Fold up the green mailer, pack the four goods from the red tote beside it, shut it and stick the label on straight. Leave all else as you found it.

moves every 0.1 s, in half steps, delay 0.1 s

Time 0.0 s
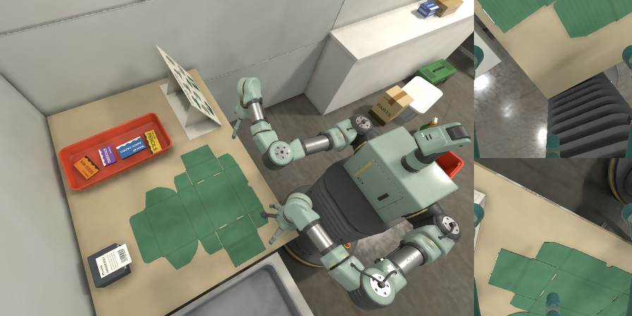C563 R524735415500600500544500410142t500418647i571541647m429541647e551691353 L562746303500600500456500590142t500582647i571459647m429459647e604680248

R504496499 L504498499
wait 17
R503492503503500501500
R506466521513504500500
R509434543527510499500
R513406564539514496500
R517392575545518496500
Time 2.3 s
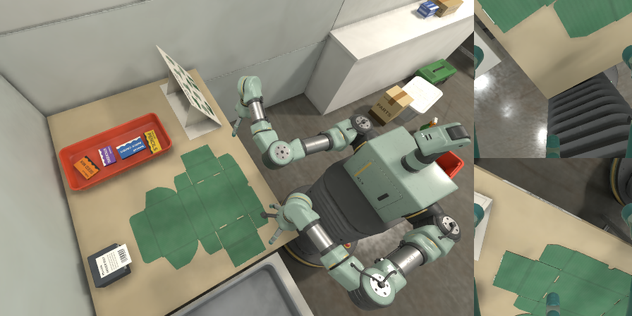C563 R524732418500600505542505409142t500418647i571541647m429541647e551691353 L562746303500600500456500590142t500582647i571459647m429459647e604680248

R517386577547518496500
R519384574547520496500
R520382567549520495500
R522382560550520497500
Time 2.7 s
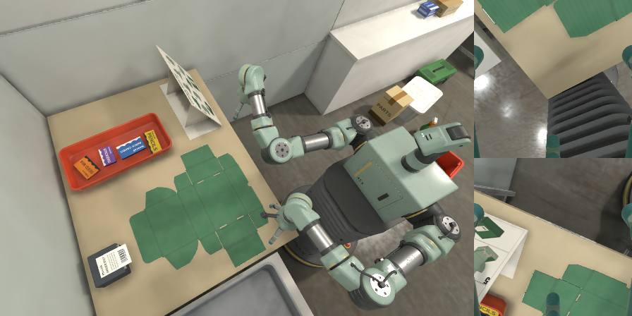C563 R527714431505595530534527410142t500418647i571541647m429541647e550689356 L562746303500600500456500590142t500582647i571459647m429459647e604680248

R525380551550520497500
R527380545548522497500
R529378538548522497500
R529380534549522499500
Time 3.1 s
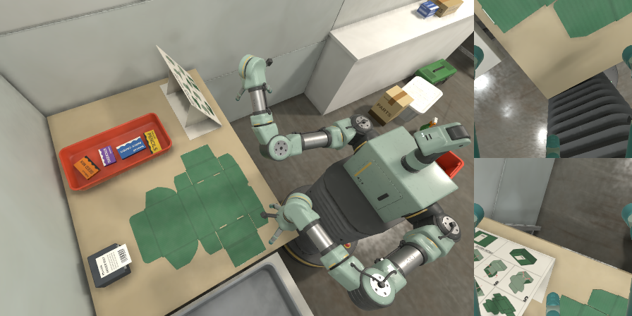C563 R530695441511584554524550417142t500418647i571541647m429541647e549688360 L562746303500600500456500590142t500582647i571459647m429459647e604680248

R531380527549522499500
R530386519544520499500
R523416511532516499500
hold
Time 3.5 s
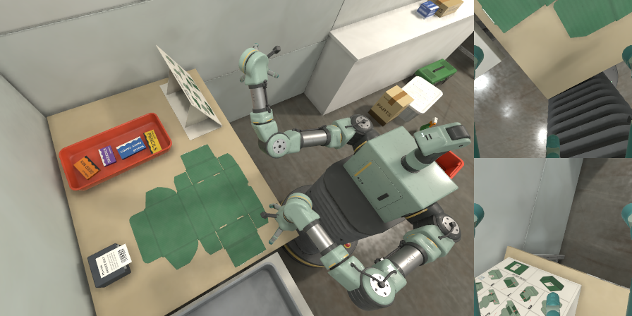C563 R534676447519567572515570430142t500418647i571541647m429541647e548687364 L562746303500600500456500590142t500582647i571459647m429459647e604680248

R509480501508504499500
hold
R504496499
hold
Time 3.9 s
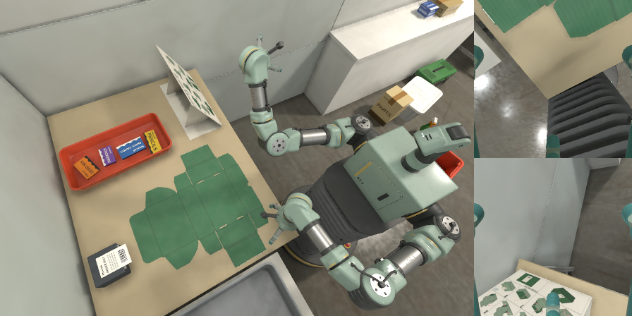C563 R536670447523561576513575435142t500418647i571541647m429541647e547687365 L562746303500600500456500590142t500582647i571459647m429459647e604680248

hold
hold
R506494498
hold
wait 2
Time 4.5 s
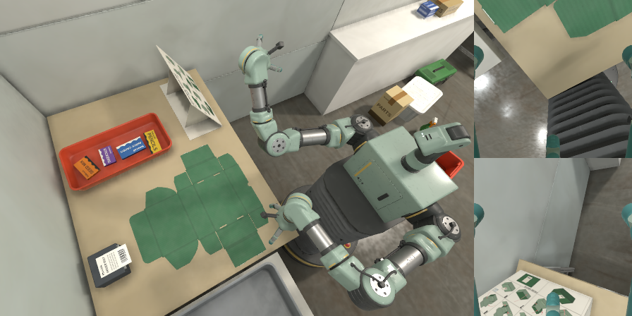C563 R536670447523561576513575436142t500418647i571541647m429541647e547687365 L562746303500600500456500590142t500582647i571459647m429459647e604680248

hold
B500499500
B504493501
B511482504
B518469506
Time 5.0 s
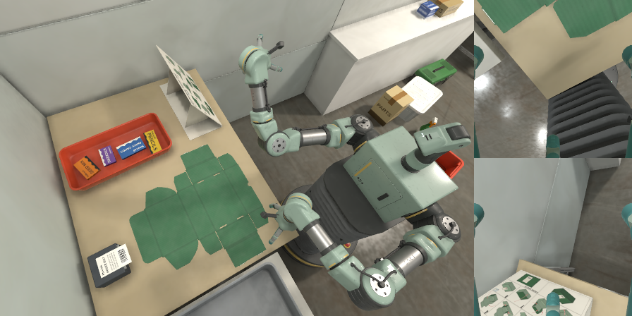C563 R536669447523561576513576436142t500418647i571541647m429541647e547687365 L562746304500600500456500590142t500582647i571459647m429459647e603680248

B524458508
L493500509 B529450509
B531447510
B530448510
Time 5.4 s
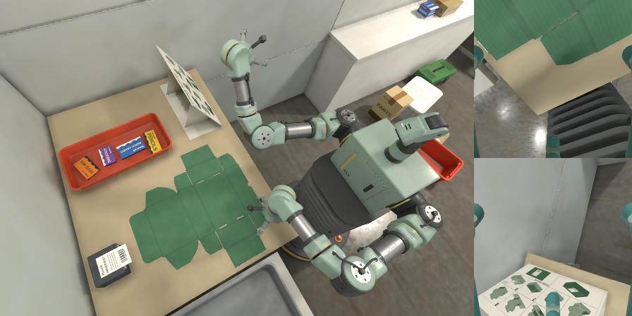C563 R518670455521561576514575436142t500418647i571541647m429541647e531687373 L547747312500600500454500589142t500582647i571459647m429459647e590680257

B527453509
B522461507
B516473505
B508486503
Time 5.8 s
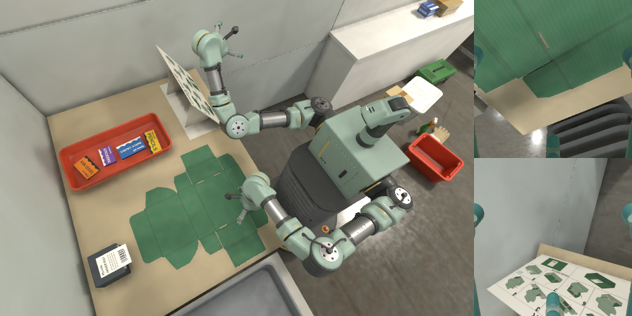C563 R495670464519561577516575436142t500418647i571541647m429541647e511686382 L528747322501600500452501588142t500582647i571459647m429459647e574680268

hold
hold
hold
hold
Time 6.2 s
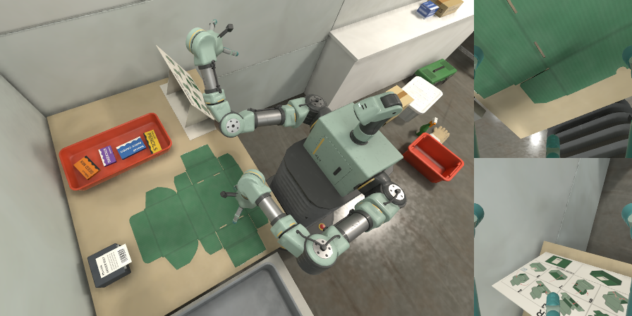C563 R493669465519561577516576436142t500418647i571541647m429541647e508686383 L526746323500600500451500587142t500582647i571459647m429459647e571680269

hold
hold
hold
hold
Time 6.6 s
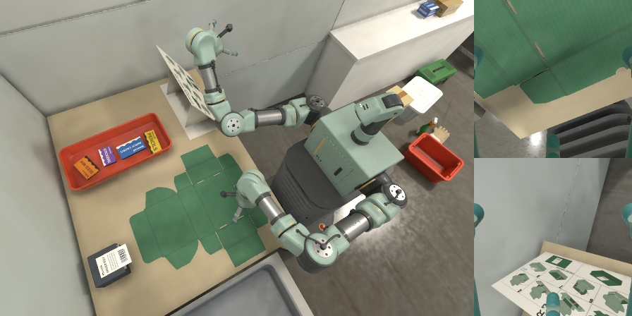C563 R492670466519561577516575436142t500418647i571541647m429541647e508687384 L525747323500600500451500587142t500582647i571459647m429459647e570680270

hold
hold
hold
R514462497513506500500t500502500i499499500m501499500 L497500492500486500500t500498500i498501500m502501500
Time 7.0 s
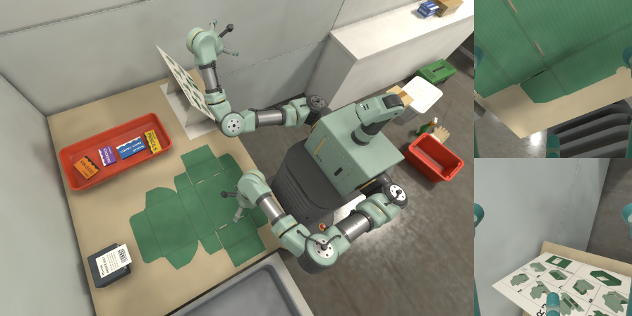C563 R492670465519561577516575436142t500418647i571541647m429541647e508687383 L526746323500600500451500587142t500582647i571459647m429459647e570680270

R526426495527512499500t500510500i492495500m508495500 L493502486499470498500t500490500i491505500m509505500
R537392491540518498500t500512500i490494500m510494500 L489502481499458498500t500488500i490506500m510506500
R540380487546520498500t500510500i491495500m509495500 L488502479499454498500t500490500i490506500m510506500
R539376484546522498500t500507499i491495499m509495499 L488502479499454498500t500493500i491505500m509505500
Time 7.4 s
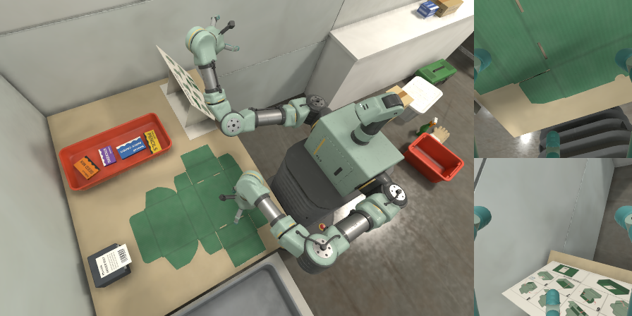C563 R495661465523552582514582444130t500427647i563536647m437536647e508686384 L524747322501600500441501581130t500573647i563464647m437464647e570681269

R539378479548522497500t500506500i491495500m509495500 L486504480499454498500t500494500i490506500m510506500
R537382474548524497500t500505500i491495500m510495500 L486504480499454498500t500495500i490506500m510506500
R537386467548524497500t500506500i490494500m510494500 L486504480499454498500t500494500i490505500m510505500
R537388461548524497500t500507500i490494500m510494500 L488502479499454498500t500493500i490506500m510506500
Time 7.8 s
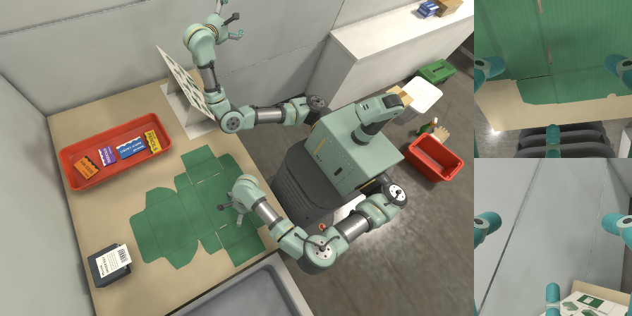C563 R501641462534529589509594466108t500436647i553530647m447530647e507684387 L522748318502600500422502563106t500564647i551470647m449470647e570682269

R537392455548522497500t500508500i490494500m510494500 L488502479499454498500t500492500i490506500m510506500
R534396447549522499500t500508500i490494497m510494497 L488502479499454498500t500492500i490506497m510506497
R532400442549522499500t500508500i490494493m510494493 L486504480499452498500t500491500i490506492m510506492
R530404436547522500500t500508500i490494490m510494489 L486504480499452498500t500491499i490506488m510506488
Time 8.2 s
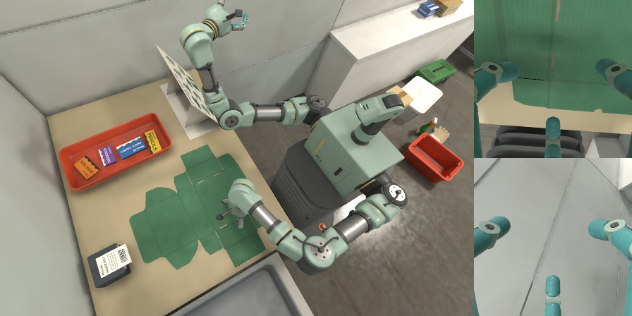C563 R506623456546505589507599491083t500445647i541523646m460523646e506683390 L519749315504600500409503541081t500555647i539477646m461477646e570684269

R530410431547522500500t500509500i490494489m510494489 L486504480499454498500t500491499i491505489m509505489
R528414424549522499500t500512493i496498494m504498494 L488502479499454498500t500488492i496502494m504502494
R528420419549522499500t500512490i496498496m504498497 L488502479499454498500t500488490i497502497m503502497
R524424415549524499500t500512487 L488502479499454498500t500488488
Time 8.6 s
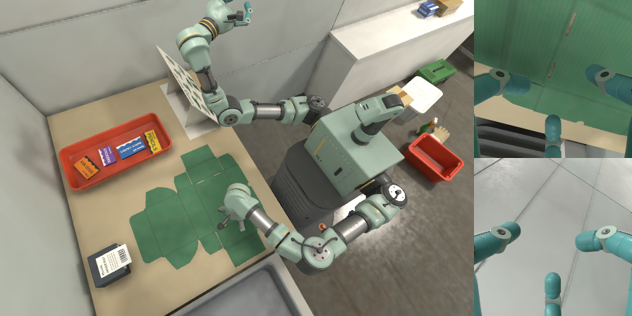C563 R511608445556483581507598516056t500457645i528516634m472516634e506682393 L517749312505600501401505516055t500542645i528484634m472484634e570685269

R523430411547524500500t500509496i497498498m503498498 L488504479499454498500t500490496i494503497m506503497
R521436405549522499500t500506500i489494494m511494494 L488504479499454498500t500502501i499500500m501500500
R519442401549522499500t500497502i499500500m500500499 L488504479499454498500t500501499
R515448396549522499500t500500496i502502501m497502501 L486502480499454498500t500500497i502499501m498499501
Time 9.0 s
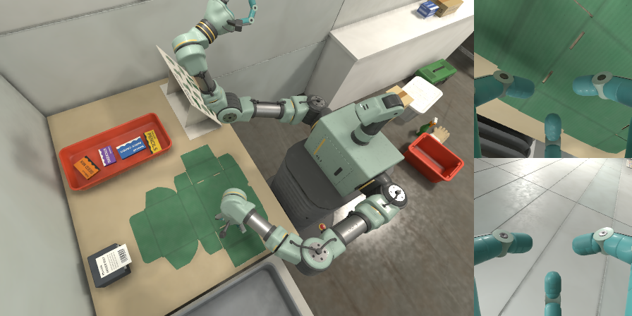C563 R514596430565463566511591540041t500470636i524513631m476513631e506680396 L514750309506600502401506490041t500531636i524486632m476486632e570687268

R513454395549522499500t500500497 L486504480499454498500t500495497i494504497m506504497
R510460392549522499500t500502497 L487504481500452500500t500500499i501500500m499500500
R506468389549522499500 L489504481500452500500t500500499
R504476388549522499500 L488502479500454500500
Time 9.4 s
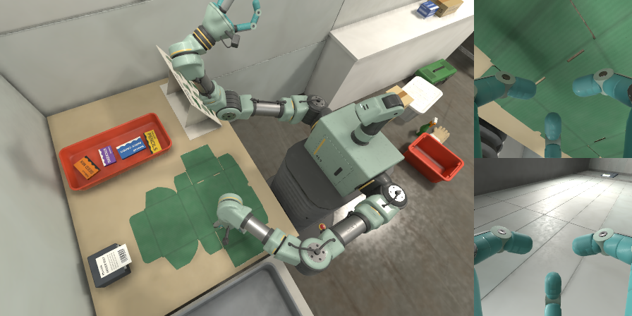C563 R516588413572448546517577561044t500470633i525515632m474515632e505680398 L512751305506600503407507465038t500530633i523487631m477487631e569689268

R501482387549522499500 L487502477502454499500
R499490386549522499500 L488502479502454499500
R494498385549522499500 L488504479501454497500
R492506386549522499500 L488504479501454497500
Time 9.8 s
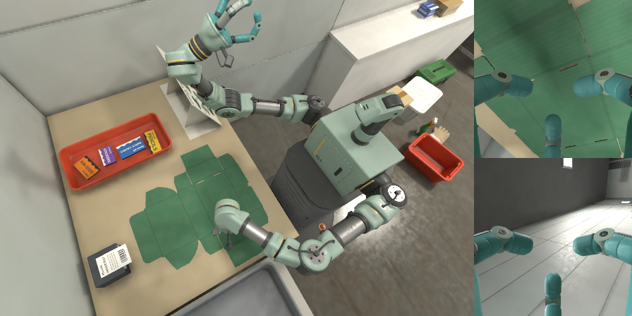C563 R516584394576438521526558577044t500470633i526515632m474515632e505679400 L509752302505600506419508442044t500531632i526485632m474485632e570690268

R488512385549522499500 L486504480502454499500e495522504
R486520386549520499500 L486502480502454499500e497522503
R484526387549520499500 L488502479502452499500
R481534390548520497500 L490504478502452499500
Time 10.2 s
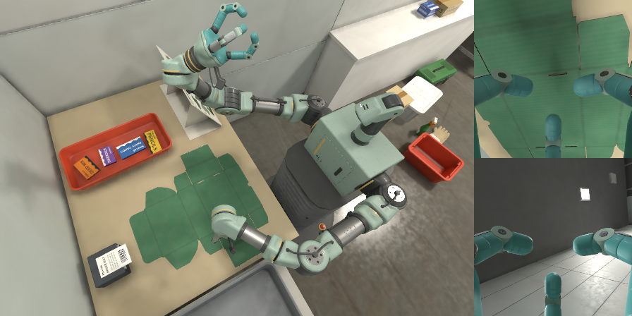C563 R514586375577436496535536586044t500470633i526515632m474515632e505679402 L506753299505600508437509423044t500531632i526485632m474485632e570693268

R478540393548522497500 L488504479502454499500
R475548396548522497500 L488502479500454500500
R471554398549522499500 L488502479500454500500
R469562403549520499500 L489502481502454499500
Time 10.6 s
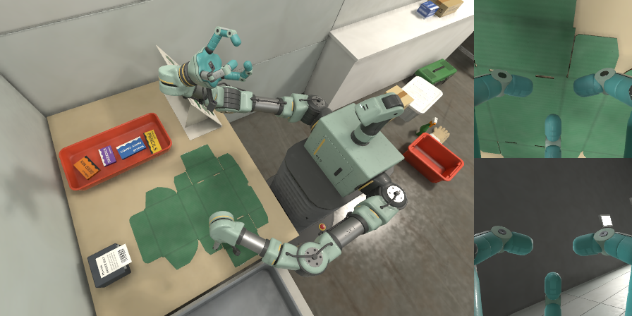C563 R510593356574439470545512588044t500470633i526515632m474515632e505679404 L504754295503599510459510409044t500531632i526485632m474485632e570695267

R468568405549520499500 L489504481502454499500
R465574410548520497500 L489504481503454501500
R463580416550522497500 L488504479503452501500
R462586420550522497500 L488502479503452501500
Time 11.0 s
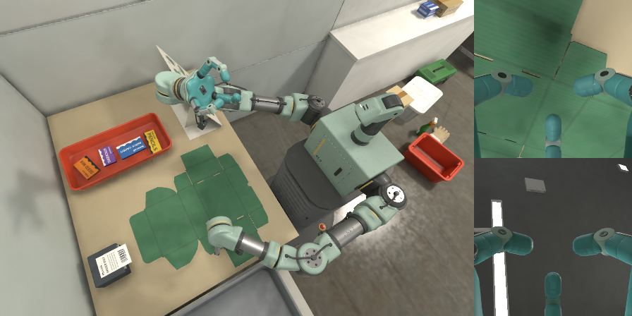C563 R503604340569450448555489583044t500470633i526515632m474515632e505679405 L502755292501599511484511402044t500531632i526485632m474485632e570697267

R460590425550522497500 L488502479502454499500
R460596432548520497500 L489502481502454499500
R458600437548520497500 L489504481502454499500
R456604444548520497500 L489504481502454499500
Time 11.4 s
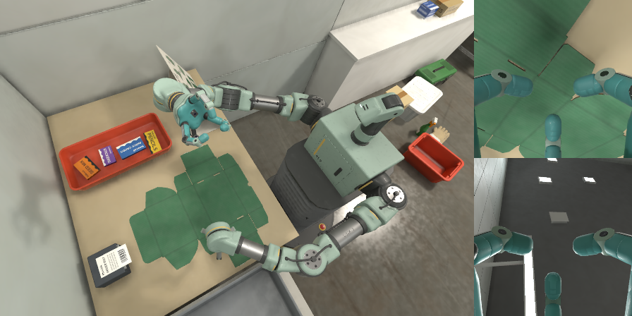C563 R496619327561466428563466570044t500470633i526515632m474515632e505679407 L499756289498599512510512401044t500531632i526485632m474485632e570698267

R456608450550520497500 L488504479502454499500
R455612459550520497500 L488502479502454499500
R455616465550520497500 L489502481502456499500
R456618471548520497500 L493500488503468501500
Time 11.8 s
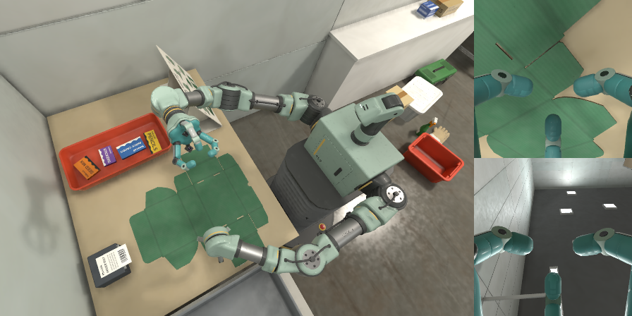C563 R488637318552486416569449551044t500470633i526515632m474515632e504680408 L496757286495599512535513407044t500531632i526485632m474485632e569700267

R456620478548520497500
R456624484548520497500 L503498497
R457624492550520497500e503496501 L504498499500498500500
R458626501550520497500
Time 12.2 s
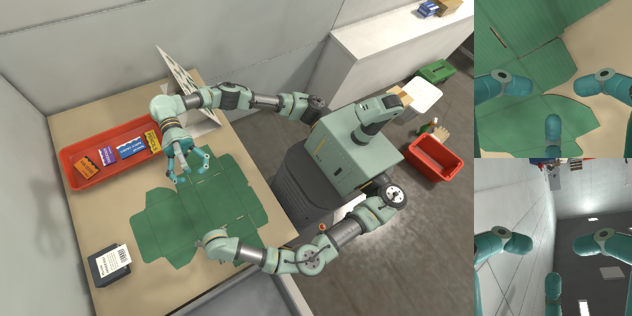C563 R480657314542508410572437528044t500470633i526515632m474515632e504681409 L495757284493599513548514413044t500531632i526485632m474485632e570701267

R458624507551520499500
R459626515551520499500
R461626521548520497500
R463626528548520497500
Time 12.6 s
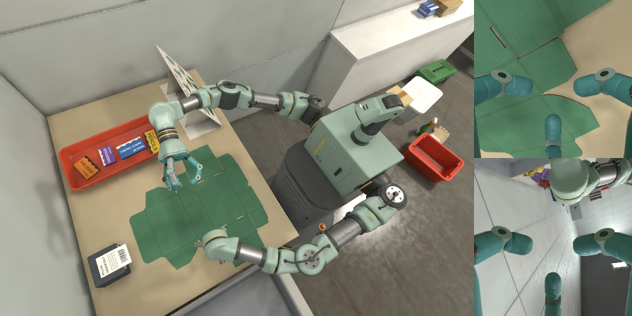C563 R472679314533533411573432502044t500470633i526515632m474515632e504680411 L495757284494599512548514413044t500530632i526485632m474485632e569700268

R464626535548520497500
R466622542551520499500
R470614545548520497500
R481580535535514498500
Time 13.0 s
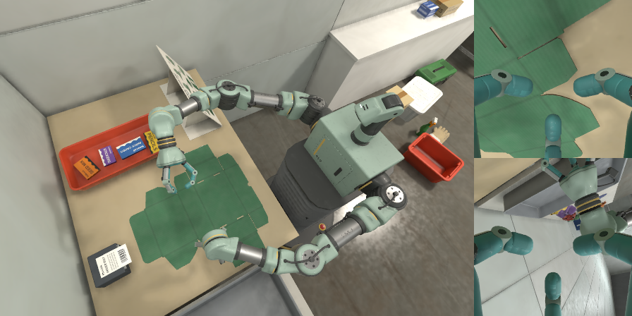C563 R464700320524555420570433476044t500470633i526515632m474515632e504682412 L495757284494599512548514413044t500531632i526485632m474485632e569700268

R490544521
hold
hold
hold
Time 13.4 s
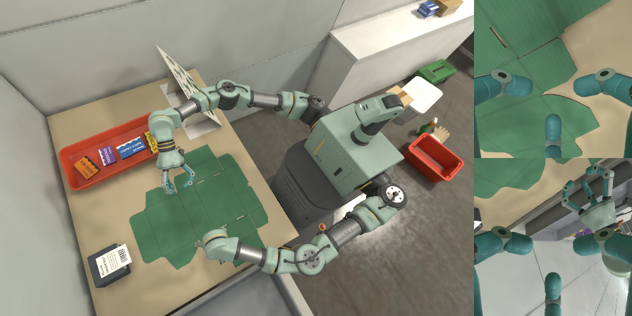C563 R461711324520566428568437462044t500470633i526515632m474515632e504682412 L495757284494599512548514413044t500531632i526485632m474485632e569700268

hold
hold
hold
R508496499 L508496499
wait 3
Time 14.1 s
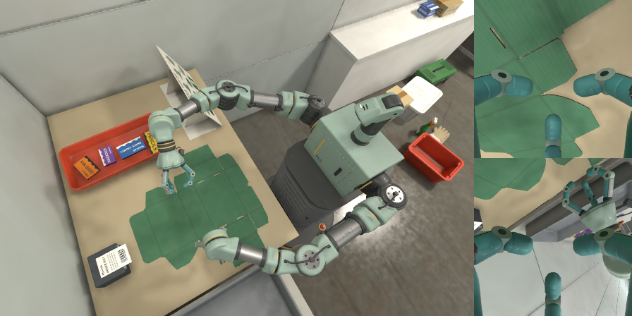C563 R461711324520566428568437461044t500470633i526515632m474515632e504682412 L495757284494599512548514413044t500531632i526485632m474485632e570700267

L504496501
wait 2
R495534521515506501500
R485570542530512500500
R478600561542518499500
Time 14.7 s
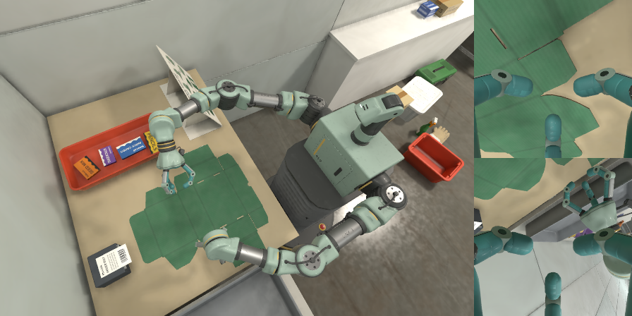C563 R461712325520567428568438460044t500470633i526515632m474515632e504682412 L496757284494599512548514413044t500531632i526485632m474485632e570700267

R477608570548520497500
R477608577549520499500
R481602582549520499500
R483598587549520501500
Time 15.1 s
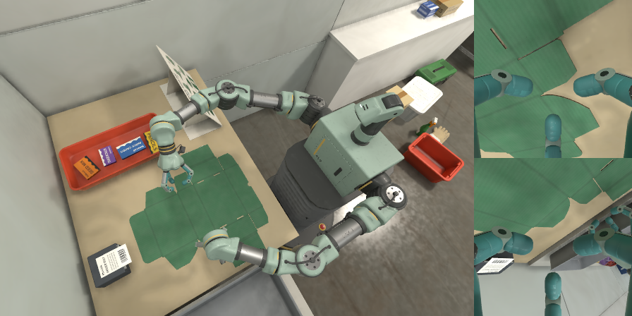C563 R457729336514582445562450440044t500470633i526515632m474515632e504683414 L495757284494599512548514413044t500531632i526485632m474485632e570700267

R487594592549520501500
R487588594549518501500
R489582591547518500500
R490568578540514500500
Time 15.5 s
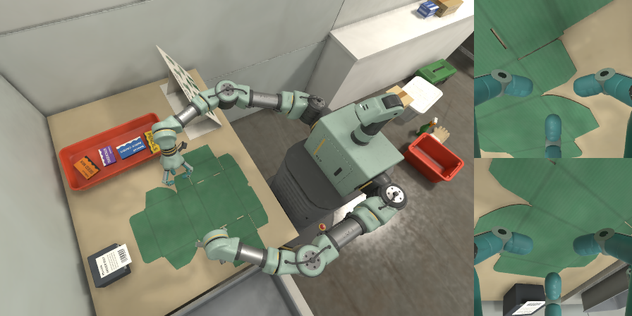C563 R453746351509594468554468422044t500470633i526515632m474515632e503685415 L496757284494599512548514413044t500531632i526485632m474485632e570700267

R495554562532512501500
R497532537
R502514518511504500500
hold
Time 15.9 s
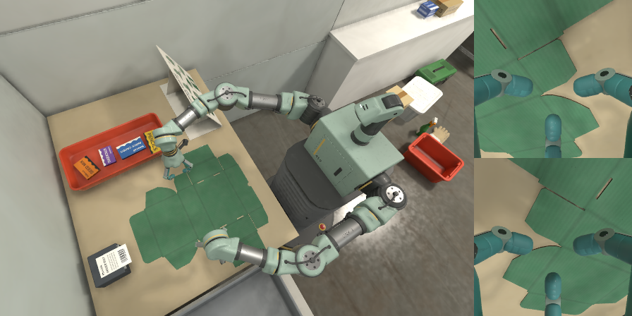C563 R451756362507599486549484414044t500470633i526515632m474515632e503687414 L495757284494599512548514413044t500531632i526485632m474485632e570700267

hold
R504498501
hold
hold
R504528501 L503528501
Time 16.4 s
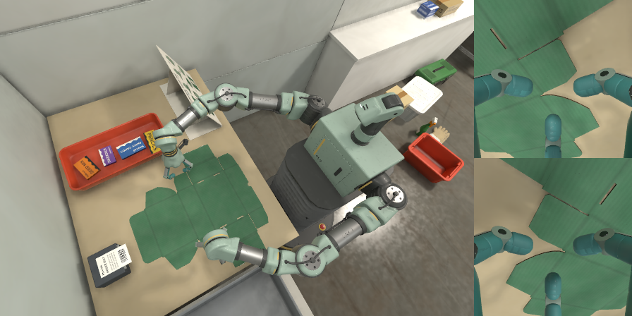C563 R451757363507599488548486413044t500470633i526515632m474515632e503687413 L496757284494599512548514413044t500531632i526485632m474485632e570700267

R505558502 L503560503
R505584502 L503584503
R503586503 L501586502
R503574503 L503574501
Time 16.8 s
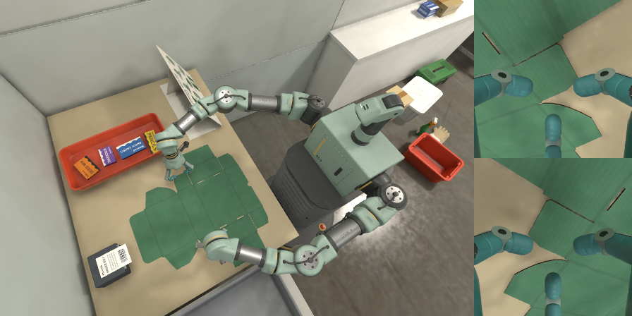C563 R451764364507599488548486413044t500470633i526515632m474515632e503691413 L495764284494599513548514413044t500530632i526485632m474485632e570705268

R505558502 L504560501
R504542501 L504542501
R504528499 L504530501
R504516499
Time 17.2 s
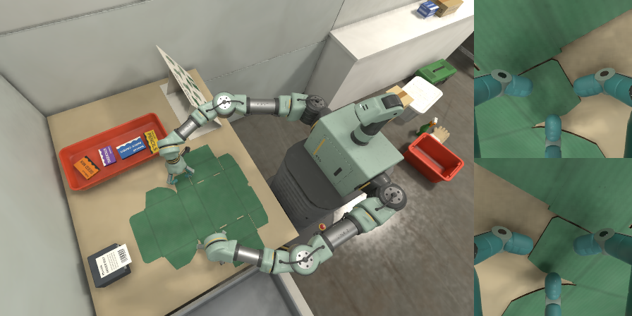C563 R451775364507599488548486413044t500470633i526515632m474515632e502698412 L495775284494599513548514413044t500530632i526485632m474485632e570712269

R504506501 L504508501
Lt500500501
Rt500499501
hold
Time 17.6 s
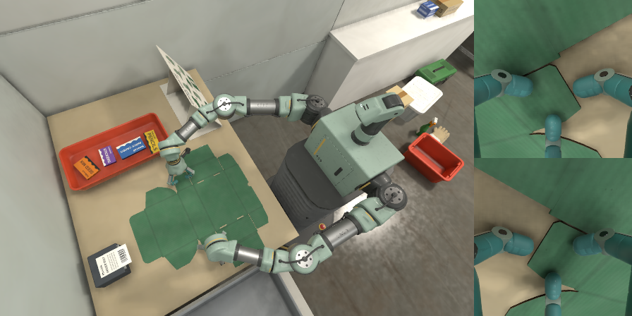C563 R451777364507599488548486413044t500471632i526515632m474515632e502699412 L495777284493599512548514413043t500529631i526485632m474485632e569713269

Lt500501502
hold
Rt500498502
hold
Lt500502502
R506500498 L501500504
R508498493t500498502 L501498508t500502503
R512496487 L497496514
R515496482t500498502 L494498519
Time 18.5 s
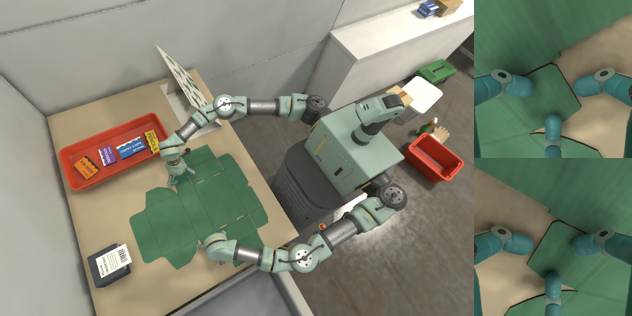C563 R451777363506599488548486413045t500469632i526515632m474515632e502699411 L495777285494599512548513413044t500531633i526485632m474485632e569713270

R518496485 L497498520503502501500
R519494493497500497500 L504496518503502503500
R524492506494500496500t500501501 L515492522506502504500
R530490519492500496500 L526492531508500504500t500498500
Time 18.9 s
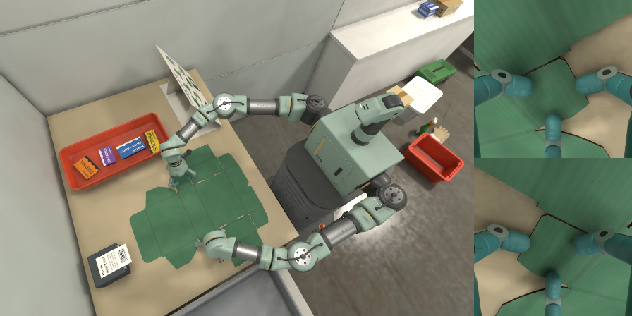C563 R453777362507599487548486413047t500466634i526515632m474515632e502698412 L494776287493599512547514413046t500533635i526485632m474485632e568712271

R537490527492500496500t500504500 L535490536508500504500t500496499
R541488532492500496500t500505499 L538490541508500504500t500495498
R543488531492500496500t500506498 L538488541508500504500t500494497e523522475
R543486531492500496500t500507497 L538486541508500504500
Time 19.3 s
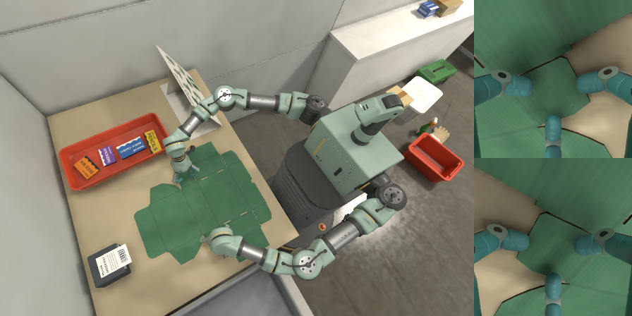C563 R457776367508598484547482414047t500465635i526515632m474515632e503697421 L499776292491598515547518414047t500534635i526485632m474485632e572714266

R543486531492500496500 L537486542510500503500t500493496
R543486529494500494500t500508496 L537486542508500504500t500492496
R543486529494500494500t500508496e509492543 L537488544508502504500t500491496
R544488529494500494500t500509495e512492545 L537488544508502504500
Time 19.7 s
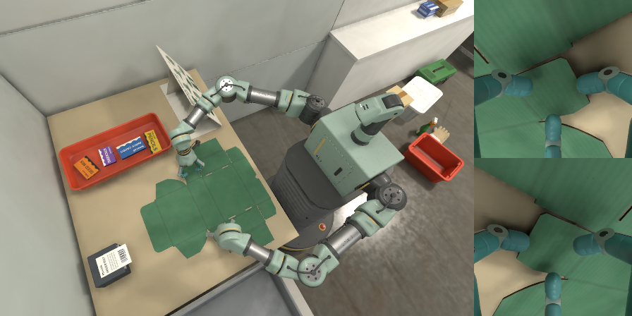C563 R463774372510598480547478414047t500466635i526515632m474515632e504695431 L504774298489598519547522415046t500534634i526485632m474485632e576717261

R541488525492498496500t500510495 L533488543508502505500t500491496
R537488519492498496500 L526488537508500505500t500490496
R530482506494498496500t500510496 L516484532508500504500
R523474492t500510496 L506476528t500489495
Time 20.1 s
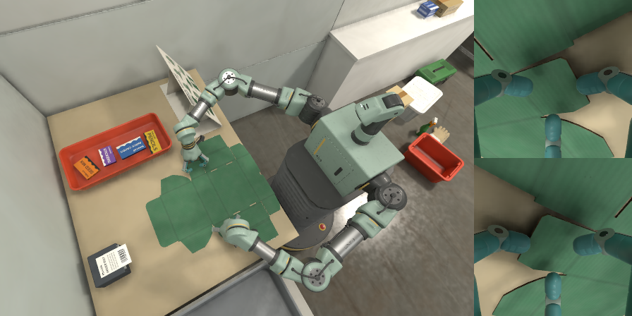C563 R468773378511597477546475415046t500467633i526515632m474515632e507694440 L509773303487597522547525415046t500534633i526485632m474485632e579718258

R520466480t500511496 L498466529504502501500t500488495
R523460470 L491460533t500487495
R527458463t500512496 L487456539
R529458457t500512497 L483458547t500486496
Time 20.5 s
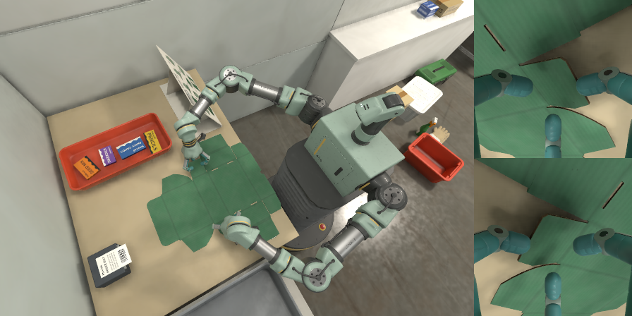C563 R469767377512597477546474415046t500468632i526515632m474515632e508691442 L509767305487596523547526416046t500533631i526485632m474485632e579716258

R532468452t500511498 L481468552
R533482450t500507501 L479482554t500493501
R535494449496500495500t500501504 L479494554504500501500t500499504
R534502447492500495500t500496507 L477502555510500503500t500504506
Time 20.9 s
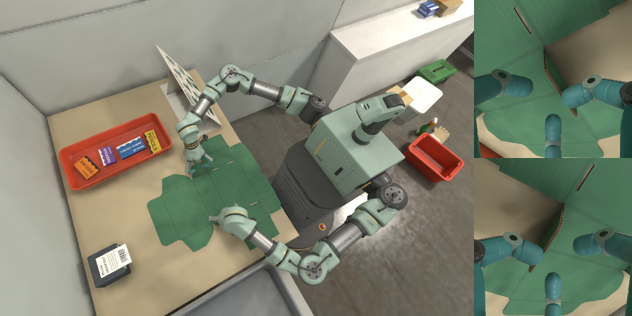C563 R473761370512596476546473416037t500482625i526515632m474515632e507688439 L505761312487596523546527416035t500517624i526485632m474485632e574712262

R534510447486500492500t500493509 L477508555513500506500t500508508
R535516449484500491500t500489509 L475512554516500509500t500511509
R532512448481500490500t500490506 L475506549517500511500t500509505
R533508450482500492500t500493503 L477508549519500510500t500507503
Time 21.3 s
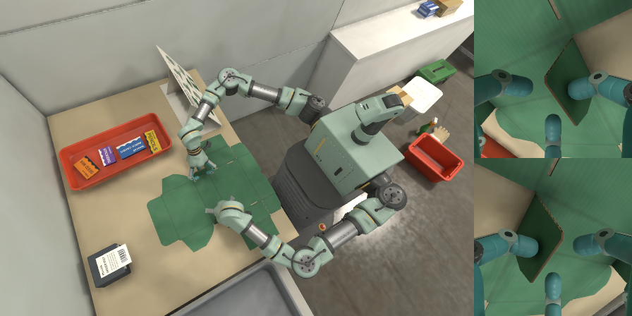C563 R478763361516594470545466418042t500474633i526515632m474515632e506690437 L501763321484594530545534417042t500527633i526485632m474485632e571715268

R532514452482500492500t500495502 L480514545519500510500
R529520456484500491500 L480522544519500510500t500502500
R524528461486500492500t500499499 L482528538514500508500
R518530468t500500499 L486530531508500505500
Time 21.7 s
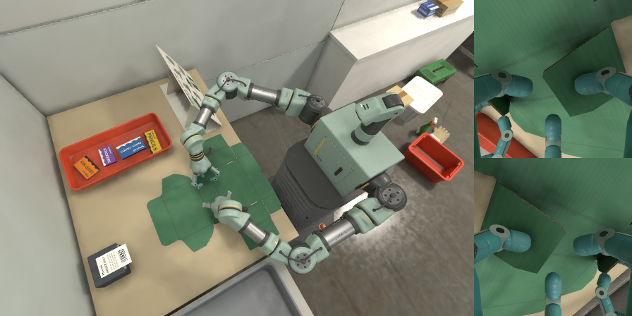C563 R483765354521590462543456421046t500467635i526515632m474515632e506694436 L497765328479590539543544421045t500532635i526485632m474485632e570721271

R515530477495500498500t500501499 L491530522
R511526483 L495526517t500499499
R507506491t500502499 L500504511
R503478497 L505468507
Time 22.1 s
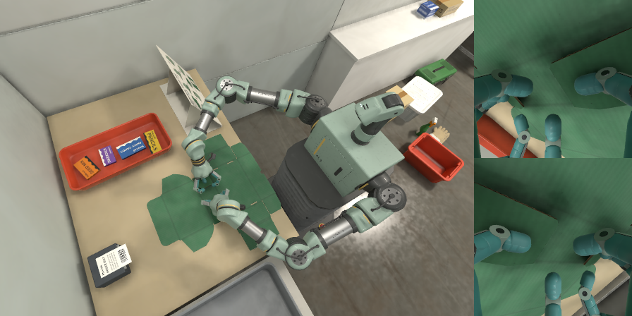C563 R485770350523588459543453423046t500468634i526515632m474515632e505698434 L495770332478588541542547422045t500532634i526485632m474485632e570725275

R500446500 L508432505
R497424503t500501500 L515406505
R491414499503498501500t500495507i509505509m492505509 L524406506494502502500t500499500
R485414493506494504500t500485515i513507513m488507513e499444473 L538424505485508505500
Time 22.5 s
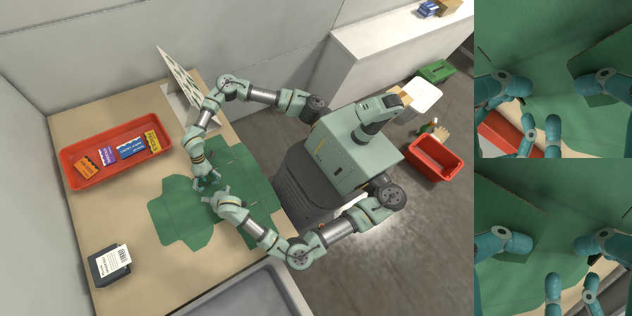C563 R484763350523588459543453423045t500469634i526515633m473515633e505696434 L496760333478588541542547422045t500531633i526485632m474485632e569721274

R478426480510488509500t500477512i519510512m482510512e495446451 L551456507477514508500
R472448470513484512500 L559488504471518508500t500500499
R469470460516482515500t500491500i508504502m492504502 L561506503469520509500
R469488456518480515500t500497499 L561516503469520509500
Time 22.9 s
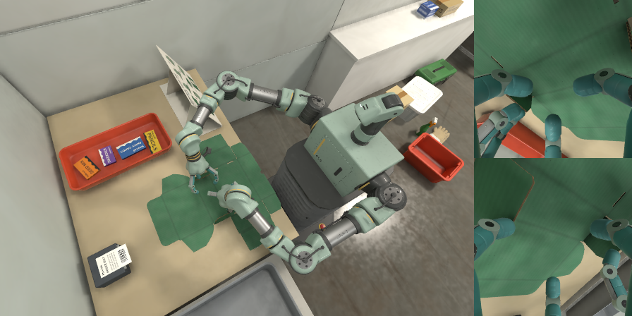C563 R480752347521591465549459423088t500447648i545526646m455526647e505687429 L503754334476592531535538414044t500530633i526485632m474485632e569714271

R474500452519480517500t500500499i501501500 L560520506469520509500
R479506448519480517500 L560520506469520509500
R490510442519480517500 L560520506467520510500
R500512436519480517500 L562520505467520510500
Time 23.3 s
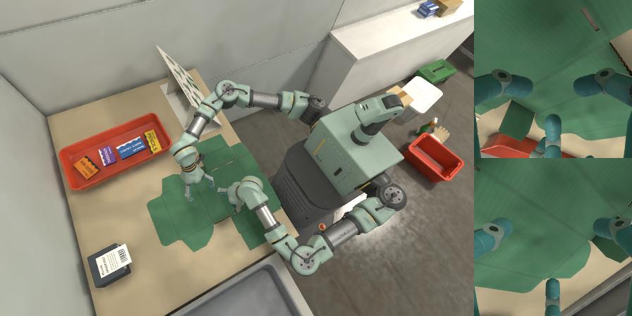C563 R475752340516596476561471426091t500446647i546527646m454526647e504684415 L512757335474595518523524406044t500530632i526485632m474485632e569711269

R514514429517480517500 L562522505467520510500
R526518425517478517500 L562522505469520509500
R535520421516480515500 L560522506470520511500
R540520422516480515500 L560522506468520512500
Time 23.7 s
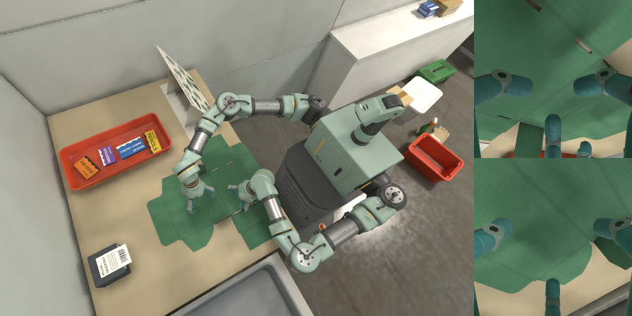C563 R477755329510599487571484432091t500446647i546527646m454526647e505683399 L521761335470595504511507401044t500530632i526485632m474485632e569707269

R539518426516484513500 L562522505467520510500
R534516436513486512500 L562520505467518510500
R528512447510488511500 L560520506469518509500
R524510459508490510500 L553518504471516508500
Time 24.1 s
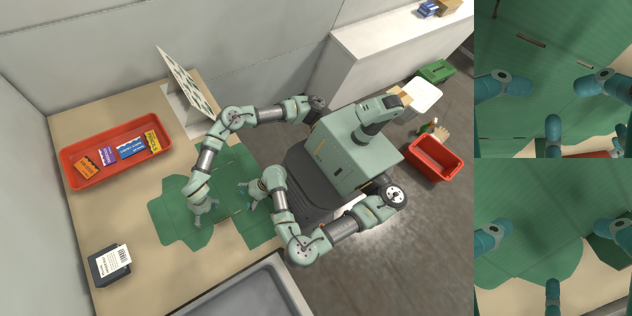C563 R482759317503600496578495438091t500446647i546527646m454526647e508683384 L531765336464593490500490401044t500530632i526485632m474485632e566702273

R517506470506492506500 L542514504479514506500
hold
L513502500494504502500
hold
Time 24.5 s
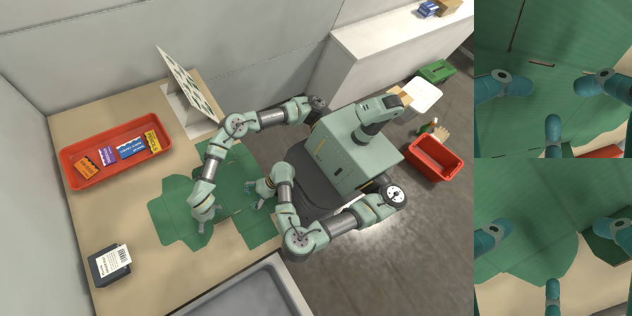C563 R484760313500600500581500441091t500446647i546527646m454526647e511684376 L537767336460590483494479402044t500530632i526485632m474485632e563699278

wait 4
L501498502
R501498502
hold
L501498502
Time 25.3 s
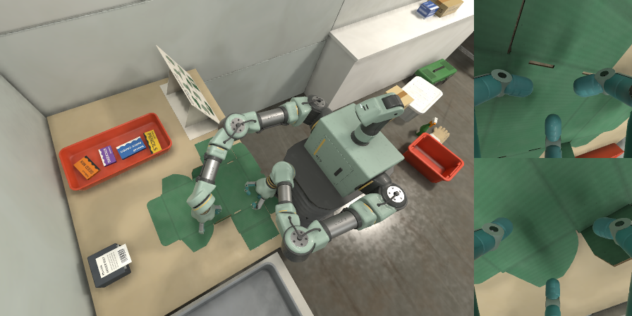C563 R484760313500600500581500441091t500446647i546527646m454526647e511684376 L537768336460590482494478403044t500530632i526485632m474485632e563699279

hold
hold
hold
hold
B494494503
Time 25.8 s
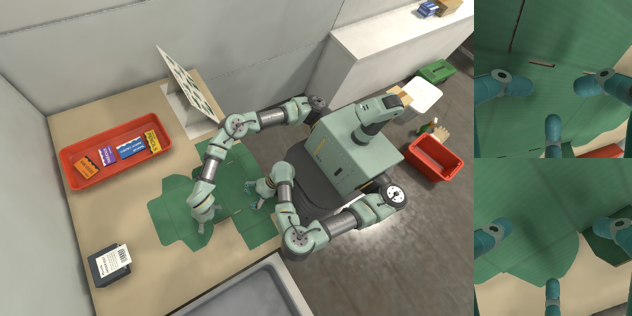C563 R484760313500600500581500441091t500446647i546527646m454526647e511684376 L536768336460590482494478403044t500530632i526485632m474485632e563699279

B484484507
B473473512
B465465515
B460459518
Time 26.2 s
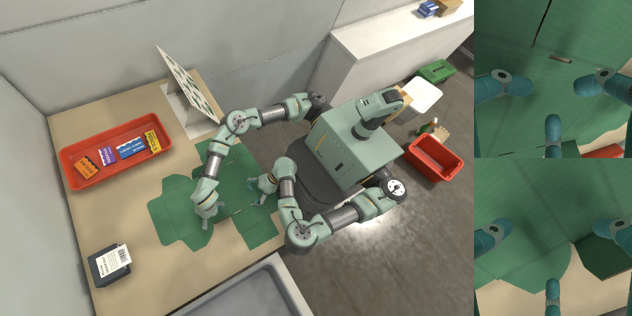C563 R488761319500600501582500443091t500446647i546527646m454526647e513684382 L540768343460590482496479402044t500530632i526485632m474485632e567699286

B459458518
B462461517
B469468515
B478477511
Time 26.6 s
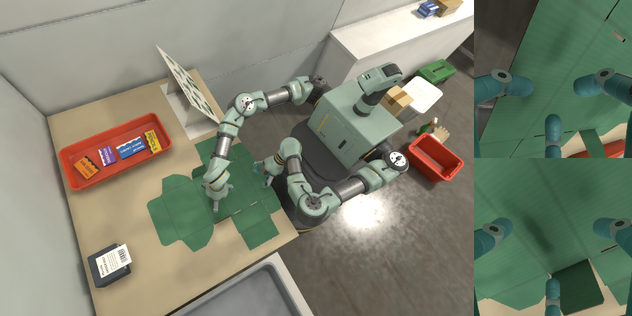C563 R497760336500600500585500447091t500446647i546527646m454526647e519684399 L548767363461590479501478403044t500530632i526485632m474485632e577699306

B488488505
hold
hold
hold
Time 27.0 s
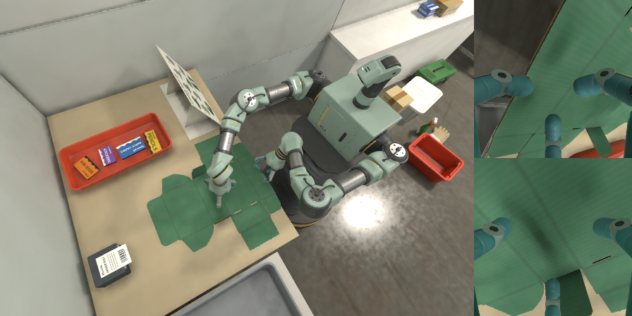C563 R499760340500600500586500448091t500446647i546527646m454526647e521685404 L549768367462590479502478402044t500530632i526485632m474485632e581699312

hold
hold
hold
hold
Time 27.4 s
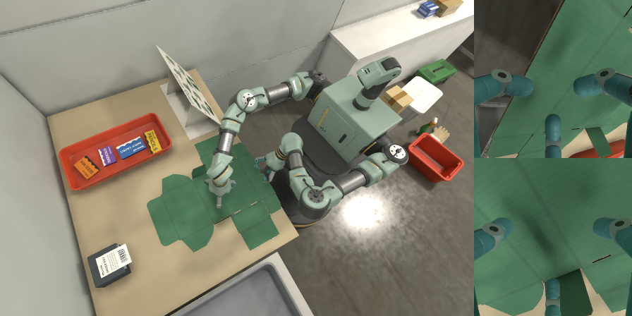C563 R499760340500600500586500448091t500446647i546527646m454526647e520684405 L549768368461590479502478402044t500530632i526485632m474485632e581699313

hold
hold
hold
hold
R503526503 L503518501
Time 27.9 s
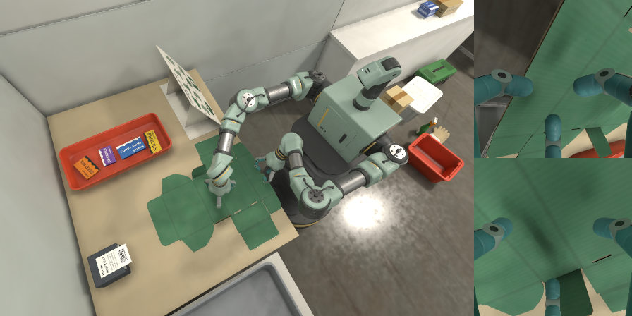C563 R499760339500600500586500448091t500446647i546527646m454526647e520684405 L549768367461590479502478402044t500530632i526485632m474485632e581699313

R503556503 L500536500
R502574506 L500550500
R501572504 L500548500
R501556504 L501538502
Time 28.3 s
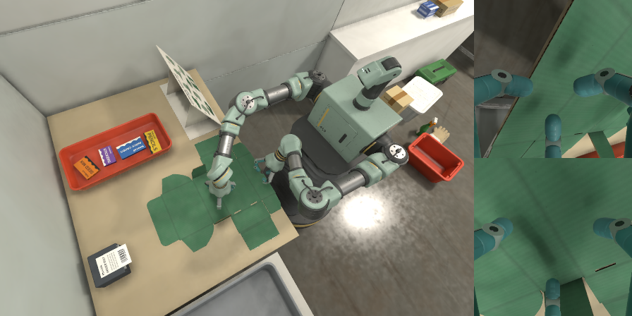C563 R499767340500600500586500448091t500446647i546527646m454526647e520688405 L549772367462590479502478402044t500530632i526485632m474485632e581702313

R503542503 L503528501
R505532502 L497516499
R505528502 L492508495
R503530503 L486502490
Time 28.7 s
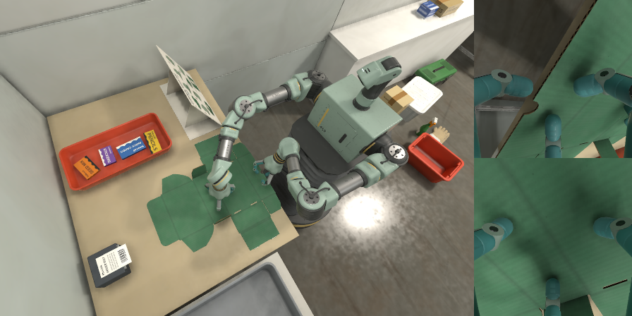C563 R499774340500600499586499448091t500446647i547527646m454526646e520693404 L549778368461590479502478402044t500530632i526485632m474485632e581707314

Rm499501501 L483498489
Ri500501502 L486494490503500497500
Rm499501501 L486490492504500492500
L486484492507500489500
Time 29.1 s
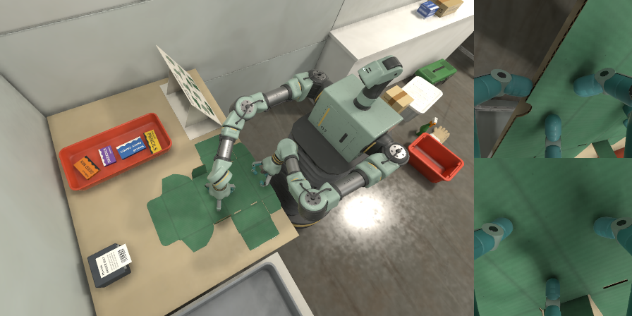C563 R499774340500600499585499448091t500446646i547527645m454526646e520693404 L547778366462590479502478402045t500530632i527485633m474485632e582707312

L484480491508500486500
Ri499501502m498501501 L484474491509500484500
L484466491509500484500i498501499
L481458490i496502499
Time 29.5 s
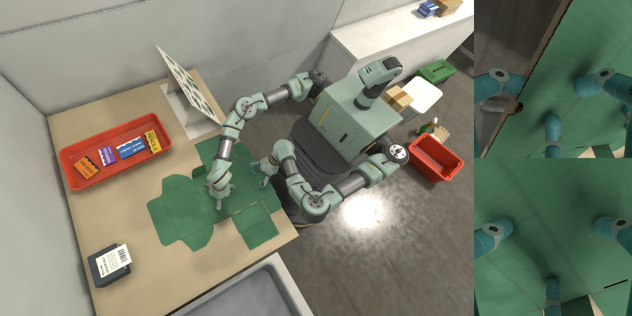C563 R499774340501600499585499448091t500446646i547527646m454527646e520694404 L545776365467593482501481402046t500530632i528484633m474485632e583706310

Ri499501502 L476452487i495502498
Rt500499501m498501502 L471450485i493503497
L466450483i492504496
Rm497502502 L460452478
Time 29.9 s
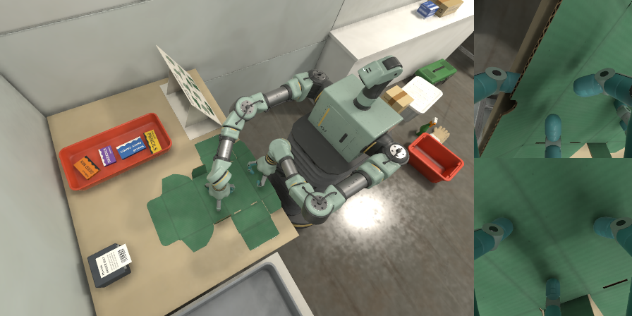C563 R499774340501600500585499448091t500446646i547527646m454526646e520694404 L542769364472595485500484401048t500530632i531482635m474485632e584703308

Ri499502502m497502501 L454456474i491505496
Ri499502502 L449462472i491505496
Rt500499500 L444470469499500503500i491505496
L442480468498500505500
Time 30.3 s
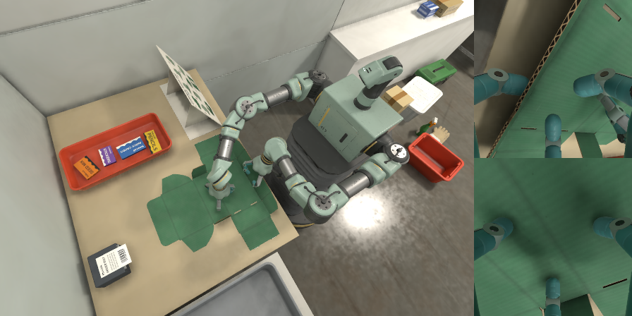C563 R499774340501600499585499448091t500446647i547526647m454526647e520694404 L536763360473595485500484401046t500530632i528484633m474485632e584698308

Rm496503501 L442490468496500506500i492505496
L447500470496500506500
L450510474496500508500
Rm496503500 L458516477
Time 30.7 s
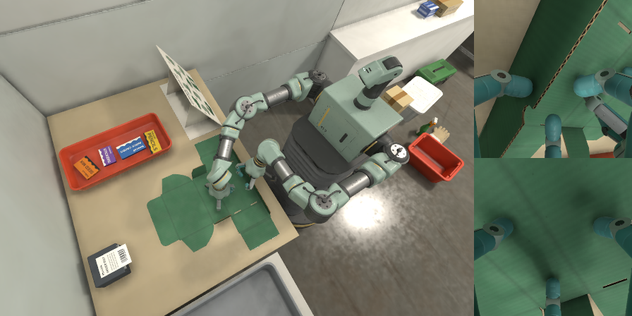C563 R499774340501600499585499448091t500446647i547527647m454526647e520694404 L527761356471594484500483401044t500531632i526485632m474485632e584697308

L465520479496500508500i495503498
L472520482i496502499
R505530502i499502501 L478518487
Rm495503500 L486514490i499501500
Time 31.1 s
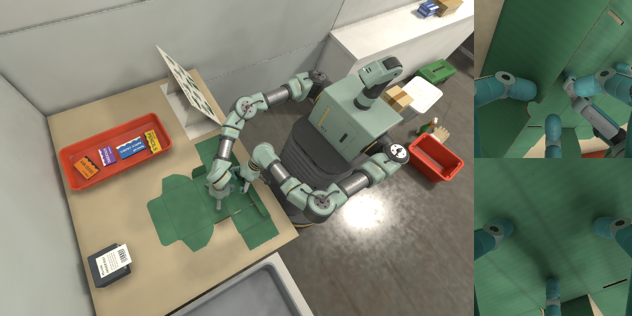C563 R499774340501600499585499448091t500447647i547527647m454527647e520694404 L522763353468593482501482402042t500531632i523487630m474485632e584699309

L489510493i500501501
Rt500498500 Li500500502
Ri499503502 Li500500502
Li501499503
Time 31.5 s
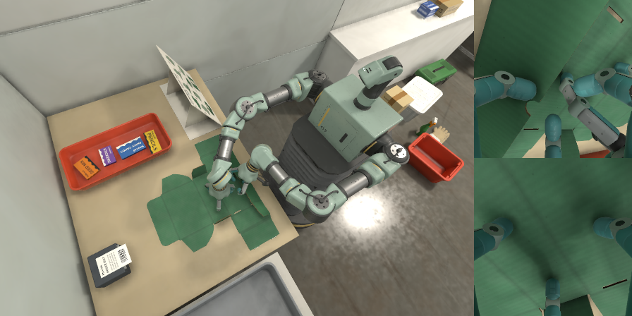C563 R499774340501600500586499448091t500446647i547527646m454526646e520694403 L520765351467593482501481402042t500531632i523487630m474485632e583700309

Rm495504501
Li502499504
Li502498504
Ri500503501 Li503498505
L499504498500500500500
L512492504501500497500i503497505
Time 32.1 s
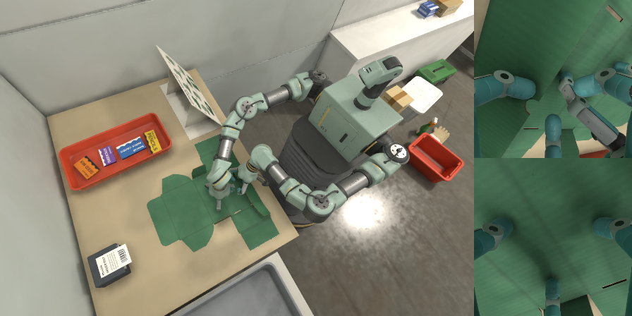C563 R499774340501600500586499448091t500446647i546527647m453526646e520694403 L519764351467593482501481402043t500531632i524487631m474485632e583700309

Rm495505501 L528480511504500492500i504497505
Rt500498500 L547470523505500490500
Ri500503501 L560468531505500490500i503498502
R505530502 L569474537505500490500
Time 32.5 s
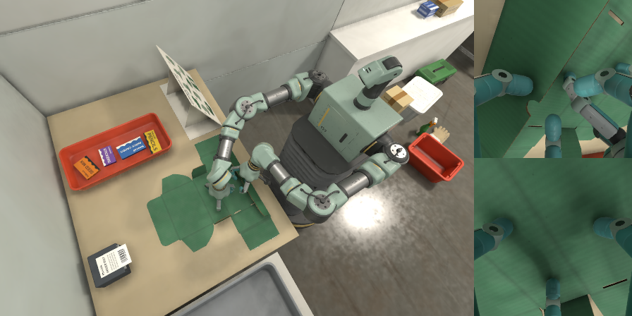C563 R499774340501600499585499448091t500446647i547527647m454527646e520694404 L523762353470594484500483401045t500531632i527484635m474485632e584698308

R506526504 L576482538506500487500t500503503i507496505m494497506
R509504512501506502500 L590476535510500481500t500508510i513493512m490494513
R515484522503512501500 L603468526516500473500t500517513i515492510m489493511
R523478539503524501500t500499500 L617466500515500471500t500514510i508495506m489494508
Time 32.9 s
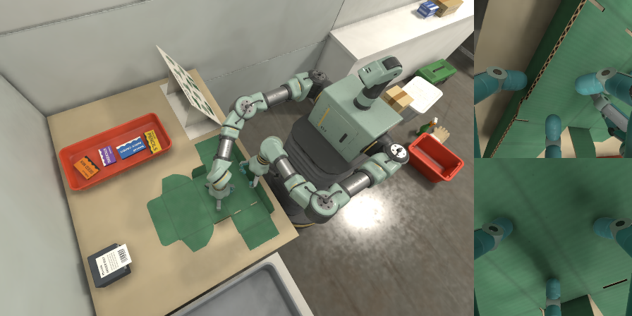C563 R499774340501600499585499448092t500445647i546527647m453527647e520693404 L535758359476596487499486401058t500534637i535480642m468482639e585695307

R533476554501534502500t500501500i503502501 L625474476515500471500i502499501
R537478565501542502500i501499500m502498500 L627482456513500476500t500503501
R539486571501544502500i500498499m504496499 L618490451511500479500m499499500
R537492572500546500500t500501500 L598494454508500482500
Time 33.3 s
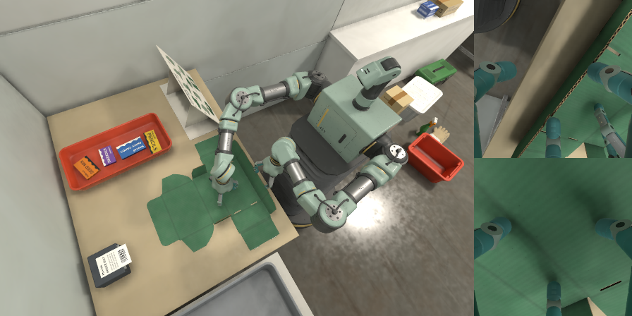C563 R502771347500600500576500435097t500445647i547529648m449531647e516688413 L554754358491599495498495400081t500548647i543475647m458476647e591694298

R534494571500546500500 L576496464507500485500
R530494566500542500500m501499500 L547496478
R528494558502536499500
R519496540500524500500
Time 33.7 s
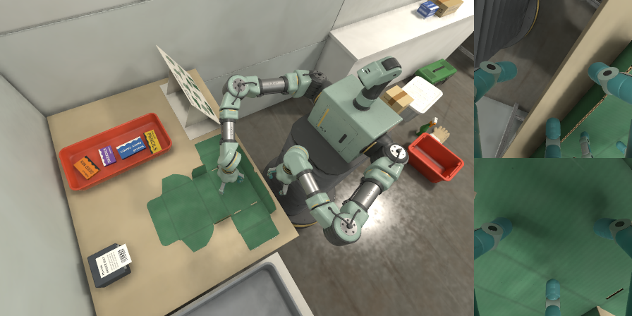C563 R508770359500600500557500418093t500446647i546527647m453527647e513685424 L567753351499600500498500400081t500548646i543475647m458476647e600696290

hold
hold
hold
hold
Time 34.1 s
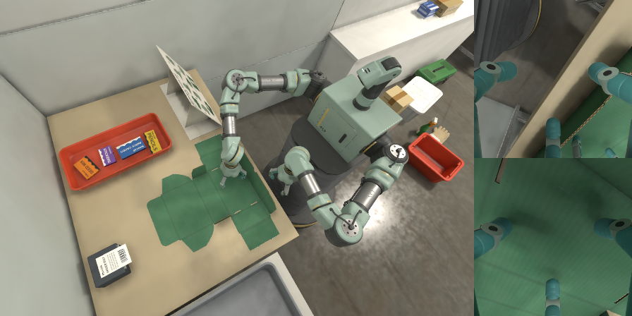C563 R510770364500600500548500412092t500446647i546527647m453527647e512684429 L568753351500600500498500400081t500548646i543475647m458476647e601696289

R503508501 L502536499
R503520501 L503572501
R503526501 L503600501
R501524502 L499596496
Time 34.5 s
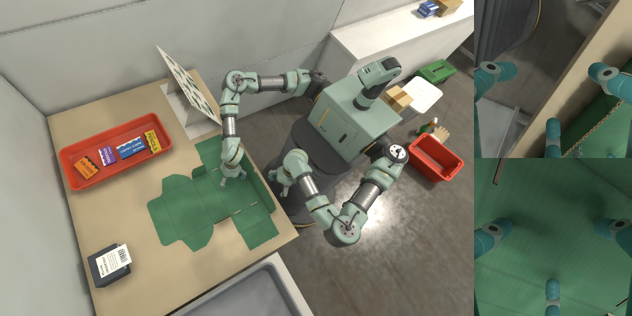C563 R510772364500600500548500412092t500446647i546527647m453527647e511685429 L568760351500600500498500400081t500548646i543475647m458476647e601699289

R501520502 L481568477e512536491
R503520501 L464536454
L445510437
Ri500500501 L437500433500502500500
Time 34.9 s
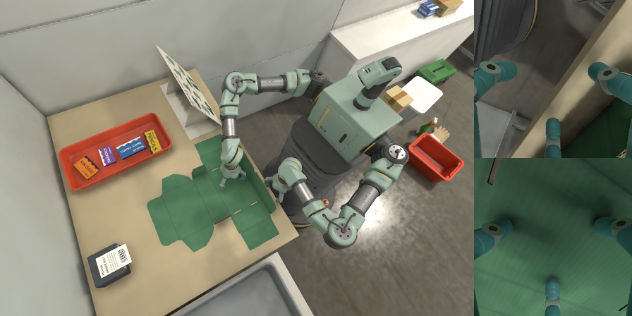C563 R510774363500600499548499412092t500446646i547527646m453526646e511687429 L565771347500600500498500400081t500548646i543475647m458476647e602706288

Rm500501500 L447498447500510500500
L465498462500518500500
Rt500501500 L480500475500524500500
L487498481499528503500
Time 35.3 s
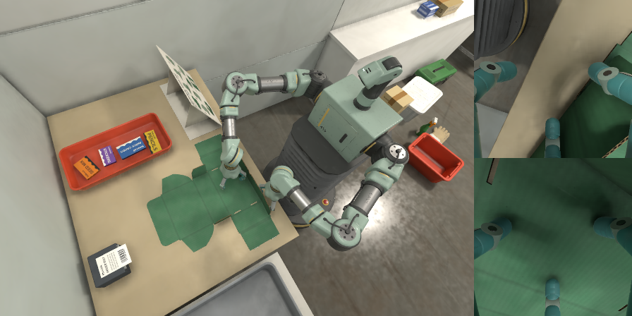C563 R510774363500600499548499412092t500445646i547526646m453526646e511687428 L557771339500600500491500400081t500548646i543475647m458475647e603704287

Ri499501502 L488498485500532500500
Rt500502501m500502501 L488498485500534500500
L489498487500536500500
R503520503503500501500 L489498487500538500500
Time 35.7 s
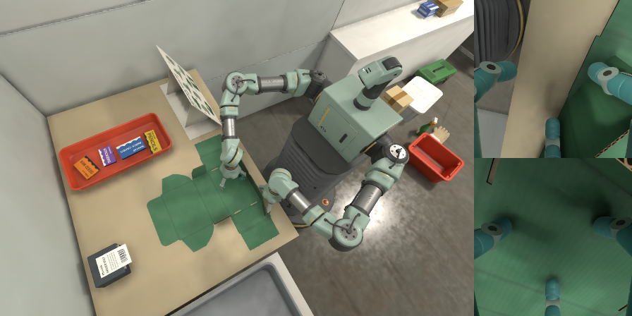C563 R510774363500600499548499412092t500445646i547526646m453526646e511687428 L556771336500600500477500403081t500548646i543475647m458475646e604702286

Rt500502500 L490498489500538500500t500501500
L488498490500538500500
L486498492500536500500t500501501
Ri498502501 L487498494500536500500
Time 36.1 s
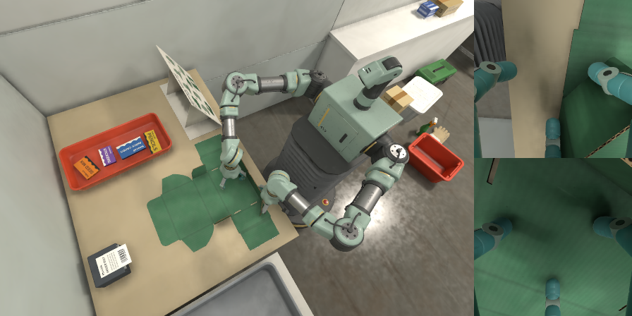C563 R510774363501600499548499412092t500446647i547526647m454526646e511687428 L554771334500600500455500411081t500548646i543475647m458476646e604701286

Rm499503501 L488498496500534500500
Rt500503500 L486498497500534500500
L486500497500534500500
L485500499500534500500
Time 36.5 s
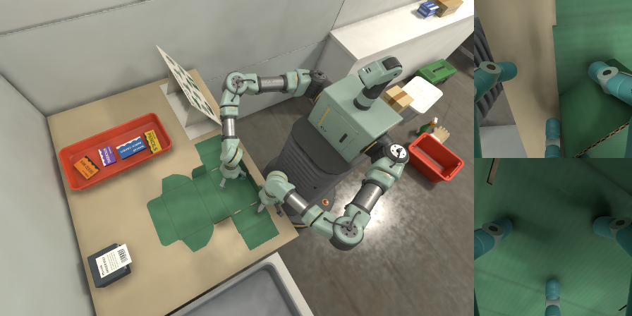C563 R510774363501600499548499412092t500446647i547527647m454526646e511687428 L551771333500600500438500421082t500549647i543475647m458476646e603699287

R503520503 L481500501500540500500
Ri498502501 L477498506500544500500t500500499
L474498510500548500500t500496499i495503499m505503500
L474498516500546500500t500492499i490506499m510506499
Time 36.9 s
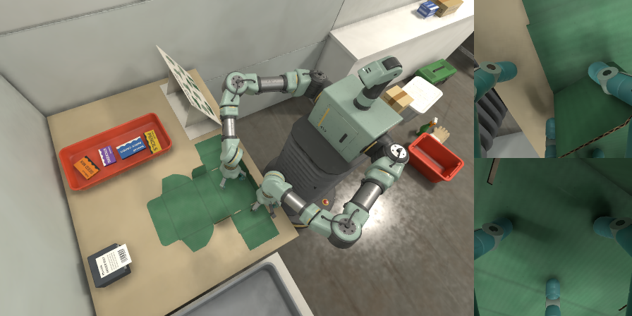C563 R510774363500600499548499412092t500446647i547527647m454527646e511687429 L548771334500600500423500437081t500548647i543475647m458476646e601698289

Rm499503501 L475498524500534500500t500489499i487508498m513508498
L477498532500520500500t500499500i499500500m500500501
L479498535t500504501i505497501m494498501
Ri497502501 L481498537t500501498i503498498m495500498
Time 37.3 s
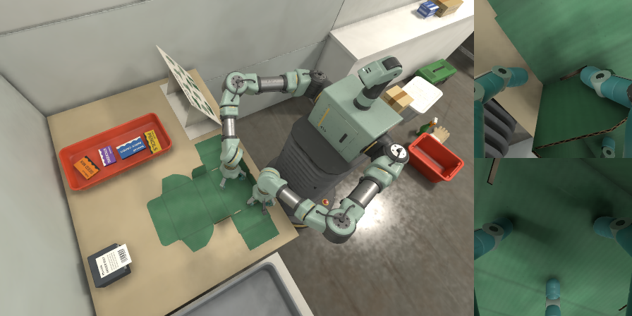C563 R510774363500600499548499412092t500446647i547527646m454527647e511687429 L544771337500600500412500452064t500541646i534480646m467479646e597696292

L486502537t500496499i495503498m504504498
L487504535t500488497i485509496m515510496
L490508531t500480494i476514491m524515491
Rm498503501 L491512529t500477492i473516487m527517487
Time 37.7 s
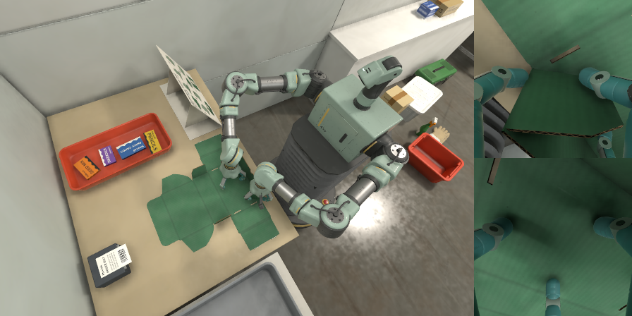C563 R510774363500600499548499412092t500446647i547527646m454527647e511687429 L542771343500600500412500452054t500536644i530482644m472482644e593697297

Ri497502501 L493516526m519513489
Rm499503501 L493516522t500491494i486511482m513510483
L494510519t500496492i497505489m502504490
L495504515t500497489i504502495m495500496
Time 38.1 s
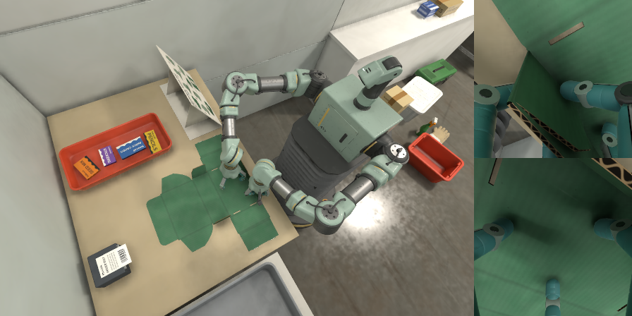C563 R510774363500600499548499412092t500447647i546528646m453527647e511687429 L541774348500600500412500452007t500517636i507494630m494494630e590699300

Rt500501500 L497500514t500494488i502503498m496501500
L498498513t500496494i501503500m496501502
Ri499500501m500503500 Lt500494499i497505500m500503502
L499498509t500496501i499504501m498502503
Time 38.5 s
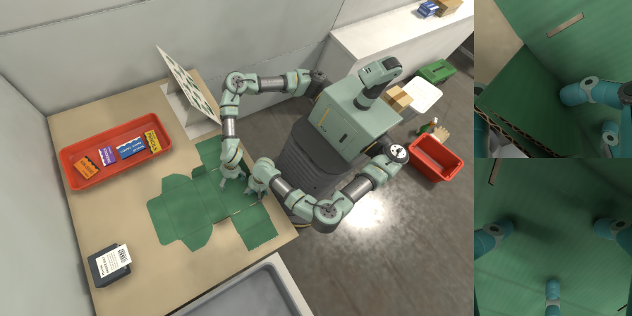C563 R510774363500600499548499412092t500447647i546528646m453527647e511687429 L541774349500600500412500452012t500516629i511493629m491492628e589700301

Rt500501500 Lt500497501i500503501m497501503
Lt500498500i501503501m495500503
Lt500499500i502501501
Rm501503501
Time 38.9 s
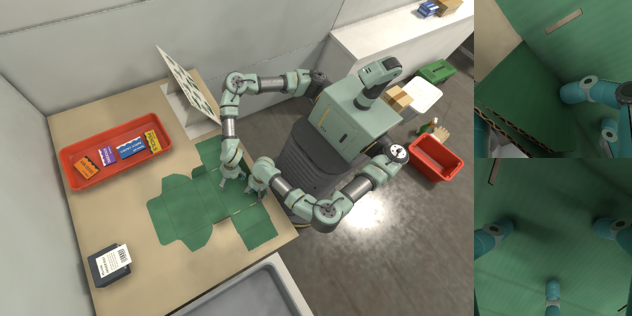C563 R510774363501600499548499412092t500447646i546528646m453527646e511687429 L541774350500600500412500452014t500517631i512493631m488492632e589699301

Rt500500501 Li501500500
L500494500t500500501m499500500
Ri499499502 L500460500t500499500
L499420498t500501500
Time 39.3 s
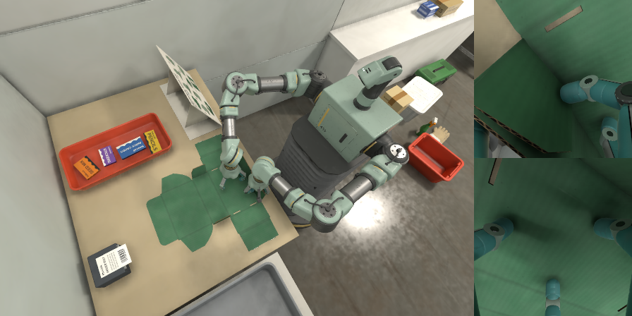C563 R510774363500600499548499412092t500447647i546528646m453527647e511687428 L541774350500600500412500452017t500517632i514492632m486491633e589700302

L500386494500494500500t500502499i501500500m499499500
Rt500499499i500499501 L502374489500486500500t500504500i503499500m498499500
L502398476502474499500t500504500i504498500m496498500
L501432468504462499500t500512500i512494499m488494499
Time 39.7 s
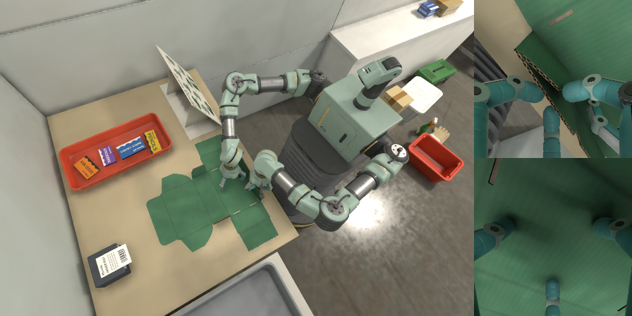C563 R510774363501600499547499412092t500446647i546527647m453527647e511687428 L541758349500600500414500449022t500520632i516490632m484489633e590690301

L502466459506454498500t500510501i510495500m489495499
Rm501503500 L501484457506450498500m493497500
L501492455506448498500
L501496455506448498500
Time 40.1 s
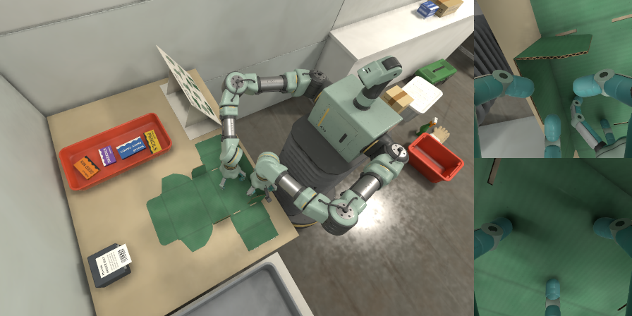C563 R510774363501600498547498412092t500446646i546527647m453527647e511687429 L541751343500600503430502429043t500530633i525485632m474485632e594686297

Rt500500501m502503501 L501496455506448498500
L501498457504448499500
Ri500499501 L501498457504448499500
L501498457504450499500
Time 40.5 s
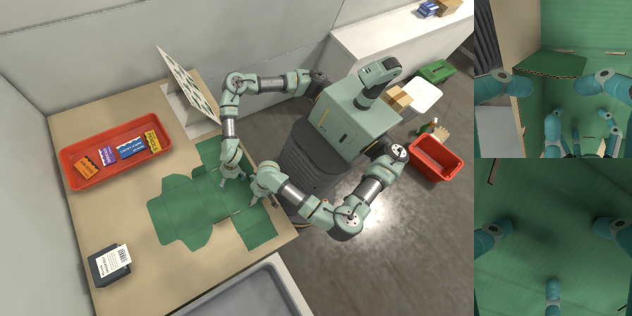C563 R510774363501600499547499412092t500446647i547527647m453527647e511687429 L541751336500600506453505412044t500531633i526485632m474485633e597688293

Rt500501500 L501498455506450498500
L501498457506448498500
L501498457506448498500
L499498458504448499500
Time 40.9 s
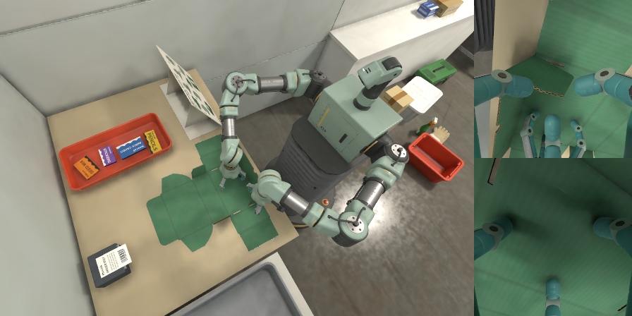C563 R510774363500600499547499412092t500446647i547527647m453527647e511687428 L541751329499600508480508402044t500531633i526485632m474485633e601690289

L501498457504450499500
L501498457504448499500
L501498457506448498500
L501498455506448498500
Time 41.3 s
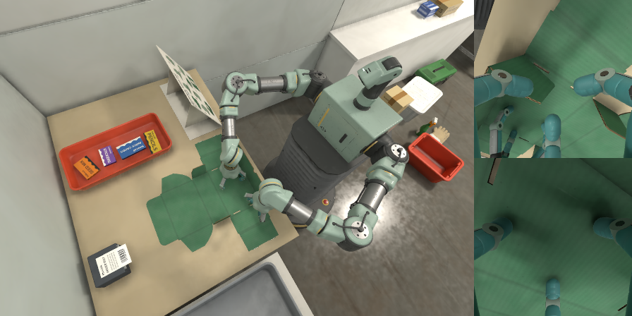C563 R510774363500600499547499412092t500446647i547527647m453527647e511687429 L541751322497599510509510401044t500531633i526485632m474485633e605691286

L502502452506450498500
L504508447504450499500
Rm502503500 L510530435504456499500
L518554421502466499500
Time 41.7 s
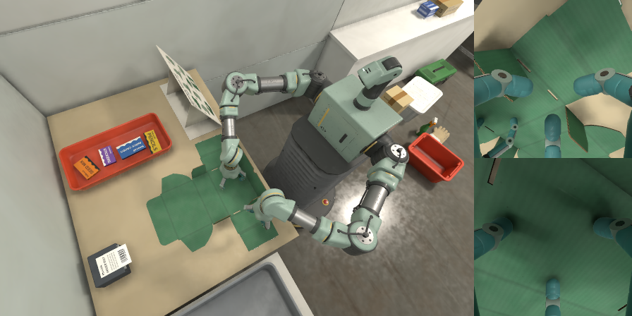C563 R510774363500600499547499412092t500446647i547527647m453527647e511687429 L541751315495599512536513408044t500531633i526485632m474485633e609694283

Ri501499500 L525576412502478499500
L527584411
L526576425
L519560442
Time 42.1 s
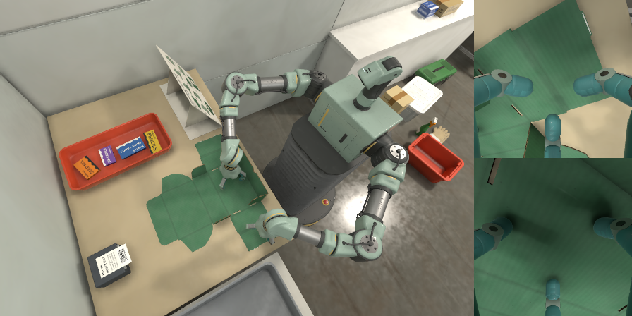C563 R510774363500600499547499412092t500446647i547527646m453527646e511687428 L545763301494599512548514413044t500531633i526485632m474485633e616700278

Ri500499501 L513538465
hold
L502506495
Ri500499502
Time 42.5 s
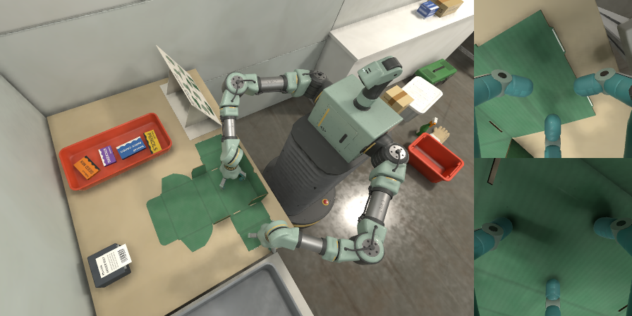C563 R510774363500600499547499412092t500446647i547527646m453527646e511687428 L547770295493599512548514413044t500531633i526485632m474485633e620705276

hold
Rt500502500m502503501
hold
hold
L499498503
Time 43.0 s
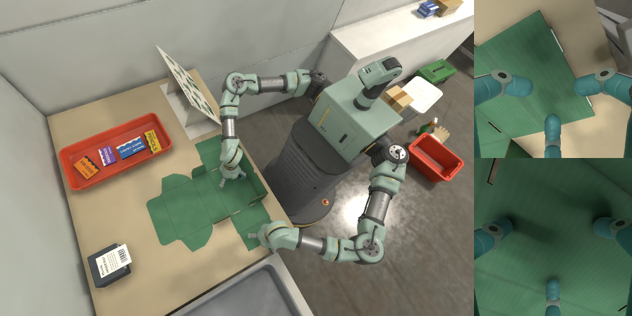C563 R510774363500600499547499412092t500446647i547527646m453527646e511687428 L547770295493599512548514413044t500531633i526485632m474485633e620705276

hold
hold
hold
L498516501
L497534499500502500500
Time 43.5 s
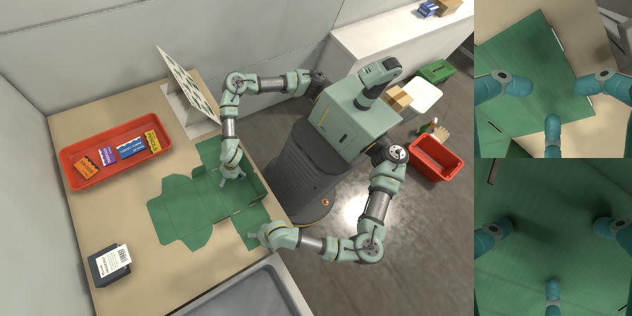C563 R510774363501600499547499412092t500446647i547527647m453527646e511687429 L547770295493599512548514413044t500531633i526485632m474485633e620705276

L497544499
L497540499
L497526503
L495512508
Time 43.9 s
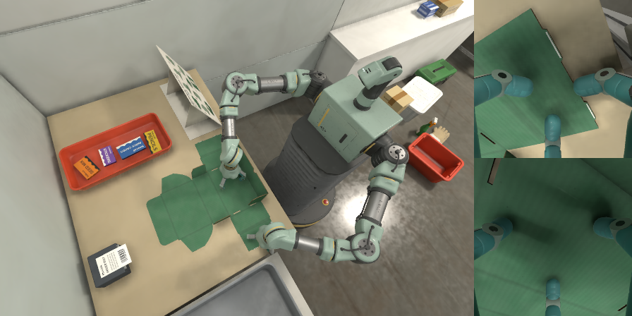C563 R510774363501600499547499412092t500446647i547527647m453527646e511687429 L546776295494599512547514413044t500531633i526485632m474485633e619708277

L493504515
L492498518501500502500
L495492515506500504500t500499500
L496484512513500506500
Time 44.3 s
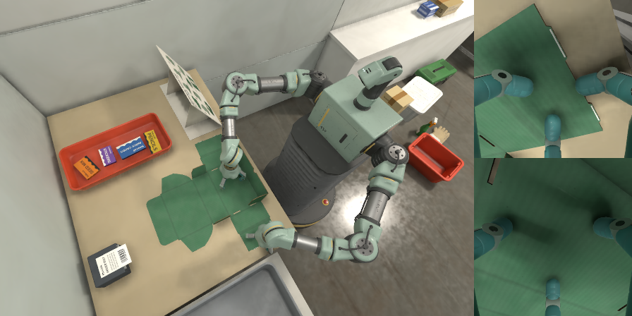C563 R510774363500600499547499412092t500446647i547527647m453527647e511687429 L545777296493599512547514413046t500533633i526485632m474485633e618709278

Rt500502500 L497474510519500510500t500495499
Rm502504501 L497464510521500511500t500493498
L496458512519502510500t500492497
L493454515t500490496
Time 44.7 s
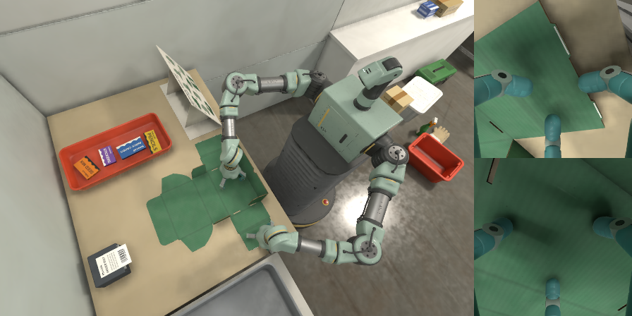C563 R510774363500600499547499412091t500446647i547526647m454526647e511687429 L545773296488597521547524415048t500536635i526485632m474485633e621710276

L490454521
L486454526503500501500t500489495
Rm502505501 L486458531t500489495
Rt500501500i500501501 L484462533t500488496
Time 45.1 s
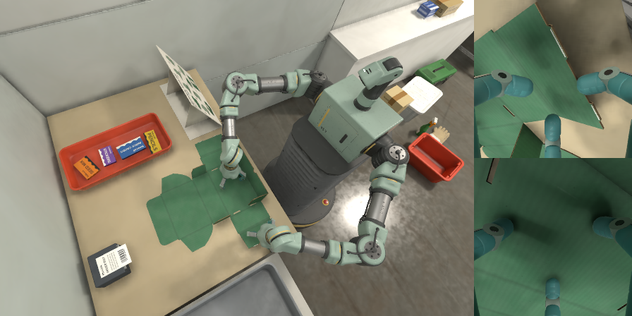C563 R510774363500600499547499412091t500447647i547526647m454526647e511687429 L544766298487596524546527415046t500533633i526485632m474485633e622707276

L483468536
L486476531500502500500
L499490509497502497500t500496501
Rt500499500 L515508484492500495500t500499503
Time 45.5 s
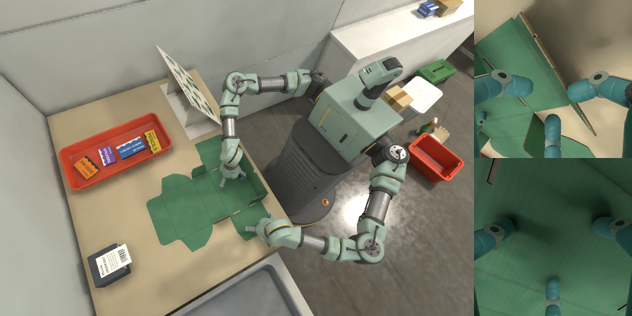C563 R510774363500600499547499412091t500448646i547527647m453527647e511687429 L542761302487596523546527415039t500524628i526485632m474485633e619704277

L527536463486500492500t500501503
L529560456485500493500t500504503
L522576466487500494500t500506502
Rt500498500m501504500 L511578483490500495500
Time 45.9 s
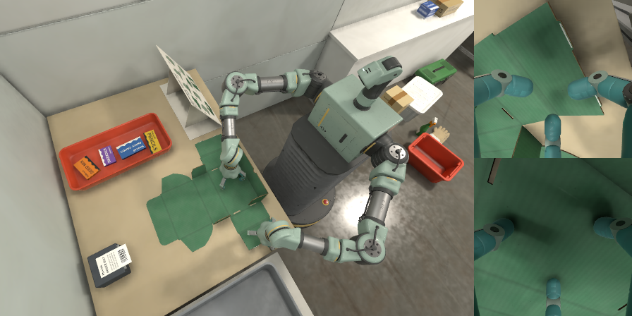C563 R510774363500600498547499412091t500448646i547527647m454527647e511687429 L546767297491598517546519414041t500526632i526485632m474485633e620704276

L505558496t500503500
hold
Lt500501500
Rt500498500
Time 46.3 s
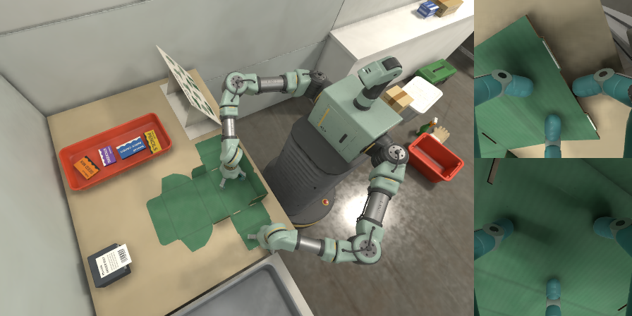C563 R510774363500600499547499412091t500447646i547527646m454527647e511687429 L547776295492599514547516413043t500530632i526485632m474485633e620709277

Rt500497500
Rt500497501
Rt500498501 L498500505503500501500
L491502512505500502500
Rm501503500 L486502520510500505500
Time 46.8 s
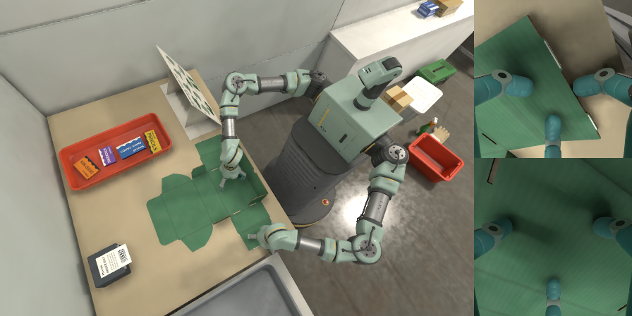C563 R510774363500600499547499412092t500446647i547527646m454527647e511687428 L547776295492599514547516413044t500530633i526485632m474485632e620709277

L482498528513500506500m499500500
Rt500499500 L483490530514502508500t500499500i499500500m501500500
Rm501503501 L488482526514502508500t500496499i497502499m503502499
Ri500501501 L494466517510500505500t500496498i494503498m506503498
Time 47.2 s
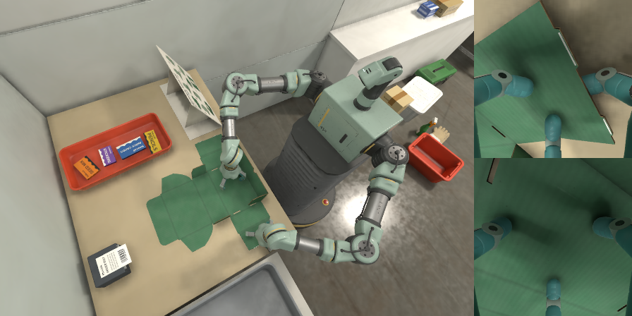C563 R510774363500600499548499412092t500445647i547526646m454528646e511687428 L544776299489597521546523414044t500531633i525485632m475485632e620711277

L496450512t500499500i501499501m499499501
Rt500499500i500501501m501502501 L493434515m497498501
Rt500500499 L489422521
Rt500501500m500502501 L484412531t500501500
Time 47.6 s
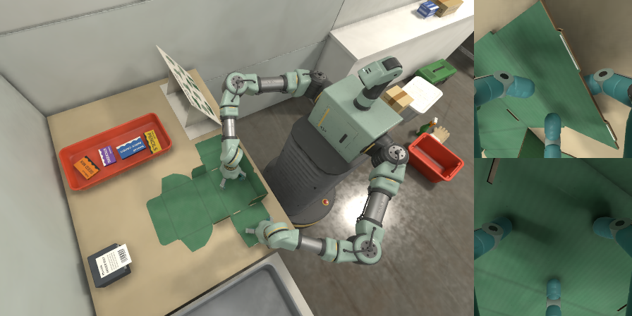C563 R510774363500600499548499412092t500445647i547527646m454528647e511687428 L543768301487596524546527415042t500530633i525485633m475485632e620709277

L477406542
L472404557
Ri500502501m500501500 L464404571
L458412583t500499499
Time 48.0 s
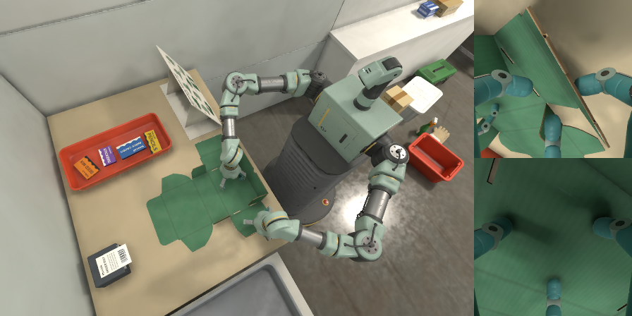C563 R510774363500600499548499412092t500446647i547527646m454528647e511687429 L539754308487596524546527415045t500531633i526485633m474485632e616701278

L453424592
Rm500500501 L448440598
L447456600t500498499
L458460583
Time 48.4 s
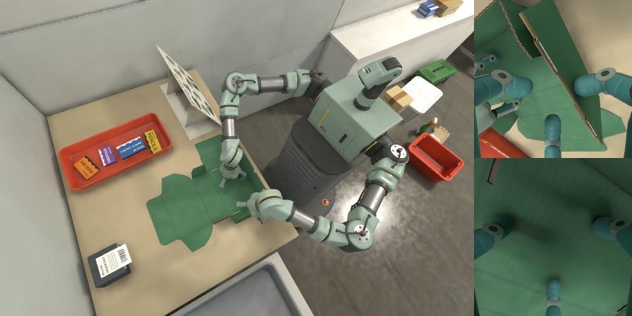C563 R510774363500600499548499412092t500446647i546527646m453528646e511687428 L532742322487596524546527415045t500531633i526485633m474485632e606694285

L474452552496500499500
Rt500501500i501501502 L489438523490500497500t500503502i504498502m497498502
Rm500499501 L494430513487500494500
R504504505t500508500i493496501m507495500 L496438512487500494500
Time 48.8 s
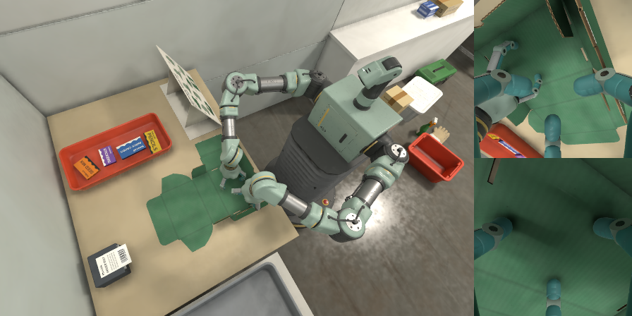C563 R510774363500600499548499412092t500446647i546527647m453528647e511687428 L527734331488597521546524414047t500532633i528484634m473484633e599688291

R504474505t500512498i490494497m510494498 L497458510
R502438506t500512497 L492474518494500496500t500503505i507496509m493496509
R501398502t500510493i490494493m510494493 L483482536494500496500t500508509
R486388503499500503500t500510490i488493488m512493487 L475492560492500496500t500505506
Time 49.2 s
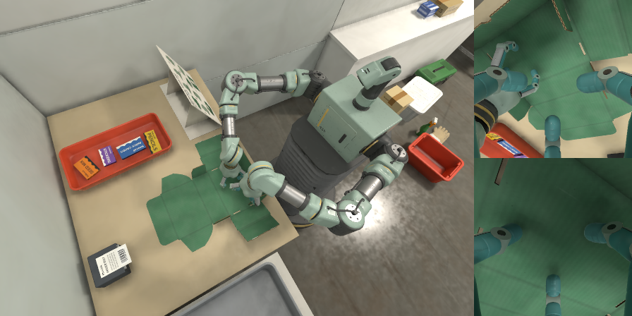C563 R510769363500600500548500412070t500458644i537521644m462522645e511685429 L526727333491598516547519413058t500535637i533481640m467481639e596681296

R458404507498500505500t500511490i490494490m511494489 L470508575490500495500t500510507i508495505m491495505
R424434508496500508500t500509493i492495493m509495493 L470534575487500494500t500513504i511494503m489494504
R399466509495500510500i498499498m503498498 L474562563486500492500i509495502
R386488509495500510500t500503499i497498499m503498499 L482582551487500494500
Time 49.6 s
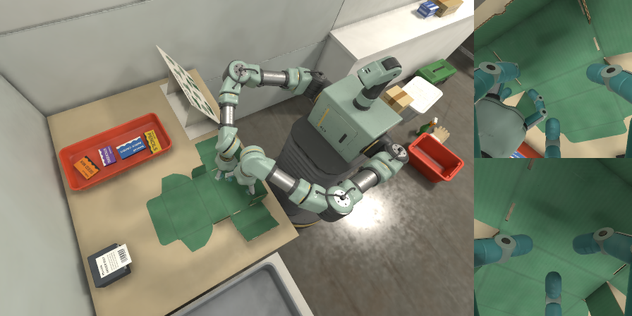C563 R502755364498600498548500412042t500471633i525514633m475515633e513676432 L521730344494599511547512413084t500549646i544475646m457475646e588679306

R383500511495500510500t500500502i497498499m503498499 L488592543487500494500t500503500
R386502509495502510500i489494495m510494495 L489596540490500495500
R395502511495502510500t500501499i499500500m500499500 L488596538492500496500
R410500509495502510500i502501501m498501501 L488596536
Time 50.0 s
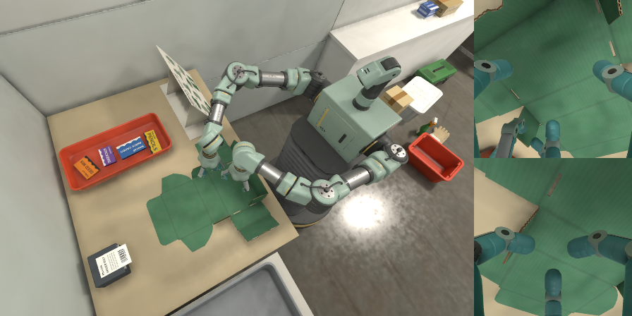C563 R483755366493600496548500412032t500472635i519511630m481511630e512678433 L518745351498600504547504412091t500553646i546473646m454473647e582685314

R426500508495500510500 L488594536
R448498504 L488588532498500501500
R473498501 L489580528
L492566524
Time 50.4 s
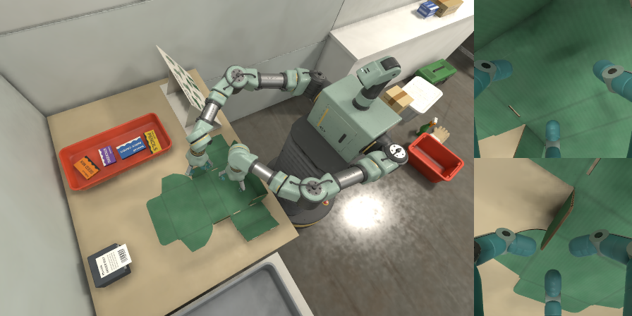C563 R471755367489599494547500412036t500473632i522513632m478513632e512681431 L516758356499600503547503412091t500553646i546473646m454473647e578695319

L494554519
L497536514
L498520507
hold
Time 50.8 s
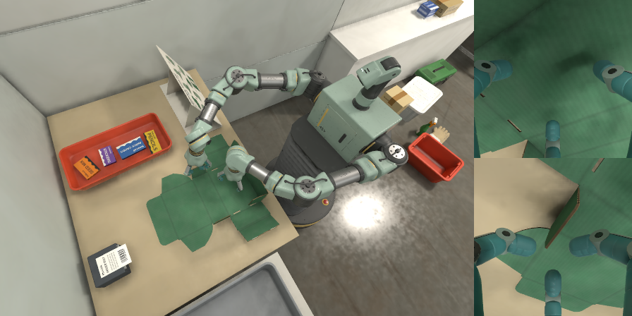C563 R470755367488599493547500412037t500473632i523513632m477513632e512682431 L514769359499600502547502412091t500553646i546473646m454473647e576702323

L503500501
hold
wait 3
R504496499 L506496498
L508496497
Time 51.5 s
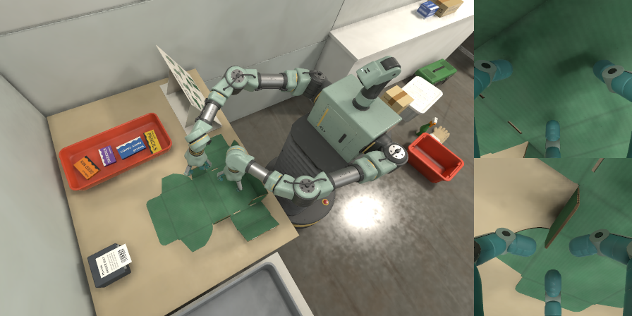C563 R470755367488599493547500412037t500473632i523513632m477513632e512682431 L513769360499600502547502412091t500553646i546473646m454473647e576703324

hold
hold
hold
R504516501t500501500 L504512499
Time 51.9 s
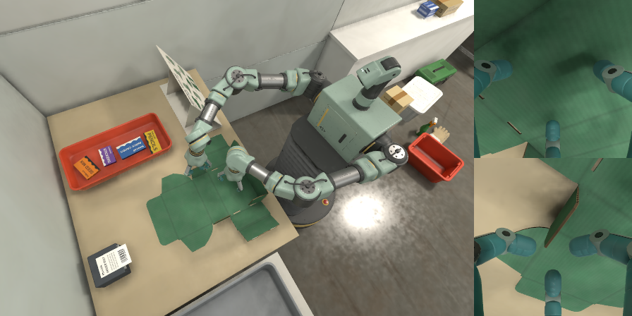C563 R470755366488599493547500412037t500473632i523513632m477513632e512682431 L514769359499600502547502412091t500553646i546473646m454473647e576702323

R504536501t500503499i496498499m503498499 L504526499
R504552501t500504500i497499500m502499500 L504534499
R504552499t500503499i496498498m503498498 L502530499
R504546499t500507497i491495495m509495495 L503524501
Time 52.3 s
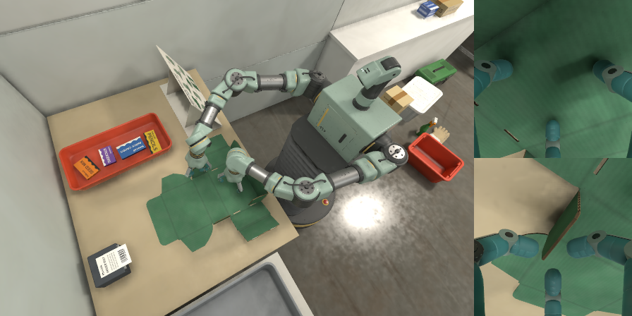C563 R470761366488599493547500412031t500476632i520512632m479512632e511684431 L514773359499600502547502412091t500553646i546473646m454473647e576705324

R506534498t500505501i495497501m505497501 L503522501
R504522499t500502501i499499501m502499501 L504522499t500500501
R500512500t500502499i497498499m503498499 Lm499499500
R498504501t500501501i499499502m501499502
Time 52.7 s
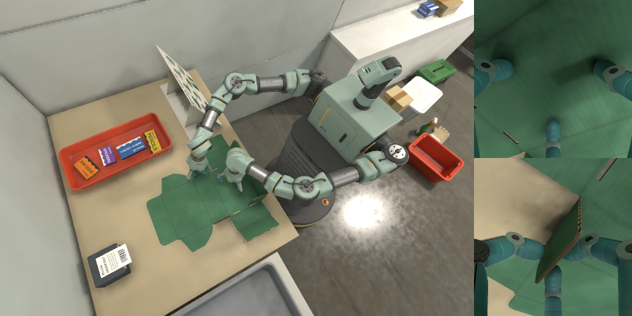C563 R471767366488599493547500412020t500481632i515509631m484509631e511688430 L514774359499600501547502412091t500554646i546473646m454474646e576705325

Rt500503501i498499502m502499502
Rt500503502i498499502m502499502 Lt500499501i500499501
Rt500504500i496498500m504498500
Rt500504500i496497500m504498500 Lm499498501
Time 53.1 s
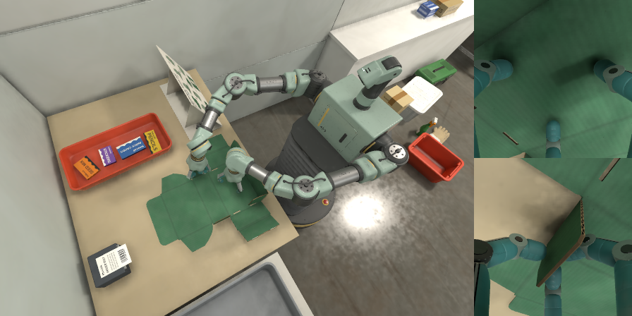C563 R470767366488599493547500412014t500485633i512507633m487507632e511689430 L514774359499600501548501412091t500554646i547473646m454474646e575705325

R503498501t500505500i496497500m504498500
R505494502501500502500t500504500i496497500m504498500 Li501499502
R510490505499500503500t500499500i495497500m504498500
R515484505498500505500i495496499m500499500e499482515 L504522499t500499501
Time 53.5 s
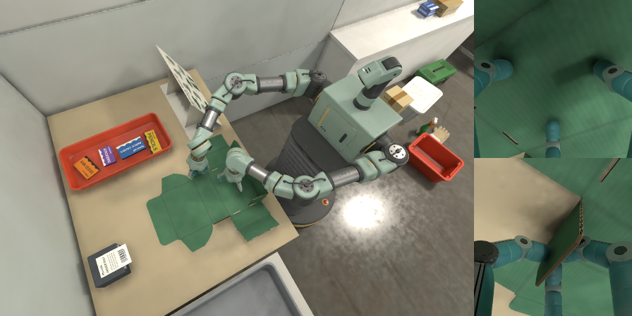C563 R470767367487599493547500412006t500488633i509506634m491505633e511689430 L514774359499600501548501412091t500554646i546473646m454473647e575705325

R522480507496500508500t500505497i495496495m504497496e499474522 Lm498498500
R528478511495500508500t500512493i489493489m511493490
R535478513495500510500t500517488i483489481m518490483 Lt500499501
R540480515495500510500t500516488m518489483
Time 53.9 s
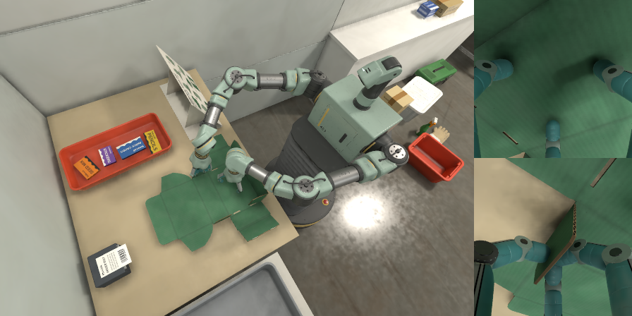C563 R473764368483598491547500412001t500489633i505505632m493505631e510685434 L514774359500600501548502412091t500554647i546473647m454473647e575705325

R545482518495500510500t500516488i483488482m519488483 Li501499500
R550486520493500511500m518488483 Lm497499501
R553492523493500511500 Lm496499501
R556502524494502513500m519489483 Lt500500501
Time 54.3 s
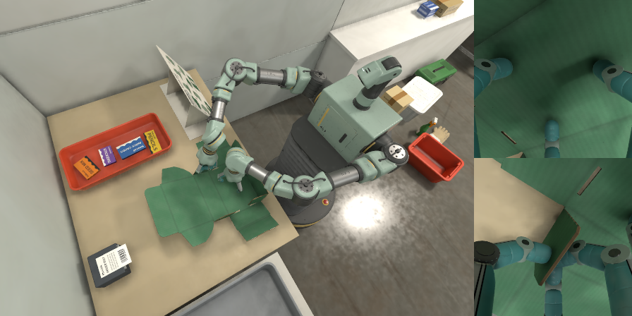C563 R479762370477596487548500412000t500490633i504505632m493505631e510681441 L514774359500600501548501412091t500554647i548474647m455473646e575705325

R555510527496502512500 Lm495499501
R552518526495500510500
R547526523495500510500e495524534 Li499498500
R540530522e494532525 Lm494499500
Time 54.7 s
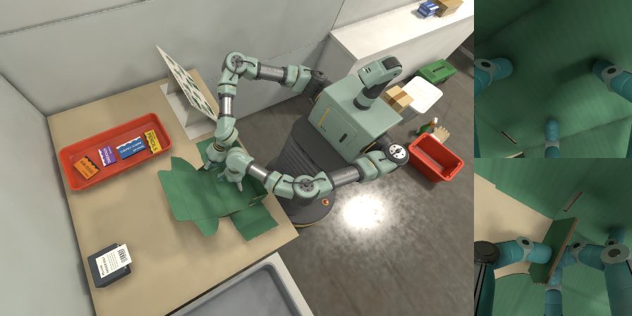C563 R487762374469594483547500412000t500490633i504505632m493505631e510679448 L514774359499600501547501412091t500554647i547474647m455473647e575705325

R534530517
R524528513500500500500 Lm494500500
R515524507e496526506 L501516497t500496500i495501500m501502500
R508518504502500499500 L501484497i495502500m503502500
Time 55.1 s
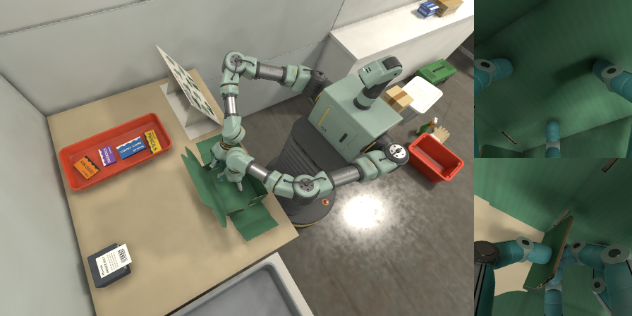C563 R492765376467592481547499412000t500490632i504505632m493505631e510682452 L514774360499600500547501412092t500554647i547473646m453473647e575705325

L501444497m504502500
R501512502 L501400497t500496500m504503500
L505370492t500496500i493504500m506504500
L520378467503500501500t500486498i482511497m518510497
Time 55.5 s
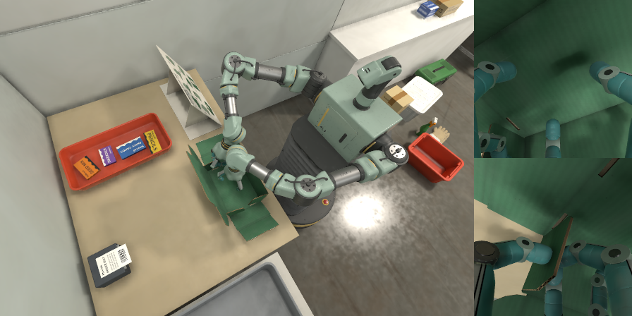C563 R492765377467592482547500412000t500490632i504505632m493505631e510684452 L514765359499600502547502412083t500550647i543475646m456475647e576701324

L534402436503500503500t500500499i501500500m501500500
L550434403505500502500t500504500i506497501
L559458383507500502500
L564474372507500502500m496498500
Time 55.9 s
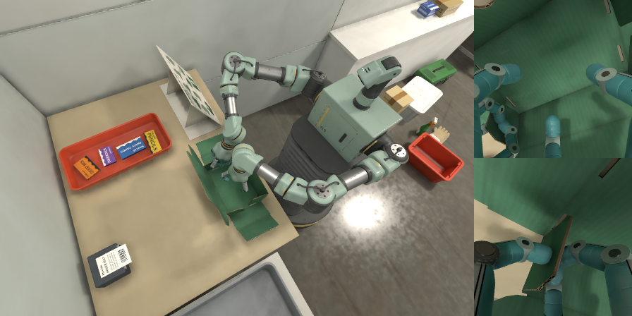C563 R492765377467592482547500412000t500490632i504505632m493505631e510684452 L519750349497600503547504412077t500547646i540477647m460477647e581690315

L566480372
L566480372505500502500
L566482372505500502500
L565482370505500502500
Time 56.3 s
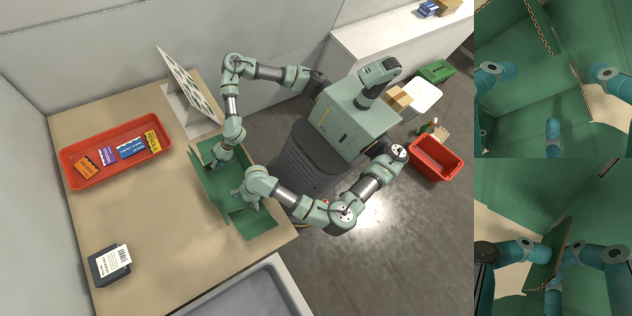C563 R492765377466592482547500412000t500490632i504505632m493505631e510684453 L528747331496600506547507412081t500549647i542476647m458476647e594688297

L565482370505500502500
L565482370505500502500
L565486370507500502500
L564500372507500502500
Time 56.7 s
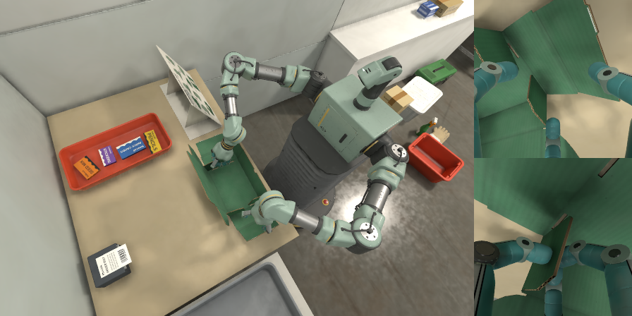C563 R492765377466592482547500412000t500490632i504505632m493505631e510684453 L540744308494599510547512412081t500549647i542476647m458476647e609687284

L562520377508500504500
L553548395508500504500
L543568420508500504500
L525574457508500504500
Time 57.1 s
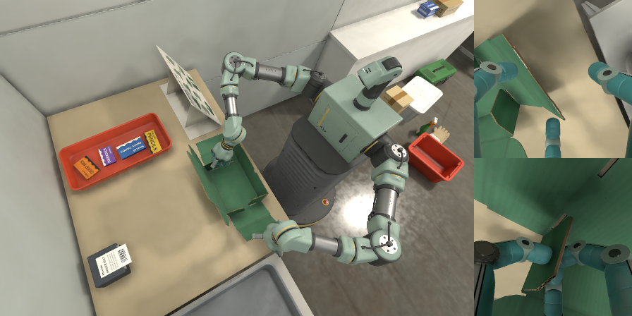C563 R492765377466592482547500412000t500490632i504505632m493505631e510684453 L548746290492599514547516413081t500549647i542476647m458476647e623690275

L508564486506500504500
L499542504
L498520507503500501500
hold
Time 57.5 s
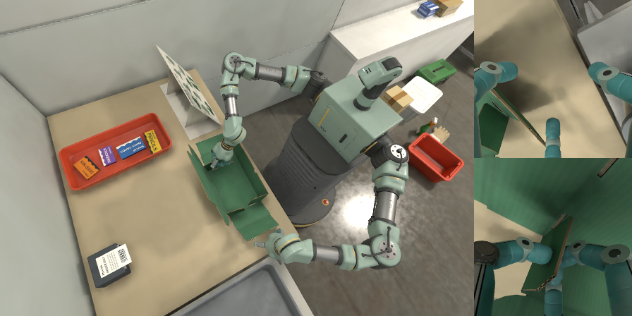C563 R492765377466592482547500412000t500490632i504505632m493505631e510684453 L551757285490598518546520414081t500549647i542476647m458476647e627697273

hold
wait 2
L499498503
L497500503
hold
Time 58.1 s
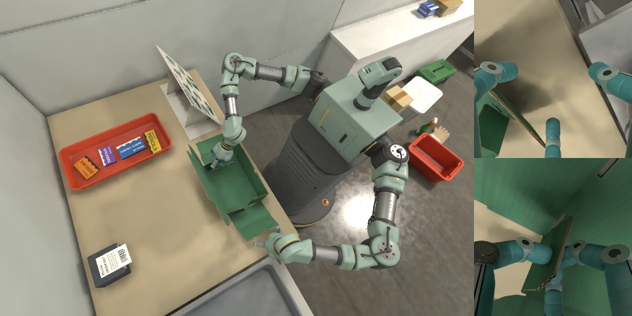C563 R492765377466592482547500412000t500490632i504505632m493505631e510684453 L551758286490598518546521414081t500549647i542476647m458476647e627698273

hold
hold
R503510503 L512492534495494515500t500504500i504498500m496498500
R505510502e498510494 L525486568489490528500t500505500i505497500m495497500e560524478
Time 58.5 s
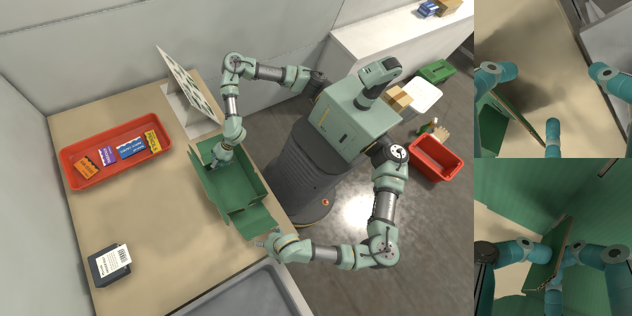C563 R492765377466592482547500412000t500490632i504505632m493505631e510684453 L550758286490598518546521414081t500549647i542476647m458476647e626698273

R508510504 L537480597487484539500
R510510505 L540476611486484543500t500503500
L538476620484488544500t500505500i505497500m496498500
L531478627482492545500t500503500i503498500m497498500
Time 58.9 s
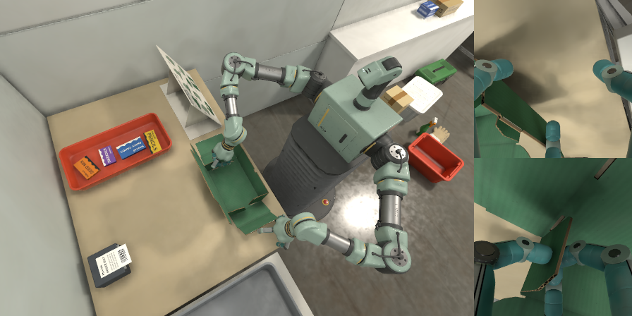C563 R493766377466592482547500412000t500490632i504505632m493505632e510684453 L555756300470595509548523416092t500554647i547473647m453473647e637701270

L517486628484498538500t500505500i505497500m494496500
L498496624486498531500t500503500i502498500
R506508504 L479508618494494517500t500504500i504498500m494496500
R508512505 L466520606501486508500t500499500i499500500m499498500e390516542
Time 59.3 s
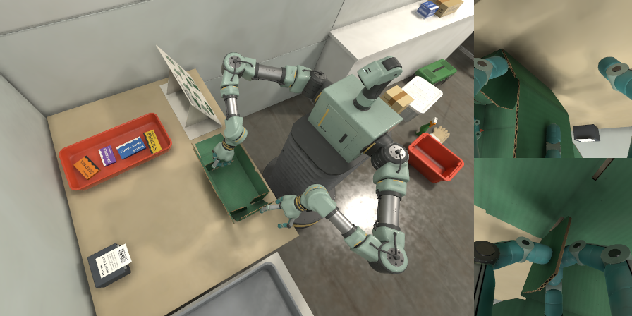C563 R494766377466592482547500412000t500490632i504505632m493505632e510684453 L556754319451587499546525415103t500559647i551471647m447470647e636704270

R511518507 L453520577508494499500m501499500e412520539
R512524509 L447516543511506494500t500495500e444514527
R511528507 L457508516507512495500i497502500m505501500e475516513
R508530504 L470504505502508499500i501500500m505502500e486510507
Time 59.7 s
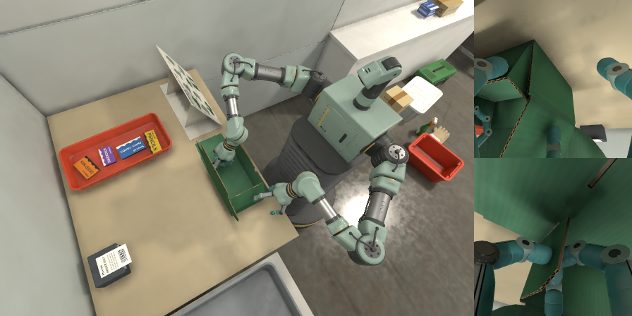C563 R495768378467592482547500412000t500490632i504505632m493505632e509685453 L549757331451587501548528416102t500557647i551471647m446470647e622707276

R505524502 L484500504499502504500m505501500e491506505
L487500505496498506500t500496500m506501501
L489500504496498506500t500499500i500499500m506501501
L489500506496498506500t500504500i500499500m506501501
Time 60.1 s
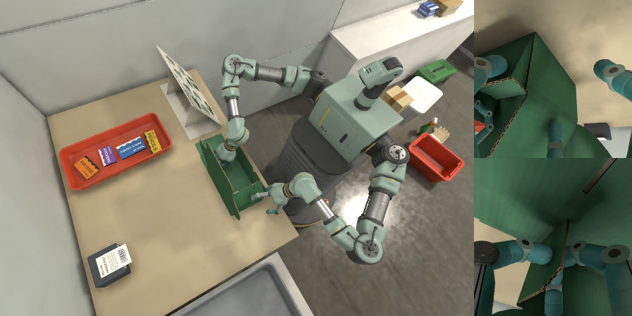C563 R496769378466592482547500412000t500490632i504505632m493505632e509686453 L546757331448586501546528416096t500553647i553471647m452475646e620708277

L489500506495498504500m506500500
R503520503 L489502506493498505500i500499500m506500500
L489500506493496505500i500499500m506499500
L489500506493498505500m506499500
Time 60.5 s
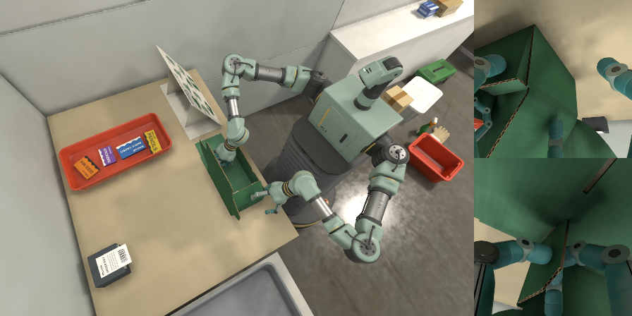C563 R496769378466592482547500412000t500490632i504505632m493505631e509686453 L544756332445584498546528416095t500558647i554470647m456479646e619708277

L489502506493510505500m506499499
L488502509494524502500i499499500m506499498
L484506510496538495500t500495500i495501500m508499500
L483510512498546490500t500488499i485507500m516502498
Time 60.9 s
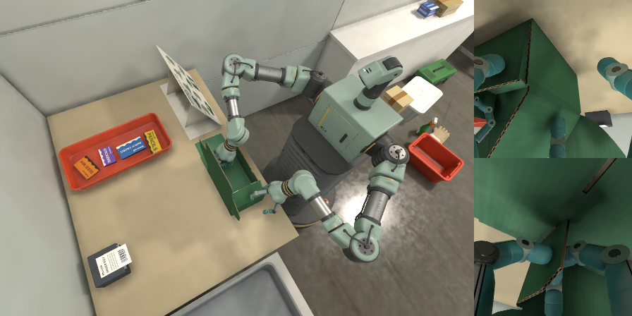C563 R496769378466592482547500412001t500490632i504505632m493505631e509686453 L543756332443582498541526413093t500558647i554470647m459485644e618708278

L483512512501546485500t500480498i475514498m525505495
L486516514501540480500t500483498i477513498m525503495
L490518512500536477500t500491499i484509498m518498497
L490518508499532475500t500497500i490505499m514497488
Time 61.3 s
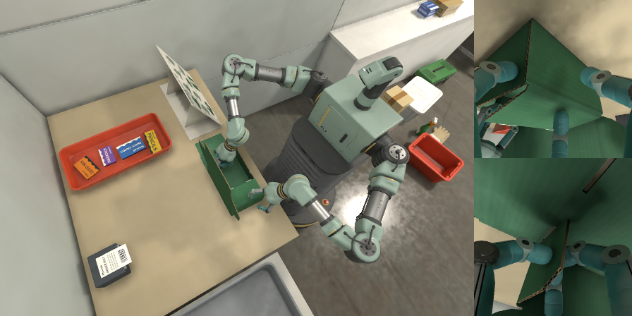C563 R496769378466592482547500412001t500490632i503505632m493505631e509686453 L540757334450586511521524405062t500538645i541477646m470492642e618708277

L491518503499528473500t500503501i496501500m506495490
L492520503497522474500i497501500
L492518503496516472500t500501494i493504492m489490507
L496518506494514472500t500499494i491506491m487489511
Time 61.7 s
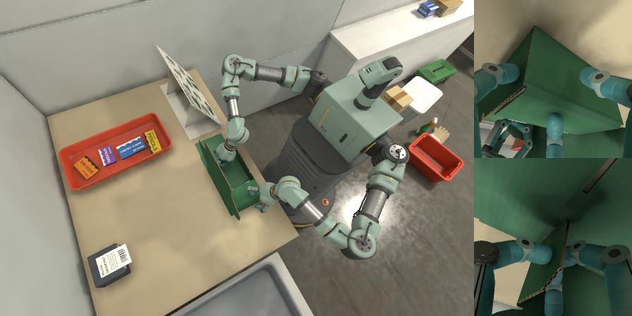C563 R496769378466592481547500412001t500490632i503505632m493505631e509686453 L539759335464592517510522403058t500539646i540476646m476489630e614705280

L497516503496510478500i491506490m485487512
Li492505494m490492507
Li494503496
Li495502498m499500502
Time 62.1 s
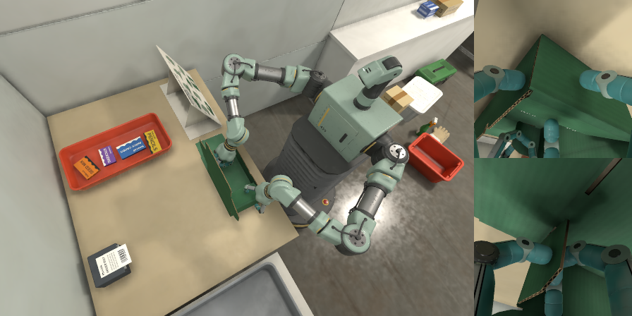C563 R496769378466592481547500412001t500490632i503505632m493505631e509686453 L539761336474595517507519402066t500538640i533481637m461475642e609703283

Li495502499m502503500
L499500498i496502500m504505499
L500504500495502493500t500499500i495503498m506506500
L501514504491506482500t500496499i492504497m511508499
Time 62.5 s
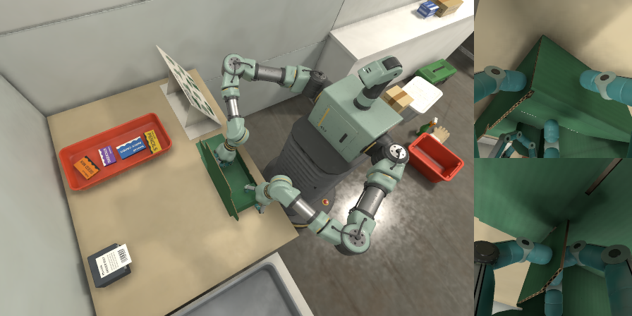C563 R496769378466592481547500412001t500490632i503505632m493505631e509686453 L539761336475595517507519402066t500538640i533482637m460475643e609703283

L503520508489508474500t500495499m512509498
L503524509489508474500m511507498
L505526507488508479500
L506528506489508483500t500499500i495503499m506503499
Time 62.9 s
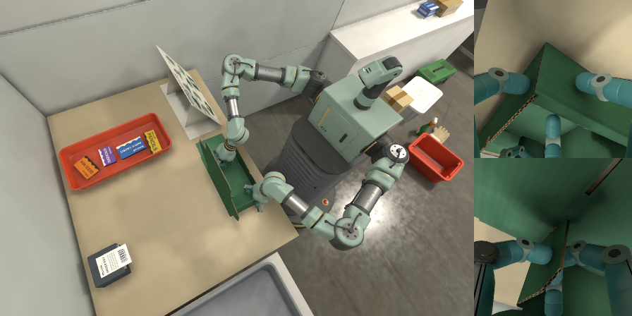C563 R496769378466592481547500412001t500490632i503505632m493505631e509686453 L540764338487598513505513401053t500533639i528484634m468481642e603701287

L508526504491506486500t500499500i495503499m505503499
L509520501491504488500t500497498i494503497m506504497
L510516498493502488500t500495495i493504495m508505495
L510512498493500488500t500494494i493504495m508505494
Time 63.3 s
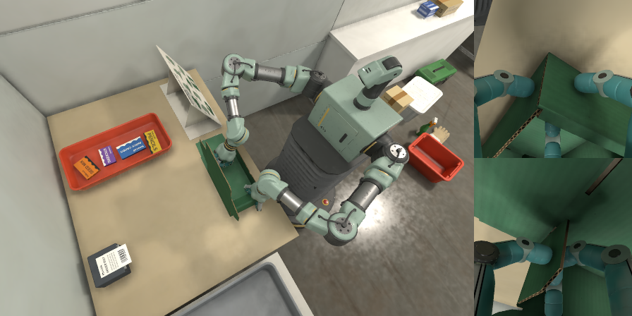C563 R496769378466592481547500412001t500490632i503505632m493505631e509686453 L541768339494599508502508400045t500532638i524486633m471483640e599700290

L510512498492500490500m507505495
L512510498492500495500t500496497i495504498m506504496
L511508496490502497500t500496497i495505498m506504496
L514508497491502499500t500489496i489508497m511507491
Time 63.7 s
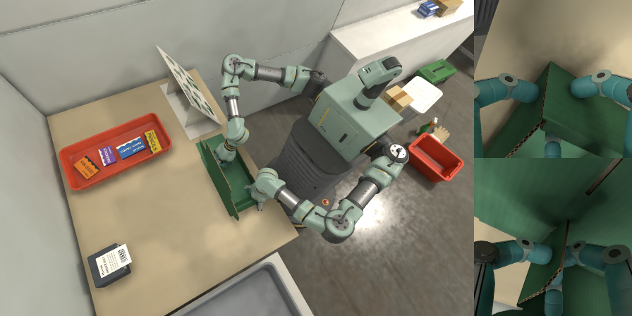C563 R496769378466592481547500412001t500490632i503505632m493505631e509686453 L542770338499600504503504400035t500527633i519488629m477486635e597699292

L514508497t500489496i489507497
L514508497496498499500i490507497
L512508498t500491496i491507495m505504497
Lt500491496i491508494m505503499
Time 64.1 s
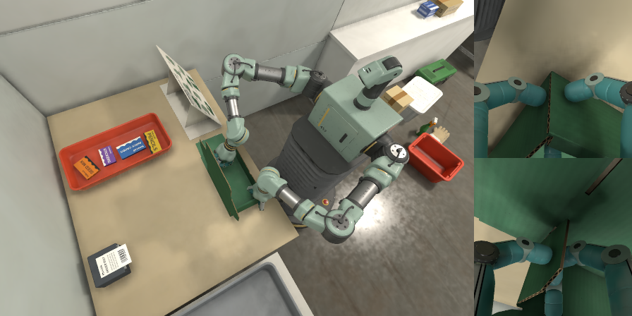C563 R496769378466592481547500412001t500490632i503505632m493505631e509686453 L545771338500600500502500400020t500521631i513492629m484491629e597699292

Lt500491497i491508494m505504500
L500502500500498500500t500490496i490509493m506504499
Lt500489495i489510492m506504498
Lt500488494i488511491m507504497
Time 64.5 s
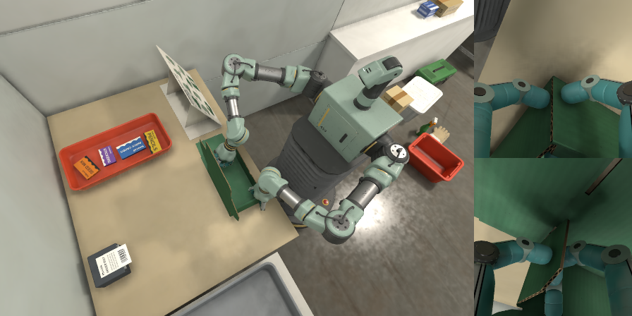C563 R496769378466592482547500412001t500490632i503505632m493505631e509686453 L546771338500600500503500400013t500518631i510493628m488493630e597699292

Lt500488493i488511490m506504497
Lt500487493i487511490m505504498
L496502501t500486492i487512488
L496504501
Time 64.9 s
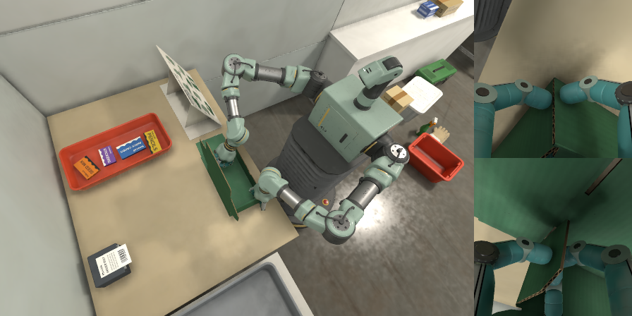C563 R496769378466592482547500412001t500490632i503505632m493505631e509686453 L546771337500600500504500400009t500516632i508494628m490495630e597699292

L494508502t500485491i486513486m506503497
L494510502t500485490i486514485
L494514502i485514484
L494516502
L494518502i485510488m513507487
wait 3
Rt500509494i490492491m511493491
Rt500501499i499499499m502499499
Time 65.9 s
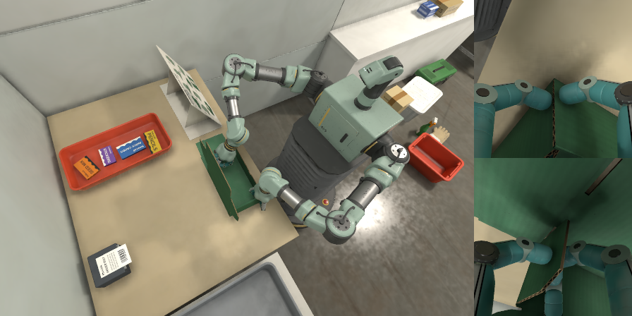C563 R496769378466592482547500412001t500490632i503505632m493505631e509687453 L546772337499600500504500400009t500516631i508494628m490495629e597700292

Rt500499500i501501500m499501500
Rt500497500i502501500m498501500
Rt500496500i503502499m497502500 Lt500486491m513507489
Rt500492501i509504500m495503500
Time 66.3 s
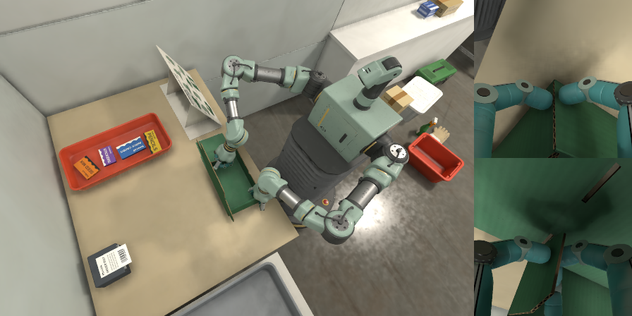C563 R496772378467593482547500412005t500488632i505506632m491506632e509688452 L545772337499600500504500400008t500515631i508495628m489494628e597700292

Rt500488501i513506500m490505500
Rt500492501i511504501m491505501
Rt500497500i507502501m494503501
hold
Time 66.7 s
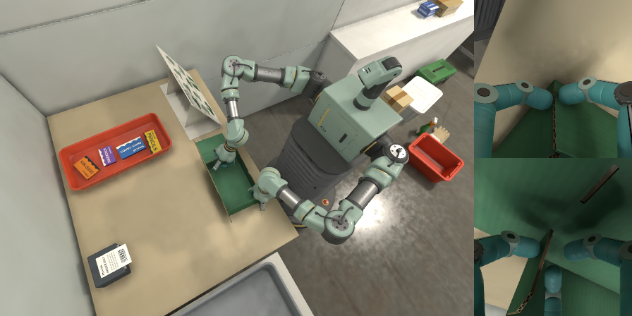C563 R496771378467593482547500412027t500477633i517511632m482511632e509688452 L545772337499600500504500400008t500515631i508495628m489494628e597700292

Ri502500500
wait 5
R498500501
hold
hold
hold
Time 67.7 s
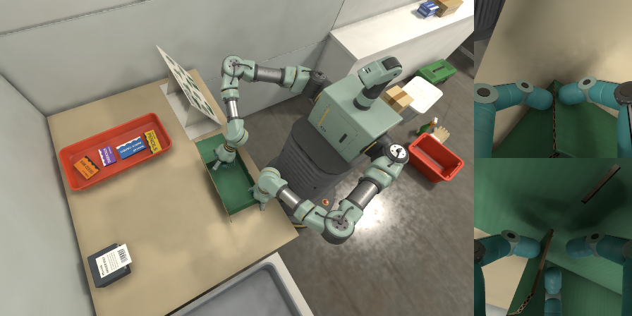C563 R496772378467593482547500412029t500477633i520511632m481511633e509688452 L545772337499600500504500400008t500515631i508495628m489494628e597700292

R518462496506500504500
R535428490511496507500t500503498i496498498m504498498
R551408475508484505500t500504500i497498500m503498500
R557416462503470503500t500505500i496498500m504498500e511438479
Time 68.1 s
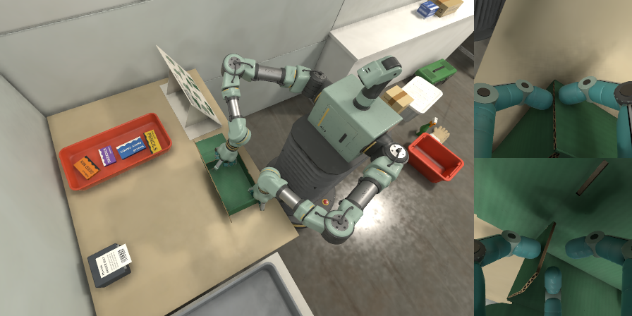C563 R498765377465593485548504413026t500479632i518511632m482510632e509685451 L545772337499600499504500400008t500515631i508495628m489494628e597700292

R554436455497458497500i497498501m503498501
R548452451492452495500t500498500i496498500m504498500
R545462448489452493500i496498500m504497500
R543466448487450494500i496498500m504497500
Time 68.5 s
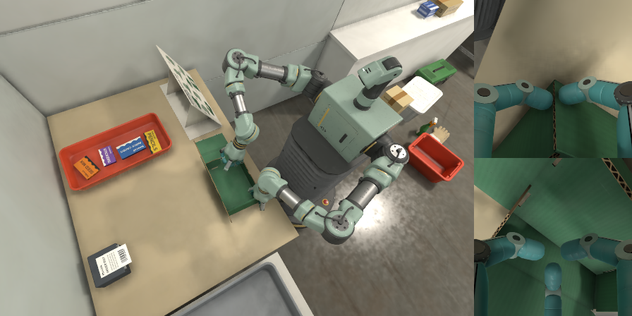C563 R507755370470592476566502425018t500481632i514508632m486508632e511677449 L545772337499600500504500400008t500515631i508495628m489494628e597700292

R542468446487450494500i496498500m504498500
R540470447487450494500i496497500m504498500
R538474446489450493500i496497500m504498500
R536480446489450493500i496497500m504497500
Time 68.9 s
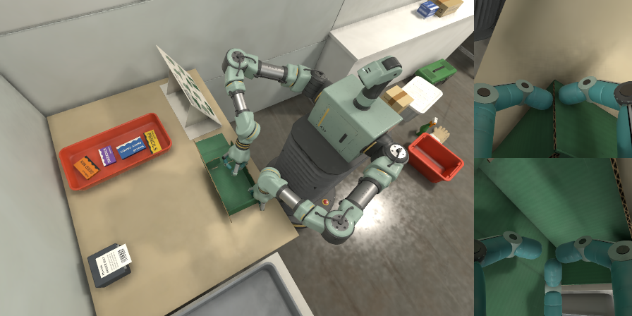C563 R514750361482591463584495446012t500479632i509506632m491505633e511677449 L545772337499600500504500400008t500515631i508495628m489494628e597700292

R529488445489450493500i496498500m504497500e497514480
R525496446490450495500i496498500m504498500 Le495502504
R520502444490450495500t500508497i492496494m508496494
R520506444490450497500t500505500i497499499m503499499
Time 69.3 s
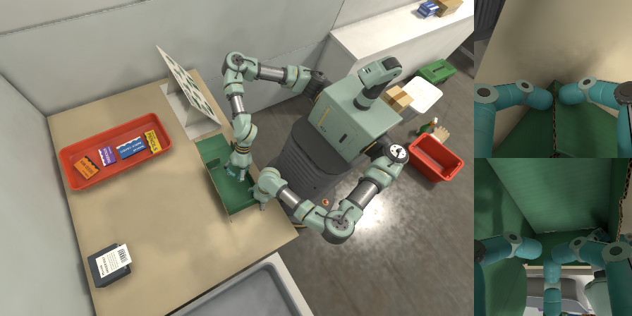C563 R519749352496590456596490472008t500479632i507503634m494503634e511679446 L545772337499600500504500400008t500515631i508495628m489494628e597700292

R517508443490450497500t500506501
R517510443490448497500t500504502i497500500
R519510440490448497500t500505500
R521510435491450499500t500505500
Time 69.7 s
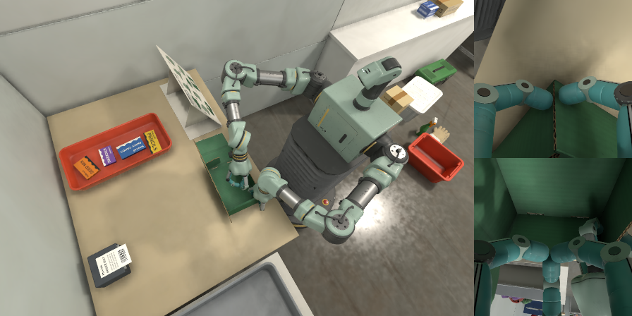C563 R522750343511587452599487501002t500487633i507503634m494502634e510684441 L545772337499600500504500400008t500515631i508495628m489494628e597699292

R527512428491458499500t500505500
R532512424494468500500t500505500
R530510431496480499500t500506499
R526506444t500502498i495497496m506498496
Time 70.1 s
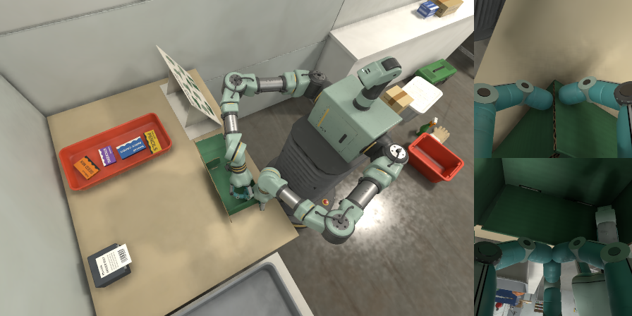C563 R527752331523585453596487524000t500492634i506503635m493503635e511689430 L545772337499600500504500400008t500515631i508495628m489494628e597698292

R517504466t500502498i494497496m506497496
hold
Rt500503498i494497496
hold
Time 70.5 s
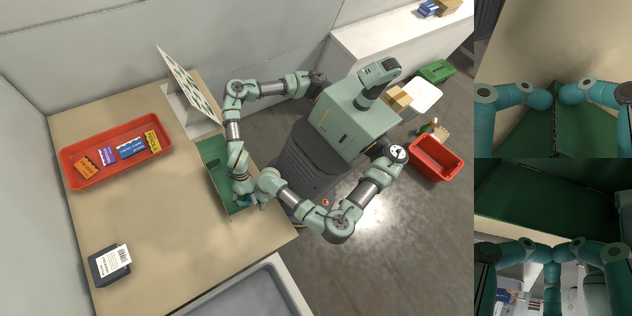C563 R529753326524585453596487526000t500492633i506503634m494503634e512691423 L545772337499600500504500400008t500515631i508495628m489494628e597698292

hold
R496508501 Lt500488493i488508492m511506493
R492516503500502500500 Lt500490494i489507494m510505494
R492524503 Lt500491495i491506495m508504495
R494524502 Lm507503496
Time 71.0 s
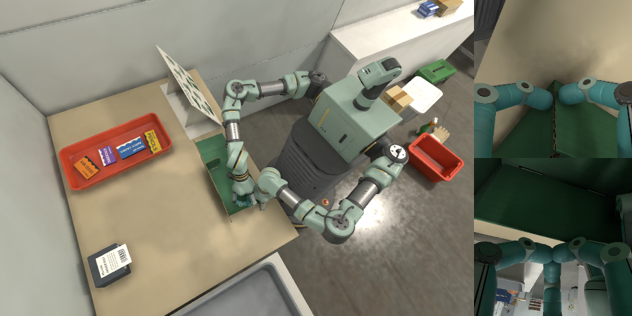C563 R529755326524585453596487526000t500492633i506503634m493503634e512692423 L545772337499600500504500400008t500515631i508495628m489494628e597698292

R498526501 Lt500492496i492505496
R500532500i496496497 Lt500493496i493505496m506503497
R500536500m506498496 Lm506502497
R500540500i498496498m506498496 Li494504497m506502498
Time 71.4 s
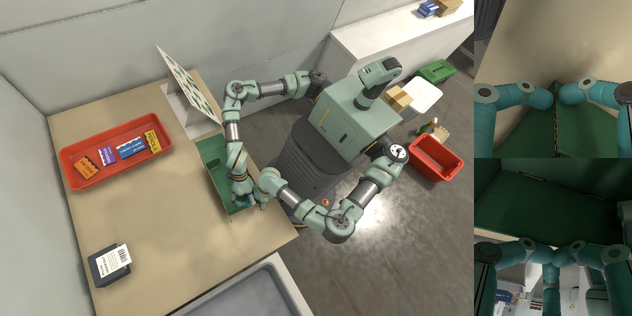C563 R528756326524584452596487525000t500492633i503505632m492502634e512693423 L545772337499600500504500400008t500515631i507495628m488495628e597699292

R502544499t500504498i498494498m509498495
R502548499t500506496i494492495m513496492
R503550501t500508495i491490494m515494490 Lt500494497m505502498
R503550501i491490494m516494490
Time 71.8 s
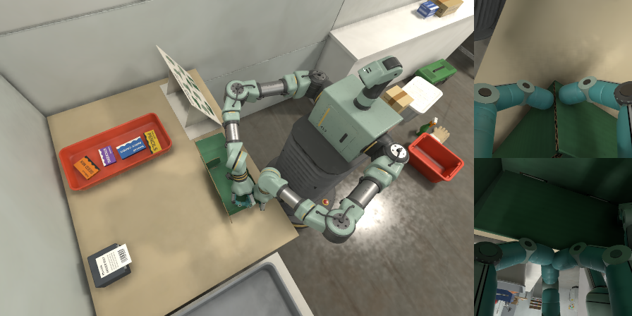C563 R528756326524584452596488526000t500493632i502506630m492501633e512694423 L545772337499600499504500400008t500515631i507496628m488495628e597699292

Lm505501498
hold
hold
R501538502t500512492i486487489m521492485 Lt500490494i489506492m510504495
R501526502t500514489i483485484m524490480 Lt500487491i486508488m514506491
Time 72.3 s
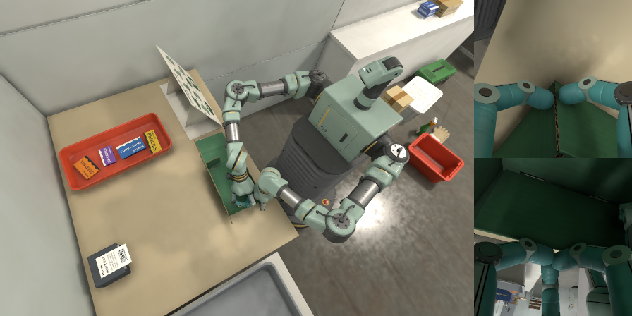C563 R528756326524584452596488526000t500493632i502506630m492501633e512694423 L545772337499600500504500400008t500515631i507496628m488495628e597699292

R503516501t500515489 Lt500486491
R503508501m524490480
R503506501i483485483
hold
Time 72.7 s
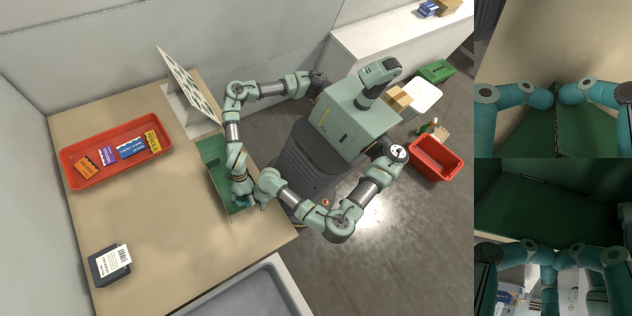C563 R528756326524585453596487526000t500494632i501505631m492500632e512694423 L545773337499600500504500400008t500515631i507495628m488494628e597699292

hold
hold
R504516499
R504526499 Li485509487
R502534499
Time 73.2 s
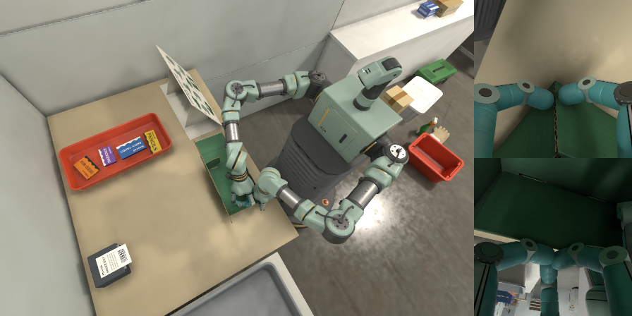C563 R528756326524585452596487526000t500494632i501505631m492500633e512693423 L545772337499600499504500400008t500515631i507495628m488494628e597699292

R502542499
R503546501
R503550501
R503552501
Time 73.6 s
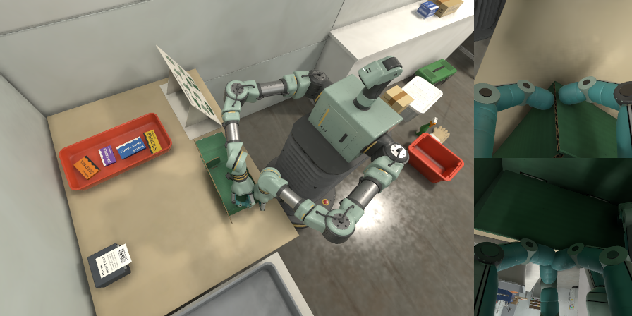C563 R528756326524584451596488526000t500494632i501505631m492500632e512694423 L545772337499600499504499400008t500515631i507496628m488495628e597699292

hold
hold
hold
R501552504t500512491i487487486m522493484 Lt500489493i487506490m511504495
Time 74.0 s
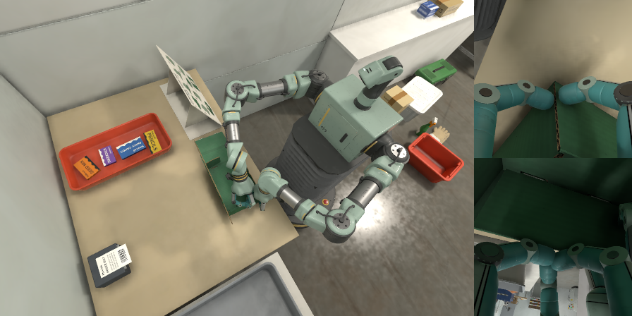C563 R528756325523584451596489526000t500494631i500505630m492499632e512694423 L545772337499600499504499400008t500515631i507496628m488495628e597699292

Rt500510493i489488489m520494487 Lt500491494i489505492m509503497
R501554504t500509494i490489491m518495489 Lt500492495i491504493m507502498
Rt500508495i491490492m517495490 Lt500493496i492504494m506501499
Rt500507495i492490493m516496491 Li493503495m505501500
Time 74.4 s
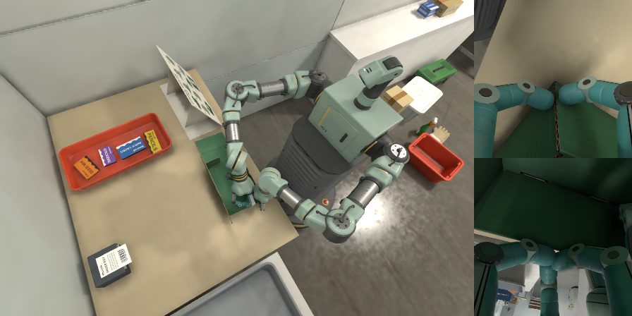C563 R528756326523584451596489526000t500494631i500506630m491500632e512694423 L545772337499600499504500400008t500515631i507496628m488495628e597699292

Rt500506496i493490494 Lt500494496m504500500
Ri493491494m515496492 Lt500494497i494503496
Ri493491495 Lt500495497i495502497m505500498
Rm515497493 Li495502498
Lt500495498
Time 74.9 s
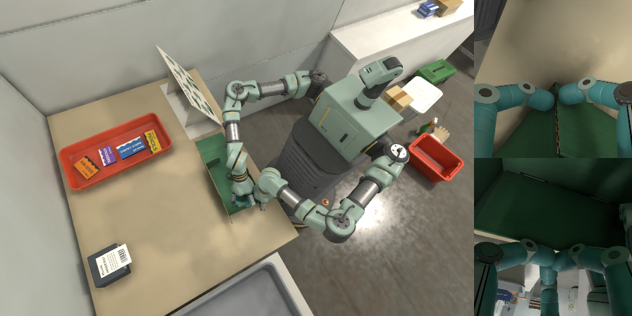C563 R528757326523584451596488526000t500494631i501506629m491500631e512695423 L545773337499600500504500400008t500515631i506496628m487495629e597699292

Rt500505497 Lm505500499
Ri494491495
Ri494491496m514497494
Lt500496498
R503544503t500507496i492490494m516496492 Lt500494497i494503496m507501497
R503528503e501508496
R503512503m517496491e501498496 Li493503496
R503498501e501490497
R501490502 Lm508502496
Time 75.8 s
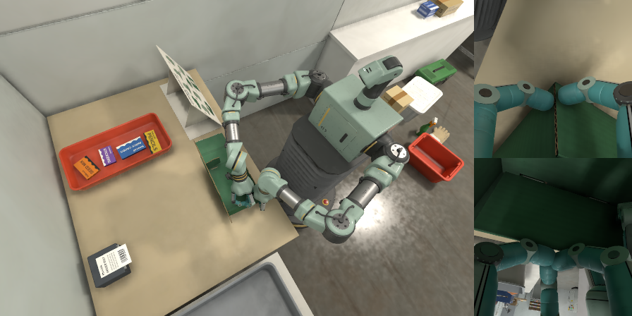C563 R528756326524585453596488526000t500494631i501505630m492500632e512693423 L545773337500600500504500400008t500515631i506495628m487494629e597699292

R499488503
R498492505
R499500504i491491491
R501510504
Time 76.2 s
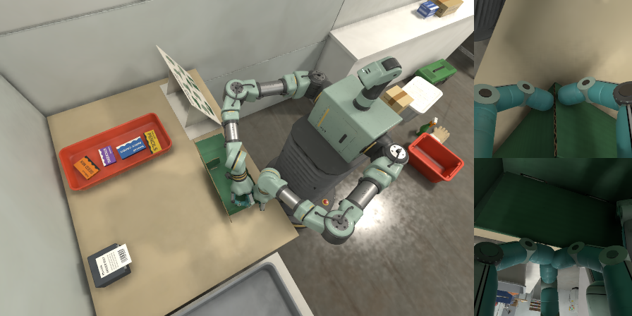C563 R527755326524585453596487525000t500493633i502505632m492500633e512692423 L545773337500600500504500400008t500514631i506495628m487494629e597699292

R503518501
R503524501
R501532504
R501538504
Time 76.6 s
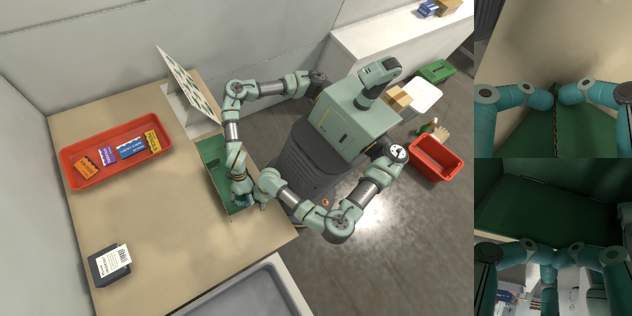C563 R527756326523584452596488526000t500493632i501505631m492500633e512693424 L545773337499600500504500400008t500514631i506495628m487494629e597699292

R501544504
R501546504
R503548503
R503550503
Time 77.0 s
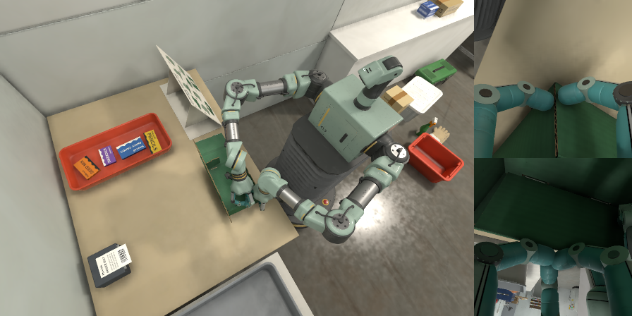C563 R527756326523584451596489526000t500494631i501506630m492500632e512693424 L545773337499600500504500400008t500514631i506495628m487494629e597699292

hold
hold
Lt499495498m509502495
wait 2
Lt499497499i496502498m506500497
Lt500498499i498501499m505499497
Lt500499500i499500500m504499499
Li500500501m503498499
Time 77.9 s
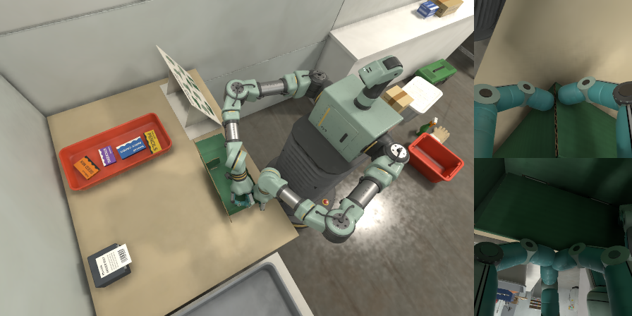C563 R527756326523584451596489526000t500494631i501506630m492501632e512693423 L545773337499600500504500400008t500515631i506495628m487494629e597699292

Lt499500500m502498500
hold
hold
L501496502m501499500
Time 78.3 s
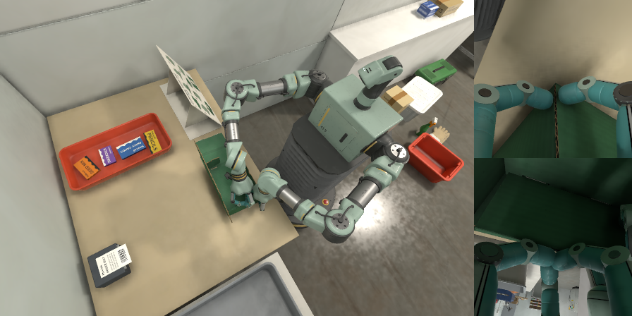C563 R527757326523584451596489526000t500494631i501506630m491501632e512694423 L545773337500600500504500400009t500515631i507495629m488494629e597700292

L501490502i500500499m501500500
L501488502t500501500i501499500m499499500
Lt500503500i503498500m498498500
R504544505 Lt500504500i504498501m496497500
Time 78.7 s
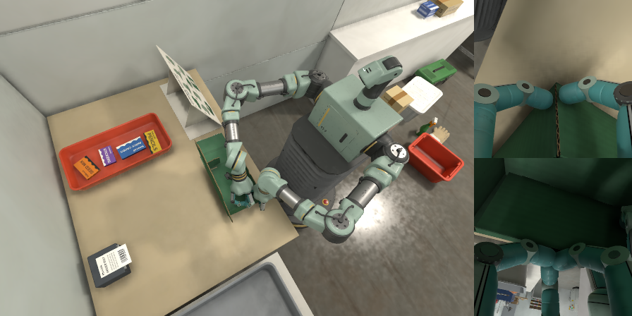C563 R527757326523584451596489526000t500494630i501506630m491501631e512694423 L545773338500600500504500400010t500516632i507495629m487494629e597699292

Lt500506501i509495502m494496501
Lt500504500i509496502m494496502
L499500498t500503500i507497502m497497502
Lt500501500i504498501m499499502
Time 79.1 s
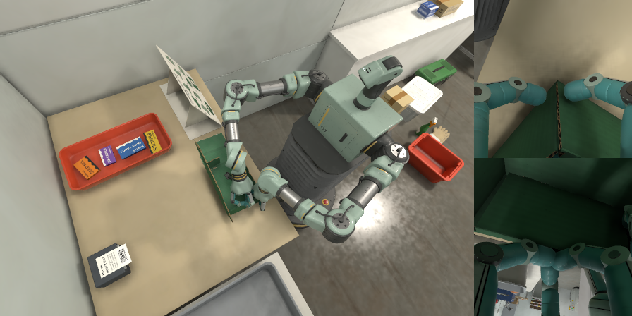C563 R527757326522584451596489526000t500494630i501506630m491501631e512694424 L545772338500600500504500400024t500522632i515490631m482490630e597699292

Lt500503500i505498501m498498501
Lt500503501i504498501m497498501
hold
hold
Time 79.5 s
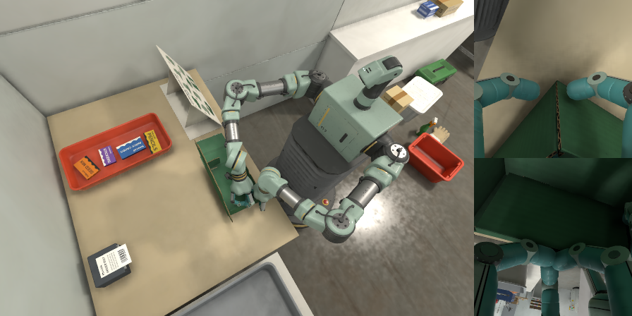C563 R527757326522584451596489526000t500494630i501506630m491501631e512694424 L545772338500600500504500400032t500524632i520488632m479488632e597699292

L499498498t500502500i502499500m498499500
L499488498i502499500
L499478498
L500478500
hold
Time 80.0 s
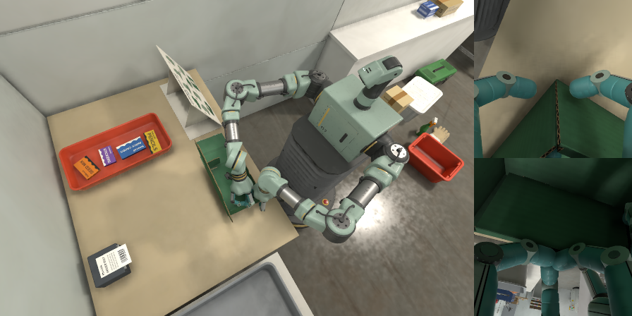C563 R527757326522584451596489526000t500494630i501506630m491501631e512694424 L545771338500600500504500400037t500527633i523487632m476486632e597698292

hold
hold
L499500498
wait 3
L499502496
L498502494
hold
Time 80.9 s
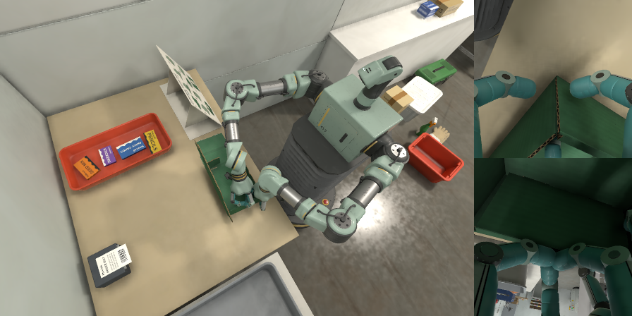C563 R527757326522584451596489526000t500494630i501506630m491501631e512694424 L545769338500600500504500400038t500527633i523487632m476486632e597697292

hold
hold
R503524503
R503504503t500511493i486487488m521492486
R501488504t500513491i483485484m524490482 L497500499
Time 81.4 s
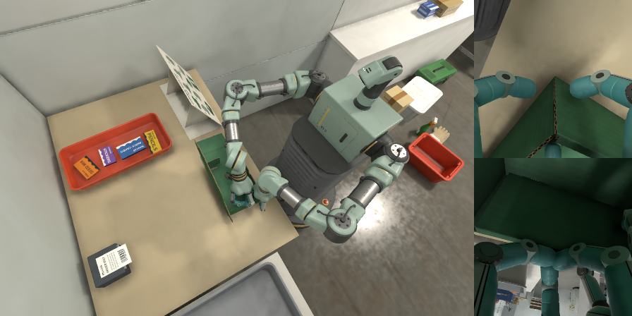C563 R527757326523584451596489526000t500494630i501506630m491501631e512693424 L545769337500600500503500400038t500527633i523487632m476486632e597697292

R499472509t500513490i483487483m523490482 L497498497
R486458533t500508493i490491489m517494487
R475446560500502500500t500502497i499496496m508499495 L501490502
R463446592506508500500t500489501i514505501m493507500 L503466503
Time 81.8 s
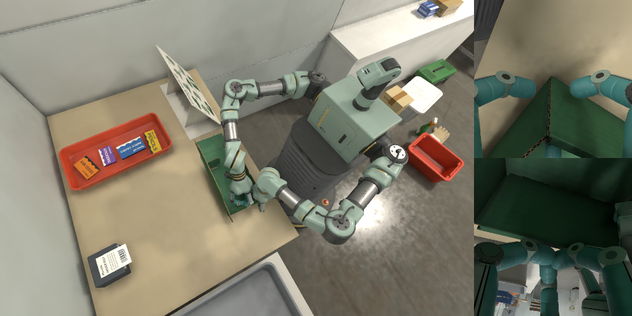C563 R526754327524585453596487525000t500494632i501505631m492499633e512691425 L544770336500600500504500400038t500527633i523487632m476486632e597697292

R458448613513516500500t500482502i519508501m484512500 L501438502
R460450623520524501500t500482502i522510502m483513500 L500414500
R469454624524530502500t500500499i504500501m499504500 L497410497500498500500
R490464606529536502500t500498499i504501501m499503500 L477432489500488500500
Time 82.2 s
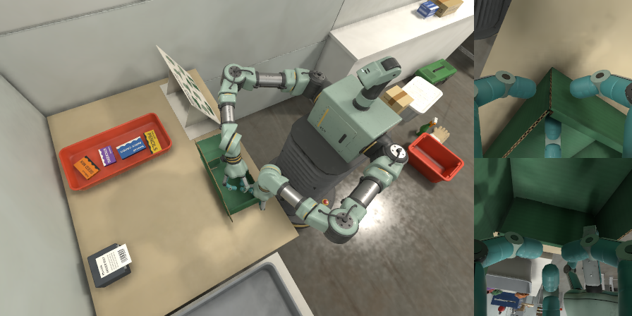C563 R519746343520587455597486518028t500477634i517511632m480509633e510684440 L544762337500600500504500400038t500527633i523487632m476486632e598692292

R509472584530538502500t500491500i508504501m493506501 L456464480500474500500
R529482557533540503500t500485506i517510511m483510511 L439490473500462500500
R538488541533542503500t500482513i516510513m484510513 L431500468500456500500
R548492532533542503500i512507510m489506510e519442463 L428504467500456500500
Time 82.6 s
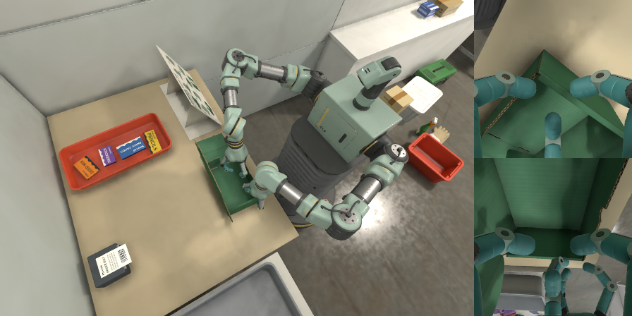C563 R519741359511593466599486495047t500469635i527516636m473516636e512675448 L538754334500600500514500401038t500527633i523487632m476486632e596687294

R551492528533542503500m495503504e520446455 L431508470500458500500
R553492528533540503500t500497502m498501502 L442526474500464500500
R553492528533540503500 L456548480498470501500
R550494526531540504500t500498500 L474560488499482503500
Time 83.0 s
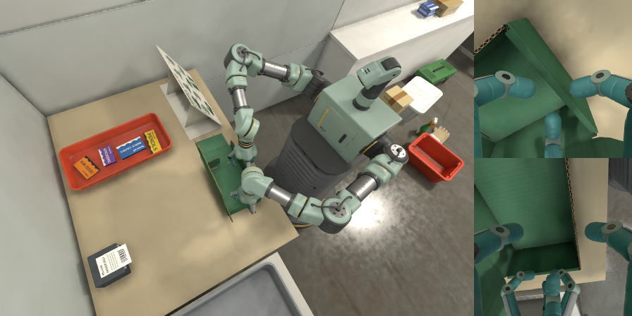C563 R526741364504598482595491470073t500457647i539523646m461522646e515666443 L527756329501600500537500407038t500527633i523487632m476486632e591689300

R547494523529538502500 L489560493t500495500i497502500m503502500
R536494517522526503500 L499542496t500494500i496502500m504502500
L503522497i496502500m504502500
R510496505504506501500 Lt500500499i498501499m502501499
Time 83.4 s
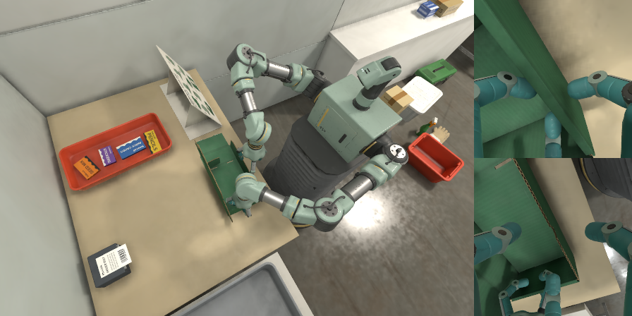C563 R533740369500600498587499451074t500456647i539523646m461523647e518661436 L523765328500600500545500410032t500523633i521488633m478488632e588696302

Lt500497497i494504496m506504496
Lt500501499i498501499m502501499
R502498499500500500500 Lt500497499i495503498m505503498
Lt500498502i498501503m502501503
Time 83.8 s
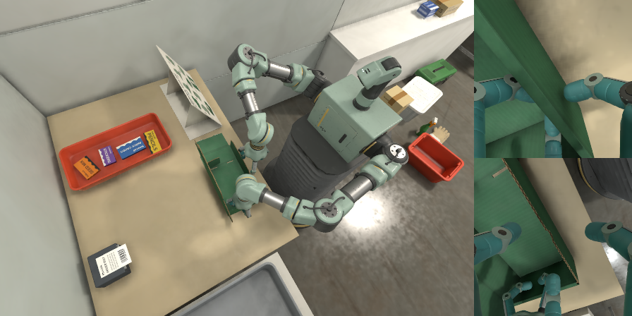C563 R534740369500600500586500448074t500455647i539523646m461523647e518660435 L523766327500600500545500410024t500521631i517490630m482490630e589697302

Li498501502
Lt500497501i498501502m502501502
Lt500498499i497502498m503502498
Lt500493496i491505494m509505494
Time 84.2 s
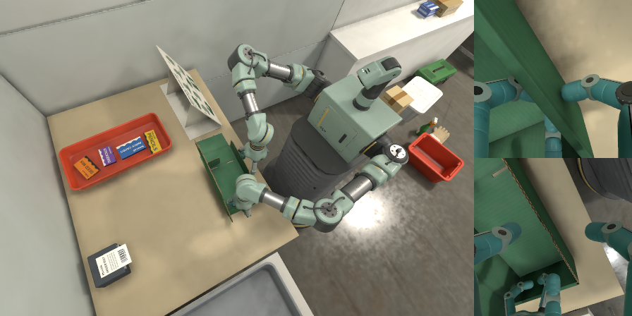C563 R534740369500600500586500448074t500455647i539523646m461523647e518660435 L523766327500600500545500410017t500518632i514492633m485492633e589697302

R503498501 Lt500496500i496502500m504502500
Lt500502501i502499502
Lt500498499i499502499m501502499
Lt500492494i491507492m509506492
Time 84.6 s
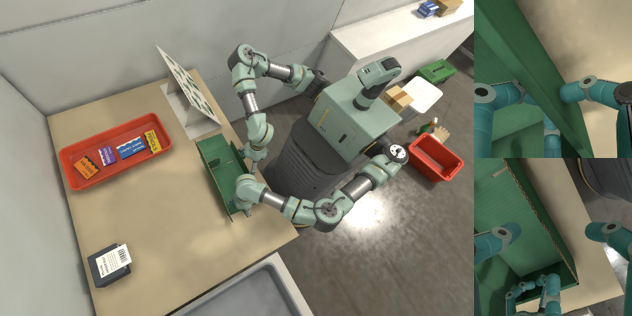C563 R534740369500600500586500448074t500455647i539523646m461523647e518660435 L523766327500600500545500410012t500517632i511493632m490493632e589697302

Lt500486490i484510485m515510485
Li486509487m514509487
Lt500485491i488510490m511510490
Lt500486492i489510491m511510491
Lm510510492
Lt500487492i490510491m509510492
L504498499t500488492i492509492m507509492
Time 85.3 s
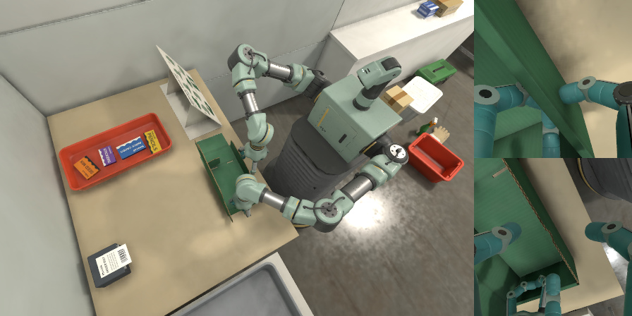C563 R534740369500600500586500448074t500455647i539523646m461523647e518660435 L523766327500600500545500410005t500515632i506494630m494494630e589697302

L506496487t500489493i493508494m508507493
L506492470500498500500t500490493i495508494m507507493
L508492446t500491494i494506494m506506494
L509494426m505506495
L511496413500496500500
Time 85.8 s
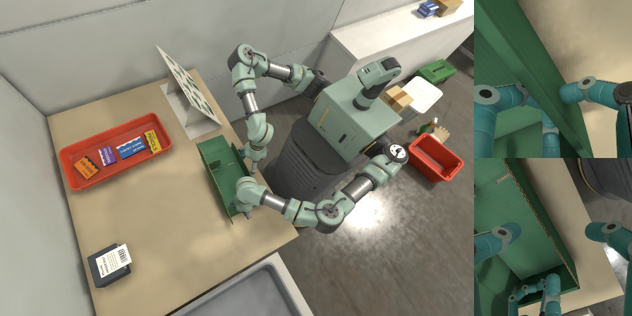C563 R534740369500600500586500448074t500455647i539523646m461523647e518660435 L524766324500600500545500411006t500515632i506494630m494494630e590696300

L513496406i494506495
L512496404
L512496404498496501500t500492495i495506495
L511496409
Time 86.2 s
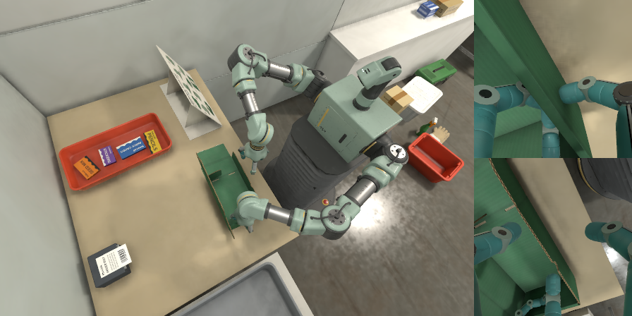C563 R534740369500600500586500448074t500455647i539523646m461523647e518660435 L525766311500600500546500411006t500515632i506494630m494493630e594696295

L512496417498496501500
L511496430
L509498448m504506496
L505500468
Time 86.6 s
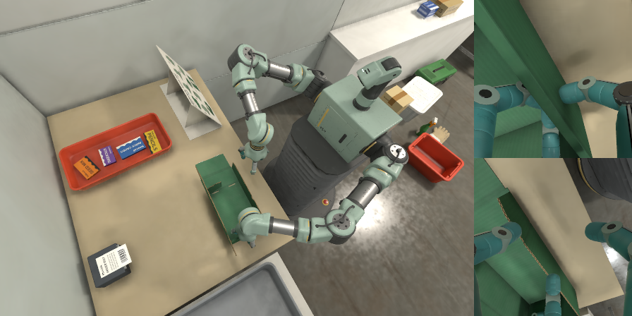C563 R534740369500600500586500448074t500455647i539523646m461523647e518660435 L527766295500600500548500412006t500515632i506494630m494493630e597696292

L505504485t500494496i496504496m503504496
Lt500498499i499502499m501502499
Lt500501500i501500500m499500500
L503498501t500502500i502499500m498499500
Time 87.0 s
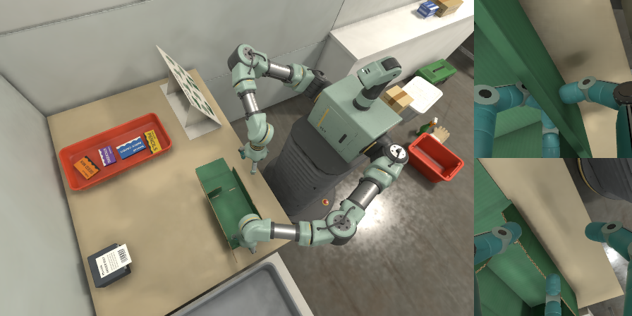C563 R534740369500600500586500448074t500455647i539523646m461523647e518660435 L527766291500600500548500412006t500515632i506493630m494493630e598697292

Lt500503500i503498500m497498500
Lt500504500i504498500m496498500
Lt500505500i508497501m492497501
Lt500501500i507498502m493498502
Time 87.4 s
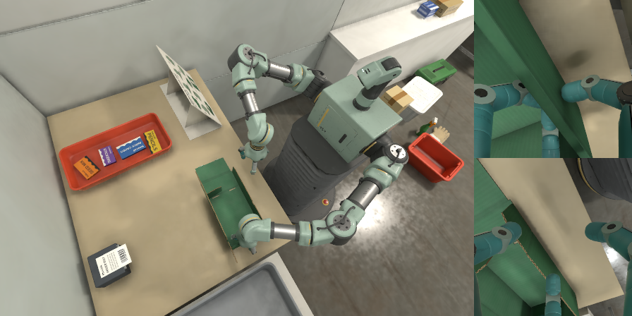C563 R534740369500600500586500448074t500455647i539523646m461523647e518660435 L527766291500600500548500412013t500519632i509492630m491491630e598697292

Lm494499502
hold
Lt500503500i505498501m495498501
Lt500504501m495498501
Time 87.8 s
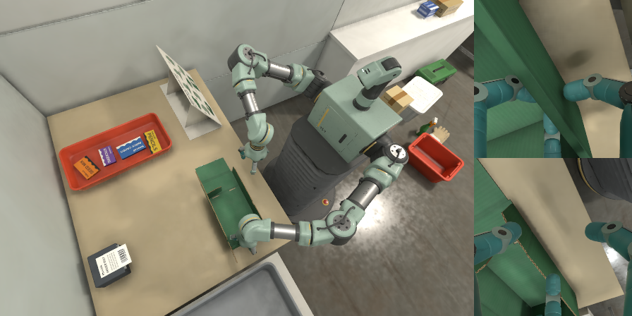C563 R534740369500600500586500448074t500455647i539523646m461523647e518660435 L527766291500600500548500412022t500520632i516490632m484490632e598697292

L501498504t500503500
Lt500505500i505498500m495498500
hold
L501496504
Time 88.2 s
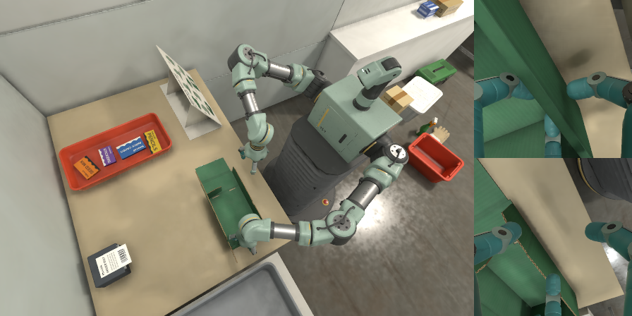C563 R534740369500600500586500448074t500455647i539523646m461523647e518660435 L527766291500600500548500412031t500524633i520488633m480488633e598697292

Li501499500
hold
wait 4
L505496502
L506494504
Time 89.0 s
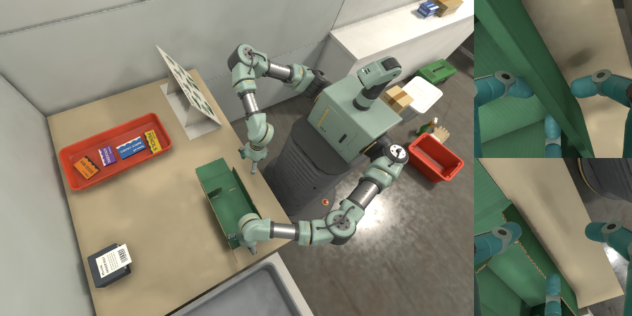C563 R534740369500600500586500448074t500455647i539523646m461523647e518660435 L527766291500600500548500412038t500528633i523486633m476487632e597697292

hold
hold
hold
hold
R504504499t500496500i503502501m497502500 L503484501
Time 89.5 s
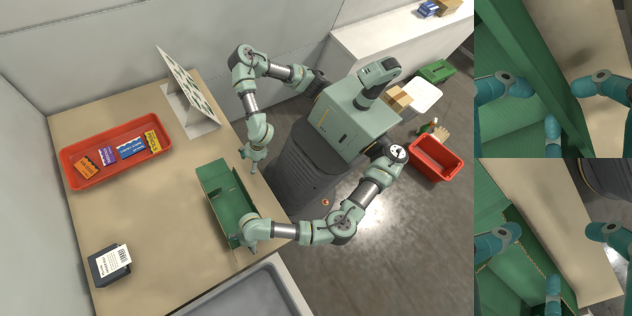C563 R534740369500600500586500448074t500455647i539523646m461523647e518660435 L527766292500600500548500412038t500528633i523486633m476487632e598696292

R507510495 L503468501
R508516493i503501500 L503452501
R509520490500502500500 L503442503t500504500i504498500m497498500
R509522488 L502440510t500507505i511494509m489494509
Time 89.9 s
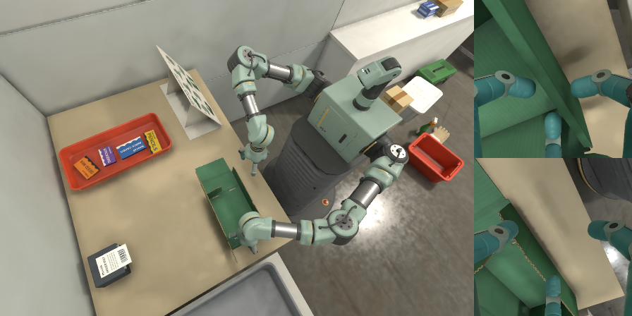C563 R534741369500600500586500448080t500452647i542524647m459524647e518661434 L527762292500600500548500412038t500528633i523486633m476487632e598694291

R508524486 L498442518t500515512i513492512m487492512
R508524486500502500500 L493456534500502500500t500520513i517490512m483490512
R509524488 L487470547i512493506m488493506
R507522489500502500500 L484482557500504500500
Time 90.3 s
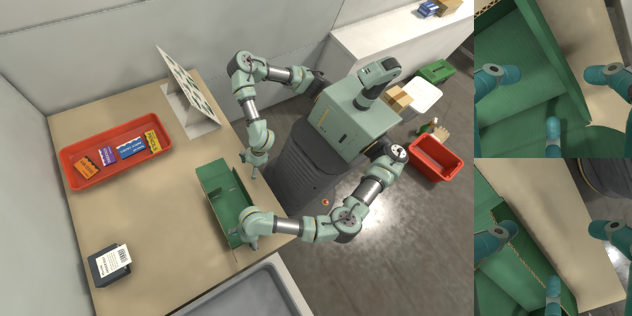C563 R535746366500600500585500447081t500452647i542524646m458524647e517663431 L527753295500600500548500412077t500546645i540477646m460477645e598689292

R507520491 L482486562t500503500
R507518491 L482490562
R507516491 L484496561500502500500t500506500
R505514492500502500500 L487516547500502500500t500503500i502499500m498499500
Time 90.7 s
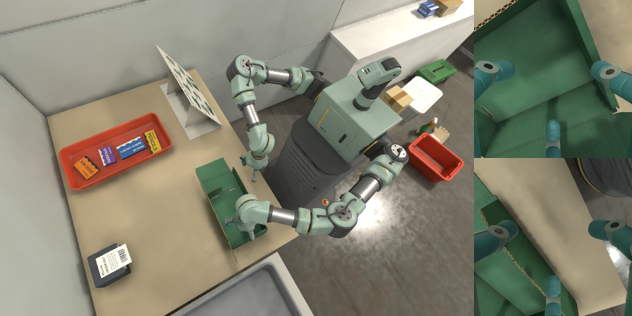C563 R536750364500600500585500447081t500452647i542524646m458524647e517666428 L523751304500600500547500412087t500552647i545474647m455474646e594687296

R506512494 L491536533t500501500
R504512494 L496550518
R504510494 L499556509
R504510494 L502552506
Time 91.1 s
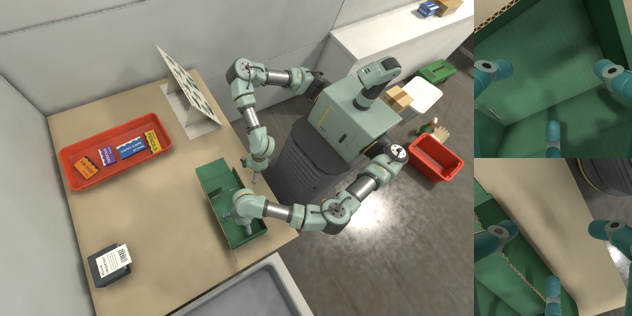C563 R537752363500600500584500446081t500452647i542524646m458524647e517667426 L521757310500600500546500411091t500554647i546473647m454474646e591690299

R505508496 L502548506
L501538504
R504500499 L501534504
L501526502
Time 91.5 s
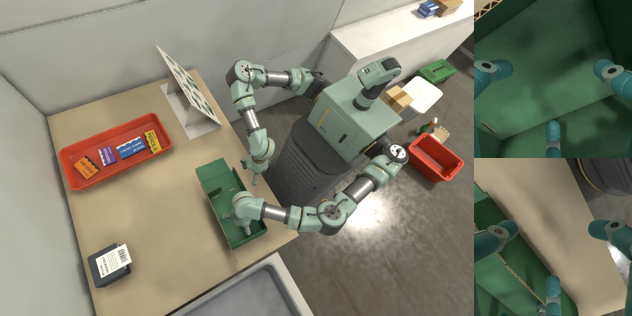C563 R537754362500600500584500446081t500452647i542524646m458524647e517669425 L521765310500600500546500411091t500554647i546473647m454473646e591695299

L503522503
L503514501
hold
hold
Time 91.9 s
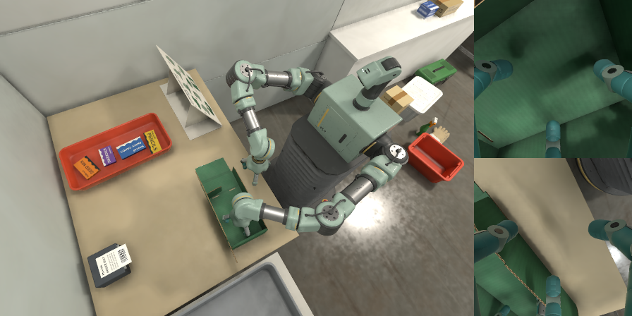C563 R537754362500600500584500446081t500452647i542524646m458524647e517669424 L521769310500600500546500411091t500554647i546473647m454473646e590698299

hold
R503536501 L503512501
R503572501 L503526501
R503600501 L503534501
R498596501 L503530501
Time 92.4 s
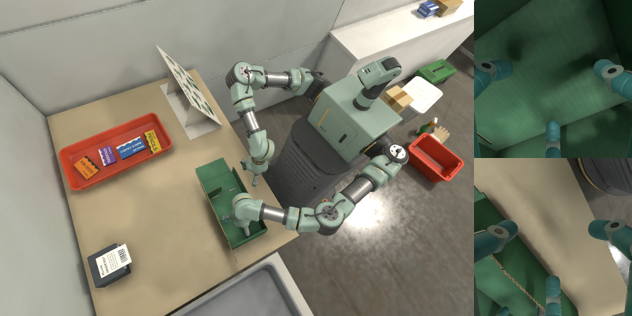C563 R537758362500600500584500446081t500452647i542524646m458524647e516671423 L521771310500600500546500411091t500554647i546473647m454473646e590699300

R483566506 L503524501
R467534510e492524507 L504518501
R455510510 L504520501
R449502506 Lm499499501
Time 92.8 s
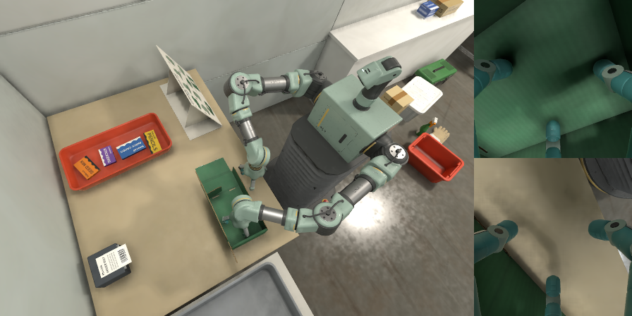C563 R535771363500600500584500446081t500452647i542524646m458524647e514680422 L521774310499600500546500411091t500554647i547473646m454474646e590702300

R456500501500492500500
R464500500500482500500
R472498500500474500500 Li500499502
R475498501500472500500
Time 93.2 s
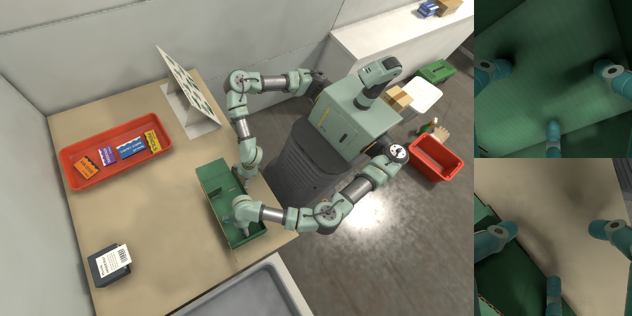C563 R528771363500600500586500449081t500452647i542524646m459526647e513680424 L521774310499600500546501411091t500554647i547473646m454474646e590702300

R477498500500470500500m498498500
R478498499500466500500m498497500
R480498497500464500500t500499500m498497500 Lm499498501
R482498496500464500500m498497500
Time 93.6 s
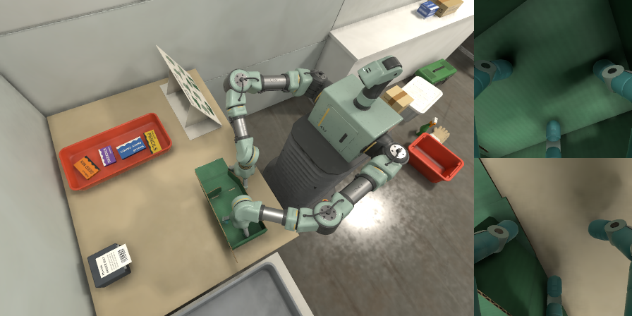C563 R525771364500600500594500465081t500452647i542524646m459526647e513680425 L521774310499600501546501411091t500554647i546473646m454474647e590702300

R483498495500464500500
R485498495500464500500
R487498494500464500500
R486498492500464500500
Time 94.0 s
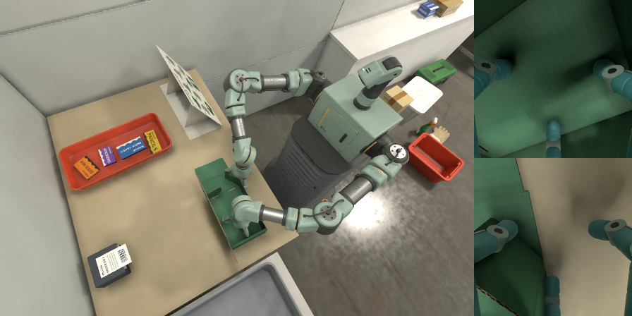C563 R522771363500600500599500485081t500451647i542524646m457523647e513680425 L521774310499600501546501411091t500554647i546473646m454474647e590702300

R488498491500466500500m500501500 Lm498497500
R490498491500466500500m501501500
R492498490502466499500
R491498488502466499500
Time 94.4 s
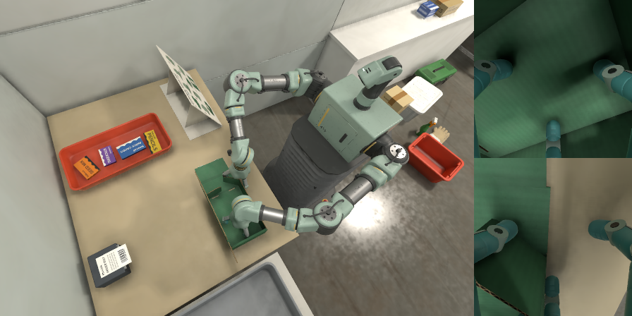C563 R520771362500600500600500504082t500451647i542524646m457524647e513680424 L521774310499600501546501411091t500554647i546473646m454474647e590702300

R491498482500462500500 Li501499502
R492498477500456500500t500501500i499500500m501500500
R494498472500452500500t500504500i494497500m506497500
R499498468500452500500t500508499i490494499m510494499
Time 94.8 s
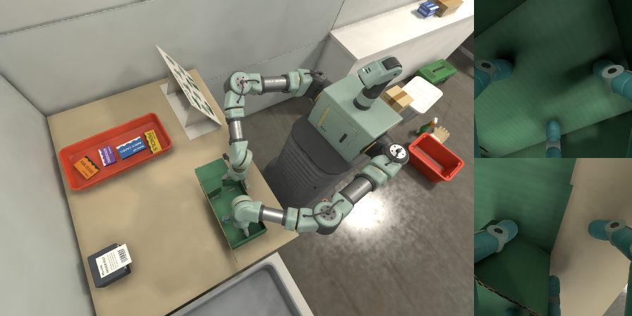C563 R518771359500600500597500525081t500451647i542524646m458524647e514680422 L521774310500600501546501411091t500554647i546473647m454474646e590702300

R507498466500466500500t500501500i500500501m500500499 Lm498496501
R514498463500480500500t500501500i501500500m500501500 Li502499501
R519498463t500498500i503502500m497502500
R520500463t500503497i497499496m502499497
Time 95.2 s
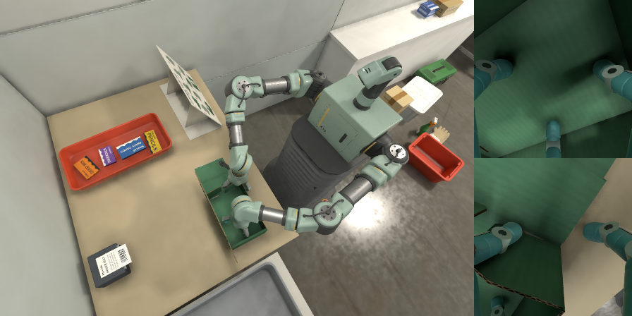C563 R519771354500600500589500545072t500456646i538522647m462522646e515681417 L521774310500600501546501411091t500554647i546473647m454474647e590702300

R522500466t500505499i494497499m506496499 L505520502497502499500m497496500
R523504468t500511498i487493497m513492497
R522506473t500517495i480488493m521488492
R521512475t500523491i472484487m527484486 Lt500501499
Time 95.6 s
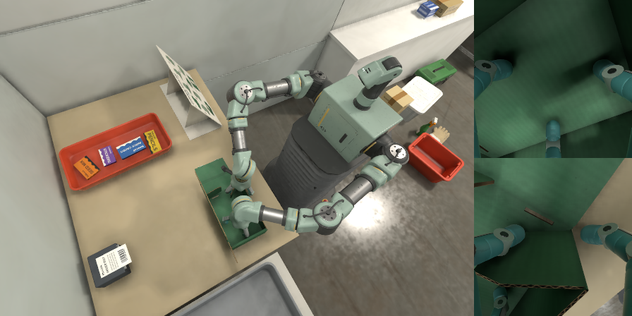C563 R522771349500600500589500546060t500461645i532519645m468519645e517682412 L521774310500600501546501411091t500554647i546473647m454473647e590702300

R518514479
R515514482t500512492i484488482m516488482 Lt500501500
R512510485t500507491i494493486m506493487
R508504486t500504490i502497494m498497495 Lt500499501i504500501
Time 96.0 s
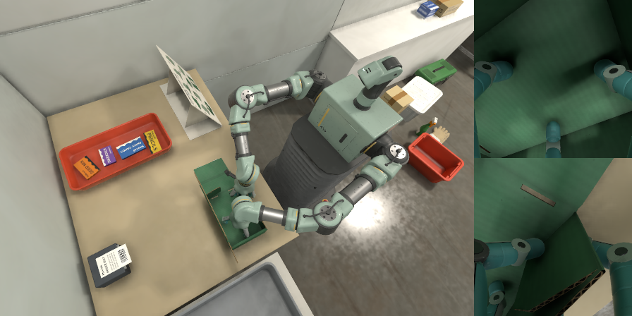C563 R526774345500600500589500546010t500483636i508507633m492507632e519684408 L521774310500600501546501411092t500554646i545472647m452473646e590702300

R509498488t500505490i502497498m497497499 Li505500500
R509496488t500506493i500497499 Lm500497500
R508496493t500509498i496495500m501495502
Rt500506499i499497501m498497503 Li505499501m500497501
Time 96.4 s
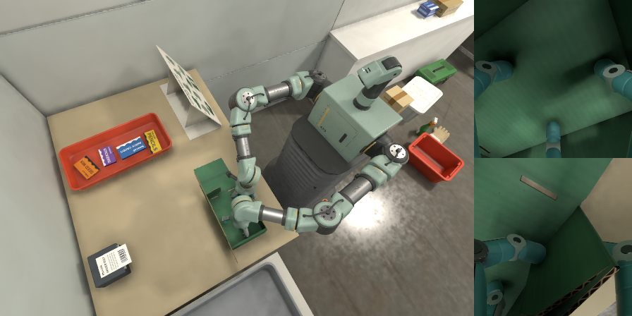C563 R527775344500600500589500545010t500483629i510507628m493507627e519685407 L521774310500600501546501411092t500555647i545473646m452473646e590702300

Rt500505499i501498501m495498504 Lt500498500i505499501
Rt500504498i503498501m493499503
Rt500503499i504499502m494499503 Lt500498500i505499501
Rt500502500i503500502m496500502 Lt500498500
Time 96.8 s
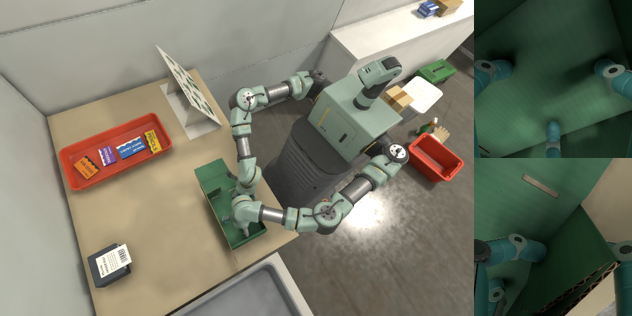C563 R527774344500600500589500545012t500484631i511507630m490507630e520684406 L521774310499600501546501411092t500555647i546473646m453473646e590702300

R504478499t500501499i501500500m499500500 Lm500497501
R504440499t500500499i498500499m502500499 Lt500498500i505499501
R501400502500502500500t500499499i499500498m501500498e510434511
R496376506500508500500t500498499i501501499m499501499 Lt500498500i505499501
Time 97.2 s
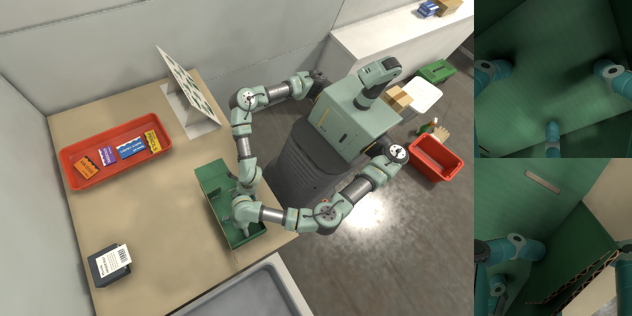C563 R527772343500600500589500546015t500483632i513507631m488508632e520683406 L521774310499600501546501411092t500554647i546473646m453472647e590702300

R487386511499520498500t500497500i503502500m497502500
R478416516499532496500t500492501i508504501m492505501 Lm499498500
R470452522498544494500t500488502i512506502m488506502 Lm499499500
R467478525500550494500t500491501
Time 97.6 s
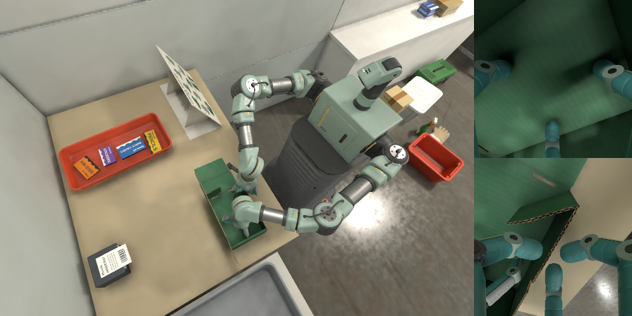C563 R526754344500600499593500538022t500478632i515509630m485510631e521671411 L521774310499600501546501411092t500554646i546472646m453472647e590702300

R465490526500552494500i507504502m493503501 Li506500502
R465494526501552496500i503502501
R465496526499552496500m498501500
R465498526499552496500i501501500 Lm500499501
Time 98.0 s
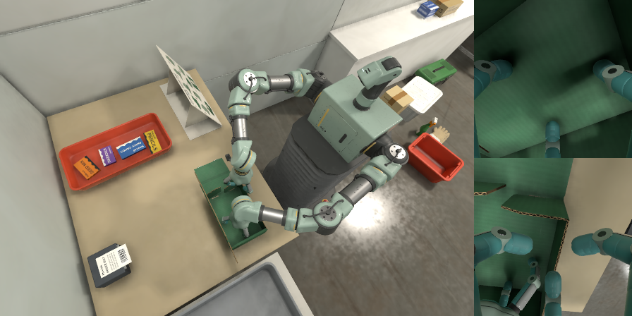C563 R520751348503600498599497511043t500469633i525514633m475515633e519670416 L521774310500600501546501411091t500554646i546473647m453472646e590702300

R465498526499550496500
R465498526498550494500
R467498525498550494500
R467498525498552494500 Li507499500
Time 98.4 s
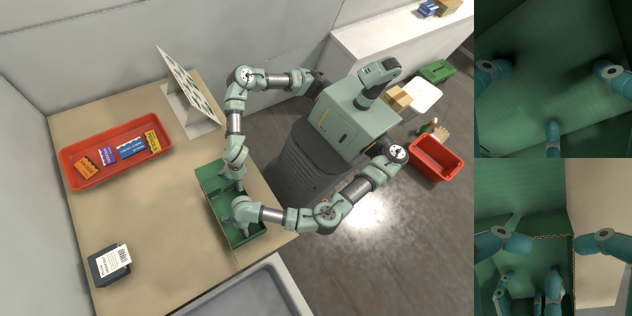C563 R514751352505600496598494482045t500469633i526515633m474515633e517671421 L521774310500600501546501411091t500553647i546473647m453473647e590702300

R467498525499552496500
R465498526499552496500
R465496526499552496500 L507520502t500500501
R465496526498552494500 Lm500499500
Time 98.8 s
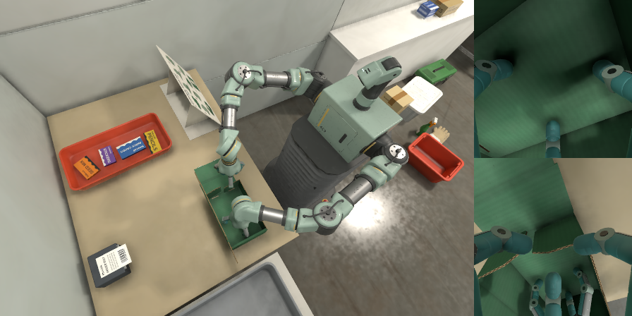C563 R510751355506600494591492458045t500469633i526515633m474515633e515672427 L521774310499600501546501411091t500553646i546473647m453473647e590702300

R467496525498552494500
R467498525498550494500
R465500526499550496500 Li507499501
R463504528501550496500 Lt500501500
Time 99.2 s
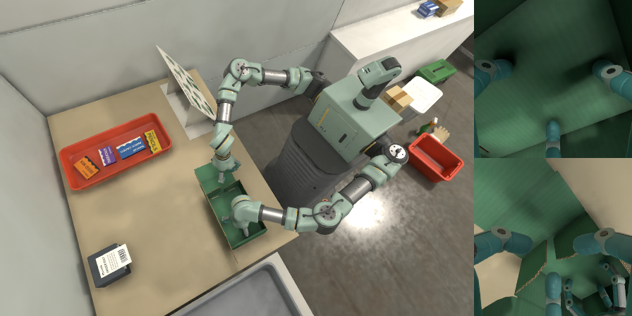C563 R504751360507599491574489434045t500469633i526515633m474515633e514673432 L521774310500600500546501411091t500553647i546473647m453473647e590702300

R457518539501548496500 Li508498501
R449542553499540496500
R443566565499528498500
R441582572e485552546 Lt500501499
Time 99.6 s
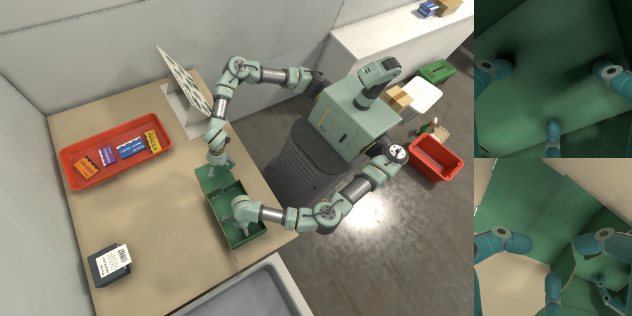C563 R497752365507599489553487416045t500469633i526515633m474515633e512676438 L521774310500600501546501411091t500553647i546473647m453473646e590702300

R448582568e488550536 Li508498500
R459570557500502500500e491542527
R472550540 Lm500499501
hold
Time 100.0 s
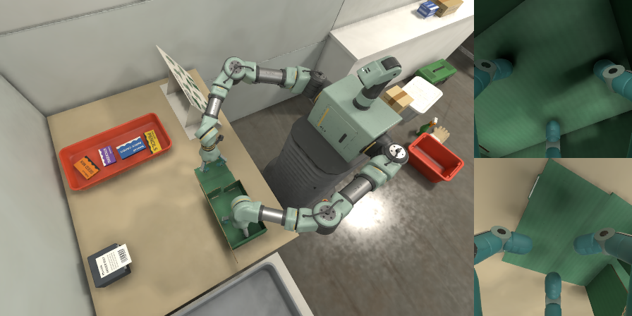C563 R487766376507599487545486412045t500469633i526515633m474515633e510683445 L520774310499600501546501411091t500554646i547474646m454473646e590702300

R495510508 Lt500500501
R501500502 Li507497501
Lm499499501
hold
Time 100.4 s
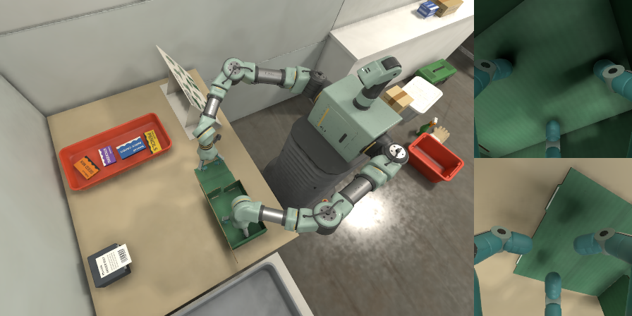C563 R485770379506599487545486412045t500469633i526515633m474515633e509685446 L520774310499600501546501411091t500554646i547473646m454473647e590702300

hold
hold
R501498497
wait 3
R501516497
R499534498
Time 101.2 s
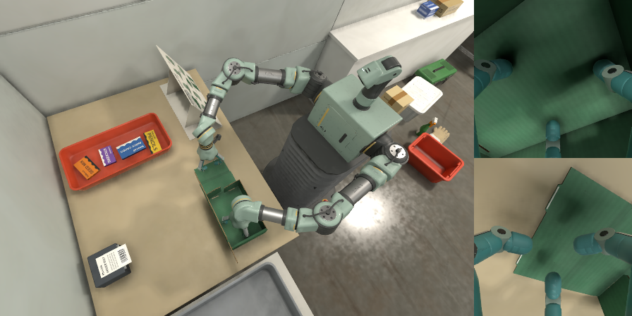C563 R485770379506599487545486412045t500469633i526515633m474515633e509685446 L520774310499600501546501411091t500554647i547473646m454473647e590702300

R499542498
R499538496500498500500
R504524492 Li507497501
R507512489 Lm498498500
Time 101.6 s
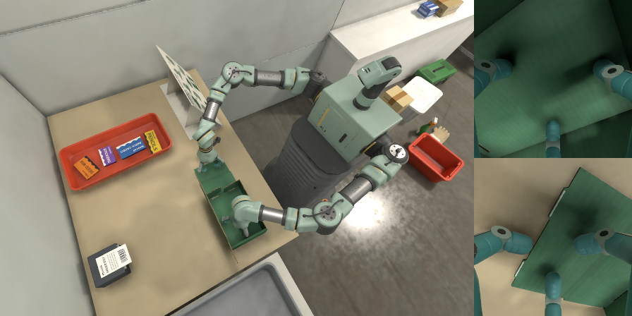C563 R485776379507599488545486412045t500469633i526515633m474515633e509689445 L520774310499600501546501411091t500554647i547473646m454473647e590702300

R510502486
R509498484
R509490488495500498500 Lt500501500
R505482492487500494500t500501500
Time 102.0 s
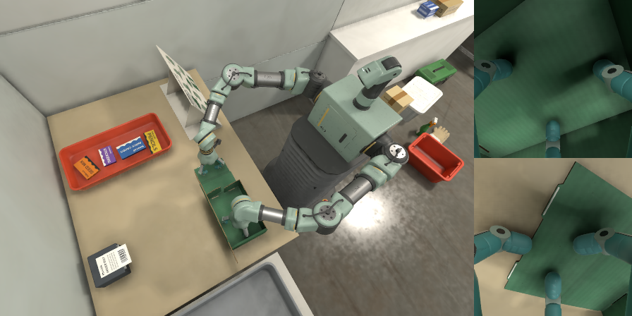C563 R485777377506599488546486412046t500468633i526515633m474515633e509690443 L520774310499600501546501411091t500554647i547473647m454473647e590702300

R504472494481500490500t500503499
R504464494479500489500 Li508496501
R505458492482500492500t500505498
R509456488t500507498 Lt500500499
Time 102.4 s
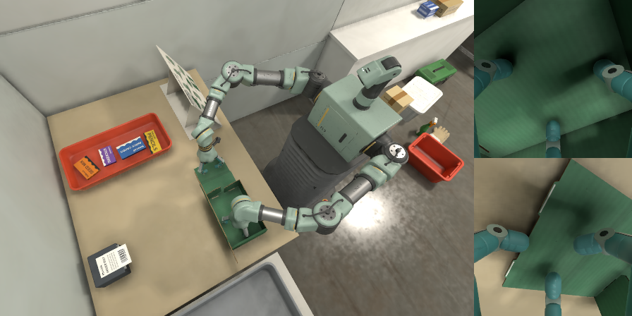C563 R486773377511597479545476414047t500466634i526515633m474515633e509690447 L520774310500600501546501411091t500554647i547473647m453473646e590702300

R510454481
R513454478t500508497
R516456473t500509497
R517460470t500509497 Lt500500501
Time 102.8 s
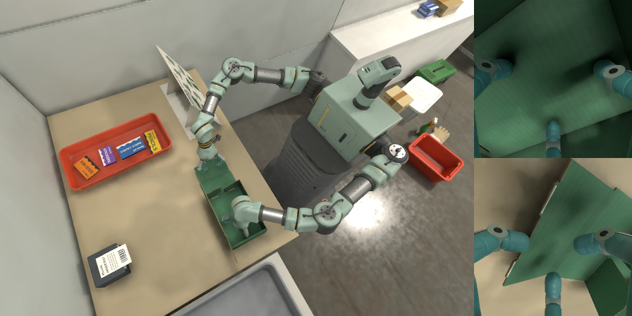C563 R486767375512596476544473414047t500466634i526515633m474515633e509688450 L521774310500600501546501411091t500554646i546473647m453473646e590702300

R517466470t500509497
R516474475
R508488497504500501500
R496506523510500505500 Li508495500
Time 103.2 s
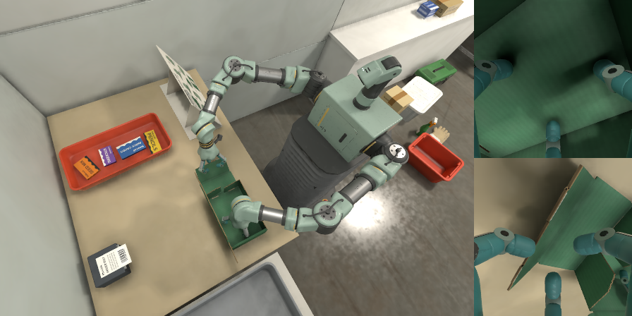C563 R488761372512596476544473415042t500473630i526515633m474515633e509685448 L521774310500600501546501411091t500554647i546473647m453473646e590702300

R486534543514500508500t500500501
R480558550515500507500t500496502
R486576537513500506500t500495502
R492578518510500505500
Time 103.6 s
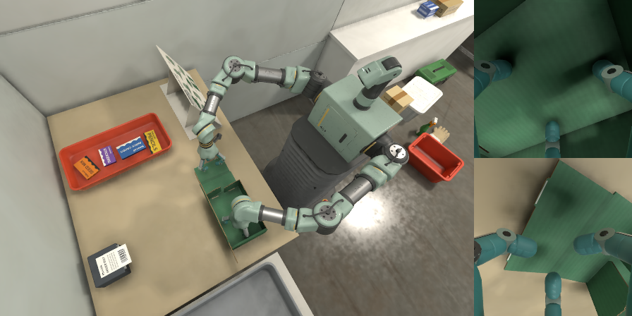C563 R486767378509598483545480413042t500473632i526515633m474515633e509685448 L521774310500600501546501411091t500553647i546473646m453472646e590702300

R499558504t500498501 Lt500501500i509496501
hold
hold
Lt500502500m499499501
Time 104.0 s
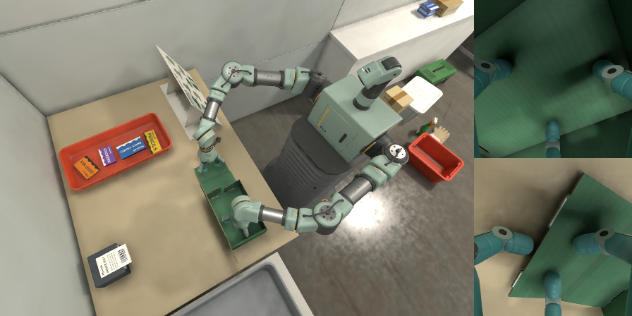C563 R485776379507599486545484412044t500470633i526515633m474515633e509690446 L521774310500600501546501411091t500553647i546473647m453472646e590702300

Li509497500
hold
Lm498499501
hold
R505502490497500499500
R508502482492500496500
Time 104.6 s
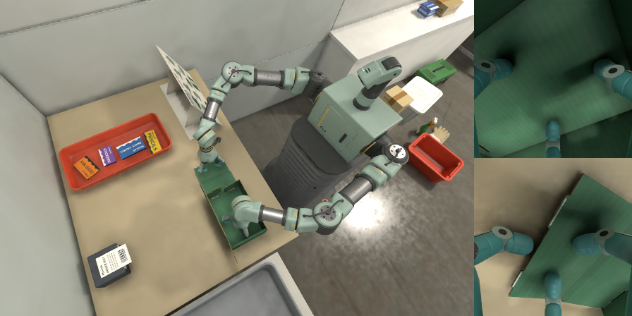C563 R485776379507599486545484412044t500470633i526515633m474515633e509690447 L521774310499600501546501411092t500554647i547473646m454473647e590702300

R513500472489500493500
R515494471486500492500
R514484474485498493500t500500499i499499500m501499500 Li509496500m498499500
R513474478487498494500t500503499i496497499m503498499 Lt500499500
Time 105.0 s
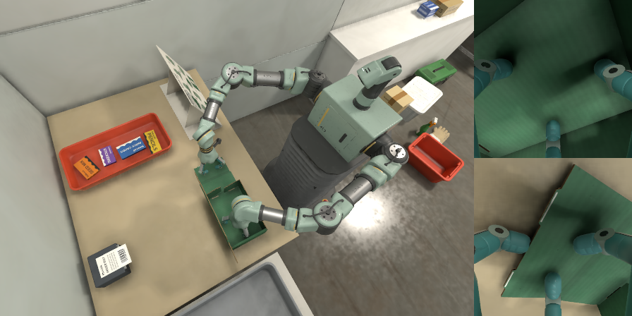C563 R486776377509598482545480413046t500467633i526515633m474515633e509692447 L520774310499600501546501411092t500555647i547474646m454473647e590702300

R510458486t500504498i494496497m506497497
R508444486t500501500i501501500m499501500
R510428481 Li508496501
R514416474m496502502
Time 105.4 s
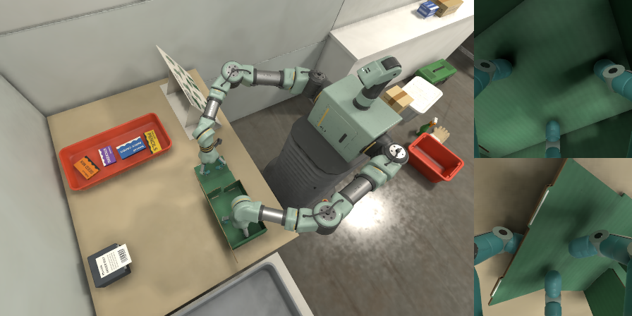C563 R488771373513596476545473415038t500471632i522513631m478513631e509691448 L520774310499600501546501411092t500554646i547473646m454473646e590702300

R520406463i502501501
R527402452
R534402436e514444450 Lm497499501
R542408423e517446436
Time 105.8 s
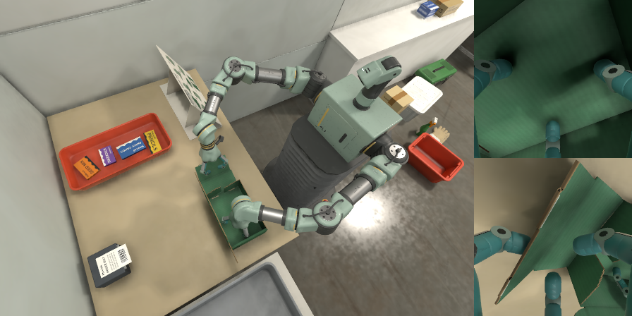C563 R491757368513596476545473415045t500469633i526515633m474515633e510683446 L521774310499600501546501411092t500554646i547473646m454473646e590702300

R548418410
R552432404
R554448402 Lt500499500
R548464410t500498501i505503504m495503504
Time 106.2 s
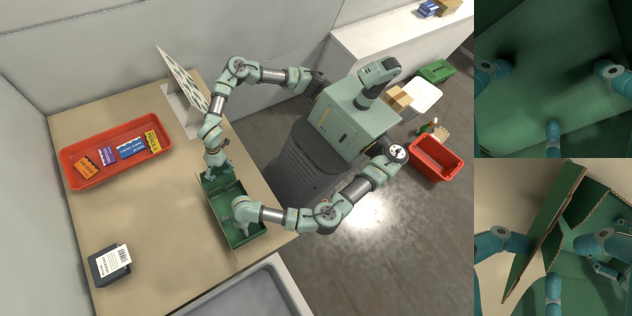C563 R498744355513596476545473415045t500469633i526515633m474515633e513675435 L521774310499600501546501411092t500554647i547473647m453473647e590702300

R517482470503500501500t500492510i512507514m488507514
R480496539506500504500t500478514i514508513m486508513
R448504598508502505500i511506508m489506508
R436508623511500507500t500486504
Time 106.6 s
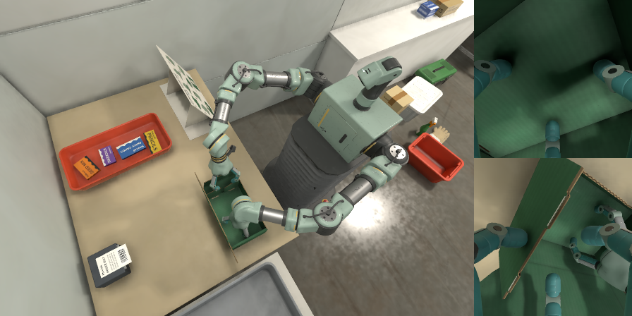C563 R502740347512597477545474414069t500459643i537522644m463521644e515672428 L521774310499600501545501411092t500554646i547472647m453472647e590702300

R433508631513500506500t500499499
R432510629513500506500t500505498
R433522626510500505500t500505499 Lm497499500
R438536621 Lt500500501
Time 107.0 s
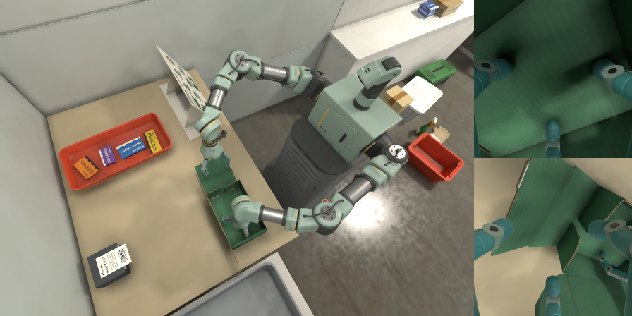C563 R491741368509598483546481413083t500449646i542524646m458524646e513671442 L521774310499600501546501411091t500554646i547473647m453473647e590702300

R447558606502500499500
R459574585497500497500t500500501
R477576549495500498500
R495566515493500498500
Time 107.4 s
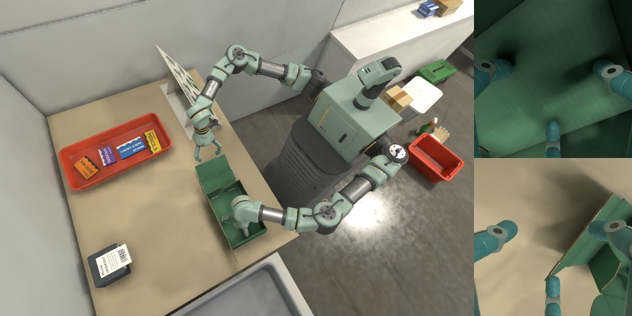C563 R482748384508599485546483413081t500451646i542524646m458524646e511676454 L521774310500600501546501411091t500554647i547473647m453473647e590702300

R505542496495500498500
Li509496500
R503506497 Lt500500499
R501500497
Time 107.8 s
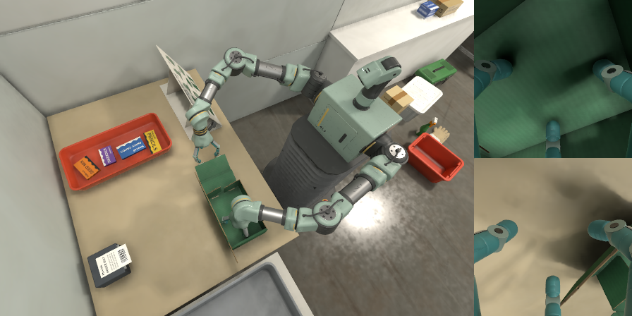C563 R480758387510598482545479413081t500451647i542524646m458524646e510682456 L521774310500600501546501411091t500554647i547473647m453473647e590702300

L507520502
hold
R508490486
R518478468497500499500e499488475
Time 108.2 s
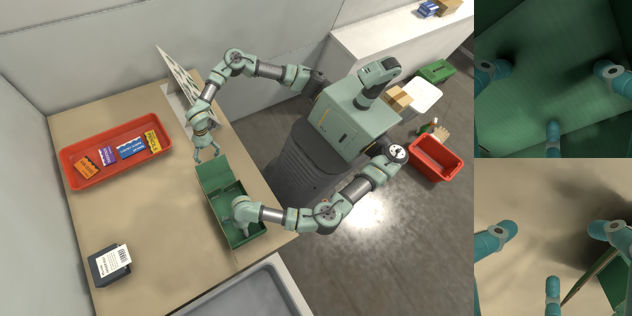C563 R480758387510598481545479413081t500451647i542524646m458524646e510682456 L521774310499600501546501411092t500554646i547473646m453473646e590702300

R528466447e502480465 Lt500500501
R532458437495500498500e502478459
R537456427493500498500
R544458416492500496500
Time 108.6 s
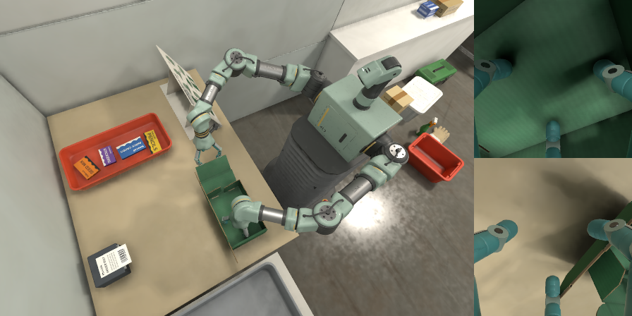C563 R483754381511597480545477414081t500451647i542523646m458524646e511679453 L521774310499600501546501411092t500554647i547473646m453473646e590702300

R549466406492500496500i500502500m500501500
R554478397492500496500 Li508496501
R553494400492500496500
R551508407492500496500
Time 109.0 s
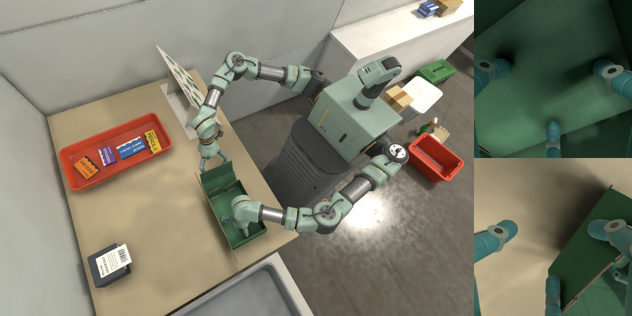C563 R490748367513596476545473415081t500451647i542524646m458524646e511677444 L521774310500600500546501411092t500554647i548473646m453473646e590702300

R543518425
R533522439 Lt500501500i507497501
R526520454
R522514462
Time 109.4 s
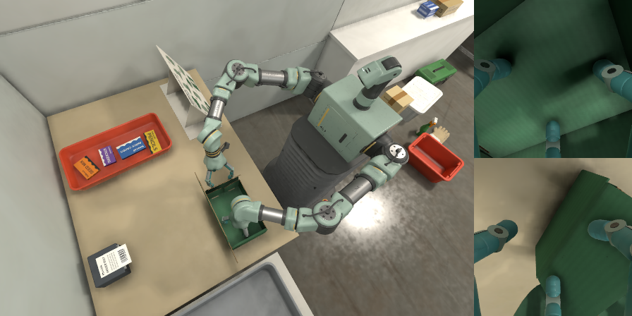C563 R497750354514595473544469416081t500451647i542524646m458524646e511679435 L521774310500600501546501411092t500554647i547473647m453473646e590702300

R519508465
R519510465503500501500i500503501
R521516465505500502500i500506501
R521522465m499504501 Lt500500499i507496500
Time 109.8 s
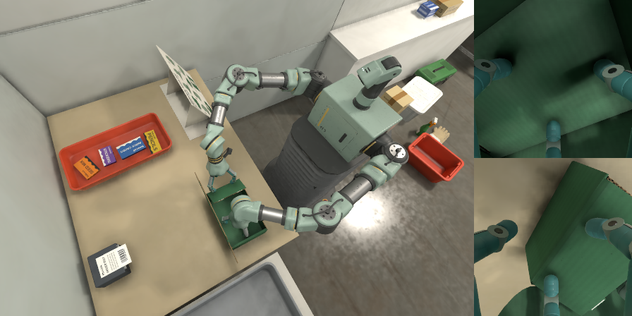C563 R500752349514595473544469416079t500451647i542521646m458521646e512681430 L521774310500600501545501411092t500554647i547473647m453474646e590702300

R519528470506500504500i501506501m499503501 Lm498498501
R516532475506500504500m499503501 Li506497500
R515534476508500504500i501501500
R515534476i500498500 Lt500500501
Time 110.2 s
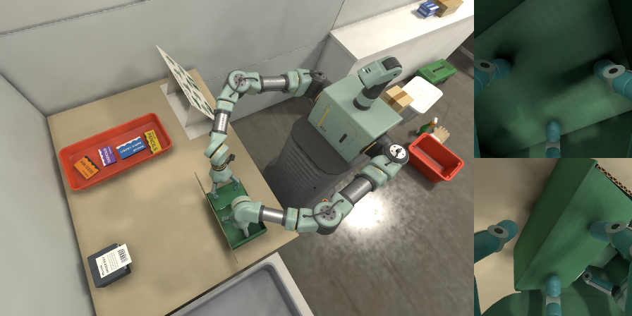C563 R503756343513596475545472415083t500451647i542527647m458525647e513682424 L521774310499600501546501411093t500554646i547472646m453473646e590702300

R513530478507500502500
R510520486i500497500m500499500
hold
Rm500498500
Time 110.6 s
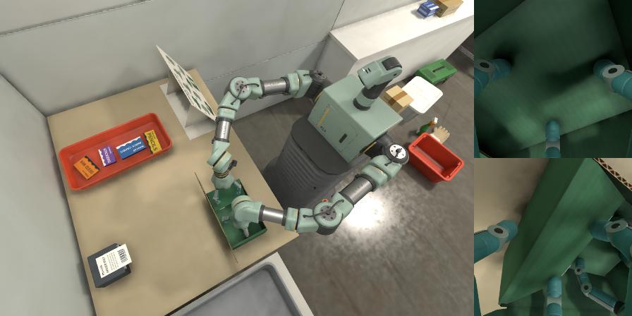C563 R505760340512597478545475414083t500451647i542526647m457527647e514684418 L521774310499600501546501411093t500554647i547472646m453473647e590702300

Ri499498500 Li505498501
hold
Ri499498499m501498499 Lm498500500
hold
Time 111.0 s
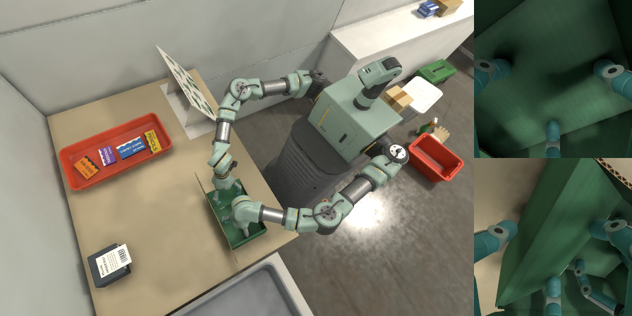C563 R505761340512597479545476414083t500451647i543524647m457525647e515684418 L521774310499600501546501411092t500554647i547472646m453473647e590702300

R501500497t500501500i499499500
R502502495501500502500t500506500i493497500m506496500 Lt500499500
R504508494505500502500t500512498i485492498m514492498 Li504498501
R505518496510500505500t500521495i474486493m525486493 Li504499501
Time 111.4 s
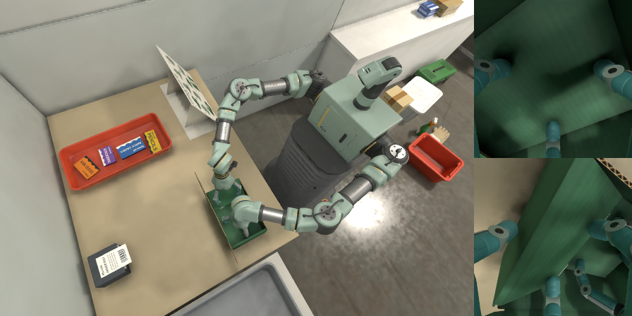C563 R505761339511597479545476414079t500453647i541523646m459524646e515684418 L521774310500600501545501411093t500554647i547473646m453473646e590702300

R504528499514500508500t500527492i469482488m531482488
R502536499516500509500t500520495i481488493m519488493
R504540499516500509500t500518495i490493496m510493496 Lm498499501
R505542496513498506500t500509498i503500503m497500503
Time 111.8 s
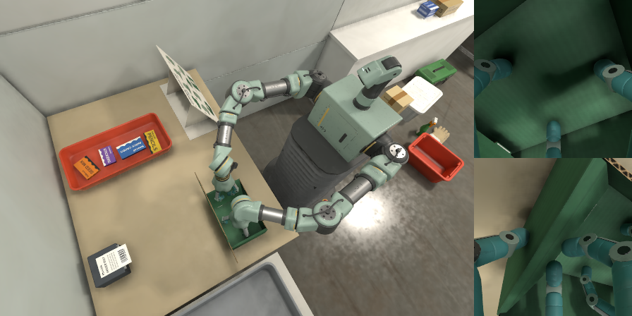C563 R504764340507599485545483412027t500467644i512509638m487509638e516684414 L521774310500600501545501411092t500554647i547474647m453474646e590702300

R505538496510498505500t500506499i507503504m493503504 Lm499498501
R506532498508498504500t500503497i512505502m489505502
R503526501508500504500t500505493i511505495m489505495
R501520504t500500491i513506494m490505492 Li504498501m499498501
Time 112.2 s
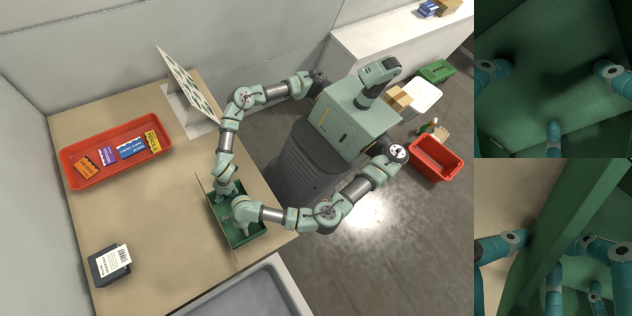C563 R504769341504600492546491412032t500468643i516511641m483511641e518686409 L521774310499600501546501411092t500554647i547473647m453473647e590702300

R501516504505500502500t500503492i506502493m494502493 Li504498501
R500510506t500502495i501499495m499499495
R498504507t500502502i488492495m510492496
R497502510503500501500t500505503i481488492m518489493
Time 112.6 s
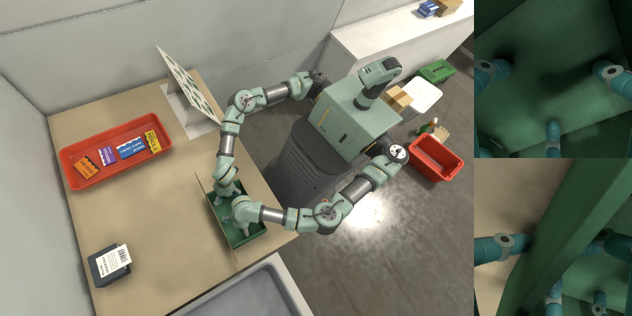C563 R504772341503600495547495412044t500469635i525515633m475515632e518688408 L521774310499600501546501411092t500553647i547473647m453473647e590702300

R495500510t500512499i477486486m523486487 Lm500499500
R493500511503500503500t500512497i482488487
R494502513t500509497i485488493m514488493 Lt500501500
R492502514503500503500t500510493i491490498m509490498
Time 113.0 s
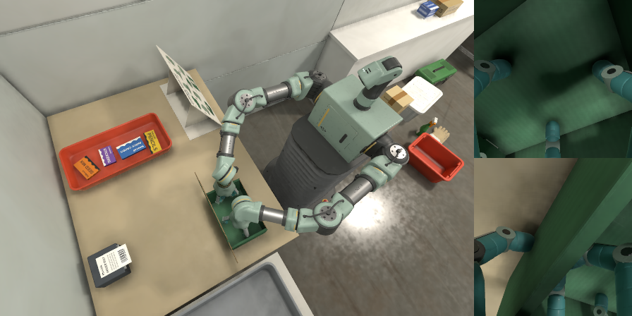C563 R504773342502600496547496412018t500472638i507509626m493509626e518687408 L521774310499600501546501411092t500553647i547472647m453472647e590702300

R491504516t500509490i493491499m507491499
R490508519504502501500t500507490i496493498m505493498 Lt500502500i504500501m500500501
R490508519t500507493i496494498m504494498 Lt500503500i504501501m500502501
Rt500499499i500495500m500495500 Li503503501
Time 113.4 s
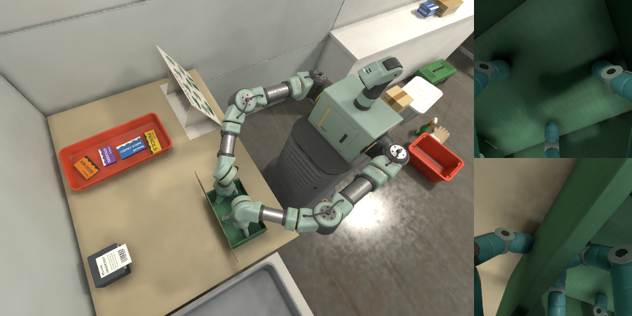C563 R504772342501600497547497412017t500471635i506509630m494509630e518687408 L521774310500600501546501411093t500552646i547470647m453470647e590702300

R491506516t500506497i493490494m507490494
R491508516t500512493i486486486m514486486 Lm500504500
R490510519t500514493i485485485m515485485 Li503504500
R490512519505500502500 Lt500503500i503505500m501504500
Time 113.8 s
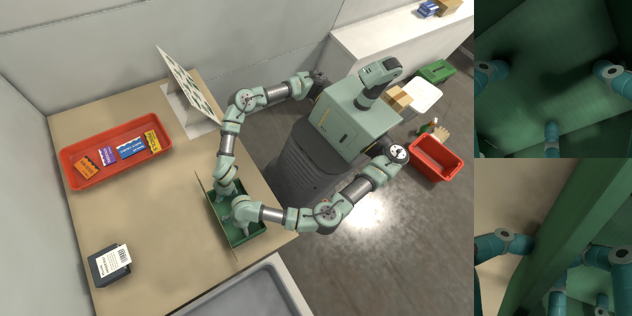C563 R503772343501600498547497412018t500472633i506510630m494510630e518687408 L521774311499600501545501411093t500553646i547470647m453471647e590702300

R488514519 Lm501505500
R490516519t500514491i481484484m519484484 Li503506501
R489518517t500514491i480485485m520485484 Li502506501
R491520516
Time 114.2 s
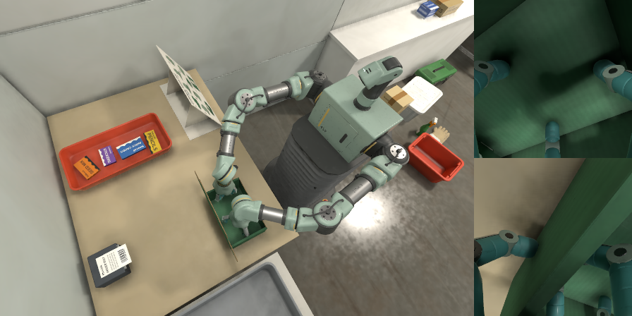C563 R503772344500600499547499412011t500476632i506506629m494506630e518687408 L521774311499600501545501411093t500554646i547471646m453472646e589702301

R492518514t500512493i479488483m521488483 Lt500502501i502507501
Rt500508497i480488484m520489484
Rt500507498i481489485m519489485 Lm502503501
Rt500506498i483490486m518490486 Li501506501m502502501
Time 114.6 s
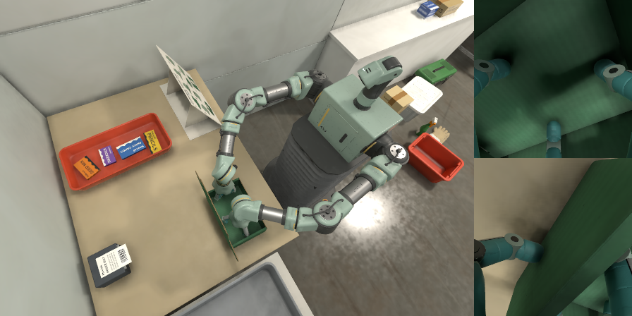C563 R502774345500600499547499412005t500482629i505503632m494503632e518687408 L521774311500600501546501411093t500554647i548472646m453474646e589702301

Rt500504499i485491488m516491488 Li500506501
Rt500503500i486491490m514492490 Lt500499500i497503500m504502500
Rt500502500i487492490m513492490 Lt500495500i492505500m508504500
R496510508t500501500i488493491m512493491 Lt500493500i490505500m510505500
Rt500501500i490494493m510494493 Lt500495500i491505500m509504500
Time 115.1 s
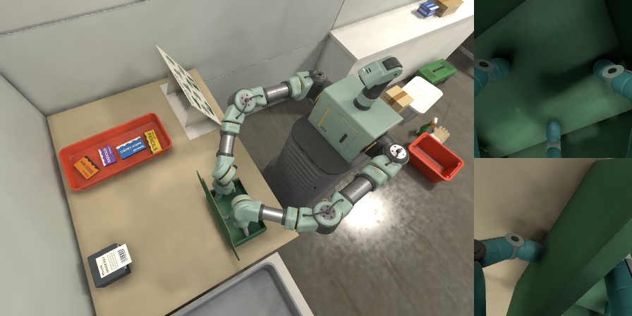C563 R502774345500600499547499412005t500481629i505503633m495503633e518688408 L521774311499600501546501411093t500553647i548472646m453473646e589702301

R499508503t500501500i496497497m505497497 Li493505500m505503500
R502506499t500500499i500501500m500501500 Lt500498500i495503500m502501500
R503504497t500498500i501501500m499501500 Lt500499500i497502501
R504500494t500499500i499500500m501500500 Lm500500501
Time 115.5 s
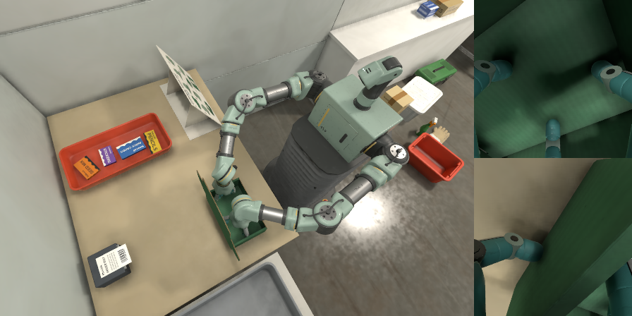C563 R502775345500600500547500412006t500481630i506503634m494503634e518688408 L521774310499600500546500411088t500552647i546473646m456475646e590702300

R504494492t500499500i500500499m500500499 Lt500499500i498501501
R504490492t500499500i501501499m499501499 Lt500501500m499499501
R502484495t500489501i513508499m487508499 Li499501501
R502482499t500484506i517510499m484510499
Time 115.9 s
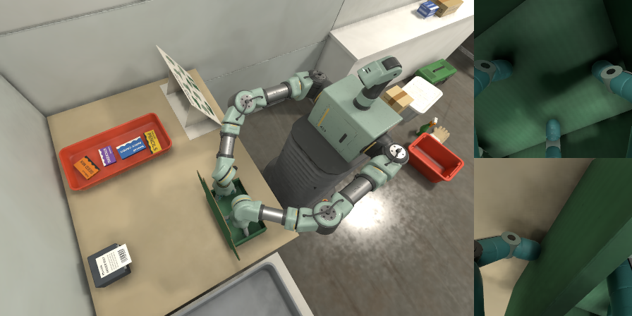C563 R503775344500600500547500412009t500479630i507504634m493504634e519688407 L521774311499600500546501411088t500552646i546473646m456475646e590702300

R501484502m486508499
Rt500497502i508504500 Li499500501
Rt500505498 Lm498499501
Rt500508497
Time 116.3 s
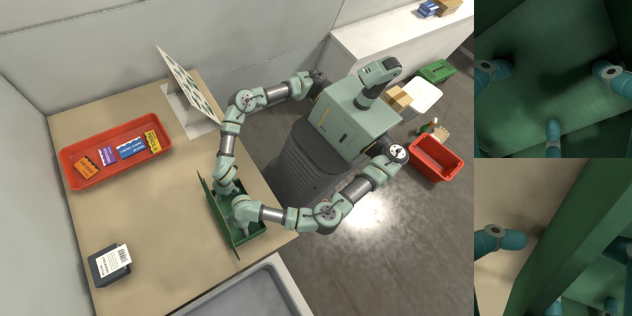C563 R503772344500600500547500412044t500464635i523513633m477513633e519687407 L521774311499600500546501411088t500552646i546473646m456475646e590702300

Rt500507499
hold
Rt500502500
hold
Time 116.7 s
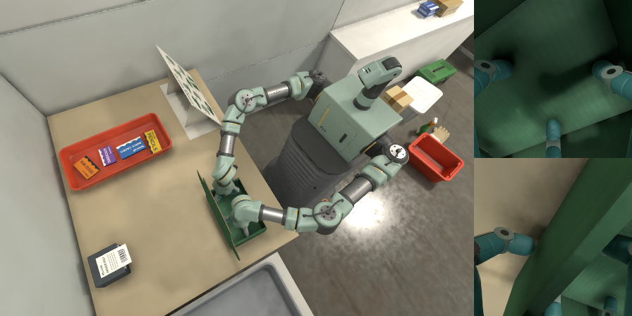C563 R503772344500600500547500412039t500472633i523514633m476514633e519686407 L521774311499600500545501411088t500552646i546473646m456475646e590702300

hold
R501500502
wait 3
R499462503
R498424505
R496394508
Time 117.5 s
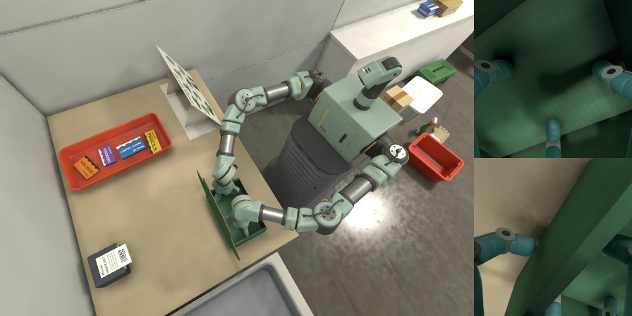C563 R502770344500600500547500412039t500473633i524514633m476514633e519686408 L521774311499600501546501411088t500552646i546473646m456475646e590702300

R497396514
R492430520
R490472525
R490506521
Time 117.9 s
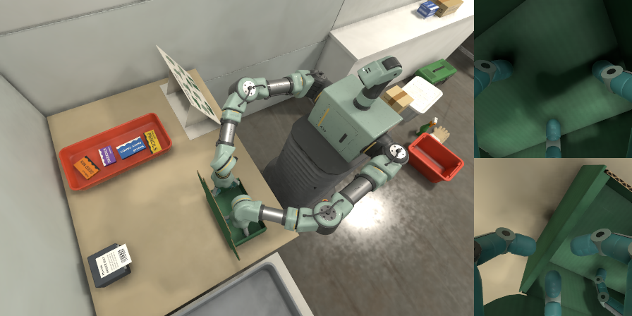C563 R501756347500600500547500412039t500473633i524514633m476514633e519676411 L521774311499600500545501411088t500552646i546473646m456475646e590702300

R494522513
R499528504
R501530502
R501534502m500500501
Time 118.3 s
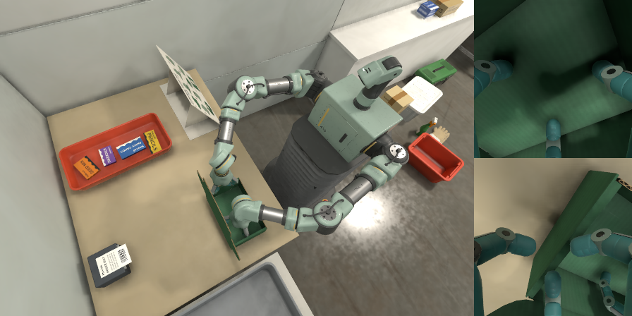C563 R500757348500600499547499412038t500473633i524513631m476513631e518676414 L521774311499600500545501411088t500552646i546473646m456475646e590702300

R499534503
R499532504m500501503
Ri500502504m500502504
Ri500503505m500502505
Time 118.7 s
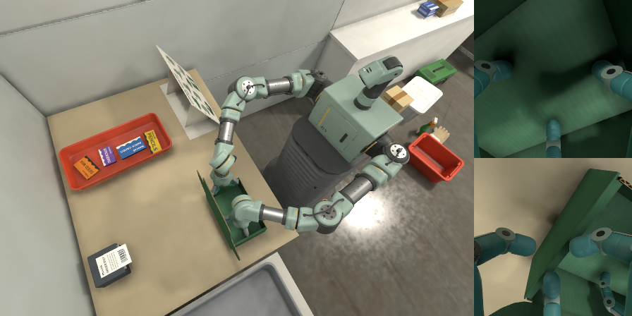C563 R500758348500600498547499412038t500473633i524512629m476512629e518677413 L521774311499600500545501411088t500552646i546473646m455475646e589702301

Ri500503506m500503506
Ri500504507
Rm499503506
Ri500504507m499504506
Ri500505507m499504506
R499524504i500505507m499504506 L504516499
R501510504i500506507m499505506 L504508499
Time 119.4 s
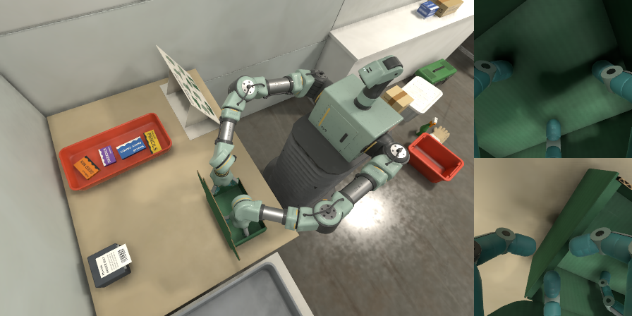C563 R500758348500600498547498412037t500473633i524512631m477512631e518677414 L521774311499600500545501411088t500552646i546473646m455475646e589702301

R501498502i501506507m499505506 L504486499
R502488499m498505505 L504452499
R505470502503502501500t500494502i509510508m490508507 L504412499
R510440509t500490508i520515515m478514515 L504376501t500501500i501500500m499499500
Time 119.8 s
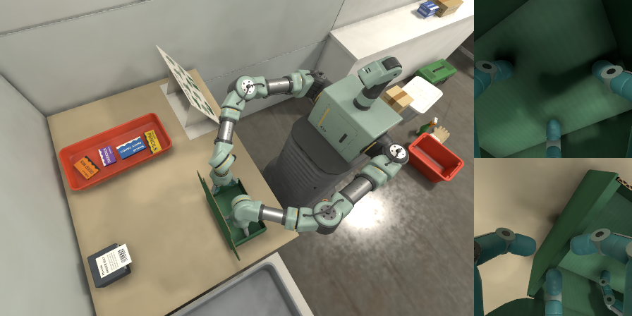C563 R500756348501600499547499412038t500473633i523514635m478515635e518676414 L521773310500600500545500411089t500553647i545473647m454474647e590701300

R517428534501506502500t500476514i530519512m471516512 L520368503t500501500
R522440554500508500500t500478511i518507505m483507505e499450549 L532390505
R518468549500506500500i505499498m495500498 L529432504
Ri498495497m502497498
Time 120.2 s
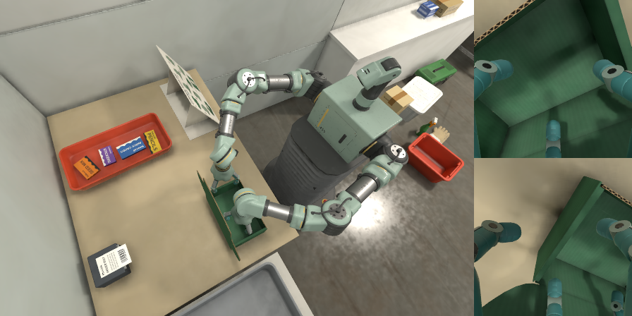C563 R502748352500600500544500410094t500452646i549532649m451530649e519669418 L523753310500600500545500411090t500553647i546473647m454474647e593688298

Ri498497498
hold
hold
hold
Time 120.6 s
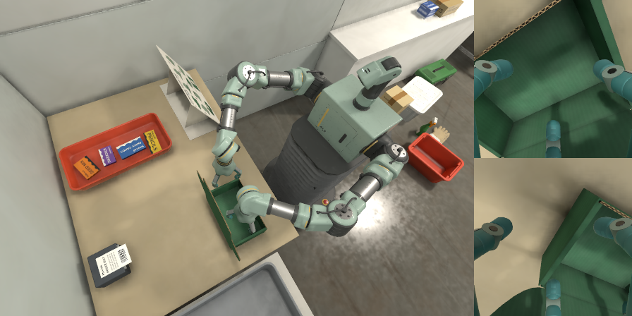C563 R503747355500600500543500410093t500446647i547527647m453528647e518667421 L524750310500600500545500411091t500554647i546473647m454474647e594686297

R512494534500504500500 L531488504
R521494565500508500500 L559480504
R528494590500512500500 L580474505
R534494600500514500500 L592474507
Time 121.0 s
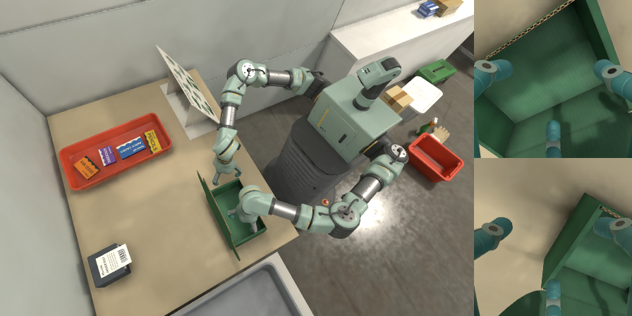C563 R503746359500600500542500409093t500446647i547527647m453528647e518665425 L528749311500600500545500411091t500554647i546473647m454474647e597685294

R537494612500516500500 L607478508
R538496622500518500500 L622484509
R539498631500518500500e493506628 L629488508
R542498634500518500500e498518635 L626488507
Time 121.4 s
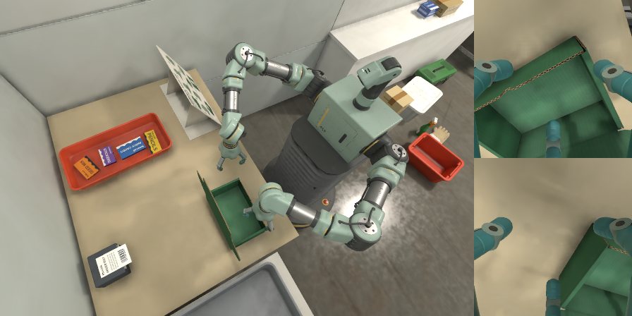C563 R509746376500600500534500406093t500446647i547527647m453528647e516662443 L544746312499600500545500411091t500554647i546473647m454474647e609682285

R543498635502518499500e501532638 L608490505
R543498635502520499500e507546642 L585494505
R541500636502520499500e515552641 L553496504
R540500634500520500500e526558642
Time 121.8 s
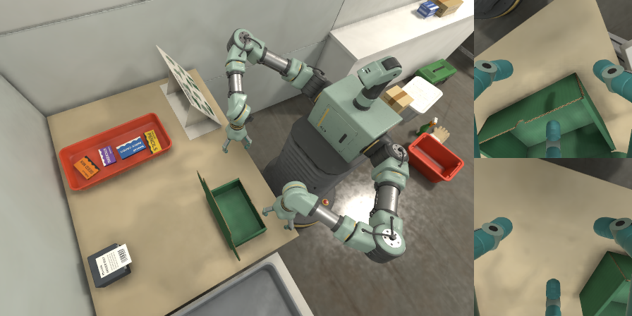C563 R515746398499600500524500403093t500446647i547527647m453528647e516666466 L562744313499600500545500411091t500554647i546473647m454474647e622681277

R539500631502518499500e534558634
R538498622502516499500 L504498501
R534498605502514499500
R528498583500512500500
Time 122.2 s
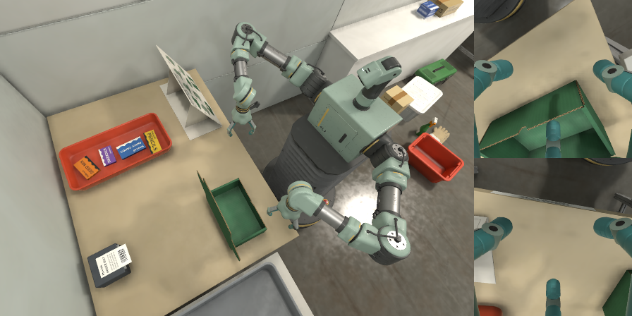C563 R521746419500600500514500401093t500446647i547527647m453528647e522675489 L565744313500600500545500411091t500554647i546473647m454474647e625681276

R519498553
hold
hold
R503498501502500499500 L502498499
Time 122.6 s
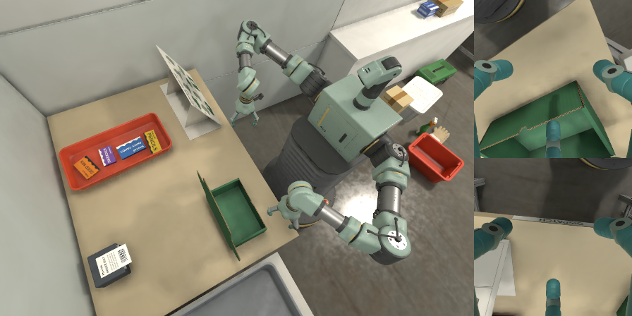C563 R524746430499600499509499400093t500446647i547527647m453528647e527680500 L565744313500600500545500411091t500554647i546473647m454474647e625681276

hold
hold
Rt500499500i501501500m499500500
Rt500492501i507504501m493504501
Rt500483502i516509502m485509502
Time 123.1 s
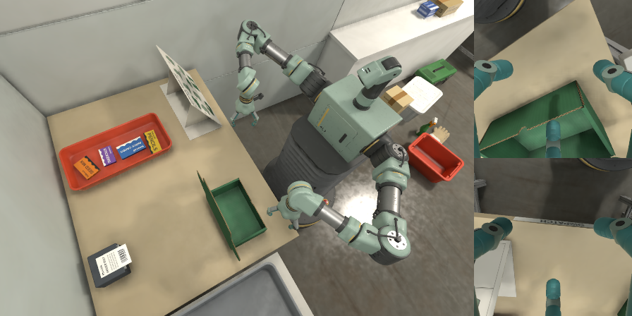C563 R524746430500600500509500400093t500446647i547527647m453528647e527680500 L565744313500600500545500411091t500554647i546473647m454474647e625681276

Rt500479501i519511501m480511500
Rt500484499i517510498m483509498
Rt500489498i509505498
Rt500492498
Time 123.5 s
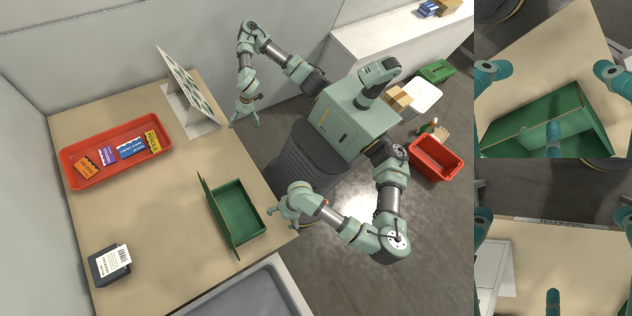C563 R524746430500600500509500400138t500424648i567538648m433539648e527680500 L565744313500600500545500411091t500554647i546473647m454474647e624681276

Rt500496499
hold
R504494499t500501500 L503494501
R504484499e497492497 L503486501e498490501
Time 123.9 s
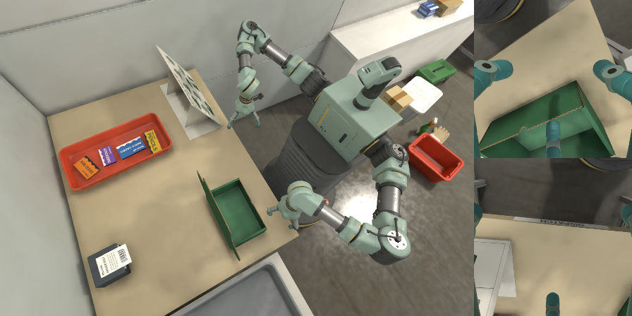C563 R524746430500600500509500400142t500417646i570540647m429541647e527680500 L565744313500600500545500411091t500554647i546473647m454474647e624681276

R504470499e497478497 L503472501e498476501
R503454501e497462497 L502454499e498460501
R503440501e499448496 L504440499e498446501
R503434501e499442496 L504434499e498442501
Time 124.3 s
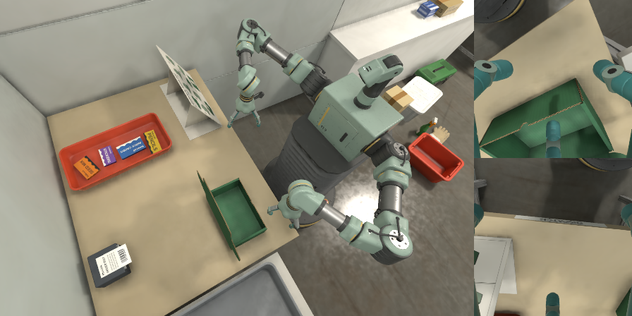C563 R524743430500600500509500400142t500418646i570540647m429541646e527678500 L565741313500600500545500411091t500554647i546473647m454474647e625678276

R502436499e499440496 L504436499e498442501
R502440499e499442496 L503442501e498446501
R502446499e496446495 L503446501e496450501
R502442499e497446497 L503444501e496448501
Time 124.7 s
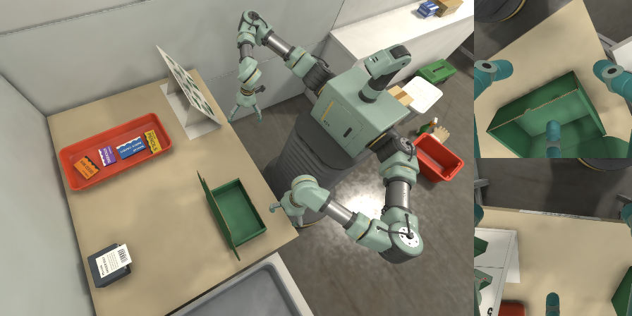C563 R524732430500600500508500400142t500418646i570540647m429541646e527668500 L565731313500600500545500411091t500554647i546473647m454474647e625668276

R503442501e497444497 L502442499e498446501
R504440501e497442497 L502442499e498444501
R504440501e497440497 L504442499e498444501
R504440499e496440495 L504440501e498442501
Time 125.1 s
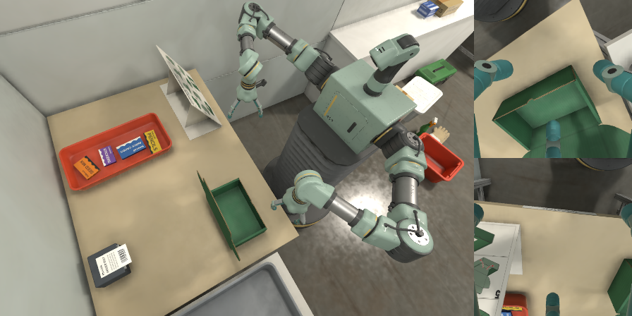C563 R524724430500600500509500400142t500418646i570540647m429541646e527660501 L565722313500600500545500411091t500554647i546473647m454474647e625660276

R502440499e496440495 L504442501e498444501
R502442499e496440495 L503442501e496444501
R503448501e496442495 L502448499e496448499
R503460501e496452495 L502460499e496458499
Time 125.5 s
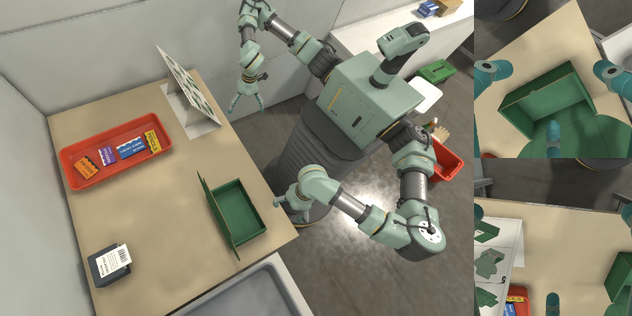C563 R524714430500600500509500400142t500418646i570540647m429541646e527650500 L565713313500600500545500411091t500554647i546473647m454474647e625650276

hold
R504488499
hold
hold
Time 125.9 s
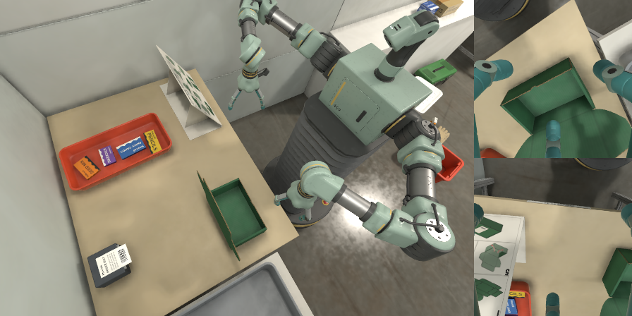C563 R524710430500600500509500400142t500418646i570540647m429541646e527644500 L565708313500600500545500411091t500554647i546473647m454474647e624645276

hold
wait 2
B499498504
B497494510
B495489517
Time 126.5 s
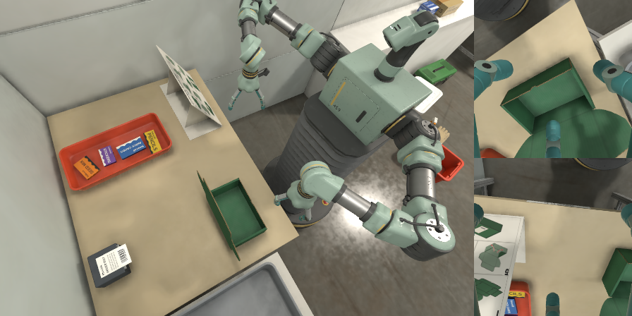C563 R524710430500600500509500400142t500418646i570540647m429541646e527644500 L565708313500600500546500411091t500554647i546473647m454474647e625645276

B493484525
L502494506 B491480532
B490476539
B488471546
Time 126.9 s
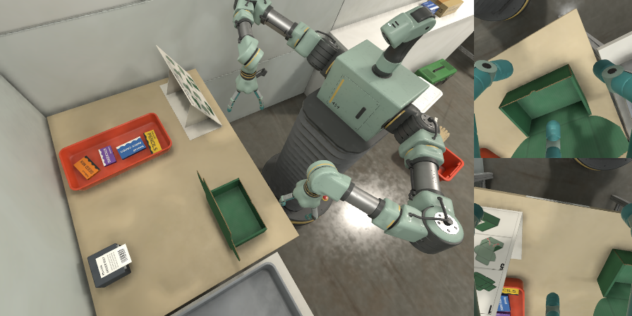C563 R523709428500600500514500401142t500418646i570540647m429541646e519644499 L570708314500600500551500414091t500554647i546473647m454474647e633645282

B487467552
B485464558
B484461563
B483457569
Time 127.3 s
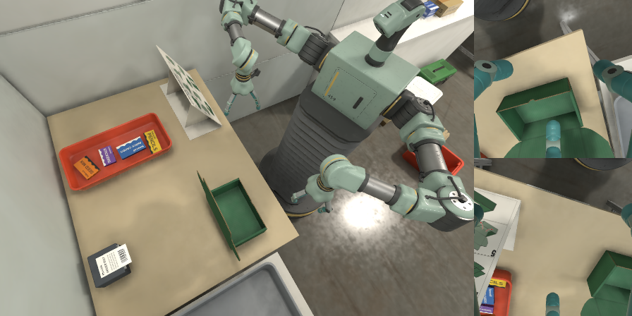C563 R517709425500600500530500405142t500418646i570540647m429541646e504644494 L582708319500600500564500423091t500554647i546473647m454474647e648645296

B482454573
B481451577
R499498503 B481449580
B481447583
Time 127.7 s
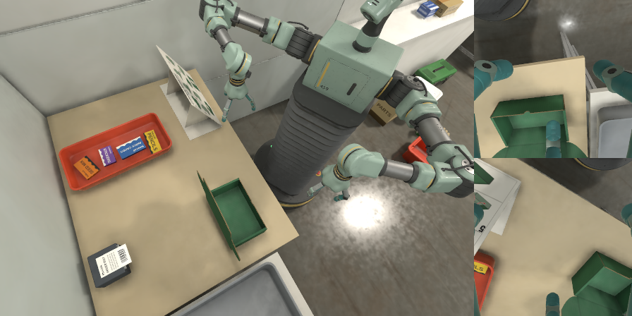C563 R511709419500600500549500413142t500418646i570540647m429541646e484644484 L597708329500600500578500438091t500554647i546473647m454474647e666645320

B480446585
B479445587
B479445588
B480444588
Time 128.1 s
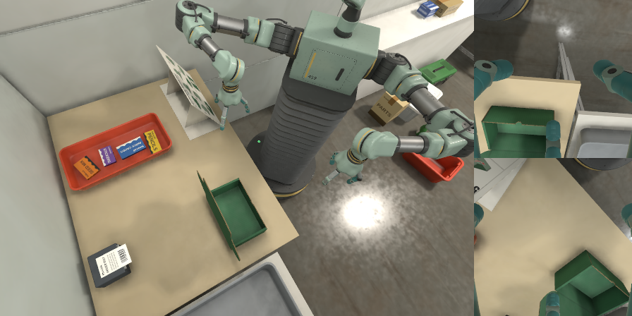C563 R505709410500600500569500428142t500418646i570540647m429541646e464644467 L610708344500600500591500459091t500554647i546473647m454474647e680645353

B480445587
B480445587
B480447585
B480448582
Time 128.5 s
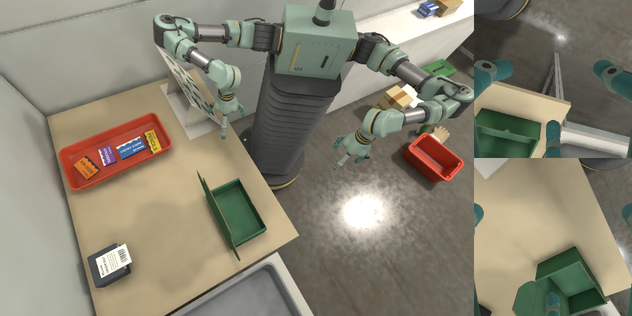C563 R502709400500600500585500447142t500418646i570540647m429541646e448644444 L621708363500600500599500483091t500554647i546473647m454474647e686645389

B481450579
B481452576
B482455572
B483458567
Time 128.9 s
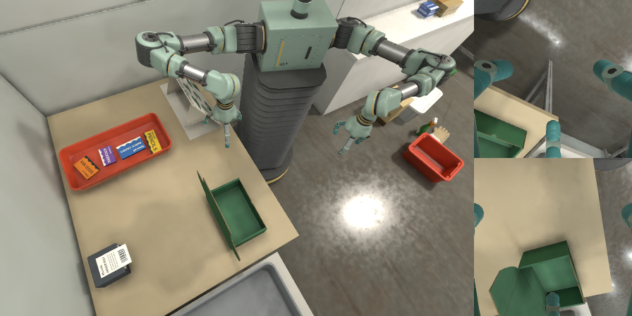C563 R502709391500600500595500468142t500418646i570540647m429541646e439644421 L625708382500600500600500507091t500554647i546473647m454474647e683645422

B485461562
B486465556
B487468550
B489472544
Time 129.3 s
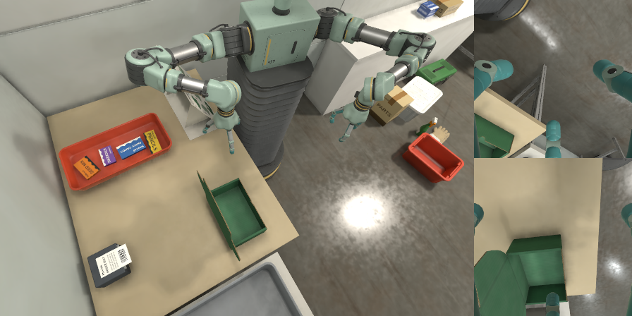C563 R503709384500600500599500484142t500418646i570540647m429541646e435644401 L626708396500600500597500523091t500554647i546473647m454474647e676645447

B490477538
B492482530
B494486523
B496490515
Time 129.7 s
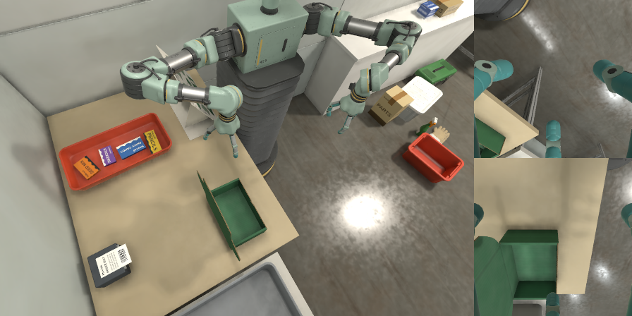C563 R504710379500600500600500498142t500418646i570540647m429541646e435644389 L625708406500600500594500535091t500554647i546473647m454474647e669645462

B498495508
hold
hold
hold
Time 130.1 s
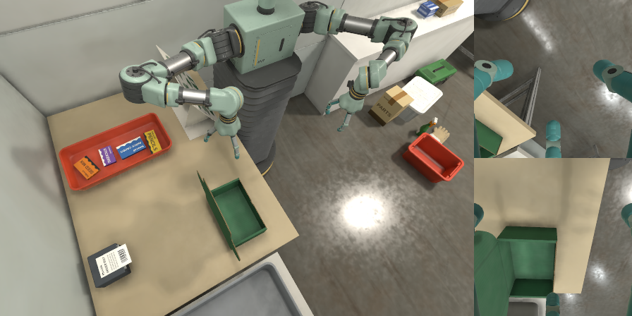C563 R505709378500600500600500501142t500418646i570540647m429541646e435644386 L625708409500600500592500538091t500554647i546473647m454474647e667645466

hold
hold
R464512507500508500500t500506500i496498500m505498500
R429526511500516500500t500512500i489494500m511494500
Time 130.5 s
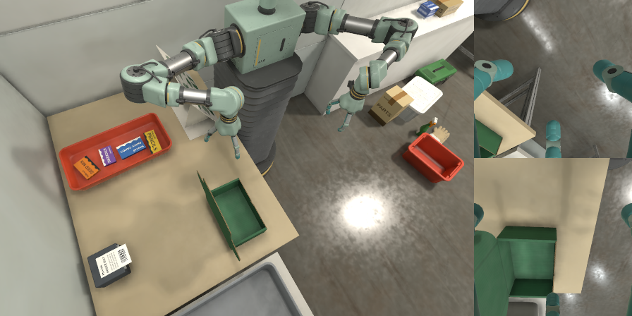C563 R505709378500600500600500501142t500418646i570540647m429541646e435644386 L625708409500600500592500538091t500554647i546473647m454474647e667645465

R395540515500524500500t500512500m510494500
R378546517500528500500t500502501i496498501m504498501
R372548517500530500500t500511502i486492503m515492503
R370550518500530500500t500499500i499499500m502499500
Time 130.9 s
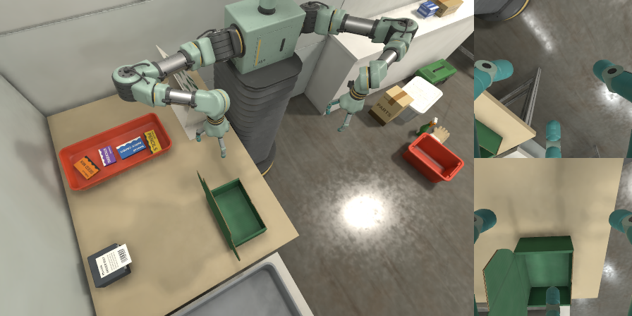C563 R491715379501600500599499490124t500429647i560535647m439535647e423655396 L625708409500600500592500538091t500554647i546473647m454474647e667645465

R370550518499530503500t500500499
R370550518499530503500t500498499i501500499m499500499
R368548518499530503500t500512500i485492500m514492500
R368548518501530502500t500501499i502501499m498501499
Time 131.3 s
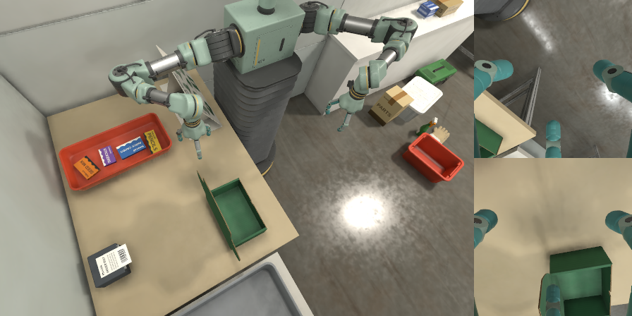C563 R471723381501600500596499474118t500431647i557533648m443533648e410673417 L625708409500600500592500538091t500554647i546473647m454474647e667645465

R367548521501532502500
R368548523501532502500
R369548526499532503500
R370548528499532503500t500499500
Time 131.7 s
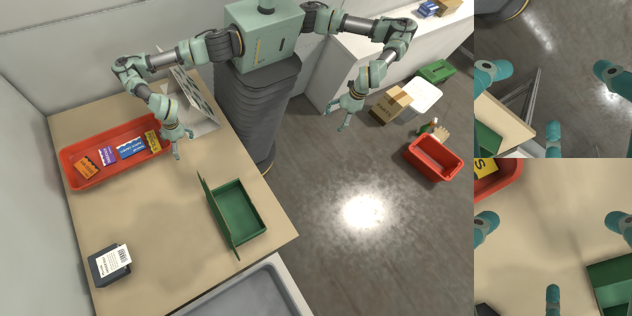C563 R452731383501600500591499459116t500433647i557533647m444532647e405681438 L625708409500600500592500538091t500554647i546473647m454474647e667645465

R371548532499534503500e501522589
R372548534501534502500e504524582
R373546536501534502500
R373548538501534502500e504504563
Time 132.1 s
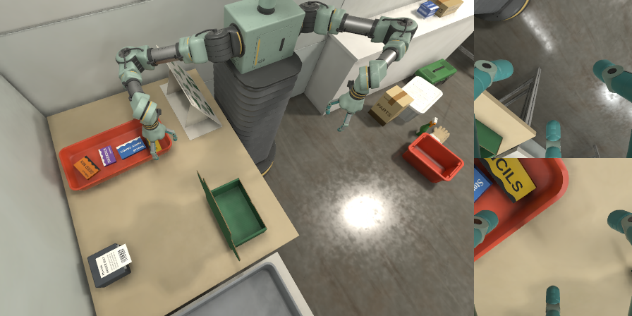C563 R429740388501600500581499441120t500432646i559534647m442534647e404685454 L625708409500600500592500538091t500554647i546473647m454474647e667645465

R373546538501534502500
R374546540499534503500
R380544538499532503500e502496529
R388542537499530503500e501496521
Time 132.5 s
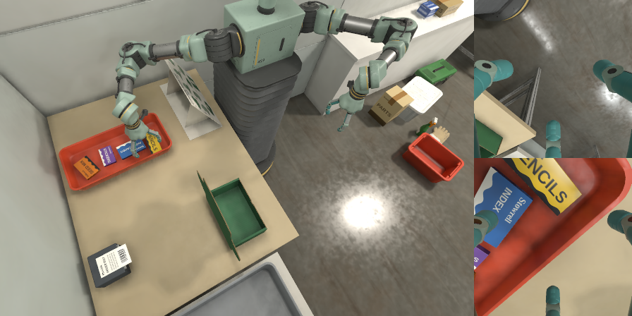C563 R408748393501600500569500427120t500432646i559534647m441534647e405686464 L625708409500600500592500538091t500554647i546473647m454474647e667645465

R405534530501526502500
R425526523500520500500
R454514515500514500500
R477506508
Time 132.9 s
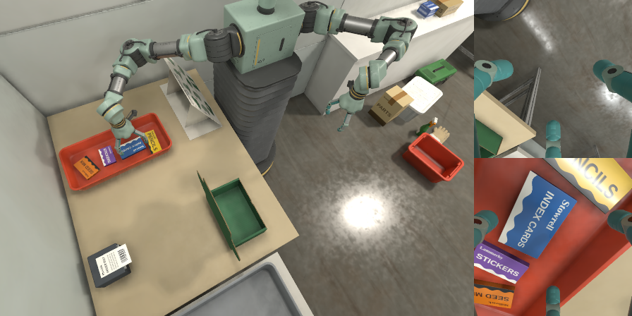C563 R391754398501600500557500418120t500432646i559534647m441534647e405686466 L625708409500600500592500538091t500554647i546473647m454474647e667645465

hold
hold
hold
hold
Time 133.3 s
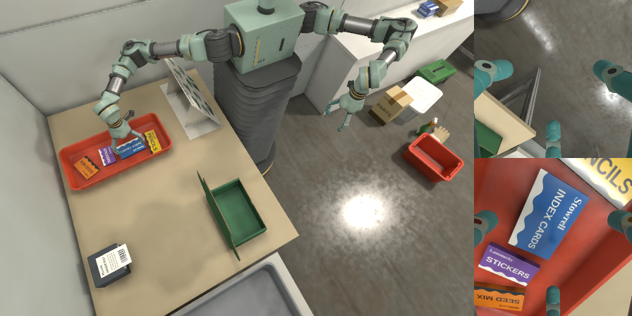C563 R388756399501600500554500416120t500432646i559534647m441534647e405686466 L625708409500600500592500538091t500554647i546473647m454474647e667645465

hold
hold
R501494504
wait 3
R501498502
hold
R500504500t500497500i503502500m497502500
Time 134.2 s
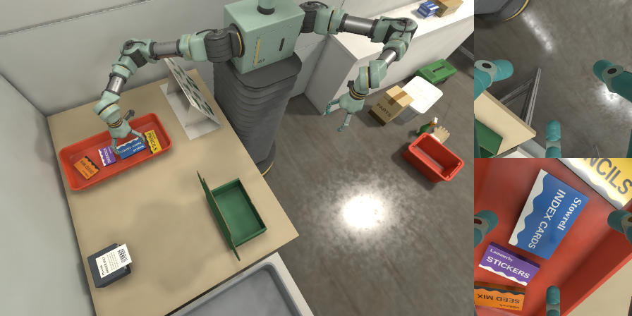C563 R389755399501600500554500416120t500432646i559534647m441534647e405686467 L625708409500600500592500538091t500554647i546473647m454474647e667645465

R499530496498498501500t500496500i504502500m496502500
R495562491i503502500
R495580491m498501500
R495580493e515552476
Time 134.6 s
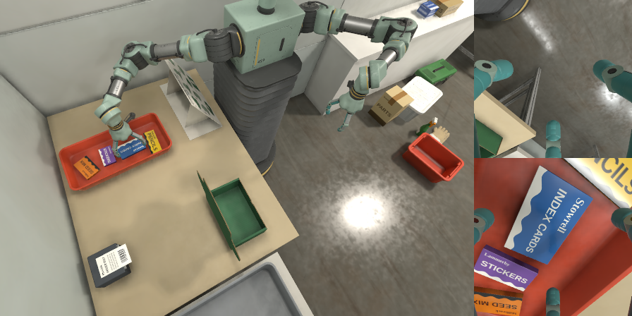C563 R388761398501600500555500416128t500428646i562536647m438536647e406688465 L625708409500600500592500538091t500554647i546473647m454474647e667645465

R499566498
R501548502
R501528504
hold
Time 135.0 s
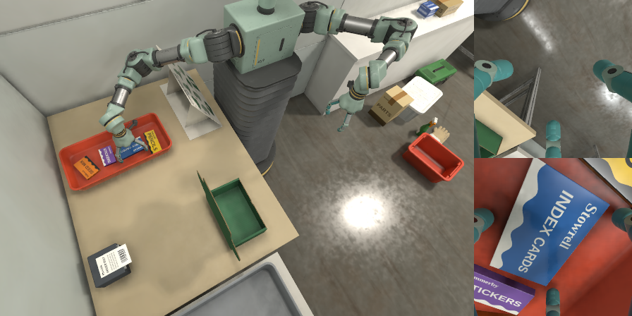C563 R388772397501600500555500416129t500428646i563536647m437536647e408695463 L625708409500600500592500538091t500554647i546473647m454474647e667645465

R501502502
Rt500506500i497498500m504498500
Rt500514500i490494500m510494500
Rt500512500i490494500m510494500
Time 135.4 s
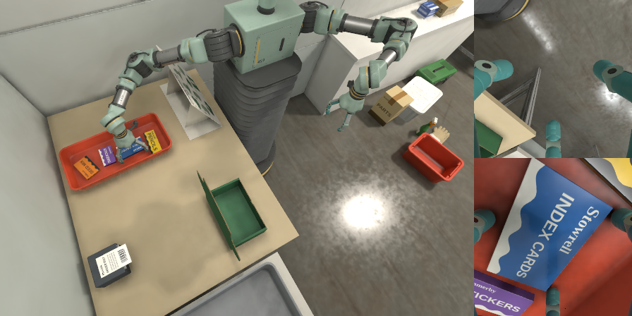C563 R388773397500600500555499416124t500431646i561535647m439535647e409696462 L625708409500600500592500538091t500554647i546473647m454474647e667645465

Rt500508500i490494500m510494500
Ri490494500m510494500
Rt500491500i490494500m511494500
Ri502501500m510494500
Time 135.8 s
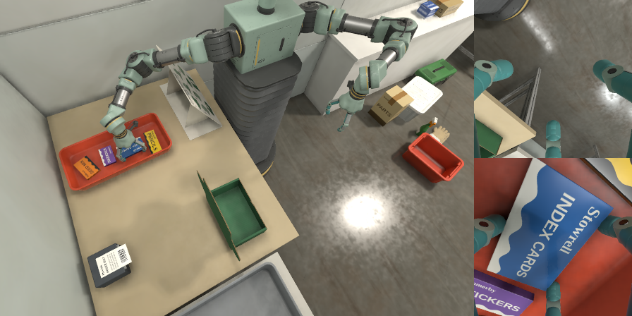C563 R388773397500600500555499416100t500439646i549528647m451529647e409696462 L625708409500600500592500538091t500554647i546473647m454474647e667645465

Rm510494500
Rm510494500
Rt500513500i489493499m505496499
Rt500521500i478487498m511493498
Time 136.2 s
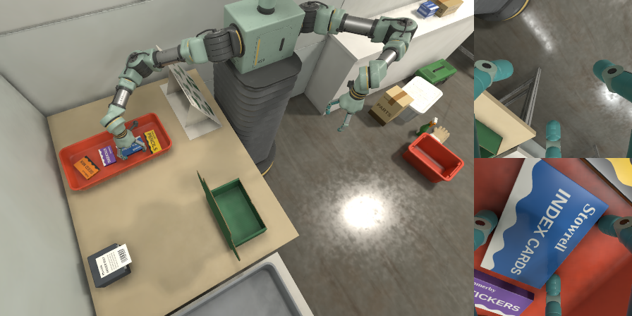C563 R388773397500600500555499416098t500431646i551529647m462522647e409696462 L625708409500600500592500538091t500554647i546473647m454474647e667645465

Rt500524500i474485496m516490496
R501494502i483488497m517487495
R501480502t500525499i488488497m517483494
R501460502i495488498m511482495
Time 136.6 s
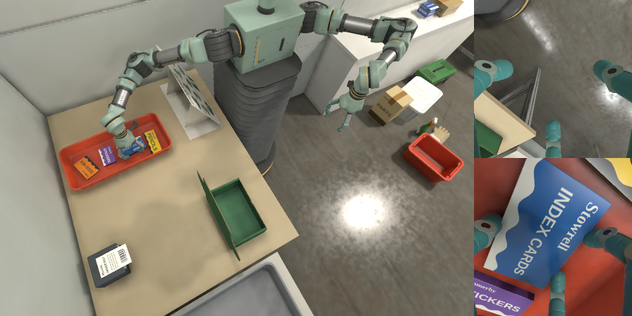C563 R388773397500600500555499416076t500437646i531524645m472524645e409696462 L625708409500600500592500538091t500554647i546473647m454474647e667645465

R501436502i496487498m506482496
R501416502i496486498m504481496
R501400502e484446508
R501396502i498487499m503480497e485448505
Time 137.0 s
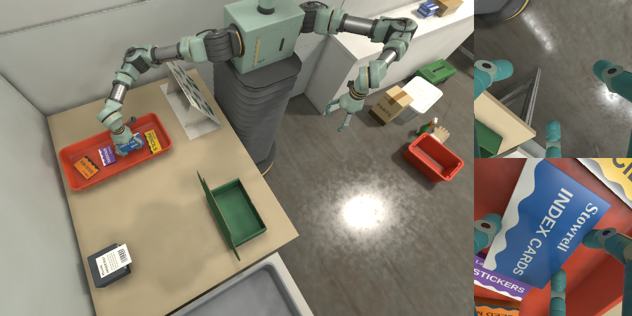C563 R388766397500600499555499416075t500437646i531524645m474523645e407691464 L625708409500600500592500538091t500554647i546473647m454474647e667645465

R501422502e488458502
R501454502i499487498m503479496e493476498
hold
Rt499525499i501487499m503479496
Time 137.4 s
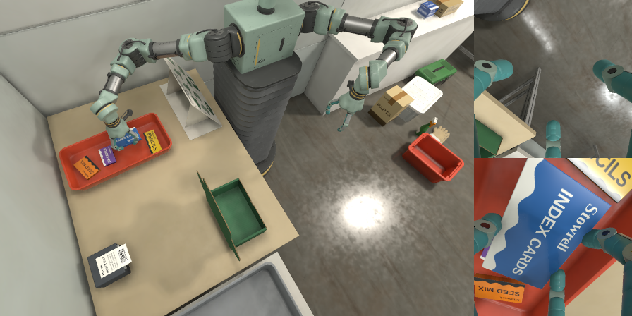C563 R388752397500600500555500416075t500437646i530524646m472522645e405684465 L625708409500600500592500538091t500554647i546473647m454474647e667645465

R501496502
Rt499525499i502486499
R523496500500492500500
R561494493500480500500t499525499i503486499m503481496
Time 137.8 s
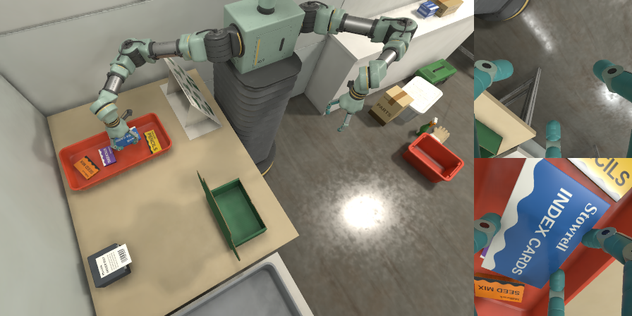C563 R388752397500600500555499416075t500436646i531523646m473522645e405684465 L625708409500600500592500538091t500554647i546473647m454474647e667645465

R603490484500468500500
R630488478500458500500e498500484
R643488478500454500500
R647488476500452500500t499526499i502486498m502482497
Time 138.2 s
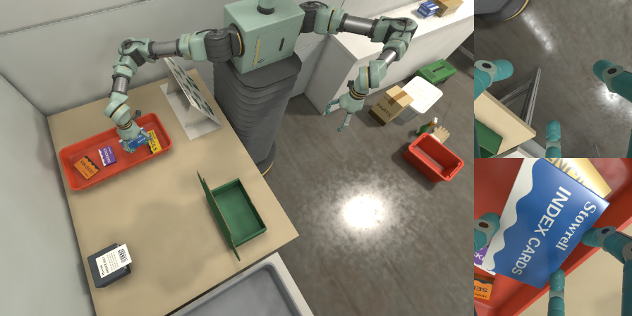C563 R403751394500600500569500427075t500436646i532522646m473521645e405683465 L625708409500600500592500538091t500554647i546473647m454474647e667645465

R647488478500454500500
R647488476500454500500e497498433
R649488478501454497500e498498420
R649488478501452497500e501496404
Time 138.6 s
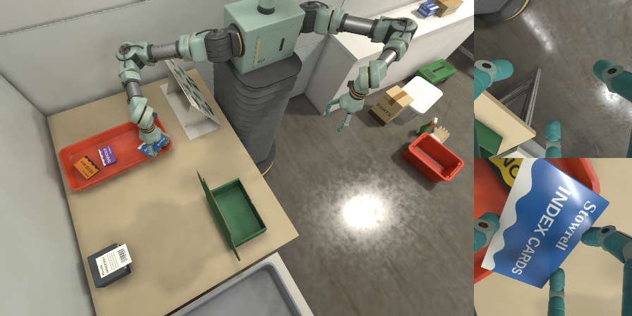C563 R427750390499600500585500447075t500435646i532521646m474521645e404683458 L625708409500600500592500538091t500554647i546473647m454474647e667645465

R649486476499452498500e504482388
R647486476500452500500e508456365
R647486476500452500500e518432344
R647488476500452500500e534416326
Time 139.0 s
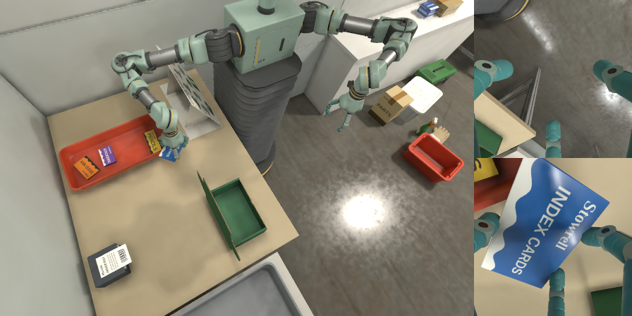C563 R451748385499600500596501472075t500435646i532521646m474521645e404680441 L625708409500600500592500538091t500554647i546473647m454474647e667645465

R647488476499454498500e554418321
R648490474501454497500
R646490464501454497500 L501498504
R641490449501456497500
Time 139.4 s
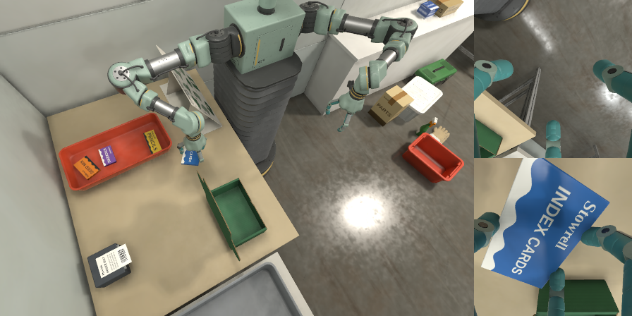C563 R474747381499600500600501498075t500435646i532521646m474521645e412668413 L625708409500600500592500538091t500554647i546473647m454474647e667645465

R630490429499460498500
R617492413499464498500
R601494397499470498500
R587494383499474498500
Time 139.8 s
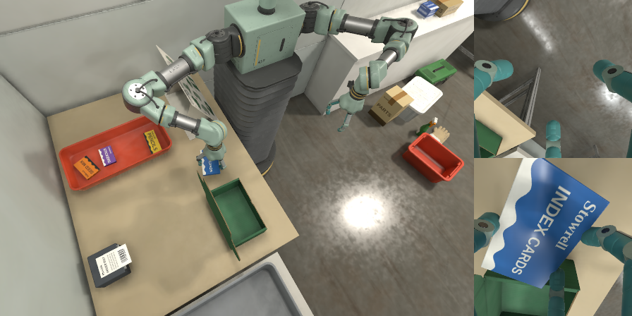C563 R495746369500600500598500520075t500435646i532521646m474521645e429662389 L625708409500600500592500538091t500554647i546473647m454474647e667645465

R576494375499478498500
R572494370499480498500i488490496m508489496e607490431
R569494368498480501500e610490439
R569494368498480501500e614492444
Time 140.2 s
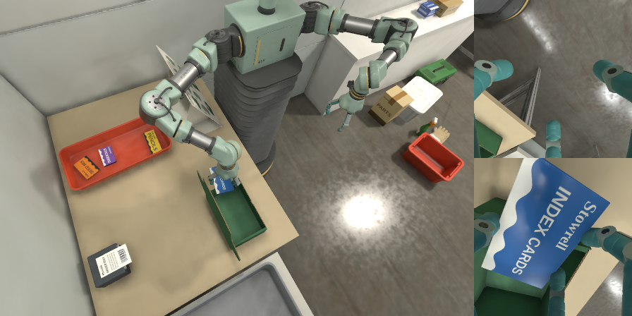C563 R507746349500600501595499532075t500436646i531523645m474522645e445660376 L625708409500600500592500538091t500554647i546473647m454474647e667645465

R567500374498482501500
R562500379497482499500i491486496m508486496
R552524402497486499500
R535560432497490499500
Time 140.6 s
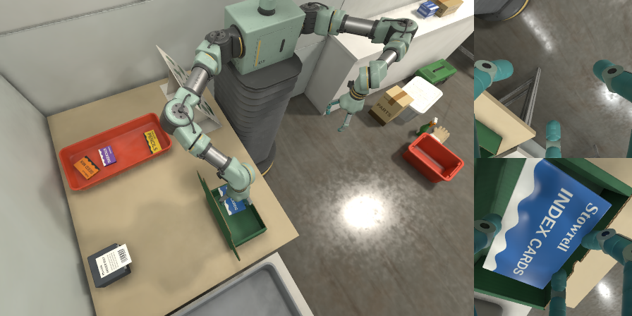C563 R518747328500600501591500542074t500437646i529524645m474523645e463660368 L625708409500600500592500538091t500554647i546473647m454474647e667645465

R520590463498494501500i492486497
R507606485
R501602497
R499586503
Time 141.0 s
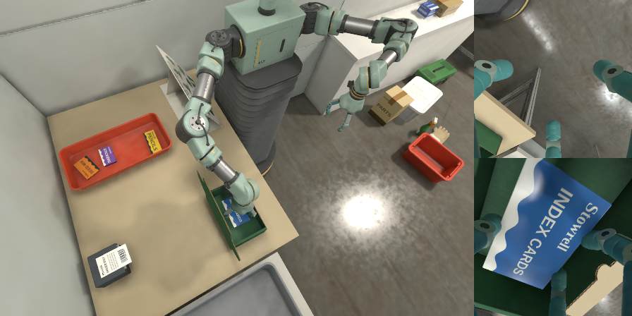C563 R522761321500600501589500545074t500437646i529523645m474523645e475668365 L625708409500600500592500538091t500554647i546473647m454474647e667645466

R499564504i493485497m508485496
R499546504
R499530504t500512501i496494499m505494499
Rt500501500i499500500m500500501
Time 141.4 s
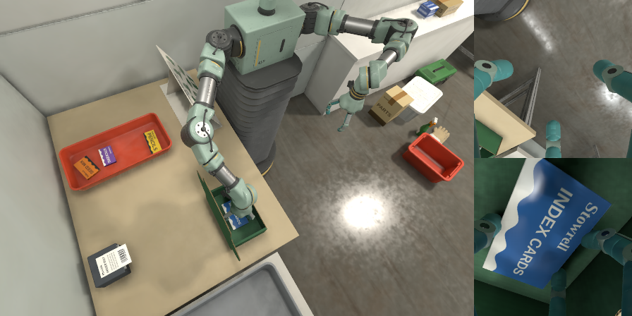C563 R522772321500600500589500545074t500437646i529523645m474523645e478677365 L625708409500600500592500538091t500554647i546473647m454474647e667645466

Rt500499500i501501500m499501500
R501498502t500497500i502501500m497501500
Rt500497500i504501500m496501500
Rt500494500i513504500m487504500
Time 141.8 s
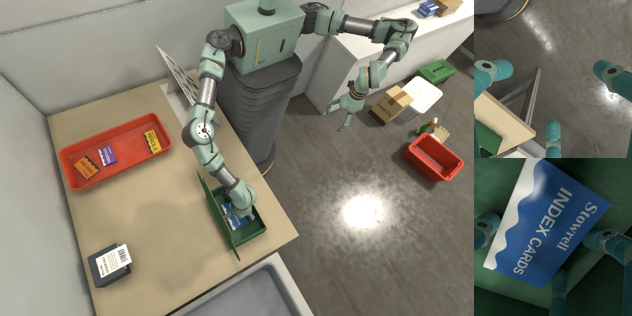C563 R522773321500600500589500545079t500434646i531525645m473525645e479678365 L625708409500600500592500538091t500554647i546473647m454474647e667645466

Rt500489500i524509501m474509501
Rt500493501i525509501m473510501
Rt500496500m480506500
Rt500502501
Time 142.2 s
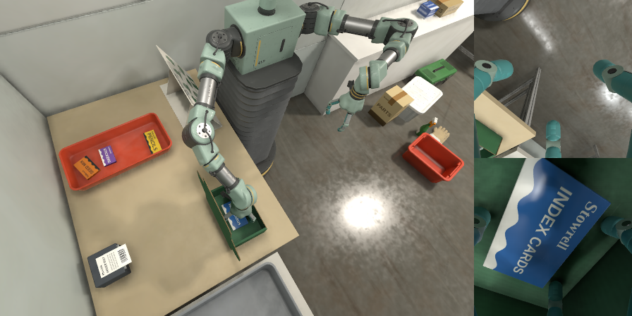C563 R522773321500600500589500545119t500424646i555534647m447534647e479678365 L625708409500600500592500538091t500554647i546473647m454474647e667645466

Rt500504501m496500500
Rt500506500
Ri501500500
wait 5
R499496504
hold
hold
hold
R499456503
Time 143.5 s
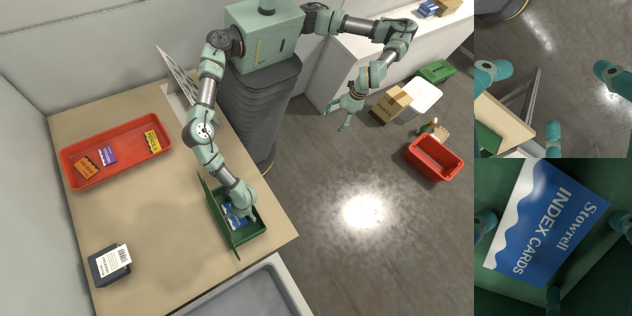C563 R522773321500600500589500545122t500431646i559535647m440535647e479678365 L625708409500600500592500538091t500554647i546473647m454474647e667645466

R499416503
R498376505
R492364518t500504500i497498500m503498500
R477378547t500512500i490494500m510494500
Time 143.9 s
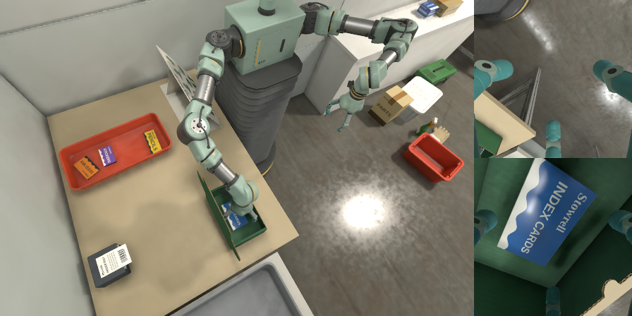C563 R521761321500600500589500545122t500431646i559535647m441535647e476672365 L625708409500600500592500538091t500554647i546473647m454474647e667645466

R460404576e417430524
R443440606t500502501i496497501m504497501
R434468622t500496500i499499500m502499500
R431488632t500498500i499499500
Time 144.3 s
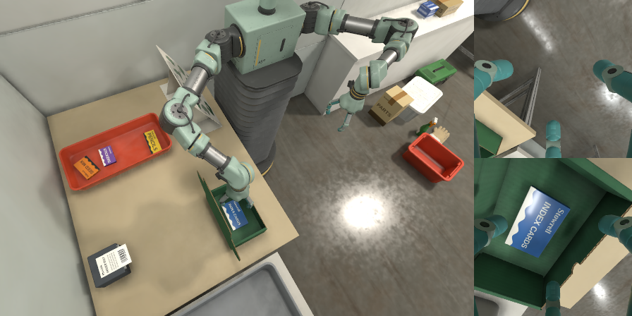C563 R515746333500600499589500545103t500440647i551530647m449529647e462660368 L625708409500600500592500538091t500554647i546473647m454474647e667645465

R430496634t500502500
R430498634t500502500m501499500
R429498632t500509500i491494500m510494500
R427498633t500503500i499499500m501500500
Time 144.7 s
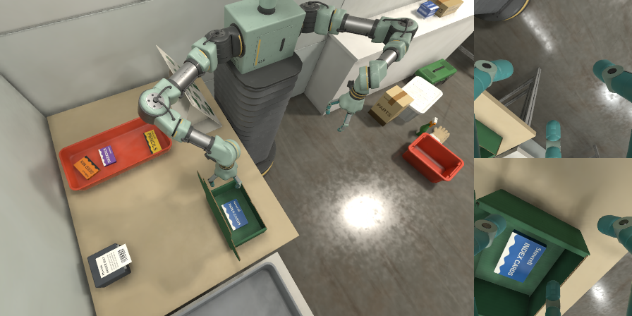C563 R503746354500600499589500545101t500440647i550529647m450529647e445659377 L625708409500600500592500538091t500554647i546473647m454474647e667645465

R425498632t500505500i494497500m505497500
R415500623t500499500i504502500m496503500
R404504611t500499500
R388508596
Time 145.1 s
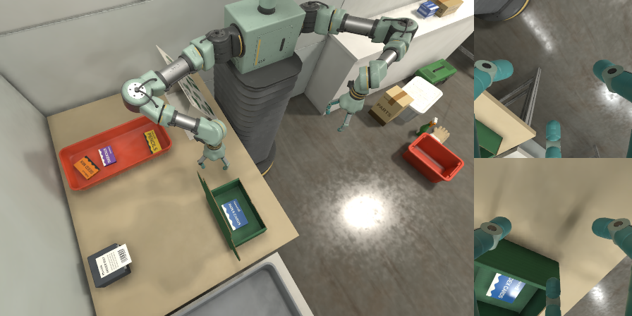C563 R490746374500600499589500545093t500444647i547527647m454527647e429662390 L625708409500600500592500538091t500554647i546473647m454474647e667645465

R376510581
R370512571
R368514565e423524669
R366514564
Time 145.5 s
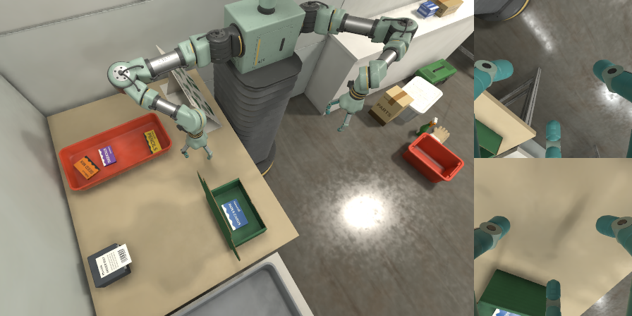C563 R471748386500600500589500545097t500443647i549528647m451529647e412666412 L625708409500600500592500538091t500554647i546473647m454474647e667645465

R365514562m499500500
R366514564
R365514562
R365512562e492480635
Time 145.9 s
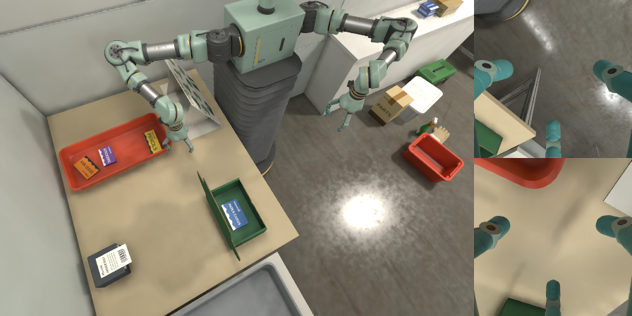C563 R449751396501600500589499545098t500443647i549528647m451529647e403668440 L625708409500600500592500538091t500554647i546473647m454474647e667645465

R365512562e499478626
R367512561e505482613
R374512559
R393510552
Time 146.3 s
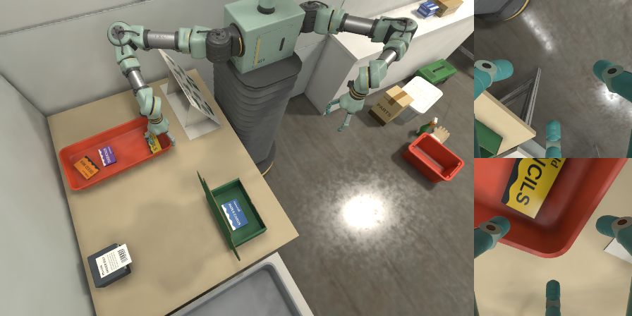C563 R430753404500600500589500545098t500443647i549528647m451529647e402664462 L625708409500600500592500538091t500554647i546473647m454474647e667645465

R415506542
R448502525
R473500514
hold
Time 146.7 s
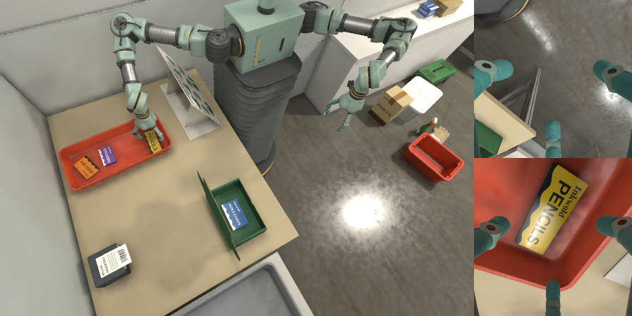C563 R414755411500600500589500545098t500443647i549528647m451529647e403662472 L625708409500600500592500538091t500554647i546473647m454474647e667645465

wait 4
R501498502
R503498501
hold
R503498501
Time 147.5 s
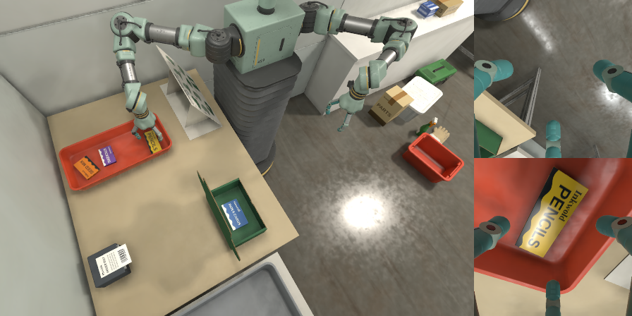C563 R413755411500600500589500545098t500443647i549528647m451529647e403662472 L625708409500600500592500538091t500554647i546473647m454474647e667645465

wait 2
R503532503
R506564504500498500500
R506584504
R503582503e499554481
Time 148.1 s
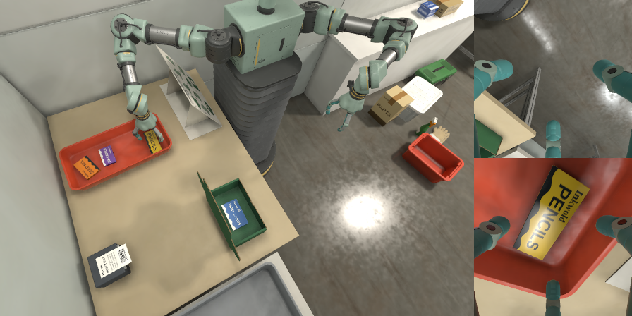C563 R414759411500600500589500546098t500443647i549528647m451529647e403664471 L625708409500600500592500538091t500554647i546473647m454474647e667645465

R503566503e502548487
R501548504
R501528504
hold
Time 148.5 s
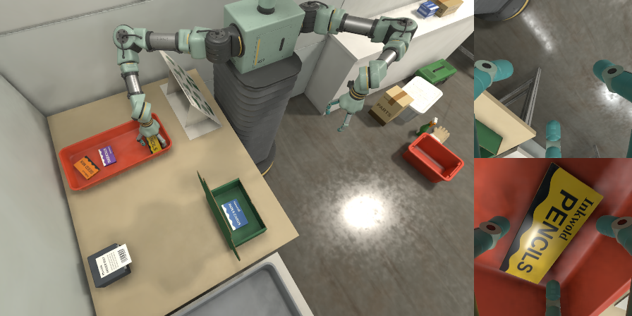C563 R414771412500600500589500546098t500443647i549528647m451529647e403672468 L625708409500600500592500538091t500554647i546473647m454474647e667645465

hold
Rt500504500i497499500m503498500
Rt500512500i490495500m510494500
hold
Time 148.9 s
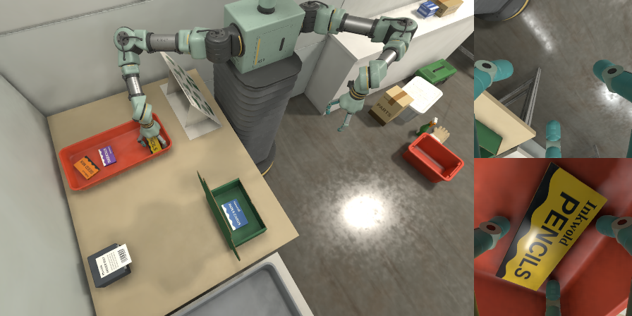C563 R414773412500600500589500546097t500444647i549528647m451528647e403673468 L625708409500600500592500538091t500554647i546473647m454474647e667645465

Rt500508500i490494500m510494500
Rt500511500i490494500m510494500
Rt500499500i490494500m510494500
Ri502500499m510493499
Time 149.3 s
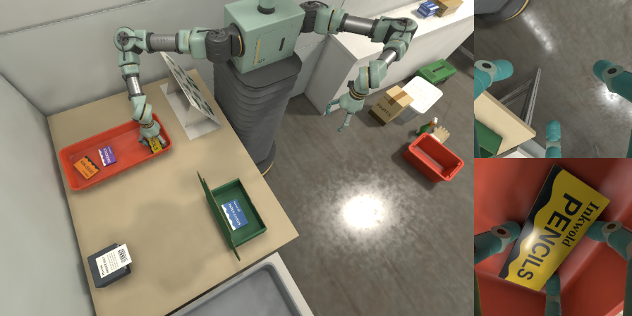C563 R414773412500600500589500546074t500455647i538523647m461523647e403673468 L625708409500600500592500538091t500554647i546473647m454474647e667645465

Rm510493499
Rt500510498i494495498m503497498
Rt500518497i483490496m508494497
R501494502t500522495i478487494m513490495
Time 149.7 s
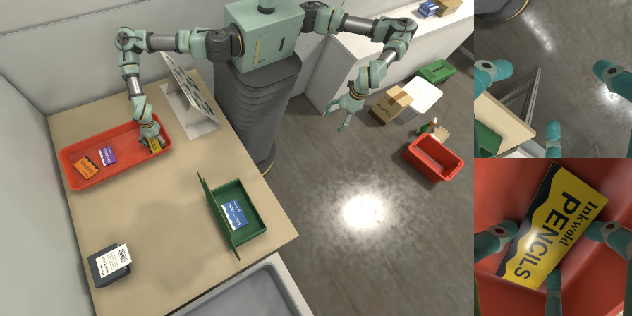C563 R414773412500600500589500546069t500453647i538522646m469519647e403673468 L625708409500600500592500538091t500554647i546473647m454474647e667645465

R501480502i485487495m513488495
R501460502i493487497m510486496
R501436504t500518496i493489497m509489496
R501416502i493489497m506489497
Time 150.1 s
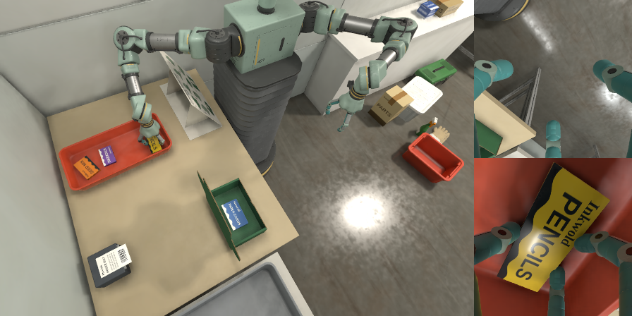C563 R414772412500600500589500546055t500455646i523520644m476520644e403672468 L625708409500600500592500538091t500554647i546473647m454474647e667645465

R501402502e500442523
R501398502
R501424502i497488497m503489498
R501454504
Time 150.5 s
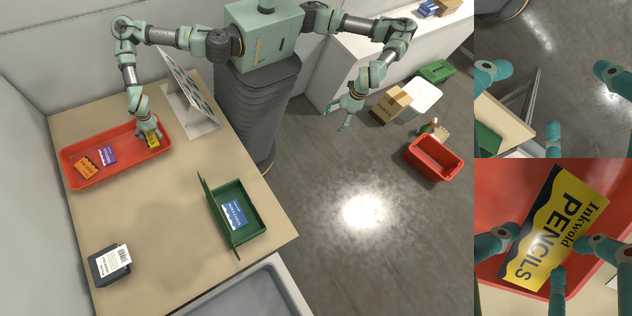C563 R414757412500600500589500546052t500455646i520520644m479519644e403663472 L625708409500600500592500538091t500554647i546473647m454474647e667645465

R501482502
Ri498487497m502488497
hold
hold
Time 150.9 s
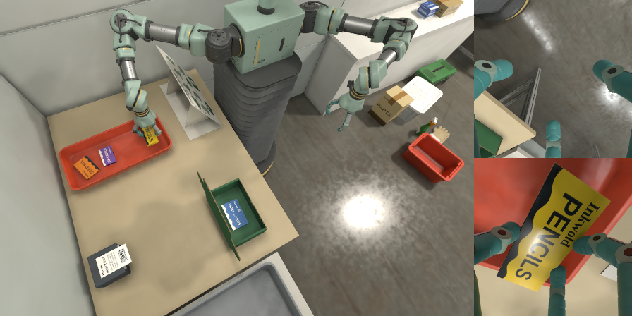C563 R414752412500600500589500546052t500455646i521519644m479519644e403660473 L625708409500600500592500538091t500554647i546473647m454474647e667645465

R536494487i499486498m501488498
R571490472
R605488455m500487498
R620486450e489526412 Le499500498
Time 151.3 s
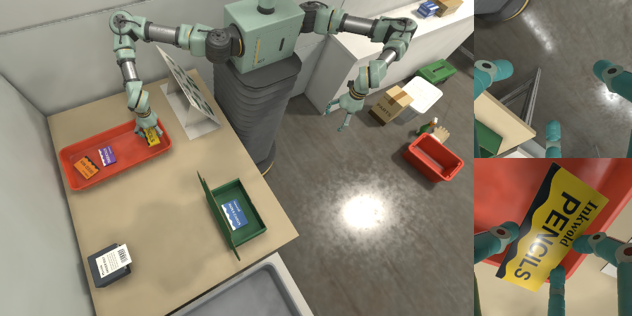C563 R418752410500600500589500546052t500454646i521519644m479518644e403660470 L625708409500600500592500538091t500554647i546473647m454474647e667645465

R628486447
R629486446
R629486446i500486497m499488498
R631486446
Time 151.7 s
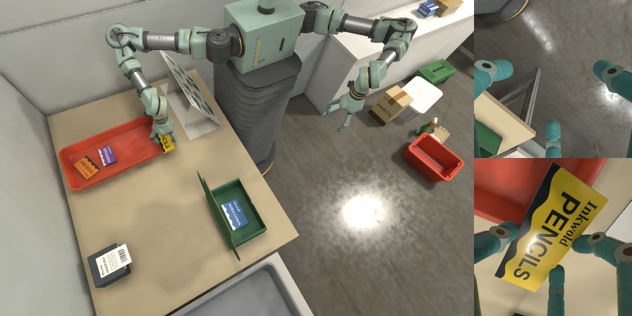C563 R438750401500600500589500546052t500453646i521518644m478518644e402664455 L625708409500600500592500538091t500554647i546473647m454474647e667645465

R631486446499500498500
R631486446i501486498m498488499
R629486446
R629486445
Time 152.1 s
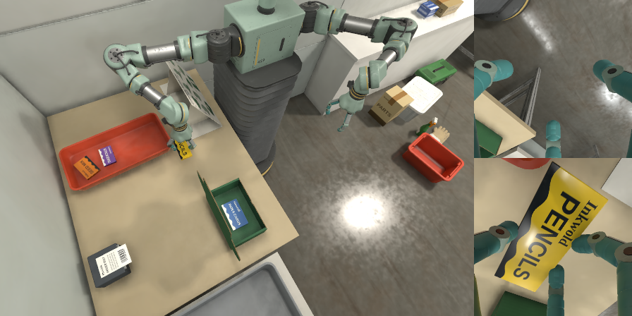C563 R459749392500600500589500546052t500453646i521518644m478517644e405667431 L625708409500600500592500538091t500554647i546473647m454474647e667645465

R627486441
R623488434
R617488423
R609490413i502485498m497488499e602478371
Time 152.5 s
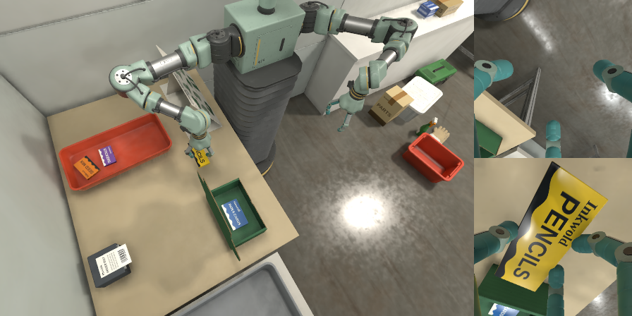C563 R479747382500600500589500546053t500453646i521518644m478517644e416665404 L625708409500600500592500538091t500554647i546473647m454474647e667645465

R599492402e604480388
R586492392e602478405
R577494385
R569494379
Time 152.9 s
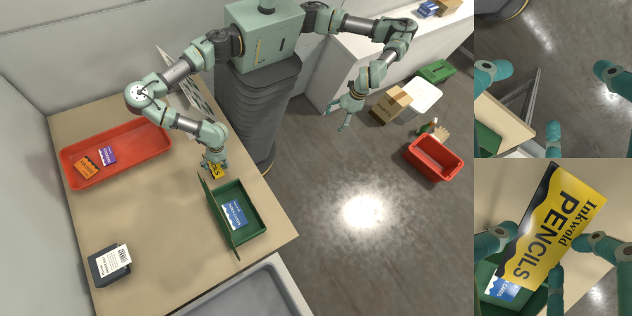C563 R494746369500600500589500546053t500453646i522517644m478517644e433662386 L625708409500600500592500538091t500554647i546473647m454474647e667645465

R566494378
R564496377
R564496377497502499500
R564498377
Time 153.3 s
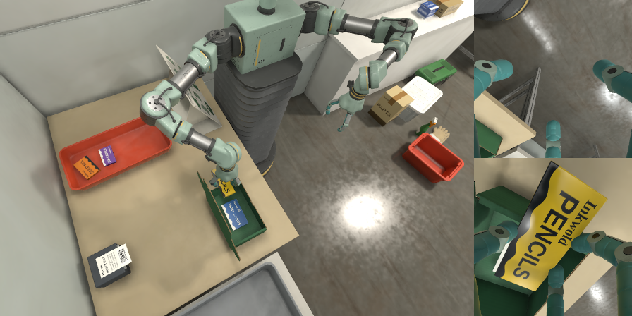C563 R507746347500600501589499546053t500452647i522517644m478517644e447661375 L625708409500600500592500538091t500554647i546473647m454474647e667645465

R562508379e618510449
R559524387e624524455
R543562418498500501500
R525594452
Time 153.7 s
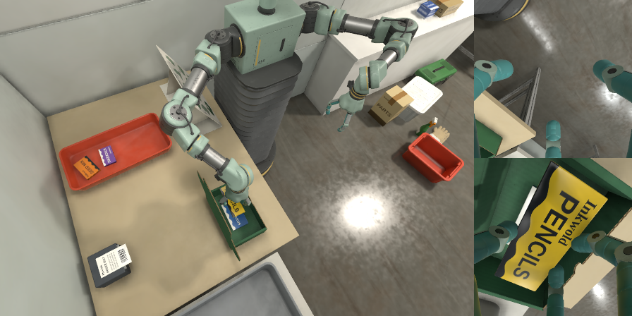C563 R517748327501600501589499545053t500452647i522517644m478517644e465662367 L625708409500600500592500538091t500554647i546473647m454474647e667645465

R508606482i501486498m496488499
R499596496
R497574503
R498552505t500516498i499494499m499495500
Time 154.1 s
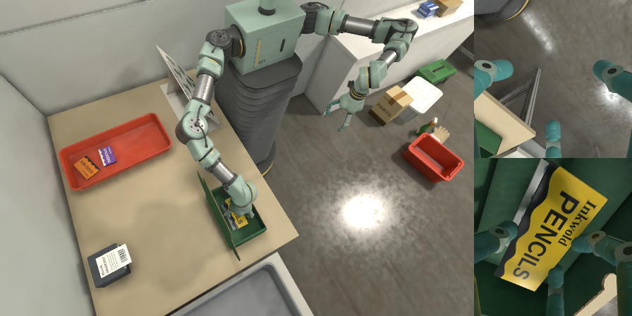C563 R520763320500600501589499545053t500452647i521517644m478517644e475672365 L625708409500600500592500538091t500554647i546473647m454474647e667645466

R499530504t500506500i501497500m499497500
Rt500499500i501500500m499500500
Rt500498500i503500500m498501500
Rt500497500i504501500m497501500
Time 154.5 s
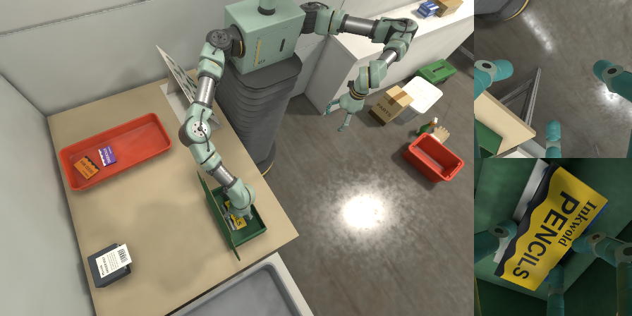C563 R520770321500600500589500545054t500451647i521518644m478517644e476677366 L625708409500600500592500538091t500554647i546473647m454474647e667645466

Rt500497500i505501500m496502500
Rt500491500i520508502m481508502
Rt500494500i518507502m482507502
Rt500499500i514505502
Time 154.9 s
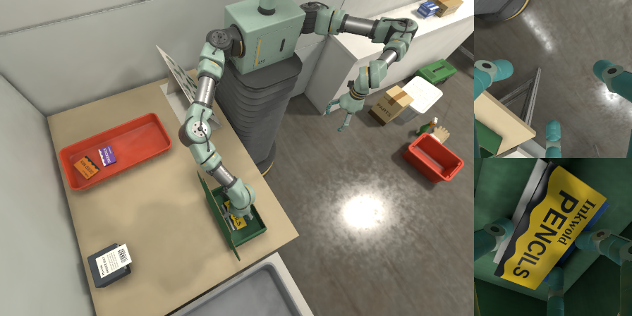C563 R520770321500600500589500545068t500446647i529521645m471521645e476677366 L625708409500600500592500538091t500554647i546473647m454474647e667645466

Rt500504500i506502501m493502500
Rt500506500i503500500
Rt500505500i502500500m498500500
hold
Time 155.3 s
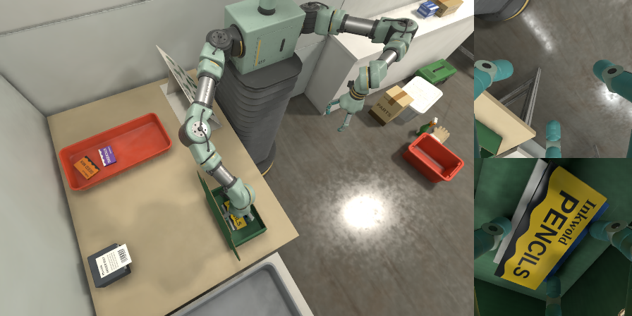C563 R520770321500600500589500545087t500446647i543526647m457526646e476677366 L625708409500600500592500538091t500554647i546473647m454474647e667645465

hold
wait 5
R499454504
R499414504t500496500i504502500m496502500
R494376513t500492500i507504500m493504500
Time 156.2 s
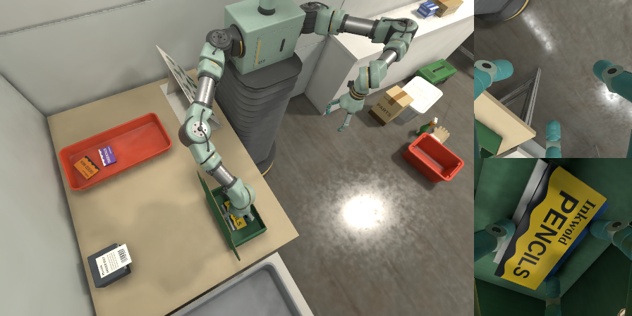C563 R520769321500600500589500545086t500449647i544526647m456525646e476676366 L625708409500600500592500538091t500554647i546473647m454474647e667645465

R488368530
R468392563
R452426596i502501500m498501500
R438462621
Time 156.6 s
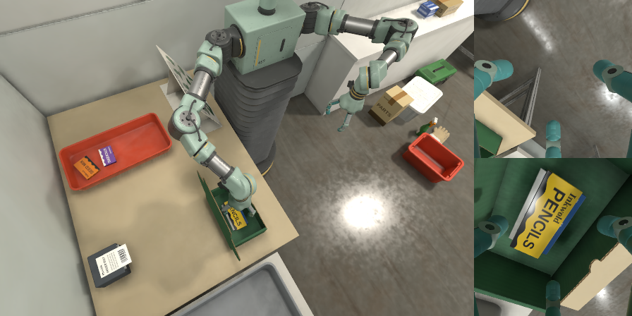C563 R518750324501600499589500545101t500441647i550529647m450529647e467664367 L625708409500600500592500538091t500554647i546473647m454474647e667645465

R433482633e399484545
R430492636503498501500
R431496638
R431498638
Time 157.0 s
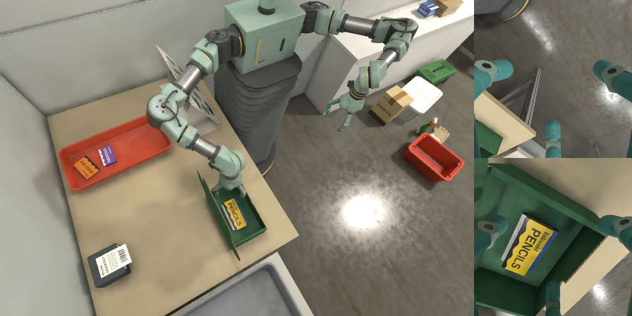C563 R508746344500600499589500545102t500441647i551529647m449529647e449660374 L625708409500600500592500538091t500554647i546473647m454474647e667644465

R431498638
R425498634
R416498624
R397502602500498500500
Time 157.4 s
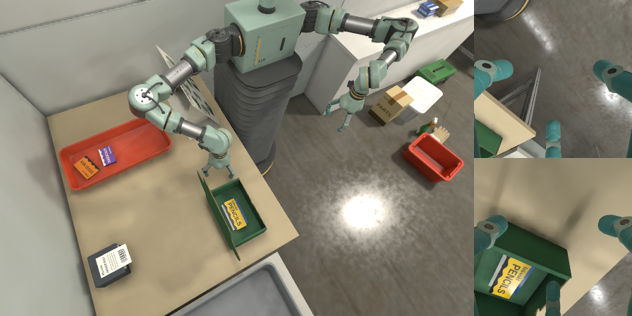C563 R496746365500600500589500546102t500441647i551529647m449529647e433662385 L625708409500600500592500538091t500554647i546473647m454474647e667644465

R379504578e398524629
R365506551e402526644
R357508535e412530651
R353506524
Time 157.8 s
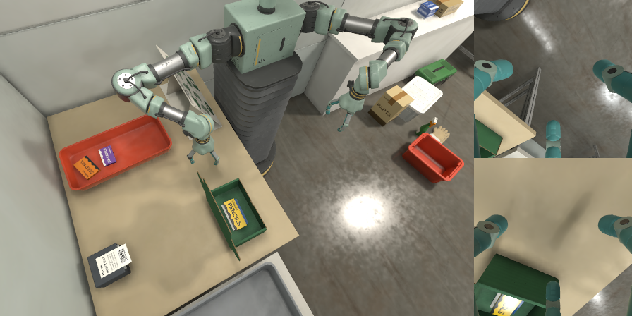C563 R478747379500600500588500547102t500441647i551529647m449529647e416665405 L625708409500600500592500538091t500554647i546473647m454474647e667645465

R352508520
R351508518501498502500
R351508518
R349508519e478500604
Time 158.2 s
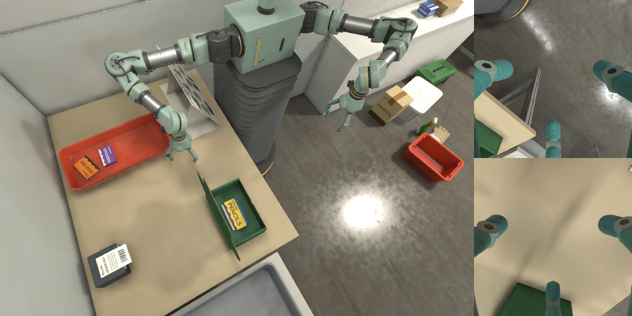C563 R454748382501600500588500547102t500441647i551529647m449529647e405668429 L625708409500600500592500538091t500554647i546473647m454474647e667645465

R349508519500498500500
R349508519
R350508521
R349508519e496492548
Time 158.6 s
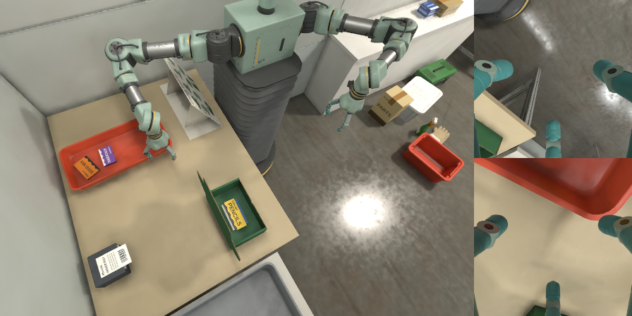C563 R430750384501600500588499548102t500441647i551529647m449529647e402668445 L625708409500600500592500538091t500554647i546473647m454474647e667645465

R351508518499498503500e498500537
R351508518
R352508520
R349508519
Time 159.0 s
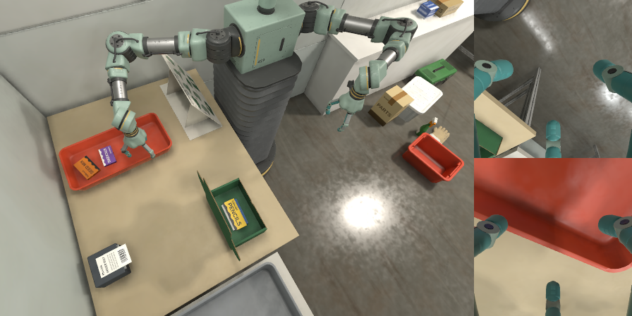C563 R405752387501600500587499549102t500441647i551529647m449529647e402667452 L625708409500600500592500538091t500554647i546473647m454474647e667645465

R352508520e500508483
R356506519498498501500e501514474
R366506517e502522463
R380504516
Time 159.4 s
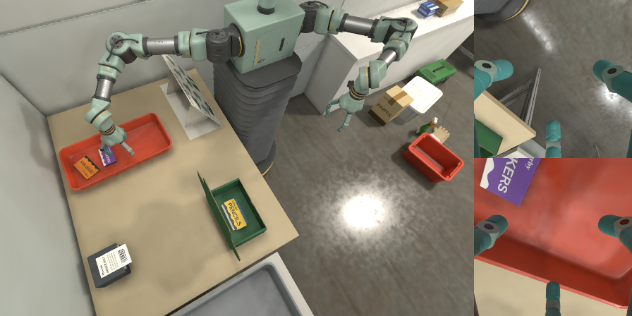C563 R381754389501600500587499549102t500441647i551529647m449529647e402668451 L625708409500600500592500538091t500554647i546473647m454474647e667645465

R399502514
R431500510
hold
R489498504501500502500
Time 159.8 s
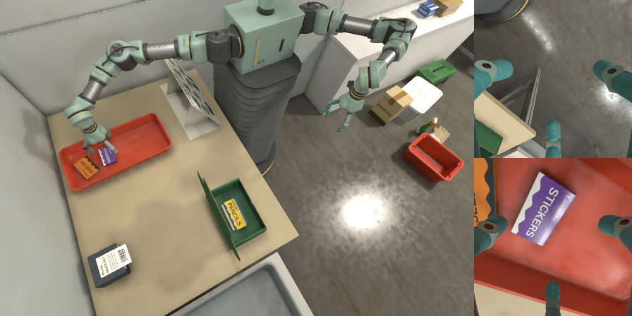C563 R364755391501600500587499550102t500441647i551529647m449529647e402671444 L625708409500600500592500538091t500554647i546473647m454474647e667645465

R499496503
hold
hold
R502532499
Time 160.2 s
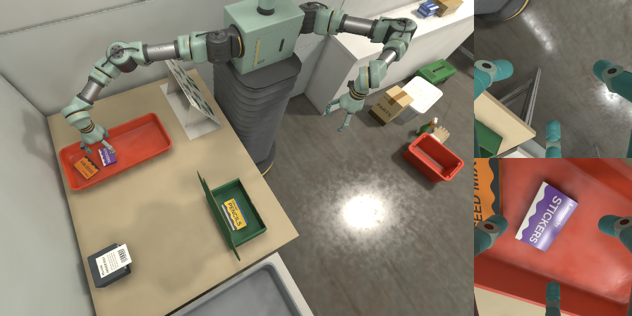C563 R362755391501600500587500550102t500441647i551529647m449529647e403671443 L625708409500600500592500538091t500554647i546473647m454474647e667645466

R502564499500502500500
R502584499
R502580499
R501564502e515558477
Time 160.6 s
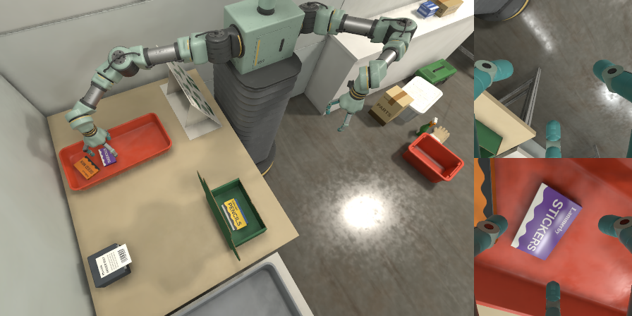C563 R362763391501600500587499549102t500441647i551529647m449529647e404676440 L625708409500600500592500538091t500554647i546473647m454474647e667645465

R503546501
R503526503
hold
hold
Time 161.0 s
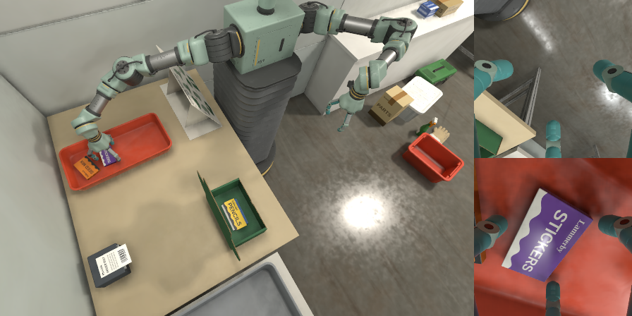C563 R363773391501600500587499549102t500441647i551529647m449529647e406684438 L625708409500600500592500538091t500554647i546473647m454474647e667645465

Rt500505500i497498500m504498500
Rt500513500i490494500m510494500
Ri490494500m510494500
Ri490494500m510494500
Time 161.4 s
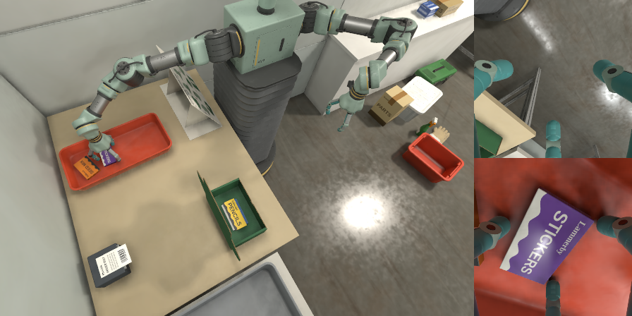C563 R363773391500600500587500549093t500446647i548527647m453527647e406684437 L625708409500600500592500538091t500554647i546473647m454474647e667645465

Rt500503500i490494500m510494500
Rt500498500i490494500m499500500
Ri490494500
Rt500504499i498498499m504497499
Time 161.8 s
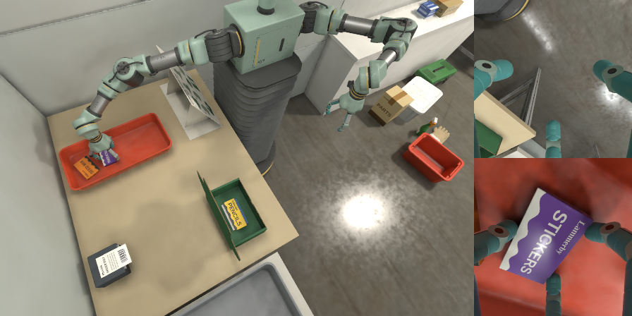C563 R363773391500600500587500549075t500451647i536522647m462523647e406684438 L625708409500600500592500538091t500554647i546473647m454474647e667645465

R501498502t500513498i494495497m514492497
Rt500519497i489491496m521488495
R501494502t500519496i486489495m517487495
R501480504t500522496i486486495m511487497
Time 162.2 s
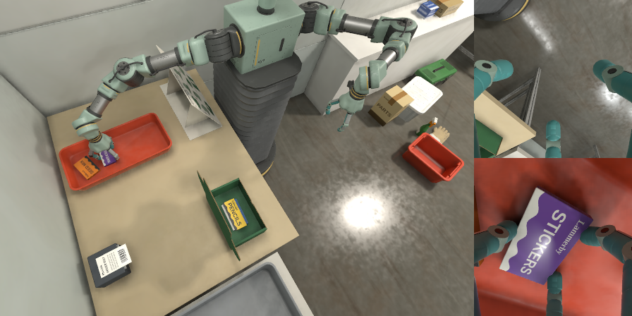C563 R363773391500600500587500549066t500452646i531521646m469521645e406684437 L625708409500600500592500538091t500554647i546473647m454474647e667645465

R501460504t500520496i491486496m504487498
R501436504i496485497m501486498
R501416504i499484498m501485498
R501400502
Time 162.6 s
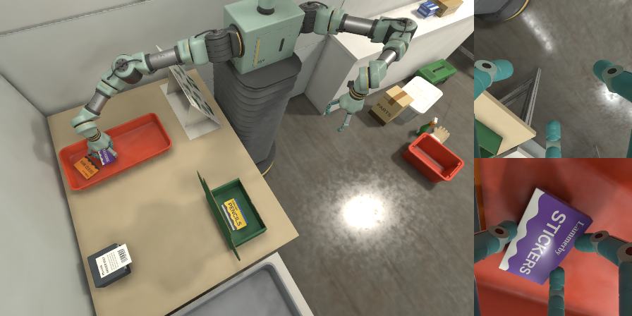C563 R363770391500600500587500549057t500452646i523520644m475520645e405681439 L625708409500600500592500538091t500554647i546473647m454474647e667645465

R501396502500502500500i500484498m500486498e489440523
R501422502
R501454502i501484497m498485498
hold
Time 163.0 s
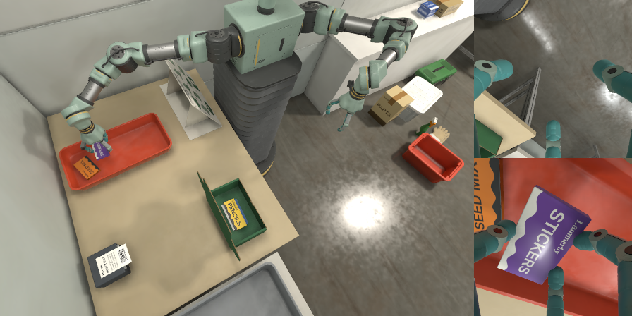C563 R362755391500600500588500548058t500451646i524518645m475518645e403671444 L625708409500600500592500538091t500554647i546473647m454474647e667645465

hold
hold
hold
R544494499
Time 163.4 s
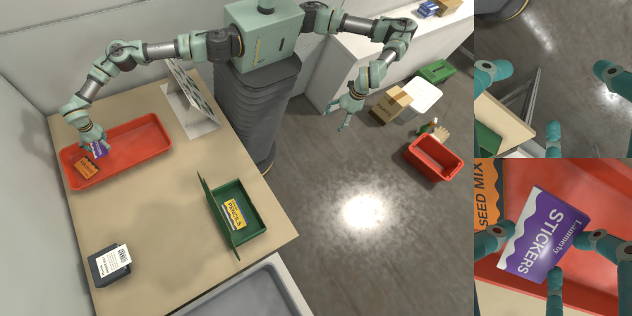C563 R362752391500600500588500548058t500450646i524517645m474517645e402670444 L625708409500600500592500538091t500554647i546473647m454474647e667645465

R588492496
R627490492e494482549
R641488491e497486544
R647490489e498492530
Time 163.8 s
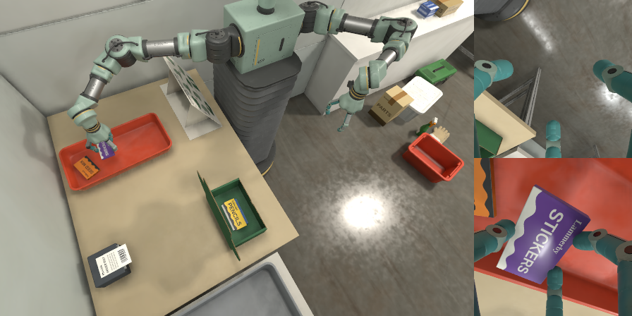C563 R373752390500600500588500548058t500450646i524517645m474517645e402668449 L625708409500600500592500538091t500554647i546473647m454474647e667645465

R646490487e499496515
R648490486
R646490487499502498500
R649490488
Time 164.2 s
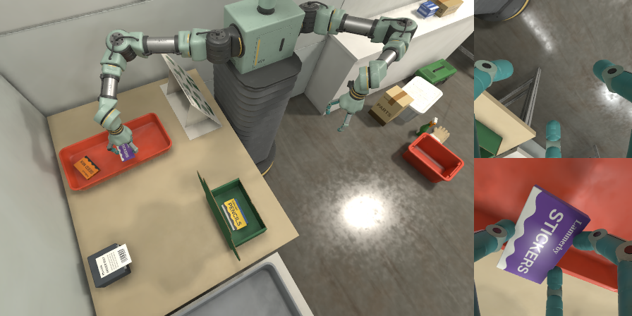C563 R396750387500600500588500548058t500450646i524517645m474517645e402666453 L625708409500600500592500538091t500554647i546473647m454474647e667645465

R649490488e502506465
R649488488e504510452
R647488489e505510443
R647490489e508512429
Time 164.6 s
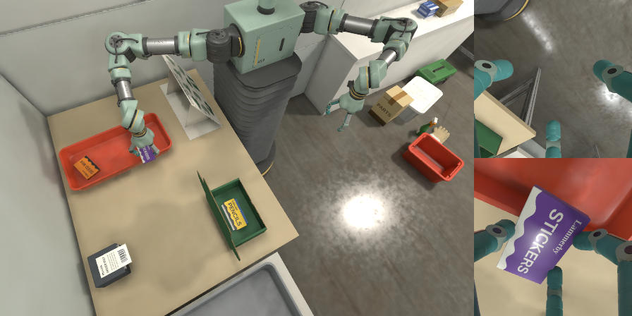C563 R420749385500600500588500547058t500450646i524517645m474517645e402667449 L625708409500600500592500538091t500554647i546473647m454474647e667645465

R647490489500502500500e513514414
R649488488
R647490489
R647490489
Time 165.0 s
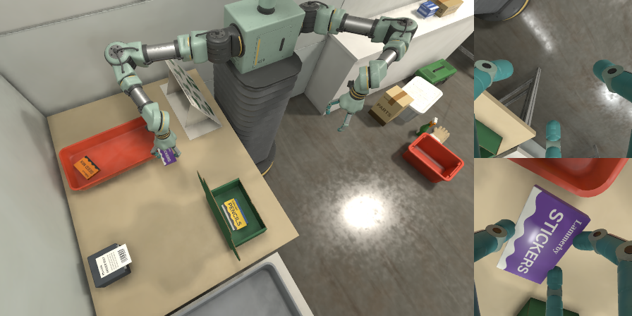C563 R444748383500600500588500547058t500450646i524517645m474517645e403668437 L625708409500600500592500538091t500554647i546473647m454474647e667645465

R647490489
R646488485
R646488479
R641490466
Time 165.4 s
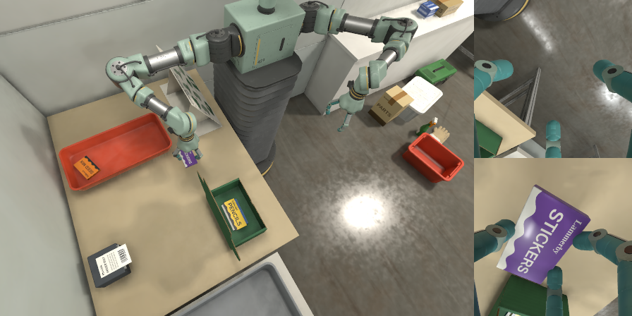C563 R467747380499600500589500547058t500450646i524517645m474517645e410667416 L625708409500600500592500538091t500554647i546473647m454474647e667645465

R635492449499502498500
R623492428
R610494411e612478387 Le499504498
R595494393
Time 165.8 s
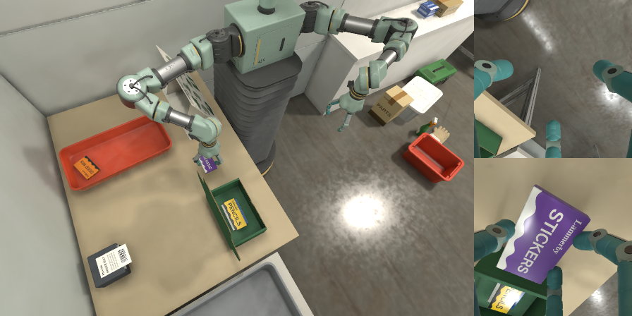C563 R489746373500600500589500546058t500450646i524517645m474517645e426663392 L625708409500600500592500538091t500554647i546473647m454474647e667645465

R583494383
R576494375
R571494374
R570496372
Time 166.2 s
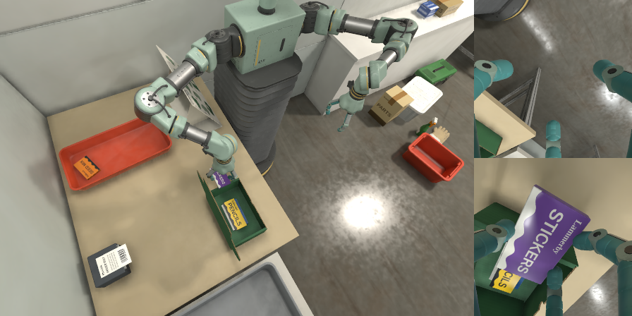C563 R504746354500600500589500546058t500450646i524517645m474517645e442660378 L625708409500600500592500538091t500554647i546473647m454474647e667645465

R569498373e617502442
R567504375
R561518386i501486498m498487498
R546550417
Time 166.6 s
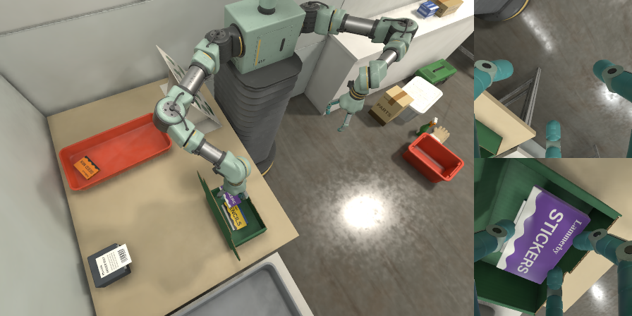C563 R515746333500600501589500546058t500450646i524517645m474517645e460660369 L625708409500600500592500538091t500554647i546473647m454474647e667645465

R527584452498502501500
R511594479
R502586495
R498564501
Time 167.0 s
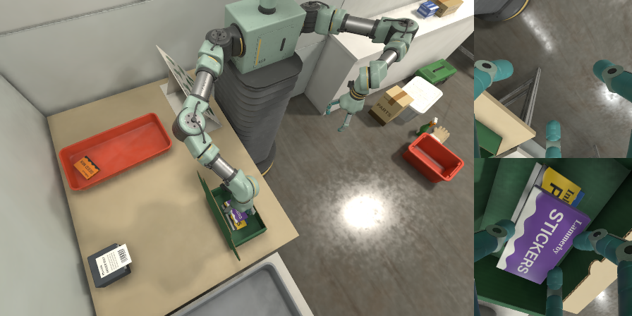C563 R521757322500600501589500545058t500450646i524517645m474517645e473668365 L625708409500600500592500538091t500554647i546473647m454474647e667645465

R499546503t501517497i498493498m501494499
R499526504t500506500i500496500m499497500
Rt500499500i501500500m499500500
Rt500498500i503500500m498500500
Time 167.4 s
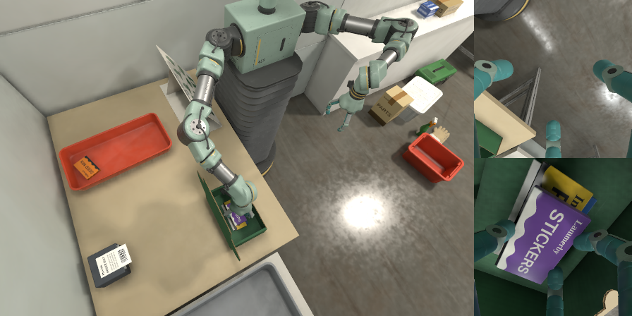C563 R521766322500600500589500545059t500450646i524518645m475518645e476674365 L625708409500600500592500538091t500554647i546473647m454474647e667645465

Rt500497500i504501500m496501500
Rt500497500i505501500m495502500
Rt500489500i522510501m479510501
hold
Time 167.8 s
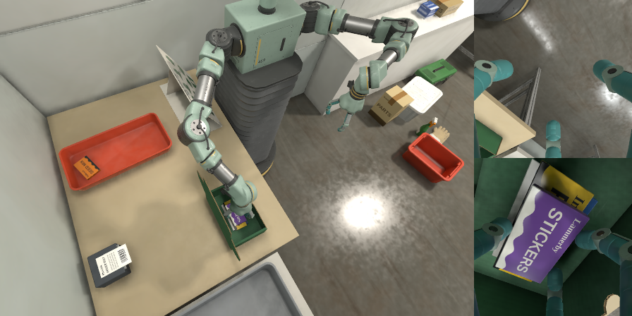C563 R521767322500600500589500545066t500445647i528519645m471519645e475674366 L625708409500600500592500538091t500554647i546473647m454474647e667645465

Rt500495500i516507501m485507501
Rt500502500
Rt500506500
Rt500506500i502500500
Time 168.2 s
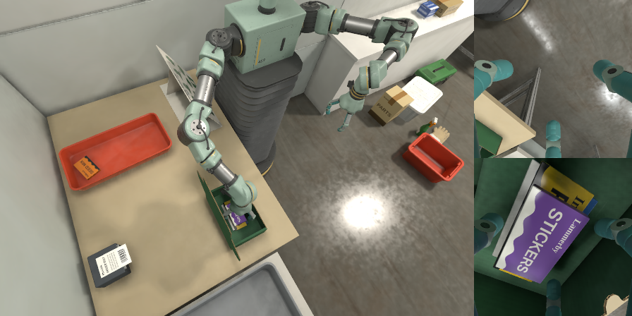C563 R521767322500600500589500545099t500437647i547528646m453528647e475674365 L625708409500600500592500538091t500554647i546473647m454474647e667645465

Rm499500500
hold
hold
R501458502
R499420504t500496500i504503500m496502500
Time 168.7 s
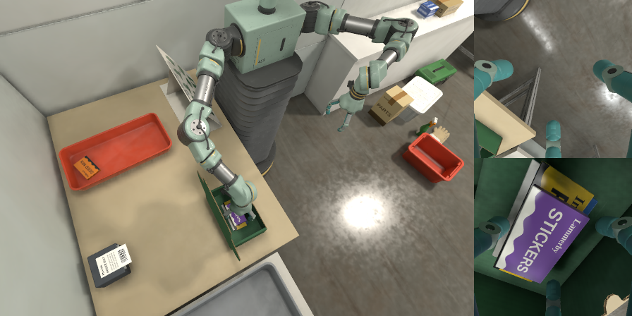C563 R521767322500600500589500545097t500443647i549528646m452528647e475674365 L625708409500600500592500538091t500554647i546473647m454474647e667645465

R492386518t500493500i506504500m493503500
R478382540m494503500
R458408573
R443440600
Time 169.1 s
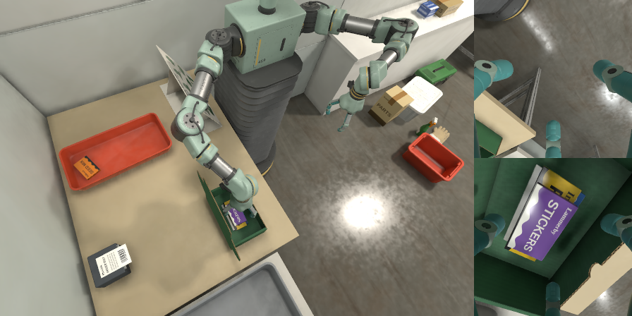C563 R520753324500600500589500545109t500437647i554531647m446531647e469666366 L625708409500600500592500538091t500554647i546473647m454474647e667645465

R433472620e398474541 Le499502498
R429488626
R428496630
R428496630
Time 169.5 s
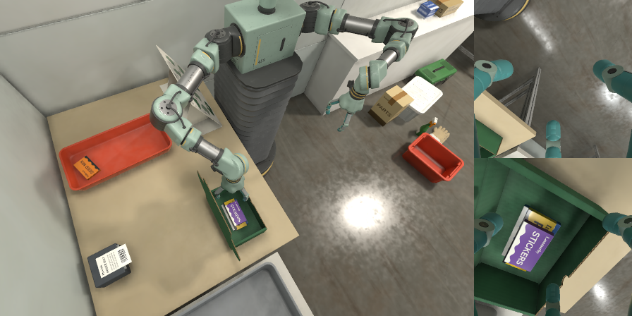C563 R510746340500600499589500545111t500436647i555532646m445532647e452660372 L625708409500600500592500538091t500554647i546473647m454474647e667645465

R430496630
R428496629t500498500i503501500m498501500
R422498624501498502500t500489500i510506500m490506500
R410498616499498503500t500483500i515509500m484509500
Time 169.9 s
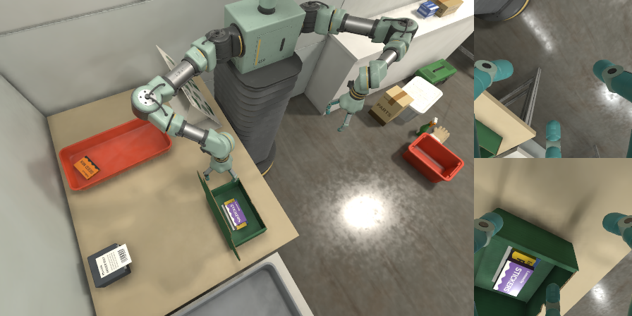C563 R498746361500600499589500545112t500436647i555532646m445532647e436661383 L625708409500600500592500538091t500554647i546473647m454474647e667645465

R396498593498496505500t500487501i513508500
R380496569495494508500i507504500
R367496544491492512500t500497500
R362494529490492514500t500498499
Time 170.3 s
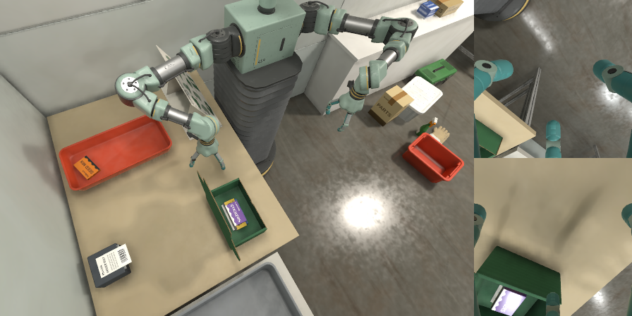C563 R482746376498600498588503547142t500420647i571541646m429541647e420664399 L625708409500600500592500538091t500554647i546473647m454474647e667645465

R358494520490492514500t500499499
R359494515489492517500e447514628
R356496514489490517500
R356496514489490517500
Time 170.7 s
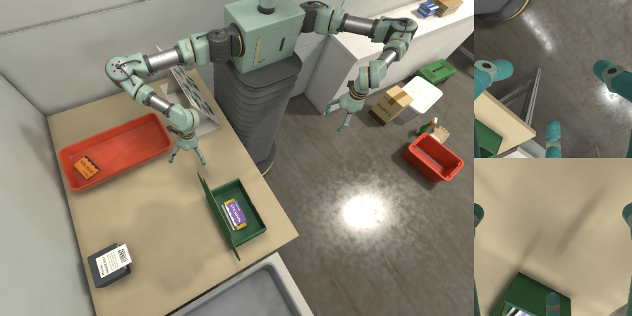C563 R462745380492599493586510550142t500418647i571541647m429541647e408667422 L625708409500600500592500538091t500554647i546473647m454474647e667645465

R356494514488490515500
R357494516488490515500
R357494516488492515500e488490607
R354496515489492517500e493490596
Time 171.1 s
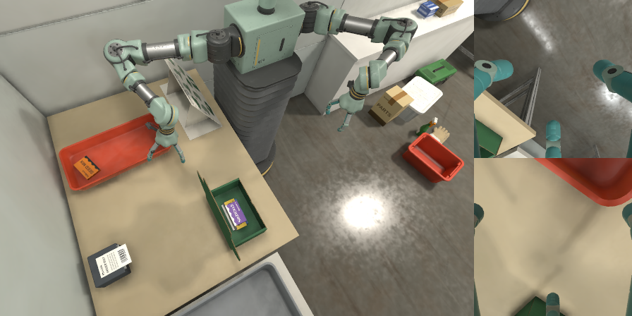C563 R436745381484598485581521554142t500418647i571541647m429541647e402666442 L625708409500600500592500538091t500554647i546473647m454474647e667645465

R356496514488492515500e498496588
R356496514488490515500e502498580
R357494516488490515500
R356494514488490515500
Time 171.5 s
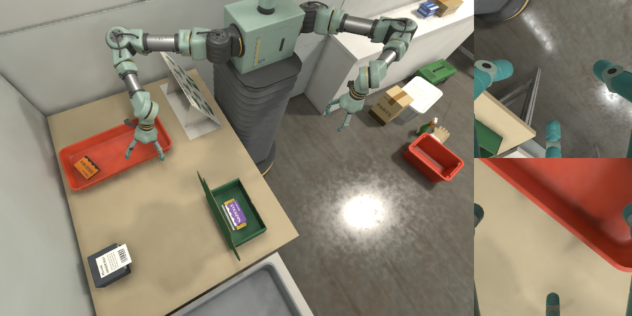C563 R412745383477595479576531557142t500418647i571541647m429541647e402665457 L625708409500600500592500538091t500554647i546473647m454474647e667645465

R355496512487492517500
R356500508487490517500
R357504499485490518500
R359508492485488518500e503534509
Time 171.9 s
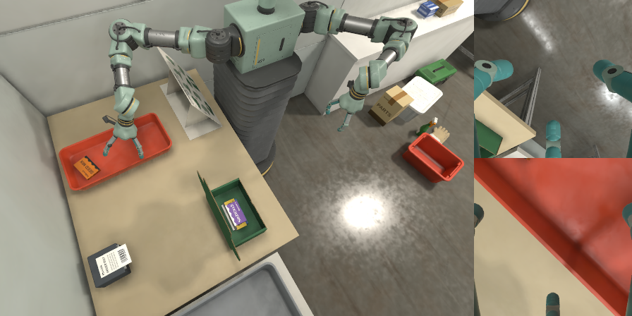C563 R389745384471591471570541558142t500418647i571541647m429541647e402665467 L625708409500600500592500538091t500554647i546473647m454474647e667645465

R358510484484488521500
R360514479482488521500
R366514477484488521500
R377514477484488521500
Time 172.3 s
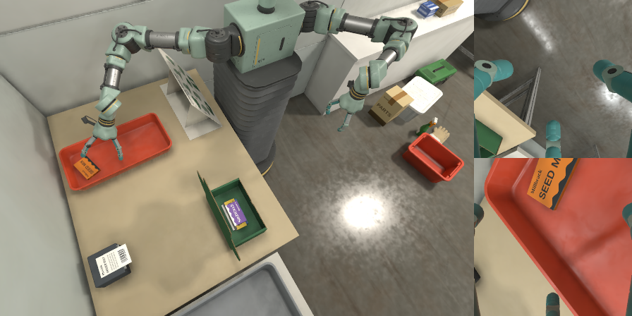C563 R366746381464585462561552559142t500418647i571541647m429541647e403670467 L625708409500600500592500538091t500554647i546473647m454474647e667645465

R395510481487490517500
R420508485488492515500
R450502491
hold
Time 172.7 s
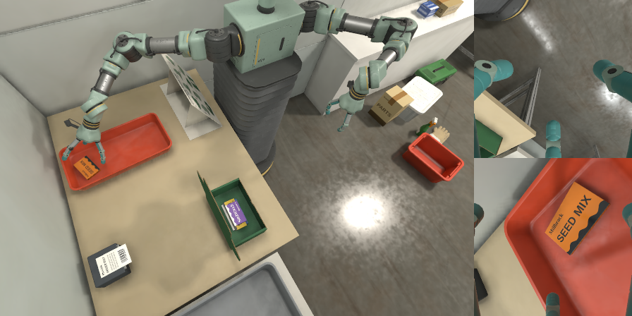C563 R347749377459578453552562558142t500418647i571541647m429541647e403676462 L625708409500600500592500538091t500554647i546473647m454474647e667645465

hold
hold
hold
hold
hold
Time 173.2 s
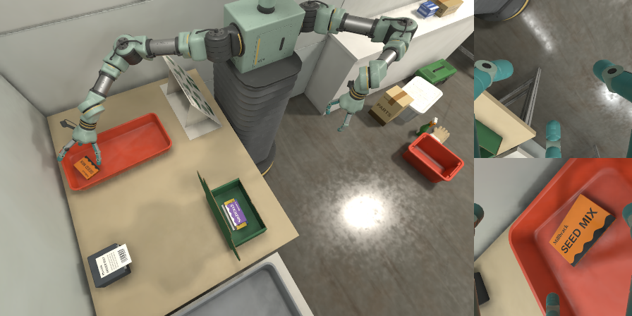C563 R344749376458577451550564558142t500418647i571541647m429541647e403677461 L625708409500600500592500538091t500554647i546473647m454474647e667645465

R501498502
hold
R501498502
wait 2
R490522489
R477548478
R467570467
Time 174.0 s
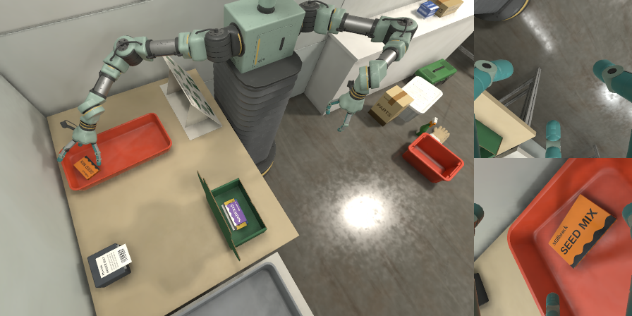C563 R343751375458577452551564558142t500418647i571541647m429541647e403678460 L625708409500600500592500538091t500554647i546473647m454474647e667645465

R466574466
R470564470e522568426
R480550480e523564441
R487538488e522556456
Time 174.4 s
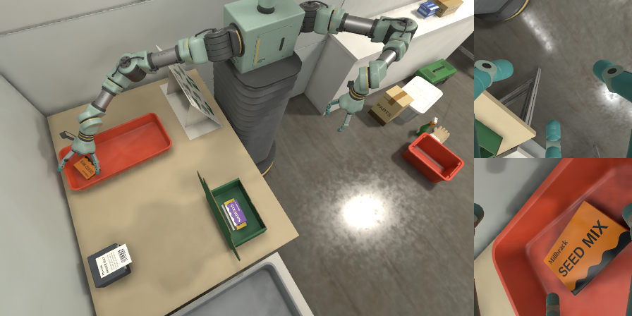C563 R338763370458577451551564558142t500418647i571541647m429541647e406688448 L625708408500600500592500538091t500554647i546473647m454474647e667645465

R494526494e519544465
R497516497
R500508500
hold
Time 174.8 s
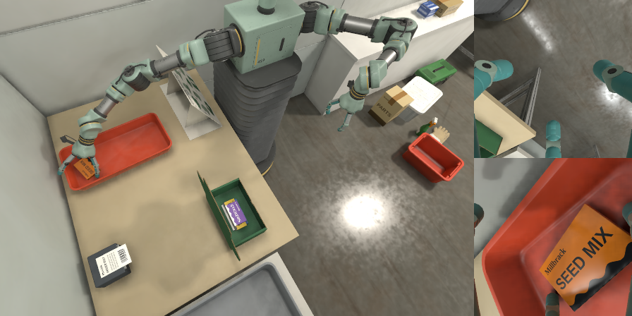C563 R337767368458577452550564558142t500418647i572540647m428540647e409695442 L625708409500600500592500538091t500554647i546473647m454474647e667645465

Rt500505500i495499500m504499500
Rt500512500i488496500m511496500
Rt500512500i488496500m511496500
Rt500510499i488496500m512496500
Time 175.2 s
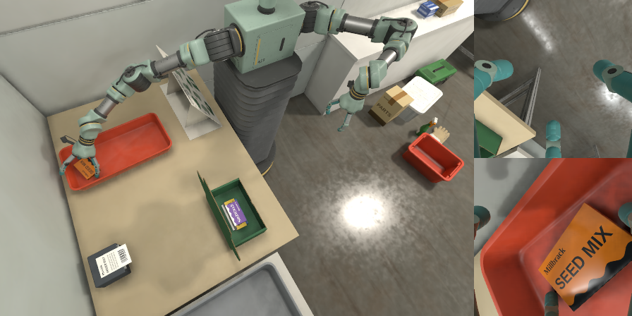C563 R337768368458577452551564558134t500427647i567536646m433536647e409696441 L625708409500600500592500538091t500554647i546473647m454474647e667645465

Rt500506500i488495500m511496500
Rt500505500i497500500m503500500
Rt500504500i499502501m500502501
Rt500505500
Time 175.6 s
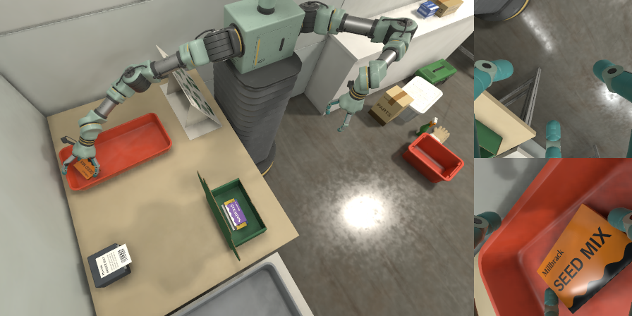C563 R337768368458577452551564558120t500436647i561533646m438533646e409696441 L625708409500600500592500538091t500554647i546473647m454474647e667645465

Rt500506500
Rt500507500
Rt500506500m501502500
hold
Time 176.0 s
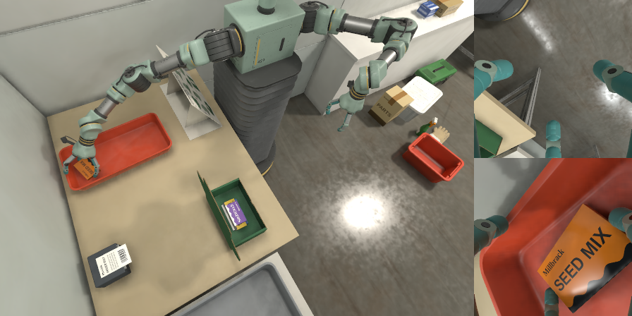C563 R337768368458577451550564558116t500443647i561533647m438534647e409696441 L625708409500600500592500538091t500554647i546473647m454474647e667645465

Rt500502500
Rt500502500
Rt500502500
Rt500502500
Rt500492500i495499501m504500501
Rt500498501i488495502m512495502
Rt500506500i479490502m521490502
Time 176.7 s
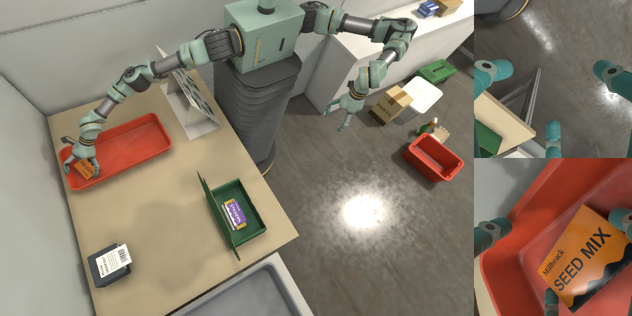C563 R337768368458577452551564558115t500443647i561533647m438534647e409696441 L625708409500600500592500538091t500554647i546473647m454474647e667645465

Rt500514500i474488501m526488502
Rt500511499
Ri475492500m525492501
hold
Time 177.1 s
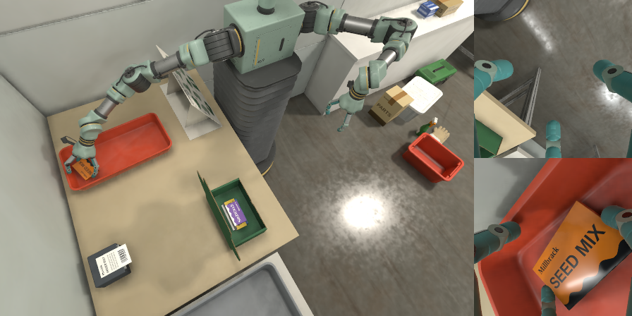C563 R337768368458577452551564558101t500456647i559526647m440527648e409696441 L625708409500600500592500538091t500554647i546473647m454474647e667645465

hold
hold
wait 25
R501494504
R501482504
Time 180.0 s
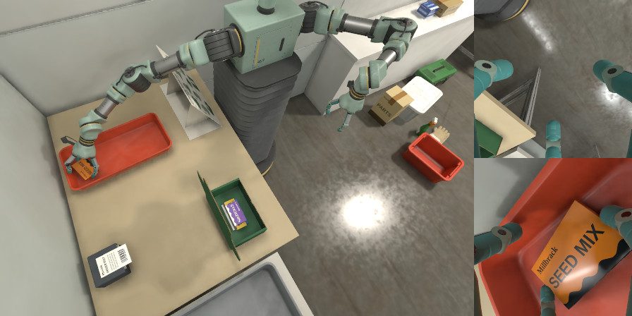C563 R337768368458577452551564558100t500457646i559525647m440526648e409696441 L625708409500600500592500538091t500554647i546473647m454474647e667645465

R504466505e492488518
R512440510e482468543
R525418516e477450566
R539398524
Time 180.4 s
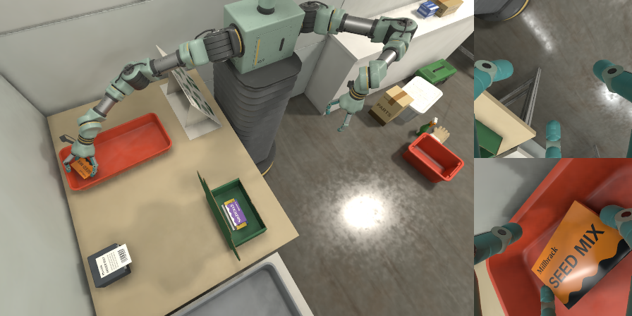C563 R337764368458577452551564558100t500457646i559525647m440526648e408694445 L625708409500600500592500538091t500554647i546473647m454474647e667645465

R546390526
R538416522
R524450513
hold
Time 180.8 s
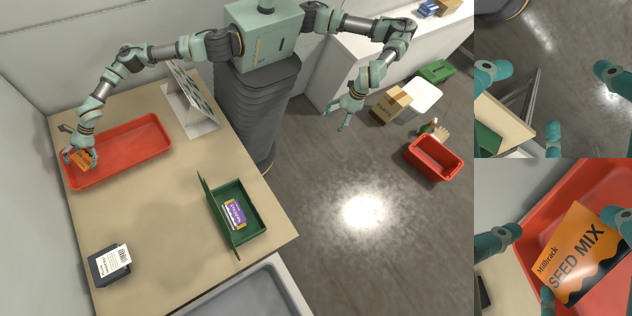C563 R343749372458577452550564558100t500457646i559525647m440526648e404682458 L625708409500600500592500538091t500554647i546473647m454474647e667645465

hold
hold
hold
hold
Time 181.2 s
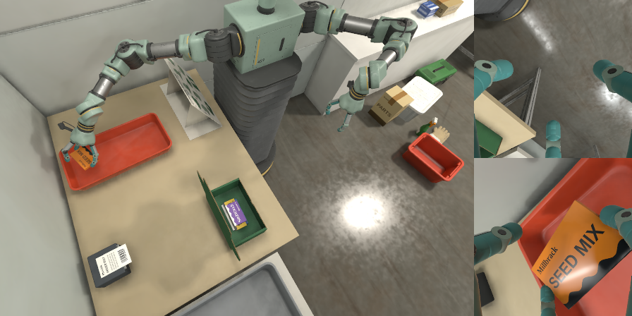C563 R344747372458577452551564558100t500457646i559525647m440526648e404681459 L625708409500600500592500538091t500554647i546473647m454474647e667645465

hold
hold
hold
hold
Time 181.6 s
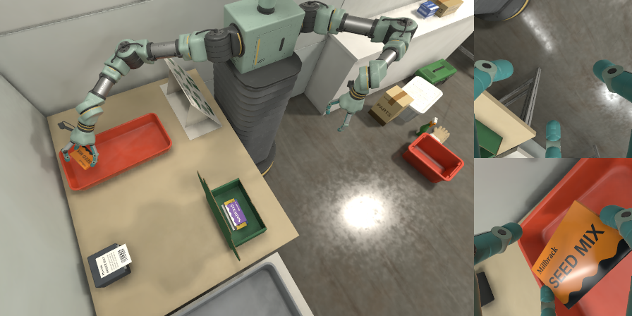C563 R344747372458577452551564558100t500457646i559525647m440526648e404681459 L625708409500600500592500538091t500554647i546473647m454474647e667645465

hold
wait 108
R532496501503502497500
R568494499506504494500
R605492496509506490500e497480516
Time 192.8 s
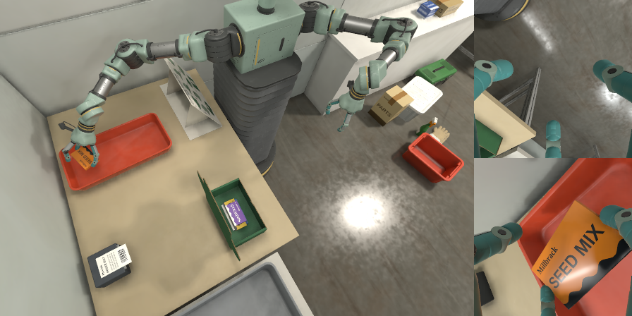C563 R346747372458577452551563558100t500457646i559525647m440526648e404681459 L625708409500600500592500538091t500554647i546473647m454474647e667645465

R626490495510508488500e497480510
R638490494512508487500e497480503
R642490493512508487500
R645490494512508487500
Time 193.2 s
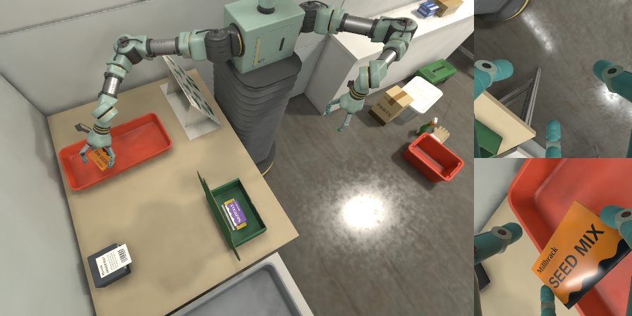C563 R366746371461583459557557559100t500457646i559525647m440526648e403677462 L625708409500600500592500538091t500554647i546473647m454474647e667645465

R645490494512508485500
R645490494513508484500
R643490495513508484500e496482448
R645490494514508486500e498488437
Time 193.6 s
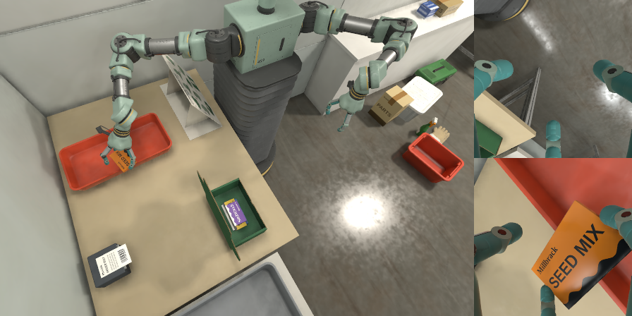C563 R390745370466588466564548560100t500457646i559525647m440526648e402673458 L625708409500600500592500538091t500554647i546473647m454474647e667645465

R643492495512508487500
R645490494512508487500
R643492495512510485500
R643492495513510484500
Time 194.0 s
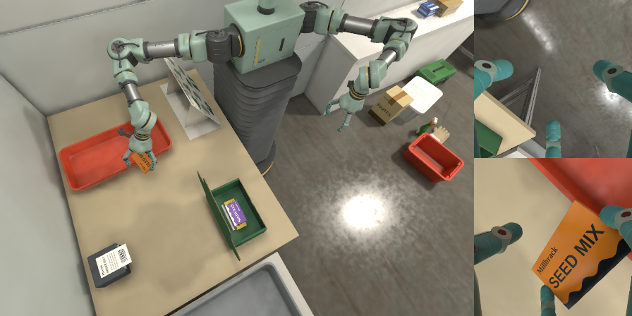C563 R410745369470592473569540560100t500457646i559525647m440526648e402671449 L625708409500600500592500538091t500554647i546473647m454474647e667645465

R644492497512508487500
R644492499511508490500e522492392
R644492503509508490500e530494389
R643492507506508494500
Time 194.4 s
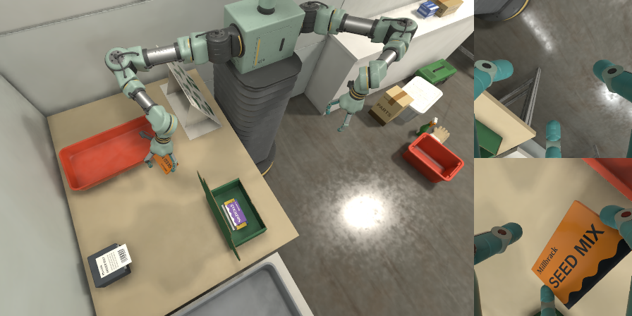C563 R436744368476595481575530558100t500457646i559525647m440526648e404669433 L625708409500600500592500538091t500554647i546473647m454474647e667645465

R643492512504508494500
R642494516503508497500
R644496520502508499500
R643496518500508500500
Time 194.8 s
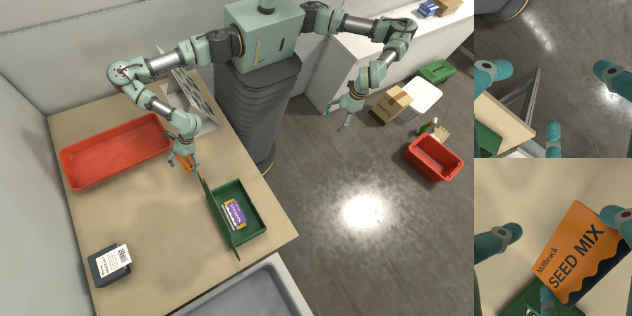C563 R459743370478596484579527555100t500457646i559525647m440526648e411667414 L625708409500600500592500538091t500554647i546473647m454474647e667645465

R643496514499508503500
R640496494496508506500
R634496470495508508500
R620496437491508512500
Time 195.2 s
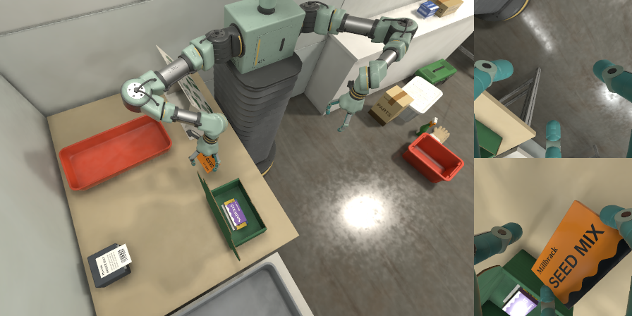C563 R482743371475596484580529552100t500457646i559525647m440526648e428663390 L625708409500600500592500538091t500554647i546473647m454474647e667645465

R604494411491506516500
R584494393488506519500e640482421
R571494380487506522500
R563494375487506522500
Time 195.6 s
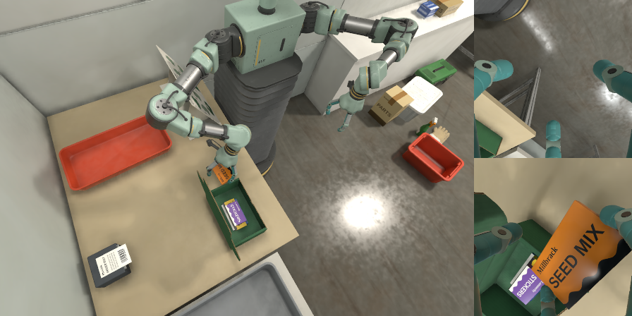C563 R498743356466592481579539547100t500457646i559525647m440526648e451661373 L625708409500600500592500538091t500554647i546473647m454474647e667645465

R562492371487506522500
R562496373487506522500
R561506376485504523500
R554530387487504522500
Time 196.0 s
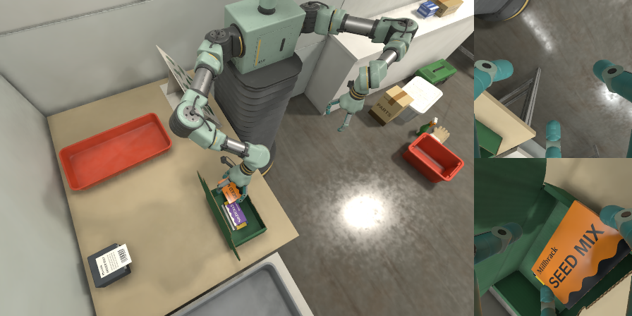C563 R508742335454585476575552541100t500457646i559525647m440526648e472659365 L625708409500600500592500538091t500554647i546473647m454474647e667645465

R546556404488502519500
R529574438
R514578469494500506500
R503568490
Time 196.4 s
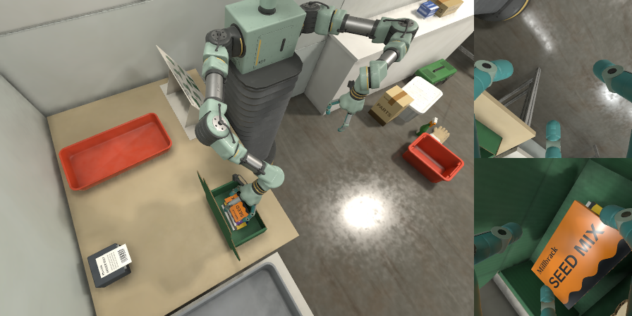C563 R515751320445579473570561536100t500457646i559525647m440526648e491666363 L625708409500600500592500538091t500554647i546473647m454474647e667645465

R498552501496500501500t500499501i477494501m524493501
R499530503t500492502i483497502m518497502
Rt500482501i496505501m505504501
Rt500472499i505511499m496510499
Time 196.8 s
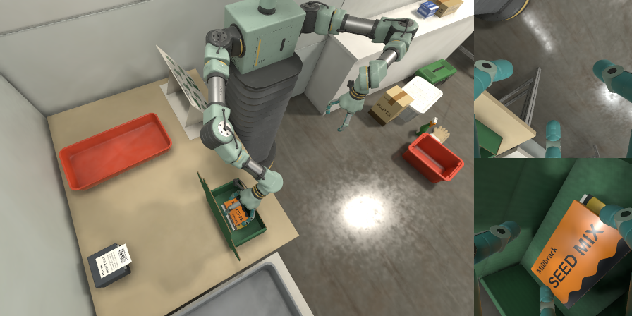C563 R515760320444578472570563535103t500452648i559525648m439526648e495674364 L625708409500600500592500538091t500554647i546473647m454474647e667645465

R499498503t500478499i506511499m495510499
Rt500486499i506509499m495508499
Ri503505499m498505499
Ri500502500m500502500
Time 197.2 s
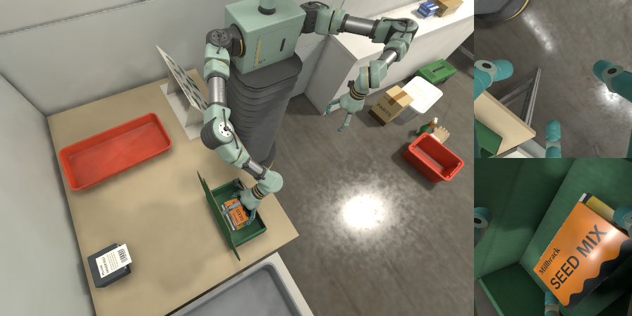C563 R515760320444578472570563535134t500426647i566537647m434536647e495675364 L625708409500600500592500538091t500554647i546473647m454474647e667645465

Rt500501500i499500500
Rt500501500
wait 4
R498496501
hold
hold
R508472505t500497500i502501500m498501500 L501488504496510501500t500492500i493504500m507504500
R519446510 L506478504494520502500t500488497i490506497m510506497
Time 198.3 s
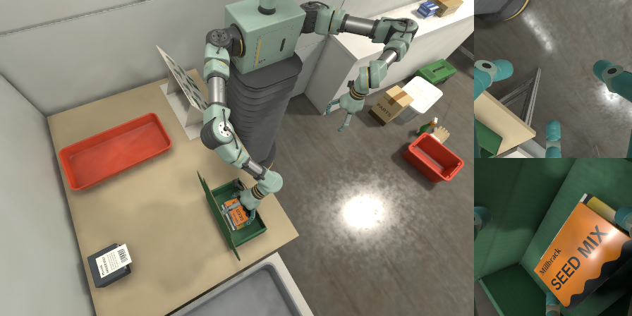C563 R515760319444578472570563535134t500425647i565538647m435538647e495675364 L625708409500600500592500538091t500554647i546473647m454474647e667645465

R534412517 L508470505492528503500t500494498i497502499m503501499
R546388526 L509466507491530503500t500493500i491506499m509505499
R554374538500498500500 L510468509491532503500t500498500i497502500m503501500
R558370547502496499500t500505500i496498500m503498500 L509468507491532503500t500492499i490506498m511506498
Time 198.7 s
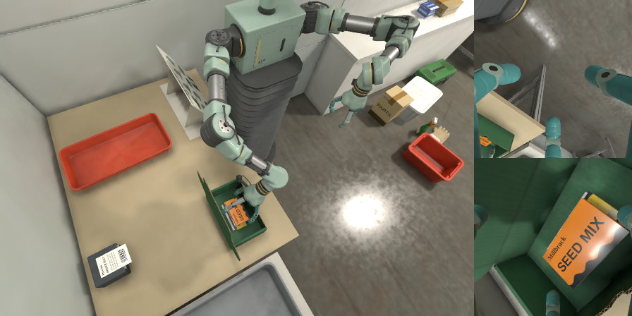C563 R518752321444578472570563535139t500422647i567539647m433539647e496667363 L626705409499600497596502528074t500544645i539477645m460477645e668643468

R555374557505486496500t500513500i489494500m510494500 L511468507491532503500t500488497i486508496m514508496
R552382562510476492500i490494500 L508466505491532503500t500489497i486508496m514508496
R545396560512464487500t500508500i490494500m509495500 L509466507492532503500t500505500i506496500m494496500
R540412556516458486500t500504500i490494500m509495500 L508466505492532501500t500510501
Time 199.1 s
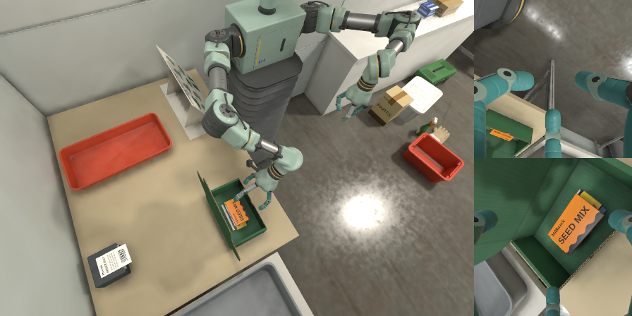C563 R529729329448580469568561541119t500433647i558534647m441534647e497652363 L628699410495600492600505508042t500532643i524486642m475486642e670641473

R533426550517456483500t500504500i490494500m509495500 L508466505490532502500m489494501
R531434544517456483500t500505500i490494500m509495500 L508468505491532503500
R528438541517454483500t500507500i490494500m509495500 L508468505491532503500i502499500
R528438541517454483500t500508500i490494500m510494500 L508468505491530503500
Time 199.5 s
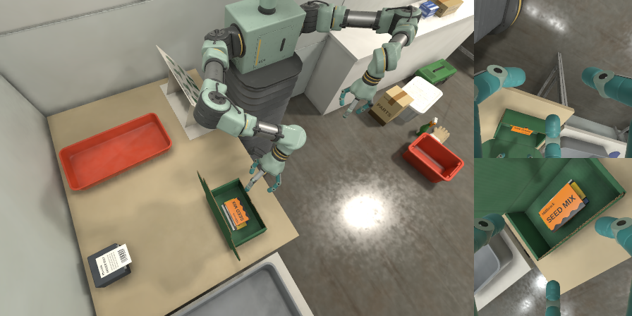C563 R535716337463586466561550561098t500439647i547527647m451528647e490643365 L629694410492599488599506490065t500541644i535480644m465480643e671640477

R528438541517454483500t500509500i496498500m510494500 L508466505491530503500
R528440541517454483500t500508500i496498500m504498500 L508466505491530503500
R528440541517454483500t500508500i497498500m504497500 L508466505492532503500
R528440541517454481500t500502500i499499500m501499500 L508468505492532503500
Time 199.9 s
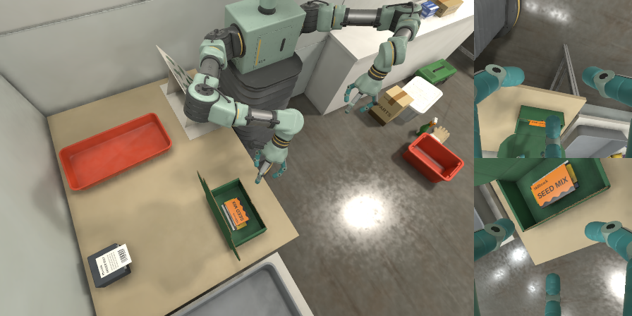C563 R540707344480592467547539579077t500450647i539522647m462522647e483638367 L631689411488598485596507473066t500541644i535479644m465480643e672639481

R528438541517454481500t500506499i490494498m511493498 L510468505492532503500
R528440541517454483500t500503500i499499500m502499500 L508468505491532503500
R529440538517454483500t500505500 L510466505490532502500
R527440539517454483500 L509468507491532503500
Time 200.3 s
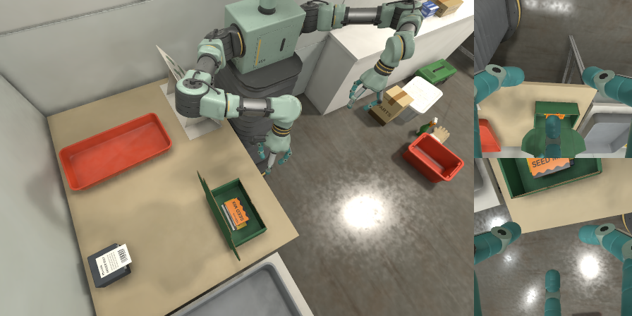C563 R546698350497596473528527592063t500456647i532519646m468518646e477635368 L632685411484597483589507456066t500541644i535479643m465480643e672638484

R529440538517454483500 L511468507491532503500
R528440541517454483500 L508468505491532503500
R529440538517454481500 L508466505491532503500
R529440538518454481500e493492505 L508466505490532502500
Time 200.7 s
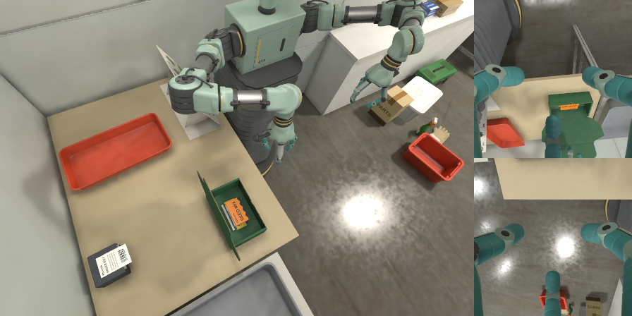C563 R551689356511598483505516599066t500458647i536520647m465520647e474634369 L634680412479596481580506440066t500541644i535479643m465480643e673637487

R529440538518454481500 L508466505491530503500
R529440538517454483500 L508468505491530503500
R530440540517454483500 L508468505492532503500
R530440540517454483500 L510468505492532503500
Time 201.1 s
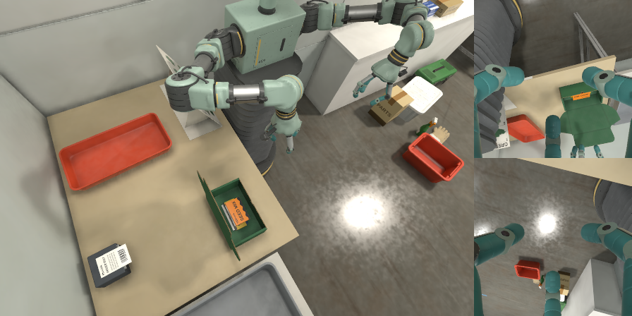C563 R556679363524597498480507598066t500458647i536520647m465520647e472632370 L635675412474594480568504427066t500541644i535479644m465480643e673636489

R529442538517456481500 L510468505491532503500
R526446535515458484500 L508468505491530503500
R518462525510470488500 L506476504
L501484504496512501500
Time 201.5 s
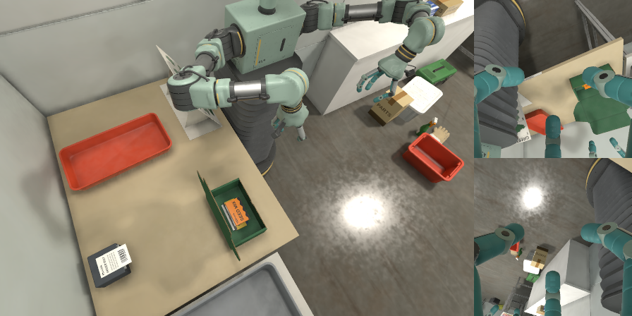C563 R561670369531594513457501590066t500458647i536520647m465520647e475632370 L637670413469593481554501416066t500541644i535479643m465480643e673635489

hold
hold
L496498501
hold
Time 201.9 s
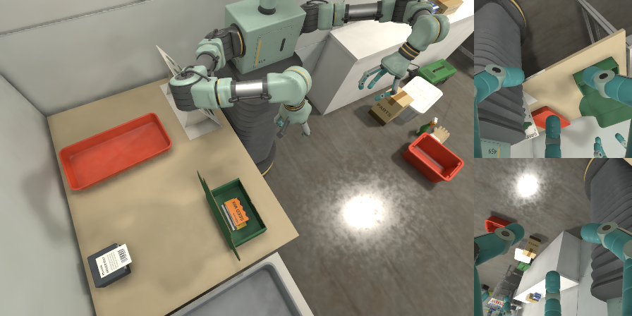C563 R563668371533593518450500587066t500458647i536520647m465520647e476632370 L638668413467592481549500413066t500541644i535479643m465480643e673634490

hold
hold
L498500501
hold
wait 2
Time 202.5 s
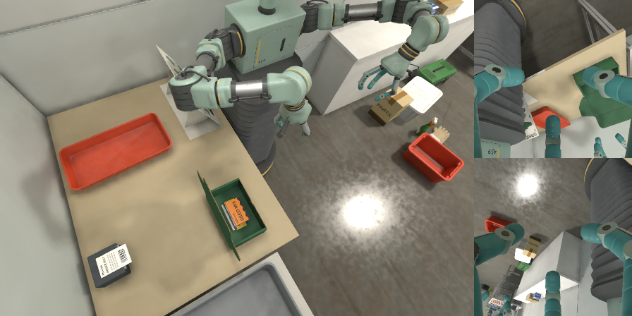C563 R563668371533593518451500587066t500458647i536520647m465520647e476632370 L637668413467592481549500413066t500541644i535479643m465480643e673635489

hold
R497498503 B501502497
B504505491
B507509483
B509513476
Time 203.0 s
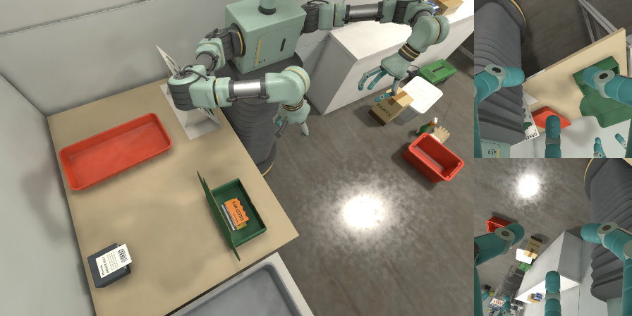C563 R561668371533593518452501588066t500458647i536520647m465520647e475632370 L637668411467593482548500412066t500541644i535479643m465480643e674635488

R504500501 B512517470
B515520463
B517524457
B520527451
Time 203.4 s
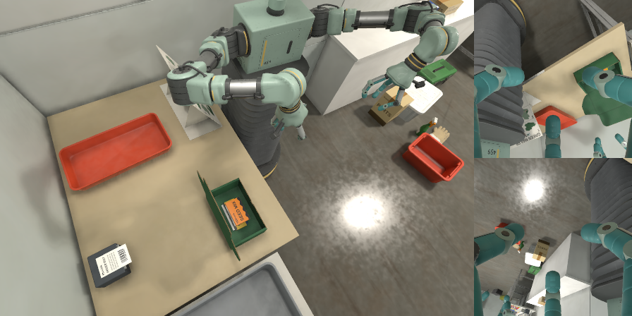C563 R560668367535593514461500592066t500458647i536520647m465520647e474632375 L639668400465593485539500408066t500541644i535479644m465480643e681635475

B522530445
B525532439
B527535434
B529537430
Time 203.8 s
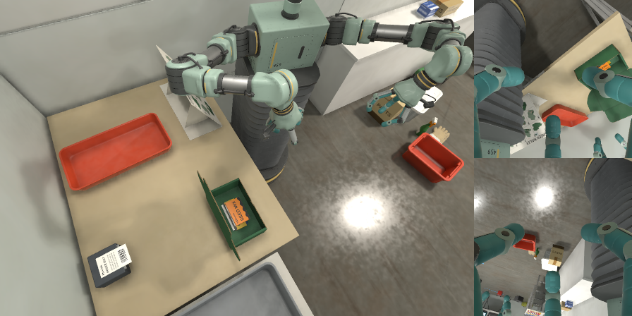C563 R555668363537593508476501597066t500458647i536520647m465520647e471632384 L638668382463593491524500403066t500541644i535479644m465480643e692635450

B531539426
B533541422
L499498503499500498500 B534543419
B535544417
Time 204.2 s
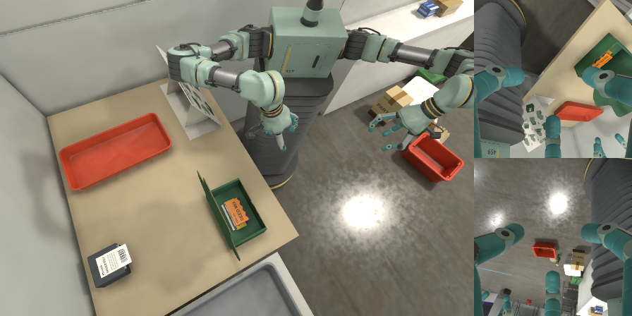C563 R548668357538593500498500600066t500458647i536520647m465520647e471632396 L633668358462592499502500400066t500541644i535479643m465480643e700635414

B536545415
B536546413
B537546412
B537546412
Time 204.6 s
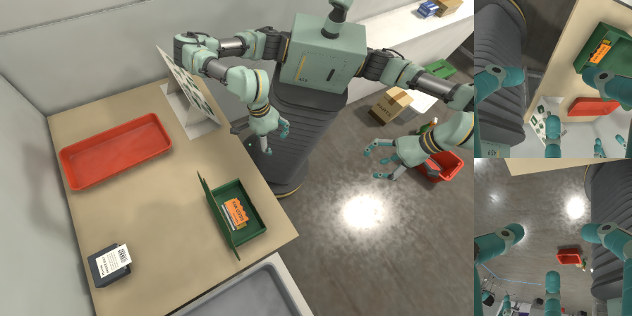C563 R538668353536593491523500597066t500458647i536520647m465520647e473632409 L622669333464593508477500403066t500541644i535479643m465480643e700634371

B537546412
B537546413
B537546414
B535544416
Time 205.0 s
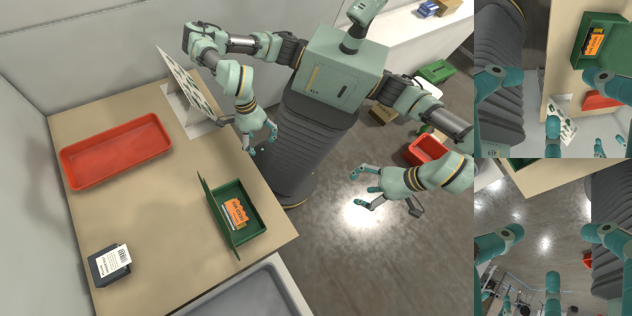C563 R528668352533593482547500588066t500458647i536520647m465520647e479632423 L603669311467593517453500412066t500541644i535479643m465480643e688634328

B534543418
B533541422
B531540426
B529537430
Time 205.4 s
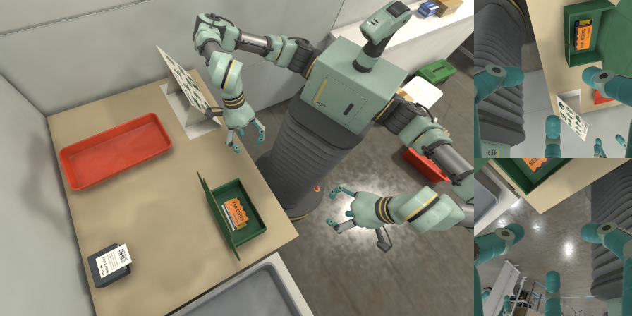C563 R518668353528593475566500575066t500458647i536520647m465520647e487632434 L582669296472593525434500425066t500541644i535479643m465480643e668634291

R499498504 B527535434
B525533439
B523530444
B520527450
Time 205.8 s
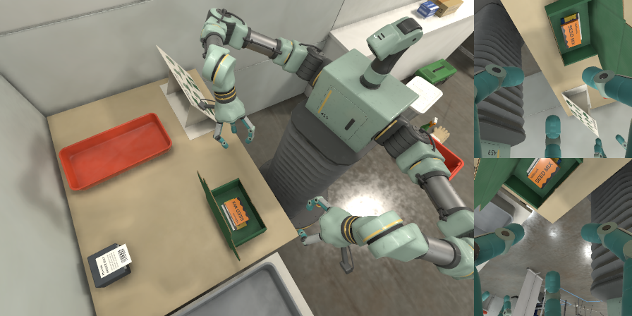C563 R510668355523593470579500561066t500458647i536520647m465520647e496632441 L563669287477593529421500438066t500541644i535479643m465480643e646634266

B518524456
B515521462
B512517469
B509513476
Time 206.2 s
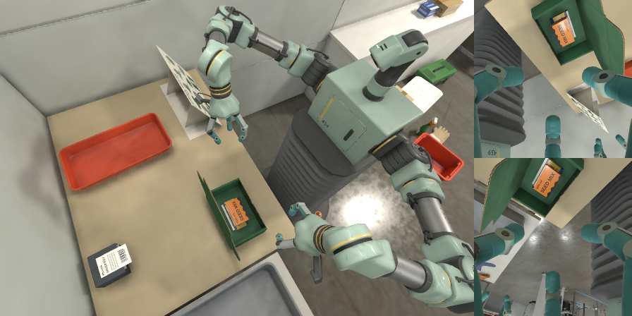C563 R506668357519593468586500551066t500458647i536520647m465520647e502632445 L549669283481593532414500449066t500541644i535479644m465480643e628634251

B507509482
B504506489
hold
hold
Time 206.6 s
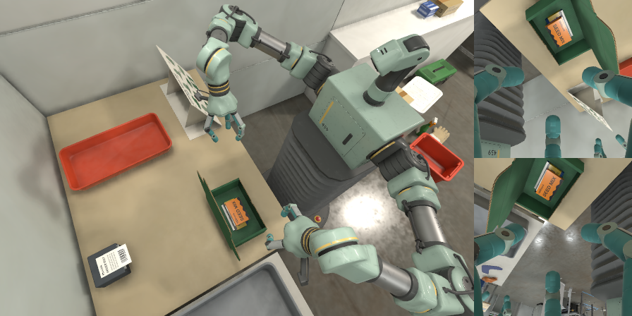C563 R504668359517593467588500547066t500458647i536520647m465520647e505632446 L544669283482593533412500453066t500541644i535479643m465480643e620634246

hold
hold
hold
hold
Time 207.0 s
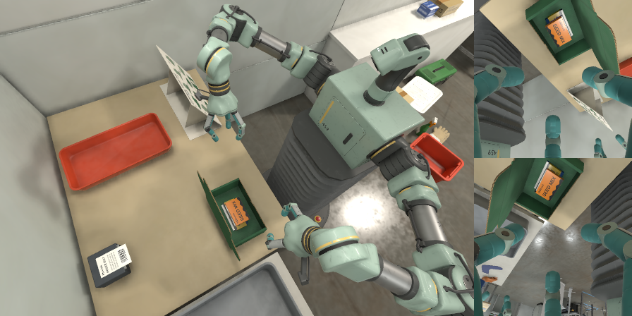C563 R504668359517593467588501547066t500458647i536520647m465520647e505632446 L544668283482593533412500453066t500541644i535479644m465480643e620634246

hold
hold
hold
R503498503 L503498503
R503506501e498510494 L503506501e494508502
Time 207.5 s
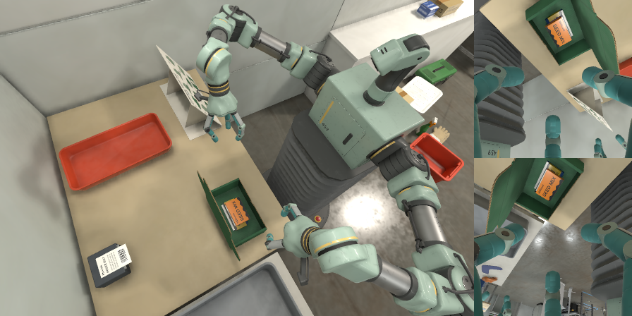C563 R504668359517593467588500547066t500458647i536520647m465520647e505632446 L544669283482593533412500453066t500541644i535479643m465480643e620634246

R501518502e498522494 L501518502e494520502
R501534502e498538494 L501534502e494536502
R501548502e498550494 L501546502e494550500
R503560501e497560497 L503560501e496560499
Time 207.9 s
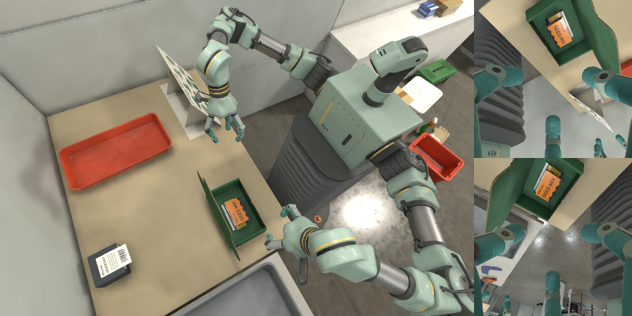C563 R504671359517593467588500547066t500458647i536520647m465520647e505634446 L544671283482593533412500453066t500541644i535479643m465480643e620637246

R503564501e497564497 L503564501e496564499
R503562501e499562496 L503562501e496564499
R503560501e499562496 L503560501e494562500
R503554503e499558496 L503552503e494558502
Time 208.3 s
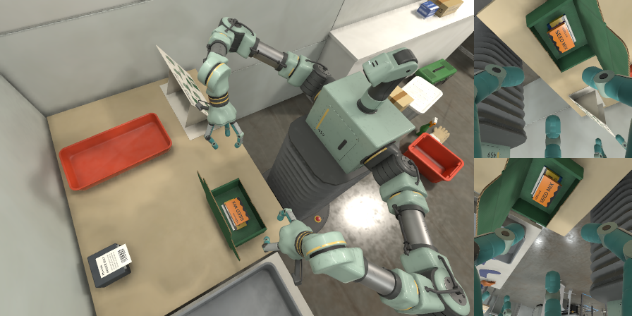C563 R504681359517593467588500547066t500458647i536520647m465520647e505644446 L544682283482593533412500453066t500541644i535479643m465480643e620647246

R503552503e498558494 L503552503e494556502
R503552501e498556494 L503552503e494556502
R503552501e498556494 L501554502e494556502
R503554501e498556494 L501554502e494556500
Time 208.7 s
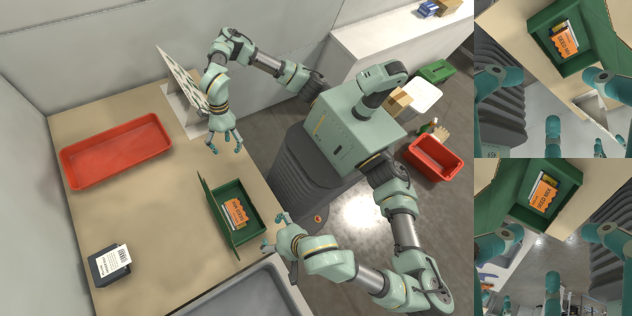C563 R504690359517593467588500547066t500458647i536520647m465520647e505653446 L544691283482593533412500453066t500541644i535479643m465480643e620656246

R503550501e499554496 L501550502e494554502
R503550501e499556496 L503550501e494554502
R503550501e499556496 L503550501e494556502
R503552501e498558494 L503552501e494556502
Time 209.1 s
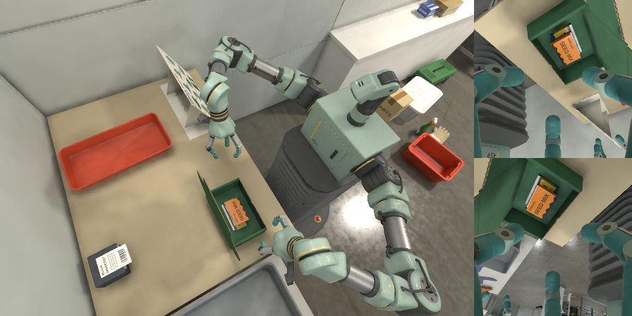C563 R504699359517593467588500547066t500458647i536520647m465520647e505662446 L544700283482593533412500453066t500541644i535479643m465480643e620665246

R501554502e499558496 L503552501e494558502
R501552502e499556496 L503552501e494556502
R501544502e501552496 L503544501e494552502
R503530501e500540494 L501530502e493540505
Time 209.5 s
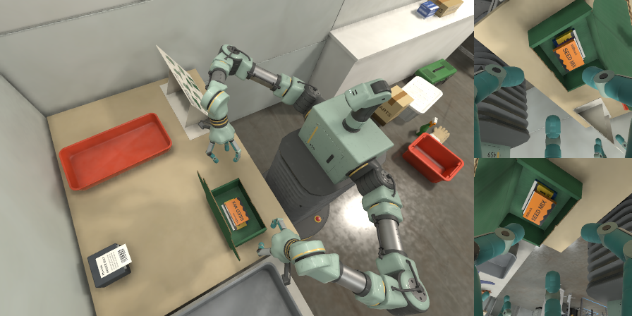C563 R504708359517593467588500547066t500458647i536520647m465520647e505671446 L544709283482593533412500453066t500541644i535479643m465480643e620674246

R503516501 L501516504
hold
hold
L503500501
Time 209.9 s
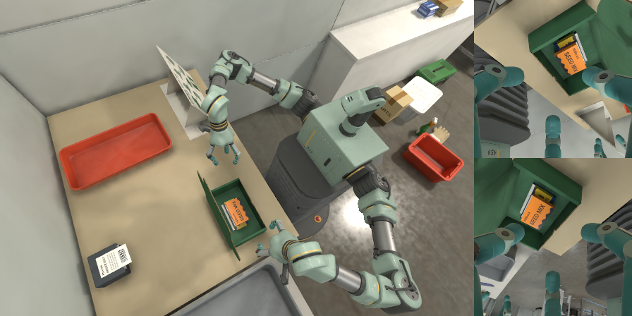C563 R504712359517593467588500547066t500458647i536520647m465520647e505676446 L544713283482593533412500453066t500541644i535479643m465480643e620679246

hold
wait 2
Lt500502501i502499501m498499501
Lt500512504i510494504m490494504
Lt500526505i519489505m478487505
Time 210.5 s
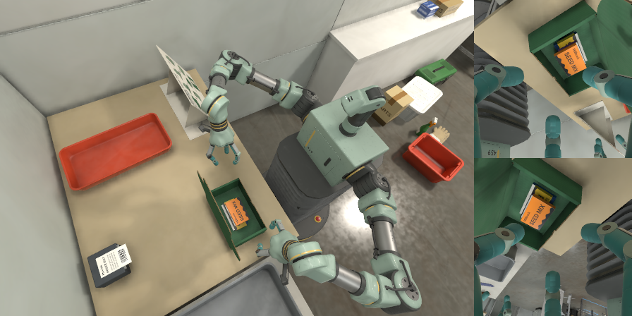C563 R504712359517593467588500547066t500458647i536520647m465520647e505676446 L544713283482593533412500453069t500543644i537479644m463479644e620679246

Lt500535502i529484503m470483503
Lt500528499i526485499m478487500
Lt500514498m485492498
Lt500505498
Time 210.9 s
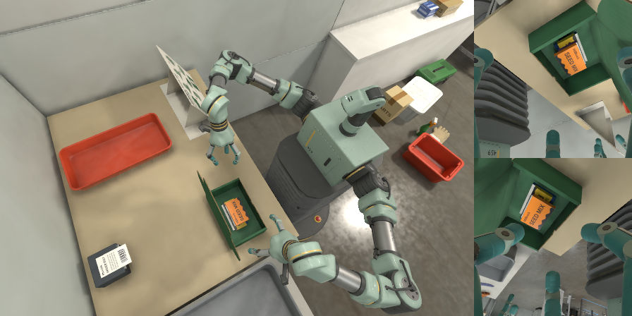C563 R504712359517593467588500547066t500458647i536520647m465520647e505676446 L544713283482593533412500453140t500580648i567461648m434462648e620679246

hold
Lt500501500
R498498501t500509500i492496500m508496500 L498498501t500487500i493504500m507504500
R492498496t500512500i489494500m511494500 L490498497i490506500m511506500
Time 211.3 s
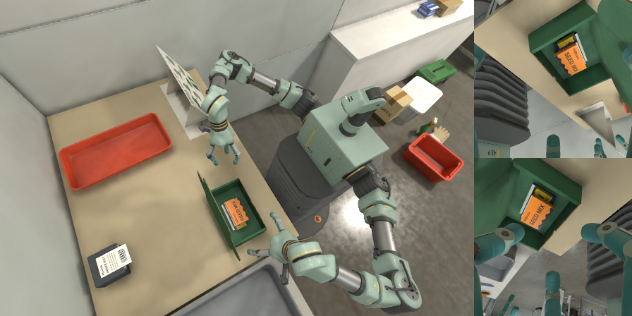C563 R504712359517593467588500547066t500459647i535520647m465520647e505676446 L544713283482593533412500453142t500582647i570459647m429459647e620679246

R485500493t500513500i489494500m511494500 L483498494t500489499i490506499
R478500491t500504499i495497499m505497499 L478498491t500494499i491505499m508504499
R473500491t500512496i485492494m515491494 L475498490t500495500i490506500m509505499
R471500489t500503499i496498499m504497498 L471498489t500495500i489506500m509505499
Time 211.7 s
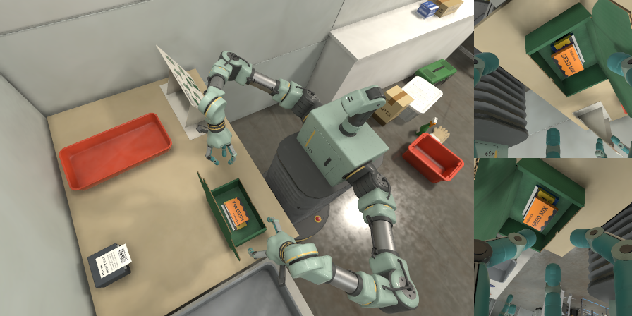C563 R501712358517593467588500547040t500472646i524514646m476514646e505676444 L541713282482593533412500453117t500567646i557467646m442467647e618678247

R470498488t500509498i491495497m510494496 L468498488t500494500i489506500m510506500
R468498488t500496502i505503503m494503503 L467498486t500493500i489506500m511506500
R467498486 L467498486t500492500i489506500m511506500
R465500487 L467498486t500492500i489506500m511506500
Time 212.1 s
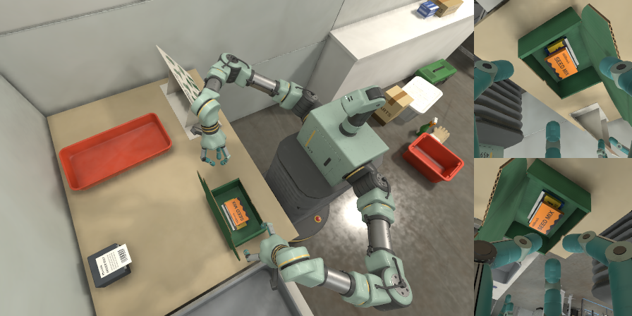C563 R496713356518593467588500547028t500477645i519511645m482510645e504676441 L536713280482593533412500453092t500559646i544475646m454474646e614678248

R467500486m497502501 L468498488t500492500i490506500m511506500
R467500486500502500500 L467498486t500492500i490506500m510506500
R468498488 L467498486t500491500i490506500m510506500
R470498488 L468498488t500488500i490506500m510506500
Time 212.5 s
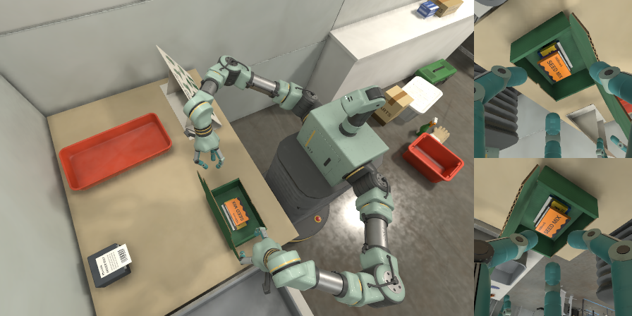C563 R491713353518593467588500547037t500473646i522513647m477513647e504676438 L531713277482593533412500453069t500550647i533481647m465480647e609677250

R472498489 L471498489t500488500i496503500m509505500
R473500491 L473498491500502500500t500488500i496503500m504502500
R476500492 L478498491t500488500m503502500
R479500490 L480498492t500497499i494503498m505503498
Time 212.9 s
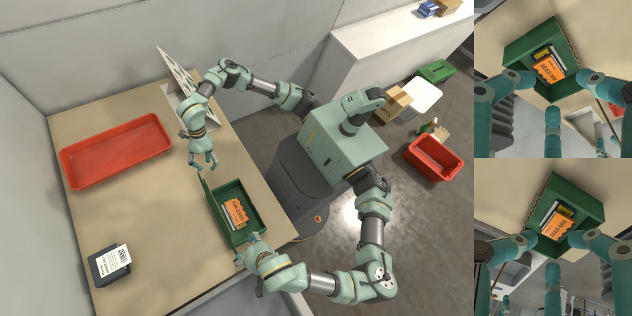C563 R485713351518593467588500547037t500473646i522513647m477513647e503676434 L525713275483593533412500453044t500534647i525486647m476486647e605677252

R482498492 L480498492t500491497i485509494m516509494
R483498494 L483498494t500498499i498501499m502501499
R485498495 L483498495t500491498i493504497m507504497
R485498495 L488498496t500500502i508495503m492495503
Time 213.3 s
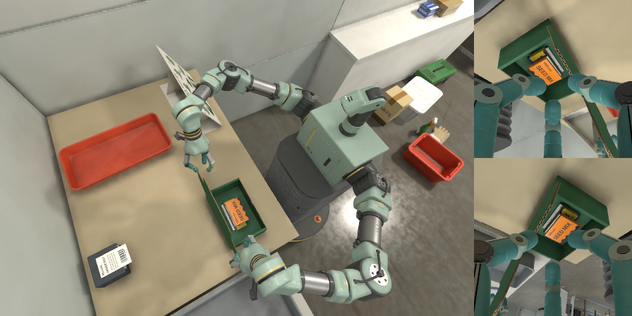C563 R482713350518593467588500547037t500473646i522513647m477513647e503675431 L522713274483593533411500454026t500526645i516491644m484491644e601676254

R488498496 L488498496t500501502m493496503
R490498495 L490498495
R492498496 L492498496
hold
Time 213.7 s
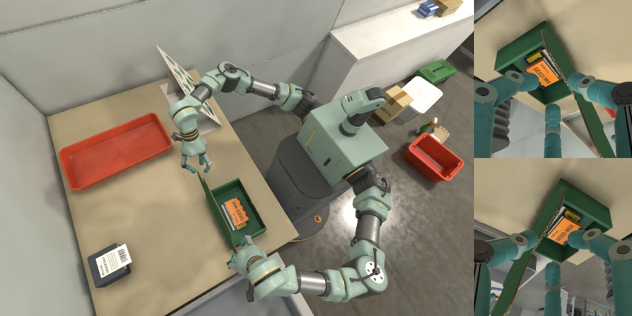C563 R480713349518593467588500547037t500473646i522513647m477513647e503675429 L520713273483593533411500454036t500526647i522487646m478487646e599676255

hold
hold
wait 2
R503514501t500504500i497498500m503498500 L501514502t500497500i497501500m503502500
R503532501t500505499i494496498m507496498 L501532502t500496499i497502499m504503499
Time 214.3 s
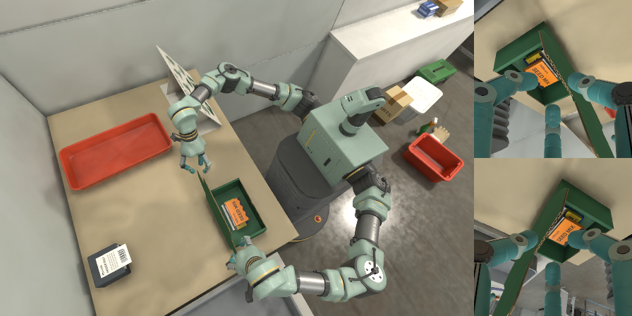C563 R479713348517593467588500547037t500474646i522513647m477513647e503675428 L519713272483593533411500453036t500526647i523487646m477487647e598676255

R503548501t500503500i498498500m503499500 L501548502t500490497i489507496m512507495
R503552501t500505498i493496497m507496497 L501552502t500498499i499501499m502501499
R501550502t500511496i487493494m513493494 L503550501t500494498i493504497m507504497
R503544501t500499501i502501501m498501501 L503544501t500504502i504498503m495497503
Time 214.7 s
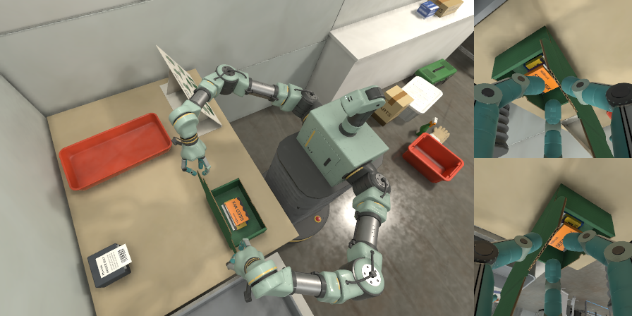C563 R479721348517593467588500547023t500480645i516509645m484509645e502679429 L519721272483593533411500454022t500519645i517491644m484491644e598680254

R501536502 L503536501
R503528501t500498503i503502504m497502504 L503528501t500500502i502499503m499499503
R500518500t500503500 L501518502t500496501i497501501m503502501
Rt500505500i496498500m504498500 L500508500t500495500i495502500
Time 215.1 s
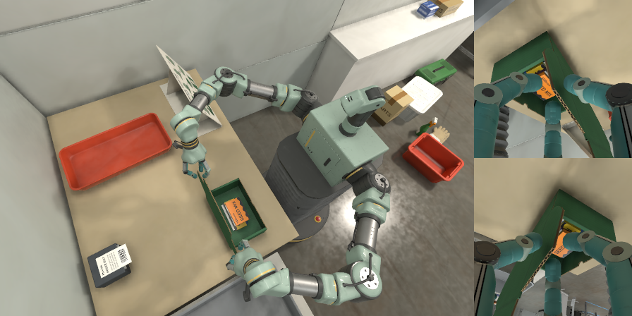C563 R479727348517593467588500547024t500480647i517510647m483510647e501683430 L519727272483593533411500453026t500520647i519490647m482490647e599684252

R500500500t500505500i495497500m505497500 Lt500494500i495503500m505503500
R500498500t500504500i495497500m505497500 L500498500t500494500i495503500m505503500
Rt500505500m505497500 Lt500495500i495503500m505503500
R503498501500502500500t500505500i495497500m505497500 L501498502500498500500t500494500i495503500m506503500
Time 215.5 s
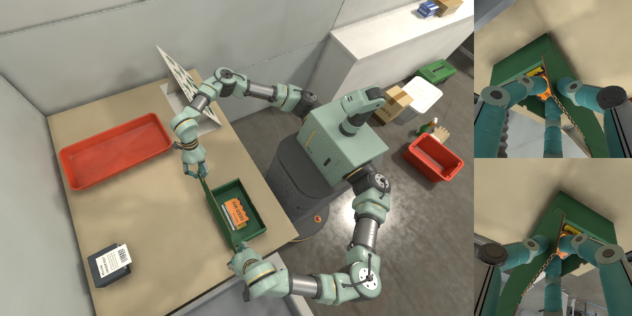C563 R478728348517593467588500547012t500486647i512507647m488507647e501684430 L519728272483593533411500453012t500513647i513493647m488493647e599685252

R508498504500510500500t500505500i495497500m505497500 L506498506500490500500t500494499i495503499m505503499
R515498507500520500500t500501500i495497500m505497500 L512498510500480500500t500499499i494503499m506503499
R520498508500528500500t500505498i494496497m506496497 L517498513500472500500t500498499i498502499m502502499
R524498508500532500500t500514492i484490488m517489488 L521496516500468500500t500488494i488508492m513509492
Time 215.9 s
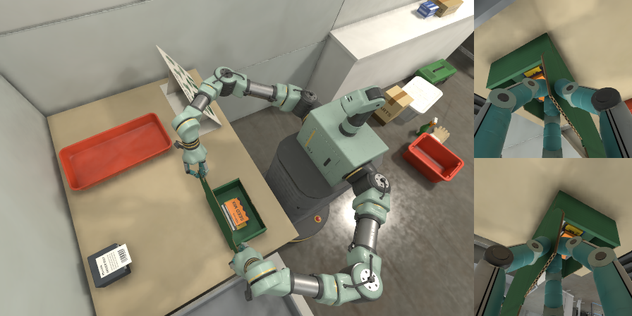C563 R479728348515593466591500541004t500488647i508505648m493505648e501684431 L519728273481593532415500448004t500511647i508495647m492494647e600685252

R528498507500538500500t500523485i475485478m526484477 L522498520500462500500t500478487i479513483m522515482
R532496505500544500500t500525483i472484474m528482474 L523496523500456500500t500473482i473517476m528519474
R537496503500550500500t500525484i472484475m528483474 L523496528500450500500i474516477
R540496500500552500500 L522496532501448502500i473516476m525519476
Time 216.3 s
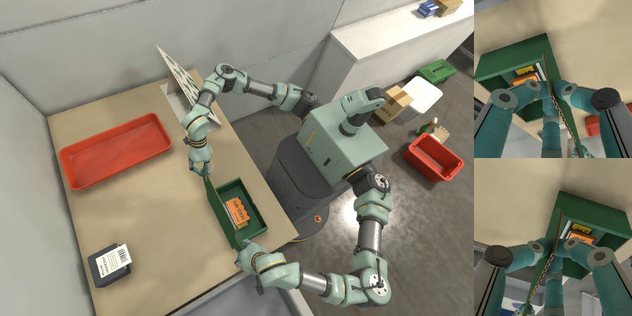C563 R482728349509593464597500524000t500490646i506503645m495504646e501684437 L522728275475593528425500433000t500509646i506496645m495495646e605686249

R541496496500552500500m527483475 L520496537501448502500t500475484m526518476
R541496489498550501500 L515496541501448502500
R541496483498550501500 L509496543500450500500
R538496482498552501500i473484476 L507496542500450500500
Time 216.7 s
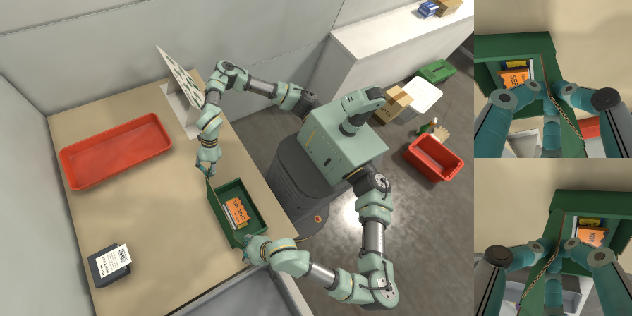C563 R488728349496593463600500491000t500490646i505503645m495503645e502684440 L525728279467593518451500413000t500509646i506496645m496496645e610686247

R537496480498552501500 L503496544500450500500
R534496477499552498500 L501496542501448502500
R533498473499550498500 L496498542501448502500i474517477
R528498473500550500500 L494498541500448500500
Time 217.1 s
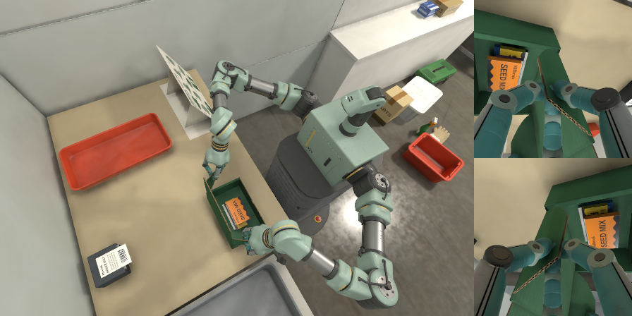C563 R493728347486593465593500462000t500491646i504504645m494503646e502682438 L526728285463593508479500402000t500509646i505495645m495497645e609685248

R528498471500550500500e502478448 L491498539502450499500
R523498470500552500500 L487498539500450500500
R522498466500552500500 L484498538500450500500e451478530
R519498465500552500500 L481498537500448500500e447474536
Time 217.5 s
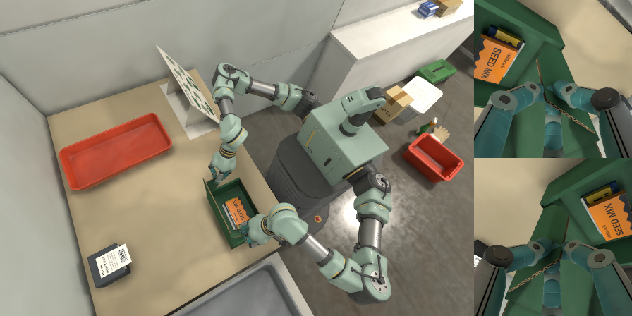C563 R497728343478593470580500440000t500491646i503505645m494502646e502679430 L525727290463593499504500400000t500509646i504494645m494497646e603682251

R515498465500550500500 L478498534500448500500e445480537
R512498464500550500500 L475498530500448500500e442482540
R508498463501550502500 L474498529500448500500
R506498464499546503500t500519489i481485483m523488482 L475498524500454500500t500481488i481515484m523512482
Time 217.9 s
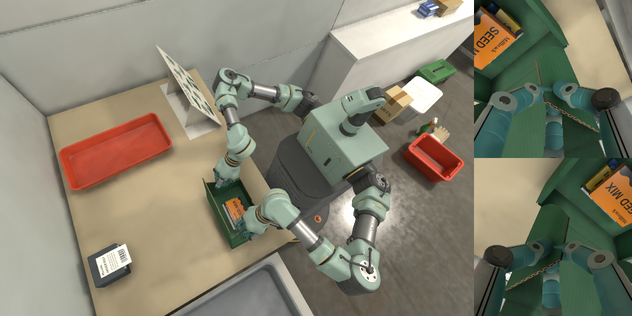C563 R499728337470593479557500418000t500491646i502506645m493501646e503675420 L521727295466593487536500407000t500509646i502493644m493498646e595678256

R505498479498524501500t500507497i493494496m509496495 L486498514501478502500t500493497i494506496m509504495
R504498499498496501500t500499500i501500500m500501500 L501498502501506502500t500501500i501500500m500499500
R502496518500472500500t500498500i503500500m499501500 L514496491501528502500t500502500i503500500m499499500
R500492528500458500500t500501499i501499499m502500499 L522492485500540500500t500499499i501501499m501500499
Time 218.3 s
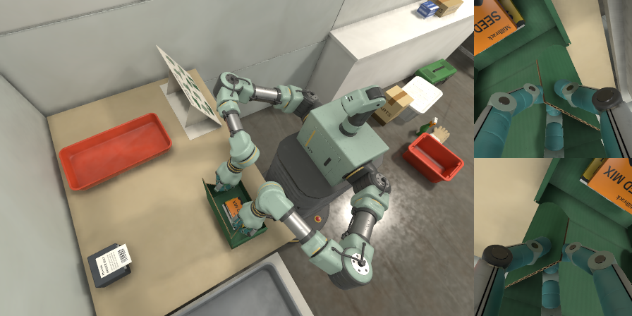C563 R499728335467593482546500411004t500488647i502508645m491502647e505674413 L519727296467593483547500412003t500511647i503492645m491497647e590677260

R496484529500456500500t500501499i501499500m501501499 L521486482500544500500t500500499i501501499m500500499
R495476527500458500500t500498499i503500500m498502499 L521476482500542500500t500502499i503499500m498498499
R494458525500464500500t500488499i513504501m489508500 L517458483500538500500t500512499i512496501m489493500
R496440523500468500500t500494500i507501501m496504501 L515440484500534500500t500505499i507500501m496496500
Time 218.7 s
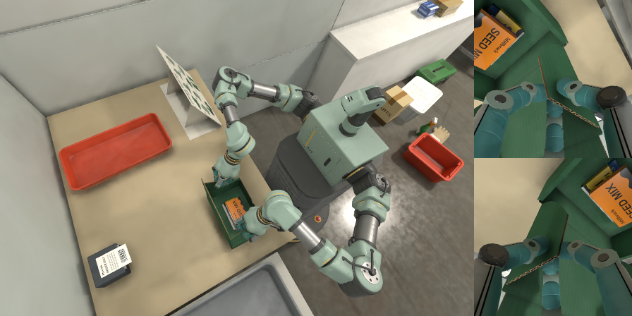C563 R498726339472593475566500425007t500485646i505508645m490503646e503675422 L522725294464593491525500403007t500514647i506491645m490496646e597678255

R495424521500470500500t500488499i512504501m491507501 L513422483500530500500t500512499i512497502m490493501
R494418519500472500500t500490499i510503500m493506500 L512418485500528500500t500510499i510497501m493495500
R497438514500480500500t500494500i509503500 L509436488t500506500m493495500
R498462507t500501501m496503500 Lt500500501
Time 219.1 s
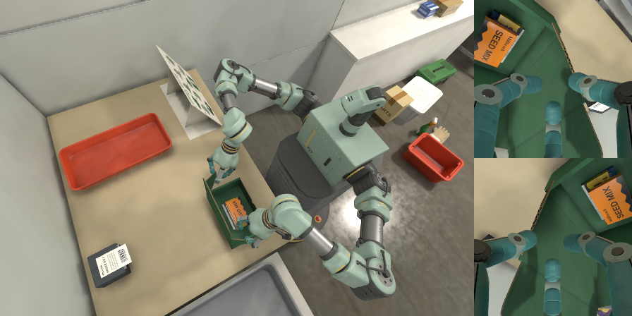C563 R497714342476593471577500437033t500471646i519512646m480511646e505671428 L524714291463593497509500400033t500528646i519488646m480489646e602674254

Rt500504501 L502486499500504500500t500497501
hold
hold
hold
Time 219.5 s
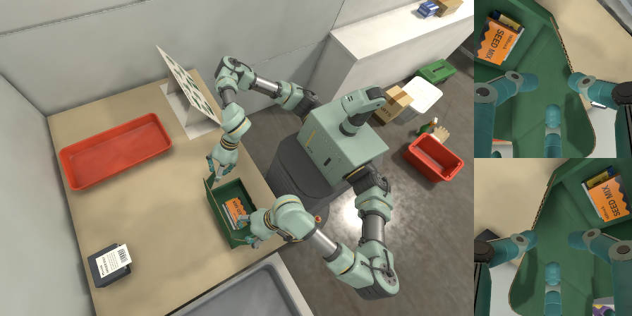C563 R497711342477593470579500439036t500474647i522513646m478513646e506669429 L524711290463593498506500400036t500526647i522487646m478487646e603673254

R503484501504486501500t500502500i499499500m502499500 L508492493503496497500t500509500i508496500m492496500
R504468499510472503500t500508498i491495497m509495497 L512488485509492495500t500517500i516492500m485491500
R505456496514460503500t500502499i498499499m502499499 L515484476514488491500t500524500i522488500m479488500
R504452494517456505500t500508497i491495496m509495496 L516484473516488490500t500519500i518489500m482490500
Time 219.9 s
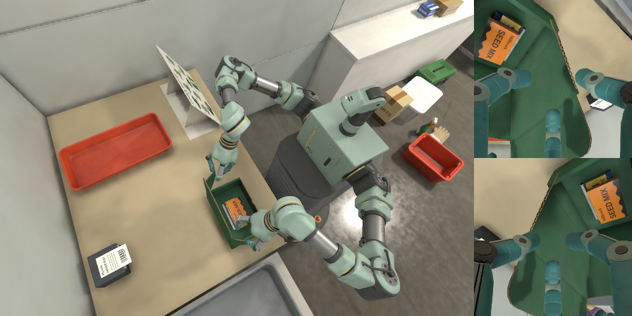C563 R497709342479593471584502446026t500479646i518511645m482510645e506668428 L525711289465593500508503400058t500538647i532482647m468482646e604672254

R506450494518454504500t500498501i502501502m497502502 L518484472516488490500
R504450494518454504500m497502502 L518484472516488490500i505497500m495497500
R504452494517454505500 L516484473516488490500
R505452492517454505500i502501501 L516482473516486490500t500501500
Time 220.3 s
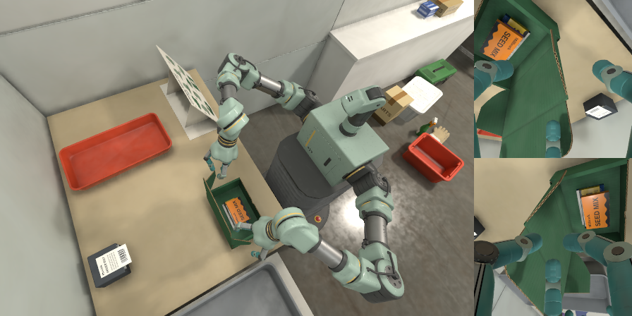C563 R498701341484596476595509469027t500478646i518511646m481511646e509662424 L528708284470595506515511402090t500553647i546473647m454474646e606673253

R503456486517454505500 L516484473516486490500
R503458478517454505500 L516484473516486490500
R502464465517454505500 L516484473517488489500
R502472452518456504500 L516484473517488489500
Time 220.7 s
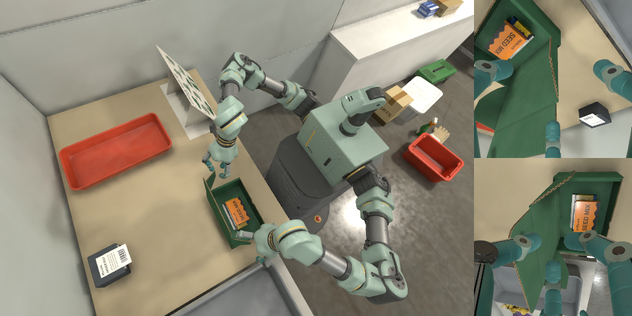C563 R498695338487597481599512495029t500477646i519511647m481511646e513656418 L530706280474596512523519405091t500554647i546473647m454473647e608672252

R500480436518456504500 L516484473516488490500
R497488422517454505500 L516484473516488490500
R496494412517454505500 L516484475516488490500
R495502410516454503500 L516484475516486490500
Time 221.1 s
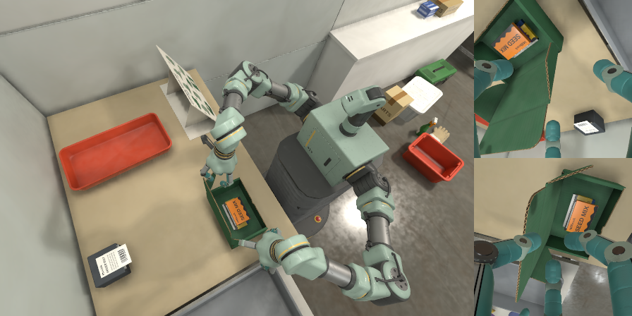C563 R498692328489599488597513522029t500477646i519511647m481511646e519652404 L532704276479596520531526408091t500554647i546473647m454473647e610672251

R497524420514460503500t500503499i495497498m505497498 L516484475516488490500
R498548437510468505500t500502500i499499500m502499500 L515484476516488490500
R499562462506480504500t500504499i494497498m505497498 L513486478514490491500
R498560484t500501501i499499501m501499501 L511486483510490492500
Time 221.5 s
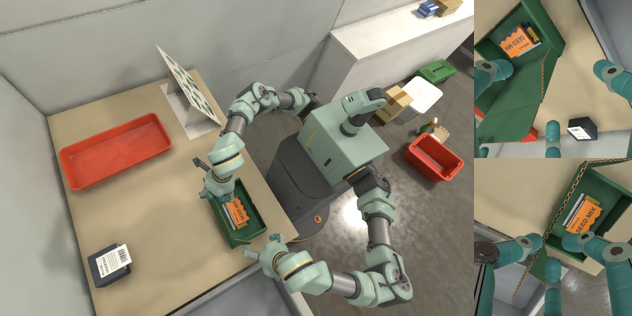C563 R497695316490599494590512541024t500479646i517510646m483510646e526655385 L535702272482595526538532413091t500554647i546473647m454473647e611672251

R499540496500496500500t500503501i497498501m502498501 L507490491506494494500
Rt500503501i498499501m502499501 L505492496503496497500
Rt500505500i497498500m504498500
Rt500507497i491495496m509495496
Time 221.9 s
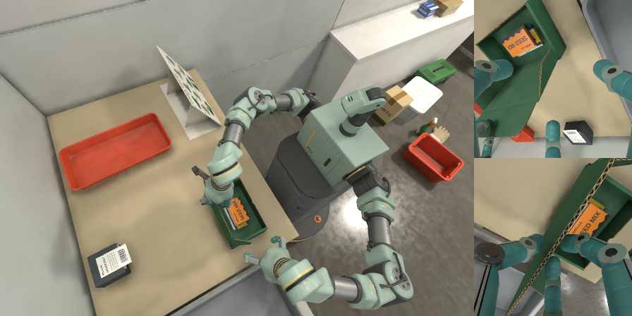C563 R497703313489599494588512545017t500483647i514508647m486508646e524659383 L536701269484594530543534416091t500554647i546473647m454473647e611671251

Rt500502500i499499500m502499500
R499498504t500504501i497498501m503498501 L501498504
R499498504
Rt500505500i497498501m503498501
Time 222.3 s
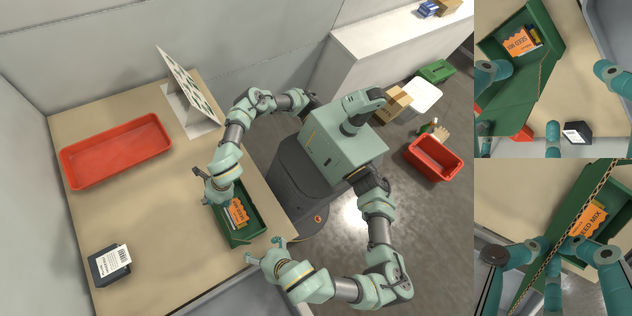C563 R497703313489599494588512545008t500488647i510506647m490506646e524659383 L536701269484594530543534416091t500554647i546473647m454473647e611671251

Rt500501500i500500499m505497500
Rt500500499i501500499m505497499
Rt500506497i494496497m506496496
Rt500516491i482489489m516490487
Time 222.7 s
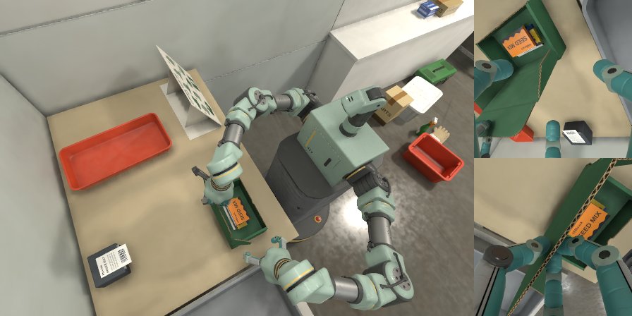C563 R497703313489599494588512545005t500488647i509506646m493505647e524659383 L536701269484594530543534416091t500554647i546473647m454473647e611671251

Rt500525485i473484479m525484478
Rt500526483i471483475m528483475
hold
hold
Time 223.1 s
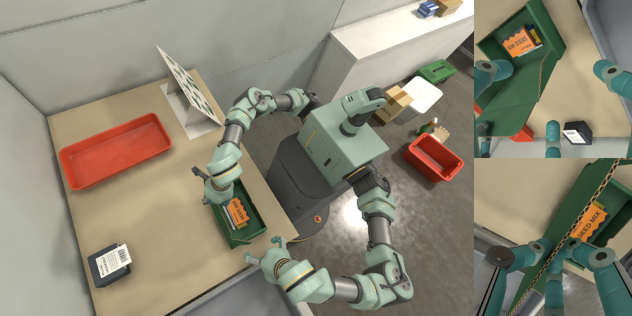C563 R496703313489599494588512545000t500491646i505505645m495505645e524659383 L536701269484594530543534416091t500554647i546473647m454473647e611671251

hold
R501500504498500507500
R504506505494500517500
R506510506486500526500
R510514509483500534500
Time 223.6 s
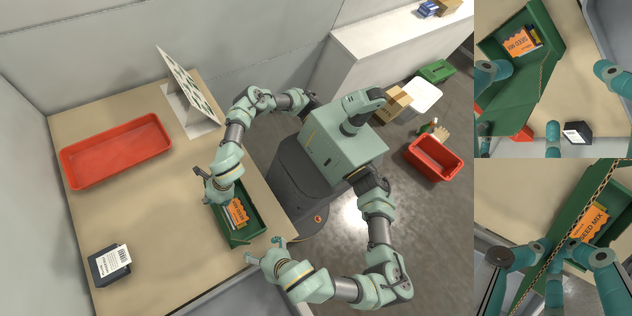C563 R497703313485599493588517545000t500491646i505505645m495505645e523658384 L536701269484594530543534416091t500554647i546473647m454473647e611671251

R510518509480500537500
R510520509480500539500
R512522509480500539500i473483476
R514522510480500539500m527483476
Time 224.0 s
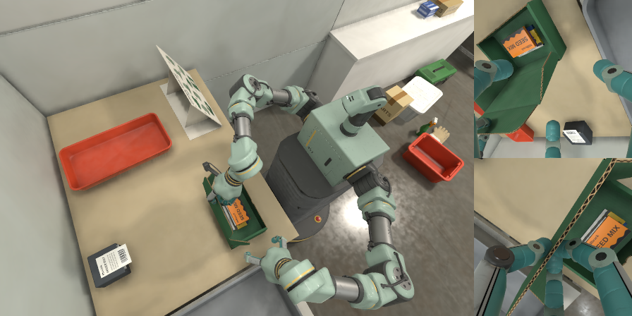C563 R498704314465592482582539542000t500490646i505504645m495505645e520656394 L536701269484594530543534416091t500554647i546473647m454473647e611671251

R517524511480500539500
R520522514480500539500
R523522515480500539500
R527520516480500539500
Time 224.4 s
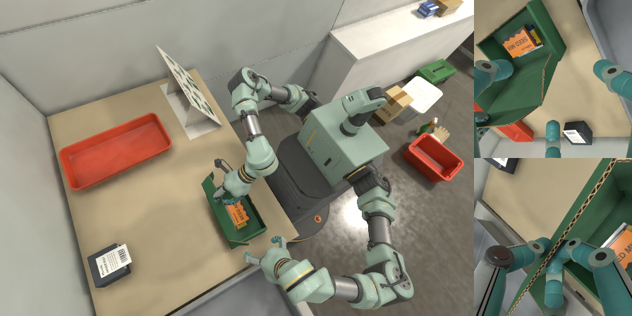C563 R500706315446580473571561536000t500490646i505504645m495504645e518655400 L536701269484594530543534416091t500554647i546473647m454473647e611671251

R530520519480500539500
R538522522480500537500
R543526525481500535500
R548530527484500531500
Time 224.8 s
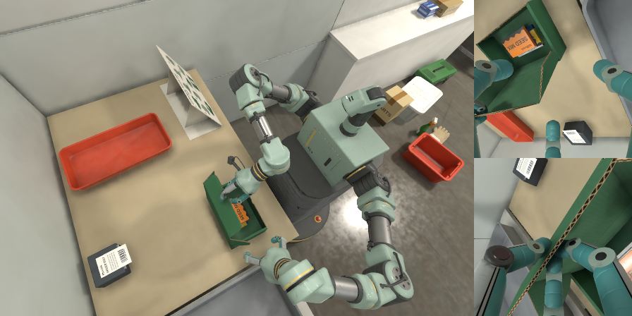C563 R504708317430563465556578528000t500490646i505504645m495504645e520652401 L536701269484594530543534416091t500554647i546473647m454473647e611671251

R551534528487498528500
R551540528489498523500
R546544526492500518500
R540548522493500511500
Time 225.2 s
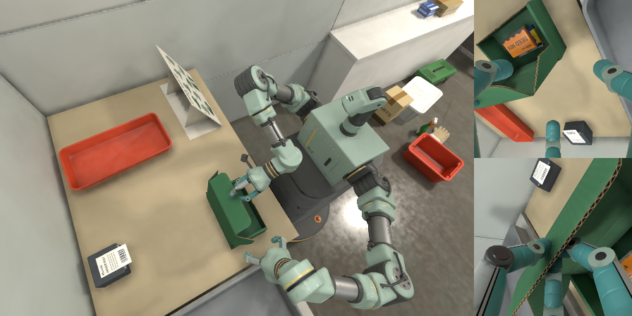C563 R512712321422548460543588522000t500491646i505504645m495504645e523650397 L536701269484594530543534416091t500554647i546473647m454473647e611671251

R530542517t500513493i485491490m515491490
R517530511499500503500t500499500i500499500m500499500
Rt500498500i501500499m499500499
Rt500498500i502500499m498500499
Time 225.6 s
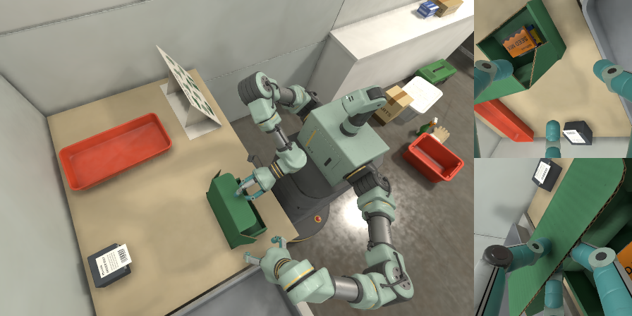C563 R517717324420543458539590519002t500489646i507505646m494505646e526650391 L536701269484594530543534416091t500554647i546473647m454473647e611671251

Rt500498499i502501499m498501499
Rt500497499i505503500m494503500
Rt500497499i505503501m494503501
Ri505503501
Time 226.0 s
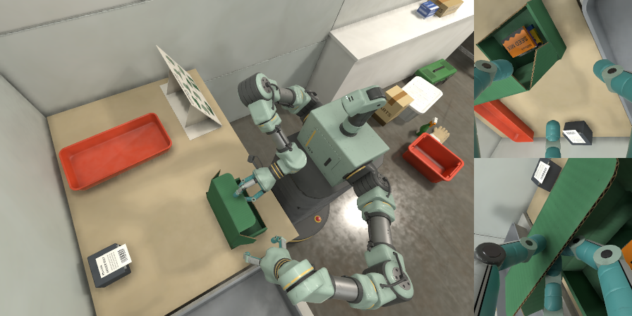C563 R517718324420543459539590520012t500482647i510506645m490506645e527650390 L536701269484594530543534416091t500554647i546473647m454473647e611671251

R501508504t500498500i505503501m495502501e504502494
R504522505t500498500i504502501e511500483
R501534504t500496499i505503500m494503500e513504476
R498540501i504502500
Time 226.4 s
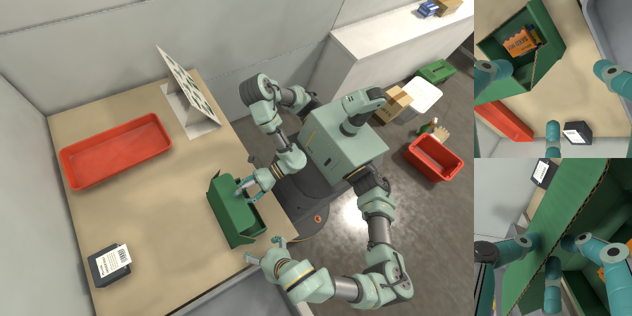C563 R517720324420543459539590520024t500476647i516509646m485509646e527650389 L536701269484594530543534416091t500554647i546473647m454473647e611672251

R493540498t500497498i505503500m494503500
R489540498
R486538497t500498499i505503500m495503500
R483534494i504502500
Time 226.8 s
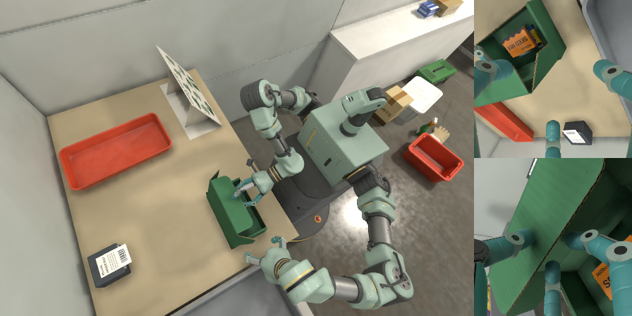C563 R516726323420543459539590519037t500469646i521512646m479512646e528652386 L536701269484594530543534416091t500554647i546473647m454473647e611672252

R483526495i504502500m497502500
R488518496t500503500
R494512500t500504500
R496508501t500505500
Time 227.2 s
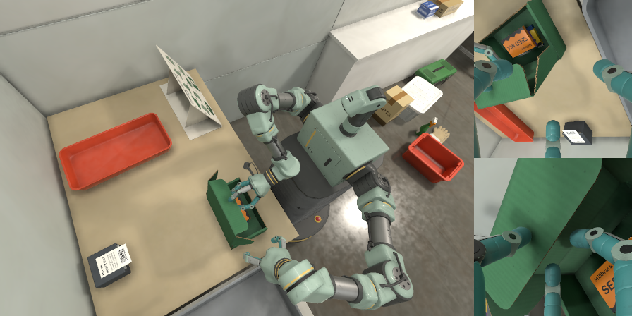C563 R514729322420543459539590519045t500466647i525514646m475514646e526655384 L536701269484594530543534416091t500554647i546473647m454473647e611672252

Rt500506499
Rt500507499
Rt500508499
Rt500508498
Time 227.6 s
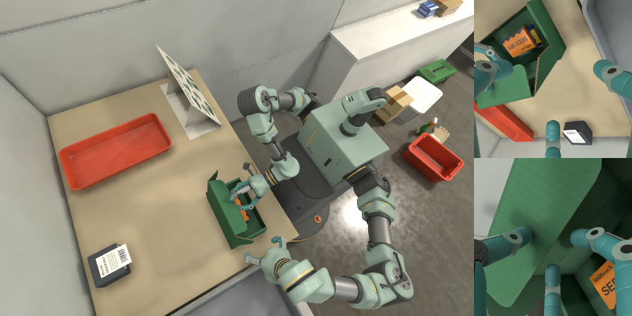C563 R513730322420543459539590519044t500467647i525515646m475514646e526656383 L536701269484594530543534416091t500554647i546473647m454473647e611672252

Rt500508498
hold
hold
L499498504
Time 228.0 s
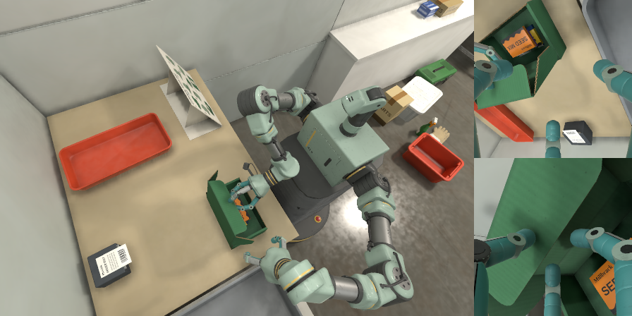C563 R513730322420543458539590520042t500471646i525515646m475514646e526656383 L536701269484594530543534416091t500554647i546473647m454473647e611672252

Rt500505499
hold
hold
R506484506
R512468510
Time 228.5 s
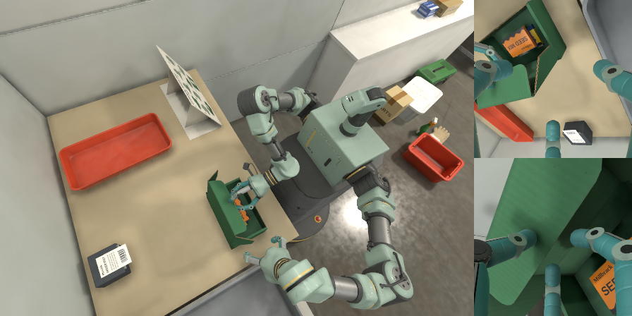C563 R513730322420543458539590520041t500472646i525515646m475514646e526656383 L536701269484594530543534416091t500554647i546473647m454473647e611672252

R512452510t500503499
R510446509t500501500
R499440503
R491440499t500499500
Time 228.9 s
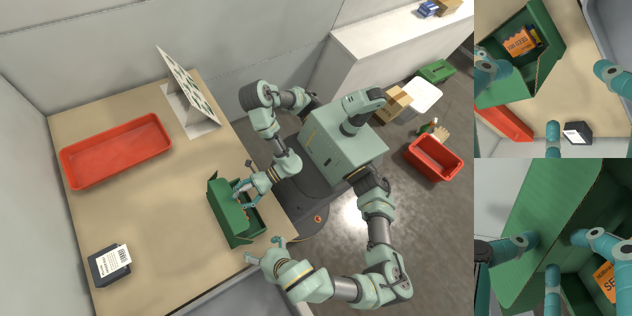C563 R515725323420544459539590520040t500474646i525515646m475514646e527652387 L536701269484594530543534416091t500554647i546473647m454473647e611672252

R489454498t500499500
Rt500498500
R498488501
R501494502t500498500
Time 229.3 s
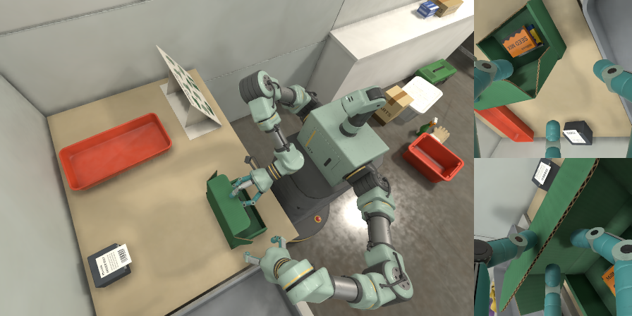C563 R514717322420544459539590520041t500473646i525515646m475514646e527648392 L536701269484594530543534416091t500554647i546473647m454473647e611672252

hold
hold
hold
hold
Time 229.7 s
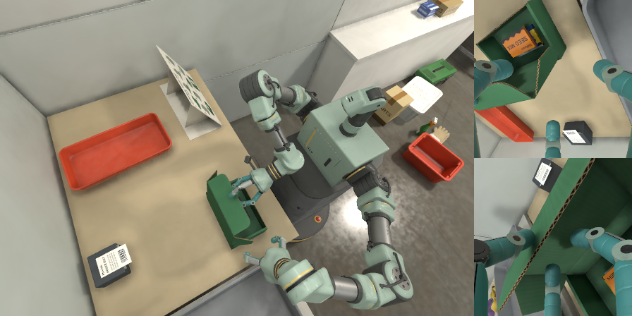C563 R514716322420544459539590520042t500471646i525515646m475514646e527648392 L536701269484594530543534416091t500554647i546473647m454473647e611672252

R499498504
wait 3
R523472517499502498500t500499500i501500500m499501500 L477492523t500497500i498501500m502501500
R542446527497506492500t500495500i504502500m495503500e524462525 L450486544t500496500i494503500m506503500
R541432532494514483500t500486500i512507500m488507500 L426480565t500498500i498501500m502501500
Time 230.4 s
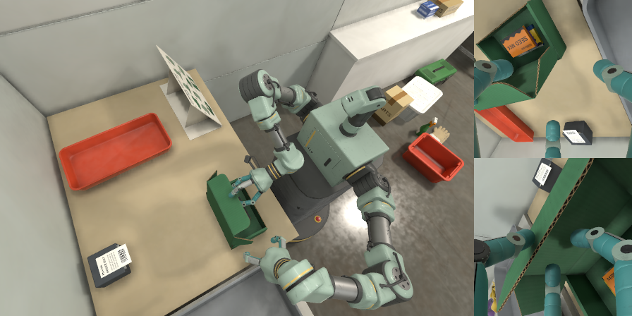C563 R514716323420544459539590520043t500470646i525515646m475514646e528648392 L535701269484594530543534417090t500553647i546473647m454474647e610671252

R524438530490522474500t500479500i518510500m482510500 L415478576t500495500i493504500m507504500
R502452523490528465500t500484500 L415478576t500500499i501500500m499499500
R487462517488530462500t500492500i509505500m491505500 L421482569t500501500i502499500m498499500
R481466513488532462500 L435484556
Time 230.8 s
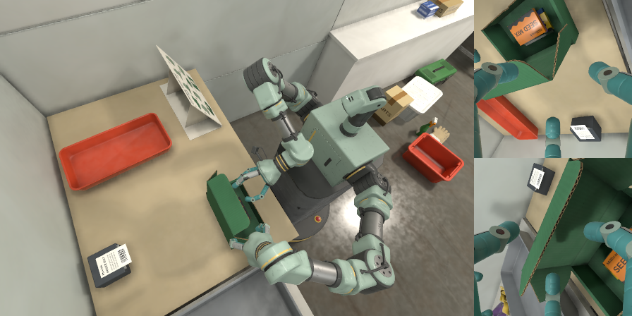C563 R519706327422552465551585512079t500451646i540523647m460523647e530643399 L523698280485594530543534416079t500549647i541476647m459476647e597668260

R479468512488532462500 L450486544
R478470510488532462500 L470490530
R476472511486532462500
R474472511486532462500
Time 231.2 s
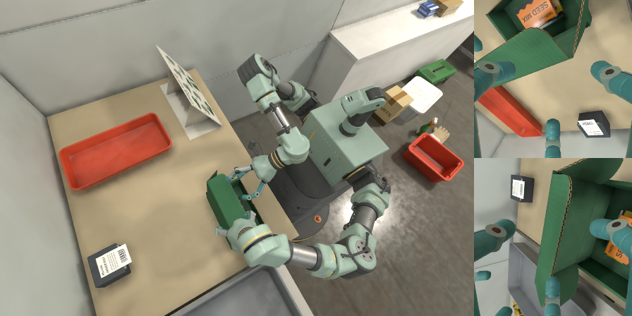C563 R516702329430566474569572496085t500449646i544525647m456525647e526644404 L513696287485594530543534416085t500551647i544475647m456475647e588666267

R474472510486530462500
R472472510488530462500
R472474510488530462500
R472476512488532462500
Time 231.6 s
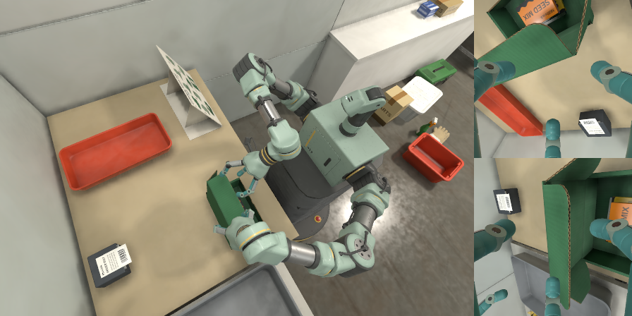C563 R511698331441579481581555478085t500449646i544525647m456525647e522647408 L513696288484594530543534416085t500551647i544475647m456475647e587666268

R472476512486532462500
R472478510486532462500
R472482510486532462500
R469486509488532462500
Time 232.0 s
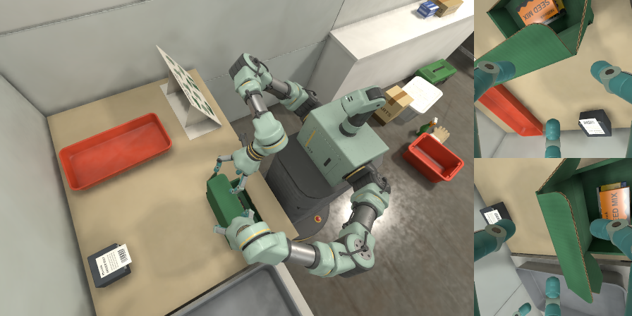C563 R507695332456588484585535460085t500449646i544525647m456525647e519650410 L513696288484594530543534416085t500551647i544475647m456475647e587666268

R469488509489532464500
R467492510489530464500
R467496510487530464500
R467498508486532462500
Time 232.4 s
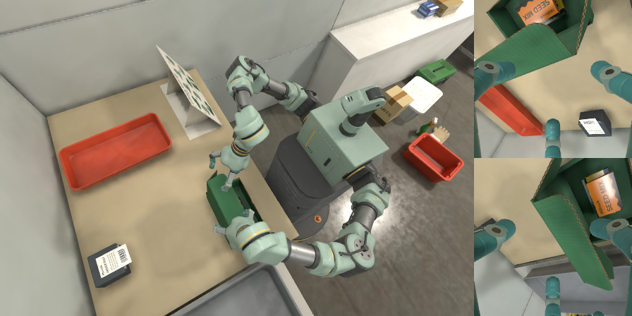C563 R503694333471594485582517446085t500449646i544525647m456525647e516653411 L513696288484594530543534416085t500551647i544475647m456475647e588666268

R467500508486532462500
R465502509486532462500
R465504509486532462500
R464506507486532462500
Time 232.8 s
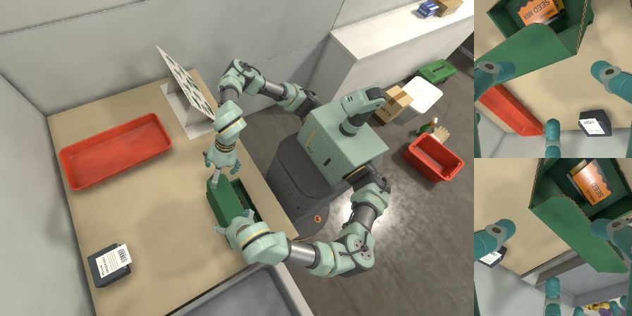C563 R497694334490598481571493430085t500449646i544525647m456525647e513658412 L513696288484594530543534416085t500551647i544475647m456475647e588666268

R464508507488532462500
R465506509488530462500
R467506508489530464500
R477504506490522474500
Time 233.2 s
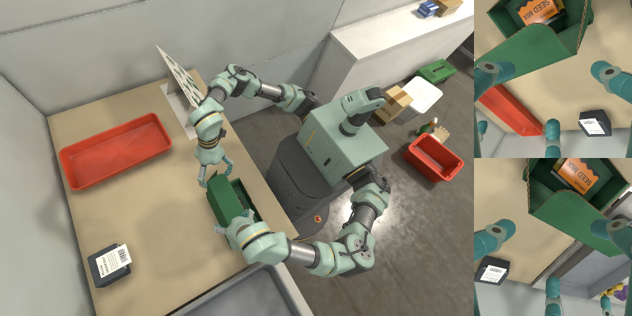C563 R492695335507596474554475420085t500449646i544525647m456525647e510663412 L513696288484594530543534416085t500551647i544475647m456475647e588666268

hold
hold
hold
hold
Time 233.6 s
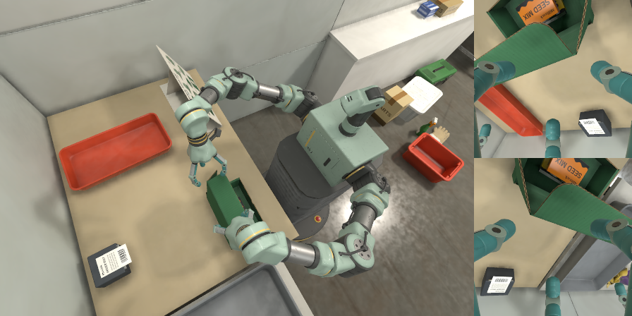C563 R488696335516594469542466416085t500449646i544525647m456525647e508667413 L512696288484594530543534416085t500551647i544475647m456475647e588666268

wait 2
R504498501 L503498501
hold
L504498501
R504498501
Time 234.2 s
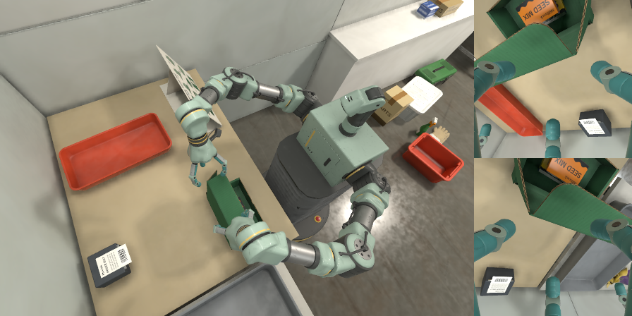C563 R489696335516594469543466416085t500449646i544525647m456525647e508667413 L513696288484594530543534416085t500551647i544475647m456475647e588666268

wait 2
R503498501
R503512501 L503512501
R503538501 L503538501
R503562501 L503562501
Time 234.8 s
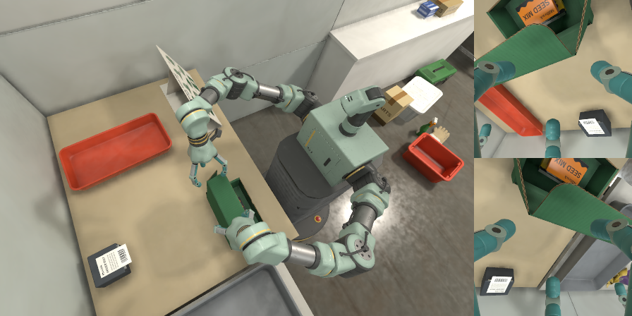C563 R489696335516594469543466416085t500449646i544525647m456525647e508667413 L513696288484594530543534416085t500551647i544475647m456475647e588666267

R500578500500498500500 L503578501
R503576501 L505574502500498500500
R508562504 L510562505
R515548507 L515550507
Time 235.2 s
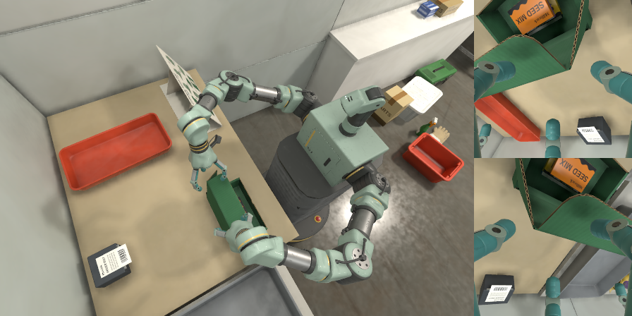C563 R489708335516594470543466416085t500449646i544525647m456525647e504674415 L513707288484594530543534416086t500551647i544475647m456475647e589674263

R516542509 L518542508
R515542507t500503500i497498500m503498500 L516540509t500497500i497502500m503502500
R513540506t500507499i492495499m508496499 L512540509t500494499i492505499m508505499
R510538503t500512499i485491498m514492498 L506538506t500488499i485509498m515509498
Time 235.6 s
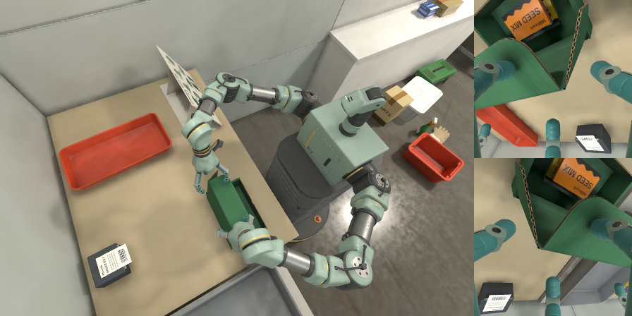C563 R491715336516594470543466417085t500450646i544525647m457525647e502679418 L515715289484594530544534417085t500551647i544475647m456475647e591679259

R508536504t500516498i479488496m520489496 L506534504t500481497i477514495m523513495
R507528502t500511499i487492498m512493498 L506528504t500488498i486509497m513507497
R509518501t500494501i508504502m492504502 L507518508t500506501i508496502m491495502
R513510500t500492502i512506503m489506503 L506510511t500509502i512493503m487492503
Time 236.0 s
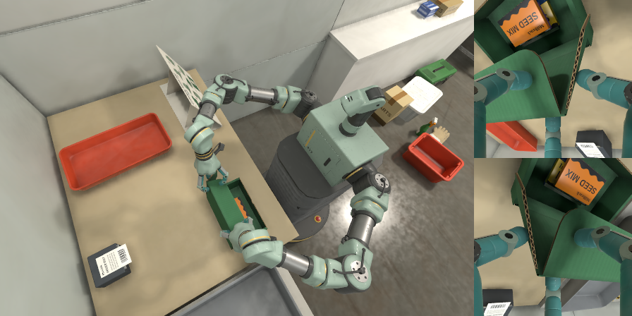C563 R492721336516594470543466417048t500465645i527516644m474515644e501683420 L516721289484594530544534417045t500533644i526485644m476486643e592683257

R514502497i512507503 L505504513i513493503m489494503
R513498495t500502500i504502501m500501500 L503500514t500498501i504498502m499499501
R513496495t500502500i499499500m503499500 L504498516t500497500i501500501m502501500
R512496493t500506499i490494498m509495498 L504496516t500499500i500500499m501501500
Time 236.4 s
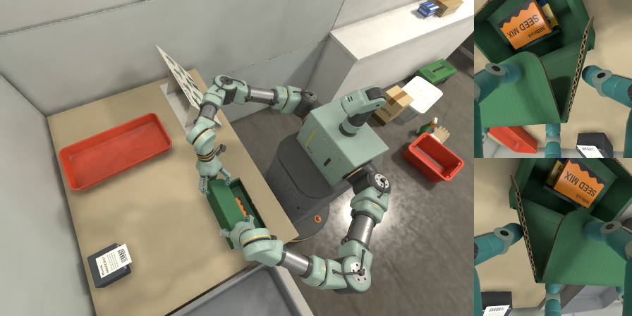C563 R493723336516594470543466417070t500458647i539523647m464521647e501684420 L516723291484594530544534417069t500541647i539478647m464479647e592684256

R513496495t500506499 L504496516t500495499i491504498m507504499
R511498496t500506499i490495498 L503496514
R509498497t500506499m505498499 L502496512t500492498i491505498m508505498
R515502499499500503500i495498499 L509500512t500492499
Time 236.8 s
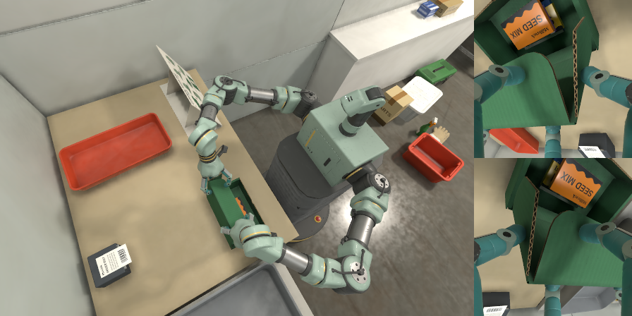C563 R495723335516594470543466417059t500461646i533518646m469516646e501684420 L516722293484594530544534417060t500539646i534480646m469482646e592684257

R524508506498500505500 L518508515499500503500m505502499
R533516514496500508500i498500500 L530516517498500507500t500493499i497502500m505501499
R541522519496500508500 L537520520497500510500i496502500m505501499
R544526520495500510500t500506499i495498500m507498499 L542526521494500513500t500494499i495502500m505502499
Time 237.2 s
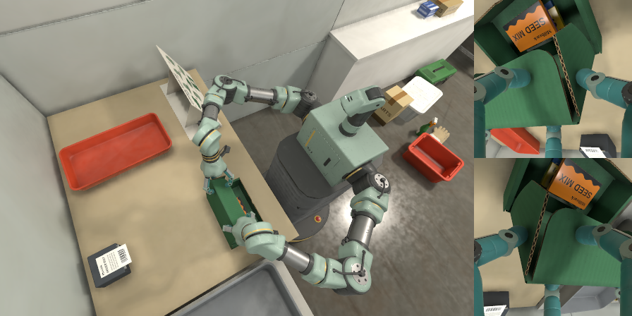C563 R498723335514594469544466417054t500463646i531517646m471515645e500685421 L518723295483594530543534417051t500535646i530483645m472485645e593685255

R544530522492500514500t500507499i494497499m508497499 L542530523492500514500t500496499
R546536521491500516500t500507499i492496498m509496498 L545536524491500516500
R547542523490500519500t500508499i491496498m509496498 L545540524490500519500t500498500i496501499m503501500
R546546521491500522500t500505499i494498499m506497499 L545544524487500522500t500500501i498500500m500499501
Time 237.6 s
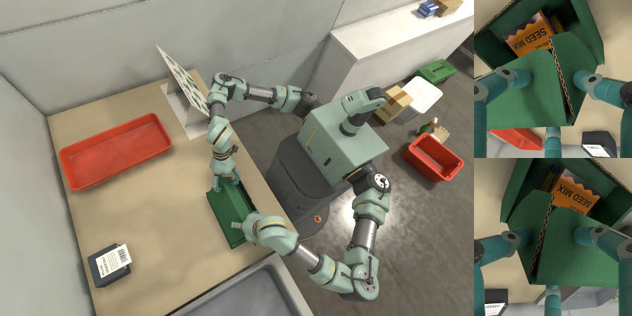C563 R504728339507594465546466418049t500466646i529516646m474515645e500688428 L525728298476594526541534415048t500532645i530483646m474485645e599688251

R545548520493500526500t500503500i498500500m503498500 L542548523482500521500t500501500i500499500m499498501
R543552518496502529500t500501500i500501500m500499500 L540548522478498521500t500501500i501498500m498498501e523512487
R540554517503502531500i501502500m499500500 L538550522475496518500
R537552514505504532500t500501500i500501500 L534548522471496515500i500499500
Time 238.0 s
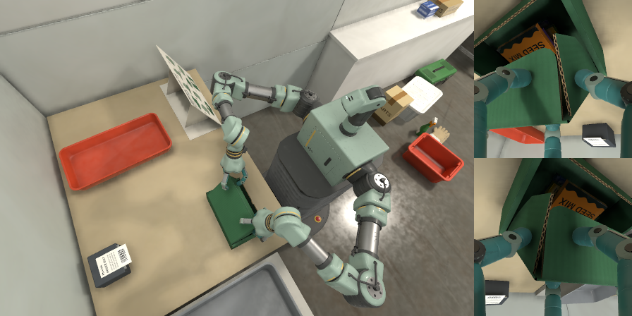C563 R511735342494592461550469419048t500467646i529515646m474515645e499691433 L531735301465592517538530412050t500534646i530483646m473484646e605692248

R532548512507506531500i499499500m501500500 L528546519472494512500i498501500m501501500
R527544509509508524500t500498500i499500500m500501500 L523542515475494507500t500502500i501500500m499500500
R522542509511508517500i500501500m500501500 L519540512479492501500
R517542506513506512500 L516538509484494497500i500499500
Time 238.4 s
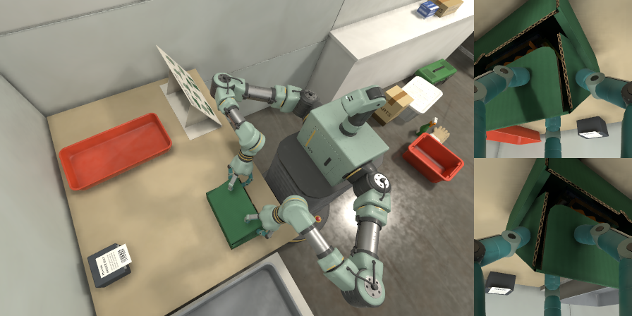C563 R515742344477591464552480417052t500465646i531515646m471516645e499690429 L536743304458591502538519410053t500535646i532483646m471484646e604692248

R513540506514506508500t500499500 L514538508487494494500
R515528507514506503500t500496500i502503500m496503501 L515528507490494491500t500504500i501497500m496497500
R519512512518506496500i502504500m495504501 L521512510494494483500i502497500m494496500
R525498516521504488500t500494500i504506500m492506501 L526498512497496475500t500506500i504495500m492494500
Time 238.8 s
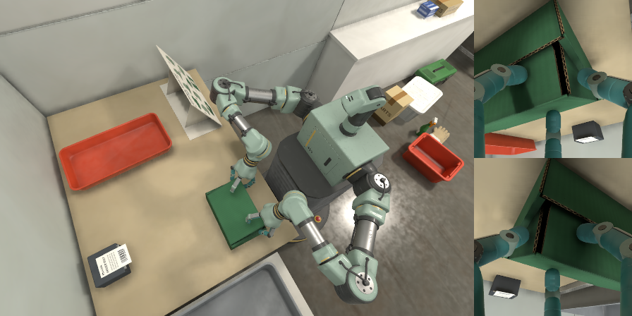C563 R517749345471591471550489414058t500463646i534517646m469517646e499690423 L538749305460591493542511410059t500537646i535481646m469482646e599692250

R528494518525504480500i504504500m494506500 L531494514501496468500i503498500m493495500
R530498517527502475500t500494500i505503500m494506500 L531496514504498464500t500506500i504498500m493495500
R530504517528502473500 L531502514505498462500m496496500
R524512515528502473500m499503500 L526510512507498461500
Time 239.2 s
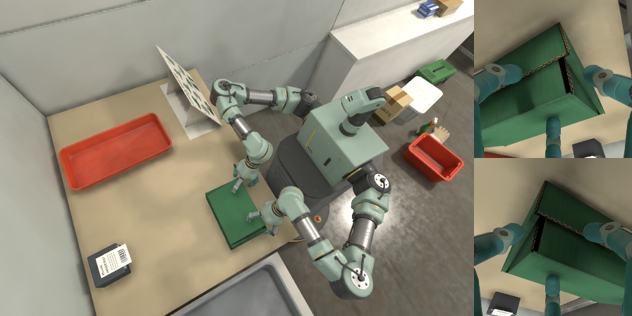C563 R521749348478596484547495412075t500457646i538522646m458524646e500688419 L543749307475596492545504411074t500544646i538478646m458476646e595689253

R521520511526502473500m502501500 L521518510505498462500m501499500
R514524508523502477500 L514522508503498467500m503501500
R508524505519500482500m505499500 L506522506502500476500m503502500
R505520502513500489500m505498500 L504518505501500485500m504503500
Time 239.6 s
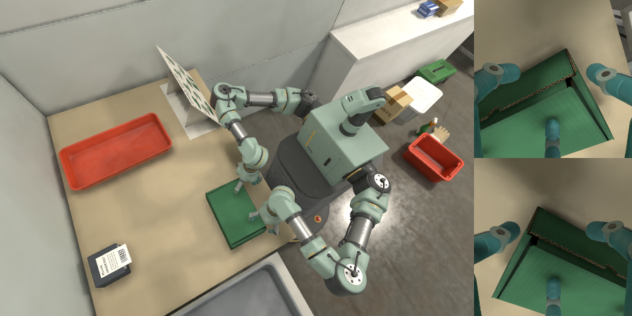C563 R525752350493600498546502411080t500454646i540523646m455527646e500690415 L547752308495600495546498411079t500546646i540477646m456474646e591689255

R504516501m506497500 L503514503501500491500
R503502501m505497500 L503502501
R503486503m505497500 L503484501
R501454504m505497500 L503454501
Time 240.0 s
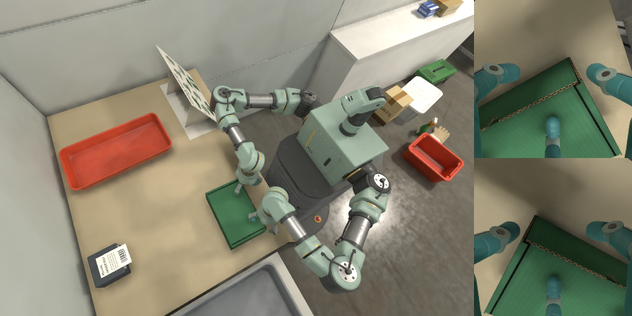C563 R526754350497600503546504411079t500454646i540523646m457525646e500691413 L547754309502600496546495411077t500546646i540477646m459476646e589690257

R501414502 L500412500e512438509
R501404502m499500500 L503404501
R503428501 L503428501
hold
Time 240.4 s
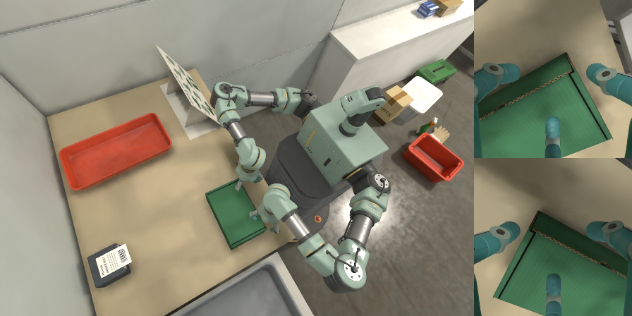C563 R525745351498600504546505411075t500454646i540523646m462523646e501685414 L547744308502600495546495411076t500546646i540477646m460477646e591683258

L501488502
hold
hold
B500500499
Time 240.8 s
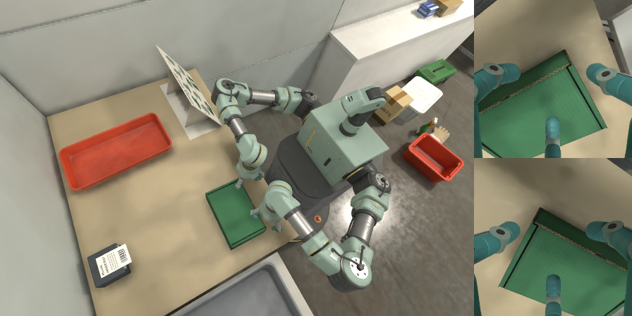C563 R525740351498600504546505411076t500454646i540523646m461523646e502682414 L547740309503600496546495411076t500546646i540477646m460477646e591680258

B501499493
B502497482
B503495468
B504492455
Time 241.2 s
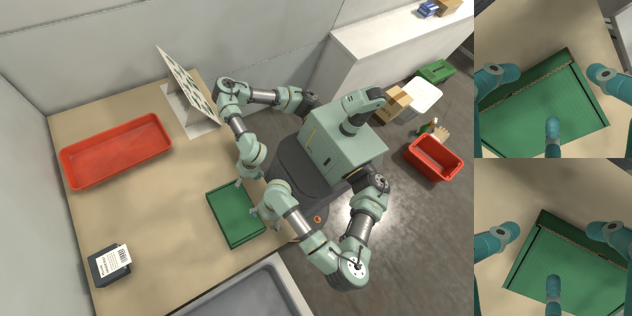C563 R525740353498600504544505410076t500454646i540523646m461523646e502682417 L545740310502600496544495410076t500546646i540477646m460477646e588680259

R499498504500500500500 B505490443
B506489434
B507488427
B507487423
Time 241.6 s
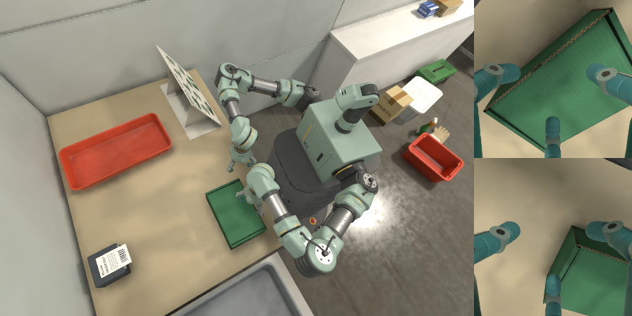C563 R517740371498600505529505405076t500454646i540523646m461523646e505682438 L531740326502600495530495405076t500546646i540477646m460477646e565680269

B507487421
R503498503 B507487422
B507488426
B506489432
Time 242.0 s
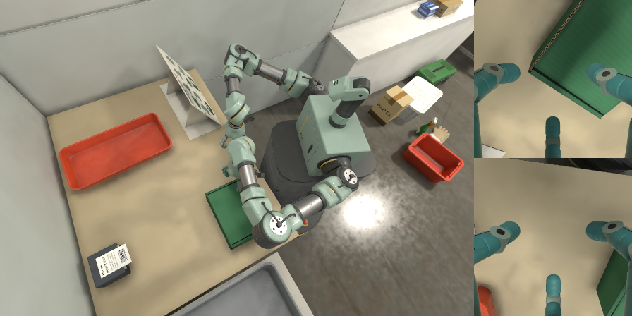C563 R512740399500600505507505400076t500454646i540523646m461523646e515682466 L516740352501600495508495400076t500546646i540477646m460477646e536680288

B506490440
B505492450
B504494463
L501498497 B502496476
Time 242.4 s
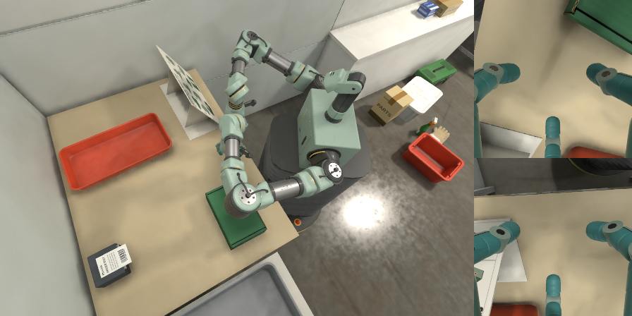C563 R513740422500600505490505401076t500454646i540523646m461523646e528682487 L508740375500600495490495401076t500546646i540477646m460477646e517680308

hold
hold
hold
hold
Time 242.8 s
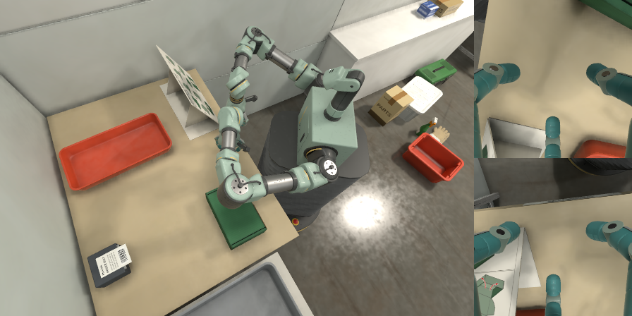C563 R514740427501600505485505401076t500454646i540523646m461523646e531682492 L507740380499600495486495401076t500546646i540477646m460477646e513680313

hold
hold
hold
hold
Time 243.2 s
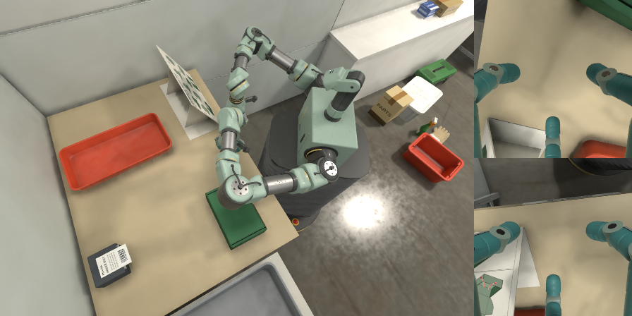C563 R514740427501600505485505401076t500454646i540523646m461523646e531682491 L506740380500600495486495401076t500546646i540477646m460477646e513680313

R505488509500490500500t500504500i496498500m503498500 L479488471495512508500t500496500i496502500m503502500
R508478516500478500500t500512500i490494500m510494500 L456480444488522515500t500488500i490506500m510506500
R509468524500470500500i490494500 L436470419483532523500i490506500m510506500
R511466526500466500500t500511500i490494500m510494500 L429468409479536525500t500488500i490506500m510506500
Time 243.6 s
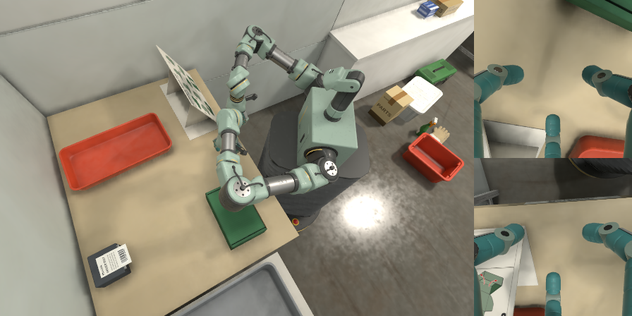C563 R514739428501600505490505401068t500459646i536521646m464521646e532681492 L504739376496600493481492402068t500542646i536479646m463479646e514678311

R511464526500466500500t500510500i490494500m509494500 L426466403480538527500t500489500i490506500m510506500
R510466526500466500500t500506499i492496498m508495498 L424468402478538527500t500498500i499501500m502501500
R510466526500466500500t500502500i498499500m501499500 L423470400478540527500t500493498i490505497m510506497
R510466526500466500500t500504499i495497499m505497499 L423472400478540527500t500497500i497502500m503502500
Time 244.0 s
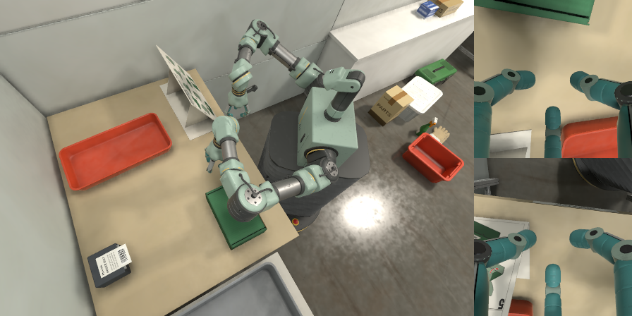C563 R515733432499600505511505401039t500472646i524514646m476514645e536677496 L489734359478596484462476411043t500529646i526485646m474485646e521672302

R510466528500466500500t500512496i486491494m514492494 L424476402478540527500i497502501m503502501
R512466528500466500500t500501500i498499500m501499500 L424480402478538527500i501500501m499499501
R512466528499466498500t500506498i492495497m508495497 L424486402479538529500t500491497i488507495m512507495
R510466528499466498500t500494503i508505504m493504504 L423490400479538529500t500499500i499500500m501501500
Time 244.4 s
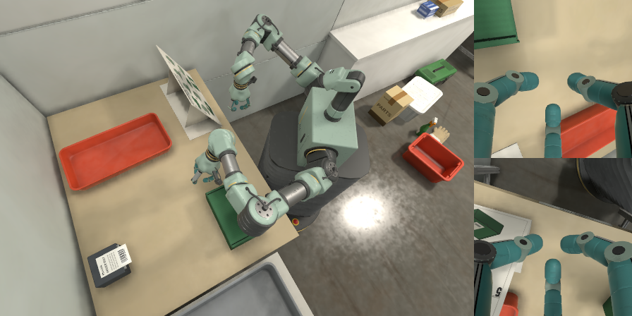C563 R517728436498600505530505405025t500478644i517509644m483510644e540673500 L476730343460589480448460425034t500525646i522488646m478487646e528670292

R510464526500466500500i506504503 L423494400479540529500t500495499i493504498m507504498
R510464526500466500500 L423496400478540527500t500503502i505497502m495497502e543536437
R510464526500464500500 L423498400478538527500e544540439
R510466528500464500500 L424498402480538527500t500503501
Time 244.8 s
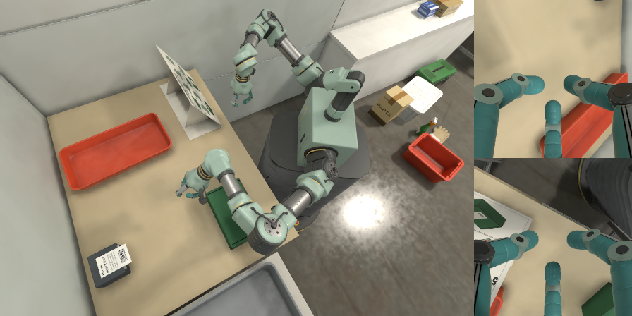C563 R518723441498600504547505412036t500474647i522513647m478513647e544669503 L463729327443580481441444443026t500522646i518490645m482490645e535675281

R510466528500466500500 L424500402480538527500m498499501
R512466528500466500500 L425502400480540527500
R510466528500466500500 L424500398479540529500
R510466528500466500500 L424500398479540529500
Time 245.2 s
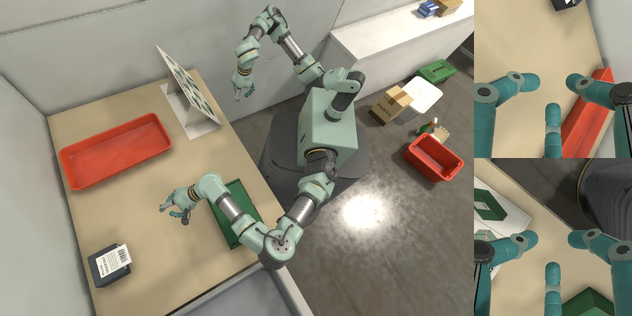C563 R519718445497600504564504423037t500474647i522513647m477513647e549666506 L450730311429569486439430463032t500524646i521488646m479488646e542683272

R510466528500466500500 L423498400479538529500e530542470
R510466528500466500500 L423500400481538528500
R510466528500466500500 L424500402481538528500
R510466528500466500500 L425500404482538526500
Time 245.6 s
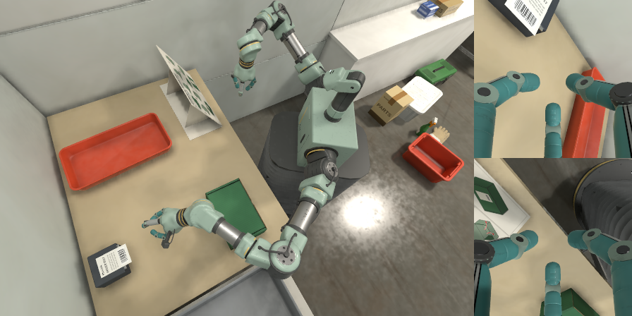C563 R520713449497600503577504437037t500474647i522513647m477513647e554664509 L437730295417556496445418485032t500524646i521488646m479488647e548691266

R510466528499466498500 L435498415484534525500
R510468526499468498500 L447496430487526522500
R509476520498476501500 L467494457491516516500
R507486512 L484492478
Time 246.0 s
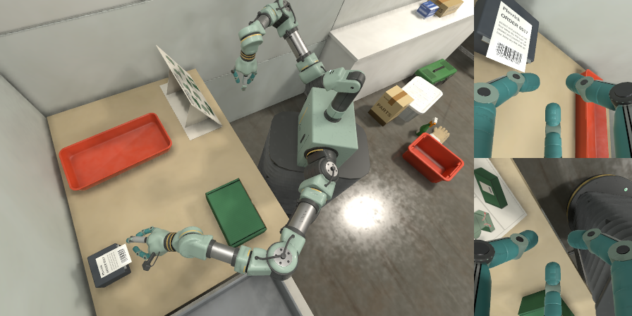C563 R522708453497600502588504452037t500474647i522513647m477513647e558661512 L426730282411546507454411502032t500524646i521488646m479488646e548695266

hold
R503498503500500500500
R503498501
hold
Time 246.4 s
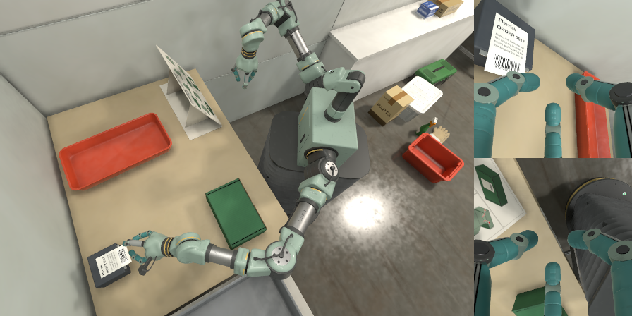C563 R522707454496600501589504455037t500474647i522513647m477513647e560661513 L425730280410544508457410504032t500524646i521488646m479488647e547695266

R503502501 L503502501
R503516501e497516497 L503514503e493512505
R503534501e497534497 L503532503e493530505
R503554501e496552499 L503550503e493546505
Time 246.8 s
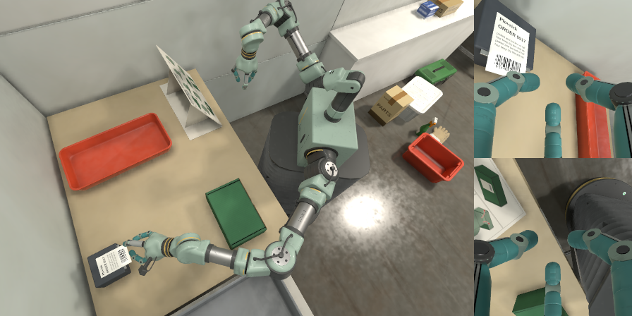C563 R522708454497600502589504455037t500474647i522513647m477513647e560661513 L424731280410544508457410504032t500524646i521488646m479488647e547696266

R503562501e494560500 L503560503e493556505
R503560501e496558499 L503556503e493556505
R503552501e497556499 L503550503e495554504
R503538503e501546496 L503536501e495548504
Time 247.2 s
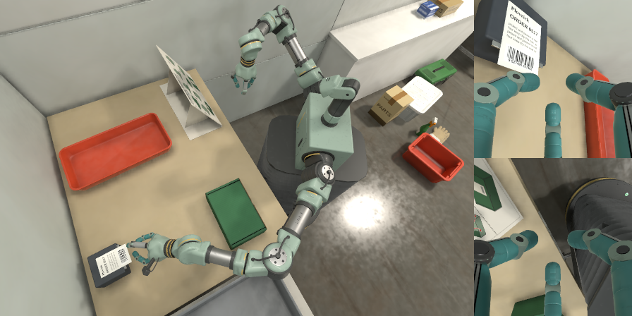C563 R522718454497600502589504455037t500474647i522513647m477513647e559670513 L424741280410544508456410504032t500524646i521488646m479488647e547704266

hold
hold
hold
L503496503
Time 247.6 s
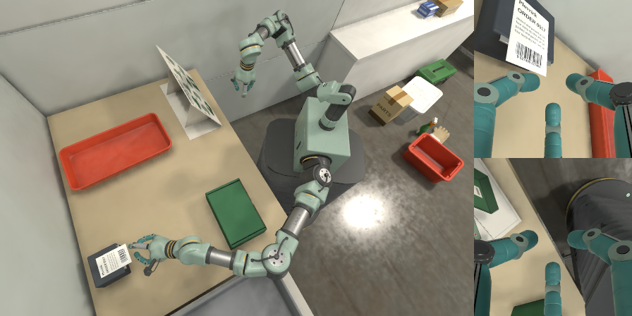C563 R522721454497600502589504455037t500474647i522513647m477513647e560676512 L424745280410544508456410504032t500524646i521488646m479488647e547710266

hold
hold
L499510503t500499500i499501500m501501500
R503498501 L494524502t500497499i497502499m504502499
L487540500t500499500i499501500m501500500
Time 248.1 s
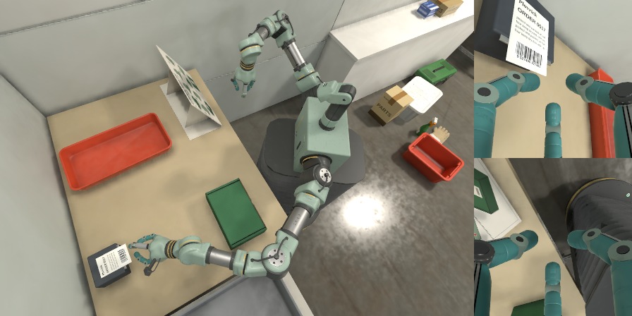C563 R522722454497600502589504455037t500474647i522513647m477513647e560676513 L424746280410544508456410504031t500524646i521488646m479488646e547710266

L485550499t500497499i497501499m504502499
L482552498t500501501i500499501m499500501
L480552497i501499501e469528520
L477542496t500498499i497502499m503502498e465530521
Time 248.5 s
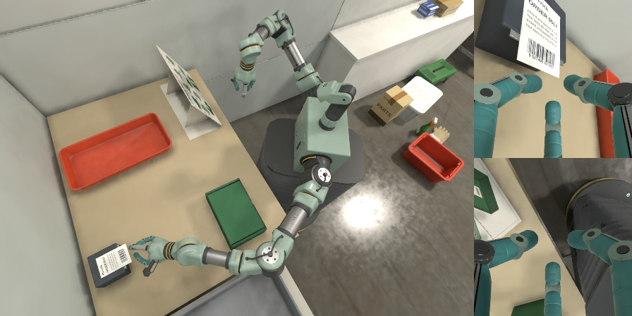C563 R522722454497600502589504455037t500474647i522513647m477513647e560676512 L421754279410544508456410504027t500522646i519489646m481489646e544713268

L473530491t500499500i500501500m500499500
L472514487m500499500
L474506486t500501501i501499501m498499501
L476500487
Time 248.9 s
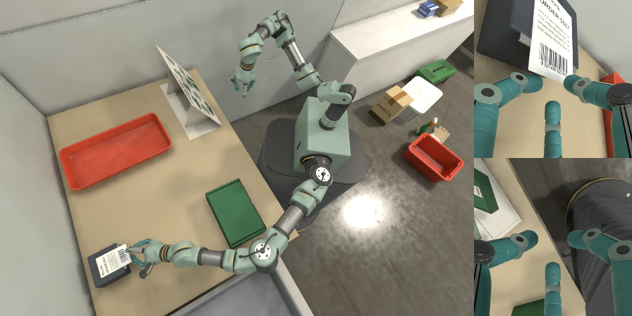C563 R522722454497600502589504455037t500474647i522513647m477513647e560675513 L416759277410544508456410504026t500522646i519490646m482489646e539717271

L482498492500502500500t500496500i497501500m503502500
L487496494t500495500i496502500m504502500
Lt500495500i496503500m504502500
L498494501t500495500i496503500m504502500
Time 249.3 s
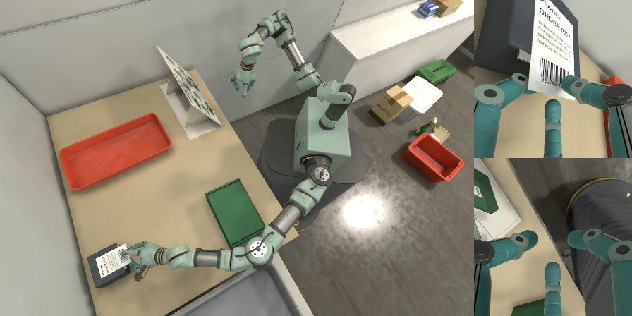C563 R522722454497600502589504455037t500474647i522513647m477513647e560675513 L413760276411544509456410504021t500518647i516490647m484491646e536720273

L499492503t500495500i496503500m504502500
Lt500495500i496502500m504502500
Lt500495500i496502500m504503500
L503490503t500495500i495502500m504503500
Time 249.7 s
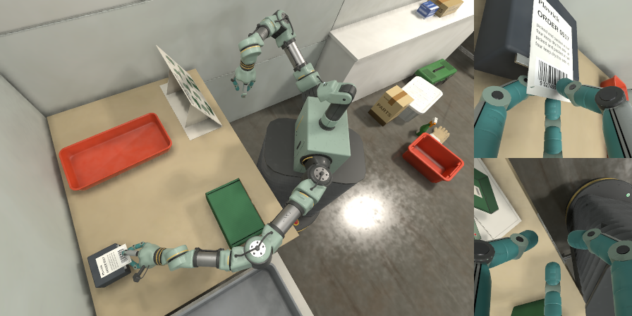C563 R522722454497600502589504455037t500474647i522513647m477513647e560675513 L412759275411544509456410504010t500512647i512493647m488493647e535721274

L503486503t500495500i495503500m504503500
L503478501t500500499i495503500m501500500
L503472501t500501499i495504499
L500462500t500495498i496503497m504503498
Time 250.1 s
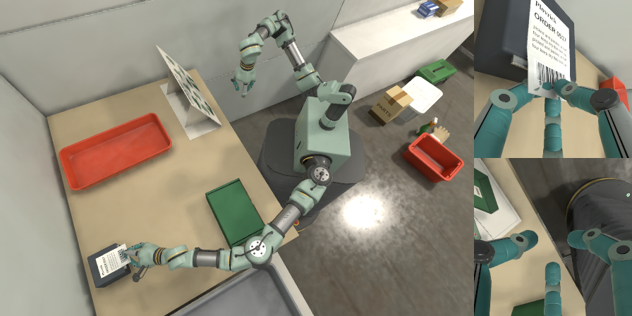C563 R522722454497600502589504455037t500474647i522513647m477513647e560675513 L412758275411544509456410504004t500510648i508494648m491494647e535720274

L497452499t500491497i493505495m508505496
L492442496t500489495i491506493m511506494
L486434492
L485428495t500492496m509505495
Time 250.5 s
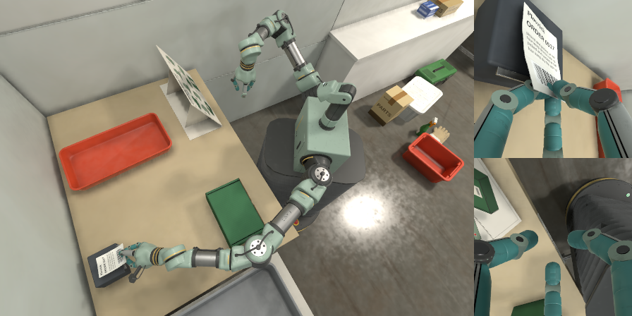C563 R522722454497600502589504455037t500474647i522513647m477513647e560675513 L411751275411544509456410504000t500508646i506495646m493496646e535718275

L487426494t500492496
L493428498
L499438498
L503458501
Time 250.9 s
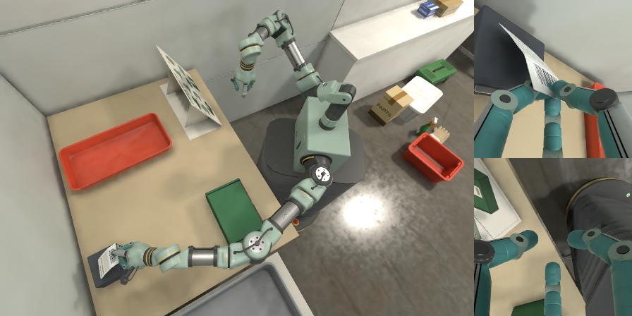C563 R522722454497600502589504455037t500474647i522513647m477513647e560675513 L409740273411544509456410504000t500508646i505495646m493496646e532714277

hold
hold
hold
hold
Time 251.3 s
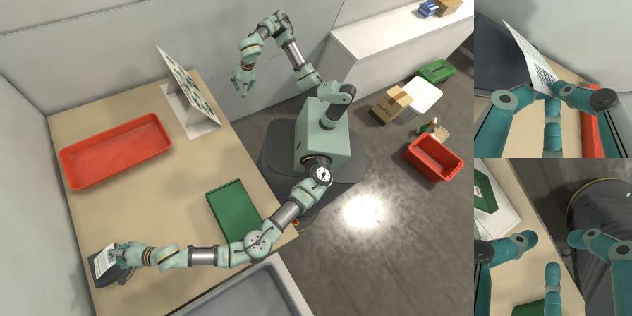C563 R522722454497600502589504455037t500474647i522513647m477513647e560675513 L409736273411544509456410504000t500508646i505495646m493496646e532712278

hold
L503494503
L504492505
hold
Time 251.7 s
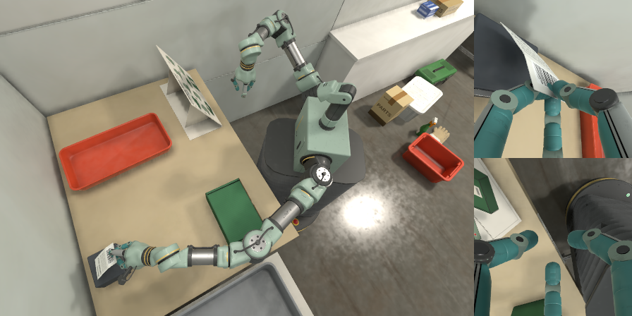C563 R522722454497600502589504455037t500474647i522513647m477513647e560675513 L409736273411544509456410504000t500508646i505495646m493496646e532712278

L505494507
hold
hold
hold
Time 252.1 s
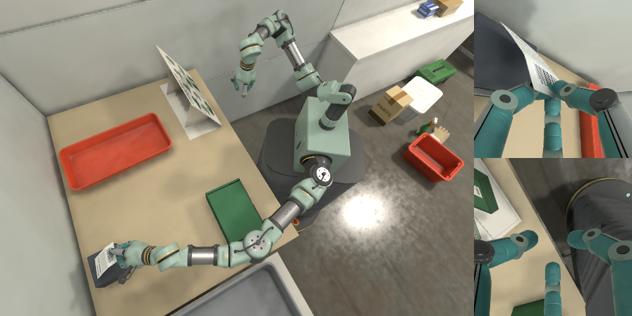C563 R522722454497600502589504455037t500474647i522513647m477513647e560675513 L409736274411544509456410504000t500508646i505495646m493496646e532712278

L535494515500498500500
L569492530504498501500
L604490547506498500500e594468430
L625490557511500500500e606480427
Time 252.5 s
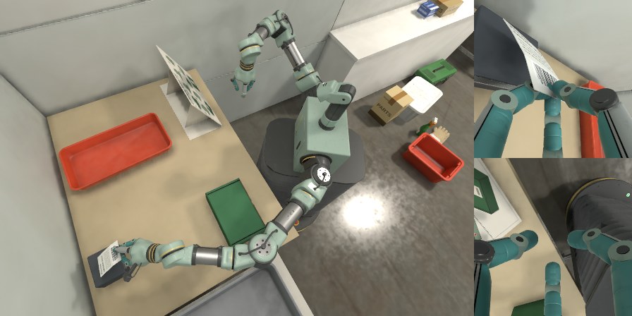C563 R522722454497600502589504455037t500474647i522513647m477513647e560675513 L414735276411544508456410503000t500508646i505495646m493496646e536710274

L634492564510500498500e606496434
L637494565512498498500e601518440
L637494567512498498500e596532448
L637492565513498500500e591540456
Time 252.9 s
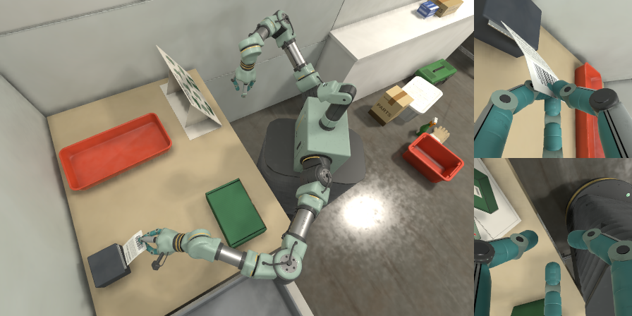C563 R522722454497600501589504455037t500474647i522513647m477513647e560675513 L435735286411544510456410498000t500508646i505495646m493496646e554708262

L636490563511498500500
L636490563510498498500
L631490561510498498500
L628490558510500498500
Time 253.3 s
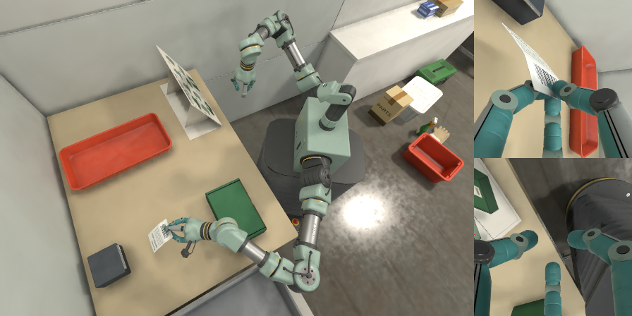C563 R522722454497600502589504455037t500474647i522513647m477513647e560676512 L456734296410543512456411492000t500508646i505495646m493496646e569715256

L610492549508500499500
L592494541508500497500
L561496527
L533496516
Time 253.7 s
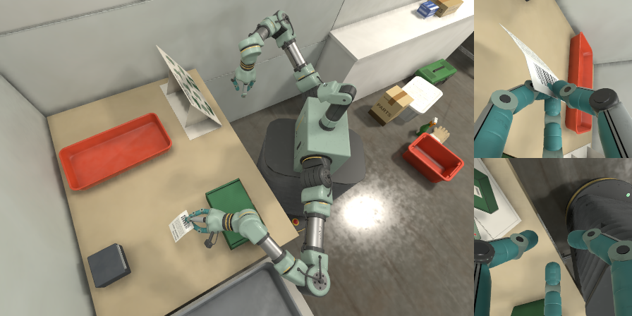C563 R522722454497600502589504455037t500474647i522513647m477513647e560676512 L474733304411543513456411487000t500508646i505495646m493496646e579722253

hold
hold
hold
hold
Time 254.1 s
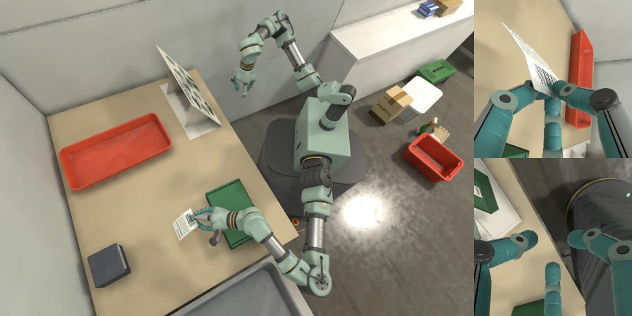C563 R522722454497600502589504455037t500474647i522513647m477513647e560676512 L476733305411543514455412487000t500508646i505495646m493496646e581723253

hold
hold
L500498500
hold
hold
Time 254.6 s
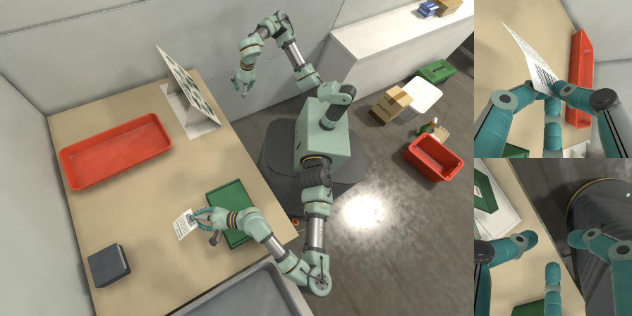C563 R522722454497600502589504455037t500474647i522513647m477513647e560676512 L476733305411543514455412487000t500508646i505495646m493496646e581723253

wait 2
L501496504
L500496506 B500500502
L496496508 B499500503
L493498511500502500500 B499500505
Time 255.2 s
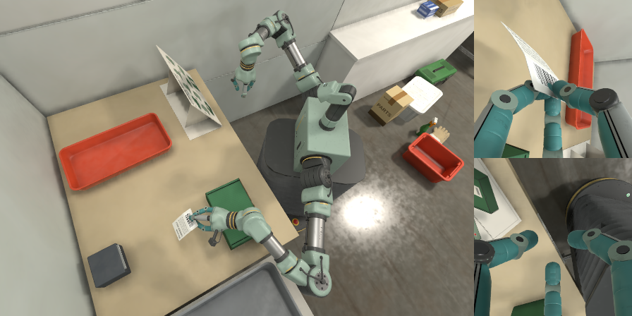C563 R522722454497600502589504455037t500474647i522513647m477513647e560676512 L476733305411543513455412487000t500508646i505495646m493496646e580723253

L492496514 B499499506
L489496517500504500500 B499499508
L485496523500506500500 B499499509
L482496526 B499500510
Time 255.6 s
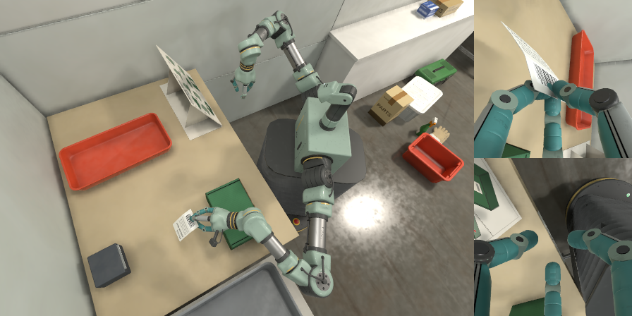C563 R521722453497600502590504457037t500474647i522513647m477513647e558676512 L476733304411544513455412486000t500508646i505495646m493496646e581722253

L478498527500506500500 B498500512
L477496530499506503500 B498499513
L476496534499508503500 B498499515
L473496537500508500500 B497499516
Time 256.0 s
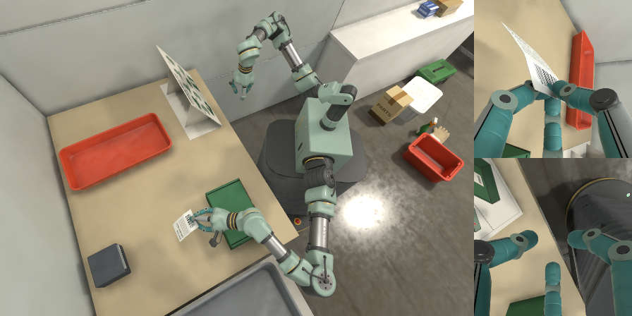C563 R520722450497600501591504460037t500474647i522513647m477513647e555676510 L476733304411543513455412486000t500508646i505495646m493496646e582719253

L468496541500508500500 B497499517
L468496541500510500500e452464515 B497499518
L466496547500510500500 B497499519
L462496548500510500500 B497499520
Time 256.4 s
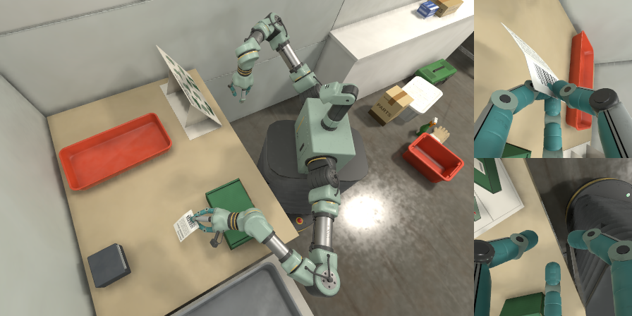C563 R519722445497600501593504464037t500474647i522513647m477513647e551676507 L477733304411543513455412486000t500508646i505495646m493496646e584714253

L463496550500510500500 B497498521
L459498551500512500500 B497498521
L458498554500512500500 B497499522
L457496556501512502500 B497499523
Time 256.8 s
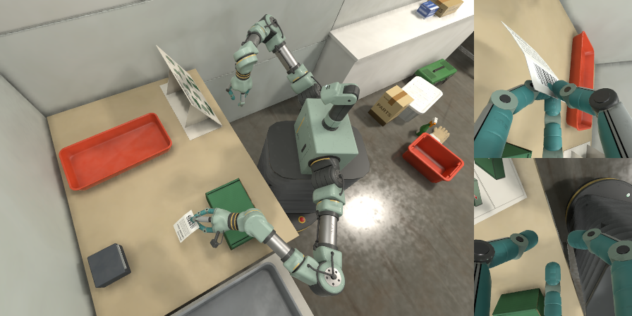C563 R517722440496600501595504470037t500474647i522513647m477513647e545676504 L477733304411544512455412486000t500508646i505495646m493496646e586709254

L455496557501512502500 B496499524
L455496557500512500500 B496498525
L454496561500514500500e434472528 B496498525
L452496562500514500500 B496498525
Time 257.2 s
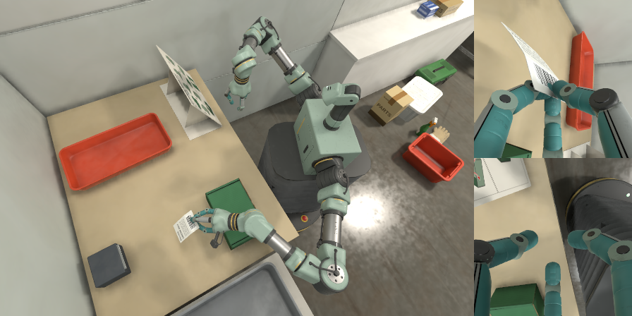C563 R516722434496600501597504476037t500474647i522513647m477513647e540676499 L477733303411543512455412486000t500508646i505495646m493496646e588705256

L450496563500514500500 B496499525
L452498560500512500500 B496499526
L452498560500512500500 B496498526
L450498563501514502500e434484530 B496498526
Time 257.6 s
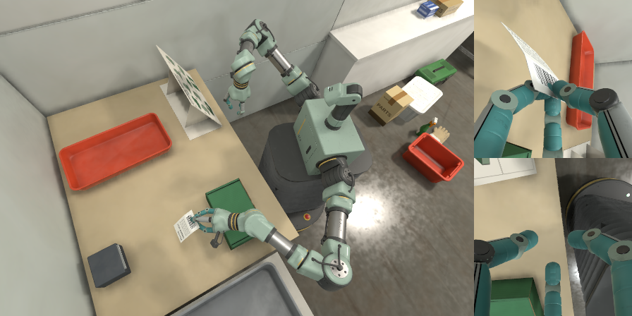C563 R515722427496600500599504484037t500474647i522513647m477513647e534676494 L477733303411544512455412486000t500508646i505495646m493496646e589701259

L451496565499514503500 B496498526
L450496563498514501500 B496499526
L452498560500512500500 B497499525
L452496560500512500500 B497498525
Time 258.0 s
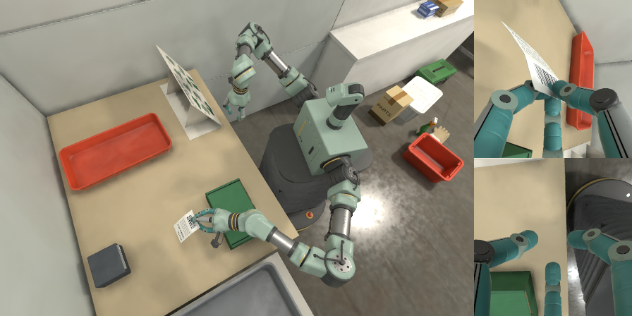C563 R515722420496600500600504491037t500474647i522513647m477513647e528675488 L477733303411543512455412486000t500508646i505495646m493496646e591699262

L451498558500512500500 B496498525
L454496559500514500500 B496498524
L455494559501514502500e441492532 B496499523
L457498556501512502500e442488534 B497499523
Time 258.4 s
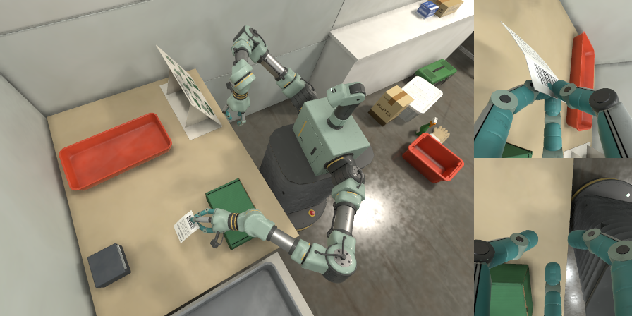C563 R515722414496600500600504498037t500474647i522513647m477513647e524676483 L477733303411544512455412486000t500508646i505495646m493496646e592698265

L456498554500512500500e444490533 B497499522
L459498551500510500500e447496530 B497498521
L461498550500510500500e449496529 B497499521
L463496550500510500500 B497499520
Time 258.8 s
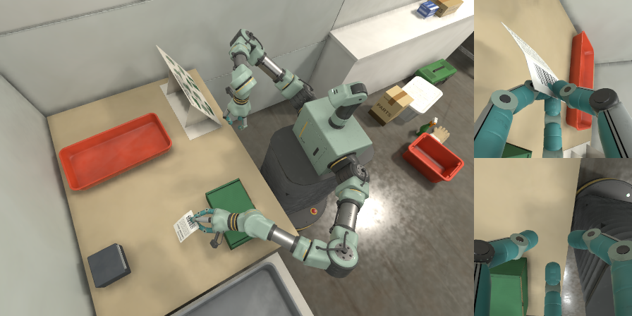C563 R515722408496600500600504505037t500474647i522513647m477513647e520676477 L477733303411544513455412486000t500508646i505495646m493496646e594696269

L465496545500510500500 B497499519
L466498542500510500500 B497499517
L468496541499508503500 B497499516
L471498538501508502500 B498499515
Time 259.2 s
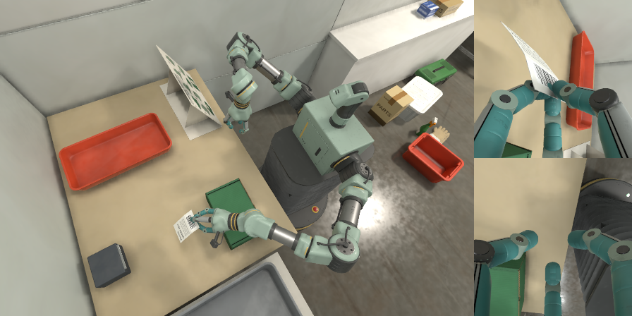C563 R516722403496600499599504510037t500474647i522513647m477513647e516675472 L477733303411544513455412486000t500508646i505495646m493496646e595695272

L474496535500508500500 B498499514
L476498532500508500500 B498499513
L478498527 B498499511
L482496526500504500500e473494520 B499499510
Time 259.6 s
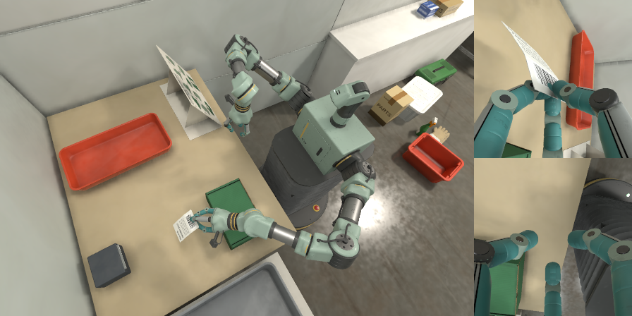C563 R517722399496600499599504514037t500474647i522513647m477513647e514675468 L477733304411543513455412486000t500508646i505495646m493496646e596695275

L485498523500504500500e475492520 B499500508
L487496517 B499500507
L491498516500504500500 B499500506
L493496511 B499499505
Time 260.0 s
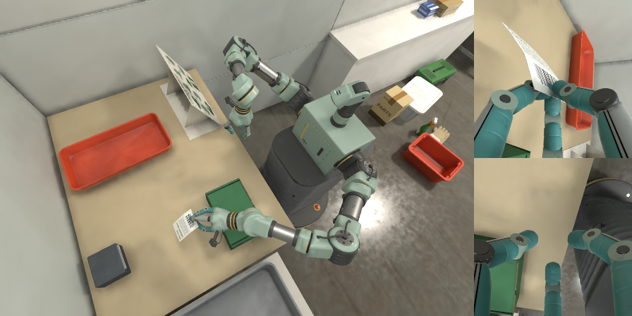C563 R517722397497600499598504517037t500474647i522513647m477513647e513676466 L476733304411543513455412487000t500508646i505495646m493496646e596694277

hold
L498498507
hold
hold
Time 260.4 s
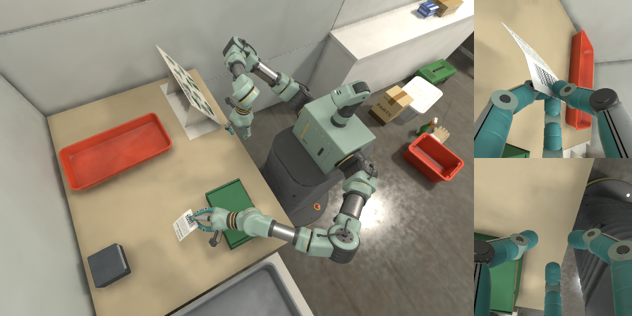C563 R517722396496600499598504518037t500474647i522513647m477513647e513676465 L476733304411544513455412487000t500508646i505495646m493496646e595693279

hold
hold
R474506486 L531498516502500499500
R443514472 L562498529504500501500
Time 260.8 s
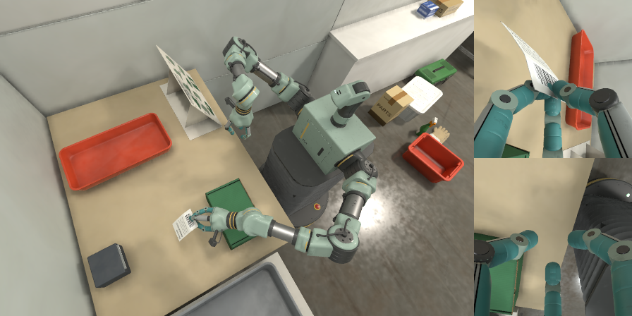C563 R517722396496600499598504518037t500474647i522513647m477513647e513676465 L476733305411544513455412487000t500508646i505495646m493496646e595693279

R413522459 L590500542506500500500
R399526452500498500500 L604500545509500501500e563524458
R394528449 L610498549509500501500
R392528448 L611498553508500499500
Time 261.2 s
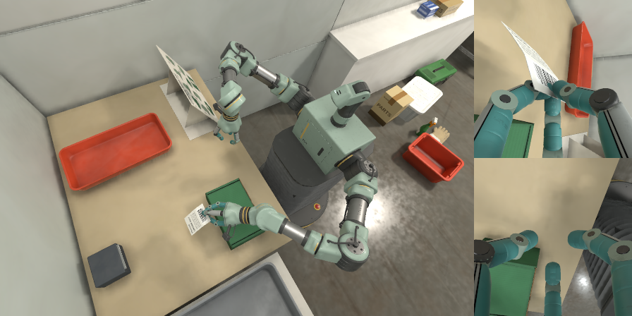C563 R506725391497600499598503518037t500474647i522513647m477513647e511677460 L487733310411543514455412484000t500508646i505495646m493496646e603697273

R392528450 L611498553508500499500
R390528451499498503500 L610498551508500499500e557514475
R396526453 L605500549508500499500e552510479
R405524456 L595498544506502500500e547506483
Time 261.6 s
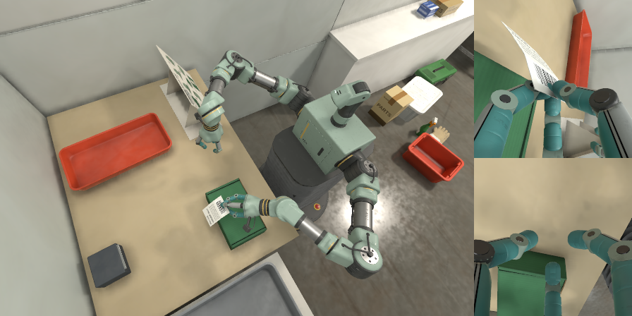C563 R486730381497600499598503519037t500474647i522513647m477513647e508680450 L507733319411542516455413479000t500508646i505495646m493496646e613700268

R422520462 L578498540506502500500e536506487
R438514471501498502500 L560498531
R462508484 L539498520
hold
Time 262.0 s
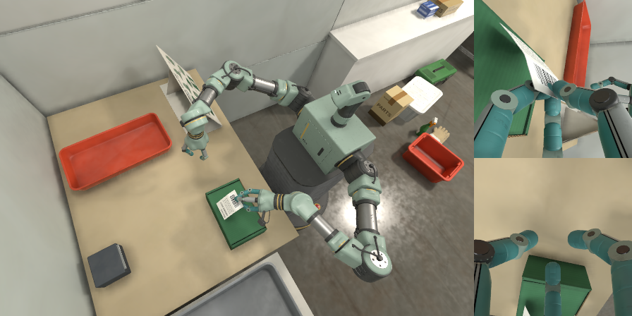C563 R473734375497600500598503520037t500474647i522513647m477513647e507683439 L519733325411542518455414476000t500508646i505495646m493496646e620701265

hold
R500498500
hold
hold
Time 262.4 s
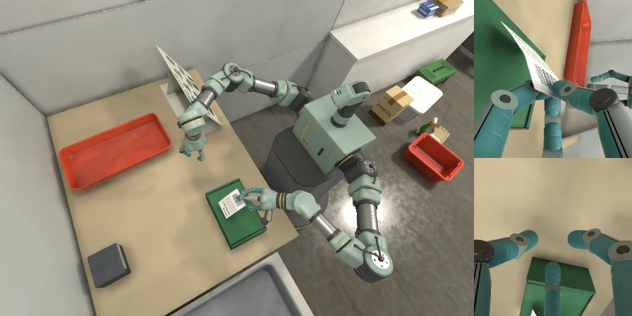C563 R472734374497600500598503520037t500474647i522513647m477513647e507684437 L520733326411542518455414476000t500508646i505495646m493496646e621701265

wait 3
L503498501
hold
hold
L501498502
L498498505 B500500503
L493498509500502500500 B499500506
L488498515500504500500 B498500509
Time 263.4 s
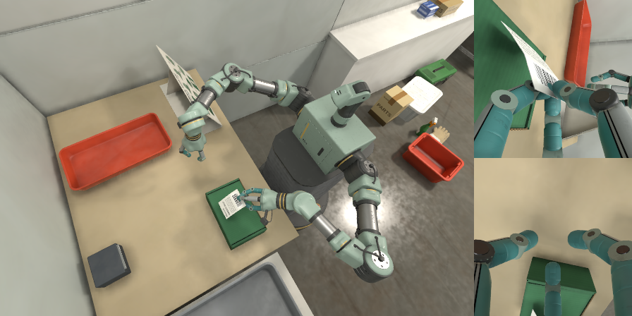C563 R472734374497600500598503520037t500474647i522513647m477513647e507684436 L521734325411542518455414476000t500508646i505495646m493496646e622701265

L485498518500506500500 B498500511
L481496524500506500500 B498499514
L475498526500508500500 B498499516
L470498530500510500500 B497499518
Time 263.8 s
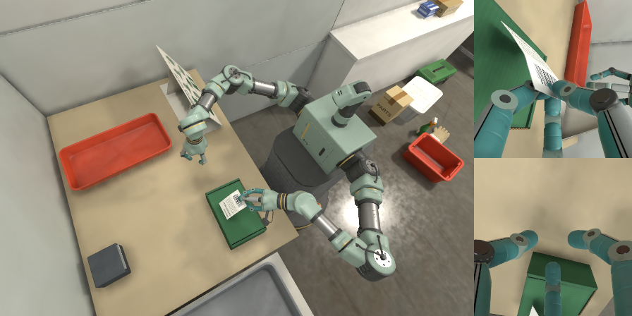C563 R473734369497600499597503523037t500474647i522513647m477513647e506684433 L521734325411542517455414476000t500508646i505495646m493496646e623701266

L469498532500510500500e462494512 B497500520
L468496535500510500500e458494513 B497499522
L467496538500512500500e453494517 B497499523
L463498539500512500500e454496515 B496499524
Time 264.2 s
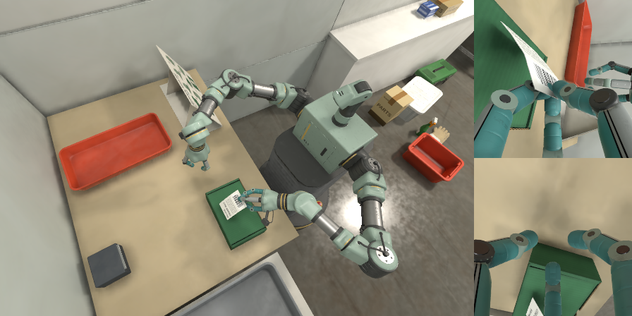C563 R476734362497600499596503529037t500474647i522513647m477513647e506684427 L521734325411542517455414476000t500508646i505495646m493496646e626700269

L462498542500512500500e452498515 B496500524
L461498540501512502500e450498516 B497499524
L463498539501512502500e452498515 B497499524
L462498537500512500500e456498514 B497499523
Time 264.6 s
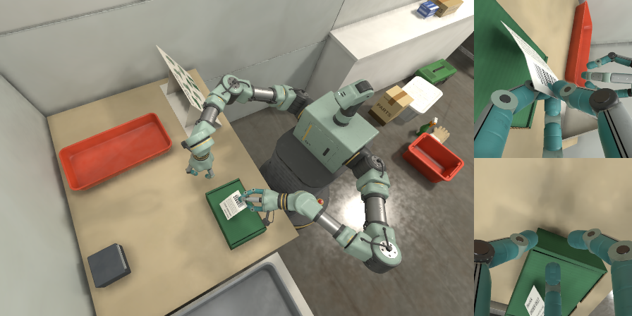C563 R481734352497600499593503536037t500474647i522513647m477513647e505684420 L522734325411542517455414475000t500508646i505495646m493496646e629699272

L464498536500512500500e455498516 B496500521
L467496533500510500500 B497499520
L471496532500510500500 B497499518
L474496529500508500500 B498499516
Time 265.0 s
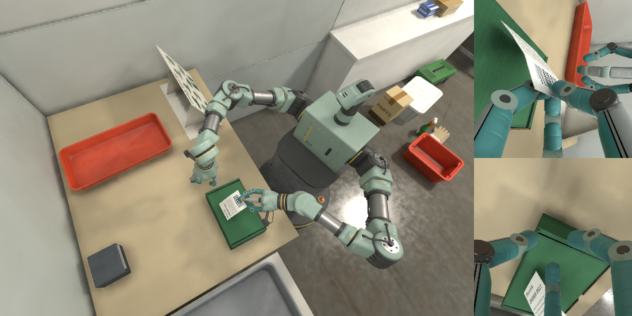C563 R485734344497600499591503541037t500474647i522513647m477513647e506684413 L521734325411542517455414475000t500508646i505495646m493496646e631698276

L477498525500508500500 B498500513
L483498519 B498500511
L488498513500504500500 B499500508
L493498511 B499500505
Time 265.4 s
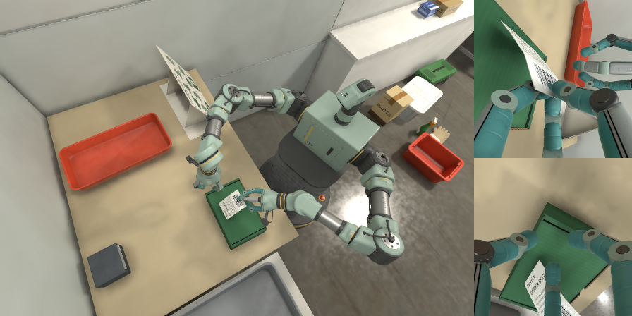C563 R488734339497600499589503545037t500474647i522513647m477513647e506684409 L521734325411542517454415475000t500508646i505495646m493496646e633698278

L495498508
hold
hold
hold
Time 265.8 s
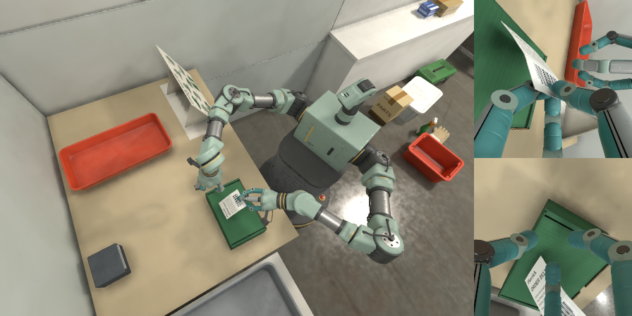C563 R489734338497600499589503546037t500474647i522513647m477513647e506684408 L521734325411542518454414476000t500508646i505495646m493496646e632698279

hold
L503516503
L502534506500502500500
L503546508
L503544508
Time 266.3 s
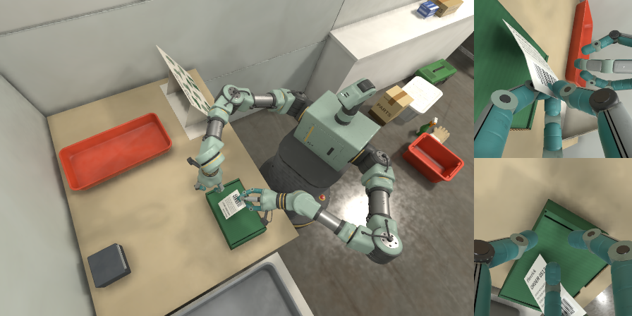C563 R489734338497600499589503546037t500474647i522513647m477513647e506684408 L521735326411542518454414476000t500508646i505495646m493496646e632700278

L505536507501502502500
L508530505
L511526507
L513524506e499520498
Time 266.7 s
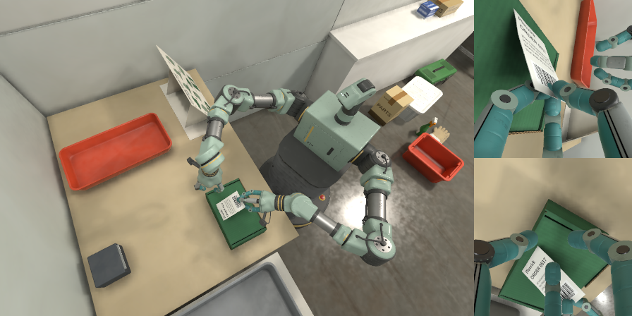C563 R489734338497600499589503546037t500474647i522513647m477513647e506684408 L521743326411542519454414476000t500508646i505495646m493496646e631707277

L511520507e501514497
L511520507e501514497
L508516505e499516498
L508512504e501516497
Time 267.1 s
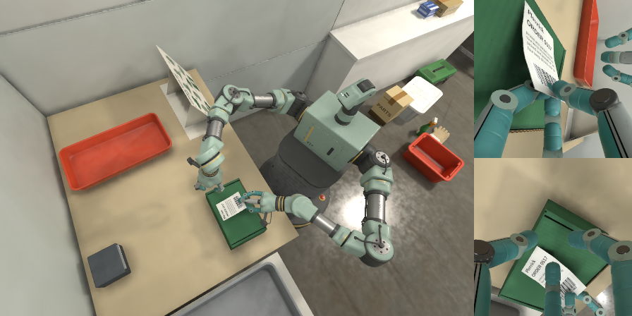C563 R489734338497600499589503546037t500474647i522513647m477513647e506684408 L522747327411542519455414476000t500508646i505495646m493496646e632710277

hold
L503502503
hold
hold
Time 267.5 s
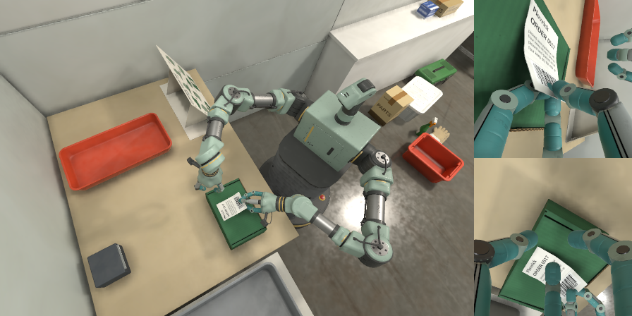C563 R489734338497600499589503546037t500474647i522513647m477513647e506684408 L523748328411542519455414476000t500508646i505495646m493496646e632712276

R515510477
R529526451
R545540424
R549548414
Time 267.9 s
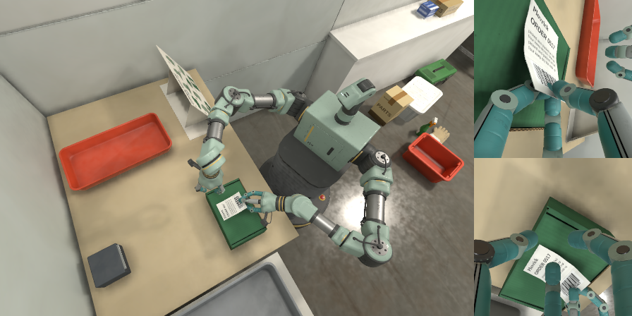C563 R491735336497600499589503546037t500474647i522513647m477513647e507685405 L523748328411542519454414476000t500508646i505495646m493496646e632712276

R551550413
R548552421
R536554442
R523552464
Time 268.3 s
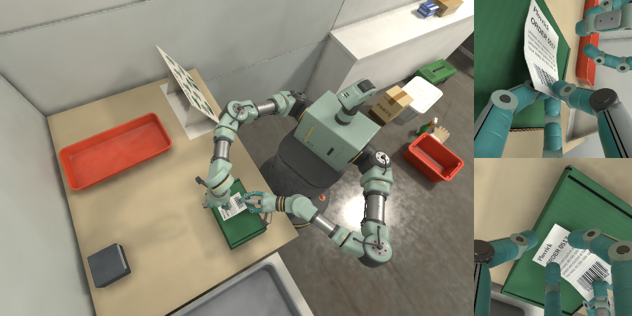C563 R497743323497600499589503546037t500474647i522513647m477513647e512690392 L523749328411542519454414476000t500508646i505495646m493496646e632712276

R512546485
R505538496
R503528501
R501520502
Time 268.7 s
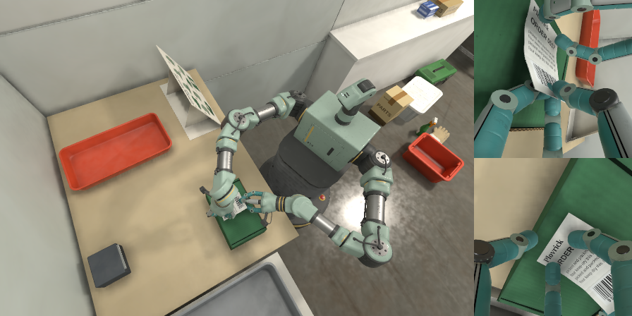C563 R501752317497600499589503546037t500474647i522513647m477513647e513695388 L523748328411542519454414476000t500508646i505495646m493496646e632712276

R501512504
Li492506495
hold
hold
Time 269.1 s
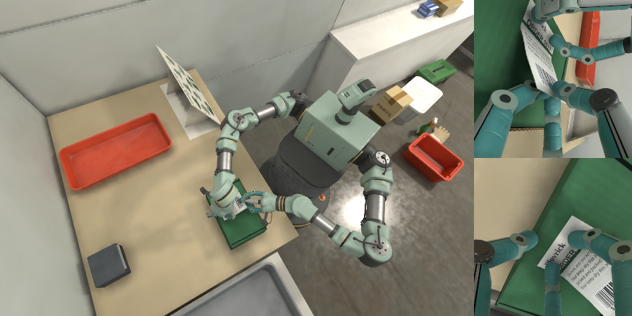C563 R501753317497600498589503546036t500474647i522513646m477512646e512696388 L523748328411542519455414476000t500508646i506495646m494496646e632712276

Ri501501501 Lt500496498i496503497m504503497
Rm500502501 Lt500499500i499500500m501500500
Lt500502500i501499500m499499500
Lt500503500i502499500m497499500
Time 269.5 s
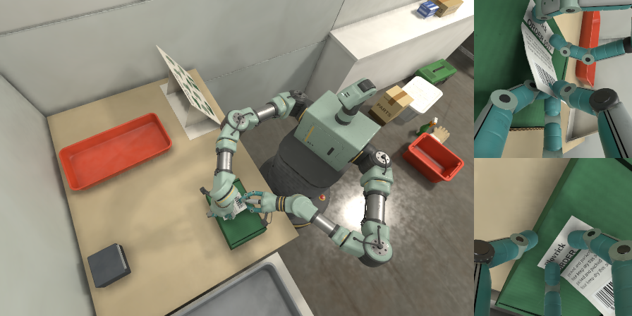C563 R501753317497600498589503546036t500474647i522513646m477512646e512696388 L523748328411542519455414476000t500508647i506495646m493495646e632712276

Rm499502501 Lt500504500i503499500m496498500
Ri501501501 Lt500508500i507497500m492496500
Lm491496501
Li505498500m490496501
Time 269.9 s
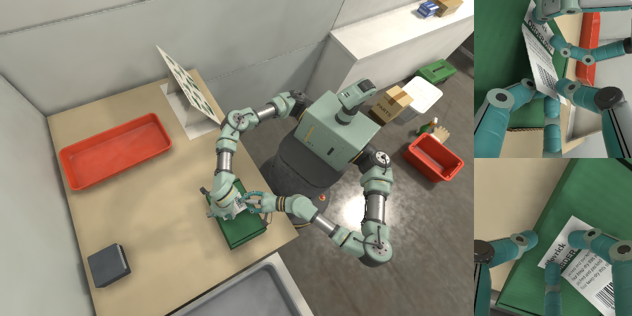C563 R501753317497600498589503546037t500474647i523513646m477513646e512696388 L523749327411542519455414476008t500513647i509493646m491493645e632712276

Li503499500m489497502
Ri501501501 Li502500500
Lm491499502
hold
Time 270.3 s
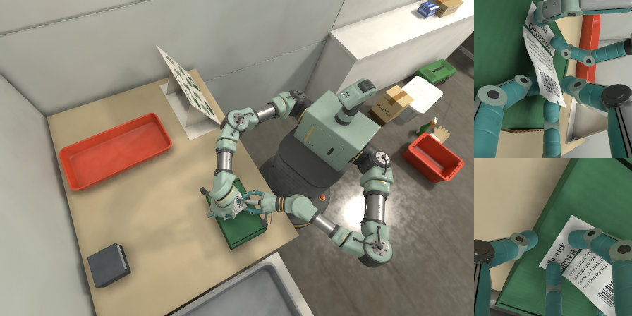C563 R501753317497600498589503546037t500474647i523513646m478514646e512696388 L523749327411542519455414476019t500518647i514491646m485490646e632712276

Rm498501502
Lm493500502
Rm497501502
Lm496500502
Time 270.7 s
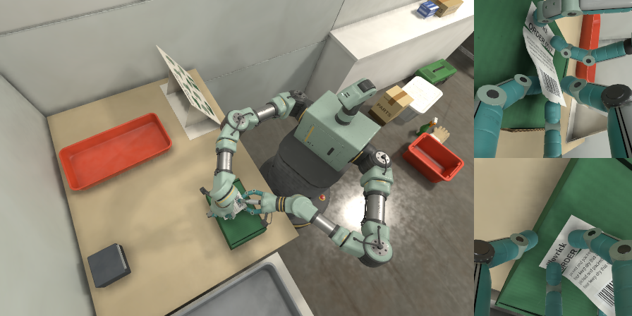C563 R501753317497600498589503546037t500474647i523513646m478514646e512696388 L523749327411542519455414476020t500518647i515491646m483490646e632712276

Rm497501502 Lm504501500
Ri501502502m496501502 L503498501m506501499
L518492508m505501499
L536488517497500499500t500504500i504498500m499498499
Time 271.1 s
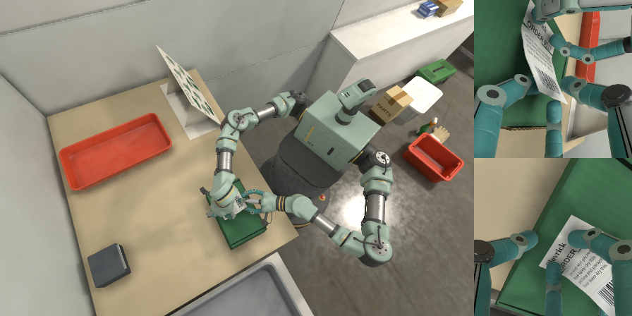C563 R501753317497600498589503546037t500474647i523513646m478514647e512696388 L523748328411542519455414476021t500518647i515491646m482491647e632712276

R501510502m496500501 L553486528490506495500t500507500i506497500m496497500
L563492532480512492500
Ri502502501 L560500531470520488500t500503500e515432507
L553510528465524485500e507418514
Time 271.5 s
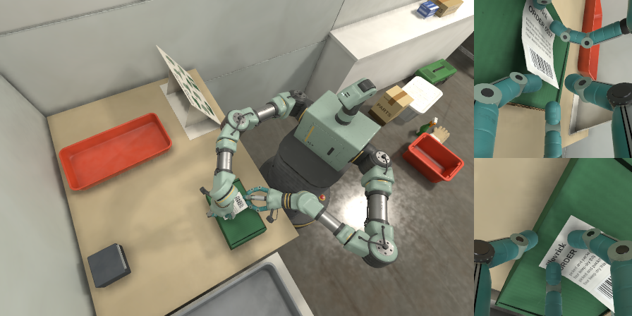C563 R501753317497600498589503546037t500474647i522513647m478514647e512696388 L530747331412544519453414481030t500524647i520489646m480488647e635709276

L545518524462524484500e497414520
L540528522464524483500e489428523
L526552514472518487500e481474513
L510576505479514490500
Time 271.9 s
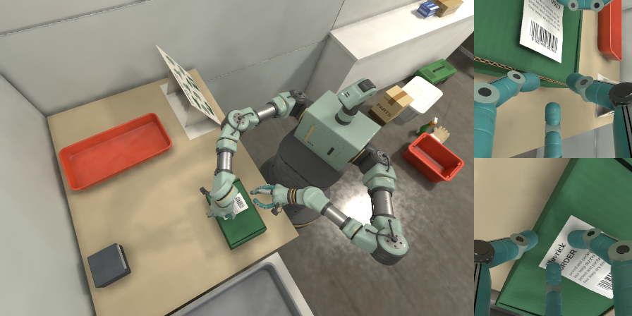C563 R501753317497600499589503546037t500474647i523513647m478514647e512696388 L538750335419555520445417504032t500524647i521488646m479488647e635697278

Rm495500501 L499584498
Ri503503501 L492574496e483578487
L492548496e488562491
L490524497e495538493
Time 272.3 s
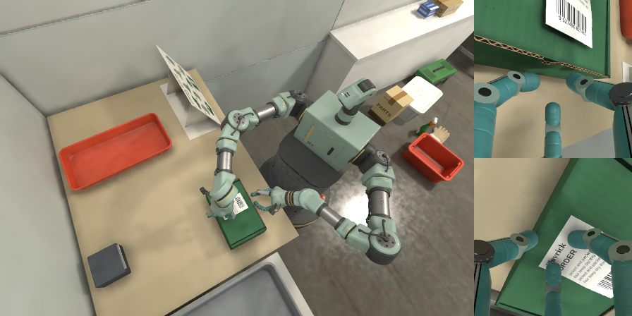C563 R501753317497600499589503546037t500474647i523513646m477514646e512696388 L539762336423560520442420515032t500524647i521488646m479488647e632702278

R509510507m495499502
R519510512
R532510518
R542508523
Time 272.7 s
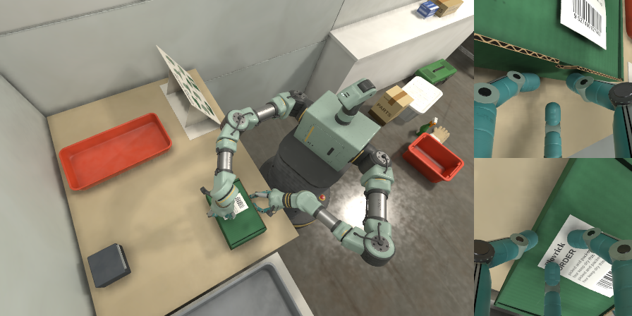C563 R502754317497600498589504546036t500474647i523512646m477511646e512696389 L538765335423560520442420515032t500524647i521488646m479488647e631707277

R550508526i503504502
R553508530m495505503
R556508531i503505503m496506503
R557508533i503506503
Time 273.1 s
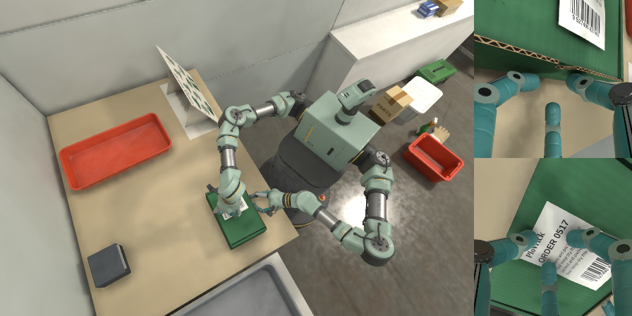C563 R508754320496600498589504546036t500473647i523511646m475508646e510695392 L538765335423560520442420515032t500524647i521488646m479488647e631707277

R556508531i503506503 Lt500501500
R553508530i503506502m497507502
R548508527m498508502
R541508525m498508502
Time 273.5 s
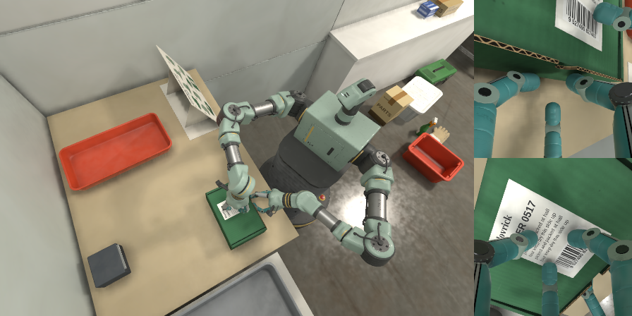C563 R517754325497600498589504546037t500473647i523513647m475510647e508694396 L538765335423560520442420515032t500524647i521488646m479488647e631707277

R533508520i503505501m499508501
R524506515m499507501
R517506511
hold
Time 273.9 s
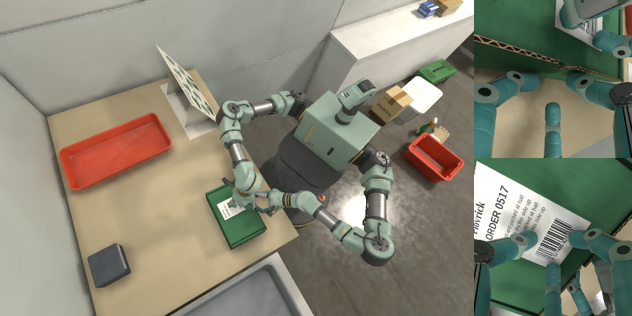C563 R522754328497600498589504546038t500473647i523514647m476514647e507694397 L538765335423560520442420515032t500524646i521488646m479488647e631707277

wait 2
Ri502503501m499503501
hold
Ri502502501 Lt500501500
Rm499502501
R502484506 L515488495t500508500i505497500m495497499
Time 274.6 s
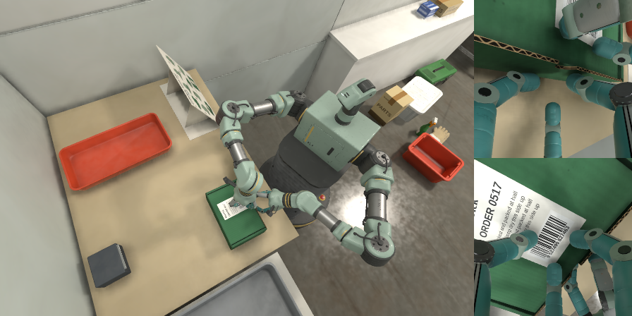C563 R523754328497600498589504546039t500473647i524515647m477515647e507694397 L538765335423560520442420515032t500524646i521488646m479488647e631707277

R501446508i501502501 L541472483t500509500
R497412527t500492500i508505500m491505500 L559448464t500511500i506496500m493496500
R493392558t500483500i513506499m486506499 L566428446t500513500i511493500m488493500e600428493
R488396590t500477500i519509499m481509499 L556412433t500517500i517490500m483490500e606406504
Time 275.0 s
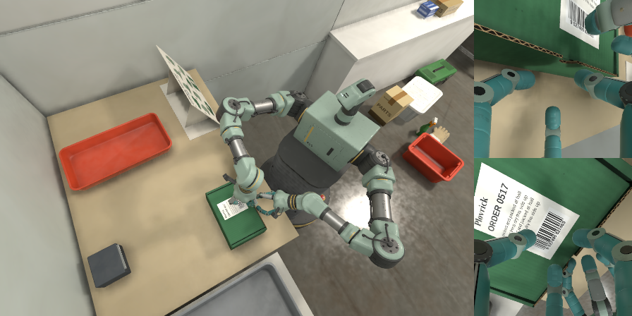C563 R523746330497600499589503546049t500469647i528518648m472518648e508690399 L544761331423560520442420515048t500535646i527485647m473484647e637704276

R482406613t500482500i515507499m485507499 L547406425t500515500i517490500m483490500e603388520
R480422614 L535410428e588390532
R483438600 L530420436i506497500m494497500e569398539
R487450581 L525430446e552406543
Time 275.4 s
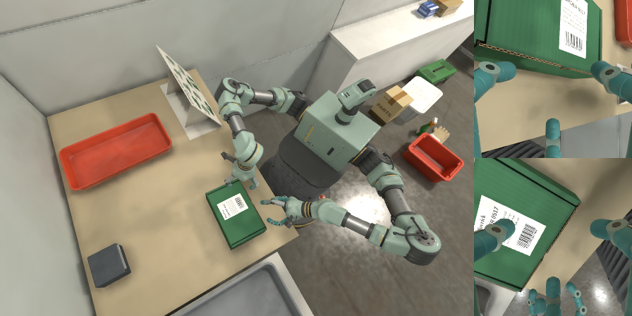C563 R520731347497600498589504546087t500448647i544526647m456526647e506681414 L552747320423560520442420515086t500551646i544474647m456474647e654688278

R489458570 L522436449e544424539
R490462561 L521436448500498500500e549460523
R491466557 L523434447
R494474543 L525436451
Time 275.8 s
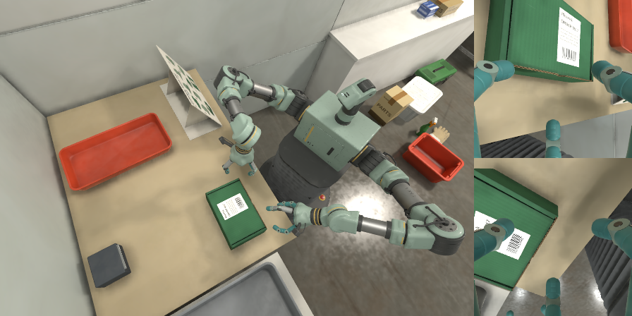C563 R518725358497600498589504546088t500448647i545526646m455526647e505677426 L555736311422560520442420515088t500552646i545474647m455474647e664676284

L525444459
L519460472
hold
hold
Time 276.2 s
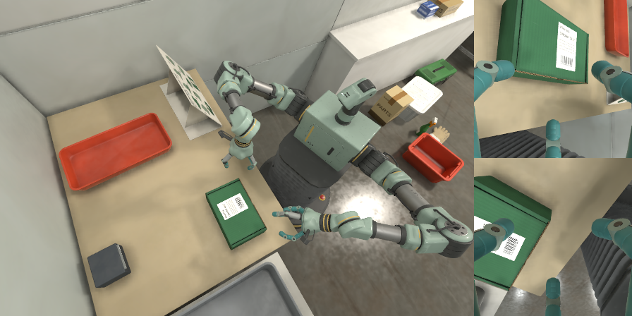C563 R517722362497600499589503546089t500448647i545526646m455526647e505676431 L559728304423560520442420515088t500552646i545474647m455474647e673680282

hold
hold
hold
hold
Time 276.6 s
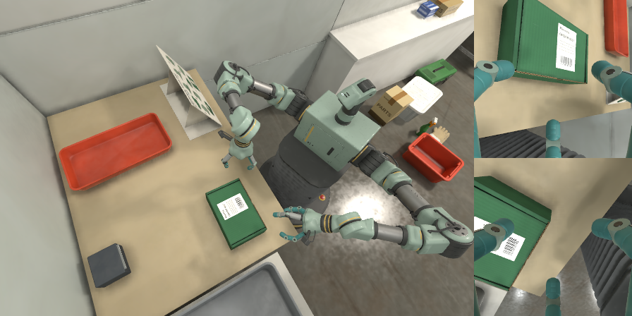C563 R517723362497600499589503546089t500448647i545526646m455526647e505676431 L559728303423560520442420515088t500552646i545474647m455474647e673680282

hold
hold
hold
hold
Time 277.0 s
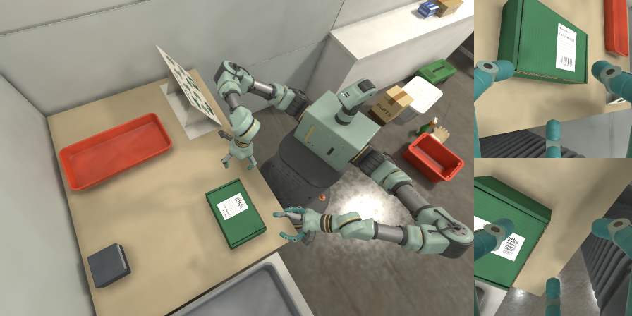C563 R517722362497600499589503546089t500448647i545526646m455526647e505676430 L559728303423560520442420515088t500552646i545474647m455474647e673680282

done
